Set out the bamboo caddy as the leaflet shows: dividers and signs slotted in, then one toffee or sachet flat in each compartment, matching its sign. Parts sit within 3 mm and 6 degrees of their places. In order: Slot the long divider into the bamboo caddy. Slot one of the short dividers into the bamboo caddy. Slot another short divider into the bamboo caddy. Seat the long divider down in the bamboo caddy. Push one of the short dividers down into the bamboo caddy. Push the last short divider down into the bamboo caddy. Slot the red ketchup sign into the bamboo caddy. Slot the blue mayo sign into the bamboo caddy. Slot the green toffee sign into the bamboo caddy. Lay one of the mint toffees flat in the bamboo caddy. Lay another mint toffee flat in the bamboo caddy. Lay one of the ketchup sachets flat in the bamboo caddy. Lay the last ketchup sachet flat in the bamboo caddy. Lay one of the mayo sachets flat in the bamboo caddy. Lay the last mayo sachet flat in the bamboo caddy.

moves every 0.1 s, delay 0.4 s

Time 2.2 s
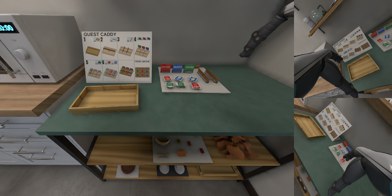C539 R569517299500600500471500596096t515488623i521606624m504606625e627513250 L464478298500600500529500404096t515512623i521394624m504394625e430477239 E483539

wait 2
R500501500 L500501500
Re502499500 Le495497500
Re503497500 Le493494499
R500500500e503496500 L500500500e492492498
Re504496500 Le492492499
Re504496500 Le491491499
Re504496501 Le490490498
R500501500e504496501 Le490488497
Re504495501 Le490487497
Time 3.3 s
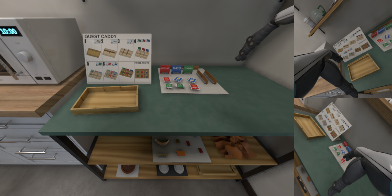C539 R568520301500600500471500596096t515488623i521606624m504606625e628516252 L464481299500600500529500404096t515512623i521394624m504394625e427479241 E483539

Re504496502 Le490487497
Re503497502 Le491487497
Re503498502 Le492488497
Re502499503 Le493488498
Re501500504 Le493487497
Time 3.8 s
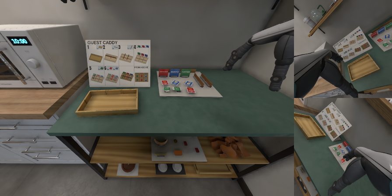C539 R567531306500600500471500596096t515488623i521606624m504606625e629524258 L462492305500600500529500404096t515512623i521394624m504394625e419482244 E483539

Re500501504 Le493487497
R500500500e499502504 Le494487497
Re499503504 Le494487497
Re497504504 L500500500e495487497
Re497505503 Le495487498
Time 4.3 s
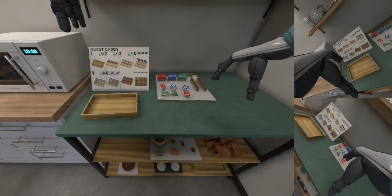C539 R565543311500600500471500596096t515488623i521606624m504606625e628535264 L461504310500600500529500404096t515512623i521394624m504394625e414487248 E483539

Re496504502 Le495488498
R500499500e497503500 Le497490498
Re498501500 L500500500e498493499
Re499500499 L500499500e499495499
Le499496499
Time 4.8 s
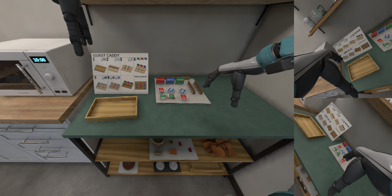C539 R564554316500600500471500596096t515488623i521606624m504606625e625549271 L459515315500600500529500404096t515512623i521394624m504394625e410491251 E483539

hold
hold
L500499500
hold
hold
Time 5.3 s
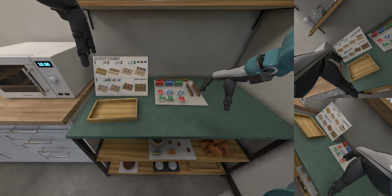C539 R563559318500600500471500596096t515488623i521606624m504606625e624554272 L459520316500600500529500404096t515512623i521394624m504394625e408493252 E483539

hold
B500499501
B504494509
B511485523
B518475539
B524467553
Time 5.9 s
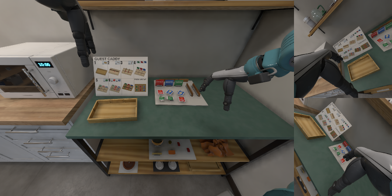C539 R563559318500600500471500596096t515488623i521606624m504606625e624554272 L459519316500600500529500404096t515512623i521394624m504394625e409493252 E483539

B529462562
B531459566
B531459565
B528462560
B524468552
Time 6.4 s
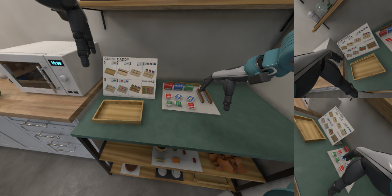C539 R563559318500600500471500596096t515488623i521606624m504606625e624554267 L459519316500600500529500404096t515512623i521394624m504394625e408493253 E483539

B518476539
B510486523
hold
hold
hold
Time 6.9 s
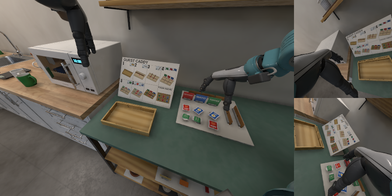C539 R563559318500600500471500596096t515488623i521606624m504606625e624554269 L459519316500600500529500404096t515512623i521394624m504394625e408493252 E483539

hold
hold
hold
hold
E496500
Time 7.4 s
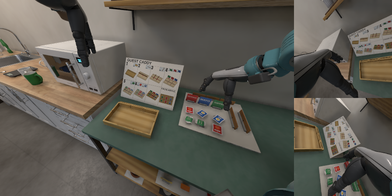C539 R563559318500600500471500596096t515488623i521606624m504606625e624554272 L459519316500600500529500404096t515512623i521394624m504394625e409493252 E483539

E478497
E452494
E434492
E436493
E457495
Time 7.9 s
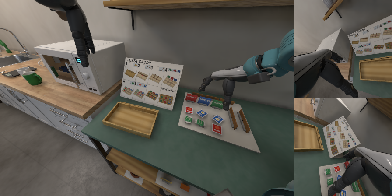C539 R562559318500600500470500595096t515488623i521606624m504606625e624554273 L458519316500600500530500405096t515512623i521394624m504394625e408493251 E482539

hold
hold
hold
hold
hold
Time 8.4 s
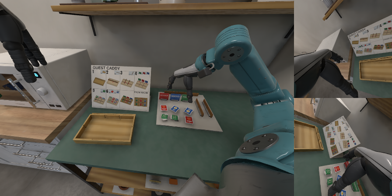C537 R532560332500600500444500583096t515488623i521606624m504606625e604555306 L433520300500600500556500417096t515512623i521394624m504394625e404494224 E466537

hold
R503503506500502500500t500503501i500497501m500497500e501503498 L498500500
R506506514500503501500t500508501i500492501m500491500e501507496 L495500500
R510510524500506502500t500512501i500489501m500488500e500516495 L491500500
R514514533500508502500t500512500i500488500m500488500 L487500500
R518517542500510502500t500511500i500489500m500488500 L481500501
R521520547500512502500t500512500i500489500m500488500 L477500501
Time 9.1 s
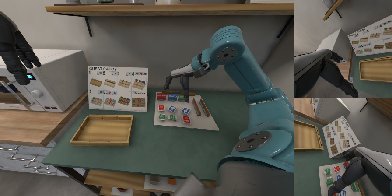C537 R531560333500600500444500583096t515488623i521605624m504606625e603555308 L432520299500600500557500418096t515512623i521394624m504394625e404494223 E465537

R522521549500513502500t500514500i500489500m500488500 L479500500
R522521549501513502500t500512500i500489500m500488500 L484500500
R522521550501512503500t500511500i500488500m500488500 L490500500
R522521550502512503500t500509500i500488500m500488500 L494500500
R522521550502513502500t500509500i500488500m500488500e492506505 L497500500
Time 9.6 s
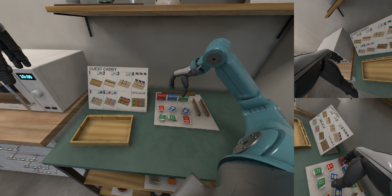C537 R539568352496600499457499590065t515506624i521587626m504587625e602566305 L424520299500600500557500418096t515512623i521394624m504394625e400496221 E465537

R521521550502513502500t500510500i500494500m500495500
R521521550502513503500t500503500i500495500m500496500
R521520550502513503500t500504500
R521520550502512502500t500502499i500496499m500498499
R521521549502512502500t500507498i500495498m500497499
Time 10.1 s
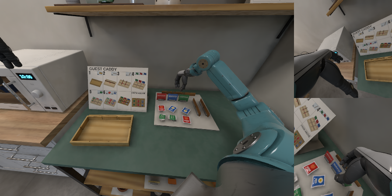C537 R551579378491600501479497598030t515523625i521568626m504568626e600569305 L418521299500600500557500418096t515512623i521394624m504394625e398498219 E465537

R519525545503512502500t500501500i500501500m500499500
R516528540503510502500
R511531527502507501500i500503501
R505532515502504500500
R502524506 L500500500
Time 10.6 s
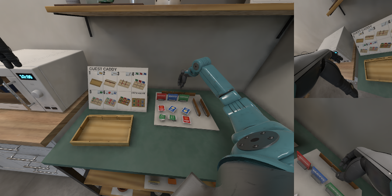C537 R562591404487599504501496600017t515530624i521561625m504563625e591569313 L418521299500600500557500418096t515512623i521394624m504394625e398498219 E465537

R501514502
R500506501
hold
R500501500
R500501500
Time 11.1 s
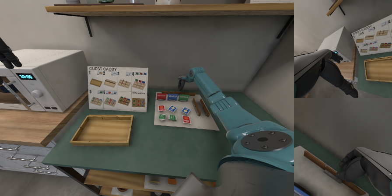C537 R567606416486599508512494599019t515530624i521564625m504563625e582572317 L418521299500600500557500418096t515512623i521394624m504394625e398498219 E465537

hold
hold
R499505501
R499511501500501501500
R499515501
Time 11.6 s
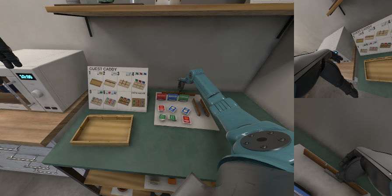C537 R567608416486599509512493599019t515530624i521564625m504563625e582573317 L418521299500600500557500418096t515512623i521394624m504394625e398498219 E465537

R500516500t500503500i500497500m500497500
R500513500t500505500i500495500m500495500
R500508500t500505500i500495500m500495500
R500504500t500505500i500495500m500495500
R500502500t500505500i500495500m500495500
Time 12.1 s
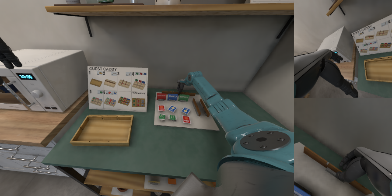C537 R567613417485599509513493599018t515530624i521563625m504563625e581575317 L418521299500600500557500418096t515512623i521394624m504394625e398498219 E465537

R500502500t500505500i500494500m500495500
Rt500505500i500494500m500495500
Rt500502499i500498499m500499499
Rt501506498i500497498m500499499
Rt501511496i499495497m500498498
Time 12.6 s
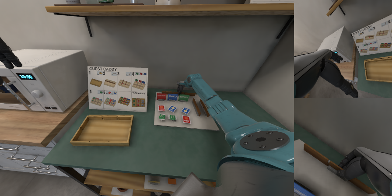C537 R567615417485598509513493599004t515537625i521556626m504556625e580576317 L418521299500600500557500418096t515512623i521394624m504394625e398498219 E465537

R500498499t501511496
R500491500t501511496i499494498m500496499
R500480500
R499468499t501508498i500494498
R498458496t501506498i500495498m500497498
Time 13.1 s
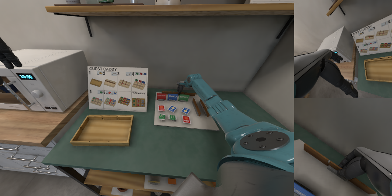C537 R567615417485599509513493599001t515538624i521554625m504555625e580576317 L418521299500600500557500418096t515512623i521394624m504394625e398498219 E465537

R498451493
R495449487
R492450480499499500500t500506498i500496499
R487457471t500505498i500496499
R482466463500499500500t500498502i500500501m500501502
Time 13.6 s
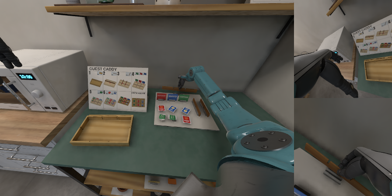C537 R566600416486599509513493599001t515538624i521554625m504554625e582572317 L418521299500600500557500418096t515512623i521394624m504394625e398498219 E465537

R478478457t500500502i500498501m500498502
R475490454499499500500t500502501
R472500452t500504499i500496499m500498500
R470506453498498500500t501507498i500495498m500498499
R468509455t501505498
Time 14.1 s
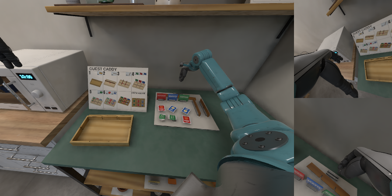C537 R560578401486599510512492599000t515541624i521553626m504553625e590567315 L418521299500600500557500418096t515512623i521394624m504394625e398498219 E465537

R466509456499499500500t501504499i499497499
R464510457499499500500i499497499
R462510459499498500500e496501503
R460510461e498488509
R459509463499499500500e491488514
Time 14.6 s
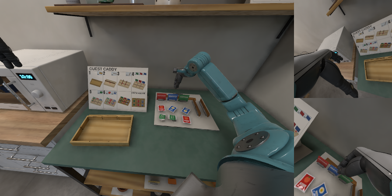C537 R544578377486599509510492599000t515542625i522551626m504550625e595572309 L418521299500600500557500418096t515512623i521394624m504394625e398498219 E465537

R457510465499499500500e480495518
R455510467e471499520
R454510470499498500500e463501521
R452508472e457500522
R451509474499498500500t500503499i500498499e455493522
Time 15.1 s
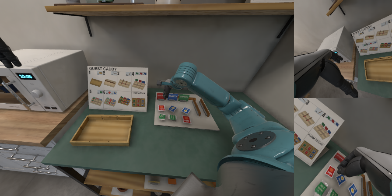C537 R521583354487599509508492599000t515542625i521551626m504550625e590571313 L418520299500600500557500418096t515512623i521394624m504394625e398498219 E465537

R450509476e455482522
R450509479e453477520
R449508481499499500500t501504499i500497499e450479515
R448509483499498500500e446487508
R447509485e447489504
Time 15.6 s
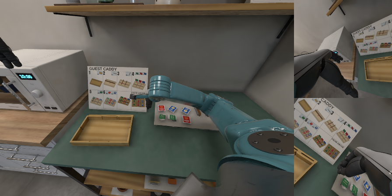C537 R499588341487599508506493600000t515542625i521552626m504550625e573570323 L418520299500600500557500418096t515512623i521394624m504394625e398498219 E465537

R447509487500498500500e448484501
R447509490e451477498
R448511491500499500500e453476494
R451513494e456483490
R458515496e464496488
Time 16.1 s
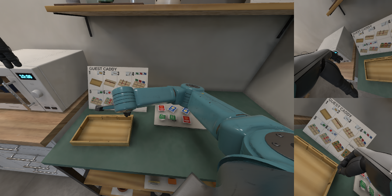C537 R471592332488599507504494600000t515542625i522552626m504550625e545561329 L418520299500600500557500418096t515512623i521394624m504394625e398498219 E465537

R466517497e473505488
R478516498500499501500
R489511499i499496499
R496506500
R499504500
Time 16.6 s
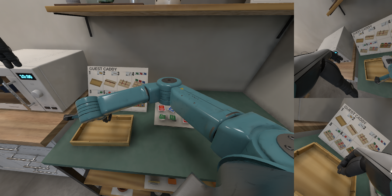C537 R446599329489599507504493600000t515542625i522552626m504550625e521552326 L418521299500600500557500418096t515512623i521394624m504394625e398498219 E465537

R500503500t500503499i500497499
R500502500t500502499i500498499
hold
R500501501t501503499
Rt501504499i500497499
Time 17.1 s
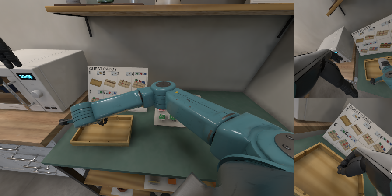C537 R441604328488599507503493600000t515542625i521551626m504550625e516555323 L418521299500600500557500418096t515512623i521394624m504394625e398498219 E465537

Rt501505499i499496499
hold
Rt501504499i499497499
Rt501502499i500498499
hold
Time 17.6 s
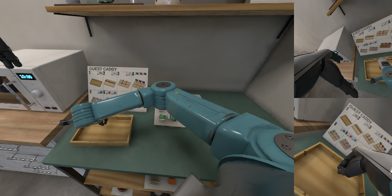C537 R441604329488599507503493600000t515542625i522551626m504550625e516555323 L418521299500600500557500418096t515512623i521394624m504394625e398498219 E465537

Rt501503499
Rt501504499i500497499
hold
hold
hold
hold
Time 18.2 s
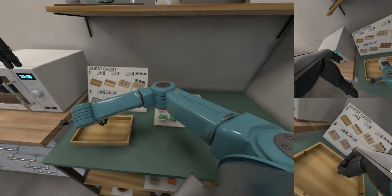C537 R441604329488599507503493600000t515542625i522552626m504550625e516555323 L418521299500600500557500418096t515512623i521394624m504394625e398498219 E465537

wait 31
Rt500503499
hold
hold
hold
hold
hold
hold
hold
hold
hold
hold
hold
hold
hold
Rt501504499
hold
hold
R507499501t501503499i499498499m500501500
R515497502499499499500t500496499i500504500m500506500
R525495504t500489500i500511500m500511501
R534493505t501487500i500512500m500513500
R542492506499500498500e538494514
R548491507e543491513
R551490508499499498500
R553490508499499498500
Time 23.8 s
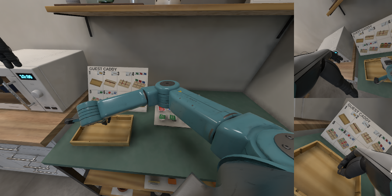C537 R447603330488599506502494600002t515539624i522555626m504555625e521555325 L418521299500600500557500418096t515512623i521394624m504394625e398498219 E465537

R553490509499499497500
R552489509
R552489508499499498500e555488495
R552490508498499498500e557487490
R553490508498500498500
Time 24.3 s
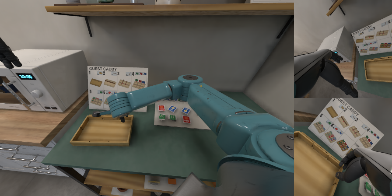C537 R472598333490599505500495600020t516529624i521564626m504564625e545552331 L418521299500600500557500418096t515512623i521394624m504394625e398498219 E465537

R553489508499500498500
R552490508499499498500
R552490509499499498500
R552490509499500498500
R552490508499500498500
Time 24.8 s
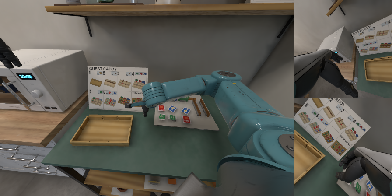C537 R500593337493600503499497600020t516529624i521564626m504564625e575547327 L418520299500600500557500418096t515512623i521394624m504394625e398498219 E465537

R552490508499499498500
R552491508499499498500
R550493508499499498500e531498453
R546495507
R539499506500500498500
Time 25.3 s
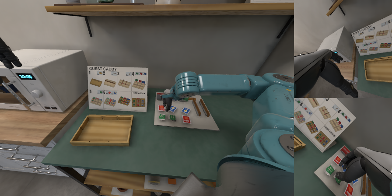C537 R528587341496600501498499600020t516529624i521564626m504564625e604542308 L418520299500600500557500418096t515512623i521394624m504394625e398498219 E465537

R531502505
R519504503
R509504501
R504503501
R501502501
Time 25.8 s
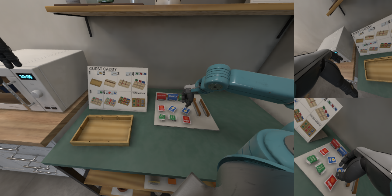C537 R555584345500600500496500600020t516529624i521564626m504564625e620541282 L418521299500600500557500418096t515512623i521394624m504394625e398498219 E465537

R500502500499500500500
hold
hold
hold
R504502506t500502500i500498500m500499500
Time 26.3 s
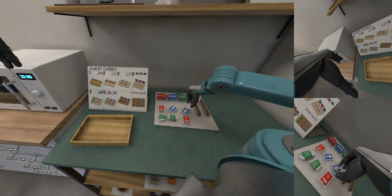C537 R559586346500600500496500600020t516529624i521564626m504564625e621540280 L418521299500600500557500418096t515512623i521394624m504394625e398498219 E465537

R508503513t500504499i500496499
R513505523t500502500i500497500m500498500
R517507532501501500500i500498500m501500500
R522509539t500504499i499497499m500499499
R525510544501501500500t499500500i500499500m500500501e494504515
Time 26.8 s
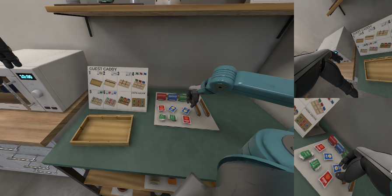C537 R560587347500600499496501600019t516530624i521563626m504564625e621540280 L418521299500600500557500418096t515512623i521394624m504394625e398498219 E465537

R526511547501502500500t500502499i500498499m500499500
R526511548t500505499i500496499m500498500
R527511548t500498501i500501500m500499500
R527511547501501500500t500501500i500499500m500499500
R525512545501502500500t500498501i500503501m500499500
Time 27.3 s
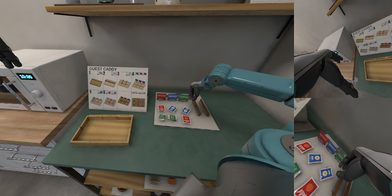C537 R572592369500600500498500600013t515533624i521559625m504563625e618541287 L418521299500600500557500418096t515512623i521394624m504394625e398498219 E465537

R523514542t500501500i500499500
R520515536501501499500t500505499i500497499m500498499
R515514528t500499500i500502500m500499500
R509512517501501500500t500498501i500503501
R504508508m500501501
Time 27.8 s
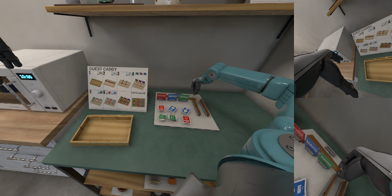C537 R586598393500600500500500600011t515534624i521559625m504561625e610542301 L418521299500600500557500418096t515512623i521394624m504394625e398498219 E465537

R502504503
R501502501
R500502500
hold
hold
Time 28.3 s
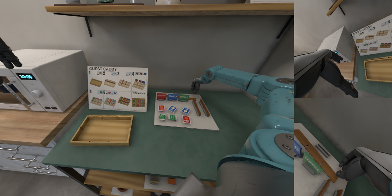C537 R591603401500600500501500600013t515533625i521561626m504561625e605544307 L418521299500600500557500418096t515512623i521394624m504394625e398498219 E465537

hold
R494503502500504500500t500506500i500494500m500495500
R489507503500507500500
R489515503499507500500t500506500i500494500m500494500
R494521502500505500500t500506500i500493500m500494500
R498523501500503500500i500496500m500497500
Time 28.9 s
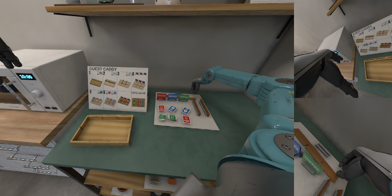C537 R591604401500600500501500600013t515533625i521561626m504561625e605544307 L418521299500600500557500418096t515512623i521394624m504394625e398498219 E465537

R500521500t500505498i500495498m500497499
R500516500t500505498i499495498m500498499
R500511500t500505498m500498499
R500507500
R500504501i500496499
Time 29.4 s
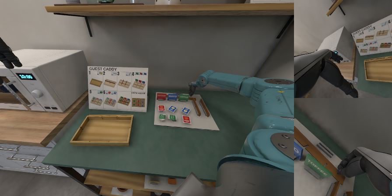C537 R587612403500600500511500599000t515541625i521553626m504553626e602546310 L418521299500600500557500418096t515512623i521394624m504394625e398498219 E465537

R500502500
hold
hold
R501502501500499499500
R503502502500498499500
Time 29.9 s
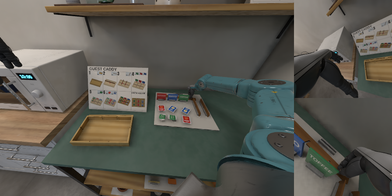C537 R587617403500600500511500599000t515542624i521551626m504551625e601547311 L418521299500600500557500418096t515512623i521394624m504394625e398498219 E465537

R507502503500497500500
R510502504500496500500
R514502504500496500500
R517502503500496500500
R521502503500497500500
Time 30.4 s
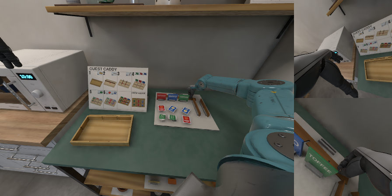C537 R588617403500600500510500600000t515542624i521551626m504551625e601548312 L418521299500600500557500418096t515512623i521394624m504394625e398498220 E465537

R524501503500497499500
R525501502
R525502501500498500500
R523502500500498500500
R520500501500498500500
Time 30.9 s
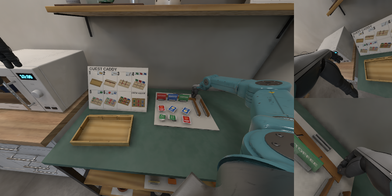C537 R596617405500600500503500600000t515542624i521551626m504551625e600548312 L418521299500600500557500418096t515512623i521394624m504394625e398498219 E465537

R516499501
R511500501
R506500501
hold
hold
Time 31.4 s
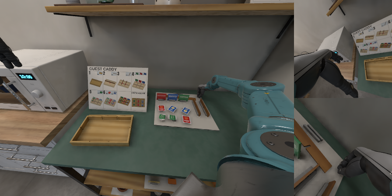C537 R607618405500600500499500600000t515542624i521551626m504551625e598550313 L418521299500600500557500418096t515512623i521394624m504394625e398498219 E465537

hold
R500493500500501501500t501503499i500498499m500501500
R498486501500502503500t501501499i500499499
R491482501500504503500t500493500i500510501m500508500
R482481501500506501500t500486500i500511499m500514500
R472486500500507500500t500482500i500518499m500515500
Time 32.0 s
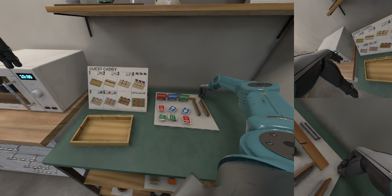C537 R610618406500600500500500600000t515542624i521551626m504551625e597551314 L418521299500600500557500418096t515512623i521394624m504394625e398498219 E465537

R464492499500507500500t500484501i500516500m500516501
R463497497500507500500t500490500
R468501495500507500500
R477506494500506500500
R485509494500504501500
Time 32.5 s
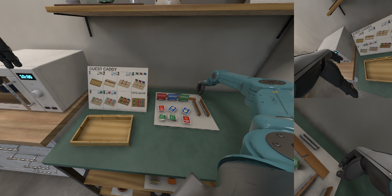C537 R602610406497600500508500600018t515530624i521563625m504564625e601547311 L418521299500600500557500418096t515512623i521394624m504394625e398498219 E465537

R493510495500502501500
R497509497
hold
R499503500
R500501500
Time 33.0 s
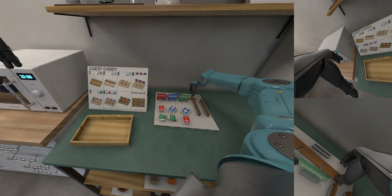C537 R588611404497600501518500598038t515520624i521574626m504574626e602546310 L418521299500600500557500418096t515512623i521394624m504394625e398498219 E465537

hold
hold
hold
R500506499500501500500
R499512499
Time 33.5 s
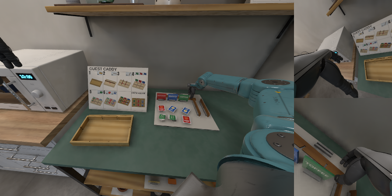C537 R587614403497600501519500598038t515520624i521574626m504574626e602547310 L418521299500600500557500418096t515512623i521394624m504394625e398498219 E465537

R499512499
R500508500
R500506500
R500504500
hold
hold
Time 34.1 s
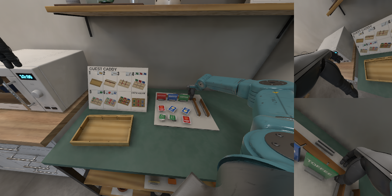C537 R587617403497600501520500598039t515520624i521574626m504574626e601548311 L418521299500600500557500418096t515512623i521394624m504394625e398498219 E465537

Rt500502501i500495500m500497500
Rt500505501i500493500m500495500
Rt500505500i500493500
R500502500499500500500t500507500i500493500m500494500
Rt500507500i500498500m500495500
Rm500495500
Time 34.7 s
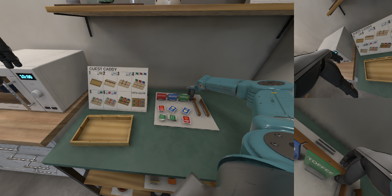C537 R587619403497600501520500598038t515521624i521573626m504574625e601548311 L418521299500600500557500418096t515512623i521394624m504394625e398498219 E465537

Rt500507499m500494500
Rt500509499m500499500
Rt501507498i499495499m500499499
R500502500t501508497i499493498m500498498
R500502501t501508498m500496499
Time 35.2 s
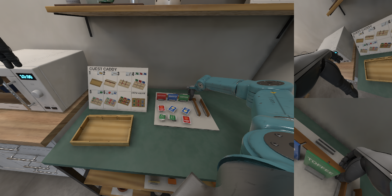C537 R587619403497600500520500598025t515526625i522566626m504566626e601548312 L418521299500600500557500418096t515512623i521394624m504394625e398498220 E465537

R500502503500498500500i500496499
R500502506500496500500m500499500
R501503509500495500500i500498500
R502503510500494500500t501507498
R504503509500494500500
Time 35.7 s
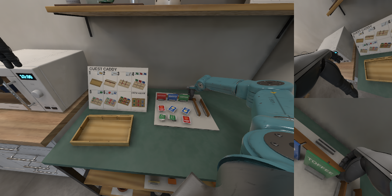C537 R587618403497600500520500598017t515531624i521562625m504564625e601548312 L418521299500600500557500418096t515512623i521394624m504394625e398498220 E465537

R506503508500495500500m500499500
R511503505501496499500i500498499
R516503503501497499500
R522503501
R525503499500499500500
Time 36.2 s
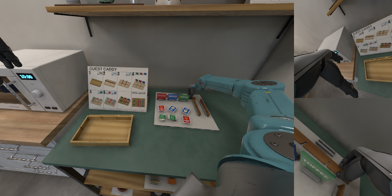C537 R588618407496600500510501599015t516531624i521560625m504563625e597550315 L418521299500600500557500418096t515512623i521394624m504394625e398498220 E465537

R527503498
R528503498499499499500
R527503498
R525503498
R520503499
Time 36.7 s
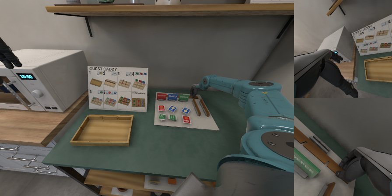C537 R595618408496600501506500600015t517532624i521561625m504563625e597550314 L418521299500600500557500418096t515512623i521394624m504394625e398498219 E465537

R515503499
hold
hold
hold
Rt499504499i500499500m500500499
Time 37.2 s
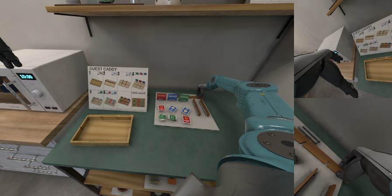C537 R607618407497600500505500600015t517532624i521561625m504563625e596552315 L418521299500600500557500418096t515512623i521394624m504394625e398498220 E465537

Rt498498500i500505500m500504500
Rt498491501i500511501m500509501
Rt498488501i500512501m500510501
Rt498487500i500509500
Rt499490500i500504500
R500501500m500504500
Rt500499500
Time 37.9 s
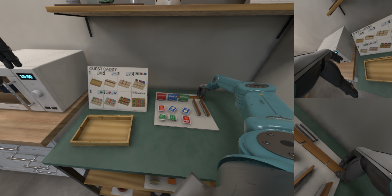C537 R609618407497600500506500600020t517531624i521565625m504567625e596553315 L418521299500600500557500418096t515512623i521394624m504394625e398498219 E465537

R500499500t500502500m500504501
R500495500t501503500
R499488501500500499500m500500501
R495480501500500498500t500501500m500498500
R489477501500500498500
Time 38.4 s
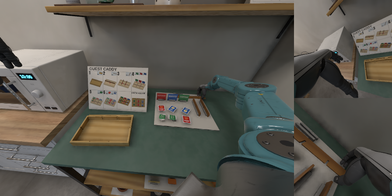C537 R609619407497600500506500600042t515517624i521573625m504574625e596553315 L418521299500600500557500418096t515512623i521394624m504394625e398498219 E465537

R480480501500501498500
R477485501
R480491501500501500500
R487496501
hold
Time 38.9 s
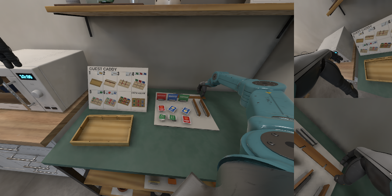C537 R607612407500600500505500600039t515520624i521574625m504574626e598549313 L418521299500600500557500418096t515512623i521394624m504394625e398498219 E465537

hold
hold
hold
Rt500497501i500505501m500496498
Rt500487502i498515502m501482487
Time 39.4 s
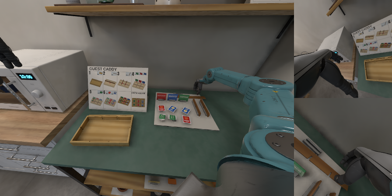C537 R599607407500600500507500600039t515520624i521574625m504574626e600547312 L418521299500600500557500418096t515512623i521394624m504394625e398498219 E465537

Rt500477500i496522500m502471467
Rt500474498i495523498m502476458
Rt500480497i496517497m502489465
Rm501497485
Ri499503499m500499494
Rm500500496
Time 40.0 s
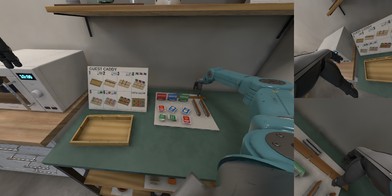C537 R599607407500600500507500600057t515498625i517596626m505545594e600547312 L418521299500600500557500418096t515512623i521394624m504394625e398498219 E465537

R499500500t500502501i500497501
R494499500t500508501i500491501m500501498
R487498500t500511501i500488501
R479497500t500513501i500489499
R474499501501500501500i500488490
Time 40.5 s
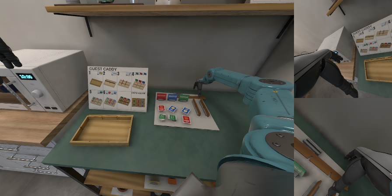C537 R599607407500600500507500600071t515488623i515605624m506543575e600547312 L418521299500600500557500418096t515512623i521394624m504394625e398498219 E465537

R477507501t500505499i500487483
R484515500t500501497i501489484
R492515500t500505493i500497492
R497511500t501510486i501497498
Rt500511484
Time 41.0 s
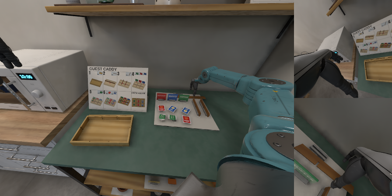C537 R589607408500600500507500600046t515503626i515584620m506544574e599547313 L418521299500600500557500418096t515512623i521394624m504394625e398498219 E465537

R500502500t500509490i500500499
Rt499500501i500496499m500500499
Rt500498500i500499500m500500501
Rt500498500i500500501
Rt500502498i500499500m500500499
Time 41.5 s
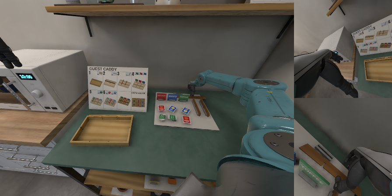C537 R586612408500600500507500600029t516516609i516576608m506544574e598549314 L418521299500600500557500418096t515512623i521394624m504394625e398498219 E465537

Rt500501497i500501500m500500499
Rt501503497m500499500
Rt501501499i500501500m500500501
R499508501t500500501i500498499m500500499
R498521502t500501499i500499500m500501500
R498527502499499499500i500501500
R499521501i500501501m500500501e492505505
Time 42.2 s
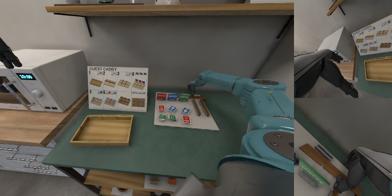C537 R586612408500600500507500600027t516517607i516575608m506543574e598549314 L418521299500600500557500418096t515512623i521394624m504394625e398498219 E465537

R499513500500500500500i500501500e495501504
R500507500
R500504500
hold
hold
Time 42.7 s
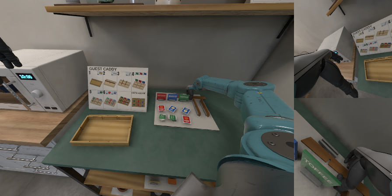C537 R586622408500600499506501600026t516518606i516575608m506544574e595552316 L418521299500600500557500418096t515512623i521394624m504394625e398498219 E465537

R500501500
R500502500
hold
Rt501500500
Ri500500501
hold
hold
R500502500t500505500i500495501
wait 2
Ri501495500
Ri501495500
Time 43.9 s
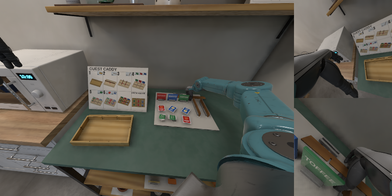C537 R586623409500600500507500600026t517518606i516575607m506544574e594552317 L418521299500600500557500418096t515512623i521394624m504394625e398498219 E465537

Rt500498500i501495500
Rt499496500i500495500
Ri500495500
Ri500495500
Ri501495500
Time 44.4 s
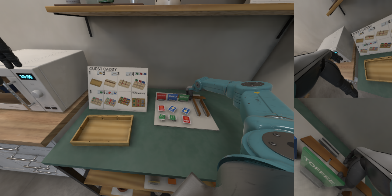C537 R586623409500600500507500600018t517523606i517569608m506544574e594552317 L418521299500600500557500418096t515512623i521394624m504394625e398498219 E465537

hold
Ri500496500
Ri500496500
Rt500502500i500499500m500500499
Rt500504500i500498499m500500497
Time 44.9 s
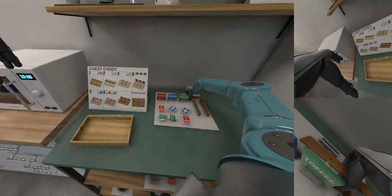C537 R586624409500600500507500600019t516520606i518563607m506544574e594552317 L418521299500600500557500418096t515512623i521394624m504394625e398498219 E465537

hold
R500500500t501504499i501496499m500500497
R500496501t501502499m500500497
R500493501m500500497
R500490500m500500497
R500489500
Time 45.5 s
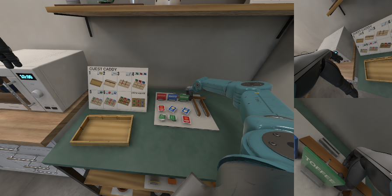C537 R586623409500600500506500600016t516522607i518562608m506544572e594552317 L418521299500600500557500418096t515512623i521394624m504394625e398498220 E465537

R501490500t499502499m500500497
R500492500
R500495500
R500498500
hold
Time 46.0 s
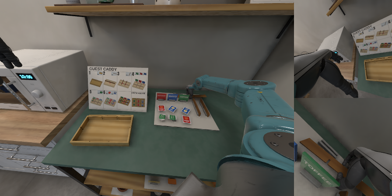C537 R586619409500600500506500600016t517522607i518562608m506544567e595550316 L418521299500600500557500418096t515512623i521394624m504394625e398498219 E465537

R500500500
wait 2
R500493500
R499484499
R498473498
R494465495500499500500
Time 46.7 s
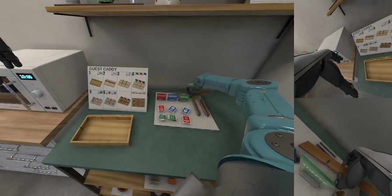C537 R586617409500600500507500600015t517522607i518562608m506544565e596550316 L418521299500600500557500418096t515512623i521394624m504394625e398498219 E465537

R483464486500496500500
R473468477500494500500
R465480470500492500500
R459493467500491500500
R455501466499491500500
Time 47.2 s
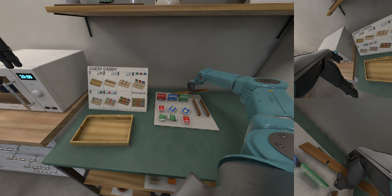C537 R584607408500600500506500600016t517522607i518562608m506544565e598547313 L418521299500600500557500418096t515512623i521394624m504394625e398498219 E465537

R454503466499491500500
R454503466499490501500
R455503467499490501500
R454503468499491500500
R453503468499491500500
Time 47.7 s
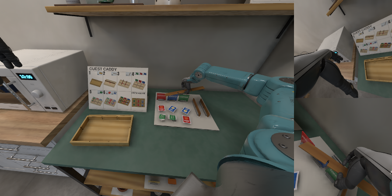C537 R563598391501600501490499600016t517522607i518562609m506544565e606543306 L418521299500600500557500418096t515512623i521394624m504394625e398498219 E465537

R453503469500490500500
R453502470500490501500
R452502471499491501500e484503516
R452503472499491500500e479503519
R451502473500490500500
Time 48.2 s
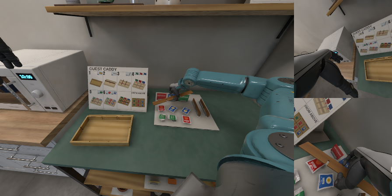C537 R541600375501600500475500597016t517522607i518562609m506544565e605544307 L418521299500600500557500418096t515512623i521394624m504394625e398498219 E465537

R451503472500490500500
R451502473500491500500
R451502474499491500500
R450503475499491501500e462505519
R450503476500490501500
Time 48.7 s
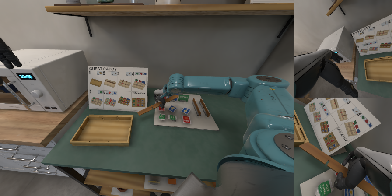C537 R515601360500600500459500591016t517522607i518562609m506544565e596546316 L418521299500600500557500418096t515512623i521394624m504394625e398498219 E465537

R450502477500490500500
R449502477500491500500
R449502477500491500500e451506510
R449503478500491501500e452504507
R451504480500491501500e454505503
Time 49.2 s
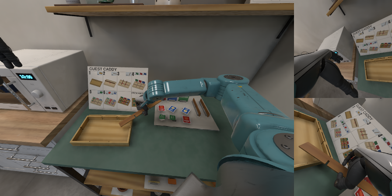C537 R489602347500600500444500583016t517522607i518562609m506544565e577550326 L418521300500600500557500418096t515512623i521394624m504394625e398498219 E465537

R454506482500492501500e457505500
R461508485500493501500
R469510489501494500500
R481509493
R492506496500499501500
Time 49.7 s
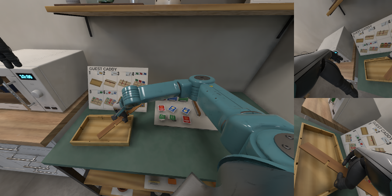C537 R462604335500600500431500572016t517522607i518562609m506544565e551553331 L418521299500600500557500418096t515512623i521394624m504394625e398498219 E465537

R498503499
R499502500
R499502500
R499502500500499500500
R500501500
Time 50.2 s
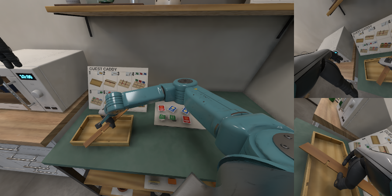C537 R448608330500600500425500566016t517522607i518562609m506544565e538556330 L418521299500600500557500418096t515512623i521394624m504394625e398498219 E465537

hold
hold
hold
R500507501500501499500
R501513501
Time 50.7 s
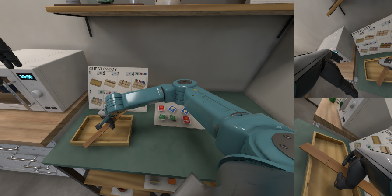C537 R447609330499600500424500565016t517522607i518562609m506544565e538556330 L418521299500600500557500418096t515512623i521394624m504394625e398498219 E465537

R501515500
R500513500
R499510500
R500507500
R500504500
R501504500t499501499i500496498m500501499
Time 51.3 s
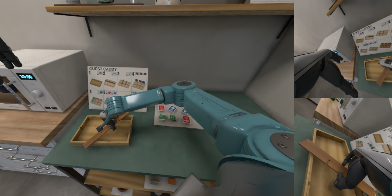C537 R448614330501600500425500566016t517522607i518562609m506544565e538559329 L418521299500600500557500418096t515512623i521394624m504394625e398498219 E465537

Rt500501500i500499499m500500499
Rt500499500i500501500m500499500
Rt500498500m500499501
Rt500497500i500502500
Rt500497500i500503500
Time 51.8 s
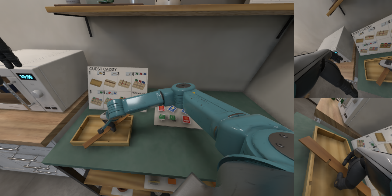C537 R447616330500600500425500566016t517522607i518563608m506544565e538560329 L418521299500600500557500418096t515512623i521394624m504394625e398498219 E465537

Rt499495501i499508500m500500501
Rt498492506i498514500m500500505
Rt498495503i498511499m500500506
Rt500499500i499506499m500500506
R500499500t500503496m500500504
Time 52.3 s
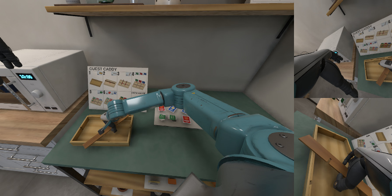C537 R448617330500600500425500566021t517519607i518566608m506543566e538561329 L418521299500600500557500418096t515512623i521394624m504394625e398498219 E465537

R500496500t501503497
R500494500
R500495500
hold
hold
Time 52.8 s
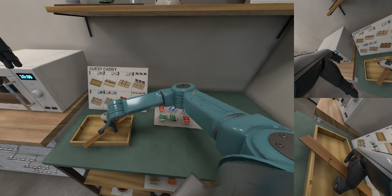C537 R448616330500600500425500566030t516515608i516578607m506543573e538560329 L418521299500600500557500418096t515512623i521394624m504394625e398498219 E465537

hold
R499494500
R500488500e499491502
R500483499e500488503
R500482500
R500485501
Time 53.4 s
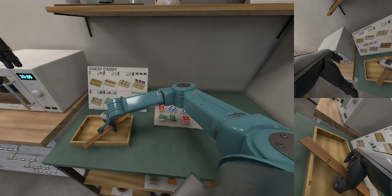C537 R448615330500600500425500566029t516516607i516578607m506543574e538560329 L418521299500600500557500418096t515512623i521394624m504394625e398498219 E465537

R500491500
hold
R500499500
hold
hold
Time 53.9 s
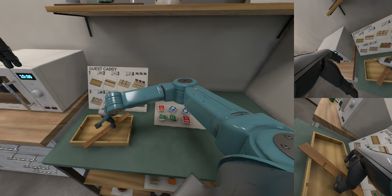C537 R448607330500600500425500566029t516516607i516578607m506543574e538555330 L418520299500600500557500418096t515512623i521394624m504394625e398498219 E465537

Rt500500501i500501502m500500501
Rt501496507i500507510m499501512
Rt502487515i502517517m498512533
Rt499477515i503522514m498542547
Rt499477508i505516506m499555538
Rt499486501i504506501m500545517
Rt499494498i502504499m500527502
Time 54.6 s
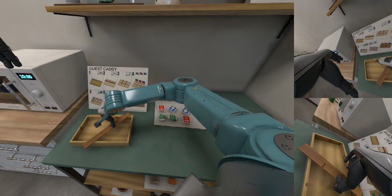C537 R448606330500600500425500566031t516515609i516580611m506543577e538554330 L418520299500600500557500418096t515512623i521394624m504394625e398498219 E465537

Rm500513499
hold
Rt500499500
hold
hold
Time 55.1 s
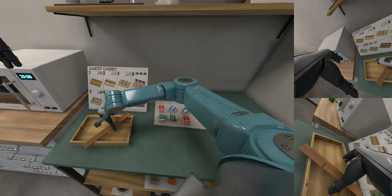C537 R448606330500600500425500566096t516489623i521604625m504600626e538554330 L418520299500600500557500418096t515512623i521394624m504394625e398498219 E465537

R500497500500498500500t500509502i500497501m500497500
R500494500499495499500t500515502i500491501m500491500
R500493500498491498500t500516501i500489500m500488500
R500494499498487497500t500511500m500488500
R500494499498484496500t500510499i500496498m500488500
R500495499497482495500t500512500i500494499m500488500
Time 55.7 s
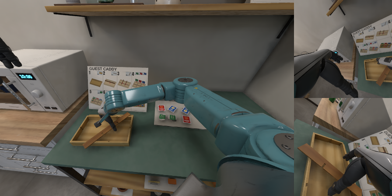C537 R448606330500600500424500565096t515489623i521603625m504606625e538554330 L418520299500600500557500418096t515512623i521394624m504394625e398498219 E465537

R500496499497482495500t500514500i500489500m500488500
R500496499498482495500t500512500i500488500m500488500
R500496499498481495500t500509500i500488500m500488500
R500497499498481494500t500509500i500488500m500488500
R500498499499481494500t500508500i500488500m500489500e491493499
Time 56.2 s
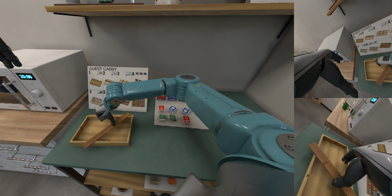C537 R448603329507600497411508545063t516510624i521590625m504587625e539551331 L418520299500600500557500418096t515512623i521394624m504394625e398498219 E465537

R500498498500481494500t500502500i500495500m500495500
R500498498500481494500t500503500i500495500m500496500
R501498498500481494500t500502499m500499499
R501498498500481495500t500507498i500495499m500498499
R500498498501482495500t500501500i500499500m500499500
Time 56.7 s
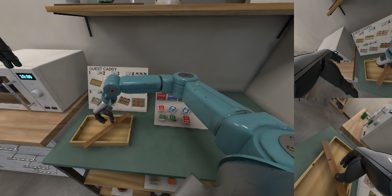C537 R449601329518598498402518512028t515526625i521570625m504568625e536549330 L418520299500600500557500418096t515512623i521394624m504394625e398498219 E465537

R500499498502482494500t500503499i500498499m500499500
R501499498502481494500t500497501i501500501m500500501
R501499498502481495500
R501499497502481495500i500501500
R501499497503481495500
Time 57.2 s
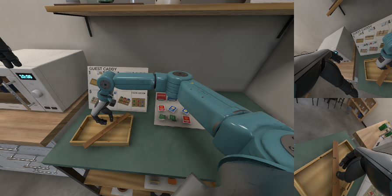C537 R449600328528596508408529475019t515531624i521565625m504565625e527547329 L418520299500600500557500418096t515512623i521394624m504394625e398498219 E465537

R501499497504482495500
R501499497504482495500
R501499498504482495500e490493495
R501499497504481496500
R502499498504481496500
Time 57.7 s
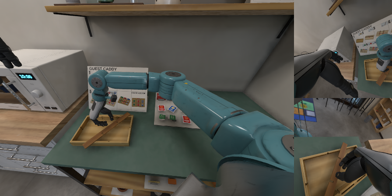C537 R450599327532592521423538449021t515529624i521565625m504565626e522547327 L418520299500600500557500418096t515512623i521394624m504394625e398498219 E465537

R502500497505481496500
R502500498505482497500
R502499497505482498500
R503499497505481498500
R503500498506481498500
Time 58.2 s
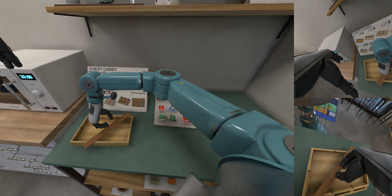C537 R451599327528587540450549428021t515529624i521565625m504565626e516544325 L418521299500600500557500418096t515512623i521394624m504394625e398498219 E465537

R502501498506482498500
R502500497505482498500e500494500
R503500497505481499500
R504501498506481500500
R504501498506481500500
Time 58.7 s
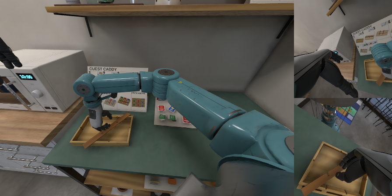C537 R451598326515581556479558422021t515529624i521565625m504565626e516543324 L418521299500600500557500418096t515512623i521394624m504394625e398498219 E465537

R503501499505482500500
R503501499505482500500
R503502498506481501500
R504503499506481502500
R504503499505482502500
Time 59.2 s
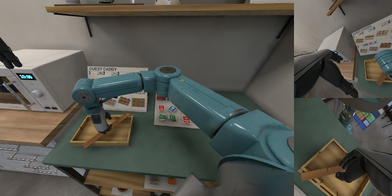C537 R452598325494575566506566426021t515529624i521565625m504565626e518541326 L418521299500600500557500418096t515512623i521394624m504394625e398498219 E465537

R503503499505482502500
R503504499505481502500e512498504
R504505500505482503500e515498505
R504506500504482503500
R503507500504483503500
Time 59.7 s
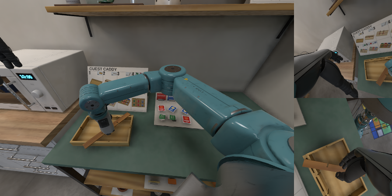C537 R453599325472568568526573437021t515529624i521565625m504565626e523541327 L418521299500600500557500418096t515512623i521394624m504394625e398498219 E465537

R502509500503485503500
R502511500502488503500
R502511500502492502500
R501509500501496501500
R500505500500498500500
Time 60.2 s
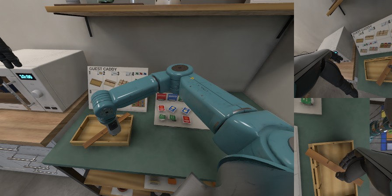C537 R454602324445560558541580457021t515529624i521565625m504565626e532542330 L418521299500600500557500418096t515512623i521394624m504394625e398498219 E465537

hold
hold
hold
hold
R499509500
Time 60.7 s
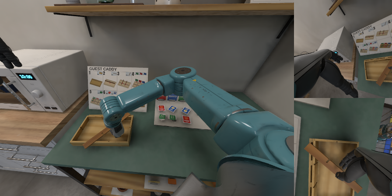C537 R454606324438557553544582463021t515529624i521565625m504565626e534544330 L418521299500600500557500418096t515512623i521394624m504394625e398498219 E465537

R498517501
R497518502
R497514503501500501500
R495508504
R493504506500500500500
R492501507
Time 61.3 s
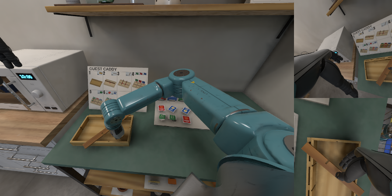C537 R453611324438557553544582463021t515529624i521565625m504565626e534546330 L418521299500600500557500418096t515512623i521394624m504394625e398498219 E465537

R492500507
R495500504
R498500502t500503500i500498500m500497500
R499499501t500505500i500496500m500494500
R499498500
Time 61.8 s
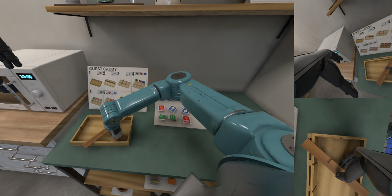C537 R450614327437557553544582463021t515529624i521565625m504565626e532549330 L418521299500600500557500418096t515512623i521394624m504394625e398498219 E465537

R500497500t500505500i500496500m500494499
R500496500t500504500i500496500m500494499
R500494500t500504500i500496500
R500493500t499504500i500496500m500495500
Rt499504500i500496500m500501500
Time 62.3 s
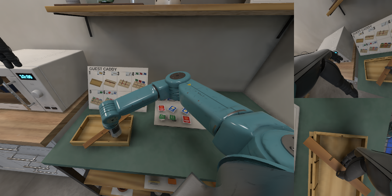C537 R449613328437557553543582463012t516533624i521561625m504559626e530549329 L418521299500600500557500418096t515512623i521394624m504394625e398498219 E465537

Rt499500500i500496500m500501500
Ri500495500
Rt500504498i500499499m500497499
Rt501510497i500498498m500496499
R500496500t502514496i500496498m500495499
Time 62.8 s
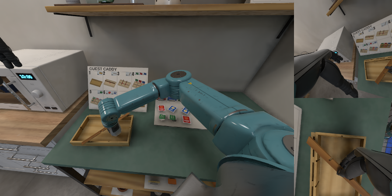C537 R449611328437557553543582463003t515538625i521556625m504555626e531548330 L418521299500600500557500418096t515512623i521394624m504394625e398498219 E465537

R500489500t501512497i500494498
R500482500500502500500t501510497m500496498
R499477499499505499500i499493497
R498479499498510498500
R497487499497515497500
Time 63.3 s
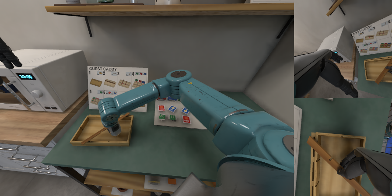C537 R449609328437557553543582463000t515540624i521556625m504555626e531546330 L418521299500600500557500418096t515512623i521394624m504394625e398498219 E465537

R496493499497518497500
R496496499497519498500e482495494
R496497499496520498500
R497498499496520498500
R496498500496519498500
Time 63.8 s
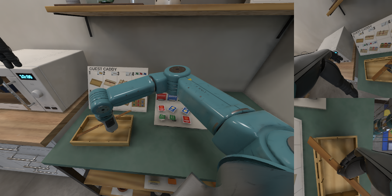C537 R449601328449560561539580454000t515540624i521555625m504555625e528543329 L418521299500600500557500418096t515512623i521394624m504394625e398498219 E465537

R496498500496519498500
R497498500495519499500
R497498500495519500500
R496499500496519500500
R496499500496519499500
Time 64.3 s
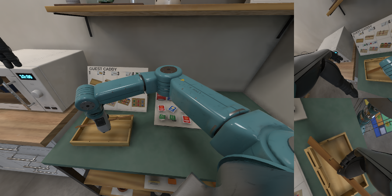C537 R448600328475567570522575437000t515540624i521555625m504555625e519541326 L418521299500600500557500418096t515512623i521394624m504394625e398498219 E465537

R497499501495519500500
R497498501495519501500
R497499501496519501500e493498496
R497499501496519501500
R497499502496519501500
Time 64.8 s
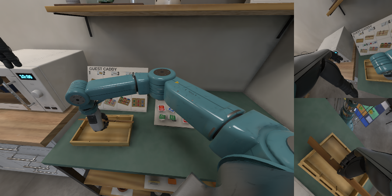C537 R447599328501573568498569427000t515540624i521555625m504555625e513543323 L418521299500600500557500418096t515512623i521394624m504394625e398498219 E465537

R497499502496519502500
R497499501496519502500
R497500501496519503500
R498500502496519503500
R498499502496519503500
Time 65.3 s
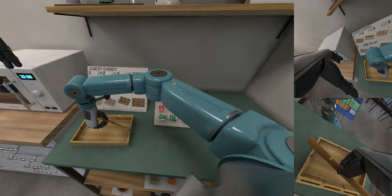C537 R446599328524579556468562428000t515540624i521555625m504555625e509543320 L418521299500600500557500418096t515512623i521394624m504394625e398498219 E465537

R498499502497519503500
R498500502497519503500
R498500502497519504500
R498500502497519504500t500509497m500495498e507499504
R498500502498519504500
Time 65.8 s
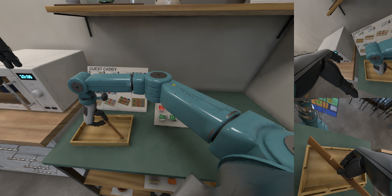C537 R445599328537584540441554440000t515540624i521555625m504555625e509545321 L418521299500600500557500418096t515512623i521394624m504394625e398498219 E465537

R499499502498519504500
R499499502498519505500
R499500502498519505500
R499501501499514503500
R500500500500507502500
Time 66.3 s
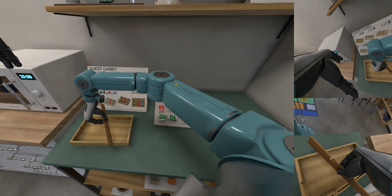C537 R445599329542588523422548460000t515539624i521555625m504554625e512545322 L418521299500600500557500418096t515512623i521394624m504394625e398498219 E465537

hold
R500500500
hold
R499500500499501500500
R500500500499508501500
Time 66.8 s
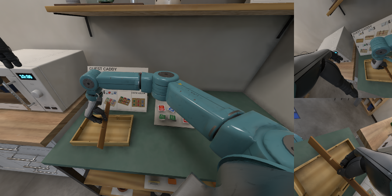C537 R444599329541591511412542479000t515539624i521555625m504554625e516546324 L418521299500600500557500418096t515512623i521394624m504394625e398498219 E465537

R500500501500515503500
R499500502500518505500
R499499502500519505500e511498505
R499500501500519505500
R500500502501519505500
R500501501501519504500
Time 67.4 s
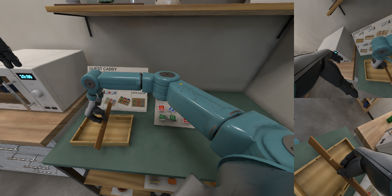C537 R444599329540591506409540489000t515539624i521555625m504554625e517546325 L418521299500600500557500418096t515512623i521394624m504394625e398498219 E465537

R500500501501520504500
R500500500501519505500
R500501501502519505500
R500501501502519504500e504497501
R499500500502519504500
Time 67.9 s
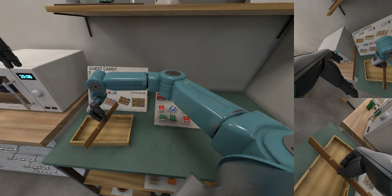C537 R443599329531595493409531525000t515539624i521555625m504554625e523546327 L418520299500600500557500418096t515512623i521394624m504394625e398498219 E465537

R499500500503519504500
R500502500503520503500t499509497m501495497
R500501501503520503500
R500501500503519503500
R499501499504519503500
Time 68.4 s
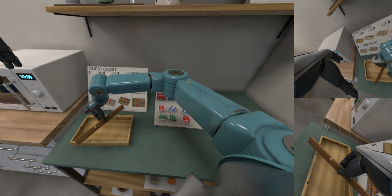C537 R443600329520597488419523554000t515539624i521555625m504554625e526546328 L418521300500600500557500418096t515512623i521394624m504394625e398498219 E465537

R499502499504519502500
R499502500504519502500e491498497
R500502500504519502500
R499501499505519502500
R499502499505519501500
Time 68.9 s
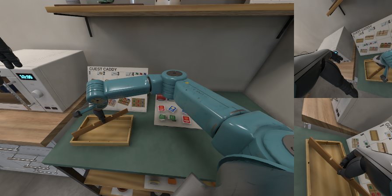C537 R442600329510599489442515580000t515539624i521555625m504554625e524546328 L418521300500600500557500418096t515512623i521394624m504394625e398498219 E465537

R499503499504518501500
R499504500504518501500
R499505500504516500500
R499505500503513500500
R499505499502508500500
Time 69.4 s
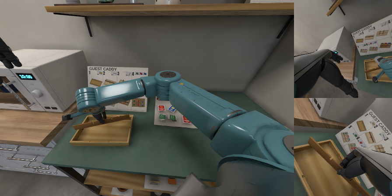C537 R442601329504600494474506596000t515539624i521555625m504554625e518546325 L418520299500600500557500418096t515512623i521394624m504394625e398498219 E465537

R500504500501505500500
hold
R500501500
hold
hold
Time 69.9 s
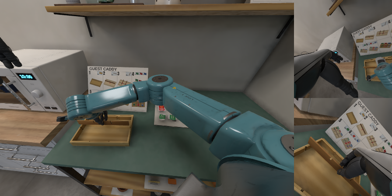C537 R441604329502600499500501600000t515539624i521555625m504554625e511549321 L418521299500600500557500418096t515512623i521394624m504394625e398498219 E465537

hold
R501505500502497501500e503499502
R503510500502494502500e507501504
R503510499502494502500
R502507499501496501500
R501506500
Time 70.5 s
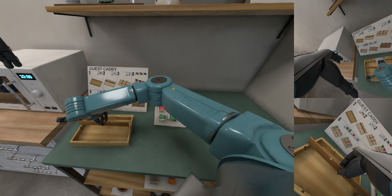C537 R441605329501600501499499600000t515539624i521555625m504554625e511549322 L418521299500600500557500418096t515512623i521394624m504394625e398498219 E465537

R499506500
R497504500
R497502500
R498503500
R500504499500500502500
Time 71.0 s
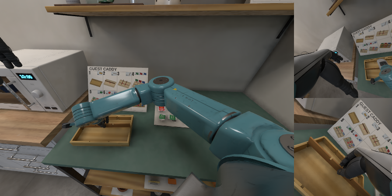C537 R442609329500600503493497600000t515539624i521555625m504554625e514551323 L418521299500600500557500418096t515512623i521394624m504394625e398498219 E465537

R501504499
R502504500
hold
hold
R500500500
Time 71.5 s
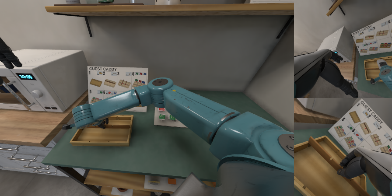C537 R441611329498600502493497600000t515539624i521555625m504554625e513552322 L418521299500600500557500418096t515512623i521394624m504394625e398498219 E465537

hold
hold
R500505500499500500500t501518493i499490496m500493497
R500509500499500499500t503528487i499483493m500490495
R500511500498500499500t504530485i499481491m501489494
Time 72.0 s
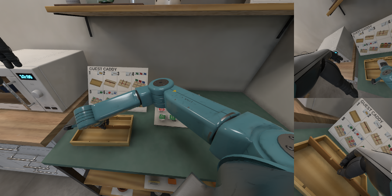C537 R441612329498600502494497600000t515539624i521555625m504554625e514553323 L418521299500600500557500418096t515512623i521394624m504394625e398498219 E465537

R500510500498500499500i499481491m501488494
R500507500t503530485
R500504500499500500500t502523490i499485494m500491496
R500502500t500508497i499495498m501497498
Rt500499500i499501500m501501500
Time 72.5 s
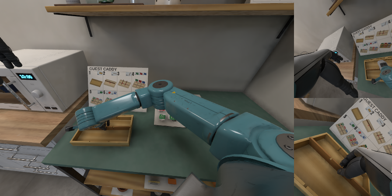C537 R441616329499600500494500600000t515540624i521554625m504554625e514555322 L418521299500600500557500418096t515512623i521394624m504394625e398498219 E465537

Rt500499500i499501500m501501500
Rt500499500i500502500m500502500
Rt500498500i500502500m500502500
Rt500494500i500506500m500506500
Ri500506500m500506500
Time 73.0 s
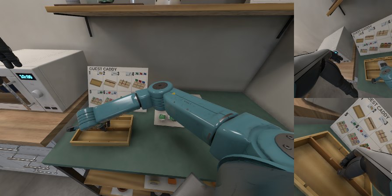C537 R441617329499600499494501600003t515538624i521556625m504555625e514555322 L418521299500600500557500418096t515512623i521394624m504394625e398498219 E465537

Ri500503500
hold
hold
hold
R500493500
R502485500t500498500i500502500m500502500
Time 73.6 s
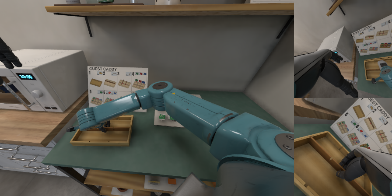C537 R441617329499600499494501600014t515532624i521562625m504562625e514555322 L418521299500600500557500418096t515512623i521394624m504394625e398498219 E465537

R509477503500497500500e510485508
R519475507500495499500m500501500e521482513
R534482513501491499500e539485518
R546492517501487498500e554491519
R552498518501486498500e562493516
R553499518501486498500e565493511
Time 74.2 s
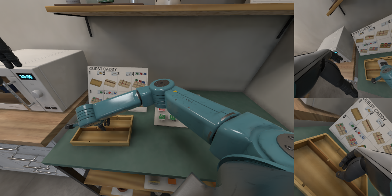C537 R444610330499600499491501600018t515530624i521563625m504564625e519550325 L418521299500600500557500418096t515512623i521394624m504394625e398498219 E465537

R553498519501486498500e567494505
R553499519501485498500e568494498
R553499519501485499500e569495491
R553498518501486499500e568494485
R554499518501486499500
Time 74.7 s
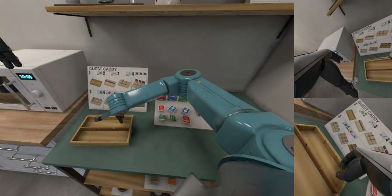C537 R469606339502600502468499595018t515530624i521564625m504564625e551546332 L418521299500600500557500418096t515512623i521394624m504394625e398498219 E465537

R553499519501486499500
R554498519501486499500
R554498519502486499500
R554499519502485499500
R553499519502485499500
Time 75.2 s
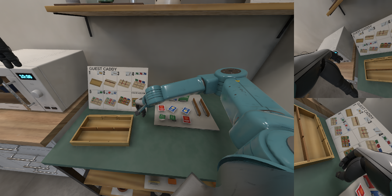C537 R495605347503600505446498584018t515530624i521564625m504564625e579544326 L418520299500600500557500418096t515512623i521394624m504394625e398498219 E465537

R553498519502485499500
R554499519502485499500
R554499519502485499500
R554499518502485499500
R553498518502485499500
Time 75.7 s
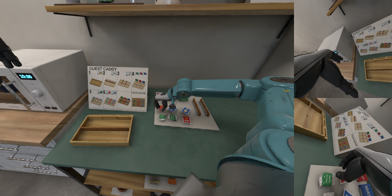C537 R526604358502600509424496565018t515530624i521564625m504564625e608544304 L418520299500600500557500418096t515512623i521394624m504394625e398498219 E465537

R553499519502485500500
R553499519502485500500e500505500 Le500499500
R553499518502485500500
R551500518502486500500
R548504517501486499500
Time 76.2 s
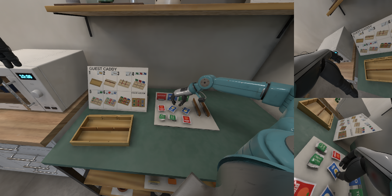C537 R552604367501599512411495545018t515530624i521564625m504564625e614544295 L418520299500600500557500418096t515512623i521394624m504394625e398498219 E465537

R541506515501488499500
R533508512502491500500
R521507507502495500500
R511505504501497499500
R504504502
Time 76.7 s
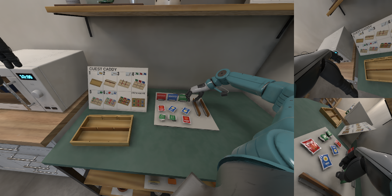C537 R581604377496599514402493517018t515530624i521564625m504564625e609545302 L418521299500600500557500418096t515512623i521394624m504394625e398498219 E465537

R501503501
R501502501
R501502500
hold
hold
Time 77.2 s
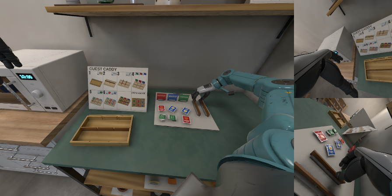C537 R589607380494599516401492510018t515530624i521564625m504564625e605545307 L418521299500600500557500418096t515512623i521394624m504394625e398498219 E465537

hold
R500506500
R500511501
R499515501499500500500
R500516500t500503500i500498500m500497500
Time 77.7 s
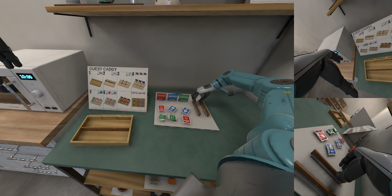C537 R589608380495599516401493510018t515530624i521564625m504564625e605545307 L418521299500600500557500418096t515512623i521394624m504394625e398498219 E465537

R500513500t500505500i500496500m500495500
R500508500t500505500i500496500m500495500
R500504500t500505500i500495500m500495500
R500502500t500505500i500495500m500495500
Rt500505500i500495500m500495500
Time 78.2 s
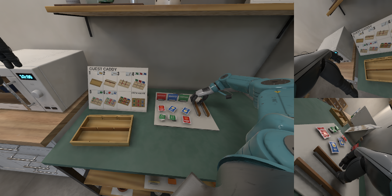C537 R589614380495599515401493510016t515531624i521563625m504562625e603546309 L418521299500600500557500418096t515512623i521394624m504394625e398498219 E465537

Rt500505500i500495500m500495500
Rt500500499i500495500m500500499
Rt500504499i500498499m500499499
Rt501508497i500497498m500498498
R500497500t501513496i499495497m500496498
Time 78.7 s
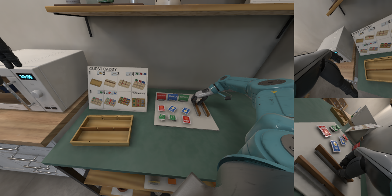C537 R589616380495599515401493510003t515538625i521556626m504555626e602547310 L418521299500600500557500418096t515512623i521394624m504394625e398498219 E465537

R500490500
R498479500i499494498
R495468499
R487462496
R476461492
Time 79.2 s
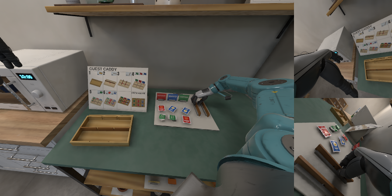C537 R589615380495599515401493510001t515539624i521555625m504555625e602546310 L418521299500600500557500418096t515512623i521394624m504394625e398498219 E465537

R464466489
R454476486501499500500
R449486485
R447493484500499501500
R446497484500499501500
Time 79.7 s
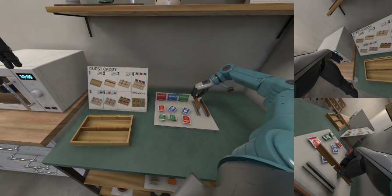C537 R582598378495599515401493510001t515539624i521555625m504555625e608544303 L418521299500600500557500418096t515512623i521394624m504394625e398498219 E465537

R446500484
R446500484500498500500
R447500484
R447500484500499501500
R446500484501499501500
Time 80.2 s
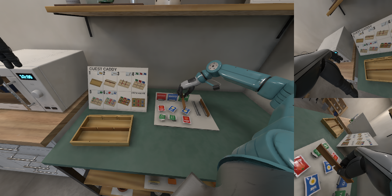C537 R554592370495599516401494509001t515539624i521555625m504555625e611544299 L418521299500600500557500418096t515512623i521394624m504394625e398498219 E465537

R446500483
R446499483
R447500484500499501500e477493523
R447500484e472493523
R447499485501499500500e468493524
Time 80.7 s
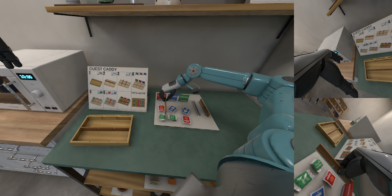C537 R523592361495598517400494506001t515539624i521555625m504555625e604542309 L418521299500600500557500418096t515512623i521394624m504394625e398498219 E465537

R446500483e463494524
R446499484501499500500e462495522
R447500484t500510497i500493497e458493520
R447500484500499501500
R447499484500499501500
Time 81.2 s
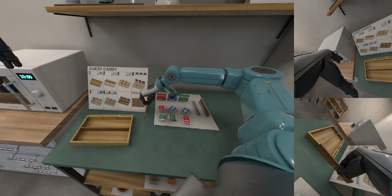C537 R494592353495598518400494505000t515539624i521555625m504555625e588539321 L418521299500600500557500418096t515512623i521394624m504394625e398498219 E465537

R447500484501499501500
R446500484501499500500
R446501484501499500500e448496505
R447502484501499501500e448496501
R449506485501499501500
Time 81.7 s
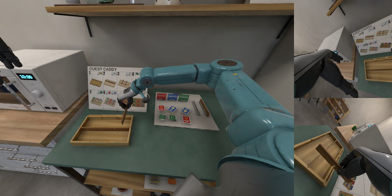C537 R466592345494598518400493503000t515539624i521555625m504555625e564537330 L418521299500600500557500418096t515512623i521394624m504394625e398498219 E465537

R453512486
R461518488
R472523492501499501500
R484521496
R493514499
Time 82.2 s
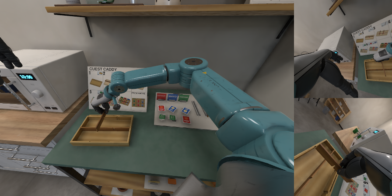C537 R440594337494598519400494501000t515539624i521555625m504555625e541536331 L418521300500600500557500418096t515512623i521394624m504394625e398498219 E465537

R498507500500500500500
R500504500
R500503500
R500502500
R500501500
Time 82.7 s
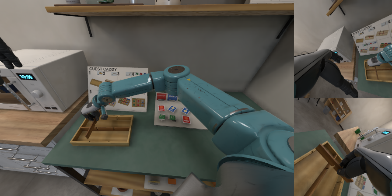C537 R429604334494598519400493501000t515539624i521555625m504555625e527543329 L418521300500600500557500418096t515512623i521394624m504394625e398498219 E465537

hold
hold
R500505501500499499500
R501509502499499498500
R501508501499499497500
R500506501
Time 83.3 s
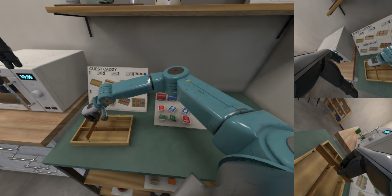C537 R429604334494598519400493500000t515539624i521555625m504555625e527543329 L418521300500600500557500418096t515512623i521394624m504394625e398498219 E465537

R500506500501499499500
R501506500e498499500
R500504498
R500502497
R500502498498501500500
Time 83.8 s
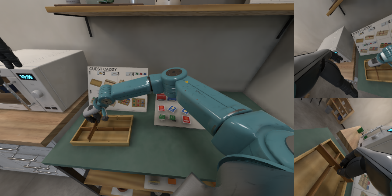C537 R430608334496598518400497499000t515539624i521555625m504555625e526545328 L418521300500600500557500418096t515512623i521394624m504394625e398498219 E465537

R500505500497500500500
R500505501497500500500
R500505502
R500503502
hold
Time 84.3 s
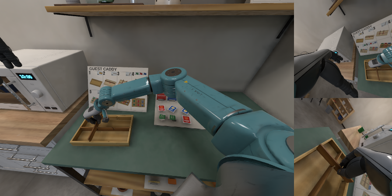C537 R430610334497598518400497499000t515539624i521555625m504555625e525545328 L418521299500600500557500418096t515512623i521394624m504394625e398498219 E465537

hold
R500496500
R500490500
R500486500498500500500
R500486500497500500500
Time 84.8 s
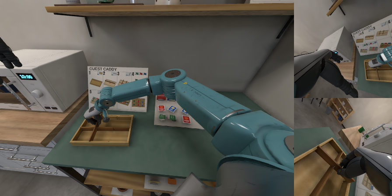C537 R430611334497599516400497499000t515539624i521555625m504554625e525546328 L418521299500600500557500418096t515512623i521394624m504394625e398498219 E465537

R500489500497500500500
R500492500
R500496501499500500500t502510497
hold
hold
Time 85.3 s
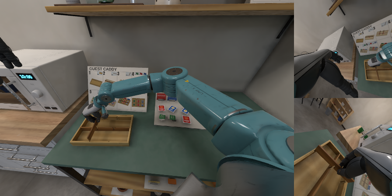C537 R430605334497599513400497499001t515539625i521555625m504555625e526544328 L418521299500600500557500418096t515512623i521394624m504394625e398498219 E465537

hold
hold
R499506501500499500500
R499512502500499499500
R499512501
R500509499
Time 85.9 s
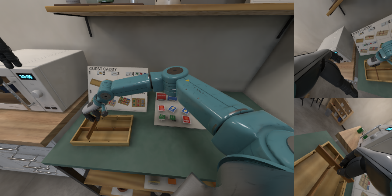C537 R430604334497599512400497499001t515539625i521555625m504555625e526543328 L418521299500600500557500418096t515512623i521394624m504394625e398498219 E465537

R500505498
R500502497
R499502498499500500500
R500504500497500500500
R500505501
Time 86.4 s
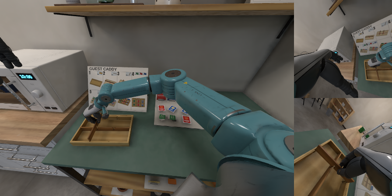C537 R430609334498599512400498498001t515539625i521555625m504555625e525546328 L418521299500600500557500418096t515512623i521394624m504394625e398498219 E465537

R500505501498500500500
R500503500
hold
hold
R500504500501499500500t502514495i499492497m500495498e499499500
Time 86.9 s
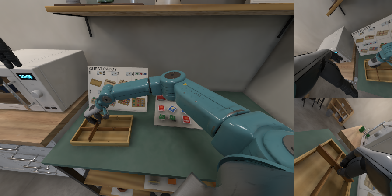C537 R430611334498600509400498499001t515539625i521555625m504555625e525547328 L418521299500600500557500418096t515512623i521394624m504394625e398498219 E465537

R500509500t503523490i499486494m501492497e498501499
R500511499501499500500t504531485i498480491m501489495
R500510499t504531484
R501509499501500500500m500489494
R500506499t503524489i497485493m500492496
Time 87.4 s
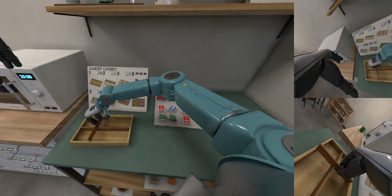C537 R430612334497600509400498498000t515539624i521554625m504555625e525548328 L418521299500600500557500418096t515512623i521394624m504394625e398498219 E465537

Rt501508497i498495498m500497499
Rt500499500i499501500m501501500
Rt500499500i500502500m501502500
Rt500499500i500502500m500502500
Rt500499500i500502500m500503500
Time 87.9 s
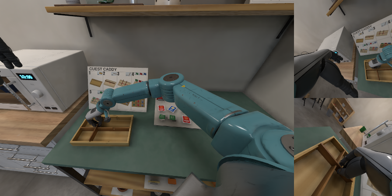C537 R429615335497599510400497498000t516539624i524553625m504554625e524550328 L418521300500600500557500418096t515512623i521394624m504394625e398498220 E465537

Rt500495500i500506500m500506500
Rt500494500i499506500m500506500
Ri499504500
Rt500498500
Ri499500500
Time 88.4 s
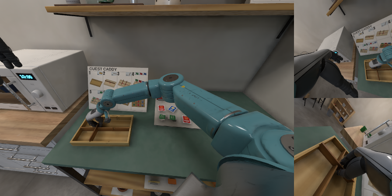C537 R430616334497599510400497497005t515537625i523557625m505557625e524550327 L418521299500600500557500418096t515512623i521394624m504394625e398498219 E465537

hold
Rm499500500
R500501500
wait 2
Rt500506500i500495500m500495500
hold
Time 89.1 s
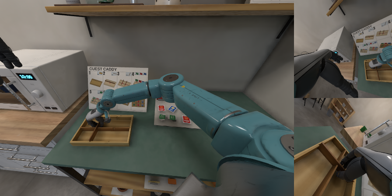C537 R430616334497599510400497497015t515531625i521562625m504562625e524550327 L418521299500600500557500418096t515512623i521394624m504394625e398498219 E465537

Ri500495500m500495500
Rt500505500i500495500m500495500
Rt500505500i500495500m500495500
Rt500501500m500494500
Rt500504498i499497499m500499499
Rt501508497i499495498m501499498
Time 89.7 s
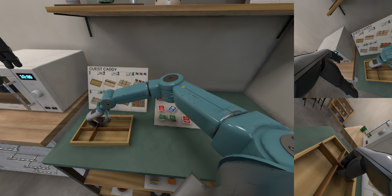C537 R430617334497599510400497498006t515537625i521557625m504558625e524550327 L418521299500600500557500418096t515512623i521394624m504394625e398498219 E465537

Rt501513496i499494497m501498498
Rt501511496
Rt501511496i500493497m500496498
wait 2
R500493500
R500485500501500500500
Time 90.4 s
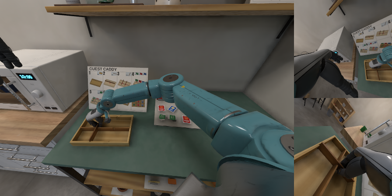C537 R430617334497599510400497498000t515539624i521555625m504555625e524550327 L418521299500600500557500418096t515512623i521394624m504394625e398498219 E465537

R500479500502499500500
R501478500503499500500
R500482499505499502500
R500488498506500502500
R501493498505500502500
R501496499504499501500e502493501
hold
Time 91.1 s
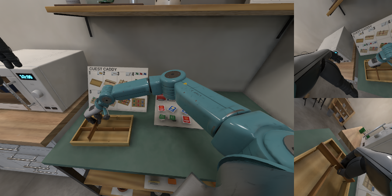C537 R430609335497599513400497496000t515539624i522555625m504555625e525546328 L418521299500600500557500418096t515512623i521394624m504394625e398498219 E465537

hold
hold
hold
hold
R505499496499501500500
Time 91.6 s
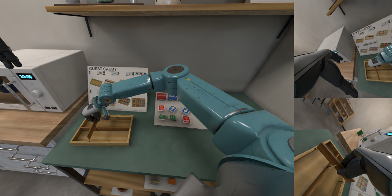C537 R430605334494598521400495495000t515539624i522555625m504555625e527542329 L418521299500600500557500418096t515512623i521394624m504394625e398498219 E465537

R511497492
R517495488499501501500
R521496485498502501500
R521501484497502500500
R518506487
R511509492499500500500
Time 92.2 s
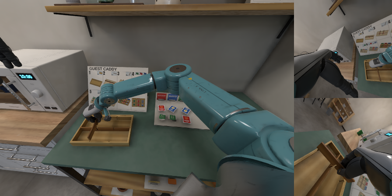C537 R433604332494598520400495496000t515539624i522555625m504555625e529542329 L418520299500600500557500418096t515512623i521394624m504394625e398498219 E465537

R504509496
hold
R500502500
hold
hold
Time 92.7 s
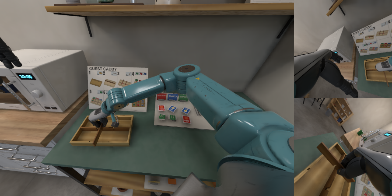C537 R441606325493598517400493498000t515539624i522555625m504555625e538543331 L418520299500600500557500418096t515512623i521394624m504394625e398498219 E465537

hold
R501505500499500500500
R501509500499499500500
R501509501
R500507500t501508498i499494498m500497499e500500500
Rt500503499i500498499m500499499
Rt500499500i500501500m500501500
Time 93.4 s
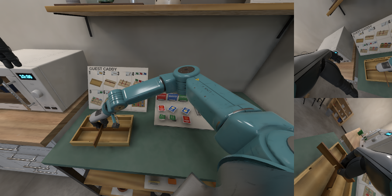C537 R441608325493598517400494498000t515539624i522555625m504555625e538544331 L418520299500600500557500418096t515512623i521394624m504394625e398498219 E465537

Rt500499500i500502500m500502500
Rt500498500i500502500m500502500
Rt500498500i500502500m500503500
Rt500497500i500503500m500503500
hold
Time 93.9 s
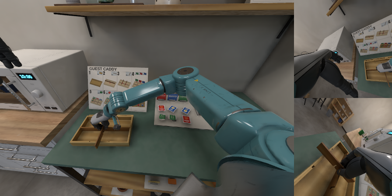C537 R442611325493598516400494497002t515538624i522555625m504555625e537545331 L418520299500600500557500418096t515512623i521394624m504394625e398498219 E465537

hold
Rt500499500m500501500
hold
R500499500499501500500
R499498500
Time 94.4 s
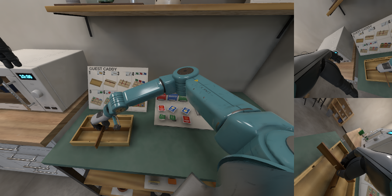C537 R442611325493598516400494497010t515535624i521559625m504559625e538545331 L418520299500600500557500418096t515512623i521394624m504394625e398498219 E465537

R499496501499502500500
R499495500
R500496500500501500500
R500498500500501500500
hold
hold
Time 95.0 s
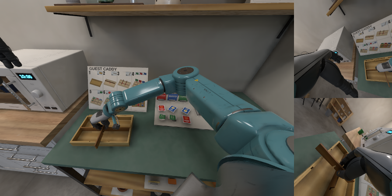C537 R441609325494599515400494500011t515534624i521560625m504560625e537544331 L418520299500600500557500418096t515512623i521394624m504394625e398498219 E465537

Rt500503500i500497500m500497500
Rt500505500i500495500m500495500
Rt500505500i500495500m500495500
Rt500505500i500494500m500495500
Rt500500499i500495500m500497500
Rt501505498i499497498m500499499
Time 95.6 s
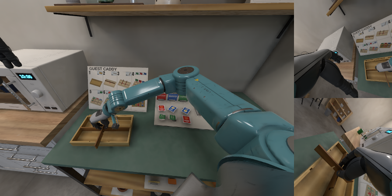C537 R441609325494599515400494501010t515534624i521559625m504560625e537544331 L418520299500600500557500418096t515512623i521394624m504394625e398498219 E465537

Rt501509496i499496497m500499498
Rt501513496i499495497m500498498
hold
Rt501510497
R500496500
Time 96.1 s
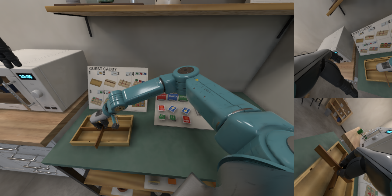C537 R441609325494599515400494500002t515537624i521553626m504555625e537544331 L418520299500600500557500418096t515512623i521394624m504394625e398498219 E465537

R499489501
R493483505
R484481511501500501500
R477485516503500501500
R474494518503500500500
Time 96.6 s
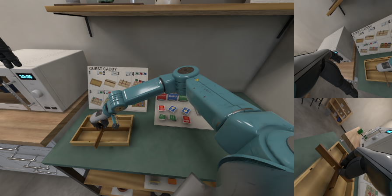C537 R441608325494599515400494501001t515539624i521555625m504555625e537544331 L418520299500600500557500418096t515512623i521394624m504394625e398498219 E465537

R479503515502500500500
R489509508
R496508503
hold
R500501500
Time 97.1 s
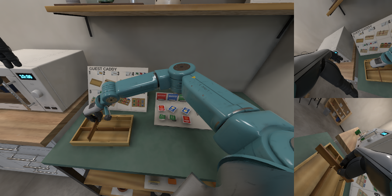C537 R433601332493598518400493500001t515539624i521555625m504555625e531541330 L418520299500600500557500418096t515512623i521394624m504394625e398498219 E465537

hold
hold
hold
R501507501500499501500e500501500
R501514502
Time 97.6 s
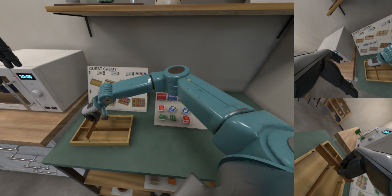C537 R430604334493598519400493500001t515539624i521555625m504555625e528543329 L418520299500600500557500418096t515512623i521394624m504394625e398498219 E465537

R501513502500499501500
R500508500
R500504498
R500503496
R500503498499500500500
R500504500497500500500
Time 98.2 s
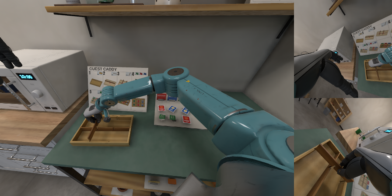C537 R430608334492598519400492499001t515539624i521555625m504555625e528545329 L418521299500600500557500418096t515512623i521394624m504394625e398498219 E465537

R499505501497500500500
R500505501
R500503501499500500500
hold
hold
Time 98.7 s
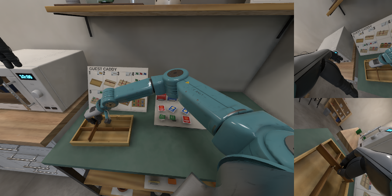C537 R430610334491598517400491499001t515539624i521555625m504555625e528546329 L418521299500600500557500418096t515512623i521394624m504394625e398498219 E465537

hold
R500504500501500500500t501516494i499488495m501494498
R501509499503499500500t503526488i499481491m501491496
R501511499503499501500t503529486i499479490m501490495
R501510499503499501500t504529486i500479490
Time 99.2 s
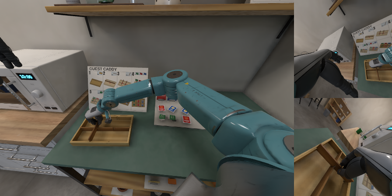C537 R430612334491599515400491499001t515539624i521555625m504555625e527547329 L418521299500600500557500418096t515512623i521394624m504394625e398498219 E465537

R500507500i502479490
R500505501t503522490i501483492m500493496
Rt500508497i499494498m500497499
Rt499499500i499500500m500501500
Rt499499500i499501500m500501500
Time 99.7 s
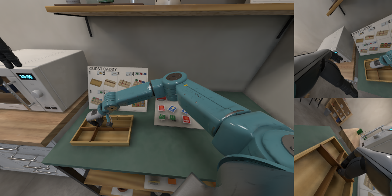C537 R430616334490598519400490497000t514541624i519554625m504555625e527550329 L418521299500600500557500418096t515512623i521394624m504394625e398498219 E465537

Rt500498500i499502500m500502500
Rt500498500i499502500m500502500
R500500500t500495500i499505500m500505500
Rt501495500i501505500
Ri502504500
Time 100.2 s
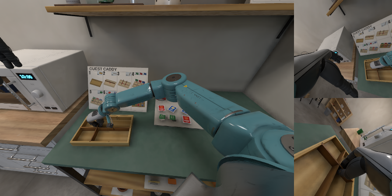C537 R430617334490598519400491497003t514538624i519556626m504556625e527550328 L418521299500600500557500418096t515512623i521394624m504394625e398498219 E465537

Ri503502500m500502500
Rt501499500
hold
hold
R500493500
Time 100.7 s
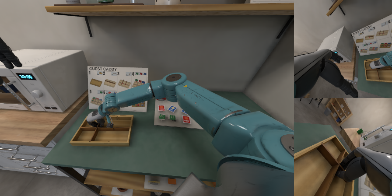C537 R430617334490598519400491497014t514533624i519562625m504561625e527550328 L418521299500600500557500418096t515512623i521394624m504394625e398498219 E465537

R502485500t500498501i500502500m500501500
R509478502
R519475505501501500500t500498500i500501500m500501500e520481506
R534482509
R547492513501501499500
R553498515
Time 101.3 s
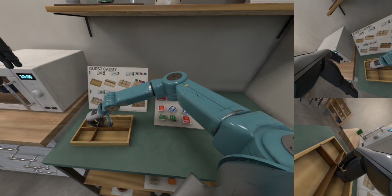C537 R431613334490598519400490497017t515531624i521563625m504563625e530547329 L418521299500600500557500418096t515512623i521394624m504394625e398498219 E465537

R554499515500501499500
R555500514501501500500e552495497
R555499514501501500500
R554499514500501499500
R554500514500501499500
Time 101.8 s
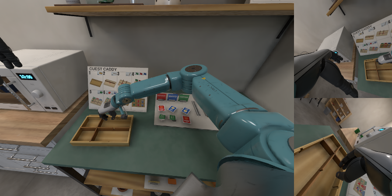C537 R452606340491597521400491499018t515530624i521564625m504563625e553543332 L418521299500600500557500418096t515512623i521394624m504394625e398498219 E465537

R554499515501501499500
R554499515501502499500
R554499514
R554499514500501499500
R554499515501501499500
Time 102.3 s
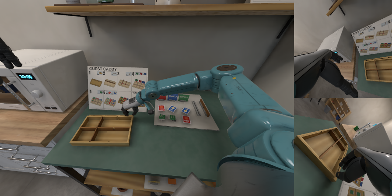C537 R478606346491597523400491500019t515530624i521564625m504563625e575541327 L418521299500600500557500418096t515512623i521394624m504394625e398498219 E465537

R554499515
R554499515501501499500
R555500514501501499500
R555500514501501499500
R554499515501501499500
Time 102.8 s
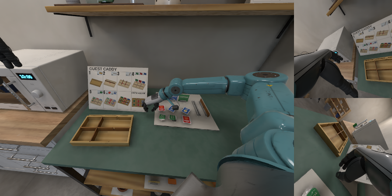C537 R510605355493597525400492503019t515530624i521564625m504563625e601543311 L418521299500600500557500418096t515512623i521394624m504394625e398498219 E465537

R553498515501501500500e515506478 Le500500500
R554499515501501500500
R554499515501501499500
R554500514501501499500
R554499514501502499500
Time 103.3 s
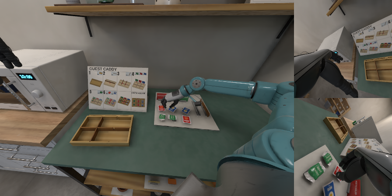C537 R539604362494596526400492505019t515530624i521564625m504563625e612545297 L418521299500600500557500418096t515512623i521394624m504394625e398498219 E465537

R554499515
R554499515501501499500
R553500515501501499500
R552502514501501499500
R548503513501501499500
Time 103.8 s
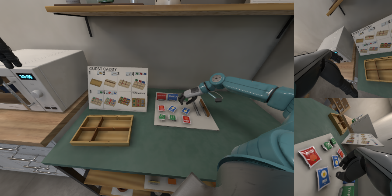C537 R568604370494596528401492507019t515530624i521564625m504563625e616547291 L418521299500600500557500418096t515512623i521394624m504394625e398498219 E465537

R542506511
R533508509500501499500
R521507506
R510505503501501499500
R503504501
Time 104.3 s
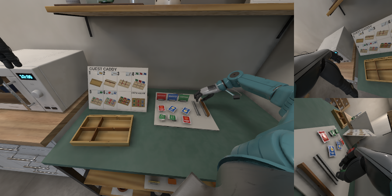C537 R593604376495595530401492508019t515530624i521564625m504563625e614546295 L418521299500600500557500418096t515512623i521394624m504394625e398498219 E465537

R501503500
R501503501
hold
hold
hold
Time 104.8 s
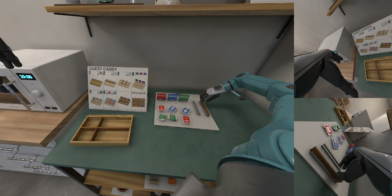C537 R603607379496595531401493509019t515530624i521564625m504563625e610546300 L418521299500600500557500418096t515512623i521394624m504394625e398498219 E465537

R500506500499500500500
R500512500
R500515500
R500515500t500502500i500497500m500497500
R500513500t500504500i500495500m500495500
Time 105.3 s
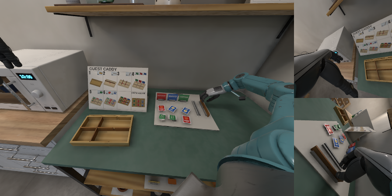C537 R603608379496595531401493509019t515530624i521564625m504563625e610546301 L418521299500600500557500418096t515512623i521394624m504394625e398498219 E465537

R500509500t500504500i500495500m500495500
R500504500t500504500i500494500m500495500
R499502500t500504500i500494500m500495500
Rt500504500i500494500m500495500
Rt500504500i500494500m500495500
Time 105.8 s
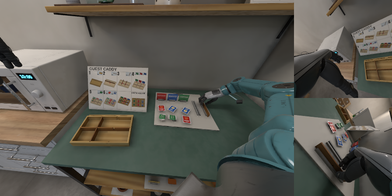C537 R603615379496595530401493509013t515532624i521560626m504560625e607546304 L418521299500600500557500418096t515512623i521394624m504394625e398498219 E465537

R501501500t500501500i500496499m500498500
Rt500504499i500496498m500499499
Rt501508497i500495497m500499498
R501497500t501511496i500495497m501498498
R501490500i499495497
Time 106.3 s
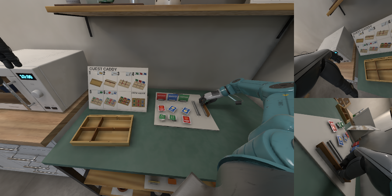C537 R603616379496595530401493509003t515536624i521554626m504554626e607546305 L418521299500600500557500418096t515512623i521394624m504394625e398498219 E465537

R495483498i499495497
R484478494t501509497i499496497m500499500
R470480491t501507498i500498498
R458487487500499500500
R449494484i500496498
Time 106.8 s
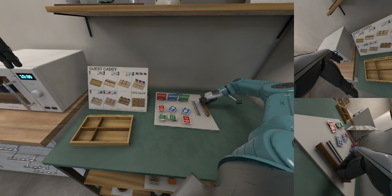C537 R603614379496595530401493509001t515537624i521552626m504553624e608546304 L418521299500600500557500418096t515512623i521394624m504394625e398498219 E465537

R446497483500499500500
R446497483501499500500t501507498i500495498
R446497483t501508498i499494498
R446497483500498501500t501509497i499493498m500497499
R446497483t501508498i499494498
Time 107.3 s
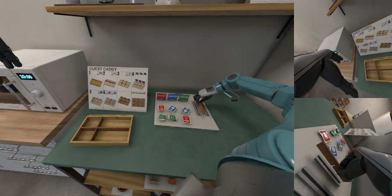C537 R586606374497595530401494509001t515537624i521553625m504554625e615546292 L418521299500600500557500418096t515512623i521394624m504394625e398498219 E465537

R446497483t501506498i500495498m500498499
R446497483500499501500
R446497483501498500500
R446497483
R446497483
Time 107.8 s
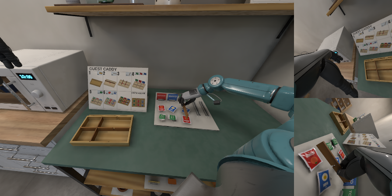C537 R557605365496595531400494507001t515537624i521553626m504554625e616545291 L418521299500600500557500418096t515512623i521394624m504394625e398498219 E465537

R446498483500499501500
R446497483
R447497483500499500500
R447497483500499500500e467501531
R446497483e463498531
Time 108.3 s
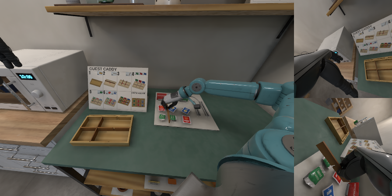C537 R526603356496595532400494504001t515537624i521553625m504554625e608544304 L418521299500600500557500418096t515512623i521394624m504394625e398498219 E465537

R446497483501499501500
R446497483
R447497483500499500500
R447497483500499500500
R448498484
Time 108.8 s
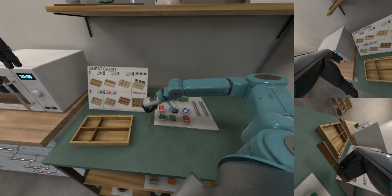C537 R500602348496595532400494503001t515537624i521553625m504554625e594544317 L418521299500600500557500418096t515512623i521394624m504394625e398498219 E465537

R450500484501499501500e450502513
R455503486t502508498e454500509
R462506488t502509497i499494498e462503505
R474507491500499500500m500497499e473505502
R486506495t501507498m500498499e485506500
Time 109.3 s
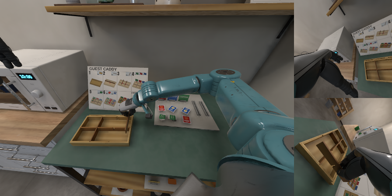C537 R471601339495594533400494501001t515537624i521553625m504554625e569546329 L418521299500600500557500418096t515512623i521394624m504394625e398498219 E465537

R494504498t501505498i500495498
R498502500
R499502500t501506498
R500502500
R500502500
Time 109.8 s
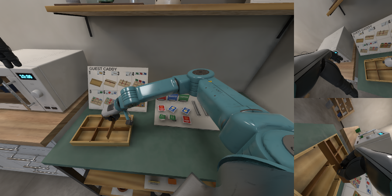C537 R454603334494594533400494500001t516538624i521553626m504554625e551547332 L418520299500600500557500418096t515512623i521394624m504394625e398498219 E465537

hold
hold
hold
R499504500501499500500
R499508501502498500500
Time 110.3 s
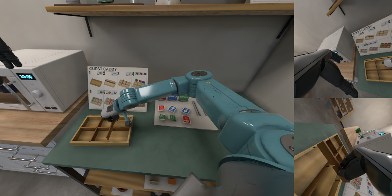C537 R453604334494594533400494499001t516537624i521553625m504553625e551548332 L418521299500600500557500418096t515512623i521394624m504394625e398498219 E465537

R499508502502498501500
R499506501
R499506501501500500500
R500506499501500500500
R500504498
R500502497
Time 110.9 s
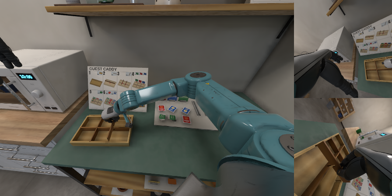C537 R453607334493593535400493497001t516537624i521553625m504553625e550550332 L418521299500600500557500418096t515512623i521394624m504394625e398498219 E465537

R500502498499500500500
R500504500497500500500
R500505501497500500500t501508498
R500505501498500500500i499494498
Rt502510497
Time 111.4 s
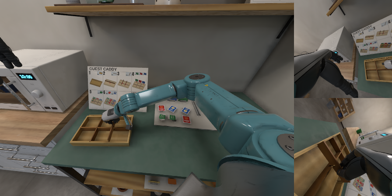C537 R453609334493593536400493497001t515537624i521553625m504553625e550551331 L418521299500600500557500418096t515512623i521394624m504394625e398498219 E465537

R500501500t501506498i500496498
hold
hold
R500504499501500500500t502512496i499492497m500497498
R500509499502500500500t503519493i498487495m500494497
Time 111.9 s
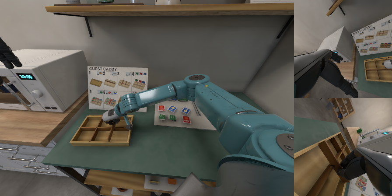C537 R453611334493594533400493497001t515537624i521553626m504554625e550552331 L418521299500600500557500418096t515512623i521394624m504394625e398498219 E465537

R500511499502500501500t503522491i498485494m500493497
R500510499502500501500t504525489i499483492m501492496
R501510499t505528487i500481491m501492496
R501510500501500499500t504522491i501484493m501493497
R501510500t502508498i500495498m500498499
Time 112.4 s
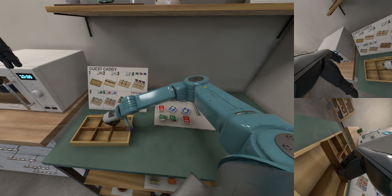C537 R453614334492594534400493497000t515538624i520553625m504553625e550553331 L418521299500600500557500418096t515512623i521394624m504394625e398498219 E465537

Rt500499500i499501500m499501500
Rt501498500i499501500m499501500
Rt501498500i500502500m499502500
Rt501498500i500502500m500502500
Rt500495500i500507500m500507500
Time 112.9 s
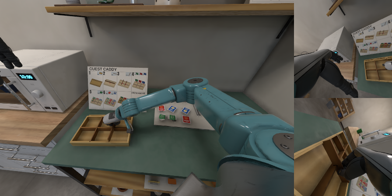C537 R453615334492593537400492497000t513538624i519553625m505553625e550555331 L418521299500600500557500418096t515512623i521394624m504394625e398498220 E465537

Rt500496500i501507500
hold
Ri502502500
Rt501500500
Rt501500501
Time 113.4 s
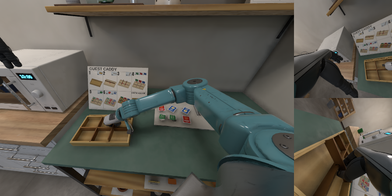C537 R453617334492593537400493497012t514532624i519560625m504560625e550556331 L418521299500600500557500418096t515512623i521394624m504394625e398498219 E465537

hold
hold
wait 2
Rt500506500i500495500m501495500
hold
Rt500506500i500495500m500495500
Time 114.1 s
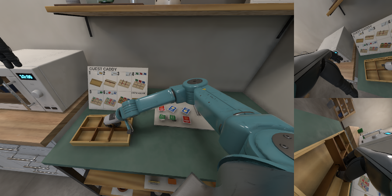C537 R453616334492593537400493497015t515532625i521562625m504562625e550556331 L418521299500600500557500418096t515512623i521394624m504394625e398498219 E465537

Rt500506500i500495500m500495500
Rt500501500i500495500m500495500
Ri500494500m500495500
Rt500506498i500498499m500499499
Rt501512497i500497498
Rt501516495i500495497m500499498
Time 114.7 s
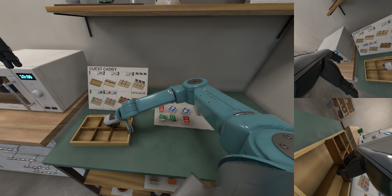C537 R453616334492593537400493497003t515538625i521556626m504555625e550556331 L418521299500600500557500418096t515512623i521394624m504394625e398498219 E465537

Rm500497498
Rt501512496i499493497
R499499500
R499493500
R499486500
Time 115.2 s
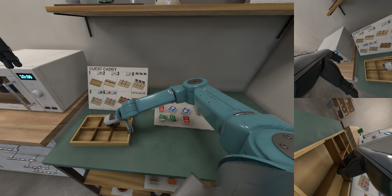C537 R453617334492593537400493497001t515539625i522555626m504555625e550556331 L418521299500600500557500418096t515512623i521394624m504394625e398498219 E465537

R500482499502500501500
R500483499505499501500
R500487499508499502500e501494501
R500493499508499502500
R500496499506499501500
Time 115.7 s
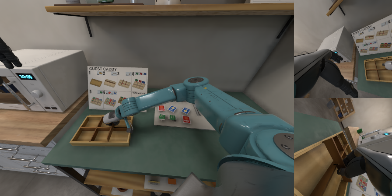C537 R453613334492593537400493497000t515539625i521555625m504555625e550555331 L418521299500600500557500418096t515512623i521394624m504394625e398498219 E465537

R500498500504499500500
hold
R500500500501500500500
hold
hold
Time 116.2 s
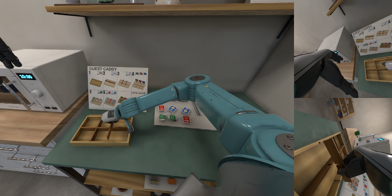C537 R453608334489587547401491494000t515540625i521555625m504555625e551553331 L418521299500600500557500418096t515512623i521394624m504394625e398498219 E465537

hold
R500504500500501498500
R501508501499502496500
R501509501499502496500
R500506501499501497500
R500506500
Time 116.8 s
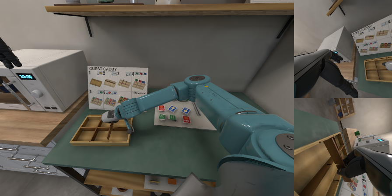C537 R453608334490587549401492494000t515540625i521555625m504555625e550553331 L418521299500600500557500418096t515512623i521394624m504394625e398498219 E465537

R500505500501500500500
R500504498
R500502496500500500500
R500503497498500500500
R500505500497500500500
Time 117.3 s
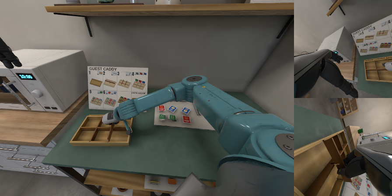C537 R453612334495588548400496496000t515540625i521555625m504555625e548554331 L418521299500600500557500418096t515512623i521394624m504394625e398498219 E465537

R500505501497500500500
R500504501498500500500
R500503501
hold
hold
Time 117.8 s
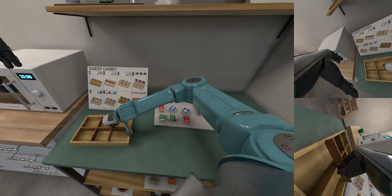C537 R453614334495589546400496497000t515540625i521555625m504555625e548555331 L418521299500600500557500418096t515512623i521394624m504394625e398498219 E465537

hold
R500504500t502519492i499487495m501494497
R500509499501500501500t504529486i499481491m501490495
R501511499502499501500t504531484i499479489m501489494
R501510499502499501500
R501507500i501479490m500489495
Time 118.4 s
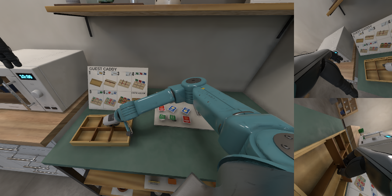C537 R453615334495589545400496497000t515540625i521555625m504555625e548555331 L418521299500600500557500418096t515512623i521394624m504394625e398498219 E465537

R500506499t503524490i501484493m500492496
Rt501508497i500494498m500497499
Rt499500500i499501500m501500500
Rt499499500i498502500m500502500
Rt499499500i499502500m500502500
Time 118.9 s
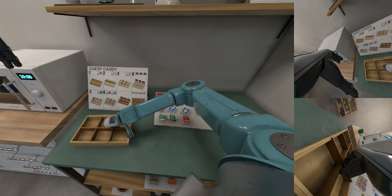C537 R453618334492588547400494496000t515541624i520554625m504555625e549558330 L418520299500600500557500418096t515512623i521394624m504394625e398498219 E465537

Rt499499500i499503500m500503500
Rt499494499i500506500m500506500
Rt500492499i501508500m500505500
Rt500491499i502508500
R500503498t501493500i502507501
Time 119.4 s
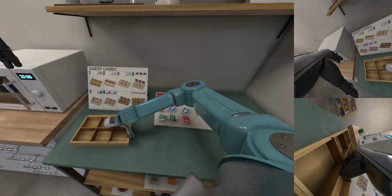C537 R453619334493588547400494496004t515538625i519556625m505557625e549559330 L418521299500600500557500418096t515512623i521394624m504394625e398498219 E465537

Ri503507501m499500500
Rt501499501i502504501
Rt501510498i501497499m500497499
Rt502520494i500490497m500494497
Rt504529489i500484494m500491496
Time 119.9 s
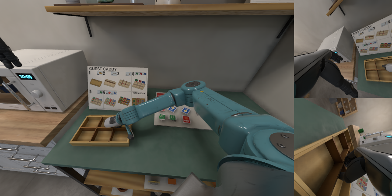C537 R453619335493588547400494496017t514530623i519562624m505562625e549559330 L418520299500600500557500418096t515512623i521394624m504394625e398498219 E465537

Rt502519492i500488496
R500498497t501509497i501495499m500498500
R500492497t500502500i501499500m500500501
R503481497500500500500t500501500i500499500
R508471498499503500500t500501499i499499499m500499499e508482503
R520470499497507500500t500500499i499500499m500500499e516481502
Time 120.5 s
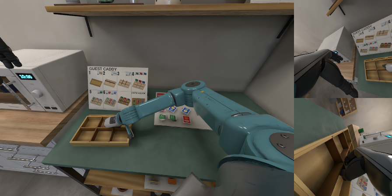C537 R453619335493588547400494497000t516542621i520557623m504557623e549559330 L418521299500600500557500418096t515512623i521394624m504394625e398498219 E465537

R535478500495513500500e528487500
R545488502493517500500e534494497
R546493505493518501500e537496495
R544495507493518501500
R542495508492518501500i500498500m500497498
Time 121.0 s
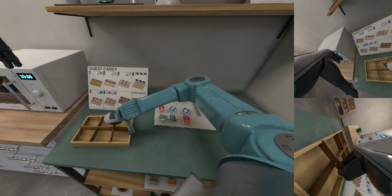C537 R459608333496590544400494503003t516541621i520560623m504560624e557552331 L418521299500600500557500418096t515512623i521394624m504394625e398498219 E465537

R541495510492518502500m500496498
R539495512493518503500
R537495514494518503500m500495498
R536496517494518503500t501503500i500499500m500492497
R537497520493518504500i500497499m501489495
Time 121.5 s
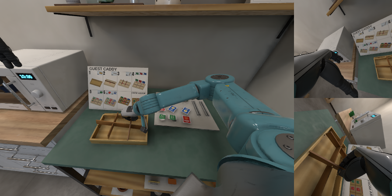C537 R481605335505594533406494533005t516540621i520558623m504561624e572550328 L418521299500600500557500418096t515512623i521394624m504394625e398498219 E465537

R536497523494519504500t501502499m501487494
R534496526495519504500m500486494
R532496528495519505500t501505498m500485493
R531496530495520505500t501506498m500484493
R529496533496520505500t503509497m500483492
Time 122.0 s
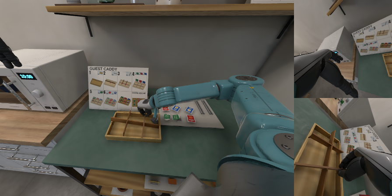C537 R499602342506598518421493561008t515538622i520557623m504566626e589548321 L418521299500600500557500418096t515512623i521394624m504394625e398498219 E465537

R523496532497518506500t501502500i500502501m499498499
R520496533497518507500t500494503i501505502m499509505
R518495534497518507500t499491503i501506502m499512506
R517496536498518507500t499491502i501505501m500509504
R515496539499518507500i501503501m500505502
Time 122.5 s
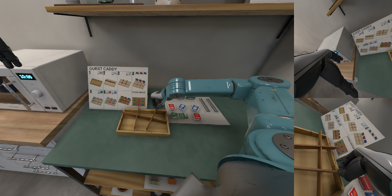C537 R515600355501600508447494584000t516541621i520555622m505550619e598546313 L418520299500600500557500418096t515512623i521394624m504394625e398498219 E465537

R513497541499517507500t500496501i500502501e492498507
R511498541499517507500
R510499541500517507500m500501500
R508502538501515506500
R505504534501512505500
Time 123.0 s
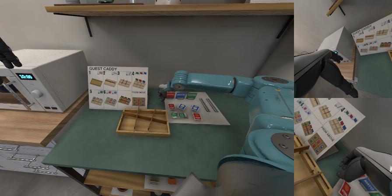C537 R525597376488599504481494598016t515532624i521563625m504563625e598545314 L418521299500600500557500418096t515512623i521394624m504394625e398498219 E465537

R503505525501509504500
R501505514501506502500
R500504506501503501500
R500503502
R500502501
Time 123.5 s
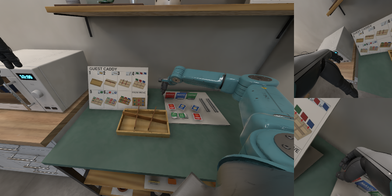C537 R529598396479597508508494600018t515530624i521563625m504564625e591547319 L418521300500600500557500418096t515512623i521394624m504394625e398498219 E465537

R500502500
hold
R500501500
hold
hold
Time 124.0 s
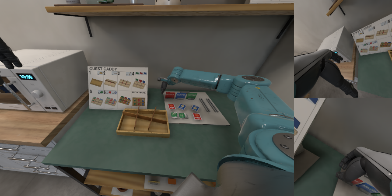C537 R529600399477597509512493599018t515530624i521563625m504564625e590548320 L418521300500600500557500418096t515512623i521394624m504394625e398498219 E465537

hold
R499494497t500499500i500501500m500501500
R498488493
R493485483
R488485472500500499500
R482488462
R479492456499499499500
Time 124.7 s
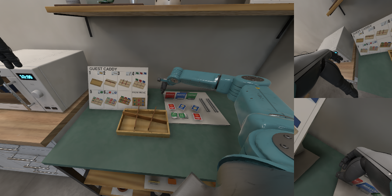C537 R529599399478597509512493599019t515530624i521563625m504564625e590548320 L418521300500600500557500418096t515512623i521394624m504394625e398498219 E465537

R476495454499499498500e499496501
R473497453
R471499454
R469500454499499499500
R468499456499499498500
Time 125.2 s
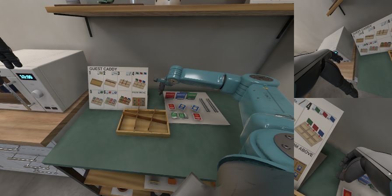C537 R521593383479597509512493599020t515529624i521564626m504565625e593546318 L418521300500600500557500418096t515512623i521394624m504394625e398498219 E465537

R467499457499499498500e468500517
R465499458499499498500
R463499460
R462500461499499498500
R461502462e444503512
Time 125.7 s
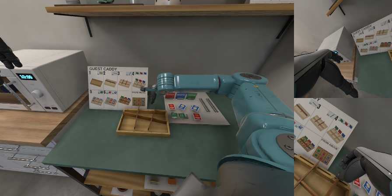C537 R504592356481598509510493599020t515529624i521564626m504565625e582546324 L418521300500600500557500418096t515512623i521394624m504394625e398498219 E465537

R460506464e443502508
R461511467500500499500e443496504
R465519472500499498500e446490500
R470525478e454488497
R480528486e469498496
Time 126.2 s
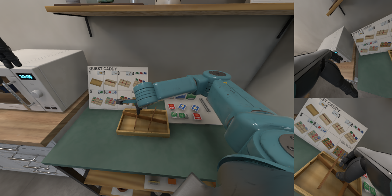C537 R487591337484598508509493599020t515529624i521564626m504565625e562547331 L418521299500600500557500418096t515512623i521394624m504394625e398498219 E465537

R489526492
R496519496
R499511499
R500505500
R500502500
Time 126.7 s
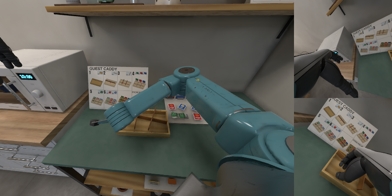C537 R469603324486599508508493599020t515529624i521564626m504565625e535546331 L418521299500600500557500418096t515512623i521394624m504394625e398498219 E465537

R500501500
R500501500
R500501500
hold
hold
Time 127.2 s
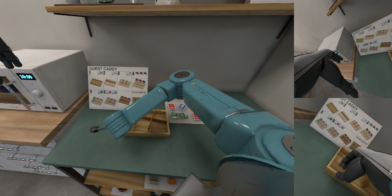C537 R469608323485599508508493599020t515529624i521564626m504565625e535548330 L418521299500600500557500418096t515512623i521394624m504394625e398498219 E465537

R499506500
R499512500
R499517500
R500518500t500503500i500497500m500498500
R500514500t500505500i500495500m500495500
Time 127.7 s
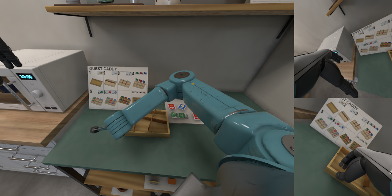C537 R469608323485599508508493599020t515529624i521564626m504565625e535548330 L418521299500600500557500418096t515512623i521394624m504394625e398498219 E465537

R500509500t500505500i500494500
R500505500t500505500i500494500m500495500
Rt500504500i500494500m500495500e498498500
Rt500504500i500494500m500495500
Rt500504500i500499499m500495500
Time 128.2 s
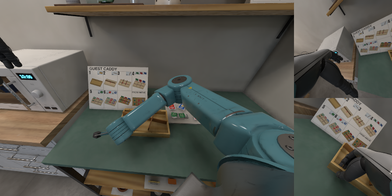C537 R468616323485599508508493599014t515532624i521561626m504562625e534553330 L418521299500600500557500418096t515512623i521394624m504394625e398498219 E465537

Rt500504498i500495498m500499499
Rt501514494i499488495m501496497
Rt503522490i499482492m501493495
R498500498t503524490i499481492m501492496
R497499496
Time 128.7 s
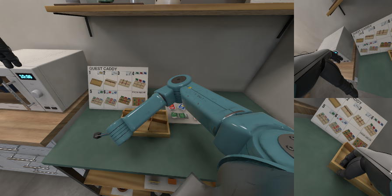C537 R468617323485599508508493599005t515537625i521557626m504557626e534553330 L418520299500600500557500418096t515512623i521394624m504394625e398498219 E465537

R494498493
R490499490500499500500
R486499488t502525489
R483499486
R480499484500499500500
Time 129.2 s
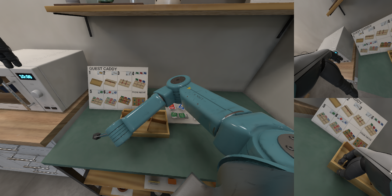C537 R468617322486599508508493599002t516537624i529553625m505555624e533553329 L418520299500600500557500418096t515512623i521394624m504394625e398498219 E465537

R477499484500498500500t503525489i491482491e476500491
R475499486
R472499487
R471499488500499500500t508524489i499483492
R470499489
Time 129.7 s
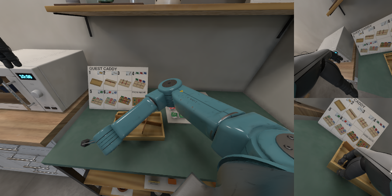C537 R459617315486599507507493600002t515538624i526554626m505556625e522555326 L418520299500600500557500418096t515512623i521394624m504394625e398498219 E465537

R470499491500499501500e476499486
R470499493
R469499494500499501500
R470499495500499500500
R471499496
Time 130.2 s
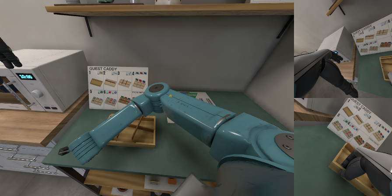C537 R445617309486599508506493600002t513538623i516555625m505556625e511556320 L418521299500600500557500418096t515512623i521394624m504394625e398498219 E465537

R472499497500499501500t505523490e484506483
R475499498e487511484
R478499499e489512485
R482499499500499500500e490509487
R486499499
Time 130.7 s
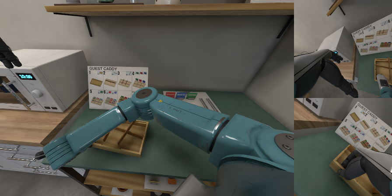C537 R430617307486599507505493600002t516539623i516556625m505555624e500557312 L418520299500600500557500418096t515512623i521394624m504394625e398498219 E465537

R491499499t502523490i504481492m500495498
R496499500
R499500500t501512496i502490497m500498499
Rt499500500i498499499m500501500
Rt499499500i497501500m500502500
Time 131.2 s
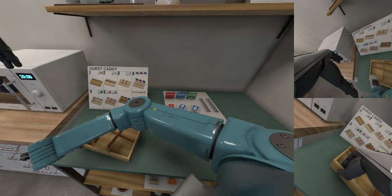C537 R420617306486599507503494600001t517538624i517556625m505554624e493561304 L418521299500600500557500418096t515512623i521394624m504394625e398498219 E465537

R500500500t499499499i498501499m500502500
Rt499499499i499502499m500503500
Rt499498499i499502499m500503500
Rt499493501i500507500m500507501
Rt499493501i502506500m500507501
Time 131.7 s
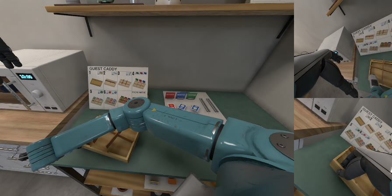C537 R419617306485599507503493600006t517536624i517558626m504555624e493561304 L418521299500600500557500418096t515512623i521394624m504394625e398498219 E465537

Rt499495501i503504501
hold
Ri502500500
Ri502500500
hold
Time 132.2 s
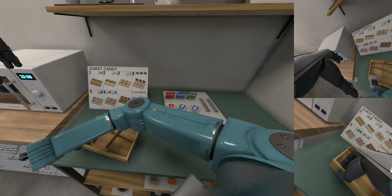C537 R419617307485599507503493600020t516529624i518564625m504564625e493561304 L418521299500600500557500418096t515512623i521394624m504394625e398498219 E465537

hold
Rt500505500i500494500m500496500
hold
Rt500505500i500493499m500496500
Rt499504500i500494499m500496500
Rt499504500i500494500m500496500
Rt500504500i500499500m500496500
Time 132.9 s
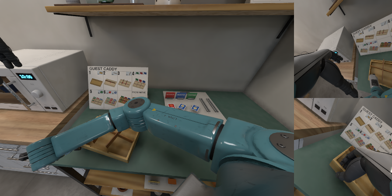C537 R419617307485599507503493600016t516531624i521562626m504562625e493561304 L418521299500600500557500418096t515512623i521394624m504394625e398498219 E465537

Rt500499500i500501499m500495500
Rm500495500
Rm500495500
Rt500506498i500496499m500500499
Rt501512496i500493498m500499498
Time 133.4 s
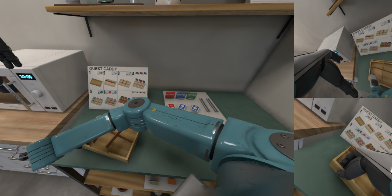C537 R419617307485599507503493600007t515535625i521558626m504556625e493561304 L418521299500600500557500418096t515512623i521394624m504394625e398498219 E465537

Rt501514496i499492498m500498498
R501500498t501514496i499491497m500496498
R503499495t501513496
R506500490
R509500485i500490496
R510500483
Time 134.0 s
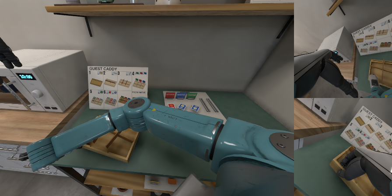C537 R419617307485599507503493600004t515537624i521557625m504554625e493561304 L418521299500600500557500418096t515512623i521394624m504394625e398498219 E465537

R511500482
R510500483
R508499486
R506499490
R504500493
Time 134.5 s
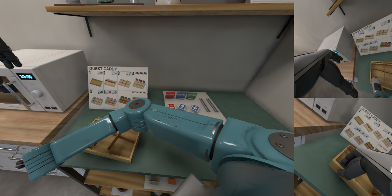C537 R422617301485599507503493600003t516538624i521557625m504554625e494563304 L418521299500600500557500418096t515512623i521394624m504394625e398498219 E465537

Rt501506498i499496499m500497499
Rt501500500i500501500m500499500
Rt500499500m500501500
R500500499t500498500i500502500m500501500
Rt500498500i500502500m500502499
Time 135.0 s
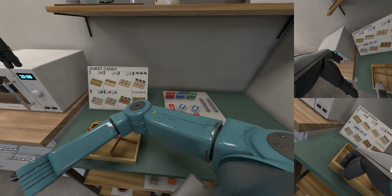C537 R426617294485599507503493600003t515538624i522556625m504555625e494564303 L418521299500600500557500418096t515512623i521394624m504394625e398498219 E465537

Rt500497500i500502500m500502499
Rt500494500i500506500m500508499
hold
Rt500496500i500503500
hold
hold
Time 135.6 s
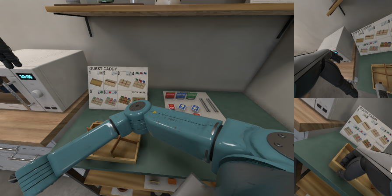C537 R426617294485599507503493600009t515535624i522560625m504558625e494564303 L418521299500600500557500418096t515512623i521394624m504394625e398498219 E465537

hold
R500493500
R501484500t500502500i499498500m500498500e499489503
R502473500t500505500i499496500m500496500e499483505
R504466499500498500500i500496500e500482507
R514466495498494498500i500497500m500496500e507478515
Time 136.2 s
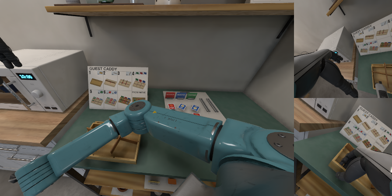C537 R426617294485599507503493600020t515529624i522564625m504565625e494564303 L418521299500600500557500418096t515512623i521394624m504394625e398498219 E465537

R526472490496489496500t500502499m501500500e513468521
R535484487495486494500t500500501m500499500e517464523
R539497485494484493500t500501500i500499500e520464522
R541503485494484492500t501505499i500497499m500498500e521473519
R542504485494484491500t500501500i501500500m500501501e521485516
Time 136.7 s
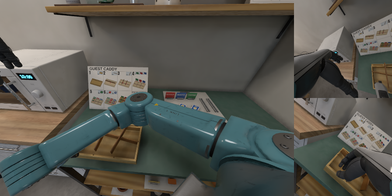C537 R429603293486599505499494600012t515534624i521560625m504561625e495556307 L418521299500600500557500418096t515512623i521394624m504394625e398498219 E465537

R541507484494483491500t500499500i500501500m500499500e521497515
R540512484495483491500e519503513
R535523486496485492500m500499500
R528532488497489494500
R518535492498493496500
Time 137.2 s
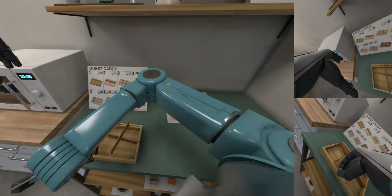C537 R452600284499600493469507595008t515537624i521558625m504561625e507541319 L418520299500600500557500418096t515512623i521394624m504394625e398498219 E465537

R509532496499496497500
R504522498
R501512500
R499506504
R498502508
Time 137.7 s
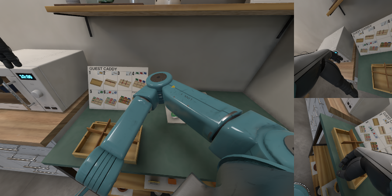C537 R466613278511599489451515586010t515535624i521560625m504560625e512548322 L418521299500600500557500418096t515512623i521394624m504394625e398498219 E465537

R496502514e507494505
R494502519m500505501
R493501522m500507502
R493501524m500508502
R492501525
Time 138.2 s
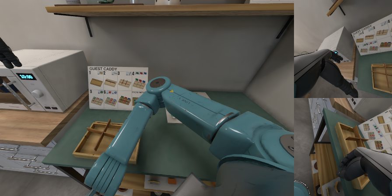C537 R467619279513599489450516585008t515535624i521560625m504555624e513550323 L418520299500600500557500418096t515512623i521394624m504394625e398498220 E465537

R492501524m500508502
R493501521m500508502e513503505
R495501517e511503504
R497501512m499505502
R498501508
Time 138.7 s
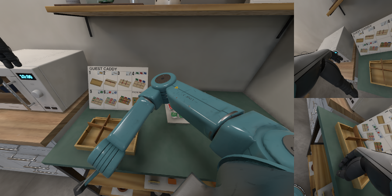C537 R463619289513599489450516585009t515535624i521560625m504557624e518548325 L418520299500600500557500418096t515512623i521394624m504394625e398498220 E465537

Rm499503501
hold
Rm500502500
R500501503
hold
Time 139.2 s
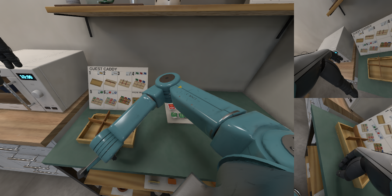C537 R462619295513599489450516585011t515535624i521560625m504561626e521549327 L418521300500600500557500418096t515512623i521394624m504394625e398498220 E465537

R500499501m500502501
R499497499
R499492498
R500487498m500499499
R500479500t500494500i500505500m500503499
R499470502500501501500m500503499
R498467508501505503500
R496472517502511505500e507483503
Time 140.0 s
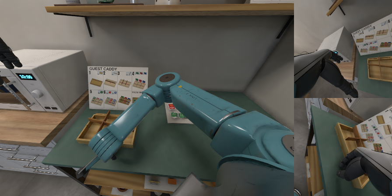C537 R461618294513599489450516585011t515535624i521560625m504562626e521549326 L418521299500600500557500418096t515512623i521394624m504394625e398498219 E465537

R494480524502514507500
R492487527503516508500
R492492528504516508500
R493495527505516508500
R493496527506517508500
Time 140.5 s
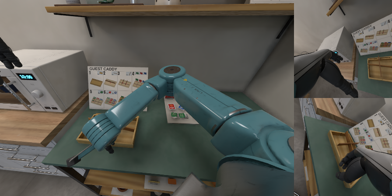C537 R460604298507599489456513589020t515529624i521564625m504565625e523541327 L418521299500600500557500418096t515512623i521394624m504394625e398498219 E465537

R492497527506517508500
R492498526506516507500e496500499
R492498526507516506500e493499498
R493499525507515506500e492502497
R493501524507515506500e492505497
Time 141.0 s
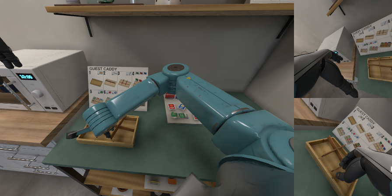C537 R456599313491600497483501599021t515529624i521565625m504565625e525541328 L418521299500600500557500418096t515512623i521394624m504394625e398498219 E465537

R494506520506513505500e490507496
R494511516505510503500
R496513511504506502500
R498511504502503501500
R500507501
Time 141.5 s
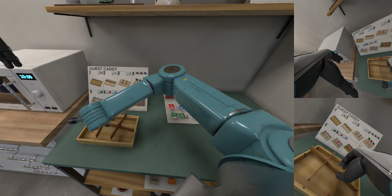C537 R451598328480597514516489598021t515529624i521565625m504565625e521543327 L418521299500600500557500418096t515512623i521394624m504394625e398498219 E465537

hold
R500501500
R500501500
hold
hold
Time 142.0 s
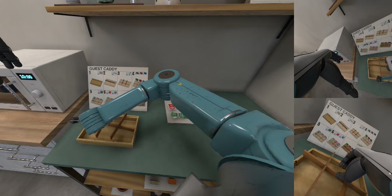C537 R450604332479596520524485596021t515529624i521565625m504565625e519546326 L418521299500600500557500418096t515512623i521394624m504394625e398498219 E465537

hold
R500506501498500500500t500501500m500499500
R500512502496500500500t501506499i500497499m500498499
R499516502t500501500i500499500m500499500
R499516502t500505499i500497500m500498500
R499512501t499501501i500498501m500496501
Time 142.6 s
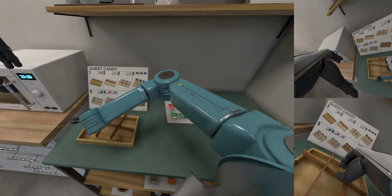C537 R450604332479596520523485596021t515529624i521565625m504565625e519546326 L418521299500600500557500418096t515512623i521394624m504394625e398498219 E465537

R499508500t500502501i500497501m500495500
R500505500t500502501i500496500m500495500
R500502500t500504500i500494500m500494500
Rt500505500i500494500m500495500
Rt500505500i500495500m500494500
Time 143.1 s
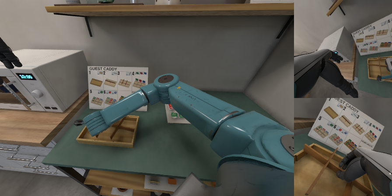C537 R449611333479596517523488597014t515533623i521562625m504562625e519550325 L418521299500600500557500418096t515512623i521394624m504394625e398498219 E465537

Rt500504500i500494500m500499500
Rt500504499i500497499m500498499
Rt501510496i499494497m500496497
R499499500499499500500t502515494i499490495m501494497
R499497500t502515494i499491495
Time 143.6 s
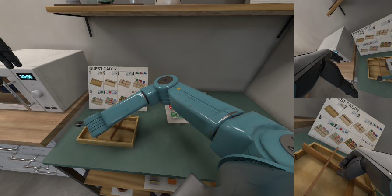C537 R449612333479596517524488597003t515537625i521555626m504555626e519551325 L418521299500600500557500418096t515512623i521394624m504394625e398498219 E465537

R499493501498500498500t502516494i499489495m501493497
R498491501497500496500e497490500
R498490500496499496500
R499489499495498496500
R500490498496497497500
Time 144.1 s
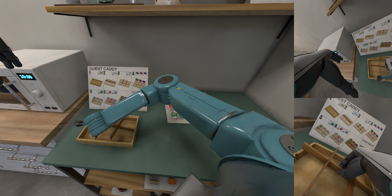C537 R449611333479597515522489597000t515539624i521554625m505555625e519550325 L418521299500600500557500418096t515512623i521394624m504394625e398498219 E465537

R499493495497494498500
R499496493499493499500
R500498494500494499500
R500500496501496500500
R500500498502498500500
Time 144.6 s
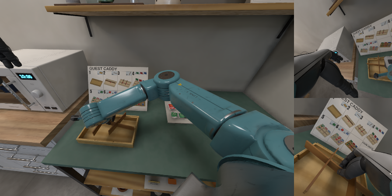C537 R449606332485598509520495598000t515539624i520554625m505554625e519546326 L418520299500600500557500418096t515512623i521394624m504394625e398498219 E465537

R500501499
hold
hold
hold
R500500500500499498500
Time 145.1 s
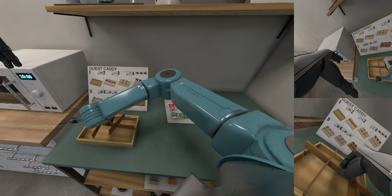C537 R449605330485599508511494599000t515539624i520554625m505554625e520545326 L418520299500600500557500418096t515512623i521394624m504394625e398498219 E465537

R500501500500498497500
R501502500500498496500
R501502500500499496500
hold
R500501500500499499500
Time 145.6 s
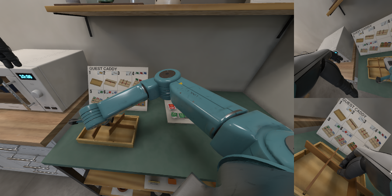C537 R449606329487599508509493599000t515539624i520554625m505554625e519545326 L418520299500600500557500418096t515512623i521394624m504394625e398498219 E465537

hold
hold
hold
R501501500500500499500t501514495i500490496m500494498
R501502500500500498500t501513496
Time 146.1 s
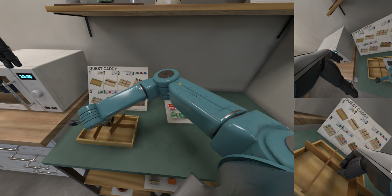C537 R449607330491599508507493600000t515539624i520554625m505554625e518545325 L418520299500600500557500418096t515512623i521394624m504394625e398498219 E465537

R500504500t500512496i500491497m500495498
R499505500
R498504500t500512496i500492497
R497502500t500511496
R498502500
R500504500501500501500
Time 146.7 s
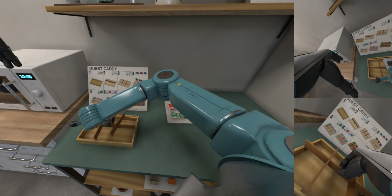C537 R449608330493599508507493600000t515539624i521554626m505554626e518546325 L418520299500600500557500418096t515512623i521394624m504394625e398498219 E465537

R502505500501500502500
R503504500
R502503500
hold
hold
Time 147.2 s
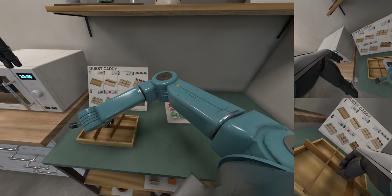C537 R449610330492599508507492599000t515538624i522553626m505554626e517547325 L418520299500600500557500418096t515512623i521394624m504394625e398498219 E465537

hold
hold
R501499500t501516494i498490496m500494497
R502499500t502520493i498488495m500493497e500496500
R502501500499501499500t502520492m500492496
R501503500499501498500i499487494
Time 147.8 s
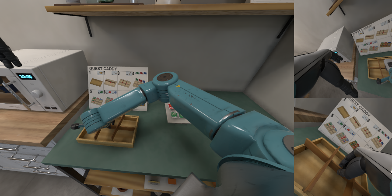C537 R449611330491599508507492599000t515538624i522553626m505554626e518548325 L418520299500600500557500418096t515512623i521394624m504394625e398498219 E465537

R501503500500500497500
R500504501500500497500
R500505501500500497500
R499504500500500497500
R500502499
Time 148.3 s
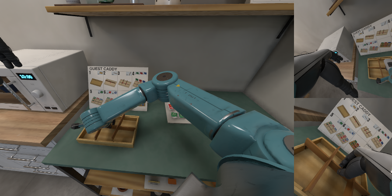C537 R449611330493599508507492599000t516539624i521554625m504554626e517547325 L418521299500600500557500418096t515512623i521394624m504394625e398498219 E465537

R500501499500500499500
hold
hold
R500501500t502522491i499484493m501491495
R500503499t503529486i499479490m501488493
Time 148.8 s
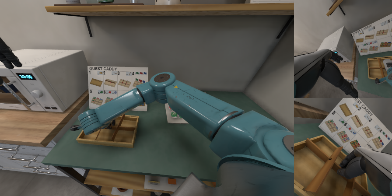C537 R449613330497600508507492599000t516539624i520554625m504554626e515548324 L418521299500600500557500418096t515512623i521394624m504394625e398498219 E465537

R500505499t503530485
R500505500500500499500
R500504500
R500503499i499479490
R500503499
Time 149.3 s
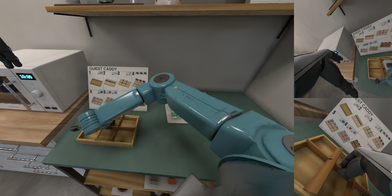C537 R449614330497600508507492599000t515540624i520553625m504553626e515548324 L418521299500600500557500418096t515512623i521394624m504394625e398498219 E465537

R500503500t502523490i499484493m500491495
Rt500508498i499494498m500497499
Rt500499500i500501500m500501500
Rt500499500i501501500
Rt500499499i501502499m500502499
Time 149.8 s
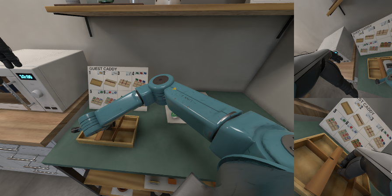C537 R449616330498600508507492599000t515540624i521554626m504554626e514549323 L418521299500600500557500418096t515512623i521394624m504394625e398498219 E465537

Rt500498499i500502499m500502499
Rt500495500i500506500m500506500
Rt500493500i500506500m500506500
Rt500496500
Rt500498500i501502500
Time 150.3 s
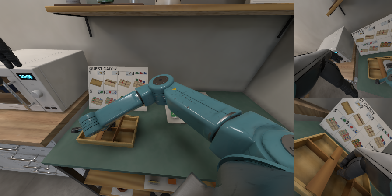C537 R449616330498600508507492599004t515537624i520556625m504556625e514550323 L418521299500600500557500418096t515512623i521394624m504394625e398498219 E465537

hold
hold
R496500500
R492499500
R489499501
R487499501
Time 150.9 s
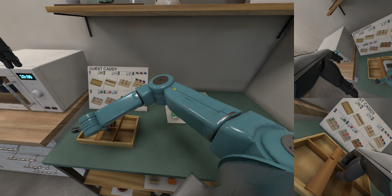C537 R449616330498600508507492599016t515531624i521562625m504562625e514550323 L418521299500600500557500418096t515512623i521394624m504394625e398498219 E465537

R486499501
R486499501
R488499501
R491499501
R496498501
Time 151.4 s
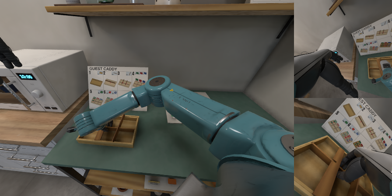C537 R444616330498600508507492599016t515531624i521562625m504562625e511550321 L418521299500600500557500418096t515512623i521394624m504394625e398498219 E465537

R501497500
R504493500
R505489500e504490504
R504486500
R502484500500499500500t500498500i500502500m500503500
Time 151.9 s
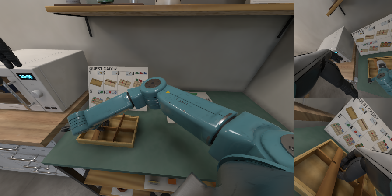C537 R440615330498600508507492599016t515531624i521562625m504562625e507550319 L418521299500600500557500418096t515512623i521394624m504394625e398498219 E465537

R502480500500496499500
R504477500500492498500i500502500m500502500
R506482501500487496500
R508488502501483495500
R509493501501481495500e519487509
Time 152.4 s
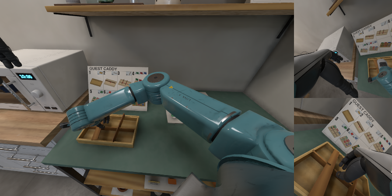C537 R441607330498600508504492600019t515530624i521564625m504564625e510545321 L418520299500600500557500418096t515512623i521394624m504394625e398498219 E465537

R509495501501481495500
R509497500501481495500
R509497501501481496500
R509497501501481496500
R509497501502481496500
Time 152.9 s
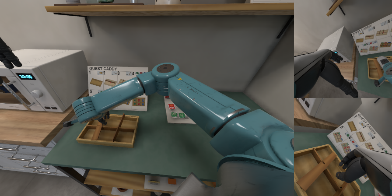C537 R446600331504599510474491596020t515529624i521565625m504565625e518538325 L418521299500600500557500418096t515512623i521394624m504394625e398498219 E465537

R509498501502481496500
R509499501503481496500e520493505
R509499500503481496500e519492504
R509498500503481496500e521493504
R510499500503481497500e521495503
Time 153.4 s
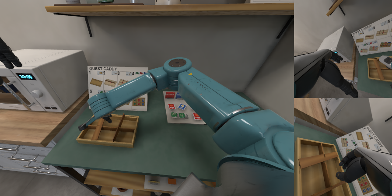C537 R450599331507599515445492583020t515529624i521565625m504565625e527536328 L418521299500600500557500418096t515512623i521394624m504394625e398498219 E465537

R510499501504481497500
R510500501504481497500
R510502501504481497500
R509502500504482498500
R509503500504483499500
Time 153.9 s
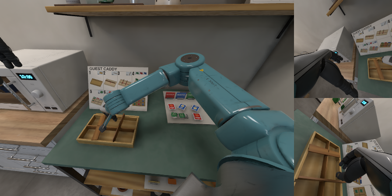C537 R455599332507597523419492558020t515529624i521565625m504565625e537533330 L418521299500600500557500418096t515512623i521394624m504394625e398498219 E465537

R508505500503484499500
R507507501503487499500
R504509500502492499500
R502510500
hold
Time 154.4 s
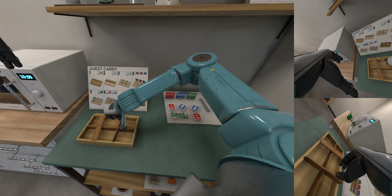C537 R460600332501595532404492527020t515529624i521565625m504565625e548533331 L418521300500600500557500418096t515512623i521394624m504394625e398498219 E465537

R500502500
R500501500
hold
hold
hold
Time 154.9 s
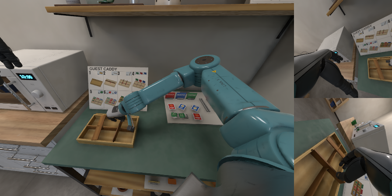C537 R461603333499594535402493517020t515529624i521565625m504565625e552535332 L418521300500600500557500418096t515512623i521394624m504394625e398498219 E465537

R500502501495500501500t500502500i500499500m500499500
R501505501491500502500t501506499i500497499m500498499e507500500
R501507502490501503500t500501500i500499500m500499500e507501500
R501508502490501503500t500499500
R501511502493500501500t500497501
R501514503t500500501i500498500m500498500
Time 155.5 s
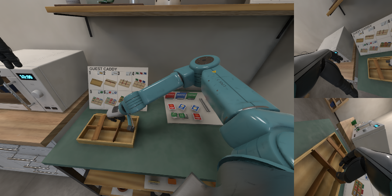C537 R461604333498595532402493517020t515530624i521565625m504565625e552535332 L418521300500600500557500418096t515512623i521394624m504394625e398498219 E465537

R500513503500500500500t500503500i500496500m500495500
R500508502t500505500i500496500
R500504500t500505500i500496500m500495500
Rt500504500i500495500m500495500
Rt500504500i500495500m500495500
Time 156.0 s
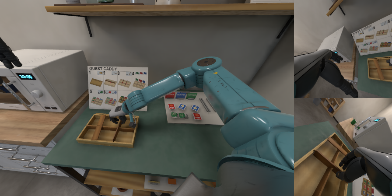C537 R462609333496598519402492519018t515530624i521563625m504563625e554537332 L418520299500600500557500418096t515512623i521394624m504394625e398498219 E465537

Rt500504500i500495500m500495500
Rt500504500i500495500m500495500
Rt500502499i500499499m500499499
Rt500506497i499497498m500499498
R500500501499500500500t501510496i499495497m501498498
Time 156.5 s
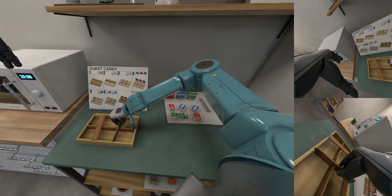C537 R462611333496598519402492519004t515537624i521556625m504556625e554539332 L418521299500600500557500418096t515512623i521394624m504394625e398498219 E465537

R500498502497500499500t501511497i499494498m501497499
R501495503494500500500t501509497m500496499
R501491503491499501500
R500490502490498502500i500493498m500496498
R499490502491496502500
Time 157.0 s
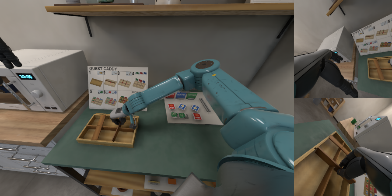C537 R462611333496598519402492519001t515538624i521555625m504554625e554539332 L418521299500600500557500418096t515512623i521394624m504394625e398498219 E465537

R498492500493494501500
R498495499497493500500
R498498498499494500500e496493499
hold
hold
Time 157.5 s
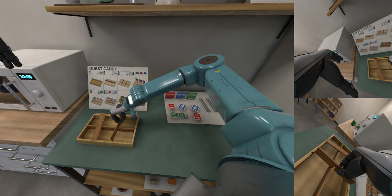C537 R462607334493600503402493516001t515538624i521554625m504554625e556533331 L418521299500600500557500418096t515512623i521394624m504394625e398498219 E465537

hold
hold
hold
hold
R499502500500499501500
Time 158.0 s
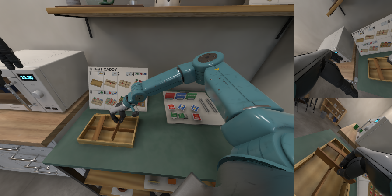C537 R461607334493600500401493510001t515538624i521554625m504554625e554532331 L418522300500600500557500418096t515512623i521394624m504394625e398498220 E465537

R499503500501497501500
R499503500501497501500
R499502500500498501500
R500504499500499501500
R500505499
R500504498
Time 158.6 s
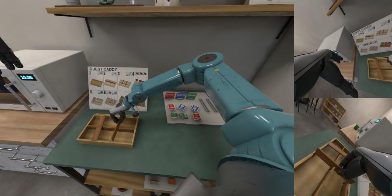C537 R461608334492600501401492508001t515538624i521554625m504554625e554533331 L418522300500600500557500418096t515512623i521394624m504394625e398498219 E465537

R500502497
R500503498499500500500
R500505500497500500500
R500506501
R500505501498500500500
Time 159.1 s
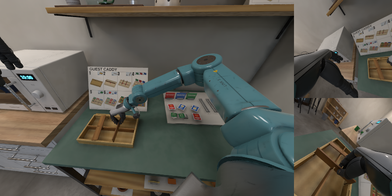C537 R460610333491600501401491506001t515538624i521554625m504554625e554534331 L418522300500600500557500418096t515512623i521394624m504394625e398498219 E465537

hold
hold
hold
R500502499503500500500t502517494i499489495m500495498
R500503498505500500500t503527487i498483491m501492495
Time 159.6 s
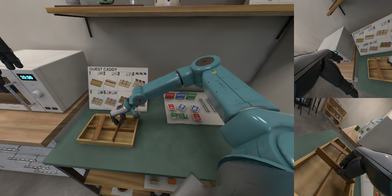C537 R460612333491600498401491506001t515538624i521554625m504554625e554536332 L418522300500600500557500418096t515512623i521394624m504394625e398498219 E465537

R500503499t504530486i498481490m501490495e502505501
R500503500502500500500e503509501
R500504499
R500504499
R500506499
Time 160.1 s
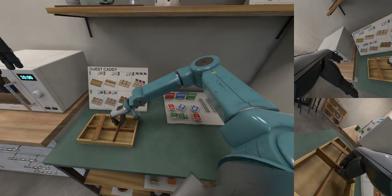C537 R460613333491600501401491506000t515539624i523553625m504553625e554536332 L418522300500600500557500418096t515512623i521394624m504394625e398498219 E465537

R500508501499499500500
R500507501
R500505501499500500500
hold
hold
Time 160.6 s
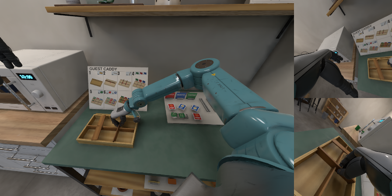C537 R461614333491600503401491506000t515539624i521553625m505553625e554538332 L418521299500600500557500418096t515512623i521394624m504394625e398498219 E465537

hold
hold
Rt502516494i499490496m500495497
Rt501500500i500499500m500499500
Rt500499500i500501500m500501500
Rt500499500i500501500m500502500
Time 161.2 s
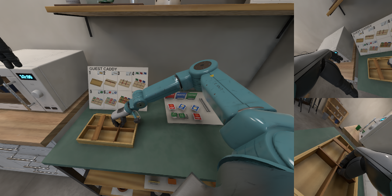C537 R461616333491600502401491505000t515539624i521553625m505553625e554539332 L418521299500600500557500418096t515512623i521394624m504394625e398498219 E465537

Rt500499500i500502500m500502500
Rt500498500i500503500m500503500
Rt500494500i500506500m500506500
Rt500495500
Rm499504500
Rt500499500
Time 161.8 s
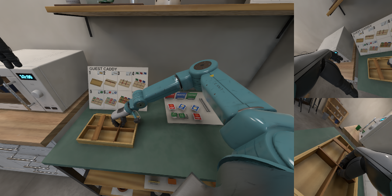C537 R461616333491600502401491505004t515537624i522556625m505556625e554539332 L418521299500600500557500418096t515512623i521394624m504394625e398498219 E465537

R500498500
R500496501
R500491502t500505500i500495500m500495500
R500486501
R499484500500503499500t500505500i500494500m500495500
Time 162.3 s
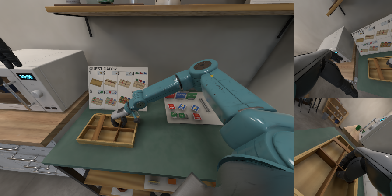C537 R461616333491600502401491505015t515532624i522562625m504562625e554539332 L418521299500600500557500418096t515512623i521394624m504394625e398498219 E465537

R498486500500509497500t500504500i500494500m500495500
R496489501499514495500t500494500i500507500m500507500
R495492501499517494500t500492500i499509500m500509500
R494494501499518494500
R494496501498519494500i500504500e481492499
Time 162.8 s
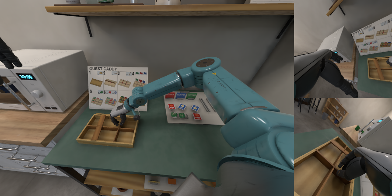C537 R460611333491600502401491507006t515536624i522557626m504557625e555536331 L418521299500600500557500418096t515512623i521394624m504394625e398498219 E465537

R494496501498519494500
R494496502498519494500
R494498502497519494500
R495498502496519495500
R495498501496519495500
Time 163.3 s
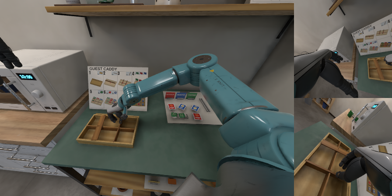C537 R458607334503600499408503540020t515529624i521564626m504565626e546532331 L418521300500600500557500418096t515512623i521394624m504394625e398498219 E465537

R495498501496518495500
R495499502496518495500
R495499502495519496500e482497496
R495499502495519496500e481496495
R495499502495519496500
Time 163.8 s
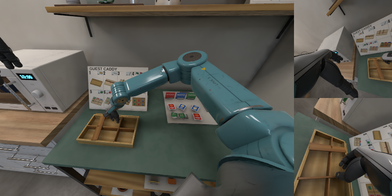C537 R456605335511599490428515568020t515529624i521564626m504565626e536531330 L418521300500600500557500418096t515512623i521394624m504394625e398498219 E465537

R496498502495519497500
R496499502494518497500
R496499503494518498500
R496500503494519498500
R496499502494519499500
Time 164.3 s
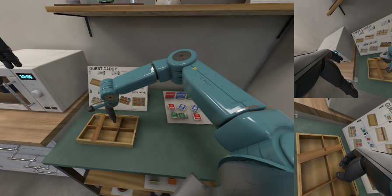C537 R453605335513596477457527586020t515529624i521564626m504565626e528530328 L418521299500600500557500418096t515512623i521394624m504394625e398498219 E465537

R496499501494519499500
R496500502494519499500
R497500502493518500500e493503498
R497500502493518501500
R497499502494519501500
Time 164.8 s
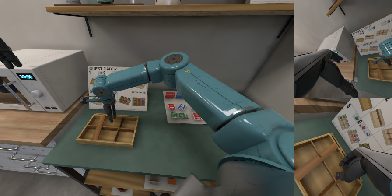C537 R451604336505592462490538592020t515529624i521564626m504565626e522533326 L418521299500600500557500418096t515512623i521394624m504394625e398498219 E465537

R497499501494519501500
R497500501494519502500
R497501502494519502500
R497500502494519502500
R497500501494518503500e502499500
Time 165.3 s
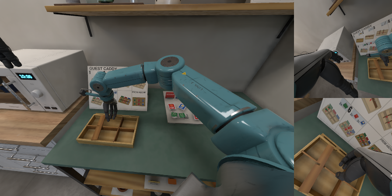C537 R448603336490587452521549585020t515529624i521564626m504565626e519534325 L418520299500600500557500418096t515512623i521394624m504394625e398498219 E465537

R498501501495518504500
R498500501495519504500
R498501500495519504500
R497501500495519504500
R497501500496519505500
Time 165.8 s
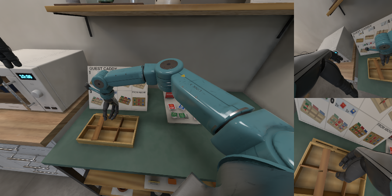C537 R446603337469581450545559567020t515529624i521564626m504565626e520536326 L418521299500600500557500418096t515512623i521394624m504394625e398498219 E465537

R498501500496518505500
R497501499496518505500
R497502499496519506500
R497502499497519506500
R498503500498519506500
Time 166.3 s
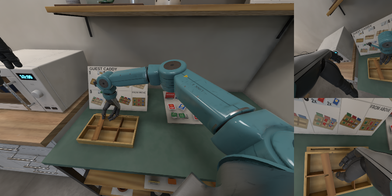C537 R444604337448574457558567546020t515529624i521564626m504565626e523538327 L418521300500600500557500418096t515512623i521394624m504394625e398498219 E465537

R497503499498518506500e508499503
R497504499498516505500
R497504499499514505500
R498506498499510504500e501494500
R499506497499506502500e494478496
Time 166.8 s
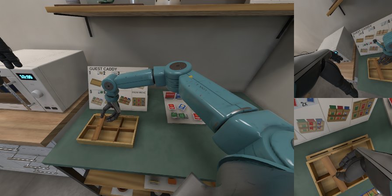C537 R441605338427564477562576518020t515529624i521564626m504565626e530539329 L418521299500600500557500418096t515512623i521394624m504394625e398498219 E465537

R499503500500504501500e491476495
R500501502e495487497
hold
hold
R500501500
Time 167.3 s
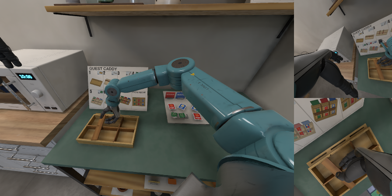C537 R440607337420559490559581505020t515529624i521564626m504565626e530535329 L418520299500600500557500418096t515512623i521394624m504394625e398498219 E465537

hold
hold
hold
R498508498501501500500e491492496
R496516496501502500500e482487492
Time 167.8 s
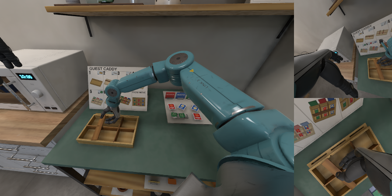C537 R440607338419559492559581504020t515529624i521564626m504565626e529532328 L418521299500600500557500418096t515512623i521394624m504394625e398498219 E465537

R496516497501502500500e485494494
R496513500e490503497
R494509500
R490504499
R489501498
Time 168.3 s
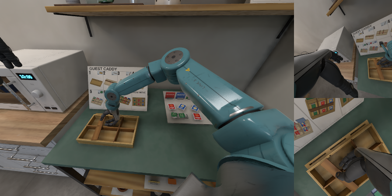C537 R439611337419559494559581504020t515529624i521564626m504565626e525529327 L418521299500600500557500418096t515512623i521394624m504394625e398498219 E465537

R490500499
R494501500
R497500500t500503500i500496500m500497500
Rt500505500i500494500m500494500
R500498500i500494500
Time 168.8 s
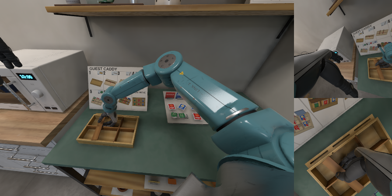C537 R435614337419559494559581504020t515529624i521564626m504565626e520531325 L418521299500600500557500418096t515512623i521394624m504394625e398498219 E465537

R500497501t500505500i500494500m500494500
R500496501t500504500i500494500m500494500
R500494500t500504500i500493500m500494500
R500493500t500504500i500494499m500494499
R500495500t500501500i500497499m500499499
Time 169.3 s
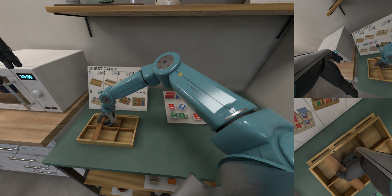C537 R433614337419559494559581504010t516534624i521559626m504559626e518532325 L418521299500600500557500418096t515512623i521394624m504394625e398498219 E465537

Rt500506498i499496498m500499499
Rt501510496i499495497m500498498
Rt501512495i499493497m500497498
Rt501510496
R500496500t501510497m500496499
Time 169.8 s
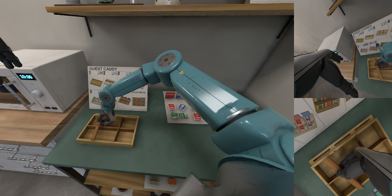C537 R433612337419559494559581504002t515536625i522553626m504554625e519530325 L418521299500600500557500418096t515512623i521394624m504394625e398498219 E465537

R500489500
R500482500500498500500
R500477499500495499500
R500479499500490497500
R500486500501485495500
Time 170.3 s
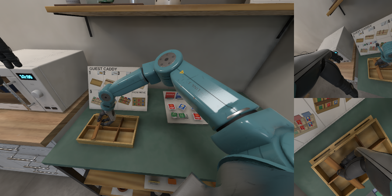C537 R433609337419559494559581504001t515537624i521553625m504554625e520529325 L418521299500600500557500418096t515512623i521394624m504394625e398498219 E465537

R499493500501482494500
R499496499501481494500
R499497499502481494500
R499498499502481495500e487501494
R499498499503481495500
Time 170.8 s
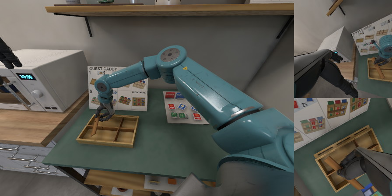C537 R434601336426564479562577517001t515537624i521553625m503553626e519528324 L418521299500600500557500418096t515512623i521394624m504394625e398498219 E465537

R499497499503481495500
R499498498504481495500
R498499498504481495500
R498499498504481496500
R499499498504481496500
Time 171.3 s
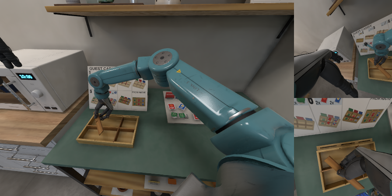C537 R434600335442571460559570539001t515537624i521553625m503553626e514529322 L418521299500600500557500418096t515512623i521394624m504394625e398498219 E465537

R499499498505481496500
R499499498505481497500
R498499497505481497500
R499499497506482497500
R498499497506482498500e493496495
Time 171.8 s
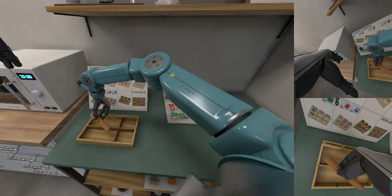C537 R434599333465578449547562563001t515537624i521553625m503553626e508531319 L418521299500600500557500418096t515512623i521394624m504394625e398498219 E465537

R498500497506481498500
R499500497506481499500
R500500496506481499500
R500499497506481499500
R499499497506481500500
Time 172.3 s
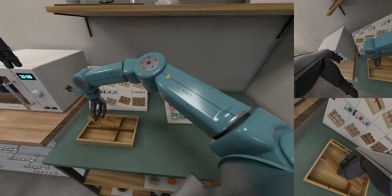C537 R434599332487585449524553581001t515537624i521553625m503553626e504530316 L418521299500600500557500418096t515512623i521394624m504394625e398498219 E465537

R499500496506481500500
R500500496506481501500
R500500496505481501500
R500500496505481501500
R500500496506482502500
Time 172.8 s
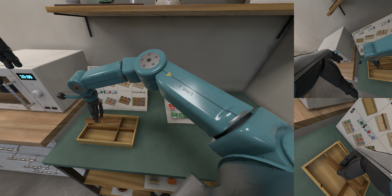C537 R434599330507591459491542590001t515537624i521553625m503553626e504528315 L418521299500600500557500418096t515512623i521394624m504394625e398498219 E465537

R500500496506482503500
R500501496505481503500
R501501496505481503500
R501501496505481503500
R501501496504481503500
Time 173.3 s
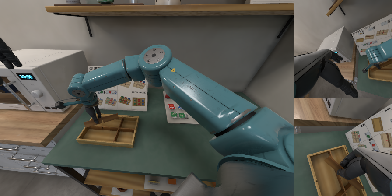C537 R435600329516595473459531586001t515537624i521553625m503553625e508525318 L418521299500600500557500418096t515512623i521394624m504394625e398498219 E465537

R501501496504481504500
R501501496504481504500e516507510
R501501496504481504500e515509510
R502502497503482505500
R502502497503482505500
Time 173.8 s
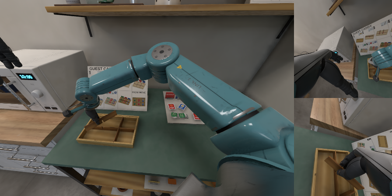C537 R435600327518597486432522570001t515537624i521553625m503553625e512524320 L418521299500600500557500418096t515512623i521394624m504394625e398498219 E465537

R502502496503481505500
R501503496502481506500
R501504497501482506500
R502505498501484505500
R502505498501486504500e509506504
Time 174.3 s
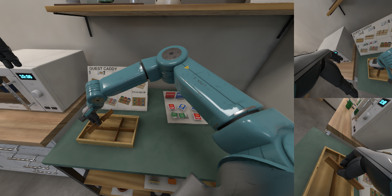C537 R436601326512599499411511543001t515537624i521553625m503553625e520527325 L418520299500600500557500418096t515512623i521394624m504394625e398498219 E465537

R501506498501489503500e505503502
R501505499500493502500
R500504499500496501500
R500502500
R500501500
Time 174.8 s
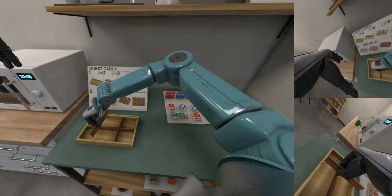C537 R436603324502600504401502515001t515537624i521553625m503553625e527531328 L418521299500600500557500418096t515512623i521394624m504394625e398498219 E465537

hold
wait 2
R500506501501500503500
R501511502503500506500t500511497i499494498m501496498
R501511501503500506500
R501507501502500505500
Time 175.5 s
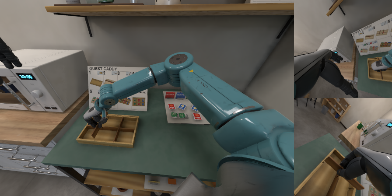C537 R436605324501600504400500510001t515537624i521553625m503553625e528532328 L418521299500600500557500418096t515512623i521394624m504394625e398498219 E465537

R500506500
R500506499
R499504498
R500503497
R500503498499500500500
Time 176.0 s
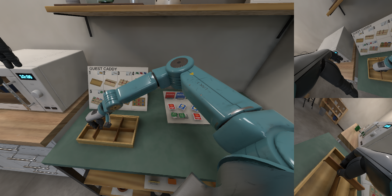C537 R436609325493599508401492510000t515538624i521553626m504553625e530536329 L418521299500600500557500418096t515512623i521394624m504394625e398498219 E465537

R500503500498500500500
R500504501497500500500
R500504501
R500503501
R500501501
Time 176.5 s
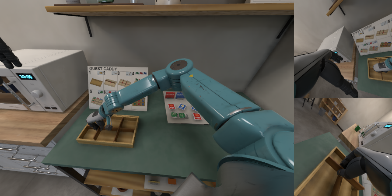C537 R436611324492599507401492510000t515538624i521553626m504554626e530538329 L418521299500600500557500418096t515512623i521394624m504394625e398498219 E465537

hold
hold
R500501500t502518492i499488495m500493496
R500503499501500500500t504528486i499481491m500490494
R500504499t504530485i499479490m501489494
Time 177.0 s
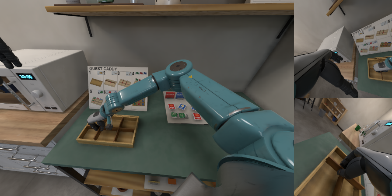C537 R436612325492600505401492510001t515538624i521553626m504554626e530539329 L418521299500600500557500418096t515512623i521394624m504394625e398498219 E465537

R500504499501500500500t504530485
R500505499
R500505499m500489494
R500506499
R500507500499500500500
R500506500
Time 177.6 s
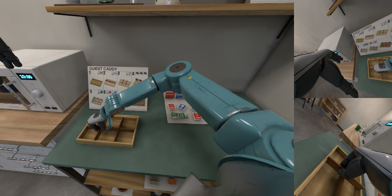C537 R436614325492599506401492510000t515539624i520553625m505553625e530540329 L418521299500600500557500418096t515512623i521394624m504394625e398498219 E465537

R500505500
hold
hold
hold
Rt502516494i500489496m500494497
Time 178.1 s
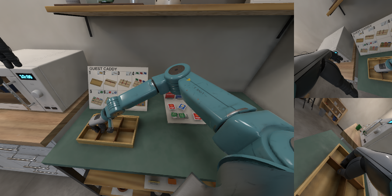C537 R436617324492600505401492510000t515539624i520553626m504553625e530542329 L418521299500600500557500418096t515512623i521394624m504394625e398498219 E465537

Rt500501500i500499500m500499500
Rt500499500i500501500m500501500
Rt500499500i499501500m500502500
Rt500499499i499502499m500502499
Rt500498499i500503499m500503499
Rt500493500i500509499m500506500
Rt501494501i501508500
Rt501497501i501505501
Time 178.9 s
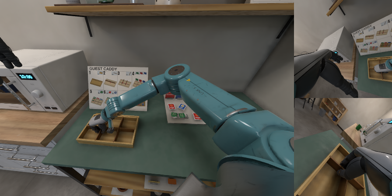C537 R436618324492600505401492510003t514536624i520555626m504555625e530542329 L418521299500600500557500418096t515512623i521394624m504394625e398498219 E465537

Rm500502500
R500498500i500499500
R499495499
R499490498t500506500i500493500m500495500e501491500
R500486499t500505500i500495500e501487500
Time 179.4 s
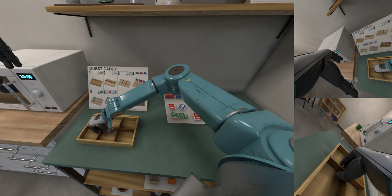C537 R436618324492600505401492510016t515531624i521563625m504561625e530543329 L418521299500600500557500418096t515512623i521394624m504394625e398498219 E465537

R506482502499501500500t500504499i500497499m500499500e507484501
R516478506499504500500t500501500m500499500e518484503
R529480511500508500500i500501500
R542488516500511500500
R550495519499513499500
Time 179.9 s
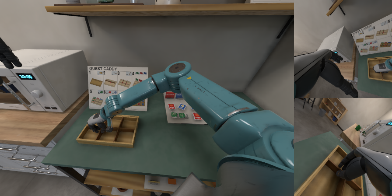C537 R436614324492600506401492510008t515535625i521558626m504559625e530539329 L418521299500600500557500418096t515512623i521394624m504394625e398498219 E465537

R553498520499514499500
R553499520500514500500e551501497
R553500520500514500500
R553501520499514499500
R553501521499514499500
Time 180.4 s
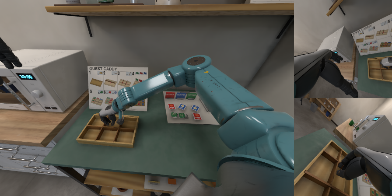C537 R453606330493600506404492525007t515536624i521558625m504558625e548535332 L418521299500600500557500418096t515512623i521394624m504394625e398498219 E465537

R553501521499514499500
R553501520500514499500e544504480
R553501520500513499500e543503477
R553501520500514500500
R553502520499514500500
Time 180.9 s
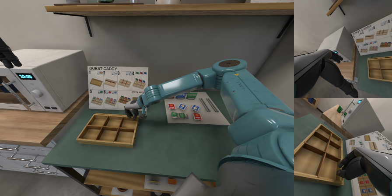C537 R484606342495600506415492552007t515536624i521558625m504558625e580538325 L418520299500600500557500418096t515512623i521394624m504394625e398498219 E465537

R553501520499514499500
R553500521500514499500
R553500520500514500500
R553501520499514500500
R553501521499514500500
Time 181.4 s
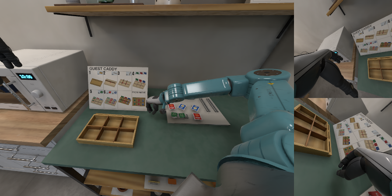C537 R513606353496600507430493572007t515536624i521558625m504558625e601542311 L418521299500600500557500418096t515512623i521394624m504394625e398498219 E465537

R553501521500514499500
R553501520500514499500e512509478
R553501520500514500500e511509480
R553501520500514500500e508506484
R553501520500514500500e506504487
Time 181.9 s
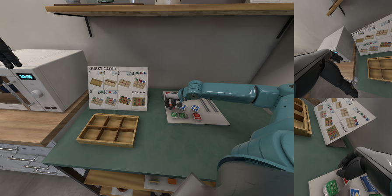C537 R538607362498600506449493586007t515536624i521558625m504558625e612546299 L418521299500600500557500418096t515512623i521394624m504394625e398498219 E465537

R553500521500514500500e504503491
R553500521500514500500e502503495
R553501520500514500500
R553501520500515500500
R553500520500515500500
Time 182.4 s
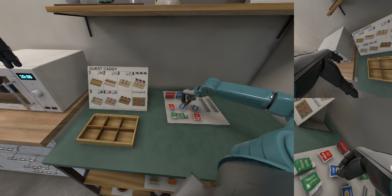C537 R567607373499600506472494596007t515536624i521558625m504558625e617549289 L418521299500600500557500418096t515512623i521394624m504394625e398498219 E465537

R552500521500514500500
R552501521500514499500e494499511
R552502520500514499500
R550503519500513500500
R545506517500512500500
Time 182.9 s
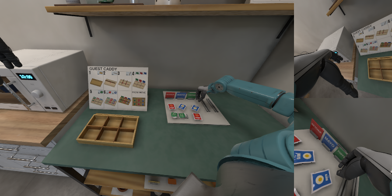C537 R595608383500600506499494600007t515536624i521558625m504558625e617549288 L418521299500600500557500418096t515512623i521394624m504394625e398498219 E465537

R538509515500510499500
R527508511501507499500
R514506506501504499500
R506505503
R502503502
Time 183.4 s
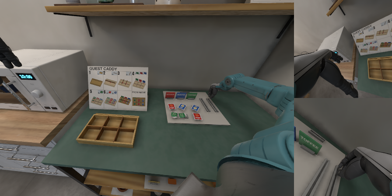C537 R624609394500600504524496597007t515536624i521558625m504558625e611546299 L418520299500600500557500418096t515512623i521394624m504394625e398498219 E465537

R501503501
R500503500
R501502500
hold
hold
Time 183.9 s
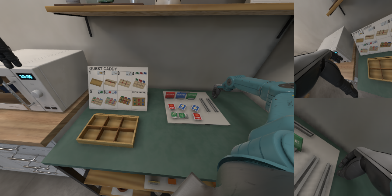C537 R630612397502600505529495596007t515536624i521558625m504558625e609546303 L418520299500600500557500418096t515512623i521394624m504394625e398498219 E465537

hold
R499506500500501501500
R498511500
R499512500
R500510500
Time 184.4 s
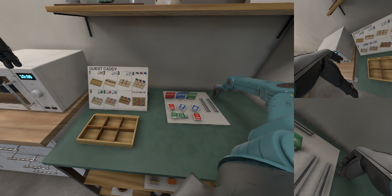C537 R630613397502600505529495596007t515536624i521558625m504558625e608546303 L418521299500600500557500418096t515512623i521394624m504394625e398498219 E465537

R498507499
R494504498
R491502496
R488500495
R485499495
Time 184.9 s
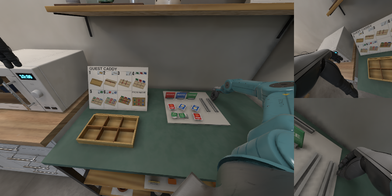C537 R630618397501600505530495595007t515536624i521558625m504558625e607546305 L418521299500600500557500418096t515512623i521394624m504394625e398498219 E465537

R480500494
R479500493t502498500i500497499
R478499493t502497500
R479499493t502497501
R480499494t502497501i500497499
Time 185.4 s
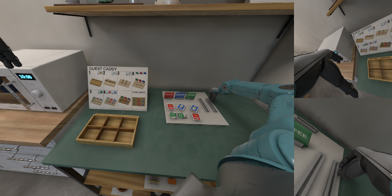C537 R624618394501600505530495595006t514537624i521560626m504558625e609546302 L418520299500600500557500418096t515512623i521394624m504394625e398498219 E465537

R482500494
R483500495t503498501i500497500
R486500496
R488500497t503498501
R492500497
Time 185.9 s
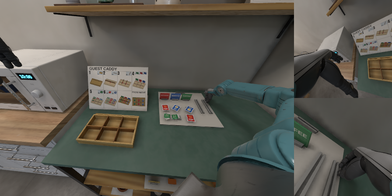C537 R615618391501600505530495595007t514536624i521559625m504558625e613547297 L418520299500600500557500418096t515512623i521394624m504394625e398498219 E465537

R494500498i500497499
hold
Rt503497500
hold
Ri501498498
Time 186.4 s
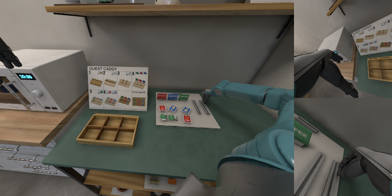C537 R610618389501600505530495595006t515536624i521558626m504558625e613547295 L418520299500600500557500418096t515512623i521394624m504394625e398498219 E465537

hold
R498498500t503497501
R500494500t502497501
R501489500500500500500t500501500i499500500
R501486500t500507498i499499500m501498499
R497479501t499506498i499500500m501499499
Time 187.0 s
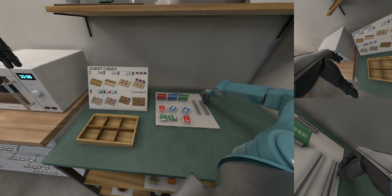C537 R610618389501600505530495595007t516536624i522557624m504558625e614547295 L418520299500600500557500418096t515512623i521394624m504394625e398498219 E465537

R490471501500499500500t499500500i500503501m500502500
R477468503500498501500t499492501i500506501m500506501
R462471505500497502500t499491501i500507501m500507501
R450477507501496502500t500493501
R446484507501495502500
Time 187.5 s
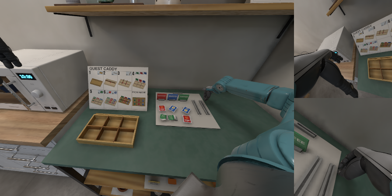C537 R608608389501600505530495595002t516539623i521557624m504557624e615547293 L418520299500600500557500418096t515512623i521394624m504394625e398498219 E465537

R445490506501495502500
R444493506500495502500
R443494507500495502500
R443494508501496503500
R444495507501496503500
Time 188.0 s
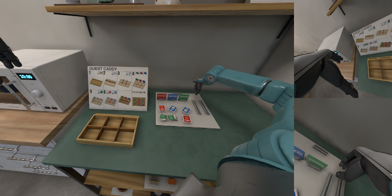C537 R586598392498600507524494597019t515530624i521563625m504564625e612545298 L418521299500600500557500418096t515512623i521394624m504394625e398498219 E465537

R444495507501495502500
R445496507501495502500
R446499507501495502500
R451504506500496502500
R460509505500497502500e474497517
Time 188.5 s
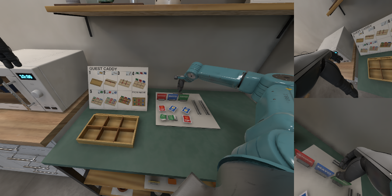C537 R556595396493599507516494599019t515530625i521564625m504564626e603542310 L418521299500600500557500418096t515512623i521394624m504394625e398498219 E465537

R473511503500498502500
R486509502
R495507501501499500500
R499504500
hold
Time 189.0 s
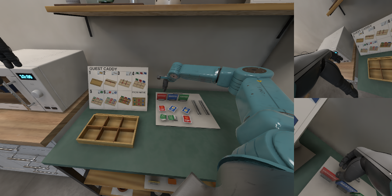C537 R531597399489599507509494599019t515530625i521564625m504564625e588541321 L418521299500600500557500418096t515512623i521394624m504394625e398498219 E465537

R500501500
hold
hold
hold
R501506498500500501500
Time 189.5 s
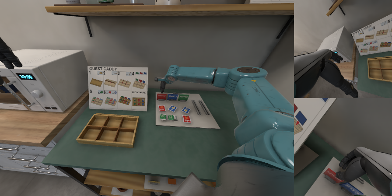C537 R528599400489599508508493599019t515530625i521564625m504564626e586541323 L418521299500600500557500418096t515512623i521394624m504394625e398498219 E465537

R502512496
R502520496
R501523498t500504500i500498500m500497500
R500520500t500506500i500495500m500495500
R500513501t500506500m500495500
R500507500t500506500i500495500m500494500
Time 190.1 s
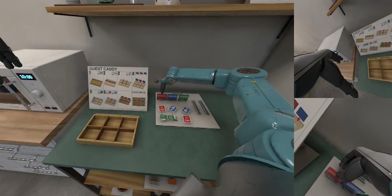C537 R529602399488599508508493599019t515530625i521564625m504564626e586542322 L418521299500600500557500418096t515512623i521394624m504394625e398498219 E465537

Rt500505500i500495500m500494500
R499501500t500505500i500495500m500494500
Rt500505500i500495500m500494500
Rt500502499i500496500m500498499
Rt500507498i500498499m500498498
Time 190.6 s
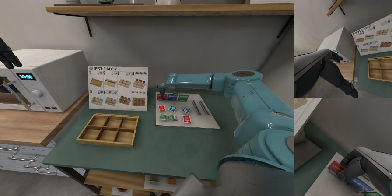C537 R529610399488599508508493599007t515536625i521559625m504558626e585545323 L418521299500600500557500418096t515512623i521394624m504394625e398498219 E465537

Rt501511496i500496497m500497497
R500497499t501513496i500495497m500496498
R500490499
R499482494i499494498m500495498
R496478483
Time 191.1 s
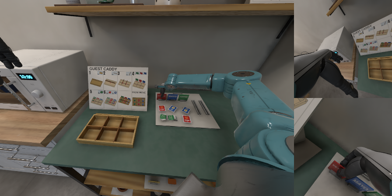C537 R529610399488599508508493599001t515538625i521554626m504554626e585545323 L418521299500600500557500418096t515512623i521394624m504394625e398498219 E465537

R492479469500500499500
R487484458e510493494
R482489452499501498500
R478492450
R474495451499500498500
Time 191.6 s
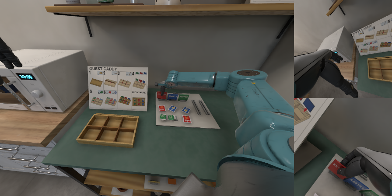C537 R528604395488599508508493599000t515540625i521555625m504555626e588543321 L418521299500600500557500418096t515512623i521394624m504394625e398498219 E465537

R469497453499500498500
R464498457e473495515
R459498461499501498500e462493519
R454497467e452494520
R450497474499500498500e445495518
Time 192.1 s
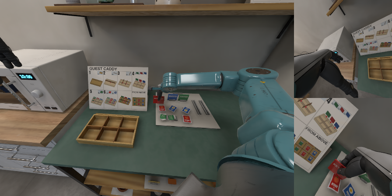C537 R518598371491599508508493599000t515541625i521555625m504554626e590541320 L418521299500600500557500418096t515512623i521394624m504394625e398498219 E465537

R448498481499500498500e441496514
R446498487499500498500e438497509
R444499493e439497504
R444500499500500499500e441500499
R446501504500500499500
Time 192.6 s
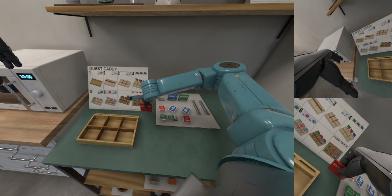C537 R496597352494600508509493599000t515541625i521555625m504554626e569538329 L418521299500600500557500418096t515512623i521394624m504394625e398498219 E465537

R449504508500500499500
R455507509
R464510509
R476511507501500500500
R488509505
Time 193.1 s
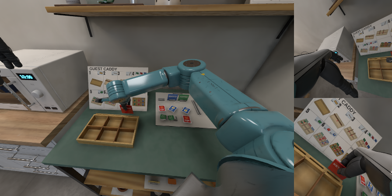C537 R467597350497600506510494599000t515541625i521555625m504554626e537538331 L418521300500600500557500418096t515512623i521394624m504394625e398498219 E465537

R495506503
R499504502
hold
R500501500
R500501500t500510496i500492497
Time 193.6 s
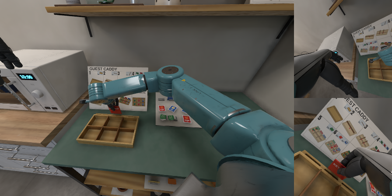C537 R450602353499600507510494599000t515541625i521555625m504554626e521543326 L418521300500600500557500418096t515512623i521394624m504394625e398498219 E465537

hold
hold
hold
R501504500498497500500
R502507501496495501500
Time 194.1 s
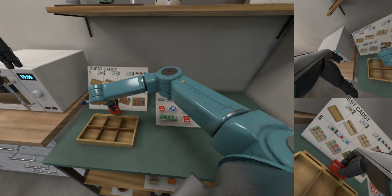C537 R450603354498600507510493599000t515541625i521555625m504554626e520543326 L418521300500600500557500418096t515512623i521394624m504394625e398498219 E465537

R503506501496495501500
R502505501497496501500
R501506500
R500507501e498500500
R498505501
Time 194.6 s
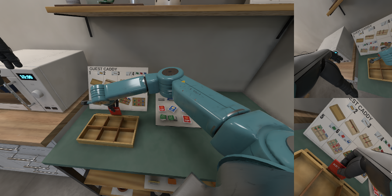C537 R450604354497600503505497600000t515540624i521555625m504554626e523544327 L418521300500600500557500418096t515512623i521394624m504394625e398498219 E465537

R496503500500500501500
R500504499500500505500
R503507499500500508500
R504507500500500506500
hold
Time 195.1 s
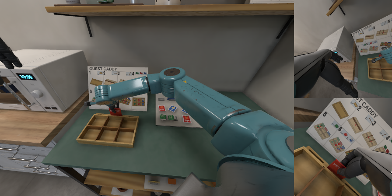C537 R450607354497600501503499600000t515540624i521554625m504554626e523544328 L418521299500600500557500418096t515512623i521394624m504394625e398498219 E465537

hold
hold
hold
R500495500
R500489500500500498500
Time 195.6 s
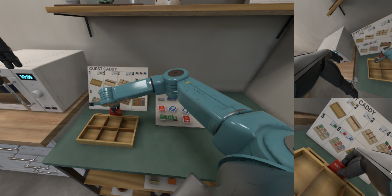C537 R451608354488599502503498600000t514540624i521554625m504554626e528546329 L418521300500600500557500418096t515512623i521394624m504394625e398498219 E465537

R498488501499500494500
R496491500499500490500
R494493500499500488500
R495494500499501489500
R497496500499501492500t502511497
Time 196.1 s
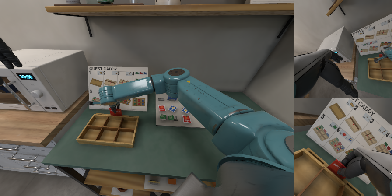C537 R451606354489599502503499600000t515540624i521554625m504554626e528545329 L418521299500600500557500418096t515512623i521394624m504394625e398498219 E465537

R499498500500500495500
R499499500
R500499500500500499500
R500500500
hold
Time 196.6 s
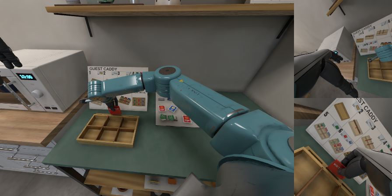C537 R450603354507600499504500600000t515540624i521554625m504554626e518542325 L418521299500600500557500418096t515512623i521394624m504394625e398498219 E465537

hold
R502504500501501502500
R503507500501502503500
R503508500500502503500
R502506500500501502500
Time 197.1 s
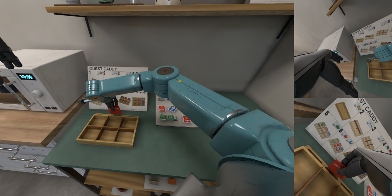C537 R449602354509600499503500600000t515540625i521554625m504554626e517542325 L418521299500600500557500418096t515512623i521394624m504394625e398498219 E465537

R501506500
R500506500
R498505501
R496503501500500501500
R499504500501500505500
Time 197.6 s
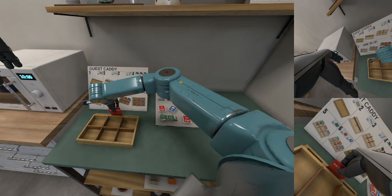C537 R450605354505600500506500600000t515540625i521554625m504554626e519544326 L418521299500600500557500418096t515512623i521394624m504394625e398498219 E465537

R504505499501500509500e517500507
R505503499500500507500
R502501499500500503500
hold
hold
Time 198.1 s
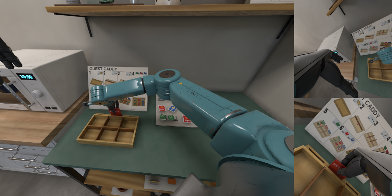C537 R450608354501600501506499600000t515540625i521555625m504554626e519545326 L418521299500600500557500418096t515512623i521394624m504394625e398498219 E465537

hold
R501503500
R501506500
R501507500
R500505500501500500500t502508497i499494498m500496498
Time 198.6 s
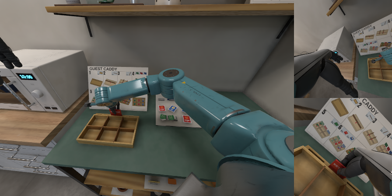C537 R451609354496600501506499600000t515540625i521555625m504554626e523545327 L418521299500600500557500418096t515512623i521394624m504394625e398498219 E465537

R500502500t501503499i500498499m500499499
Rt500499500i500501500m500501500
Rt500499500m500502500
Rt500498500i500502500m500502500
Rt500498500i500502500m500503500
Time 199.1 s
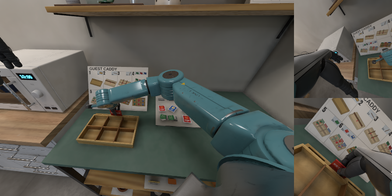C537 R451611354496600502506498600000t515539625i521555625m504554626e523547327 L418521299500600500557500418096t515512623i521394624m504394625e398498219 E465537

Rt500494500i500506500m500505500
Rt500494500m500506500
Rm500504500
Ri500501500
hold
hold
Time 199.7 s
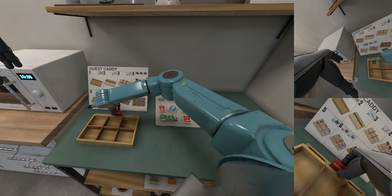C537 R451611354496600502506498600010t515535625i521560625m504560626e523547327 L418521299500600500557500418096t515512623i521394624m504394625e398498219 E465537

R500493500
R501484500t500498500i500501500m500501500
R504473500
R509466500
R525468499i500501500
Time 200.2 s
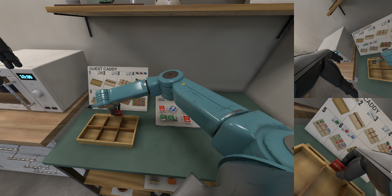C537 R451611354496600502506498600016t515532625i521562625m504562626e523547327 L418521299500600500557500418096t515512623i521394624m504394625e398498219 E465537

R542475499500501499500e541483510
R552483501e548485508
R555490503500500499500
R556494506501500499500
R557498508
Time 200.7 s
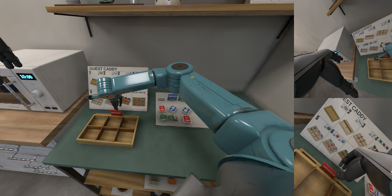C537 R458596353496600502506498600018t515530625i521563625m504563626e530540329 L418521299500600500557500418096t515512623i521394624m504394625e398498219 E465537

R556499512
R555498515500501499500e552501490
R553498519e550499486
R552498522500500499500
R551498525501500499500
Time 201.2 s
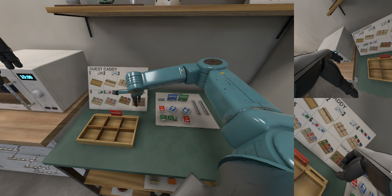C537 R488592356497600504506496600019t515530625i521564625m504563626e558537331 L418521300500600500557500418096t515512623i521394624m504394625e398498219 E465537

R550499527
R547499530501501499500
R546499533
R544499536501500499500
R542500537501500499500
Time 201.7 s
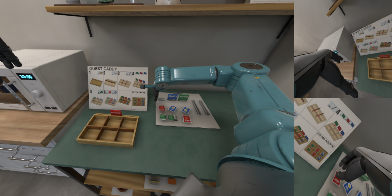C537 R518591369498600505507495600019t515530625i521564625m504563626e588538321 L418521299500600500557500418096t515512623i521394624m504394625e398498219 E465537

R538505538
R534509537501501499500
R527514531e498499502
R518517524
R510515514
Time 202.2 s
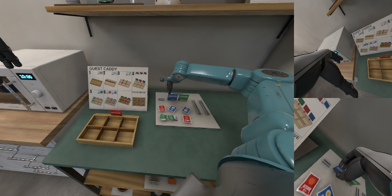C537 R541591388500600506507494600019t515530625i521564625m504563626e597541315 L418521299500600500557500418096t515512623i521394624m504394625e398498219 E465537

R504511505501500500500
R500505501
R500503500
hold
R500501500
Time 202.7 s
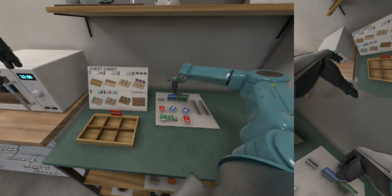C537 R550598398500600506508494600019t515530625i521564625m504563626e596541316 L418521300500600500557500418096t515512623i521394624m504394625e398498219 E465537

R500501500
hold
hold
hold
R498505498
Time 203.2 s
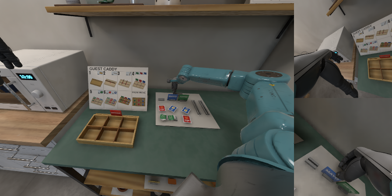C537 R550600398500600507508493599019t515530625i521564625m504563626e596542316 L418521300500600500557500418096t515512623i521394624m504394625e398498219 E465537

R497511495500499499500
R498519496
R500523498t500504500i500497500m500496500
R500520500t500506500i500495500m500494500
R500514500t500506500i500495500m500494500
R500507500t500506500i500495500m500494500
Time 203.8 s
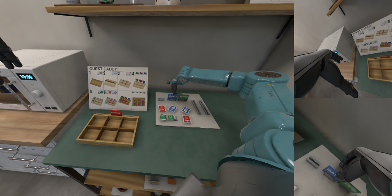C537 R550602397501600507507493599019t515530625i521564625m504563626e596542316 L418521300500600500557500418096t515512623i521394624m504394625e398498219 E465537

R500503500t500506500i500495500m500494500
Rt500506500i500495500m500494500
Ri500494500m500499499
Rt500504498i500498499m501497498
Rt501509497i499497498m501496498
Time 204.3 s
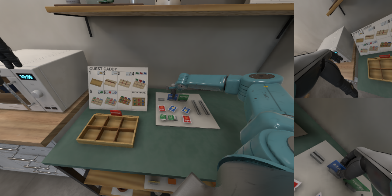C537 R550610397501600507507493600006t515536625i521558626m504557626e595544317 L418521300500600500557500418096t515512623i521394624m504394625e398498219 E465537

Rt501512496i499495497m501494498
R500496500t501513496i499494498
R500490500i499494498m500494497
R496482496
R490477488t501511496i500493497
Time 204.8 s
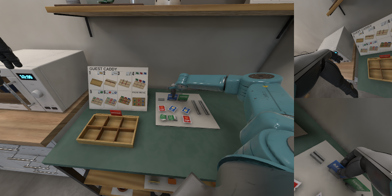C537 R550611397501600507507493600001t515539625i521555626m504555626e595544317 L418521300500600500557500418096t515512623i521394624m504394625e398498219 E465537

R480477478
R471483470500501499500
R464489465500501498500
R460493464e487494510
R458495465499500498500e480493514
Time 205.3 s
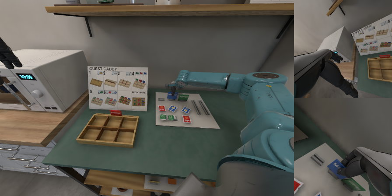C537 R546603394501600507507493600000t515540625i521555625m504554626e597543315 L418521300500600500557500418096t515512623i521394624m504394625e398498219 E465537

R457496467499500498500e473494517
R455498469499500498500e470495518
R454498470e462495519
R452498472500501498500e458495519
R451497475e453495517
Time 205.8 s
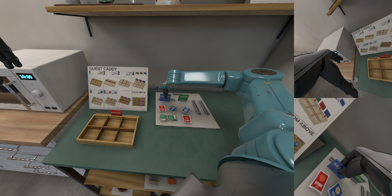C537 R529598377503600507508492599000t515540625i522555625m504554626e592541319 L418521299500600500557500418096t515512623i521394624m504394625e398498219 E465537

R450498477499501498500e449497515
R450498479e447497511
R451501482499500499500e448500507
R453503484500500499500e450501503
R459508487500500499500e455504500
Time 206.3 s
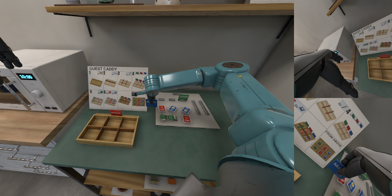C537 R504597362507600507508492599000t515540625i522555625m504554626e571538328 L418521300500600500557500418096t515512623i521394624m504394625e398498219 E465537

R467511491500500499500e464505498
R477512495
R489510497
R496506499
hold
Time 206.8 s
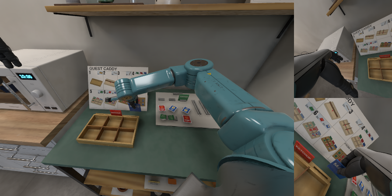C537 R478598353510599506509493599000t515540625i522555625m504554626e541539331 L418520299500600500557500418096t515512623i521394624m504394625e398498219 E465537

R500501500
R500501500
hold
hold
hold
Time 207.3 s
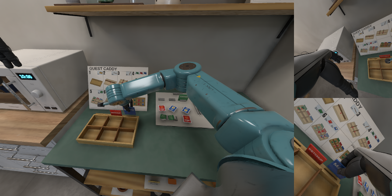C537 R473602351510599506509493599000t515540625i522555625m504554626e537540331 L418520299500600500557500418096t515512623i521394624m504394625e398498219 E465537

R502504501498499499500
R503508501496498498500
R503508501496498498500
R501506501497498499500
R500506500
R500506500
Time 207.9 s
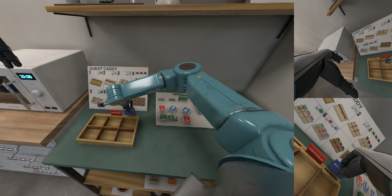C537 R473602351510599505508494599000t515540625i522555625m504554626e538541331 L418520299500600500557500418096t515512623i521394624m504394625e398498219 E465537

R498505500
R496504500500500501500
R499505500500500505500
R503507499500500509500
R503507499500500507500
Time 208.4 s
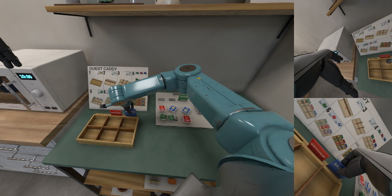C537 R474606352512599501506498600000t515540625i522554625m504554626e538543331 L418520299500600500557500418096t515512623i521394624m504394625e398498219 E465537

hold
R500500500
hold
hold
R500495500
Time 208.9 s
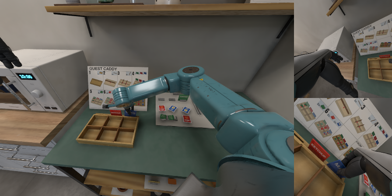C537 R474608351503600502506498600000t515540625i522554625m504554626e542544332 L418520299500600500557500418096t515512623i521394624m504394625e398498219 E465537

R500489500500500498500
R498489500499500494500
R496493500499500489500
R495496501499500486500e475491496
R496496501498500485500
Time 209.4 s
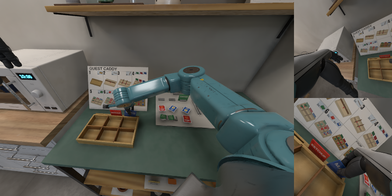C537 R474607351503600502506498600000t515540625i522554625m504554626e543544332 L418520299500600500557500418096t515512623i521394624m504394625e398498219 E465537

R496495501498500486500
R497496500499500489500
R498498500499500493500
R499499501500500496500
R499499501500500498500
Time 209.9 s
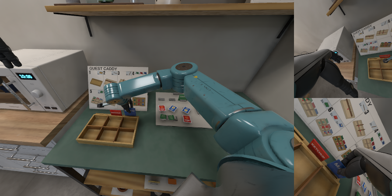C537 R473603352524597499506500600000t515540625i522554625m504554626e530540330 L418520299500600500557500418096t515512623i521394624m504394625e398498219 E465537

hold
hold
hold
hold
R502504500500500503500t502513496i499495498m500496498
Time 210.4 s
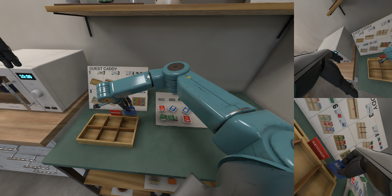C537 R473602352534594498506500600000t515540625i522554625m504554626e526539328 L418520299500600500557500418096t515512623i521394624m504394625e398498219 E465537

R504507499499499507500
R504507499499499507500
R502505500500500505500
R500506500
R500507500
R498505500
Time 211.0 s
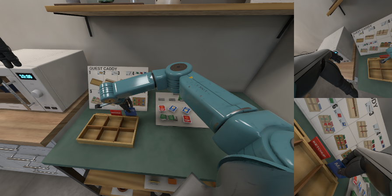C537 R473604352527596497505501600000t515540625i521555625m503554626e531541330 L418520299500600500557500418096t515512623i521394624m504394625e398498219 E465537

R496503501500500501500
R499503500500500505500
R504505499501500509500
R505504499501500507500
R502501500500500503500
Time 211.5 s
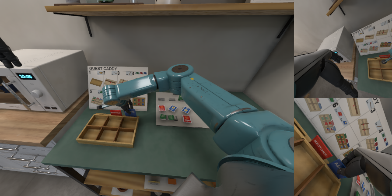C537 R473607352525597497505501600000t515540625i521555625m503554626e531542330 L418520299500600500557500418096t515512623i521394624m504394625e398498219 E465537

hold
hold
R500500500
R500502500
R501506499
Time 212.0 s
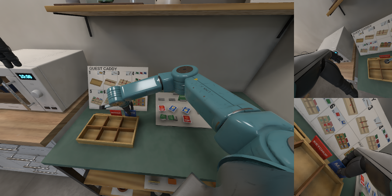C537 R474608352516599498505501600000t515541625i521555625m503554626e536543331 L418520299500600500557500418096t515512623i521394624m504394625e398498219 E465537

R501508499
R501506500501500501500
R501503500t501506498i500496499m500497499
R501502500t501500500i500499500m500499500
Rt500499500i500501500m500501500
Rt500499500i500502500m500502500
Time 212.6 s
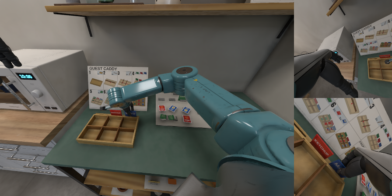C537 R474610351516599498505501600000t515541625i521555625m503554626e536544331 L418520299500600500557500418096t515512623i521394624m504394625e398498219 E465537

Rt500498500i500503500m500503500
Rt500497500i500503500m500503500
Rt500492500i500507500m500506500
Rt500494500i500504500
Ri500502500m501503499
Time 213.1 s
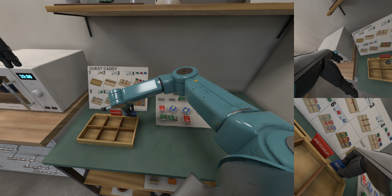C537 R474611351515599499505500600002t515539625i521557625m503556626e536545331 L418520299500600500557500418096t515512623i521394624m504394625e398498219 E465537

hold
hold
hold
hold
hold
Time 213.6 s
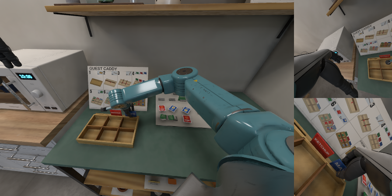C537 R474611351515599499505500600015t515532625i521562625m503562626e536545331 L418520299500600500557500418096t515512623i521394624m504394625e398498219 E465537

R500492500
R501483500t500498499i500502500m500502500e501488500
R504472501
R510466502i500501500
R528471506500501502500
R545481510501501503500
R555490513501500504500e561494498
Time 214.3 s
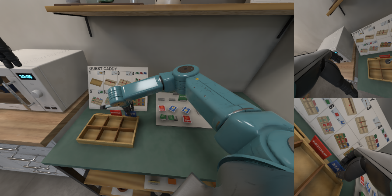C537 R475605352515599499505500600018t515530624i521563625m504563625e538541331 L418521299500600500557500418096t515512623i521394624m504394625e398498219 E465537

R556496514501500504500e561498493
R556499516501501504500e562501487
R556499518501501503500
R556499519501500504500
R555500521501500504500
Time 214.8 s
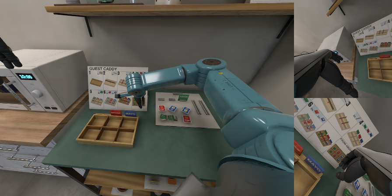C537 R497595357509600501506499600019t515530624i521563625m504564625e564537330 L418520299500600500557500418096t515512623i521394624m504394625e398498219 E465537

R553499524501501504500
R552499525502501504500
R552499526502500504500
R552499528502500504500
R551500530501501504500
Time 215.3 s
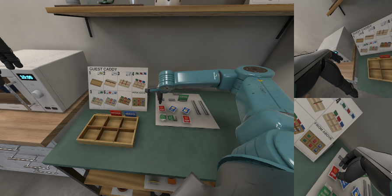C537 R526596368502600503507497600019t515530624i521563625m504564625e593541318 L418521300500600500557500418096t515512623i521394624m504394625e398498219 E465537

R549500531501501504500
R547501532502501504500
R545503532502500504500
R538506529502500503500
R530507524502501502500
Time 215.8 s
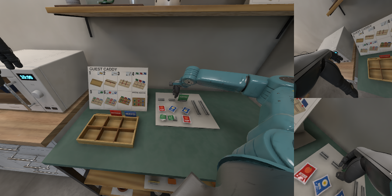C537 R552595383494600505508495600019t515530624i521563625m504564625e607543305 L418521300500600500557500418096t515512623i521394624m504394625e398498219 E465537

R518508515501501501500
R509506507501500501500
R503504502
R501503500
R500502500
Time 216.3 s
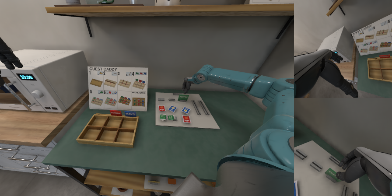C537 R570598396490599507509494599019t515530624i521563625m504564625e608543304 L418521300500600500557500418096t515512623i521394624m504394625e398498219 E465537

hold
R500501500
hold
hold
hold
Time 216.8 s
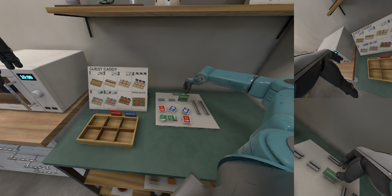C537 R571600397489599508508493599019t515530624i521563625m504564625e608544304 L418521300500600500557500418096t515512623i521394624m504394625e398498219 E465537

R498505498
R497512496
R498519497
R499523499t500502500i500497500m500498500
R500520500t500504500i500495500m500496500
R500514500i500495500m500496500
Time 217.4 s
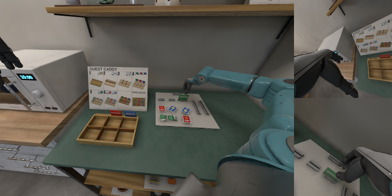C537 R571601396489599508508493599019t515530624i521563625m504564625e608544304 L418521300500600500557500418096t515512623i521394624m504394625e398498219 E465537

R500507500t500504500i500495500m500495500
Rt500503500i500495500m500495500
Rt500503500i500495500m500495500
R500500500t500503500i500494500m500495500
Rt500503500m500495500
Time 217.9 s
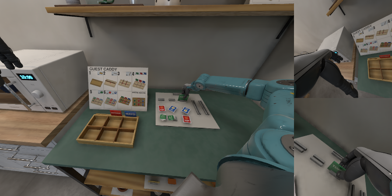C537 R570610396489599508508493599012t515533624i521559625m504561625e607545305 L418521300500600500557500418096t515512623i521394624m504394625e398498219 E465537

Rt500503500i500499499m500499500
Rt500501500i500496499
R500497499t501505499i499494498m500498499
R500489499t501508497i499491497m500496498
R494481496t501510497
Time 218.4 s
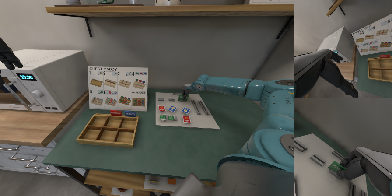C537 R570611396489599508508493599002t515536624i521553626m504554626e607545305 L418521300500600500557500418096t515512623i521394624m504394625e398498219 E465537

R485476489t501511496i499491497m500496498
R474477481
R464482475499500500500
R456487471499500499500
R452491470
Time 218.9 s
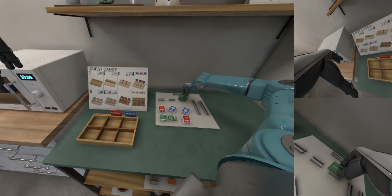C537 R569606394489599508508493599000t515537624i521551626m504553625e608544304 L418521300500600500557500418096t515512623i521394624m504394625e398498219 E465537

R450494471499500499500
R450496473499500499500
R449496474
R449496475500500499500e472496526
R448495477e465494528
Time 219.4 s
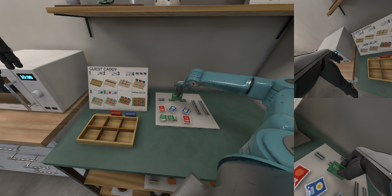C537 R550598382490599508509493599000t515538624i521551626m504553625e607543305 L418521300500600500557500418096t515512623i521394624m504394625e398498220 E465537

R447494479500500499500e461497528
R446496480499500499500e454499528
R446496482499500499500e452498525
R445496484499500499500e447497522
R445496485e444497518
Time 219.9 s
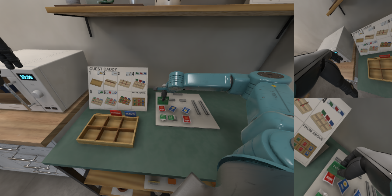C537 R523595369492599508509493599000t515538624i521551626m504553625e595542317 L418521300500600500557500418096t515512623i521394624m504394625e398498219 E465537

R444496488500500499500e443497514
R444495490500500499500
R444495491500500499500
R444495492
R443495494500500499500e441497494
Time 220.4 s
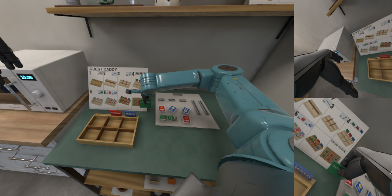C537 R491593359494600507509494599000t515538624i521551626m504553625e562541331 L418521300500600500557500418096t515512623i521394624m504394625e398498220 E465537

R443496496e443496490
R443497498e443498485
R444499500501500500500
R445504501501500500500
R448512502501500499500
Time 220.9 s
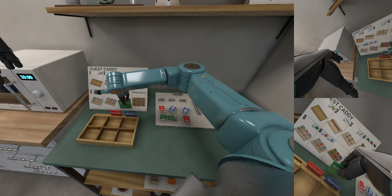C537 R464591355496600506509494599000t515538624i521551626m504553625e537540331 L418521300500600500557500418096t515512623i521394624m504394625e398498219 E465537

R457520504
R471526504
R484524503
R493516502
R498509502
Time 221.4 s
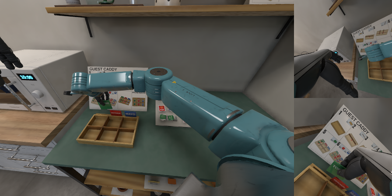C537 R432593355498600506510494599000t515538624i521551626m504553625e501544315 L418521300500600500557500418096t515512623i521394624m504394625e398498220 E465537

R500504501
R500503501
hold
R500502500
hold
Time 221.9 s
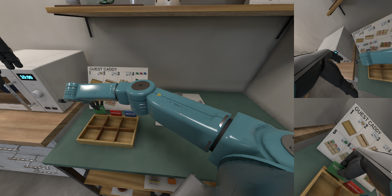C537 R426602356498600507510494599000t515538624i521551626m504553625e496548310 L418521300500600500557500418096t515512623i521394624m504394625e398498219 E465537

hold
hold
R502503502499502500500
R503506503499505500500
R503507503
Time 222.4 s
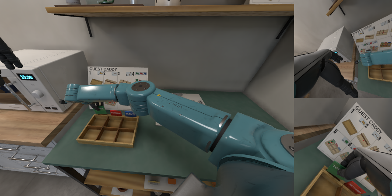C537 R426603356498600507510493599000t515538624i521551626m504553625e496549310 L418521300500600500557500418096t515512623i521394624m504394625e398498219 E465537

R502505502500503500500
R501506501
R499507500
R498505500
R497503500500500501500
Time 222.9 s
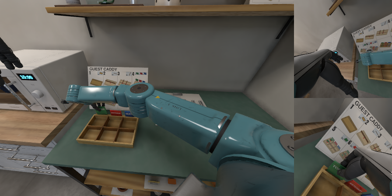C537 R427605357498600506514494599000t515538624i521551626m504553625e495550309 L418521300500600500557500418096t515512623i521394624m504394625e398498219 E465537

R499503500501500505500
R503505500501500509500
R505504500
Re507497506
hold
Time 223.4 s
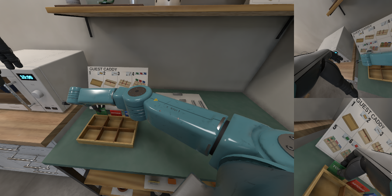C537 R426608357497600506516494599000t515538624i521551626m504553625e493551307 L418521300500600500557500418096t515512623i521394624m504394625e398498219 E465537

hold
hold
R501503500500501501500
R501507500
R501507500501501500500
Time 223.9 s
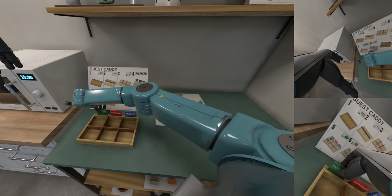C537 R427609357490599507516495599000t515538624i521551626m504553625e499552313 L418521300500600500557500418096t515512623i521394624m504394625e398498220 E465537

R501504500t501508498i500494498m501497499
R500502500t500503499i500498499m500499499
Rt500499500i500501500m500501500
Rt500499500
Rt500498500i499502500m500502500
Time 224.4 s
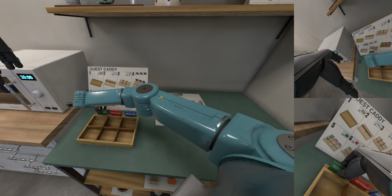C537 R427611357489599508517494598000t515538624i521551626m504553625e499553312 L418521300500600500557500418096t515512623i521394624m504394625e398498219 E465537

Rt500498500i500502500m500503500
Rt500494500i500507500m500507500
Ri500510500m500507500
Rt501497500i500508499
Rt501500500
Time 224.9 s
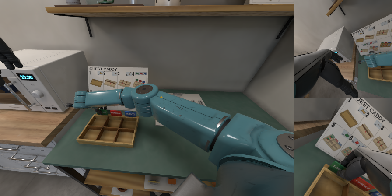C537 R427612357489599508517494598005t514535624i521554626m504555625e499553312 L418521300500600500557500418096t515512623i521394624m504394625e398498219 E465537

Ri500501500
Rt500501500
hold
hold
R500491500
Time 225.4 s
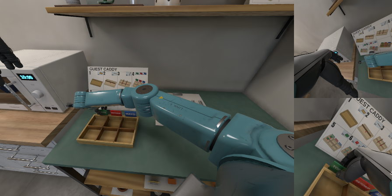C537 R427612357489599508517494598017t515531624i521563625m504562625e499553312 L418521300500600500557500418096t515512623i521394624m504394625e398498219 E465537

R500480500
R500472500
R501470500
R500476500
R500486500
R500494500
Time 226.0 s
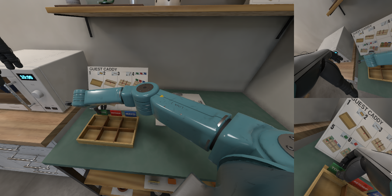C537 R427608357489599508517494598016t515531624i521563626m504562625e500551313 L418521300500600500557500418096t515512623i521394624m504394625e398498219 E465537

R500498500
hold
hold
Rt500499500i500502500m500499500
Rt500490502i499512502m501494496
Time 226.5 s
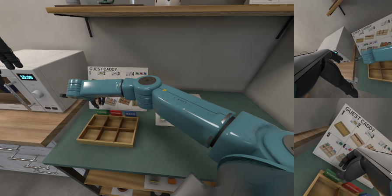C537 R428597357489599508517494598016t515531624i521563626m504562625e500546314 L418521300500600500557500418096t515512623i521394624m504394625e398498219 E465537

Rt500475502i497528502m501482476
Rt500464500i495536499m502481459
Rt500467497i495530496m501491461
Rt500479496i498516496m501501477
Ri499506498m501500491
Rm500500495
Rm500499496
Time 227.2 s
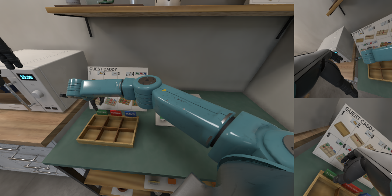C537 R428597357489599508517494598051t515502626i517595627m505542592e500546314 L418521300500600500557500418096t515512623i521394624m504394625e398498219 E465537

hold
hold
hold
hold
R503496500500498500500t500510501i499496501
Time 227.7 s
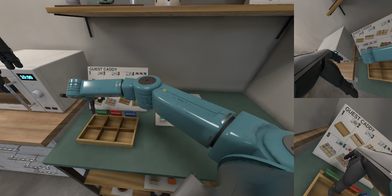C537 R427597357489599508517494598071t515488623i516606624m506543575e500546314 L418521300500600500557500418096t515512623i521394624m504394625e398498219 E465537

R506493500500495500500t500516502i499491502
R511493500499491499500t500516501i500489501
R515495500499487499500t500514500i500487500e527492520
R519496500500484499500t500512500i500489500
R522498499500482498500t500505500i500488500
R523499499499481498500t500504500i500495500
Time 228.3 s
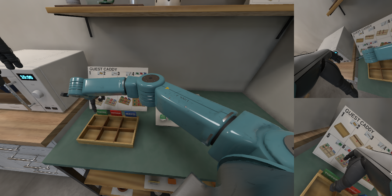C537 R429596357489599508512494599057t515499624i515599625m506543574e503545316 L418521300500600500557500418096t515512623i521394624m504394625e398498219 E465537

R522500499499480498500i500496500
R522500499499480499500t500502500
R523501499500481499500t501506500i501494500m500500498
R523502499500481498500t501500500i500499500m500501500e535497507
R523502499500481498500t500504500i500495500m500500499
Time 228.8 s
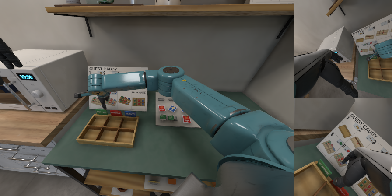C537 R440594356490599504481494598036t515512624i515583625m506543574e521542327 L418521300500600500557500418096t515512623i521394624m504394625e398498219 E465537

R522502499500481498500t500498500i500501500m500500501
R523503499500480498500i500501500
R522502500500480499500
R522502499500481499500
R523503499500481499500
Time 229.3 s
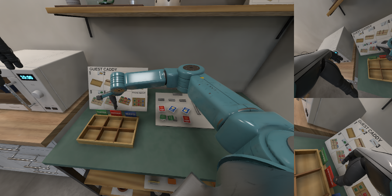C537 R452595356492600501448495585030t515516624i515578626m506544573e540542332 L418521300500600500557500418096t515512623i521394624m504394625e398498220 E465537

R523503499501480498500
R523503499501480498500
R522503499501481499500
R522502499501481499500e521498496
R523502499501480499500
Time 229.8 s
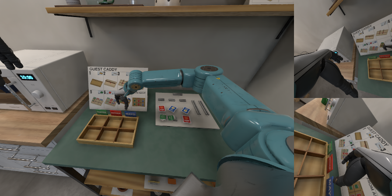C537 R464597355495600500421496561033t515514624i515580626m506544574e557543332 L418522300500600500557500418096t515512623i521394624m504394625e398498220 E465537

R523502499501480499500
R523503499501480499500
R523503499501480499500
R523503499502481499500
R523503498502481499500
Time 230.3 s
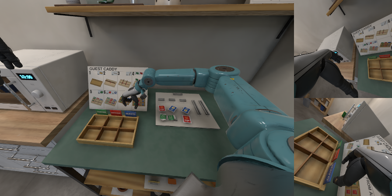C537 R478597354497600501403496525033t515514624i515580626m506544574e572543328 L418521300500600500557500418096t515512623i521394624m504394625e398498219 E465537

R523503499501480499500
R523503499501480500500
R522502499502480500500
R523502499502480500500
R523503499501480500500
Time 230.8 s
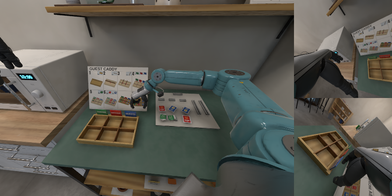C537 R489599353497600503400497493033t515514624i515580626m506544574e578545326 L418521300500600500557500418096t515512623i521394624m504394625e398498219 E465537

R523503499501480500500e504498498
R523503499502481500500
R523502499502481500500
R523503498501480500500
R523503499501480500500
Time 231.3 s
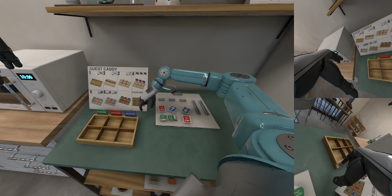C537 R502600352495600504411497455033t515514624i515580626m506544574e582547324 L418521300500600500557500418096t515512623i521394624m504394625e398498219 E465537

R522503499502481500500
R523503499502481501500
R523503499501480501500
R523504499501480501500
R523504499501481500500
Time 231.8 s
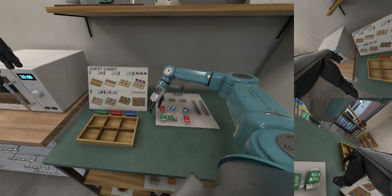C537 R514601352492600505433499426033t515514624i515580626m506544574e584547323 L418521300500600500557500418096t515512623i521394624m504394625e398498219 E465537

R523505499501481500500
R523505499501481501500
R522506499501481501500
R521507499501482501500
R518508499500485501500e500498500
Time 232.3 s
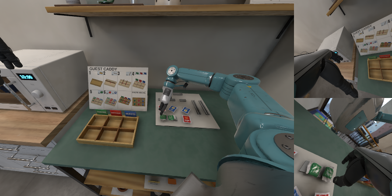C537 R525603351489599504460499409033t515514624i515580626m506544574e584548323 L418521300500600500557500418096t515512623i521394624m504394625e398498219 E465537

R514508499500488500500
R509506500500492500500
R505505500500495500500
R502504500
R501502500
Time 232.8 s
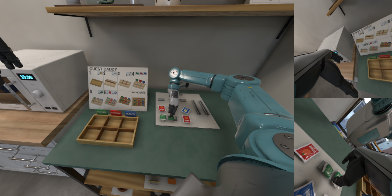C537 R536607351485599501492500400033t515514624i515580626m506544574e585548323 L418521300500600500557500418096t515512623i521394624m504394625e398498219 E465537

R501501500
R500501500
R500501500
R500501500500499500500
hold
hold
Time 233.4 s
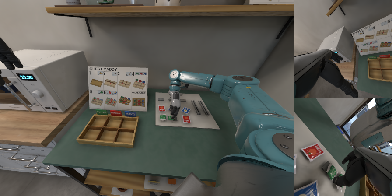C537 R538609351485599500497500400033t515514624i515580626m506544574e585549323 L418521300500600500557500418096t515512623i521394624m504394625e398498219 E465537

hold
R500503501500502496500
R499506501500503492500
R499508501500503490500
R500509501500503490500
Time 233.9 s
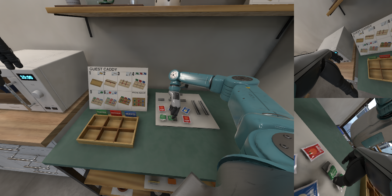C537 R538610351485599500497500400033t515514624i515580626m506544574e585549323 L418521300500600500557500418096t515512623i521394624m504394625e398498219 E465537

R500512501500502493500
R500514501
R500513500
R500511500
R500509500
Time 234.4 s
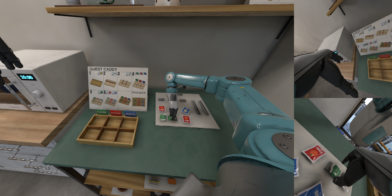C537 R538614351500600500493500400033t515514624i515580626m506544574e580551325 L418521300500600500557500418096t515512623i521394624m504394625e398498219 E465537

R500507500
R500504500
hold
hold
R500498500i500501500
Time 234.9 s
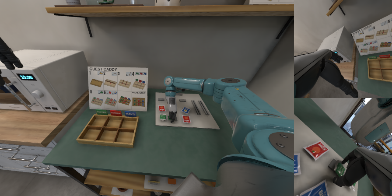C537 R538620351500600500492500400033t515514624i515580625m506544574e579553325 L418521300500600500557500418096t515512623i521394624m504394625e398498219 E465537

R500495500t500503500i500497500
R500495500t500505500i500495500
hold
Rt500504500i500495500
Rt500504500i500495500
Ri500495500
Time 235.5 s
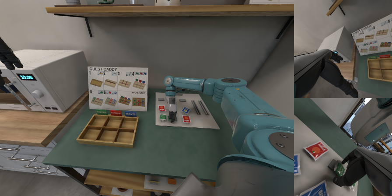C537 R538618351500600500492500400029t516516624i515578625m506544574e579552325 L418521300500600500557500418096t515512623i521394624m504394625e398498219 E465537

Rt500504500i500495500
Rt500504500i500497500
R500497500t500502499i500497499
R500490500t500506499i501493499m500500498
R498480500t500510498i501489497m500500497
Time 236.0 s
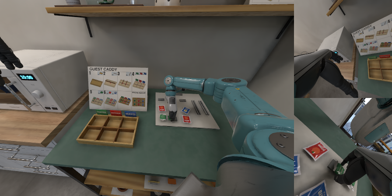C537 R538618351500600500492500400021t516521625i515571626m506544574e579552325 L418521300500600500557500418096t515512623i521394624m504394625e398498219 E465537

R494469499500502501500i501490498m500500497
R485464498500506501500t501511498i501489498m500500497
R472465498500512502500t500507499i500494499m500500497e496487503
R461472497500516503500t500504499i500496499m500500497
R456481496500518503500t499497502i499503502m500500505
R455490495501519503500t499498502i499502502
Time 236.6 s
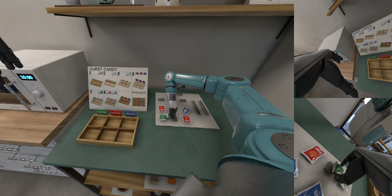C537 R537610351500600500491500400013t515526624i516564624m506544571e581550325 L418521300500600500557500418096t515512623i521394624m504394625e398498219 E465537

R454495495501519503500t499500502
R454498495501519503500t500504500i500497500
R453500495501519504500t500506500i500496500
R454500496502519504500t500505500i500496500e490499503
R454500496503519503500t500504500i501496500e487497504
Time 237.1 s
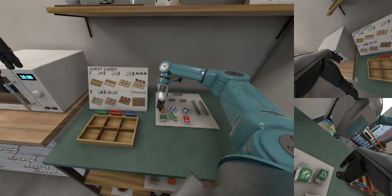C537 R515597349496600503461501408007t515530624i516562625m506543573e576546327 L418521300500600500557500418096t515512623i521394624m504394625e398498219 E465537

R454500496503519503500t500504500i501496500e486498504
R454500495502519503500t500504500i501496500
R454500495503519503500t500504500i500496500
R453500495503519503500t500505500i500496500
R453500495503519502500t500504499i500497499
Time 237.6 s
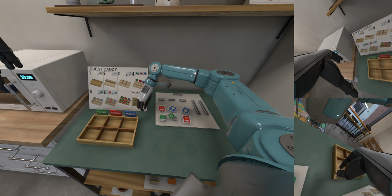C537 R493596347493599507434501425000t515536624i516557625m506544574e570546329 L418521300500600500557500418096t515512623i521394624m504394625e398498219 E465537

R453501496503519502500t501508497i502491497m500500497e470492504
R453501496504519502500i501492497
R453501496504519502500t500505499i500495499m500500497
R453501495504519502500i500496499m500500497
R453503496504519501500t500504499m500500497
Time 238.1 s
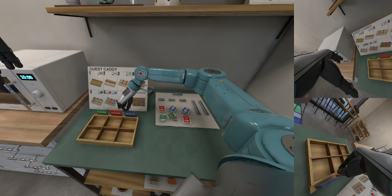C537 R468596345493599514412501452000t515541625i516553626m506544574e559545331 L418521300500600500557500418096t515512623i521394624m504394625e398498219 E465537

R454508496504518501500
R456512496504518500500i501498499
R463518497504515500500t501504499m500500501
R472523498504511500500t500503499i501500500m500500503
R483522499503507500500t500502499i500502500m500500504e479508491
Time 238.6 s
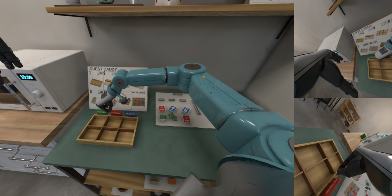C537 R443596343497598521401501485000t515541625i517551626m506544569e539541331 L418521300500600500557500418096t515512623i521394624m504394625e398498219 E465537

R493516500e490506496
R498509501501501501500t500503499m500500502e497503499
R500505501t500504499i500501500
R500502501m500500501
hold
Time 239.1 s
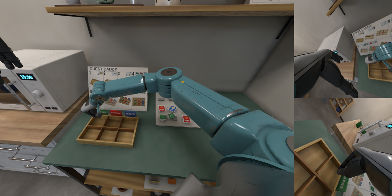C537 R426605341503597526400501509000t515539625i518550625m506543571e520544326 L418521300500600500557500418096t515512623i521394624m504394625e398498219 E465537

R500502500t500503499
R500501500
hold
hold
hold
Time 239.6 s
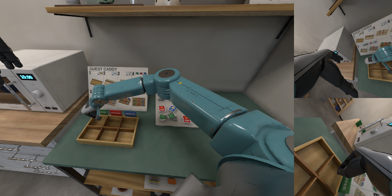C537 R426608341503596527400500510000t515539625i518550625m506543573e519545326 L418521300500600500557500418096t515512623i521394624m504394625e398498219 E465537

hold
hold
hold
Ri500502500
hold
hold
hold
hold
hold
hold
hold
hold
hold
hold
hold
hold
hold
hold
hold
Rt500503499
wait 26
Ri500503500
hold
hold
Ri500502500
hold
hold
hold
hold
hold
hold
hold
hold
hold
hold
hold
hold
hold
hold
hold
hold
hold
hold
hold
hold
hold
hold
R502493500t500502499i500503501
R506486501499498500500t500492500i499513502
R516482502499493500500t500479500i498525502
R526481503498489500500t500475500i498528501m500500501
R535484505497486500500i498523498
R541489506497483499500i499509497
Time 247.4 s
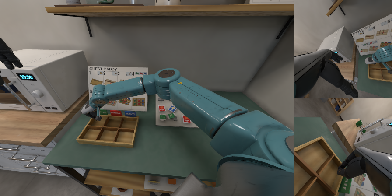C537 R426607341503596527400500509000t515539625i518551626m506543574e519544326 L418521300500600500557500418096t515512623i521394624m504394625e398498219 E465537

R544494506497481499500
R545497506497481499500t500499500
R546499506496481499500t500501500i500499500
R545499506496481499500e535506500
R545500506497481498500e531505498
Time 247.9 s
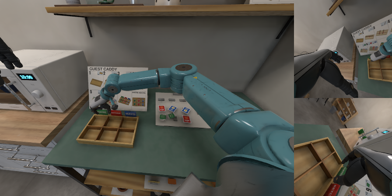C537 R440599343498597524401500489033t515514624i515581626m506543574e536541331 L418521300500600500557500418096t515512623i521394624m504394625e398498219 E465537

R544500506497481498500i500499500e527505497
R545501506497481498500e523505497
R545501506497480497500e519504497
R545500506497480497500e516502497
R544500506497481497500
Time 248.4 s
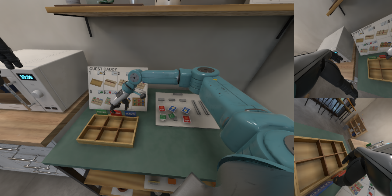C537 R464598346492598517410500456032t515514624i515580625m506543574e556545332 L418521300500600500557500418096t515512623i521394624m504394625e398498219 E465537

R544500506497481497500
R545501506497481497500
R545500506498481497500
R544500506498481496500
R544501506498481496500
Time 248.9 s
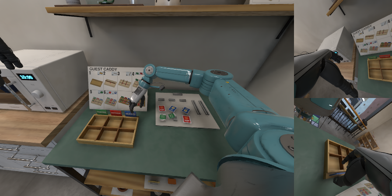C537 R490598349491599509434500425032t515514624i515579625m506543574e568547329 L418521300500600500557500418096t515512623i521394624m504394625e398498219 E465537

R544502506499481496500e507496498
R545503506499481496500e507495498
R544505505499481496500
R542510505499482496500
R539515505500483496500
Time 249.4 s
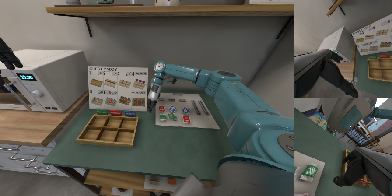C537 R511598351493600503460500408032t515514624i515579625m506543574e572547328 L418521300500600500557500418096t515512623i521394624m504394625e398498219 E465537

R530521504500487497500
R521523502500491498500
R511518501
R504510501500498499500
R501505501
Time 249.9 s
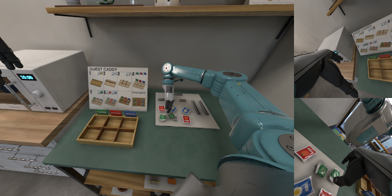C537 R533602354498600501492500400032t515514624i515579625m506543574e577547327 L418522300500600500557500418096t515512623i521394624m504394625e398498219 E465537

R500503500
hold
R500501500
hold
hold
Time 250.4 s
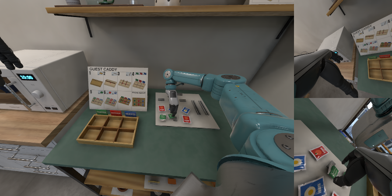C537 R539610355500600500501500400032t515514624i515579625m506543574e577550326 L418522300500600500557500418096t515512623i521394624m504394625e398498219 E465537

hold
R501506500497499500500
R502512501495499500500
R501516501496499500500
R501516500
R500513500
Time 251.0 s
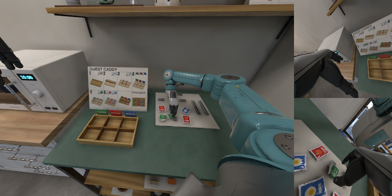C537 R539610355500600500501500400032t515514624i515579625m506543574e577550326 L418522300500600500557500418096t515512623i521394624m504394625e398498220 E465537

R500510500
R500506500
hold
hold
Rt501503500i500497500
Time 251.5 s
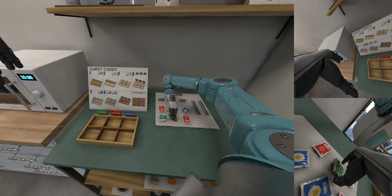C537 R540618355500600495502495400032t515514624i515579625m506543574e573554327 L418522300500600500557500418096t515512623i521394624m504394625e398498220 E465537

Rt501505500i500495500
Rt500505500
Rt500504500i500495500
Rt500504500i500495500
Rt500504500i500495500
Rt500504500i500495500
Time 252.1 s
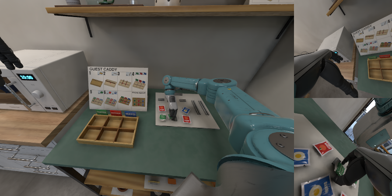C537 R540619355500600495502495400026t515518624i515575625m506543574e573554327 L418522300500600500557500418096t515512623i521394624m504394625e398498219 E465537

Rt500503499i500497499m500500499
Rt500506499i500493499m500500497
Rt500510498i501490498
Rm500500497
R500498500t501512498i502489498m500500497
R500496500i501489498m500500497
R500492500m500500497
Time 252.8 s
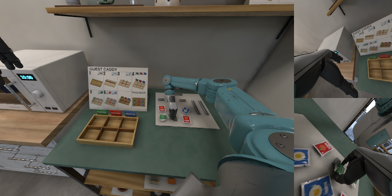C537 R540619355500600495502495400021t515521624i515571625m506544573e573554327 L418522300500600500557500418096t515512623i521394624m504394625e398498219 E465537

R500489500m500500497
R500490500e502492501
R500493500m500500497
R500496500
hold
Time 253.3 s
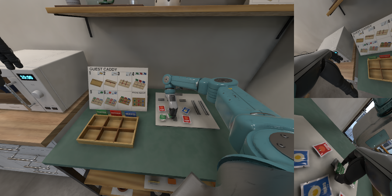C537 R540617355500600495502495400020t515522624i515570626m506544568e574553327 L418522300500600500557500418096t515512623i521394624m504394625e398498219 E465537

Rm500501498
hold
hold
R499493500
R497485500500501500500
R490476499500505501500
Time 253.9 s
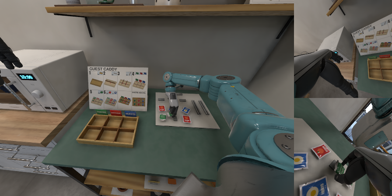C537 R540613355500600495502495400020t515522624i515570626m506544563e574551327 L418521300500600500557500418096t515512623i521394624m504394625e398498219 E465537

R481471498500509501500
R470473496501513502500
R461480495501517503500
R457487495502519503500
R456493495502520503500
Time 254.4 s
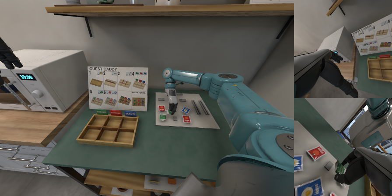C537 R535604354499600495496495400020t515522624i515570626m506545563e575548327 L418521300500600500557500418096t515512623i521394624m504394625e398498219 E465537

R456497494502520503500e493498503
R456500494502519503500e494497502
R455500494502519503500
R455501494502520503500
R456500495503520503500
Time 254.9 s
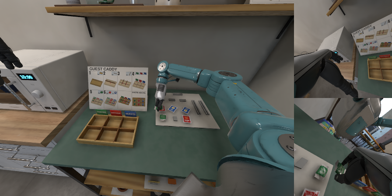C537 R515598352494600500466498406020t515522624i515570626m506545563e573547328 L418521300500600500557500418096t515512623i521394624m504394625e398498219 E465537

R456501494503519502500
R455501494503519502500
R455501494503520502500e486497503
R456501494503520502500e482494504
R455501494504519501500
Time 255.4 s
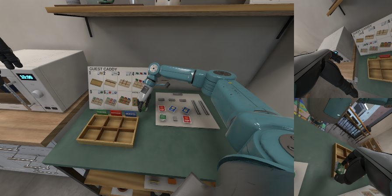C537 R492598349492599507435500424020t515522624i515570626m506545563e568547329 L418521300500600500557500418096t515512623i521394624m504394625e398498219 E465537

R455501495504519501500
R455501495504519501500
R455501494504519501500
R454501494504520500500
R454502495504520500500e458488497
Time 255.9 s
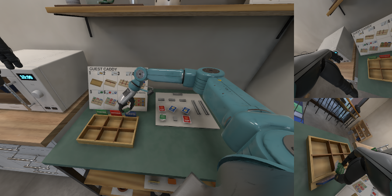C537 R468598347494599515413502451020t515522624i515570626m506545563e559545331 L418521300500600500557500418096t515512623i521394624m504394625e398498219 E465537

R455504495504519500500e455489494
R456507495504519500500
R458511495504518499500
R465516497504515499500
R473519498503511499500
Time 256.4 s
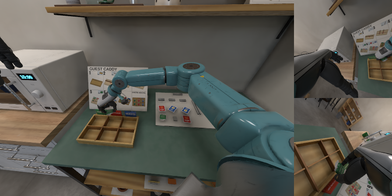C537 R444598344501598521401504485020t515522624i515570626m506545563e540541331 L418521300500600500557500418096t515512623i521394624m504394625e398498219 E465537

R485517499502507500500t500511498i502489497
R494511500
R499506501
R500504500
R500503500
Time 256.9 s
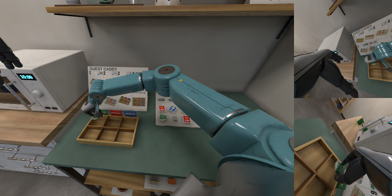C537 R426606342509597524401506513020t515522624i515570626m506545563e516542325 L418521300500600500557500418096t515512623i521394624m504394625e398498219 E465537

hold
hold
hold
R500507500
R500514500
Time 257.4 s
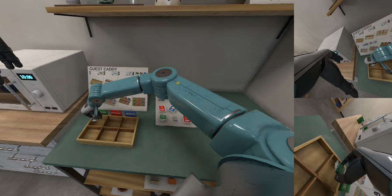C537 R426608342508596525401505513020t515522624i516570625m506545563e516543324 L418521300500600500557500418096t515512623i521394624m504394625e398498219 E465537

R500520500
R500521500e496508497
R500518500
R500512500
R500508500
R500503501t501508499i501492499
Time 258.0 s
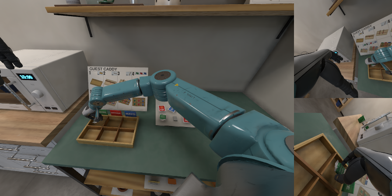C537 R426613342508596525401505513020t515522624i516570625m506545563e515546324 L418521300500600500557500418096t515512623i521394624m504394625e398498219 E465537

R500501500t500503500i500497500
Rt500499500i500501500
Rt500499500i500501500
Rt500499500i500502500
Rt500498500i500503500
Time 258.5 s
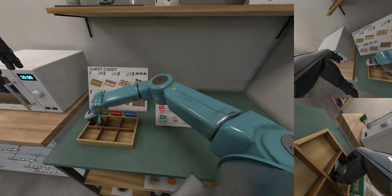C537 R426620342508596525401505513021t515522624i516570625m506545563e514549323 L418522300500600500557500418096t515512623i521394624m504394625e398498219 E465537

hold
Ri500503500
Ri500504500
hold
hold
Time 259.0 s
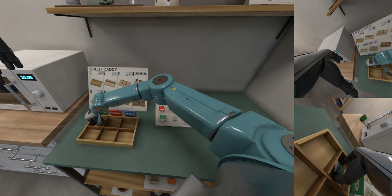C537 R426620342508596525401505513024t515518625i516571625m506545563e514549323 L418522300500600500557500418096t515512623i521394624m504394625e398498220 E465537

Ri500505500
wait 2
Rt500498499i500508500
hold
Ri500509500
Rt500496500i500509500
Rt500495500i500510500
Rt500494501
Rt500493501i500511501
Rt500492501
Ri500512501
Rt500492500
R497500499t499491500i499512500
hold
R497497499t500489500i499514499m500499505
R498493500i499515499m500500506
R498486500t500488500i499516499m500500506
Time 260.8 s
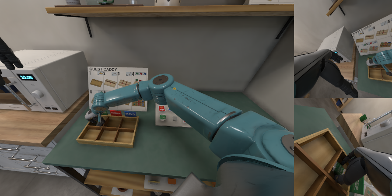C537 R426620342508596525401505513025t515519624i516574626m506545563e514549323 L418522300500600500557500418096t515512623i521394624m504394625e398498220 E465537

R499481500i498514499m500500506
R499481500t500491500m500499505
R500486500i499503500
R500491501t500503500i500494501m500500502
Rt500507500i501490501
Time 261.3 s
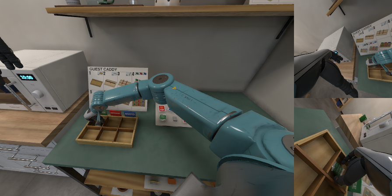C537 R425617342508596525401505513031t515515624i516579625m506544569e514548323 L418522300500600500557500418096t515512623i521394624m504394625e398498219 E465537

R500499500t500508500i501491500
hold
Ri500497500
hold
hold
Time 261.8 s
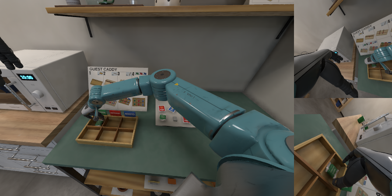C537 R425610342508596525401505513038t515511624i514584625m506543574e515545324 L418522300500600500557500418096t515512623i521394624m504394625e398498219 E465537

R502502500499498505500t500503500i500495500
R503503500497496510500t500504500
R505504500497496512500t500504500
R504505499497496512500t500504500i501496500m500500499
R502511499498497508500t500501500i500499500m499500500
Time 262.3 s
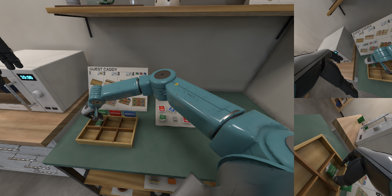C537 R425611342506597525401503512029t515516624i515577625m506544574e517545325 L418522300500600500557500418096t515512623i521394624m504394625e398498220 E465537

R501517500e502509500
R500517500i500501500m500500501
R499512500
R500508500
R501508500
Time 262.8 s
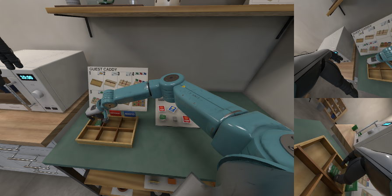C537 R426615342489597521401487506022t515520624i515572625m506544574e524551327 L418522300500600500557500418096t515512623i521394624m504394625e398498219 E465537

R500507501
R500505501t502496501
Rt502495501
Rt502495501
Rt502494500
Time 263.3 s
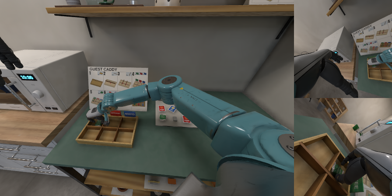C537 R425618342489597521401488506019t514524624i515573625m506543575e523552327 L418522300500600500557500418096t515512623i521394624m504394625e398498220 E465537

hold
Rt502494500
hold
Rt502493501
R502502500
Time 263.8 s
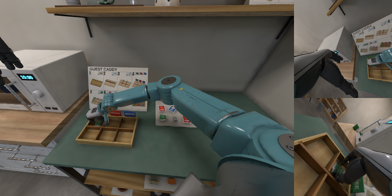C537 R425618342489597521401487506021t515522624i515573625m506543575e523552327 L418522300500600500557500418096t515512623i521394624m504394625e398498220 E465537

R502500500
R502495500
R502487500t502494500
R501482500
R500483500t500501500
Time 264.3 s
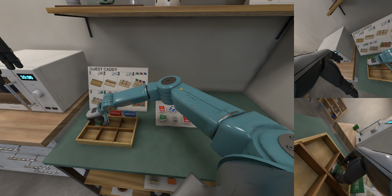C537 R425618342489597521401488506023t515521625i515573625m506543575e523552327 L418522300500600500557500418096t515512623i521394624m504394625e398498219 E465537

R499488500t499504500
R500494500t499505500
Rt499503500
hold
hold
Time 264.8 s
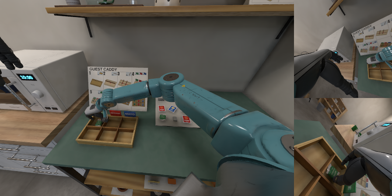C537 R425611342489597521401487506026t517517625i515573625m506543575e524549328 L418522300500600500557500418096t515512623i521394624m504394625e398498220 E465537

R501493501t499496500i499505500
R504486501t500493500i500507500
R513479501499500499500
R523477502498500499500t500497500e523481507
R536479505497501499500
R546485506497501498500
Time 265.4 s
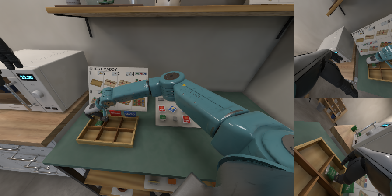C537 R426609342489597521401487507026t515518625i515576625m506544575e526547328 L418522300500600500557500418096t515512623i521394624m504394625e398498219 E465537

R552492506497501498500
R553496506496501498500
R554499506496501498500
R554501506496501498500e550496495
R555501507496500498500
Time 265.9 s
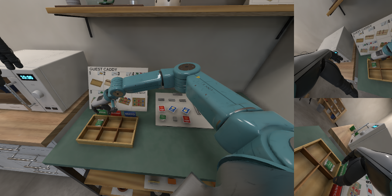C537 R440599344491598518401489508033t515514625i515580625m506544575e539540331 L418522300500600500557500418096t515512623i521394624m504394625e398498220 E465537

R555501507496500497500
R554501506496501497500
R554501506496501498500
R554501507497501498500
R555502507497501498500
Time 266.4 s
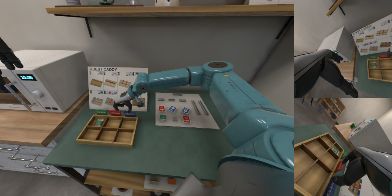C537 R469598346493599512401492510033t515514625i515580625m506544575e566539330 L418522300500600500557500418096t515512623i521394624m504394625e398498219 E465537

R554503506496501498500
R553505506496501498500
R549508507497501498500
R544512506497500498500
R535516504497500498500
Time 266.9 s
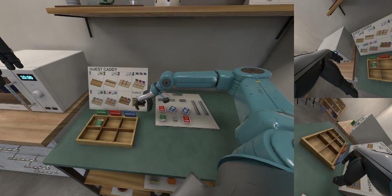C537 R501599350497600506401496512033t515514625i515580625m506544575e594542317 L418522300500600500557500418096t515512623i521394624m504394625e398498219 E465537

R524518503
R513516502499501499500
R505510501
R501505500
R500502500
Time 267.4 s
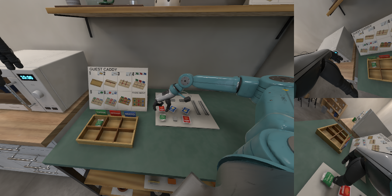C537 R523605352499600500401499513033t515514625i515580625m506544575e604544308 L418522300500600500557500418096t515512623i521394624m504394625e398498219 E465537

R500501500
R500501500
hold
hold
hold
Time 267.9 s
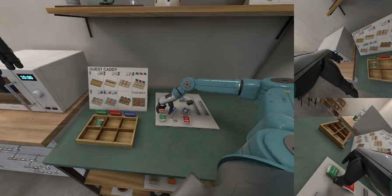C537 R526609352500600500401500514033t515514625i515580625m506544575e604544308 L418522300500600500557500418096t515512623i521394624m504394625e398498220 E465537

R498507499500501500500
R497513497500502500500
R498516497
R499515499
R500513500
R500510500t500504500i500497500
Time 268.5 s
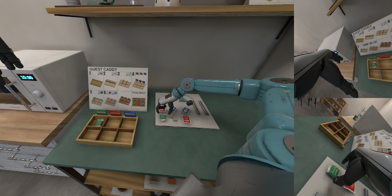C537 R526610352500600500401500514033t515514625i515580625m506544575e604544309 L418522300500600500557500418096t515512623i521394624m504394625e398498220 E465537

R500506500t500506500i500495500
Rt500506500
Rt500505500i500495500
Rt500505500i500495500
Rt500505500i500495500
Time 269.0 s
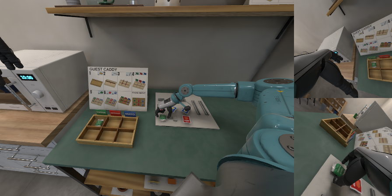C537 R525618351500600500401500516031t516515625i515579625m506544575e602546310 L418522300500600500557500418096t515512623i521394624m504394625e398498219 E465537

Rt500506500i500495500
Rt500504499i500497499m500500499
R500496500t500507498i501493498m500500497
R500490500t500511497i501489497
R494483499m500500497
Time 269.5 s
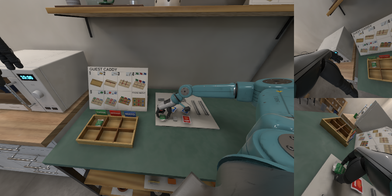C537 R525618351500600500401500516021t516522625i515572626m506544575e602546310 L418522300500600500557500418096t515512623i521394624m504394625e398498220 E465537

R483477495m500500497
R470478491m500500497
R458486488500499500500m500500497e480495519
R450492486
R448495485500499500500m500500497
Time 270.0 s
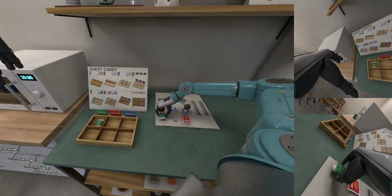C537 R522611351500600500401500516019t515523624i515571625m506544571e602545310 L418522300500600500557500418096t515512623i521394624m504394625e398498220 E465537

R447498483
R447498484500499501500t501510498m500500497
R447498484e456495521
R447498484500499500500m500501498
R447497484500498500500
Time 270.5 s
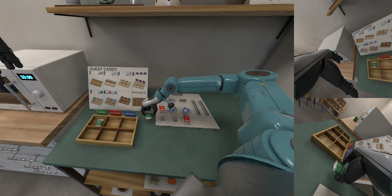C537 R500606344501600500401501514019t515523624i515571625m506544567e592543319 L418521300500600500557500418096t515512623i521394624m504394625e398498219 E465537

R447497484
R447498484
R447498484501499501500e449497504
R447498484e448497501
R448498485500499501500e449499497
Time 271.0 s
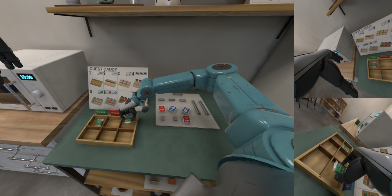C537 R468605335501600499401501512020t515523624i515571625m506545564e562541331 L418521300500600500557500418096t515512623i521394624m504394625e398498219 E465537

R449500485500499500500
R451500486
R457503486501499501500
R464506490
R475508493500499501500
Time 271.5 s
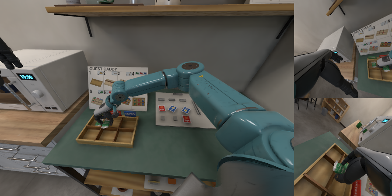C537 R443604327500600499401501510020t515523624i515571625m506545564e540540331 L418521300500600500557500418096t515512623i521394624m504394625e398498219 E465537

R487507496
R495504499
R499503500
hold
R500502500
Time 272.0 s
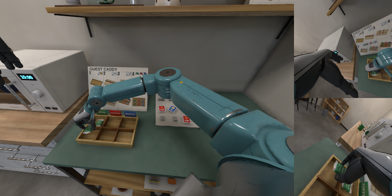C537 R424607322500600500400500509020t515523624i515571625m506545564e519545326 L418521300500600500557500418096t515512623i521394624m504394625e398498219 E465537

hold
hold
hold
R499506500
R499514500e495504498
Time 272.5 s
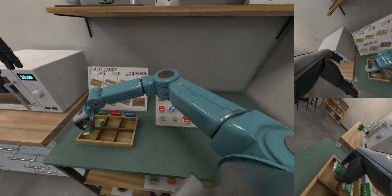C537 R423608322500600500400500509020t515523624i515571625m506545564e518545325 L418521300500600500557500418096t515512623i521394624m504394625e398498219 E465537

R500520500
R500521500501500499500
R500518500
R500512500500500500500
R500507500
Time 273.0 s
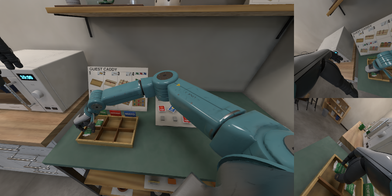C537 R423612322500600500400500508020t515523624i515571625m506545564e517546325 L418521300500600500557500418096t515512623i521394624m504394625e398498219 E465537

Rt500508499i501492499m500500499
R500501500t500503500i500497500
Rt500499500i500501500m500500501
Rt500499500i500501500m500500501
Rt500498500i500502500
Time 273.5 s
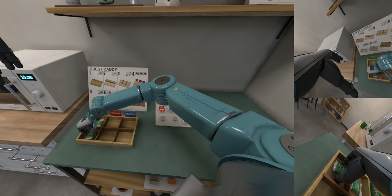C537 R423619322500600500400500508020t515523624i515571625m506545564e516551324 L418522300500600500557500418096t515512623i521394624m504394625e398498219 E465537

hold
Ri500502500
hold
hold
Ri500503500
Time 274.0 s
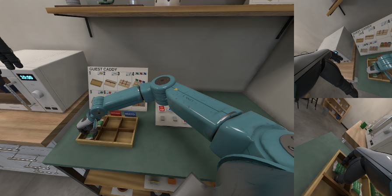C537 R423619322500600500400500508023t515521625i515573625m506545564e516551324 L418522300500600500557500418096t515512623i521394624m504394625e398498219 E465537

hold
hold
Rt500498500i500505500
hold
Ri500506500
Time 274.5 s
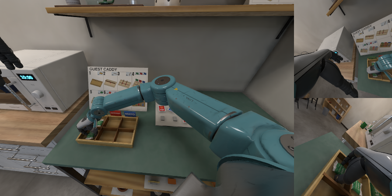C537 R423619322500600500400500508024t515520625i515573625m506545564e516551324 L418521300500600500557500418096t515512623i521394624m504394625e398498219 E465537

hold
Ri499506500
Ri499507500
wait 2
Rt501498499
Rt501497499i500507500
hold
Ri500508500
Rt500495501
Rt500494501
R499497500i499509500
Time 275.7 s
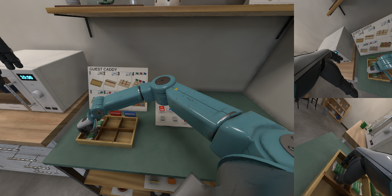C537 R423619322500600500400500508023t516521624i515575625m506545564e516551324 L418521300500600500557500418096t515512623i521394624m504394625e398498219 E465537

R499493500t500494501
R499486499t500494500i499509500
R499482499
R500483500t500499500i500499500m500500501
R500486501t500502500i501494500m500499505
R501491500i501493500m500500506
R500496500m500500506
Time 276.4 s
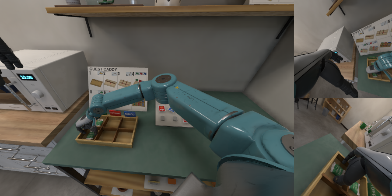C537 R423615322500600500400500508033t515515625i515582625m506545564e517549325 L418521300500600500557500418096t515512623i521394624m504394625e398498219 E465537

Rm500500505
Rm500499504
hold
hold
R501496501500502500500t500505500i500496501m500500501
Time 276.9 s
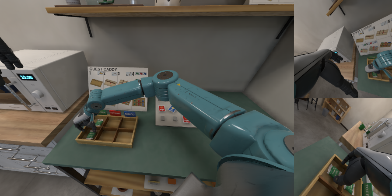C537 R423610322500600500400500508029t516516624i515576625m506544571e517546325 L418522300500600500557500418096t515512623i521394624m504394625e398498220 E465537

R501493502500505500500t500511500i500490501
R502492504500509500500t500512500i500489500
R503494506500513500500t499511500i500487500e501489501
R504495507500516500500t500511500i501488500
R504496508500518500500i500494500
R504497509500519500500t500504500i500496500
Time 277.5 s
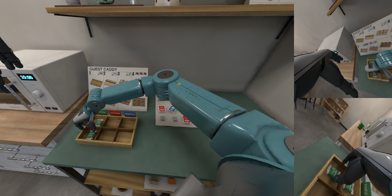C537 R423608322500600500401500513018t516523625i515570626m506543574e518544325 L418522300500600500557500418096t515512623i521394624m504394625e398498219 E465537

R504498509500520500500t500501499i501496499
R504499508500520500500t500503499i501494499m500500498
R504500508500520500500t500502500i500499500m500501500
R504500508500519500500m500500501
R504500509500519500500m500500501e491496496
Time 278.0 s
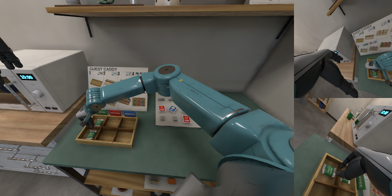C537 R425606326500600500408500540000t516535625i516558626m506543574e518541326 L418521300500600500557500418096t515512623i521394624m504394625e398498219 E465537

R504500509501520500500i500501500
R504500509501520500500
R504502508500520499500
R504502509500519499500
R504502508500519500500
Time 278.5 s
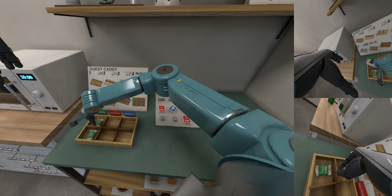C537 R427606331500600499429500570000t516538624i516556626m506544574e516540324 L418521300500600500557500418096t515512623i521394624m504394625e398498219 E465537

R504502508500519500500
R504502508500520500500
R504503509501519500500
R504504508501519500500e488502492
R504505508500518500500e488502492
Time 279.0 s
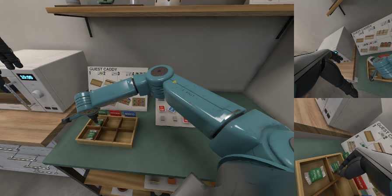C537 R430607335500600500458500591000t516538624i516556626m506544574e511541322 L418521300500600500557500418096t515512623i521394624m504394625e398498219 E465537

R503505507500515500500
R502507505500512499500
R502507504500509500500
R501506502500505500500
R501504501
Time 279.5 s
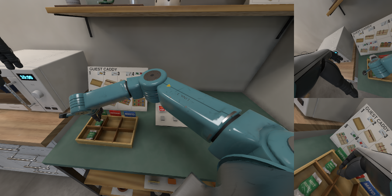C537 R432608340500600500492500600000t516538624i516556626m506544574e506543318 L418521300500600500557500418096t515512623i521394624m504394625e398498219 E465537

R500502500
hold
hold
R500501500
hold
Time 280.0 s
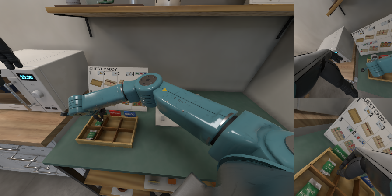C537 R433611341500600500506500600000t516538624i516556626m506544574e503546316 L418521300500600500557500418096t515512623i521394624m504394625e398498219 E465537

hold
hold
R500506500500501500500
R500513500
R499517500
R499516500
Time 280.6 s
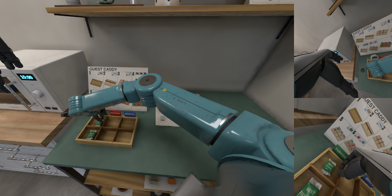C537 R433612342500600500506500600000t516538624i516556626m506544574e503546316 L418521300500600500557500418096t515512623i521394624m504394625e398498219 E465537

R500511500
R500506500
R499503500
R497501500
R497500500
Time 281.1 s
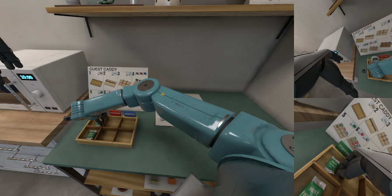C537 R432618342500600500507500600000t516538624i516556626m506544574e501550315 L418521300500600500557500418096t515512623i521394624m504394625e398498219 E465537

R498500500
R499500500
hold
hold
R501498500501500501500
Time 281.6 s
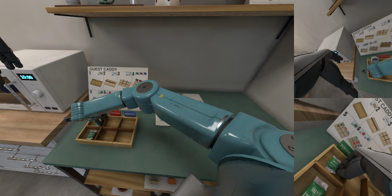C537 R431620342500600500507500600000t516538624i516556626m506544574e500551314 L418521300500600500557500418096t515512623i521394624m504394625e398498219 E465537

R502495500
R501490500
R501484500500499500500t500497500i500503500
R505476499499497500500t500493500i499507500e509482509
R512470498498495500500e518477515
R525473497498490499500e533477522
R535480496497485499500e545481526
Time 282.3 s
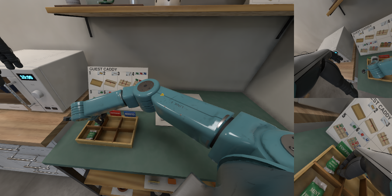C537 R432616341499600501507499600000t516538624i516556626m506544574e502549315 L418521300500600500557500418096t515512623i521394624m504394625e398498219 E465537

R540487496495482499500e552485525
R541491497495481499500e554489521
R540493499495481499500e553491516
R540494501495482499500
R539495503496482498500
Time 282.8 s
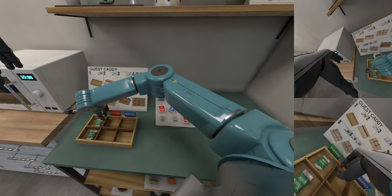C537 R441605340500600498492502600007t515531624i515562626m506544574e515540324 L418521300500600500557500418096t515512623i521394624m504394625e398498219 E465537

R538495505496481498500
R537495507496481497500
R536495509496482497500
R535496510496482497500
R535496512496481497500e539497493
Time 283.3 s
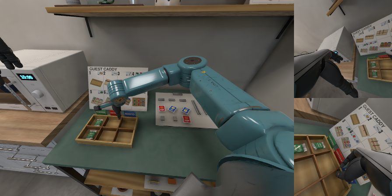C537 R463600339503600491460509591007t516531624i515563626m506544574e543535331 L418521300500600500557500418096t515512623i521394624m504394625e398498219 E465537

R534495514497481497500
R533495516497482497500
R533496517497482497500
R532496519498481496500
R531496520498481496500
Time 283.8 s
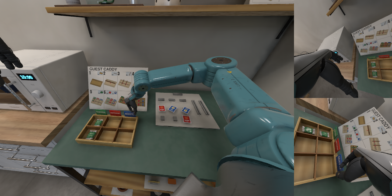C537 R484598345513598487429518568007t516531624i515563626m506544574e569535329 L418521300500600500557500418096t515512623i521394624m504394625e398498219 E465537

R530496522498481496500
R530496524499481496500
R530496526499481496500
R529501527499481495500e499499500
R527507528500482496500e494501503
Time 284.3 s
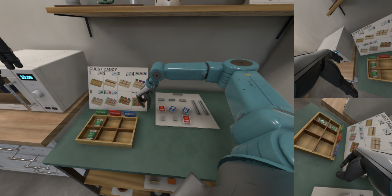C537 R501595354523597488412525541007t516531624i515563626m506544574e579537325 L418521300500600500557500418096t515512623i521394624m504394625e398498219 E465537

R523519526500484496500e491506504
R519531522500487497500e488510506
R512535514501491498500
R506531507
R501521503501499499500
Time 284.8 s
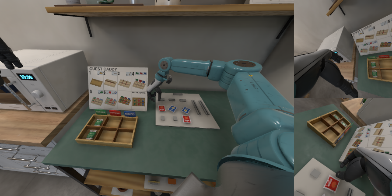C537 R516595367531595495406531512007t516531624i515563626m506544574e579537325 L418521300500600500557500418096t515512623i521394624m504394625e398498219 E465537

R500511501
R500505500
R500503500
hold
R500501500
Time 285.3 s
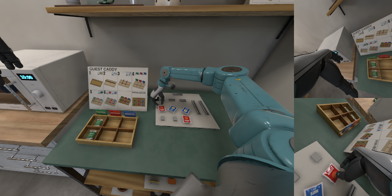C537 R522610374535594500406535499007t516531624i515563626m506544574e575542327 L418521300500600500557500418096t515512623i521394624m504394625e398498219 E465537

hold
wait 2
R500506499
R499511498
R499513499
R500511500
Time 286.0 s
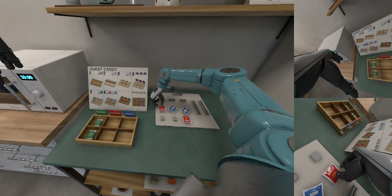C537 R522612374535594500406535499007t516531624i515563626m506544574e575543327 L418521300500600500557500418096t515512623i521394624m504394625e398498219 E465537

R503508500
R506504500
R506501500
R505500500
R501500500500500501500
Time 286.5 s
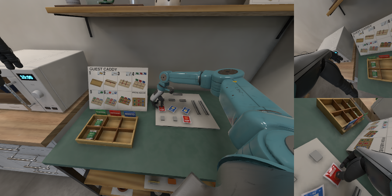C537 R521617374535594500406535499007t516531624i515563626m506544574e575545327 L418521300500600500557500418096t515512623i521394624m504394625e398498219 E465537

R498500500500501503500
R498501500500501506500
R501502500500500508500t500501500i500499500
R503502500500500504500t500505499i501495499m500500499
R503502500500500498500t500506499i501494499m500500497
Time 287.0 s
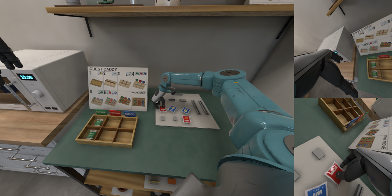C537 R524618374534594500406534499007t516531624i515563626m506544574e576546327 L418521300500600500557500418096t515512623i521394624m504394625e398498219 E465537

R502501500t500506498i501494498
R502501500500500497500t500505499i500495499m500500497
Rt500505499m500500497
Rm500500497
Rt500504499i500497499m500500497
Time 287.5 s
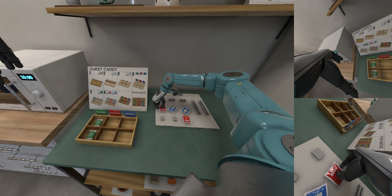C537 R524619374529596500404529500002t515534624i516558625m506544573e578546326 L418521300500600500557500418096t515512623i521394624m504394625e398498220 E465537

Rm500500497
Rm500500497
Rm500500497
R501500500m500500499
R502500500500500501500m500500501
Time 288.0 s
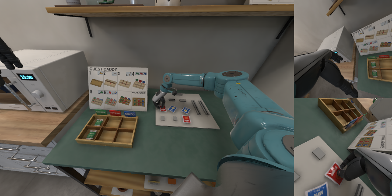C537 R524618374531595500405531500000t515537623i516556624m507544568e578546326 L418521300500600500557500418096t515512623i521394624m504394625e398498220 E465537

R502499500
Rm500500502
R501498500500500501500
R501496500500500502500t501502500i501496499
R501492500500500503500t501503499i501495498m500500499
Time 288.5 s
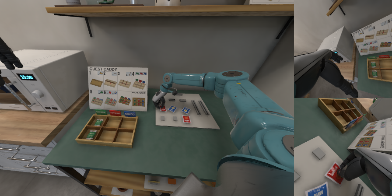C537 R524618374530595500405530500000t515539623i516555624m507544566e579546326 L418521300500600500557500418096t515512623i521394624m504394625e398498219 E465537

R501489500500500503500t501505499i501494498
R501491500t501507498i501493498m500500498
Rm500501498
R500499500t501509497i501491497m500501498
Rt501510497m500501498
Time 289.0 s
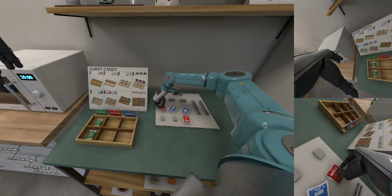C537 R525616373527596500404527500000t516539623i517554624m507544567e580546325 L418521300500600500557500418096t515512623i521394624m504394625e398498219 E465537

Rm500500498
Ri502490496
Rt503510497
hold
hold
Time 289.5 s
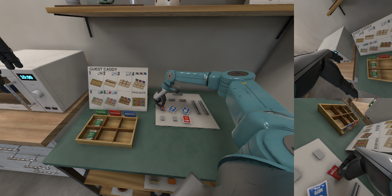C537 R525614373526597500403526500000t514539623i516554624m507545564e581545325 L418521300500600500557500418096t515512623i521394624m504394625e398498219 E465537

hold
hold
hold
hold
hold
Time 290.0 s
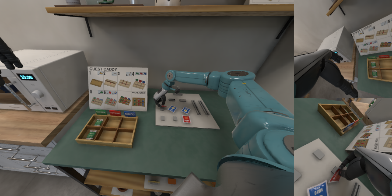C537 R525614373526597500403526500000t510539623i517553624m507545563e581545325 L418521300500600500557500418096t515512623i521394624m504394625e398498219 E465537

hold
R499501501500500501500
R496504503500504504500t505510497i500494498
R493508504500507506500t505508498i500495498
R494509503500505506500t505507498
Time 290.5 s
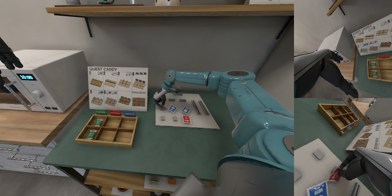C537 R525614373526597500403526500000t511538623i517552624m507545563e581545325 L418521300500600500557500418096t515512623i521394624m504394625e398498219 E465537

R497507501501502505500t505506498i501494498
Rt505503499i501497499m500500502
R501501500500500501500t504497501i500502500m500499507
Rt503493502i499505501m500499506
R500501500t502493502i498506501m499499508
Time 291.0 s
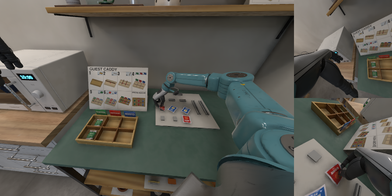C537 R523617375519598498402519506000t511540623i516554625m507545563e581547325 L418521300500600500557500418096t515512623i521394624m504394625e398498219 E465537

Ri499504501
hold
Rt500498500m500500502
Rt500498500i500501500
R498501500500500496500t501497499
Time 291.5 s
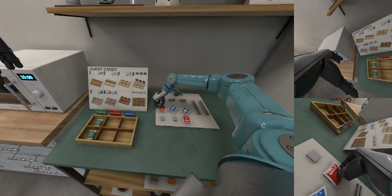C537 R522618375517599499402517507002t515534624i516560626m506543572e582548324 L418521300500600500557500418096t515512623i521394624m504394625e398498219 E465537

R496502500499500493500
R495502501500500495500t500493500i499505500e490495505
R495501501500500497500t500495500
R496499500500500496500
R497497500499500494500i500504499
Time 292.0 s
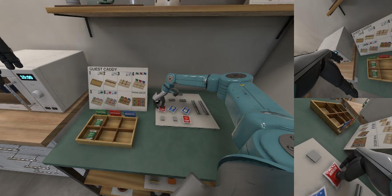C537 R522618375520598499402520507006t515531624i516561626m506543574e581547325 L418521300500600500557500418096t515512623i521394624m504394625e398498220 E465537

R498493500t500501500
R500489500500500498500i500501500
R501492500
hold
hold
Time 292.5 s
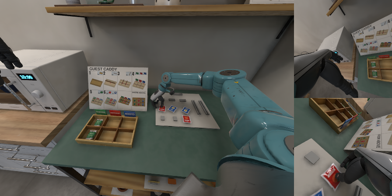C537 R520617375529596497405529507013t515526624i515566625m506543575e576545327 L418521300500600500557500418096t515512623i521394624m504394625e398498219 E465537

hold
R500497500500500499500
R501494500
R501494500500500498500
R502496500500500497500
R502498500500500497500
R501499500500501497500
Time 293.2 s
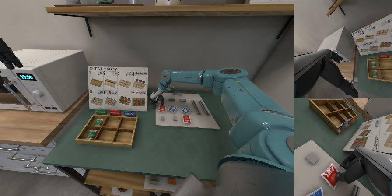C537 R521614375530595498405531507013t515527624i515567626m506543574e576544327 L418521300500600500557500418096t515512623i521394624m504394625e398498219 E465537

hold
R500499500
hold
hold
hold
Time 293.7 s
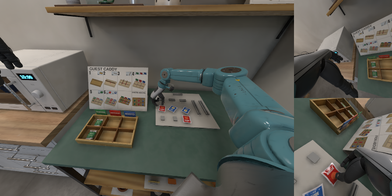C537 R522612375534594497406534507013t515527624i515567626m506543574e575543327 L418521300500600500557500418096t515512623i521394624m504394625e398498219 E465537

R500501500500501500500t500501500i500499500
R501502500500503500500t500503500i500495499m500500499
R501503499500505500500t500501500i500497500m500501500
R501503499500506500500t500501500i500498500
R501503500500506500500t500505499i501495499m500500498
R500503500500505500500t499500500i500499500m500499500
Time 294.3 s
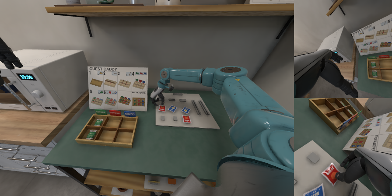C537 R522612375535594497407535509011t515528624i515565625m506543574e576543327 L418521300500600500557500418096t515512623i521394624m504394625e398498219 E465537

R500502500500504500500t500503499i500496499m500500499
R500502500500503500500t500499501i500502501m500500501
R501507500
R501512500i500503501
R503510499i499501500
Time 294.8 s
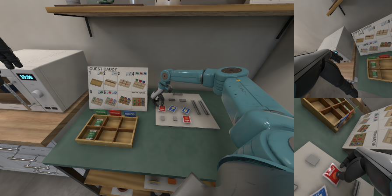C537 R522614374534594493408535518006t515531624i516561625m506543573e576543327 L418521300500600500557500418096t515512623i521394624m504394625e398498219 E465537

R504505499
R505501499
R503500499
R500500500500500502500
R498501501501500504500
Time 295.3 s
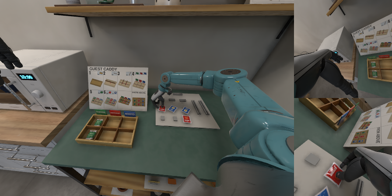C537 R523618374534594493408535520008t515530625i515563626m506543574e577545327 L418521300500600500557500418096t515512623i521394624m504394625e398498219 E465537

R499502501501500506500
R501502500501500507500t500502500i500498500
R502502499t500506499i501495499m500500499
R503502499500500499500t500507498i501495498m500500497
R502501499499500496500t501507498i501494498
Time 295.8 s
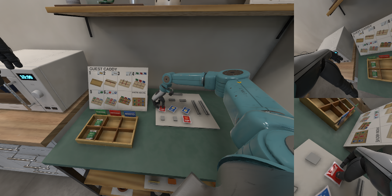C537 R523618374531595494407531520008t515530625i515563625m506543574e578545326 L418521300500600500557500418096t515512623i521394624m504394625e398498219 E465537

R502501500t501506498m500500497
Rm500500497
Rm500500497
Rm500500497
Rt500500501i500500501m500500497
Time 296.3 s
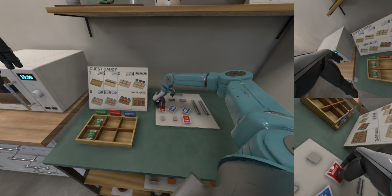C537 R524618374529595493407530520000t515536623i516556624m506543571e580545325 L418521300500600500557500418096t515512623i521394624m504394625e398498219 E465537

Rt500499501i500501501
Rt500502500i500498500
R502500499t500504499i500497499
hold
Ri500497499m500500501
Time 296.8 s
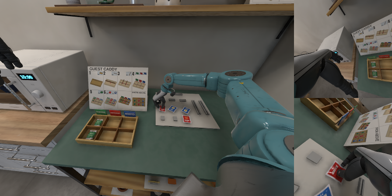C537 R524618374529595493407530520000t516537623i516556625m507544567e580545325 L418521300500600500557500418096t515512623i521394624m504394625e398498220 E465537

R501498500500500501500
R501495500501500502500
R501492500501500503500t500503500i500496499
R501490500501500503500t500503499
R501491500500500502500t500504499i501495499
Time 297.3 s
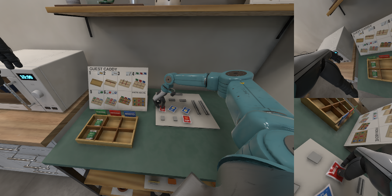C537 R525618374529596494407530520000t516539623i516556624m507544567e581545325 L418521300500600500557500418096t515512623i521394624m504394625e398498219 E465537

Rt500505498i501493498m500501498
Rt500502500i501497499
R500500500
hold
Rt500503499i500497499
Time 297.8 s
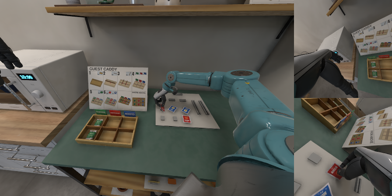C537 R525614374525597494405525520000t515539623i516555625m507544567e584544324 L418521300500600500557500418096t515512623i521394624m504394625e398498219 E465537

R500498500
R500493500
R500485500
R498474499e502489499
R493465497500501500500e501485499
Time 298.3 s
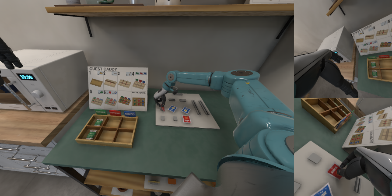C537 R525614374525597494405526520000t516539624i517555625m507545565e583544324 L418521300500600500557500418096t515512623i521394624m504394625e398498219 E465537

R481463491500503500500
R468467486500505500500
R458475482500506500500
R453484480499506500500t500504499i501494499
R451490479500507501500t500506498i501493498m500500499
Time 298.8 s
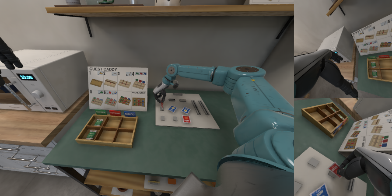C537 R523602373525597494406525521000t516539623i516556625m507545565e584541323 L418521300500600500557500418096t515512623i521394624m504394625e398498220 E465537

R450495478500508501500t500505498i501494498m500500498e472489509
R450497477500508500500t500507498i501493497
R450497478500507500500t500508498i501492497
R450497478500507501500t500507498i501493498
R450498478500508501500t501508497i502491497
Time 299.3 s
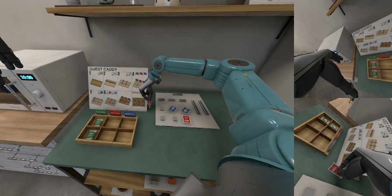C537 R500592363523597492409525532000t516539624i516555625m507545565e575536327 L418522300500600500557500418096t515512623i521394624m504394625e398498219 E465537

R450500478500508501500t500504499i501495499e458492502
R451503478500507500500
R454508480501506500500i500495498m500500501
R460514482500506501500t501507498i501493498
R471520487500505501500i501494498
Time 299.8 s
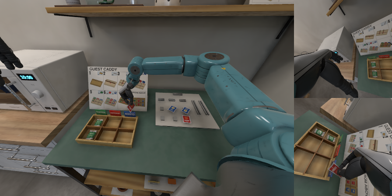C537 R473591351522597488414525545000t516539624i517555625m507545563e556532331 L418521300500600500557500418096t515512623i521394624m504394625e398498219 E465537

R481522492i501492498
R491517496t500506498i500494498
R497510499i501494498
R500505500m500500501
R500502500500501500500
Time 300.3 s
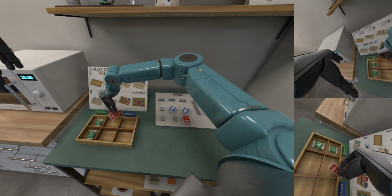C537 R452598342521597486419525553000t515539624i516555625m507545564e535533330 L418522300500600500557500418096t515512623i521394624m504394625e398498220 E465537

R500501500
R500501500
hold
hold
hold
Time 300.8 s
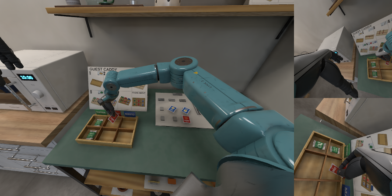C537 R451602341520597486420525554000t515538624i516555625m507545565e532535330 L418522300500600500557500418096t515512623i521394624m504394625e398498220 E465537

R500503498e499497500
R499508497501499500500
R500512497501495500500
R502513498500491500500
R504512499500487500500
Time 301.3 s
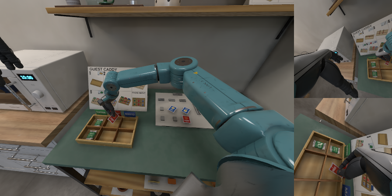C537 R451602341520597486420525554000t515538624i516555625m507545565e532535330 L418522300500600500557500418096t515512623i521394624m504394625e398498219 E465537

R504510498500483500500
R504509498500481501500
R503508498500481501500
R502507498500481500500
R499507499500483500500
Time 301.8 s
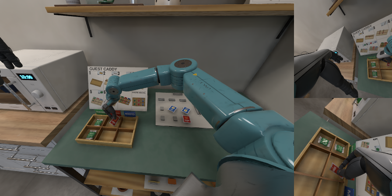C537 R452607340522597490412525542000t515538624i516555625m507545565e533537330 L418521300500600500557500418096t515512623i521394624m504394625e398498219 E465537

R496508501500489501500
R494508503500496502500
R492508503500499503500
R491508502500500505500
R492507501501501506500e500503500
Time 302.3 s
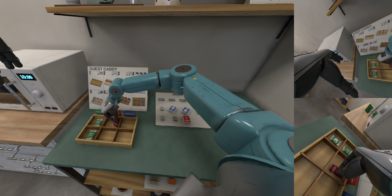C537 R452612340523597498403523510000t516538624i516555625m507545565e534543330 L418521300500600500557500418096t515512623i521394624m504394625e398498219 E465537

R494506500501500506500
R496503500500500504500
R498502500500500503500
hold
hold
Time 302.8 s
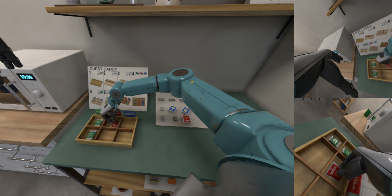C537 R448616341516599499402516510000t516538624i516555626m507545565e533546330 L418521300500600500557500418096t515512623i521394624m504394625e398498219 E465537

R500500500
hold
hold
R498500500500507501500
R497501500500514501500
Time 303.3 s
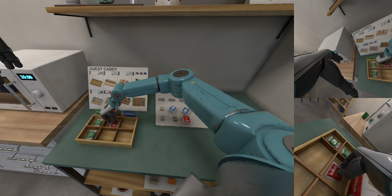C537 R447616341513599499401513509000t516538624i516555626m507545565e534547330 L418521300500600500557500418096t515512623i521394624m504394625e398498219 E465537

R496501500500517501500
R496500500500516500500
R497499500500510500500
hold
Rt500503499i500497499m500500502
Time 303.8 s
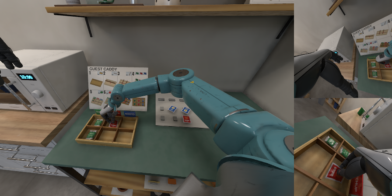C537 R446617341511599497403512522000t516538624i516555626m507545565e533546330 L418521300500600500557500418096t515512623i521394624m504394625e398498219 E465537

Rt500499500i500501500
Rt499496500i499505500m500499504
Rt499495500
Rm500500503
Ri500502500m500500502
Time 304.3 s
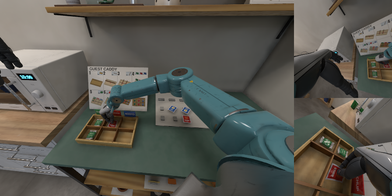C537 R445617341511599496407512534000t516538624i516555626m507545566e532545330 L418521300500600500557500418096t515512623i521394624m504394625e398498219 E465537

R498499500501500501500m500500502
R496497500501500502500m499500502
R496495500501500503500m499500502
R497493500501500504500m500500502
R502492500501500503500m500500502
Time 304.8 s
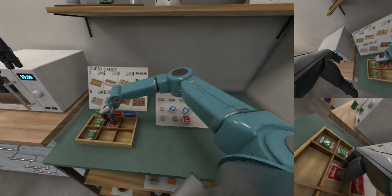C537 R445616341510599496406511534003t515534624i516560625m507544571e532545330 L418521300500600500557500418096t515512623i521394624m504394625e398498219 E465537

R505492500501500503500
R504494500
R502497500e502495500
hold
hold
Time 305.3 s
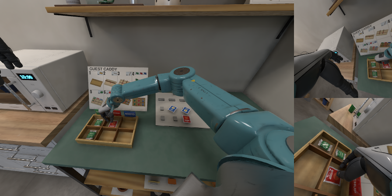C537 R444613341505600498406506534003t515534624i516560625m506544574e534545330 L418521300500600500557500418096t515512623i521394624m504394625e398498219 E465537

hold
hold
hold
R501493500t500497500i499503500
R502484500
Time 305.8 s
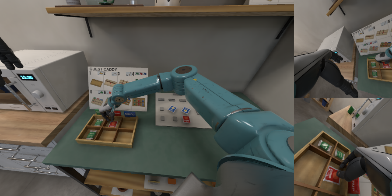C537 R445613341504600498406504534004t515534624i516560625m506544574e536543331 L418522300500600500557500418096t515512623i521394624m504394625e398498219 E465537

R508475501500500499500
R516470501500499498500i500501500
R530472503499498498500
R543478504499498497500
R551488505498498496500e545489499
R554496505498497495500
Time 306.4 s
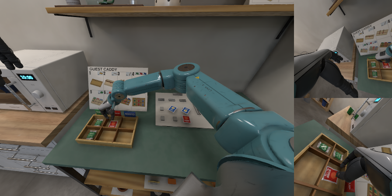C537 R447605341505600499406505534007t515531624i515563625m506544574e540539331 L418522300500600500557500418096t515512623i521394624m504394625e398498219 E465537

R555503505498497495500
R555506505498498495500
R555507505498498495500
R554507505499497495500
R554507505499497495500
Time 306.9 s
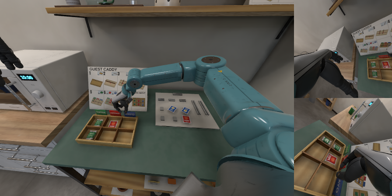C537 R469597343510599497405510530007t515531624i515563625m506544574e558535331 L418522300500600500557500418096t515512623i521394624m504394625e398498220 E465537

R554507505499498495500
R554506505498498495500
R554506505498497495500
R554506505499497495500
R554507505499498495500
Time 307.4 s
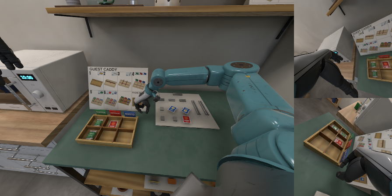C537 R498601345518598496405518525007t515531624i515563625m506544574e581538325 L418522300500600500557500418096t515512623i521394624m504394625e398498220 E465537

R554507505499498495500
R553508505499498495500
R551509505499497495500
R548510504499498496500
R540511503499498496500e512506484
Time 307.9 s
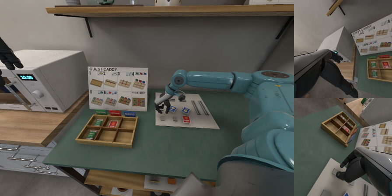C537 R527604348526596495406526521007t515531624i515563625m506544574e600542313 L418522300500600500557500418096t515512623i521394624m504394625e398498220 E465537

R531512503e507505489
R518510503500499498500e503503494
R509506501e501501497
R503504500e500501500
hold
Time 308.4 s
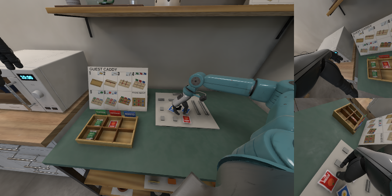C537 R553608349533594494407534516007t515531624i515563625m506544574e610544301 L418521300500600500557500418096t515512623i521394624m504394625e398498220 E465537

R500502500
hold
R500501500
hold
hold
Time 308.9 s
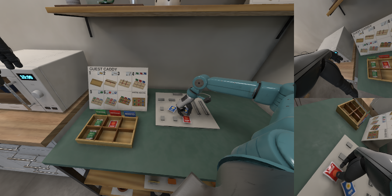C537 R559612350535594495408535515007t515531624i515563625m506544574e611545300 L418521300500600500557500418096t515512623i521394624m504394625e398498219 E465537

hold
R502500500500500502500t500504500i500496500
R503500499501500505500
R506501499501501508500
R508501498502501511500m500499499
R509501498502500513500m500499500
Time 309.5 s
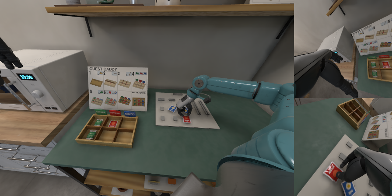C537 R559612350535594495408535515007t515531624i515562625m506544574e611545300 L418521300500600500557500418096t515512623i521394624m504394625e398498219 E465537

R509501497502500514500i500498500
R508501498502500513500m500500499
R507501498502501511500m500501500e506509484
R505501499501501508500i500501500
R503502499m500500501
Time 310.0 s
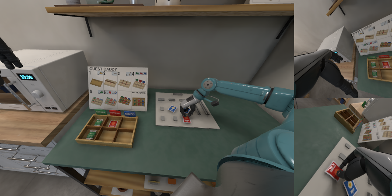C537 R562613349514599498402515517001t515535624i516558625m506543574e616547291 L418521300500600500557500418096t515512623i521394624m504394625e398498219 E465537

R501507500500500501500
R500511500
R500510500
R501506500500499500500
R503502501500496500500
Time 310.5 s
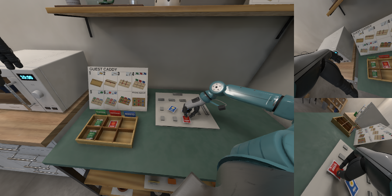C537 R564614349502600500402502518001t515535624i516558625m506544574e618550286 L418521300500600500557500418096t515512623i521394624m504394625e398498220 E465537

R505500501500494500500
R506500502500494500500
R505500502500495500500
R503501501500497500500
hold
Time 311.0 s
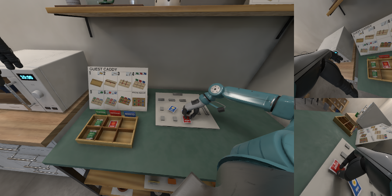C537 R565617349502600500401502514001t515535624i516558625m506544574e618550287 L418521300500600500557500418096t515512623i521394624m504394625e398498220 E465537

hold
R501498500
R501496499
R500492499
R499490499t500497501i499504500
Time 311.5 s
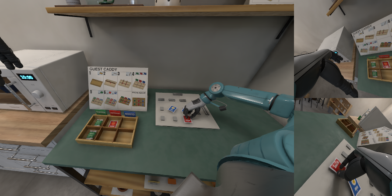C537 R566617349502600500400502508001t515535624i516559626m506544574e617550289 L418521300500600500557500418096t515512623i521394624m504394625e398498220 E465537

R497491500500500498500t500496501i499505500
R495494500500500495500
R492494501499501491500
R490493501499502488500
R488492501498503486500
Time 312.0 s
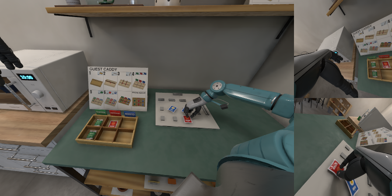C537 R566614349502600500400502508003t515533624i516560625m506544574e618549288 L418521300500600500557500418096t515512623i521394624m504394625e398498220 E465537

R487493501498503486500
R488498501499503487500
R490503501499502489500
R494506500499501493500
R497508500
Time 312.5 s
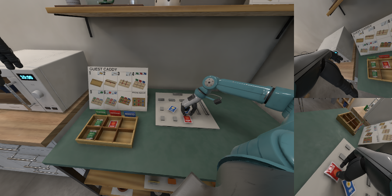C537 R562610349524597497404524511007t515531625i515563625m506544574e614546294 L418521300500600500557500418096t515512623i521394624m504394625e398498220 E465537

R499506500500500499500
hold
hold
hold
hold
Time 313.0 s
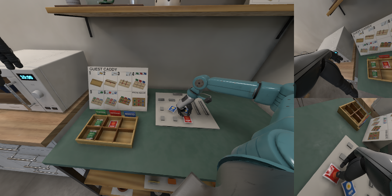C537 R559612349535594495407535513007t515531625i515563625m506544574e611545300 L418521300500600500557500418096t515512623i521394624m504394625e398498219 E465537

R500505499500498501500
R499510499500496501500
R500513499500496500500
R500512500
R503507500
R506503499
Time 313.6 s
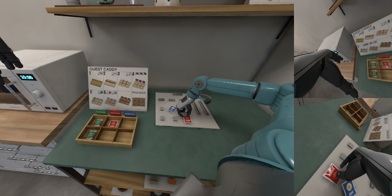C537 R559614349535594496407535511007t515531625i515563625m506544574e611545300 L418521300500600500557500418096t515512623i521394624m504394625e398498219 E465537

R508501499
R507501499
R503501500500500502500
R499501500500500504500
R499501500500500506500
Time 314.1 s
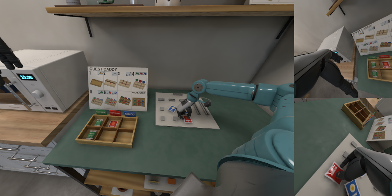C537 R561618349535594497407535509007t515531625i515563625m506544574e611545300 L418521300500600500557500418096t515512623i521394624m504394625e398498219 E465537

R500502500501500507500t500501500i500498500
R502502500501500503500
R503502500500500499500t500504499i500497500
R503501500499500497500t501505499i500497499
Rt501509498i501494498m500500497
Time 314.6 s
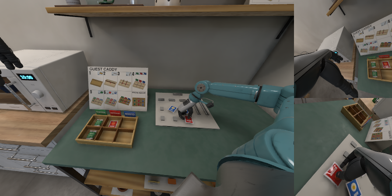C537 R561618349528596497405529509007t515531625i515563625m506544574e612545298 L418521300500600500557500418096t515512623i521394624m504394625e398498219 E465537

R502501500500500498500i501494498
Rm500500497
R500501500500500500500m500500497
Rm500500497
R500501500m500500497
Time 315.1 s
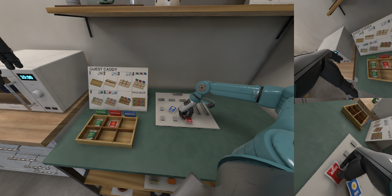C537 R562618349530595497405530509000t515535624i516557624m506544573e613545297 L418521300500600500557500418096t515512623i521394624m504394625e398498219 E465537

Rm500500497
Rt501506498i501495499m500500497
R501500500500500501500t501508497i501494498m500500497
Rt501509497i501493498m500500497
Rt501510497i501492497m500501498
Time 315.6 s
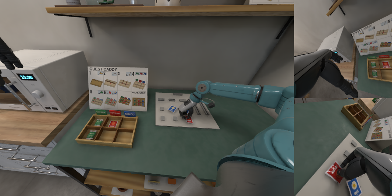C537 R562618349530595497405530509000t515539623i516555624m506544568e613545297 L418521300500600500557500418096t515512623i521394624m504394625e398498220 E465537

R501498500500500501500m500501498
R501495500500500502500
R501492500500500502500t501510497
R501490500500500502500m500500499
R501491500500500502500
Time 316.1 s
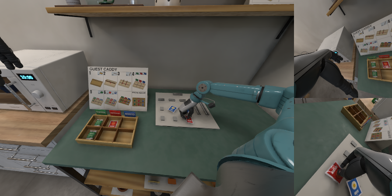C537 R563618349529596497405529509000t515539623i516555624m506545564e613545297 L418521300500600500557500418096t515512623i521394624m504394625e398498219 E465537

Rt502510496i502491497
hold
hold
hold
R500493500e500504497
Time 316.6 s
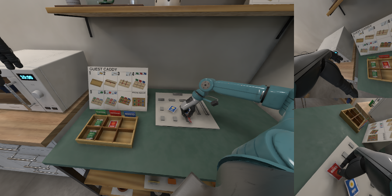C537 R563614349525597497404525509000t515539624i516555624m506545563e614546295 L418521300500600500557500418096t515512623i521394624m504394625e398498219 E465537

R499484500
R494475498500501500500
R485472496500502500500
R469479492500504500500
R455489489499505500500i501490496
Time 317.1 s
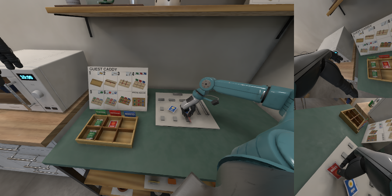C537 R563612349525597497404526509000t516539623i517555624m507545563e614546294 L418521300500600500557500418096t515512623i521394624m504394625e398498219 E465537

R447495487499506500500
R445497487500507501500
R445497486500507501500
R446497486500507501500
R446497487500507501500
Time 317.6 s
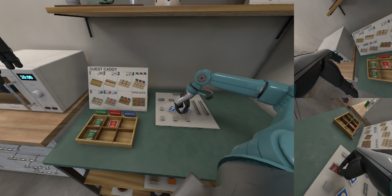C537 R548602345525597495405526515000t517540623i517556625m507545563e612545297 L418521300500600500557500418096t515512623i521394624m504394625e398498219 E465537

R446497487500507501500e466490530
R445497486500507500500e461488530
R445496486501507500500e457487528
R446497486500507501500
R446497487500507501500
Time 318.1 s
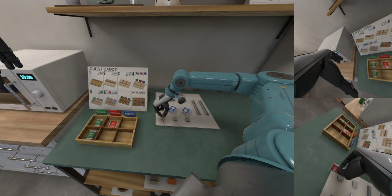C537 R516600337524597492407525528000t516540623i517556625m507545563e596540316 L418521300500600500557500418096t515512623i521394624m504394625e398498219 E465537

R446498487500507501500
R445497487500507501500
R446497486500507501500e444491509
R447497486501507501500e445493505
R448498487501507501500e447497501
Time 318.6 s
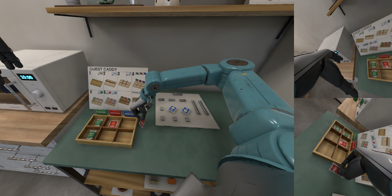C537 R490599331523597490411525539000t516540623i517556625m507545563e575536327 L418521300500600500557500418096t515512623i521394624m504394625e398498219 E465537

R451501488500506500500e448500497
R458504490500505500500e455500494
R467507491500504501500
R480507495501503501500
R490506498
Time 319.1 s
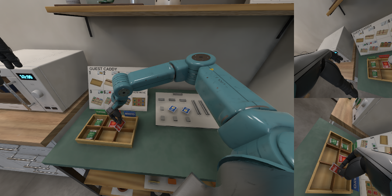C537 R462597324521597487417525550000t516540623i517556625m507545563e546533331 L418521300500600500557500418096t515512623i521394624m504394625e398498219 E465537

R497504500
R499502500
R500501500
R500501500
R500501500
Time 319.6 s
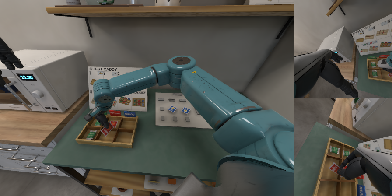C537 R449601321521597486420525554000t516540623i517556625m507545563e529535329 L418522300500600500557500418096t515512623i521394624m504394625e398498219 E465537

hold
hold
R500504499
R500509498
R501513498499496500500
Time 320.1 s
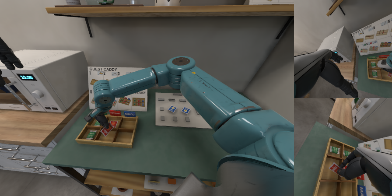C537 R449602321520597487420524554000t516540623i517556625m507545563e529535329 L418522300500600500557500418096t515512623i521394624m504394625e398498219 E465537

R502514499499491500500
R504512499500487500500
R504510498500483500500
R504508498500481500500
R503507499500481500500t500510497
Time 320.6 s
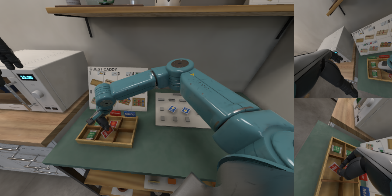C537 R449606320521597487418525551000t516540623i517556625m507545563e529537329 L418522300500600500557500418096t515512623i521394624m504394625e398498220 E465537

R501507498500481500500
R499507498500483501500e498503500
R496508500500489501500
R494508502500496502500
R492508502500499504500
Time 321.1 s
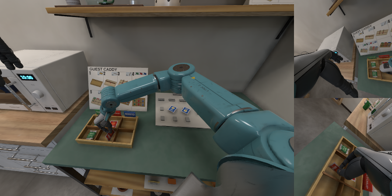C537 R451611320524597494406525522000t516540623i517556625m507545563e532541330 L418522300500600500557500418096t515512623i521394624m504394625e398498219 E465537

R491508501501500505500
R492507500501500506500
R494506501500500505500
R496504501500500504500
R498502500500501503500
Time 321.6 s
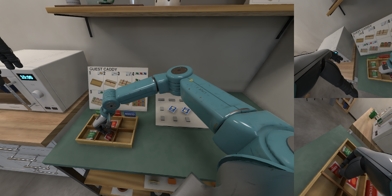C537 R448615320521598497403521509000t517541623i516556625m507545563e531544330 L418521300500600500557500418096t515512623i521394624m504394625e398498219 E465537

hold
R500500500500500501500
hold
hold
R497501500
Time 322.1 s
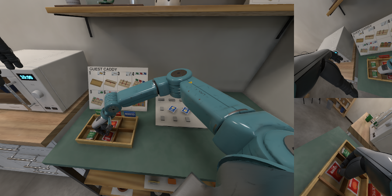C537 R445617320513599498401514510000t517541623i516557625m507545563e531546330 L418521300500600500557500418096t515512623i521394624m504394625e398498219 E465537

R495501500500500501500
R496501499
R498500500
Rt500505498i501492497m500500502
Rt499498500i500499499m500499504
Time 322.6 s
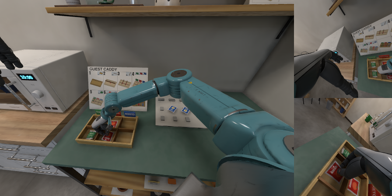C537 R444617320512599498401512510000t517541623i516557625m507545563e531547330 L418521300500600500557500418096t515512623i521394624m504394625e398498219 E465537

Rt498493501i499503500m500497508
Rt498492501i499505501m500499509
R498499500501500501500t499494501
R496497500501500502500
R495494500500500503500m500500502
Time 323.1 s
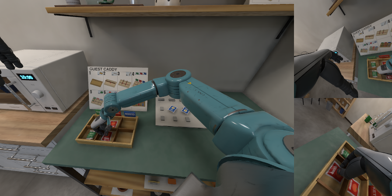C537 R443617320512599498401512510000t516539623i516556624m507543567e531547330 L418521300500600500557500418096t515512623i521394624m504394625e398498219 E465537

R497492501500500504500
R501492500500500504500
R505492499500500503500
R504495500
R502498500
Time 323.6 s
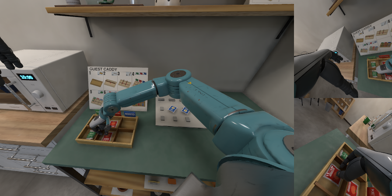C537 R442615320509600499401509510004t515533624i515561625m507543574e531547330 L418521300500600500557500418096t515512623i521394624m504394625e398498219 E465537

hold
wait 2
R504508499501498502500
R507516498501496504500
R506516499
R502511500
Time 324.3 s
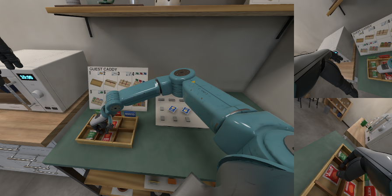C537 R443613320505600499401505510004t515533624i515561625m507543574e534546330 L418521300500600500557500418096t515512623i521394624m504394625e398498219 E465537

R499507500
R499504500
R501502500500503500500
R502501500500505500500
R503500500500505500500
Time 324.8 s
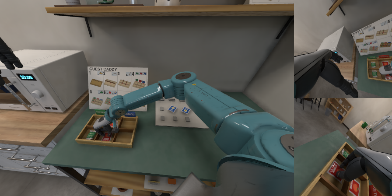C537 R445618320502600500400502507004t515533624i515561625m507543574e537550331 L418521300500600500557500418096t515512623i521394624m504394625e398498219 E465537

R502500501500505500500
Re501496501
R501500500
hold
hold
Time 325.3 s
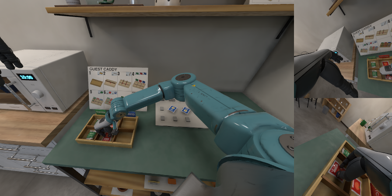C537 R445619320502600500401502513004t515533624i515561625m507543574e537551331 L418521300500600500557500418096t515512623i521394624m504394625e398498219 E465537

R500498500
R500495500
R500490500
R500487500
R500489500
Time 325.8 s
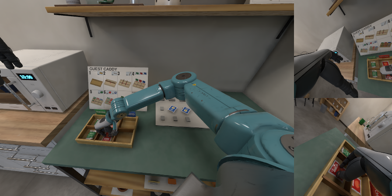C537 R446619320502600500401502515004t515533624i515561625m507543574e537550331 L418521300500600500557500418096t515512623i521394624m504394625e398498219 E465537

R500494500
hold
hold
R500493500
R502485501t500502500i500497500
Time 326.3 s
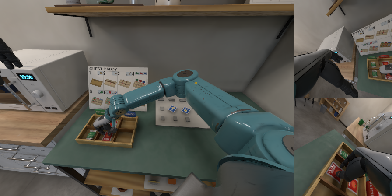C537 R446614320502600500401502515004t515533624i515561625m507543574e538547331 L418521300500600500557500418096t515512623i521394624m504394625e398498219 E465537

R509477505500501500500i500498500m500500499
R518473510500503500500m499500500
R530476516500505500500t500502500i500498500m500500499
R540482521500506500500m500500499e543488500
R547490525500507500500t500501500i500499500m500501500e548491497
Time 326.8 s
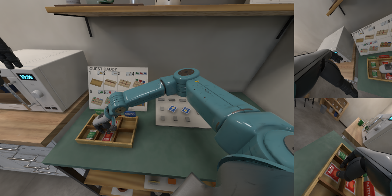C537 R446611320502600500401502515004t515533624i515561625m507543574e539546331 L418521300500600500557500418096t515512623i521394624m504394625e398498219 E465537

R549495526500507499500
R549499526500508499500t500499500i500501500m500500501
R549501526500508499500
R549501526500508500500
R549501526499507500500
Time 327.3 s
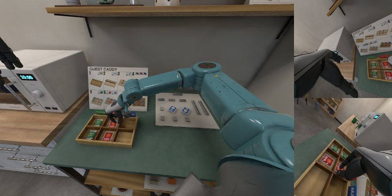C537 R463601329501600500403501524000t515536624i516558626m506543573e557540332 L418521300500600500557500418096t515512623i521394624m504394625e398498219 E465537

R549501526499507499500
R548501526500507499500
R548501526500508500500
R549501526500508500500
R549501526500508499500
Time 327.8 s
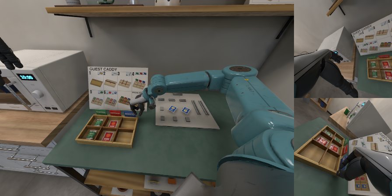C537 R492601344501600499408501538001t515535624i516558626m506543574e586542322 L418521300500600500557500418096t515512623i521394624m504394625e398498219 E465537

R549501526500508499500
R549502526500507500500
R548504525500507500500
R546508524500507499500
R542512522500507499500
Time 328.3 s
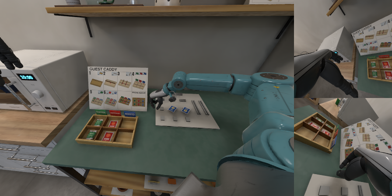C537 R515601356501600499413502550001t515535624i516558626m506543574e599543313 L418521300500600500557500418096t515512623i521394624m504394625e398498219 E465537

R533517518500505500500
R523519513501504500500
R513516507
R505510502
R501505500
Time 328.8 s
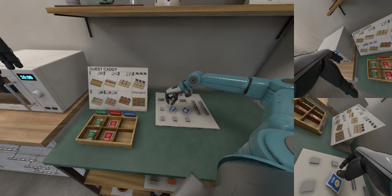C537 R540604369501600499420502561001t515535624i516558626m506543574e607544305 L418521300500600500557500418096t515512623i521394624m504394625e398498219 E465537

R500502500
R500502500
hold
hold
hold
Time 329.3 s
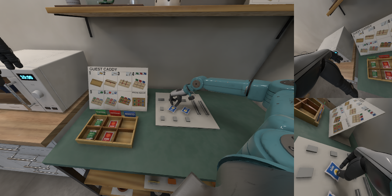C537 R547611373501600499423502563001t515535624i516558626m506543574e608544304 L418521300500600500557500418096t515512623i521394624m504394625e398498219 E465537

R499506499499500500500
R498511499
R499512499
R500510499
R500507500
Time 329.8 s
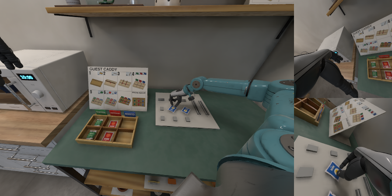C537 R547612373501600499423502563001t515535624i516558626m506543574e608544304 L418521300500600500557500418096t515512623i521394624m504394625e398498219 E465537

R500504500500499500500
R500502501500493500500
R501501501500487500500
R501501501500484500500
R501501501500484500500
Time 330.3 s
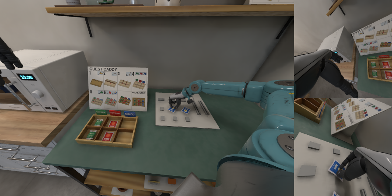C537 R546617372501600498422502563001t515535624i516558626m506543574e607545305 L418521300500600500557500418096t515512623i521394624m504394625e398498220 E465537

R501501502500484500500
R501500502500483500500
R501500502500483499500
R500500501500484500500
R500500501500484500500
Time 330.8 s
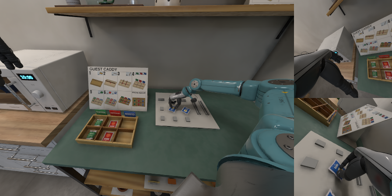C537 R547617373502600499410502543001t515535624i516558626m506543574e604545308 L418521300500600500557500418096t515512623i521394624m504394625e398498220 E465537

R501500501500485500500
R500500501500490500500
hold
hold
hold
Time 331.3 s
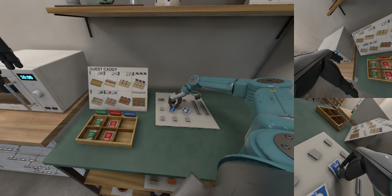C537 R547617374502600500401502514001t515535624i516559626m506543574e600547312 L418521300500600500557500418096t515512623i521394624m504394625e398498220 E465537

R501501501500496500500
R500501501500491500500
R500500501500489499500
R500500501500489499500
R500500501500488500500
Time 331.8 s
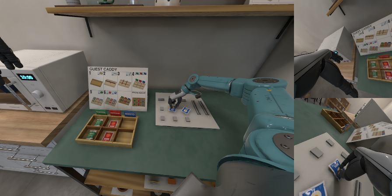C537 R547617374502600500400502507001t515535624i516559626m506543574e598547314 L418521300500600500557500418096t515512623i521394624m504394625e398498219 E465537

R500501500500487500500
R500501500500491500500
hold
hold
R500500500
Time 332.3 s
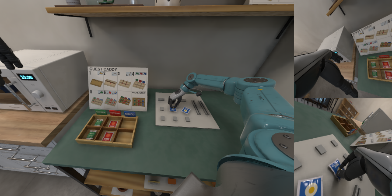C537 R547617374502600500401502484001t515535624i516559626m506543574e592549318 L418521300500600500557500418096t515512623i521394624m504394625e398498219 E465537

hold
R500499500
R500497500
R500494500
R500490500
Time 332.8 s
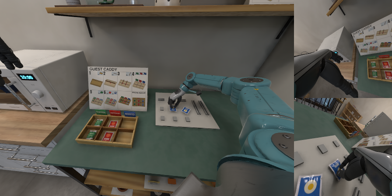C537 R547617374502600500402502481001t515535624i516559626m506543574e592549319 L418521300500600500557500418096t515512623i521394624m504394625e398498220 E465537

R500491500500501499500t500496500i499505500
R499495500500503498500
R496498500501505495500
R494499500501507493500t500498500e501493500
R493499499501509491500
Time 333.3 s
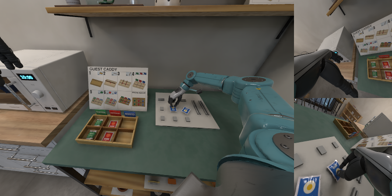C537 R547614374503600500402503481002t515534624i516559626m506543574e592548318 L418521300500600500557500418096t515512623i521394624m504394625e398498219 E465537

R492499499501511489500
R491499500500512488500
R491499501500511488500
R492499501500510490500
R494499500500509492500
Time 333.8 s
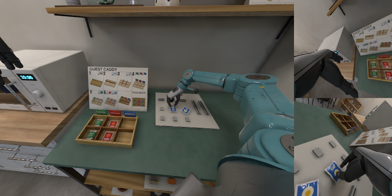C537 R545613374515599501401515493008t515531624i515563626m506543574e593546318 L418522300500600500557500418096t515512623i521394624m504394625e398498220 E465537

R495499500499506494500
R497500500500504496500
R498500500500502498500
hold
R500500500
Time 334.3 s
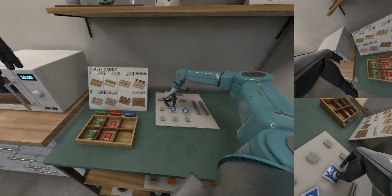C537 R542612374533594495406533512008t515530624i515563626m506543574e589544320 L418522300500600500557500418096t515512623i521394624m504394625e398498220 E465537

hold
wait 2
R500505500500497499500
R500510499500494499500
R500513499500494500500
R501512499
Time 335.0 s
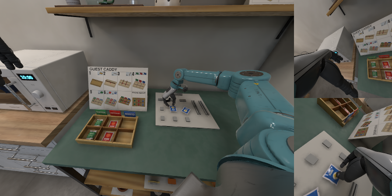C537 R541612374535594495407535513008t515530624i515563626m506543574e589544321 L418522300500600500557500418096t515512623i521394624m504394625e398498219 E465537

R503507500
R506503500
R506501500
R504501499
R501501500500500501500
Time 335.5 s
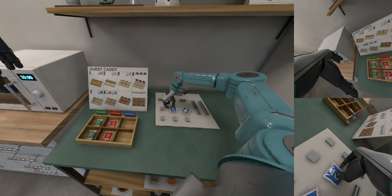C537 R541617374535594497407535507008t515530624i515563626m506543574e588545321 L418522300500600500557500418096t515512623i521394624m504394625e398498219 E465537

R499501500500500503500
R499501500500500506500
R500502500501500508500t500502500i500498500
R501502500501500504500t501504499i501496499m500500499
R503501500500500499500t501506499i501495499m500500497
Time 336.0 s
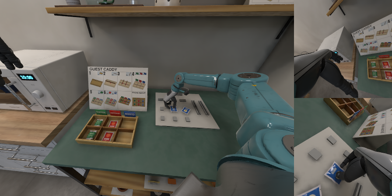C537 R543618374534594497406534507008t515530624i515563625m506543574e589546321 L418522300500600500557500418096t515512623i521394624m504394625e398498219 E465537

R503501500499500497500t501506498i501494498
R502500500500500497500t500505499m500500497
Rm500500497
Rm500500497
Rm500500497
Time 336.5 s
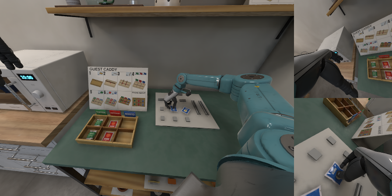C537 R544619374529596498405529507001t515534624i516558624m506544572e591546320 L418522300500600500557500418096t515512623i521394624m504394625e398498219 E465537

Rm500500497
Rt500502499m500500497
Rm500500497
Rm500501498
Rt500503500i500498500
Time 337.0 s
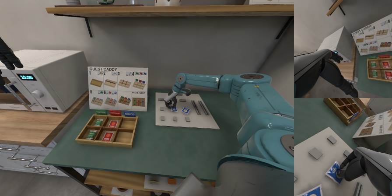C537 R544619374531595498405531507000t515536623i516556624m507544568e590546320 L418522300500600500557500418096t515512623i521394624m504394625e398498219 E465537

R501500500t501507498i501494498
R502499500500500501500t501507498i501493498m500500499
Rt501504499i501495499
Rt500504499
R500498500500500501500t500505498i501495498
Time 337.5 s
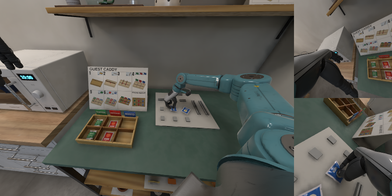C537 R544619374531595498405531507000t516539623i516555624m507545565e590546320 L418522300500600500557500418096t515512623i521394624m504394625e398498219 E465537

R501494500500500502500t501507498i501493498
R501490500500500503500t501509497i501492497
R501489499500500503500
R501493500m500501499
hold
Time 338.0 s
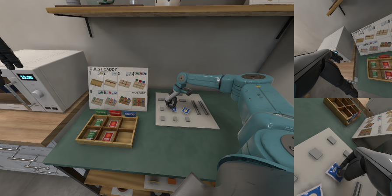C537 R544618374529596498405529508000t516538623i517554624m507544564e591546319 L418522300500600500557500418096t515512623i521394624m504394625e398498219 E465537

hold
Rt501509497
hold
hold
hold
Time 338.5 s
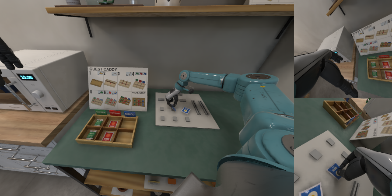C537 R545614374526597498404526508000t515539623i516554624m507545563e593545318 L418522300500600500557500418096t515512623i521394624m504394625e398498219 E465537

R500493500
R499485500
R495476498500501499500
R488472494500503499500
R474477487500506500500e501491499
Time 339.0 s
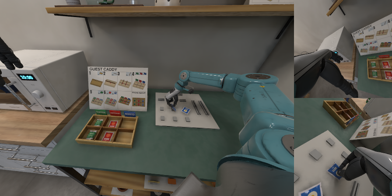C537 R545614374526597498404526508000t515539623i516554624m507545563e593545318 L418522300500600500557500418096t515512623i521394624m504394625e398498219 E465537

R461487480499509500500
R452493477499510500500
R450495476500510501500
R451495476500510501500
R451495476500510501500e480495512
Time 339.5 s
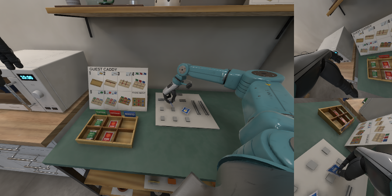C537 R534602369526596496405527515000t515539623i517554624m507545563e593542318 L418522300500600500557500418096t515512623i521394624m504394625e398498220 E465537

R451496476500511501500e476493513
R451496476500511501500e473493513
R451496476500510501500e469494513
R452497476500510500500e464493513
R453498477500510500500
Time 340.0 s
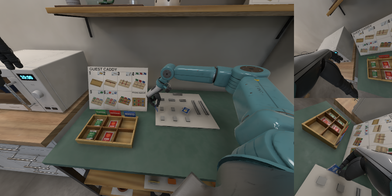C537 R511600357525597492409526531000t514539623i517554624m507545563e586540322 L418521300500600500557500418096t515512623i521394624m504394625e398498219 E465537

R456500478500510501500
R463503481500508501500
R472506485500506501500
R482507492500504501500
R491506496
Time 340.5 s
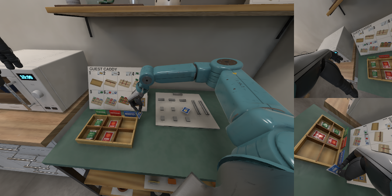C537 R485598344523597488416526548000t514539623i517554624m507545563e568536329 L418521300500600500557500418096t515512623i521394624m504394625e398498219 E465537

R497504499500501500500
hold
R500501500
hold
hold
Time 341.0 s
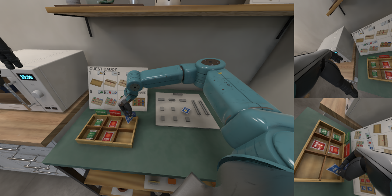C537 R474601339521597486420525554000t514539623i517554624m507545563e556537331 L418521300500600500557500418096t515512623i521394624m504394625e398498219 E465537

hold
hold
hold
hold
hold
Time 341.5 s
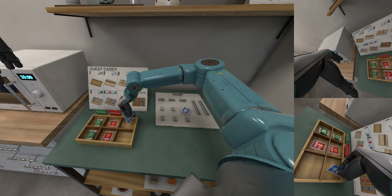C537 R474601339521597486420525555000t514539623i517554624m507545563e556537332 L418521300500600500557500418096t515512623i521394624m504394625e398498219 E465537

hold
hold
hold
hold
R500505502
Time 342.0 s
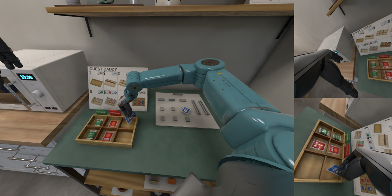C537 R474601339521597486420525555000t514539623i517554624m507545563e556537332 L418521300500600500557500418096t515512623i521394624m504394625e398498219 E465537

R501509503500499500500
R502513502500495501500
R503514501501491501500e502505500
R504513500501486500500e502503500
R504510498500483500500
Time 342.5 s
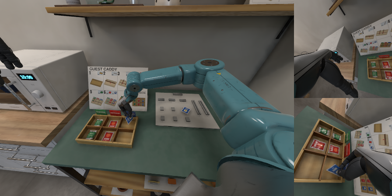C537 R474603340521597486420525554000t514539623i517554624m507545563e556538332 L418521300500600500557500418096t515512623i521394624m504394625e398498219 E465537

R504508498500482500500
R503507498500481500500
R501507498500481500500
R499507498500482500500
R496507497500489501500
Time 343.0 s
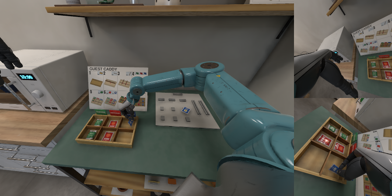C537 R476609339523597491410525535000t514538623i516554624m507545563e557540331 L418521300500600500557500418096t515512623i521394624m504394625e398498219 E465537

R493508496500496503500
R491508497500499504500
R491508499500500505500
R492507501500500505500
R494506501501500505500
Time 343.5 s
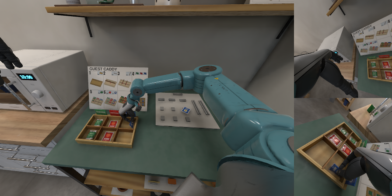C537 R475613339523597498403524510000t515538623i516554624m507545563e557543332 L418521300500600500557500418096t515512623i521394624m504394625e398498219 E465537

R496504500501500505500
hold
R500501500500501502500
hold
R500500500500500500500
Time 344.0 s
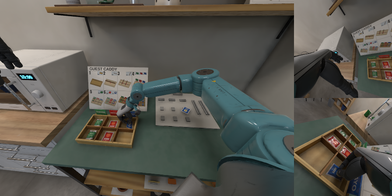C537 R471616338514599499401514509000t515539623i516555624m507545563e557547331 L418521300500600500557500418096t515512623i521394624m504394625e398498219 E465537

hold
hold
R499500501500506500500
R498500502500513500500e499496500
R498500502500516501500
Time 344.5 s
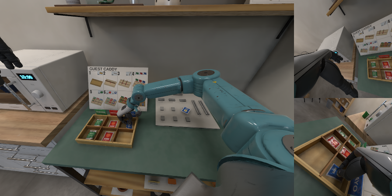C537 R471617338513599499401513510000t515539623i516555624m507545563e558547331 L418521300500600500557500418096t515512623i521394624m504394625e398498219 E465537

R498500501500516501500
R499501501500516500500
R498500502500514500500
R498500501501509501500
hold
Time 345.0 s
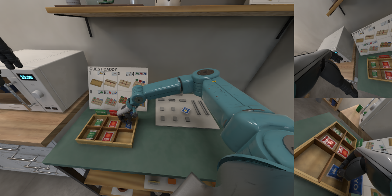C537 R470617339512599497405512527000t514539623i516555624m507545563e557547332 L418521300500600500557500418096t515512623i521394624m504394625e398498220 E465537

R501500500500501500500t502506498i501495498m500500502
R500500500t502499500i500501500m500497505
R498499501500500501500t501495501i499505501m499499507
R496497500501500502500t501494502i499506502m499499509
R495495500501500502500i499505501
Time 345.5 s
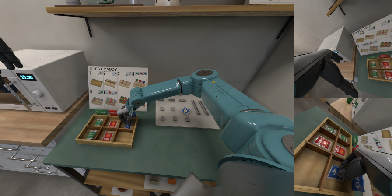C537 R469617339510599495410511543000t514539623i516555624m507545563e556547332 L418521300500600500557500418096t515512623i521394624m504394625e398498220 E465537

R496493500502499503500m500499503
R500491500502499503500m500500501
R505492499501500503500m500500501
R505495500
R502498500
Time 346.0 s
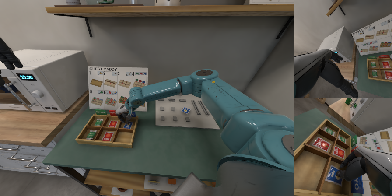C537 R467615339507600497410508543004t515533625i516561625m506543574e557547331 L418521300500600500557500418096t515512623i521394624m504394625e398498219 E465537

R500499500
hold
hold
R501501500500498500500
R501502500501495500500
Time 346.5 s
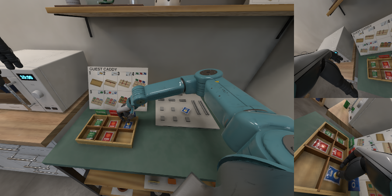C537 R469613339504600498410505543005t515532625i516561625m506543574e560547331 L418521300500600500557500418096t515512623i521394624m504394625e398498219 E465537

R502503500501492501500e503496500
R503503500500490501500
R503504501500489501500
R503504501500488501500
R504504500500489501500
R503504500500491501500
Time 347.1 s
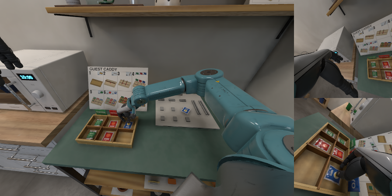C537 R469613339504600499407504537005t515532625i516561625m506543574e560546331 L418521300500600500557500418096t515512623i521394624m504394625e398498219 E465537

R501503500500494501500
R501502500500496500500
R500506500
R500511500
R500510500
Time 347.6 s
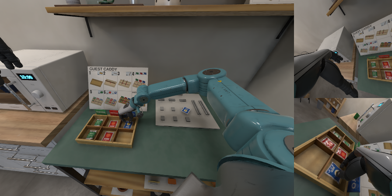C537 R471615339502600500402502518005t515532625i516561625m506543574e562546331 L418521300500600500557500418096t515512623i521394624m504394625e398498219 E465537

R500506500500499501500
R501502499500496501500
R501500498500493500500
R501500498500492500500
R501500498500493500500
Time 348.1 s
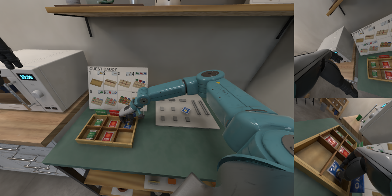C537 R471619339502600500401502514005t515532625i516561625m506543574e562548331 L418521300500600500557500418096t515512623i521394624m504394625e398498219 E465537

R501500499500496500500
R500500499500498500500i500499500
hold
hold
hold
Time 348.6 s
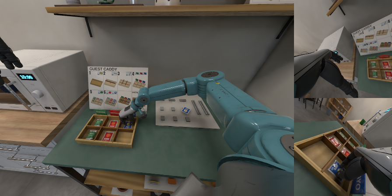C537 R471619339502600500400502503005t515533625i516561625m506543574e562548331 L418521300500600500557500418096t515512623i521394624m504394625e398498219 E465537

R501498500
R501495499
R500490499
R500487499
R500489500
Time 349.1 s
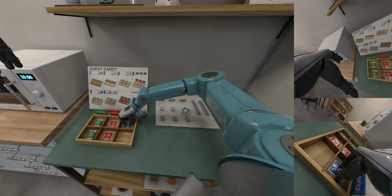C537 R471619338502600500400502502004t515533625i516560625m506543574e562549331 L418521300500600500557500418096t515512623i521394624m504394625e398498219 E465537

R500494500
hold
hold
R501493501
R504486502t500503499i500498500e505491499
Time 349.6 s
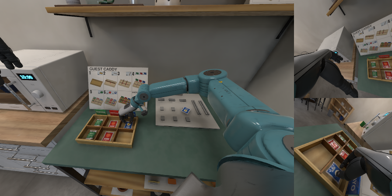C537 R471614338501600500400501502004t515533625i516560625m506543574e563547331 L418521300500600500557500418096t515512623i521394624m504394625e398498219 E465537

R516484505500497500500t500504499m500500499e515490497
R530485509500494500500t500502500m500501500
R543491514500492500500t500502500m500500499
R550495518500491500500t500499500m500500501
R553499518500490499500
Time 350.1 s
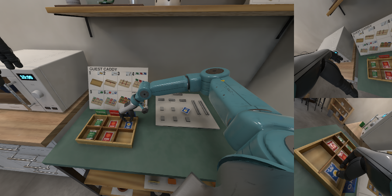C537 R473611339501600500400501501002t515534624i516559625m506543574e564545330 L418521300500600500557500418096t515512623i521394624m504394625e398498219 E465537

R554500518500490499500t500499500
R554500518500490499500
R554500519500490499500
R553500519500490500500e520497487
R554500518499490500500
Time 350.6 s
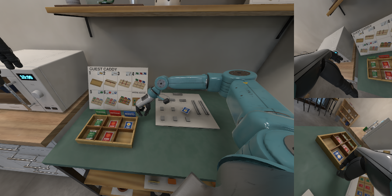C537 R500607348501600501401502484001t515535624i516558625m506543575e585545323 L418521300500600500557500418096t515512623i521394624m504394625e398498219 E465537

R554500518500490499500
R554501519500490499500
R554500519500490499500
R553501518500490499500
R551502518500490499500
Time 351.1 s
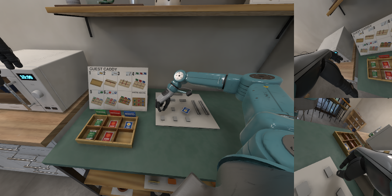C537 R529607357501600501406501467001t515535624i516558625m506543575e596545316 L418521300500600500557500418096t515512623i521394624m504394625e398498219 E465537

R549504517500491499500
R542507515500492499500
R533509511501493499500
R520509507
R511507504500498498500e493499504
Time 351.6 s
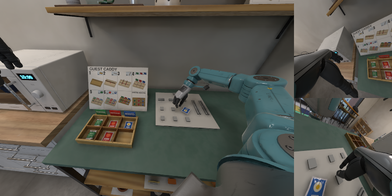C537 R554607366501600501412501452001t515535624i516558625m506543575e596546315 L418521300500600500557500418096t515512623i521394624m504394625e398498219 E465537

R504505502
hold
R500503500
hold
hold
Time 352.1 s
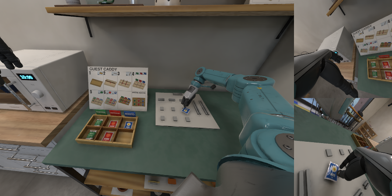C537 R567611370501600501417502445001t515535624i516558625m506543575e592547318 L418521300500600500557500418096t515512623i521394624m504394625e398498219 E465537

hold
R500500500500498500500
R500501500500495500500
R499502500500492500500
R499502500500490500500
R499502500500489500500
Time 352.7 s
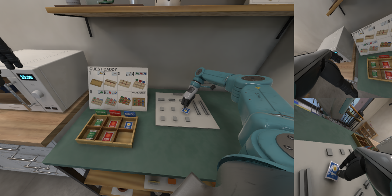C537 R567612370502600501417502445001t515535624i516558625m506543575e592547319 L418521300500600500557500418096t515512623i521394624m504394625e398498219 E465537

R499502499500488500500
R499502499500489500500
R499502500500490500500
R499502500500493500500
R500502500
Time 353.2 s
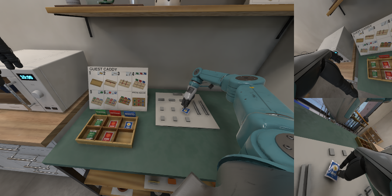C537 R567612370501600502426502433001t515535624i516558625m506543575e588548321 L418521300500600500557500418096t515512623i521394624m504394625e398498219 E465537

R500506500500499500500
R500511500
R500510500
R500506500500501500500
R500502501500507500500
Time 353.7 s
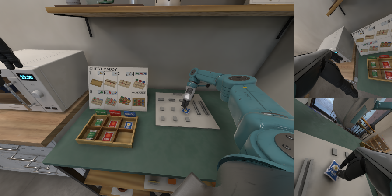C537 R566614370501600502436502423001t515535624i516558625m506543575e584550323 L418521300500600500557500418096t515512623i521394624m504394625e398498219 E465537

R500501502500513500500
R500501502500516500500
R501500502500517500500
R500501502500518500500i500501500
R500501502500518500500
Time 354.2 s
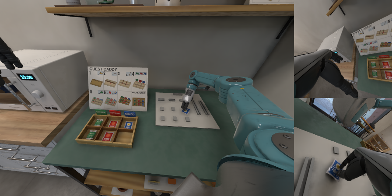C537 R566617370501600502434502425001t515535624i516558625m506543575e583551323 L418521300500600500557500418096t515512623i521394624m504394625e398498220 E465537

R501500502500517500500
R501500502500517500500m500500499
R500501502500517500500
R500501502500517500500
R500501502500517500500i499501501
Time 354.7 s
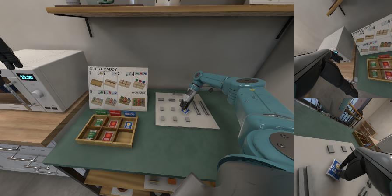C537 R566617371502600501414502449001t515535624i516558625m506544575e590550319 L418521300500600500557500418096t515512623i521394624m504394625e398498220 E465537

R500501502501517501500
R501500502501517501500
R501500502500517500500
R500500502500517500500i500501500
R500500502500517500500
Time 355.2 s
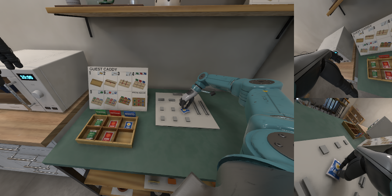C537 R566617372502600500402502481001t515535624i516558626m506544574e599548313 L418521300500600500557500418096t515512623i521394624m504394625e398498220 E465537

R501500501500517500500
R501500501500517500500i500499500
R501500502500517500500
R500500502500515500500i500499499
R500500501501510501500
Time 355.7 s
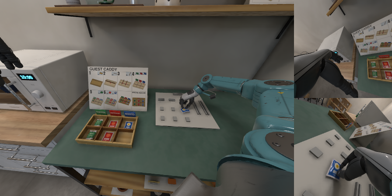C537 R567617373502600500401502510002t515535624i516559626m506544574e604546308 L418521300500600500557500418096t515512623i521394624m504394625e398498219 E465537

hold
R500500500500500500500
hold
Rt500502500
R500499500m500500499
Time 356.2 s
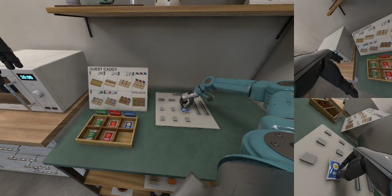C537 R567617373502600500407502537001t515535624i516558625m506544574e608544303 L418521300500600500557500418096t515512623i521394624m504394625e398498219 E465537

R500497499m500500498
R501494499i500499500
R501491500m500500498
R500491500500499500500t500499500i500501500m500500502
R500495500500497500500m500500502
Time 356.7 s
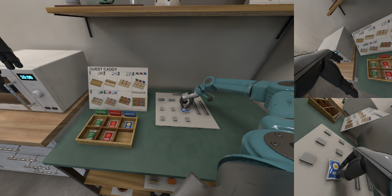C537 R567617373502600499407502537000t515536624i516558625m506544574e608544304 L418521300500600500557500418096t515512623i521394624m504394625e398498219 E465537

R500498499500493500500
R499500499500490500500t500499500
R499500499500487500500
R499499499500484500500
R499499499500482500500
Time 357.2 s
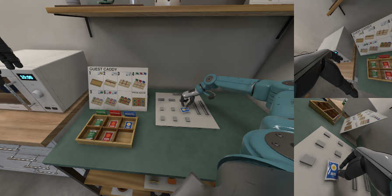C537 R567613373502600500406502533000t515536624i516558625m506544574e608544303 L418521300500600500557500418096t515512623i521394624m504394625e398498220 E465537

R499499499500482500500
R499499498500482500500
R499499498500481499500e487501514
R499499499500481499500
R499499499500482500500
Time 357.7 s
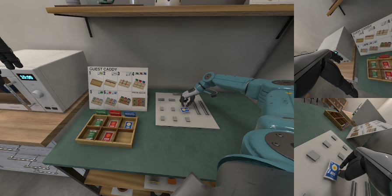C537 R567613372502600500400502506001t515535624i516558625m506544574e604546309 L418521300500600500557500418096t515512623i521394624m504394625e398498219 E465537

R499500498499482500500
R499499498500482500500
R499499499500482499500
R500499499500482499500
R499499499500482500500
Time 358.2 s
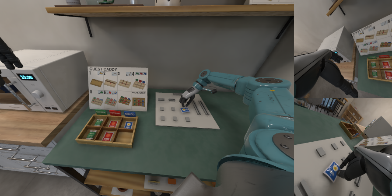C537 R566613372501600501404502473001t515535624i516558625m506544574e597547315 L418521300500600500557500418096t515512623i521394624m504394625e398498219 E465537

R499500498500483500500
R499500499500485500500
R500499499500488499500
R500499499500492499500
R500500500500495499500
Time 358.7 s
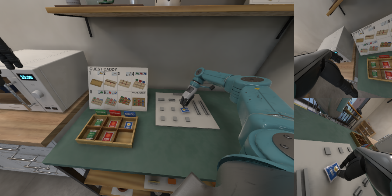C537 R566612371501600502416502445001t515535624i516558625m506544574e590548319 L418521300500600500557500418096t515512623i521394624m504394625e398498219 E465537

hold
R500500500500499500500
hold
hold
hold
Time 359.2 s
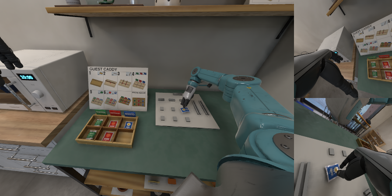C537 R566612371502600502429502430001t515535624i516558625m506544574e586549322 L418521300500600500557500418096t515512623i521394624m504394625e398498219 E465537

hold
R500506500499500500500
R500512499
R500513499
R500509500
R500506500
R500504500500501500500
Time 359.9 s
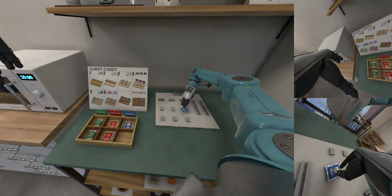C537 R566612370501600502429502429001t515535624i516558625m506544574e585550323 L418521300500600500557500418096t515512623i521394624m504394625e398498220 E465537

R500502500500507500500
R500501501500514500500
R501501501500517500500e514494493
R501501501500518500500
R501500501500518500500
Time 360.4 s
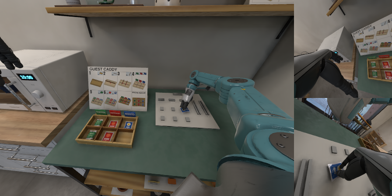C537 R566617370501600501429502430001t515535624i516558625m506544574e584552323 L418521300500600500557500418096t515512623i521394624m504394625e398498219 E465537

R501500500500518501500i500499500
R501500500500518501500
R501500501500518500500
R501500501500518500500i499501500
R501500501500518501500
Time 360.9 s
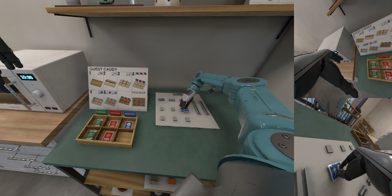C537 R566617371502600501410502456001t515535624i516559625m506544574e593549318 L418521300500600500557500418096t515512623i521394624m504394625e398498219 E465537

R501500501500518501500i500501501
R501500501500518500500
R501500500500517500500
R501500500501517500500
R501500501501518500500
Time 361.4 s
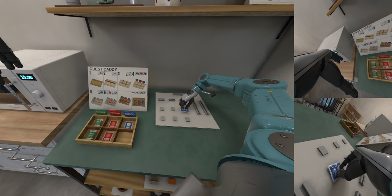C537 R566617371502600500401502485001t515535624i516558625m506544574e599548313 L418521300500600500557500418096t515512623i521394624m504394625e398498219 E465537

R501500501500518500500
R500501501500518500500i500499499
R501501500500519500500
R501500500500519500500
R501500501500519500500
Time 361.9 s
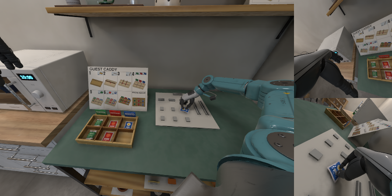C537 R567617371502600500402502517001t515535624i516559626m506544574e606545306 L418521300500600500557500418096t515512623i521394624m504394625e398498219 E465537

R501501501500519501500
R501501501500519501500i499500500
R501500501500519500500
R501501501500519500500i499501501
R501501500500519500500
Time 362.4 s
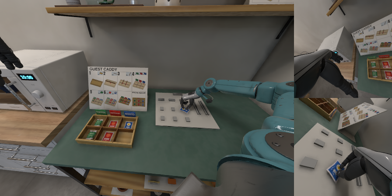C537 R567617372502600499415502553001t515535624i516558625m506544574e611543299 L418521300500600500557500418096t515512623i521394624m504394625e398498220 E465537

R501501500500518500500
R501501501500511500500
R500501501500504500500i499502500
Ri499503500
hold
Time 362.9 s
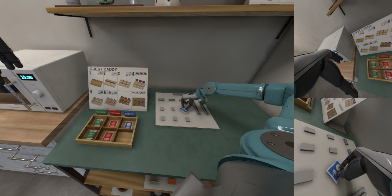C537 R567617372501600499436501577000t515535624i516557625m506544574e613541297 L418521300500600500557500418096t515512623i521394624m504394625e398498220 E465537

hold
hold
R500501500500506500500i499503501
R500501500500511500500e502502498
R501501500500513500500
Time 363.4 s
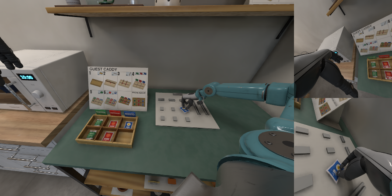C537 R567617372500600499444501583001t515535624i516558625m506544574e613540296 L418521300500600500557500418096t515512623i521394624m504394625e398498220 E465537

R501501500500514500500
R501501500500514499500
R502501500500514499500
R502501500500514500500
R501501500500514500500
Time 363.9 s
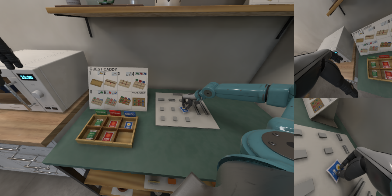C537 R567617372500600499457501590001t515535624i516558625m506544574e614541295 L418521300500600500557500418096t515512623i521394624m504394625e398498220 E465537

R501501500500513500500
R501501500500512500500
R500501500500508500500i500501500
hold
hold
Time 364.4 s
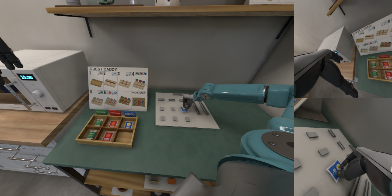C537 R568617372500600499483501599001t515535624i516559626m506544574e614541295 L418522300500600500557500418096t515512623i521394624m504394625e398498220 E465537

Ri499500500
hold
R500500500
R499498500499500500500i500499500
R499494500
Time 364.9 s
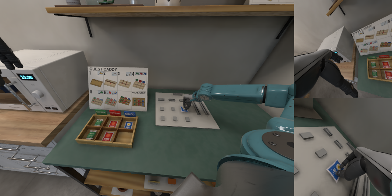C537 R568617372500600499490501600001t515535624i516560626m506544574e614541296 L418521300500600500557500418096t515512623i521394624m504394625e398498220 E465537

R499490501
R500490501500499500500t500495500i500504500
R499494500499496500500
R499497500498493500500
R498498501498489499500
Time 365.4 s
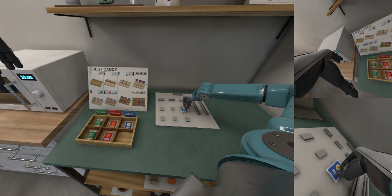C537 R568615372500600498490502599001t515535624i516559626m506544574e614541296 L418521300500600500557500418096t515512623i521394624m504394625e398498219 E465537

R497498501497485499500
R497498500496483499500
R496497500496482499500
R496497500496481498500
R496497501496480498500
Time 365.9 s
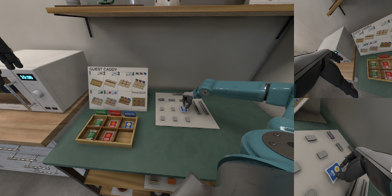C537 R567613372502600495474505596008t515530624i516563626m506544574e614540296 L418521300500600500557500418096t515512623i521394624m504394625e398498219 E465537

R496498501496480497500
R496498500496480497500
R496497500496481497500
R496497500496481497500
R496497500497481496500
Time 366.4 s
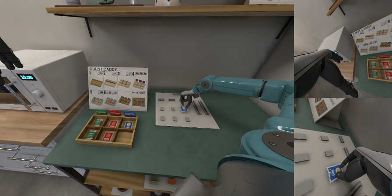C537 R565612372507599489446513583008t515530624i516563626m506544574e612541298 L418521300500600500557500418096t515512623i521394624m504394625e398498219 E465537

R496498500497480496500
R496498500497480496500
R496499500498481496500
R496499500498481496500
R496500499498481495500
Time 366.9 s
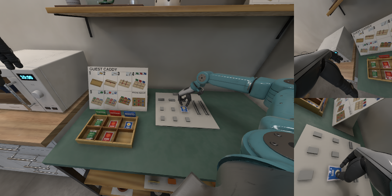C537 R563610372517598487422521558008t515530624i516563626m506544574e608543304 L418521300500600500557500418096t515512623i521394624m504394625e398498219 E465537

R496501499499482495500
R496502499499483496500
R496504499499486496500
R498506500500490497500
R499507500500493498500
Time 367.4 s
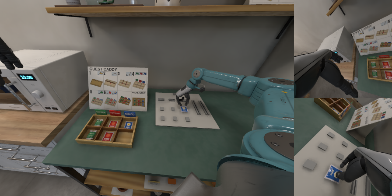C537 R562610372529595491408530526008t515530624i516563626m506544574e603545310 L418521300500600500557500418096t515512623i521394624m504394625e398498219 E465537

R500505500
R499503500500499500500
hold
hold
hold
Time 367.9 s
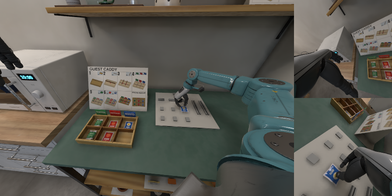C537 R561612372535594497407535507008t515530624i516563626m506544574e599547313 L418521300500600500557500418096t515512623i521394624m504394625e398498219 E465537

hold
R500505501500502500500
R500510502500504500500
R500513502
R501511501500502500500
R503507500
R507503499
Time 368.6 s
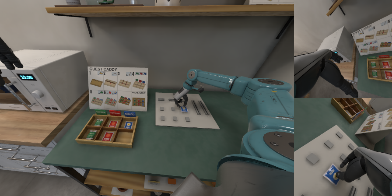C537 R560614372535594497407535509008t515530624i516563626m506544574e598548313 L418521300500600500557500418096t515512623i521394624m504394625e398498220 E465537

R508501499
R507501499
R502501500500500501500
R499501500501499503500
R498501500501499506500
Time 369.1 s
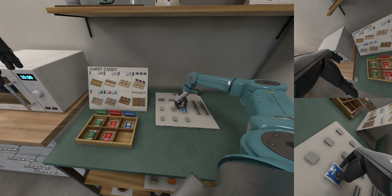C537 R562618372535594496407535511008t515530624i516563626m506544574e599548313 L418521300500600500557500418096t515512623i521394624m504394625e398498219 E465537

R500502500501500508500t500502500i500499500
R502502500500501504500t500504499i500496499m500500499
R503501500500500498500t500506499i500495499m500500497
R503501500t501506499i501494498
R502500500500500497500m500500497
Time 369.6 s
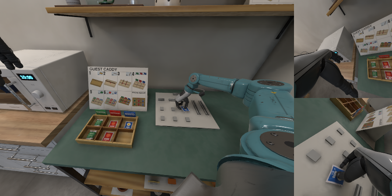C537 R563618372530595497405531511008t515530624i516562626m506544574e600548312 L418522300500600500557500418096t515512623i521394624m504394625e398498219 E465537

Ri500496499m500500497
Ri500498500m500500497
Rt500502499m500500497
Rt500503499i500498499m500500497
Rm500500497
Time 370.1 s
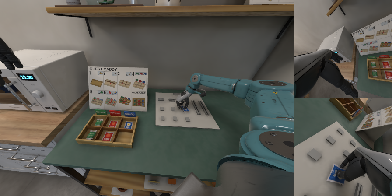C537 R564619372530595497405530511000t516536623i517556624m506544571e600548312 L418522300500600500557500418096t515512623i521394624m504394625e398498220 E465537

Ri500498500m500500497
hold
R501500500m500501500
R502500500500500501500t500502500m500500502
Rt500503500i500498499
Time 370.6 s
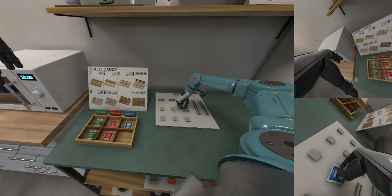C537 R564619372530595497405531511000t516538623i517554624m506544566e600548312 L418521300500600500557500418096t515512623i521394624m504394625e398498219 E465537

R501500500t500504499i501496498
R501498500500500501500t500505499i501494498
R501495500500500502500t500506498i501493498m500500499
R501492500500500503500t500507498i501492498
R501490500500500503500t501508497i502491497m500500498
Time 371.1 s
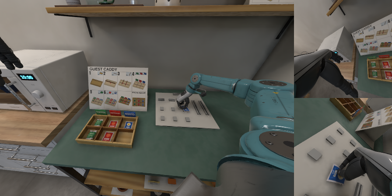C537 R564618372530595497405530511000t516538623i516555624m506544566e601548311 L418522300500600500557500418096t515512623i521394624m504394625e398498220 E465537

R501491500500500502500t501510497i502490496m500501498
Ri502489496m500501498
hold
Rm500500499
Rm500500499
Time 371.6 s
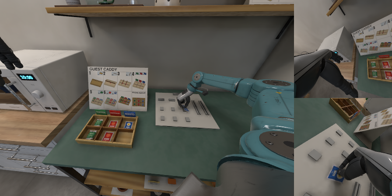C537 R565615372526596497404526511000t516539623i516554625m506544566e602547310 L418521300500600500557500418096t515512623i521394624m504394625e398498219 E465537

Rt501511496
hold
R500499500
R500493500
R499485499
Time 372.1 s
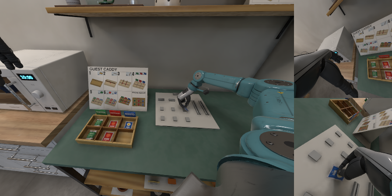C537 R565614372525597497404526511000t516539624i517554625m506545563e602547310 L418521300500600500557500418096t515512623i521394624m504394625e398498219 E465537

R495476496500501500500
R487471492500502500500
R472478484500504500500
R459488476500506500500
R452494473500507500500
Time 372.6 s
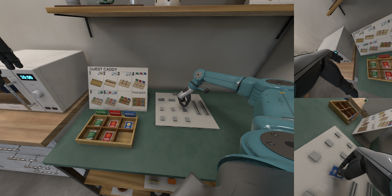C537 R565611372526597497404526511000t516539624i517554625m506545563e602546310 L418521300500600500557500418096t515512623i521394624m504394625e398498219 E465537

R451496472499508501500
R451497471499508501500
R451497471500507501500
R451497472500507501500
R451497472500507501500
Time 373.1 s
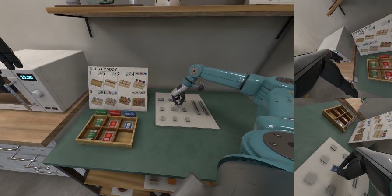C537 R546601361526597495406526520000t516539623i517555625m506545563e604545309 L418522300500600500557500418096t515512623i521394624m504394625e398498220 E465537

R451497472499507500500e476506519
R451496471499508500500e471504521
R452496471500508501500
R452497471500507501500
R452497472500507501500
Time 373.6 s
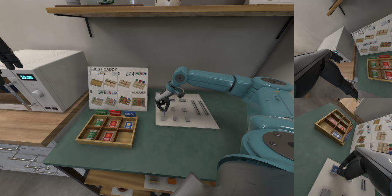C537 R522600347524597492409525532000t515539623i517555625m506545563e598547314 L418521300500600500557500418096t515512623i521394624m504394625e398498220 E465537

R451497472500507501500
R453499473500507500500
R455501474500507500500
R461504477500506501500e455504507
R470506482500505501500
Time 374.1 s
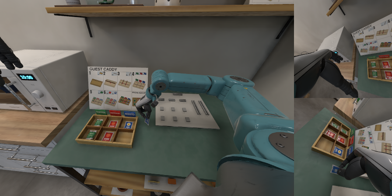C537 R496598332522597489413525543000t515539623i517555625m506545563e579551325 L418521300500600500557500418096t515512623i521394624m504394625e398498219 E465537

R482507489
R491506495500501500500
R497504498
R499503499
hold
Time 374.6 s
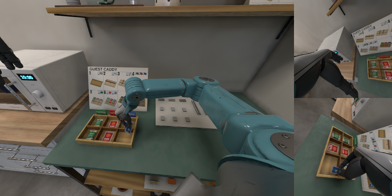C537 R473600319520597486419525554000t515539623i517555625m506545563e554555331 L418522300500600500557500418096t515512623i521394624m504394625e398498220 E465537

R500501500
hold
hold
hold
R499504498500501500500
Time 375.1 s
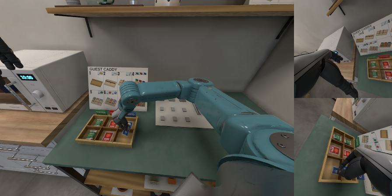C537 R472602318520597486420525554000t515539623i517555625m506545563e552555331 L418522300500600500557500418096t515512623i521394624m504394625e398498220 E465537

R499508495
R501512496500496500500
R503514498500491500500
R504513499500486500500
R504510498500483500500
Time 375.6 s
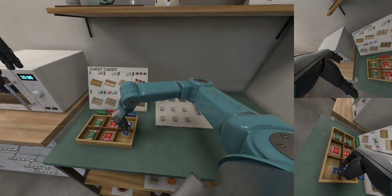C537 R472602318520597486420525554000t515539623i517555625m506545563e552556331 L418522300500600500557500418096t515512623i521394624m504394625e398498220 E465537

R504509498500481500500
R503508498500481500500
R501507498500481500500
R499507499500483500500
R496507502500489501500
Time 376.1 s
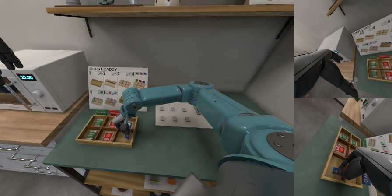C537 R473608317523597490411525539000t515539623i517555625m506545563e555559330 L418522300500600500557500418096t515512623i521394624m504394625e398498219 E465537

R494508505500496503500
R493508504500499504500
R492508503500500505500
R491507501501500505500
R493506500501500505500
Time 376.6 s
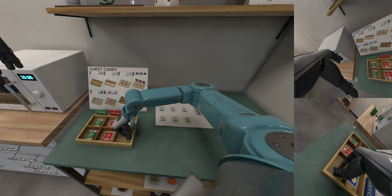C537 R473613317524597498404524510000t516539623i517555625m506545563e556560330 L418522300500600500557500418096t515512623i521394624m504394625e398498220 E465537

R496504500501500505500
R499502501500501504500e505499500
hold
R500500500
hold
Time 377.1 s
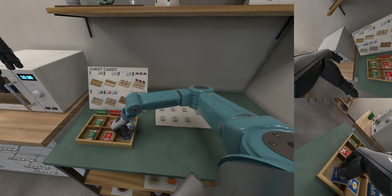C537 R469617318515599499402515509000t516539623i517555625m506545563e557563329 L418522300500600500557500418096t515512623i521394624m504394625e398498219 E465537

hold
hold
hold
R499500498500504500500
R499500496500508500500
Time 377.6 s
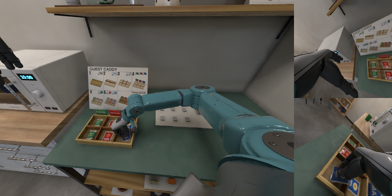C537 R468617318513599498401513510000t516539623i517555625m506545563e558563329 L418521300500600500557500418096t515512623i521394624m504394625e398498219 E465537

R500500495500510500500
R500500496500509500500
R500500498500506500500
Ri502487495
hold
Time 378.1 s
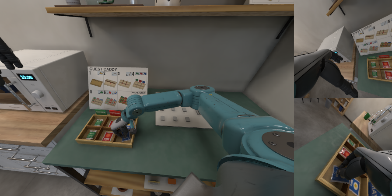C537 R468617317513599498402513518000t516540623i517555625m506545563e557563329 L418521300500600500557500418096t515512623i521394624m504394625e398498219 E465537

hold
hold
hold
hold
hold
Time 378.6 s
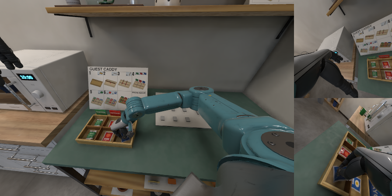C537 R468617316512599497404513525000t518542622i517557626m506545563e557564328 L418521300500600500557500418096t515512623i521394624m504394625e398498219 E465537

hold
hold
hold
hold
hold
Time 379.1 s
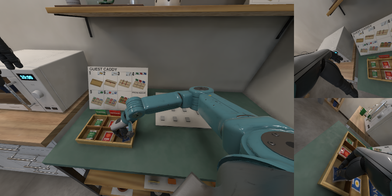C537 R468617316512599497404513525000t513539623i517553625m506545563e557564328 L418521300500600500557500418096t515512623i521394624m504394625e398498219 E465537

R500500499500504500500
R500500499500508500500
R500500498500510500500
R500500499500510500500
R500500499500506500500
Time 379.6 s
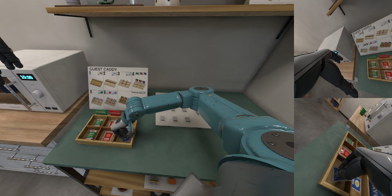C537 R468617316512599497404513525000t513538623i518553624m506545563e557564328 L418521300500600500557500418096t515512623i521394624m504394625e398498219 E465537

hold
hold
R500494500
R500487501500501500500
R502482502499504498500
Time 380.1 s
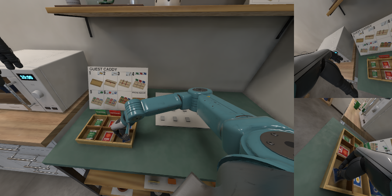C537 R468617315512599495409513538000t512538623i518553624m506545563e556565328 L418521300500600500557500418096t515512623i521394624m504394625e398498219 E465537

R504480503498506496500
R505480505498508495500
R505481506498509495500
R505484505498509495500
R504487504498507496500
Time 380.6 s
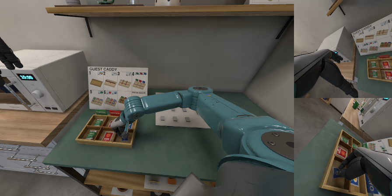C537 R469612316512599494410514541000t512538623i518553624m506545563e555563329 L418521300500600500557500418096t515512623i521394624m504394625e398498219 E465537

R502491503498505497500
R501495502499503498500
R501498501
hold
hold
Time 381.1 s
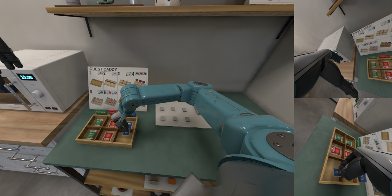C537 R472603318519597487419523553000t512537624i518552624m506545563e552558330 L418521300500600500557500418096t515512623i521394624m504394625e398498219 E465537

hold
hold
hold
R500503498
R500507495499499500500
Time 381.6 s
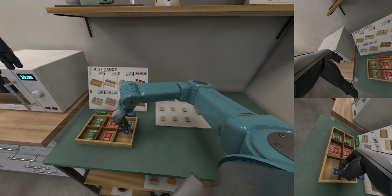C537 R472602318520597486420525555000t512537624i518552624m506545563e552557330 L418521300500600500557500418096t515512623i521394624m504394625e398498219 E465537

R501512495499496500500
R502514498500491500500e506502499
R504513499500486500500
R504510499500483500500
R504509498500482500500
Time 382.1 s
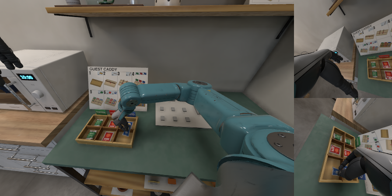C537 R472603317521597486420525554000t512537624i518552624m506545563e552558330 L418521300500600500557500418096t515512623i521394624m504394625e398498219 E465537

R503507498500481500500
R502507498500481500500
R499507499500483501500
R496508502500489502500
R494508505500496502500
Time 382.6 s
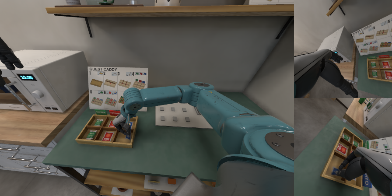C537 R474610316524597492408525529000t513537624i518552624m506545563e556560330 L418522300500600500557500418096t515512623i521394624m504394625e398498219 E465537

R492508504500499503500
R491508502500500505500
R492507501501500506500
R494505501501500506500
R496504501501500504500
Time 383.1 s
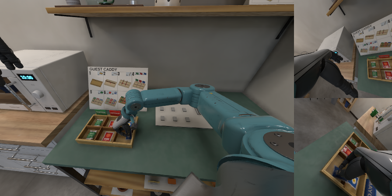C537 R473613317523597497403523510000t514539623i517554625m506545563e556561329 L418522300500600500557500418096t515512623i521394624m504394625e398498219 E465537

R498502500500500503500
hold
hold
R500500500
hold
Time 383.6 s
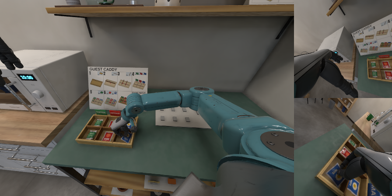C537 R469617318514599499402515509000t515538624i517554625m506545563e557564328 L418522300500600500557500418096t515512623i521394624m504394625e398498219 E465537

hold
hold
hold
hold
hold
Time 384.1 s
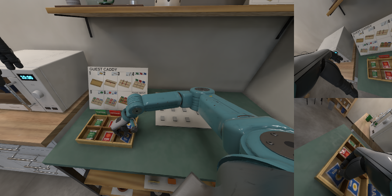C537 R468617318513599498401513509000t517538624i517554625m506545563e558565328 L418522300500600500557500418096t515512623i521394624m504394625e398498219 E465537

hold
R500500500500499500500
R499500499500494500500
R497500499500488501500
R496500498500485501500
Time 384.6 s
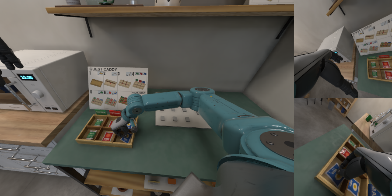C537 R468617318513599498401513509000t518538624i517554625m506545563e558565328 L418522300500600500557500418096t515512623i521394624m504394625e398498219 E465537

R496501498500485501500
R497501498500485500500
R497500499500486500500
R498500499500491500500
hold
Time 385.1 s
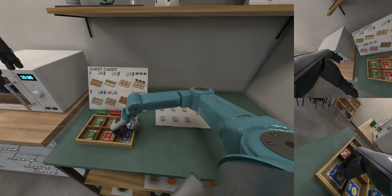C537 R467617318512599500401512495000t519539623i517555625m506545563e557564328 L418522300500600500557500418096t515512623i521394624m504394625e398498219 E465537

Rt497505499i501491497m500500502
Rt497498501i500499499m500499503
Rt496493502i499503500m500499509
Rt497493501i499505500m500499506
Rm500500503
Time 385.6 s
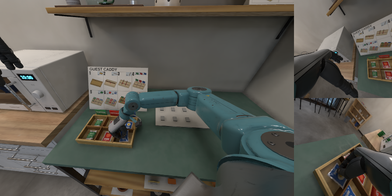C537 R466617317512599502404512476000t519541623i517556626m506545563e554564329 L418522300500600500557500418096t515512623i521394624m504394625e398498220 E465537

Rm500500502
hold
Rm500500502
R498498501500500501500m500500502
R496496501500500502500
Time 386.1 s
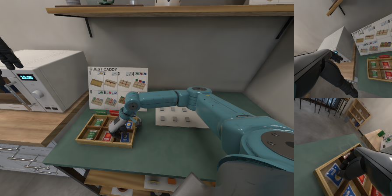C537 R466617317512599502404512476003t515534624i516560625m507544570e554564329 L418522300500600500557500418096t515512623i521394624m504394625e398498219 E465537

R496494501499500503500m500500502e502496501
R498493500499500504500
R502492500499500504500
R505493499499500503500
R505495499
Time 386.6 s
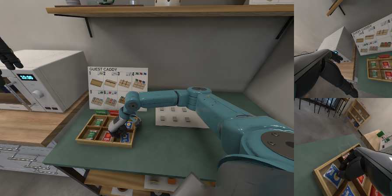C537 R465617317511599502403511476004t515533624i516560625m507544573e554564329 L418522300500600500557500418096t515512623i521394624m504394625e398498219 E465537

R503497500
R501499500
hold
hold
R501501500500502500500
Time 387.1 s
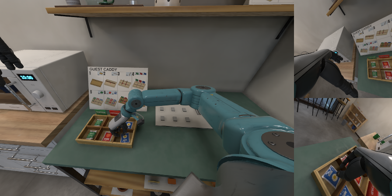C537 R466613317505600501403505476004t515533624i516560625m507544574e558563329 L418522300500600500557500418096t515512623i521394624m504394625e398498220 E465537

R503503501500504501500
R505505502500507502500
R506506503500509502500
R506505503500509501500
R505505503500509501500
R504504502500506501500
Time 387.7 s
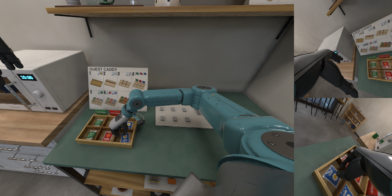C537 R467614317504600501402504480004t515533624i516560625m507544574e560563328 L418522300500600500557500418096t515512623i521394624m504394625e398498220 E465537

R503503501500504501500
R501507501
R500511500
R500510500
R500506500500501500500
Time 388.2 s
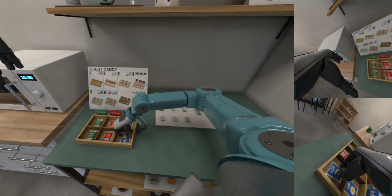C537 R470616319502600500400502494004t515533624i516560625m507544574e565565327 L418522300500600500557500418096t515512623i521394624m504394625e398498220 E465537

R500502500500505500500
R500500499500510500500
R500500499500512500500
R499501499500513500500
R499501499500515500500
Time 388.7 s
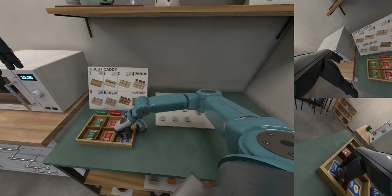C537 R470620319502600500400502497004t515533624i516560625m507544574e565566326 L418522300500600500557500418096t515512623i521394624m504394625e398498220 E465537

R500500499500515500500i499501500
R500500500500510500500
hold
hold
hold
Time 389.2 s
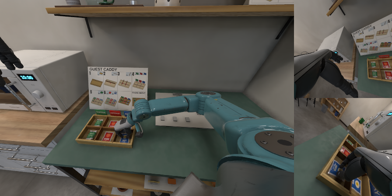C537 R469620318502600500402502518004t515533624i516560625m507544574e564569326 L418522300500600500557500418096t515512623i521394624m504394625e398498220 E465537

hold
hold
R500501499
hold
Ri500501501
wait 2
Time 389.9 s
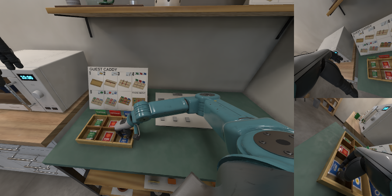C537 R470620318501600499404502527004t515533624i516560625m507544575e564570325 L418522300500600500557500418096t515512623i521394624m504394625e398498220 E465537

R500499500
R500496499
R500490499e498493503
R500486500i500500499e499491504
R500489500
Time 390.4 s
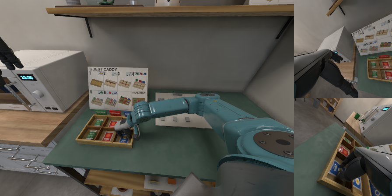C537 R469620318501600499404501527004t515533624i516561626m507544575e564570325 L418522300500600500557500418096t515512623i521394624m504394625e398498220 E465537

R500495500
hold
hold
R500493501
R501486501t500496500i499503500
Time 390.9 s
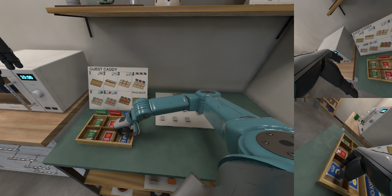C537 R470615318501600499404502527004t515533624i516561625m507544575e564567326 L418521300500600500557500418096t515512623i521394624m504394625e398498219 E465537

R505477501500498499500t500491500i499509500
R511471502500497498500t501486500i500514500
R518465504500495498500t501483500i500517500
R523463504499494497500t500482500i500518500
R525463505499493496500t500483500i500516500
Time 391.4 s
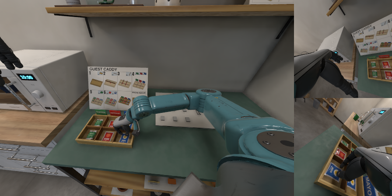C537 R470612318501600499404502527005t515532624i516561625m507544575e564565327 L418521300500600500557500418096t515512623i521394624m504394625e398498219 E465537

R525466505499493496500
R524473505499494497500
R521481505499494497500
R514493503
R506501502500498499500
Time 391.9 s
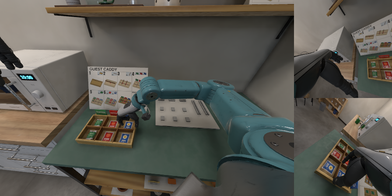C537 R480594320506600499402506518041t515509625i515586625m507544575e571555327 L418521300500600500557500418096t515512623i521394624m504394625e398498219 E465537

R502504500
R500502500
hold
hold
hold
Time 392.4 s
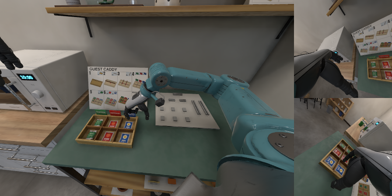C537 R489586321510600499401510509049t515503624i515590625m507544575e578551326 L418521300500600500557500418096t515512623i521394624m504394625e398498219 E465537

hold
hold
hold
hold
hold
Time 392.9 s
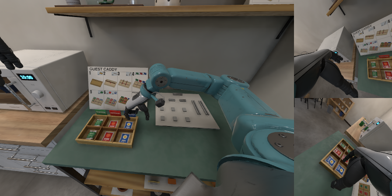C537 R489587321510599499401510509049t515503624i515590625m507544575e578551326 L418521300500600500557500418096t515512623i521394624m504394625e398498219 E465537

hold
hold
hold
hold
hold
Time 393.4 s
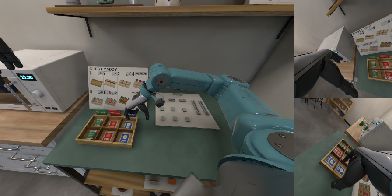C537 R489587321510599499401510509049t515503624i515590625m507544575e578551326 L418521300500600500557500418096t515512623i521394624m504394625e398498219 E465537

done
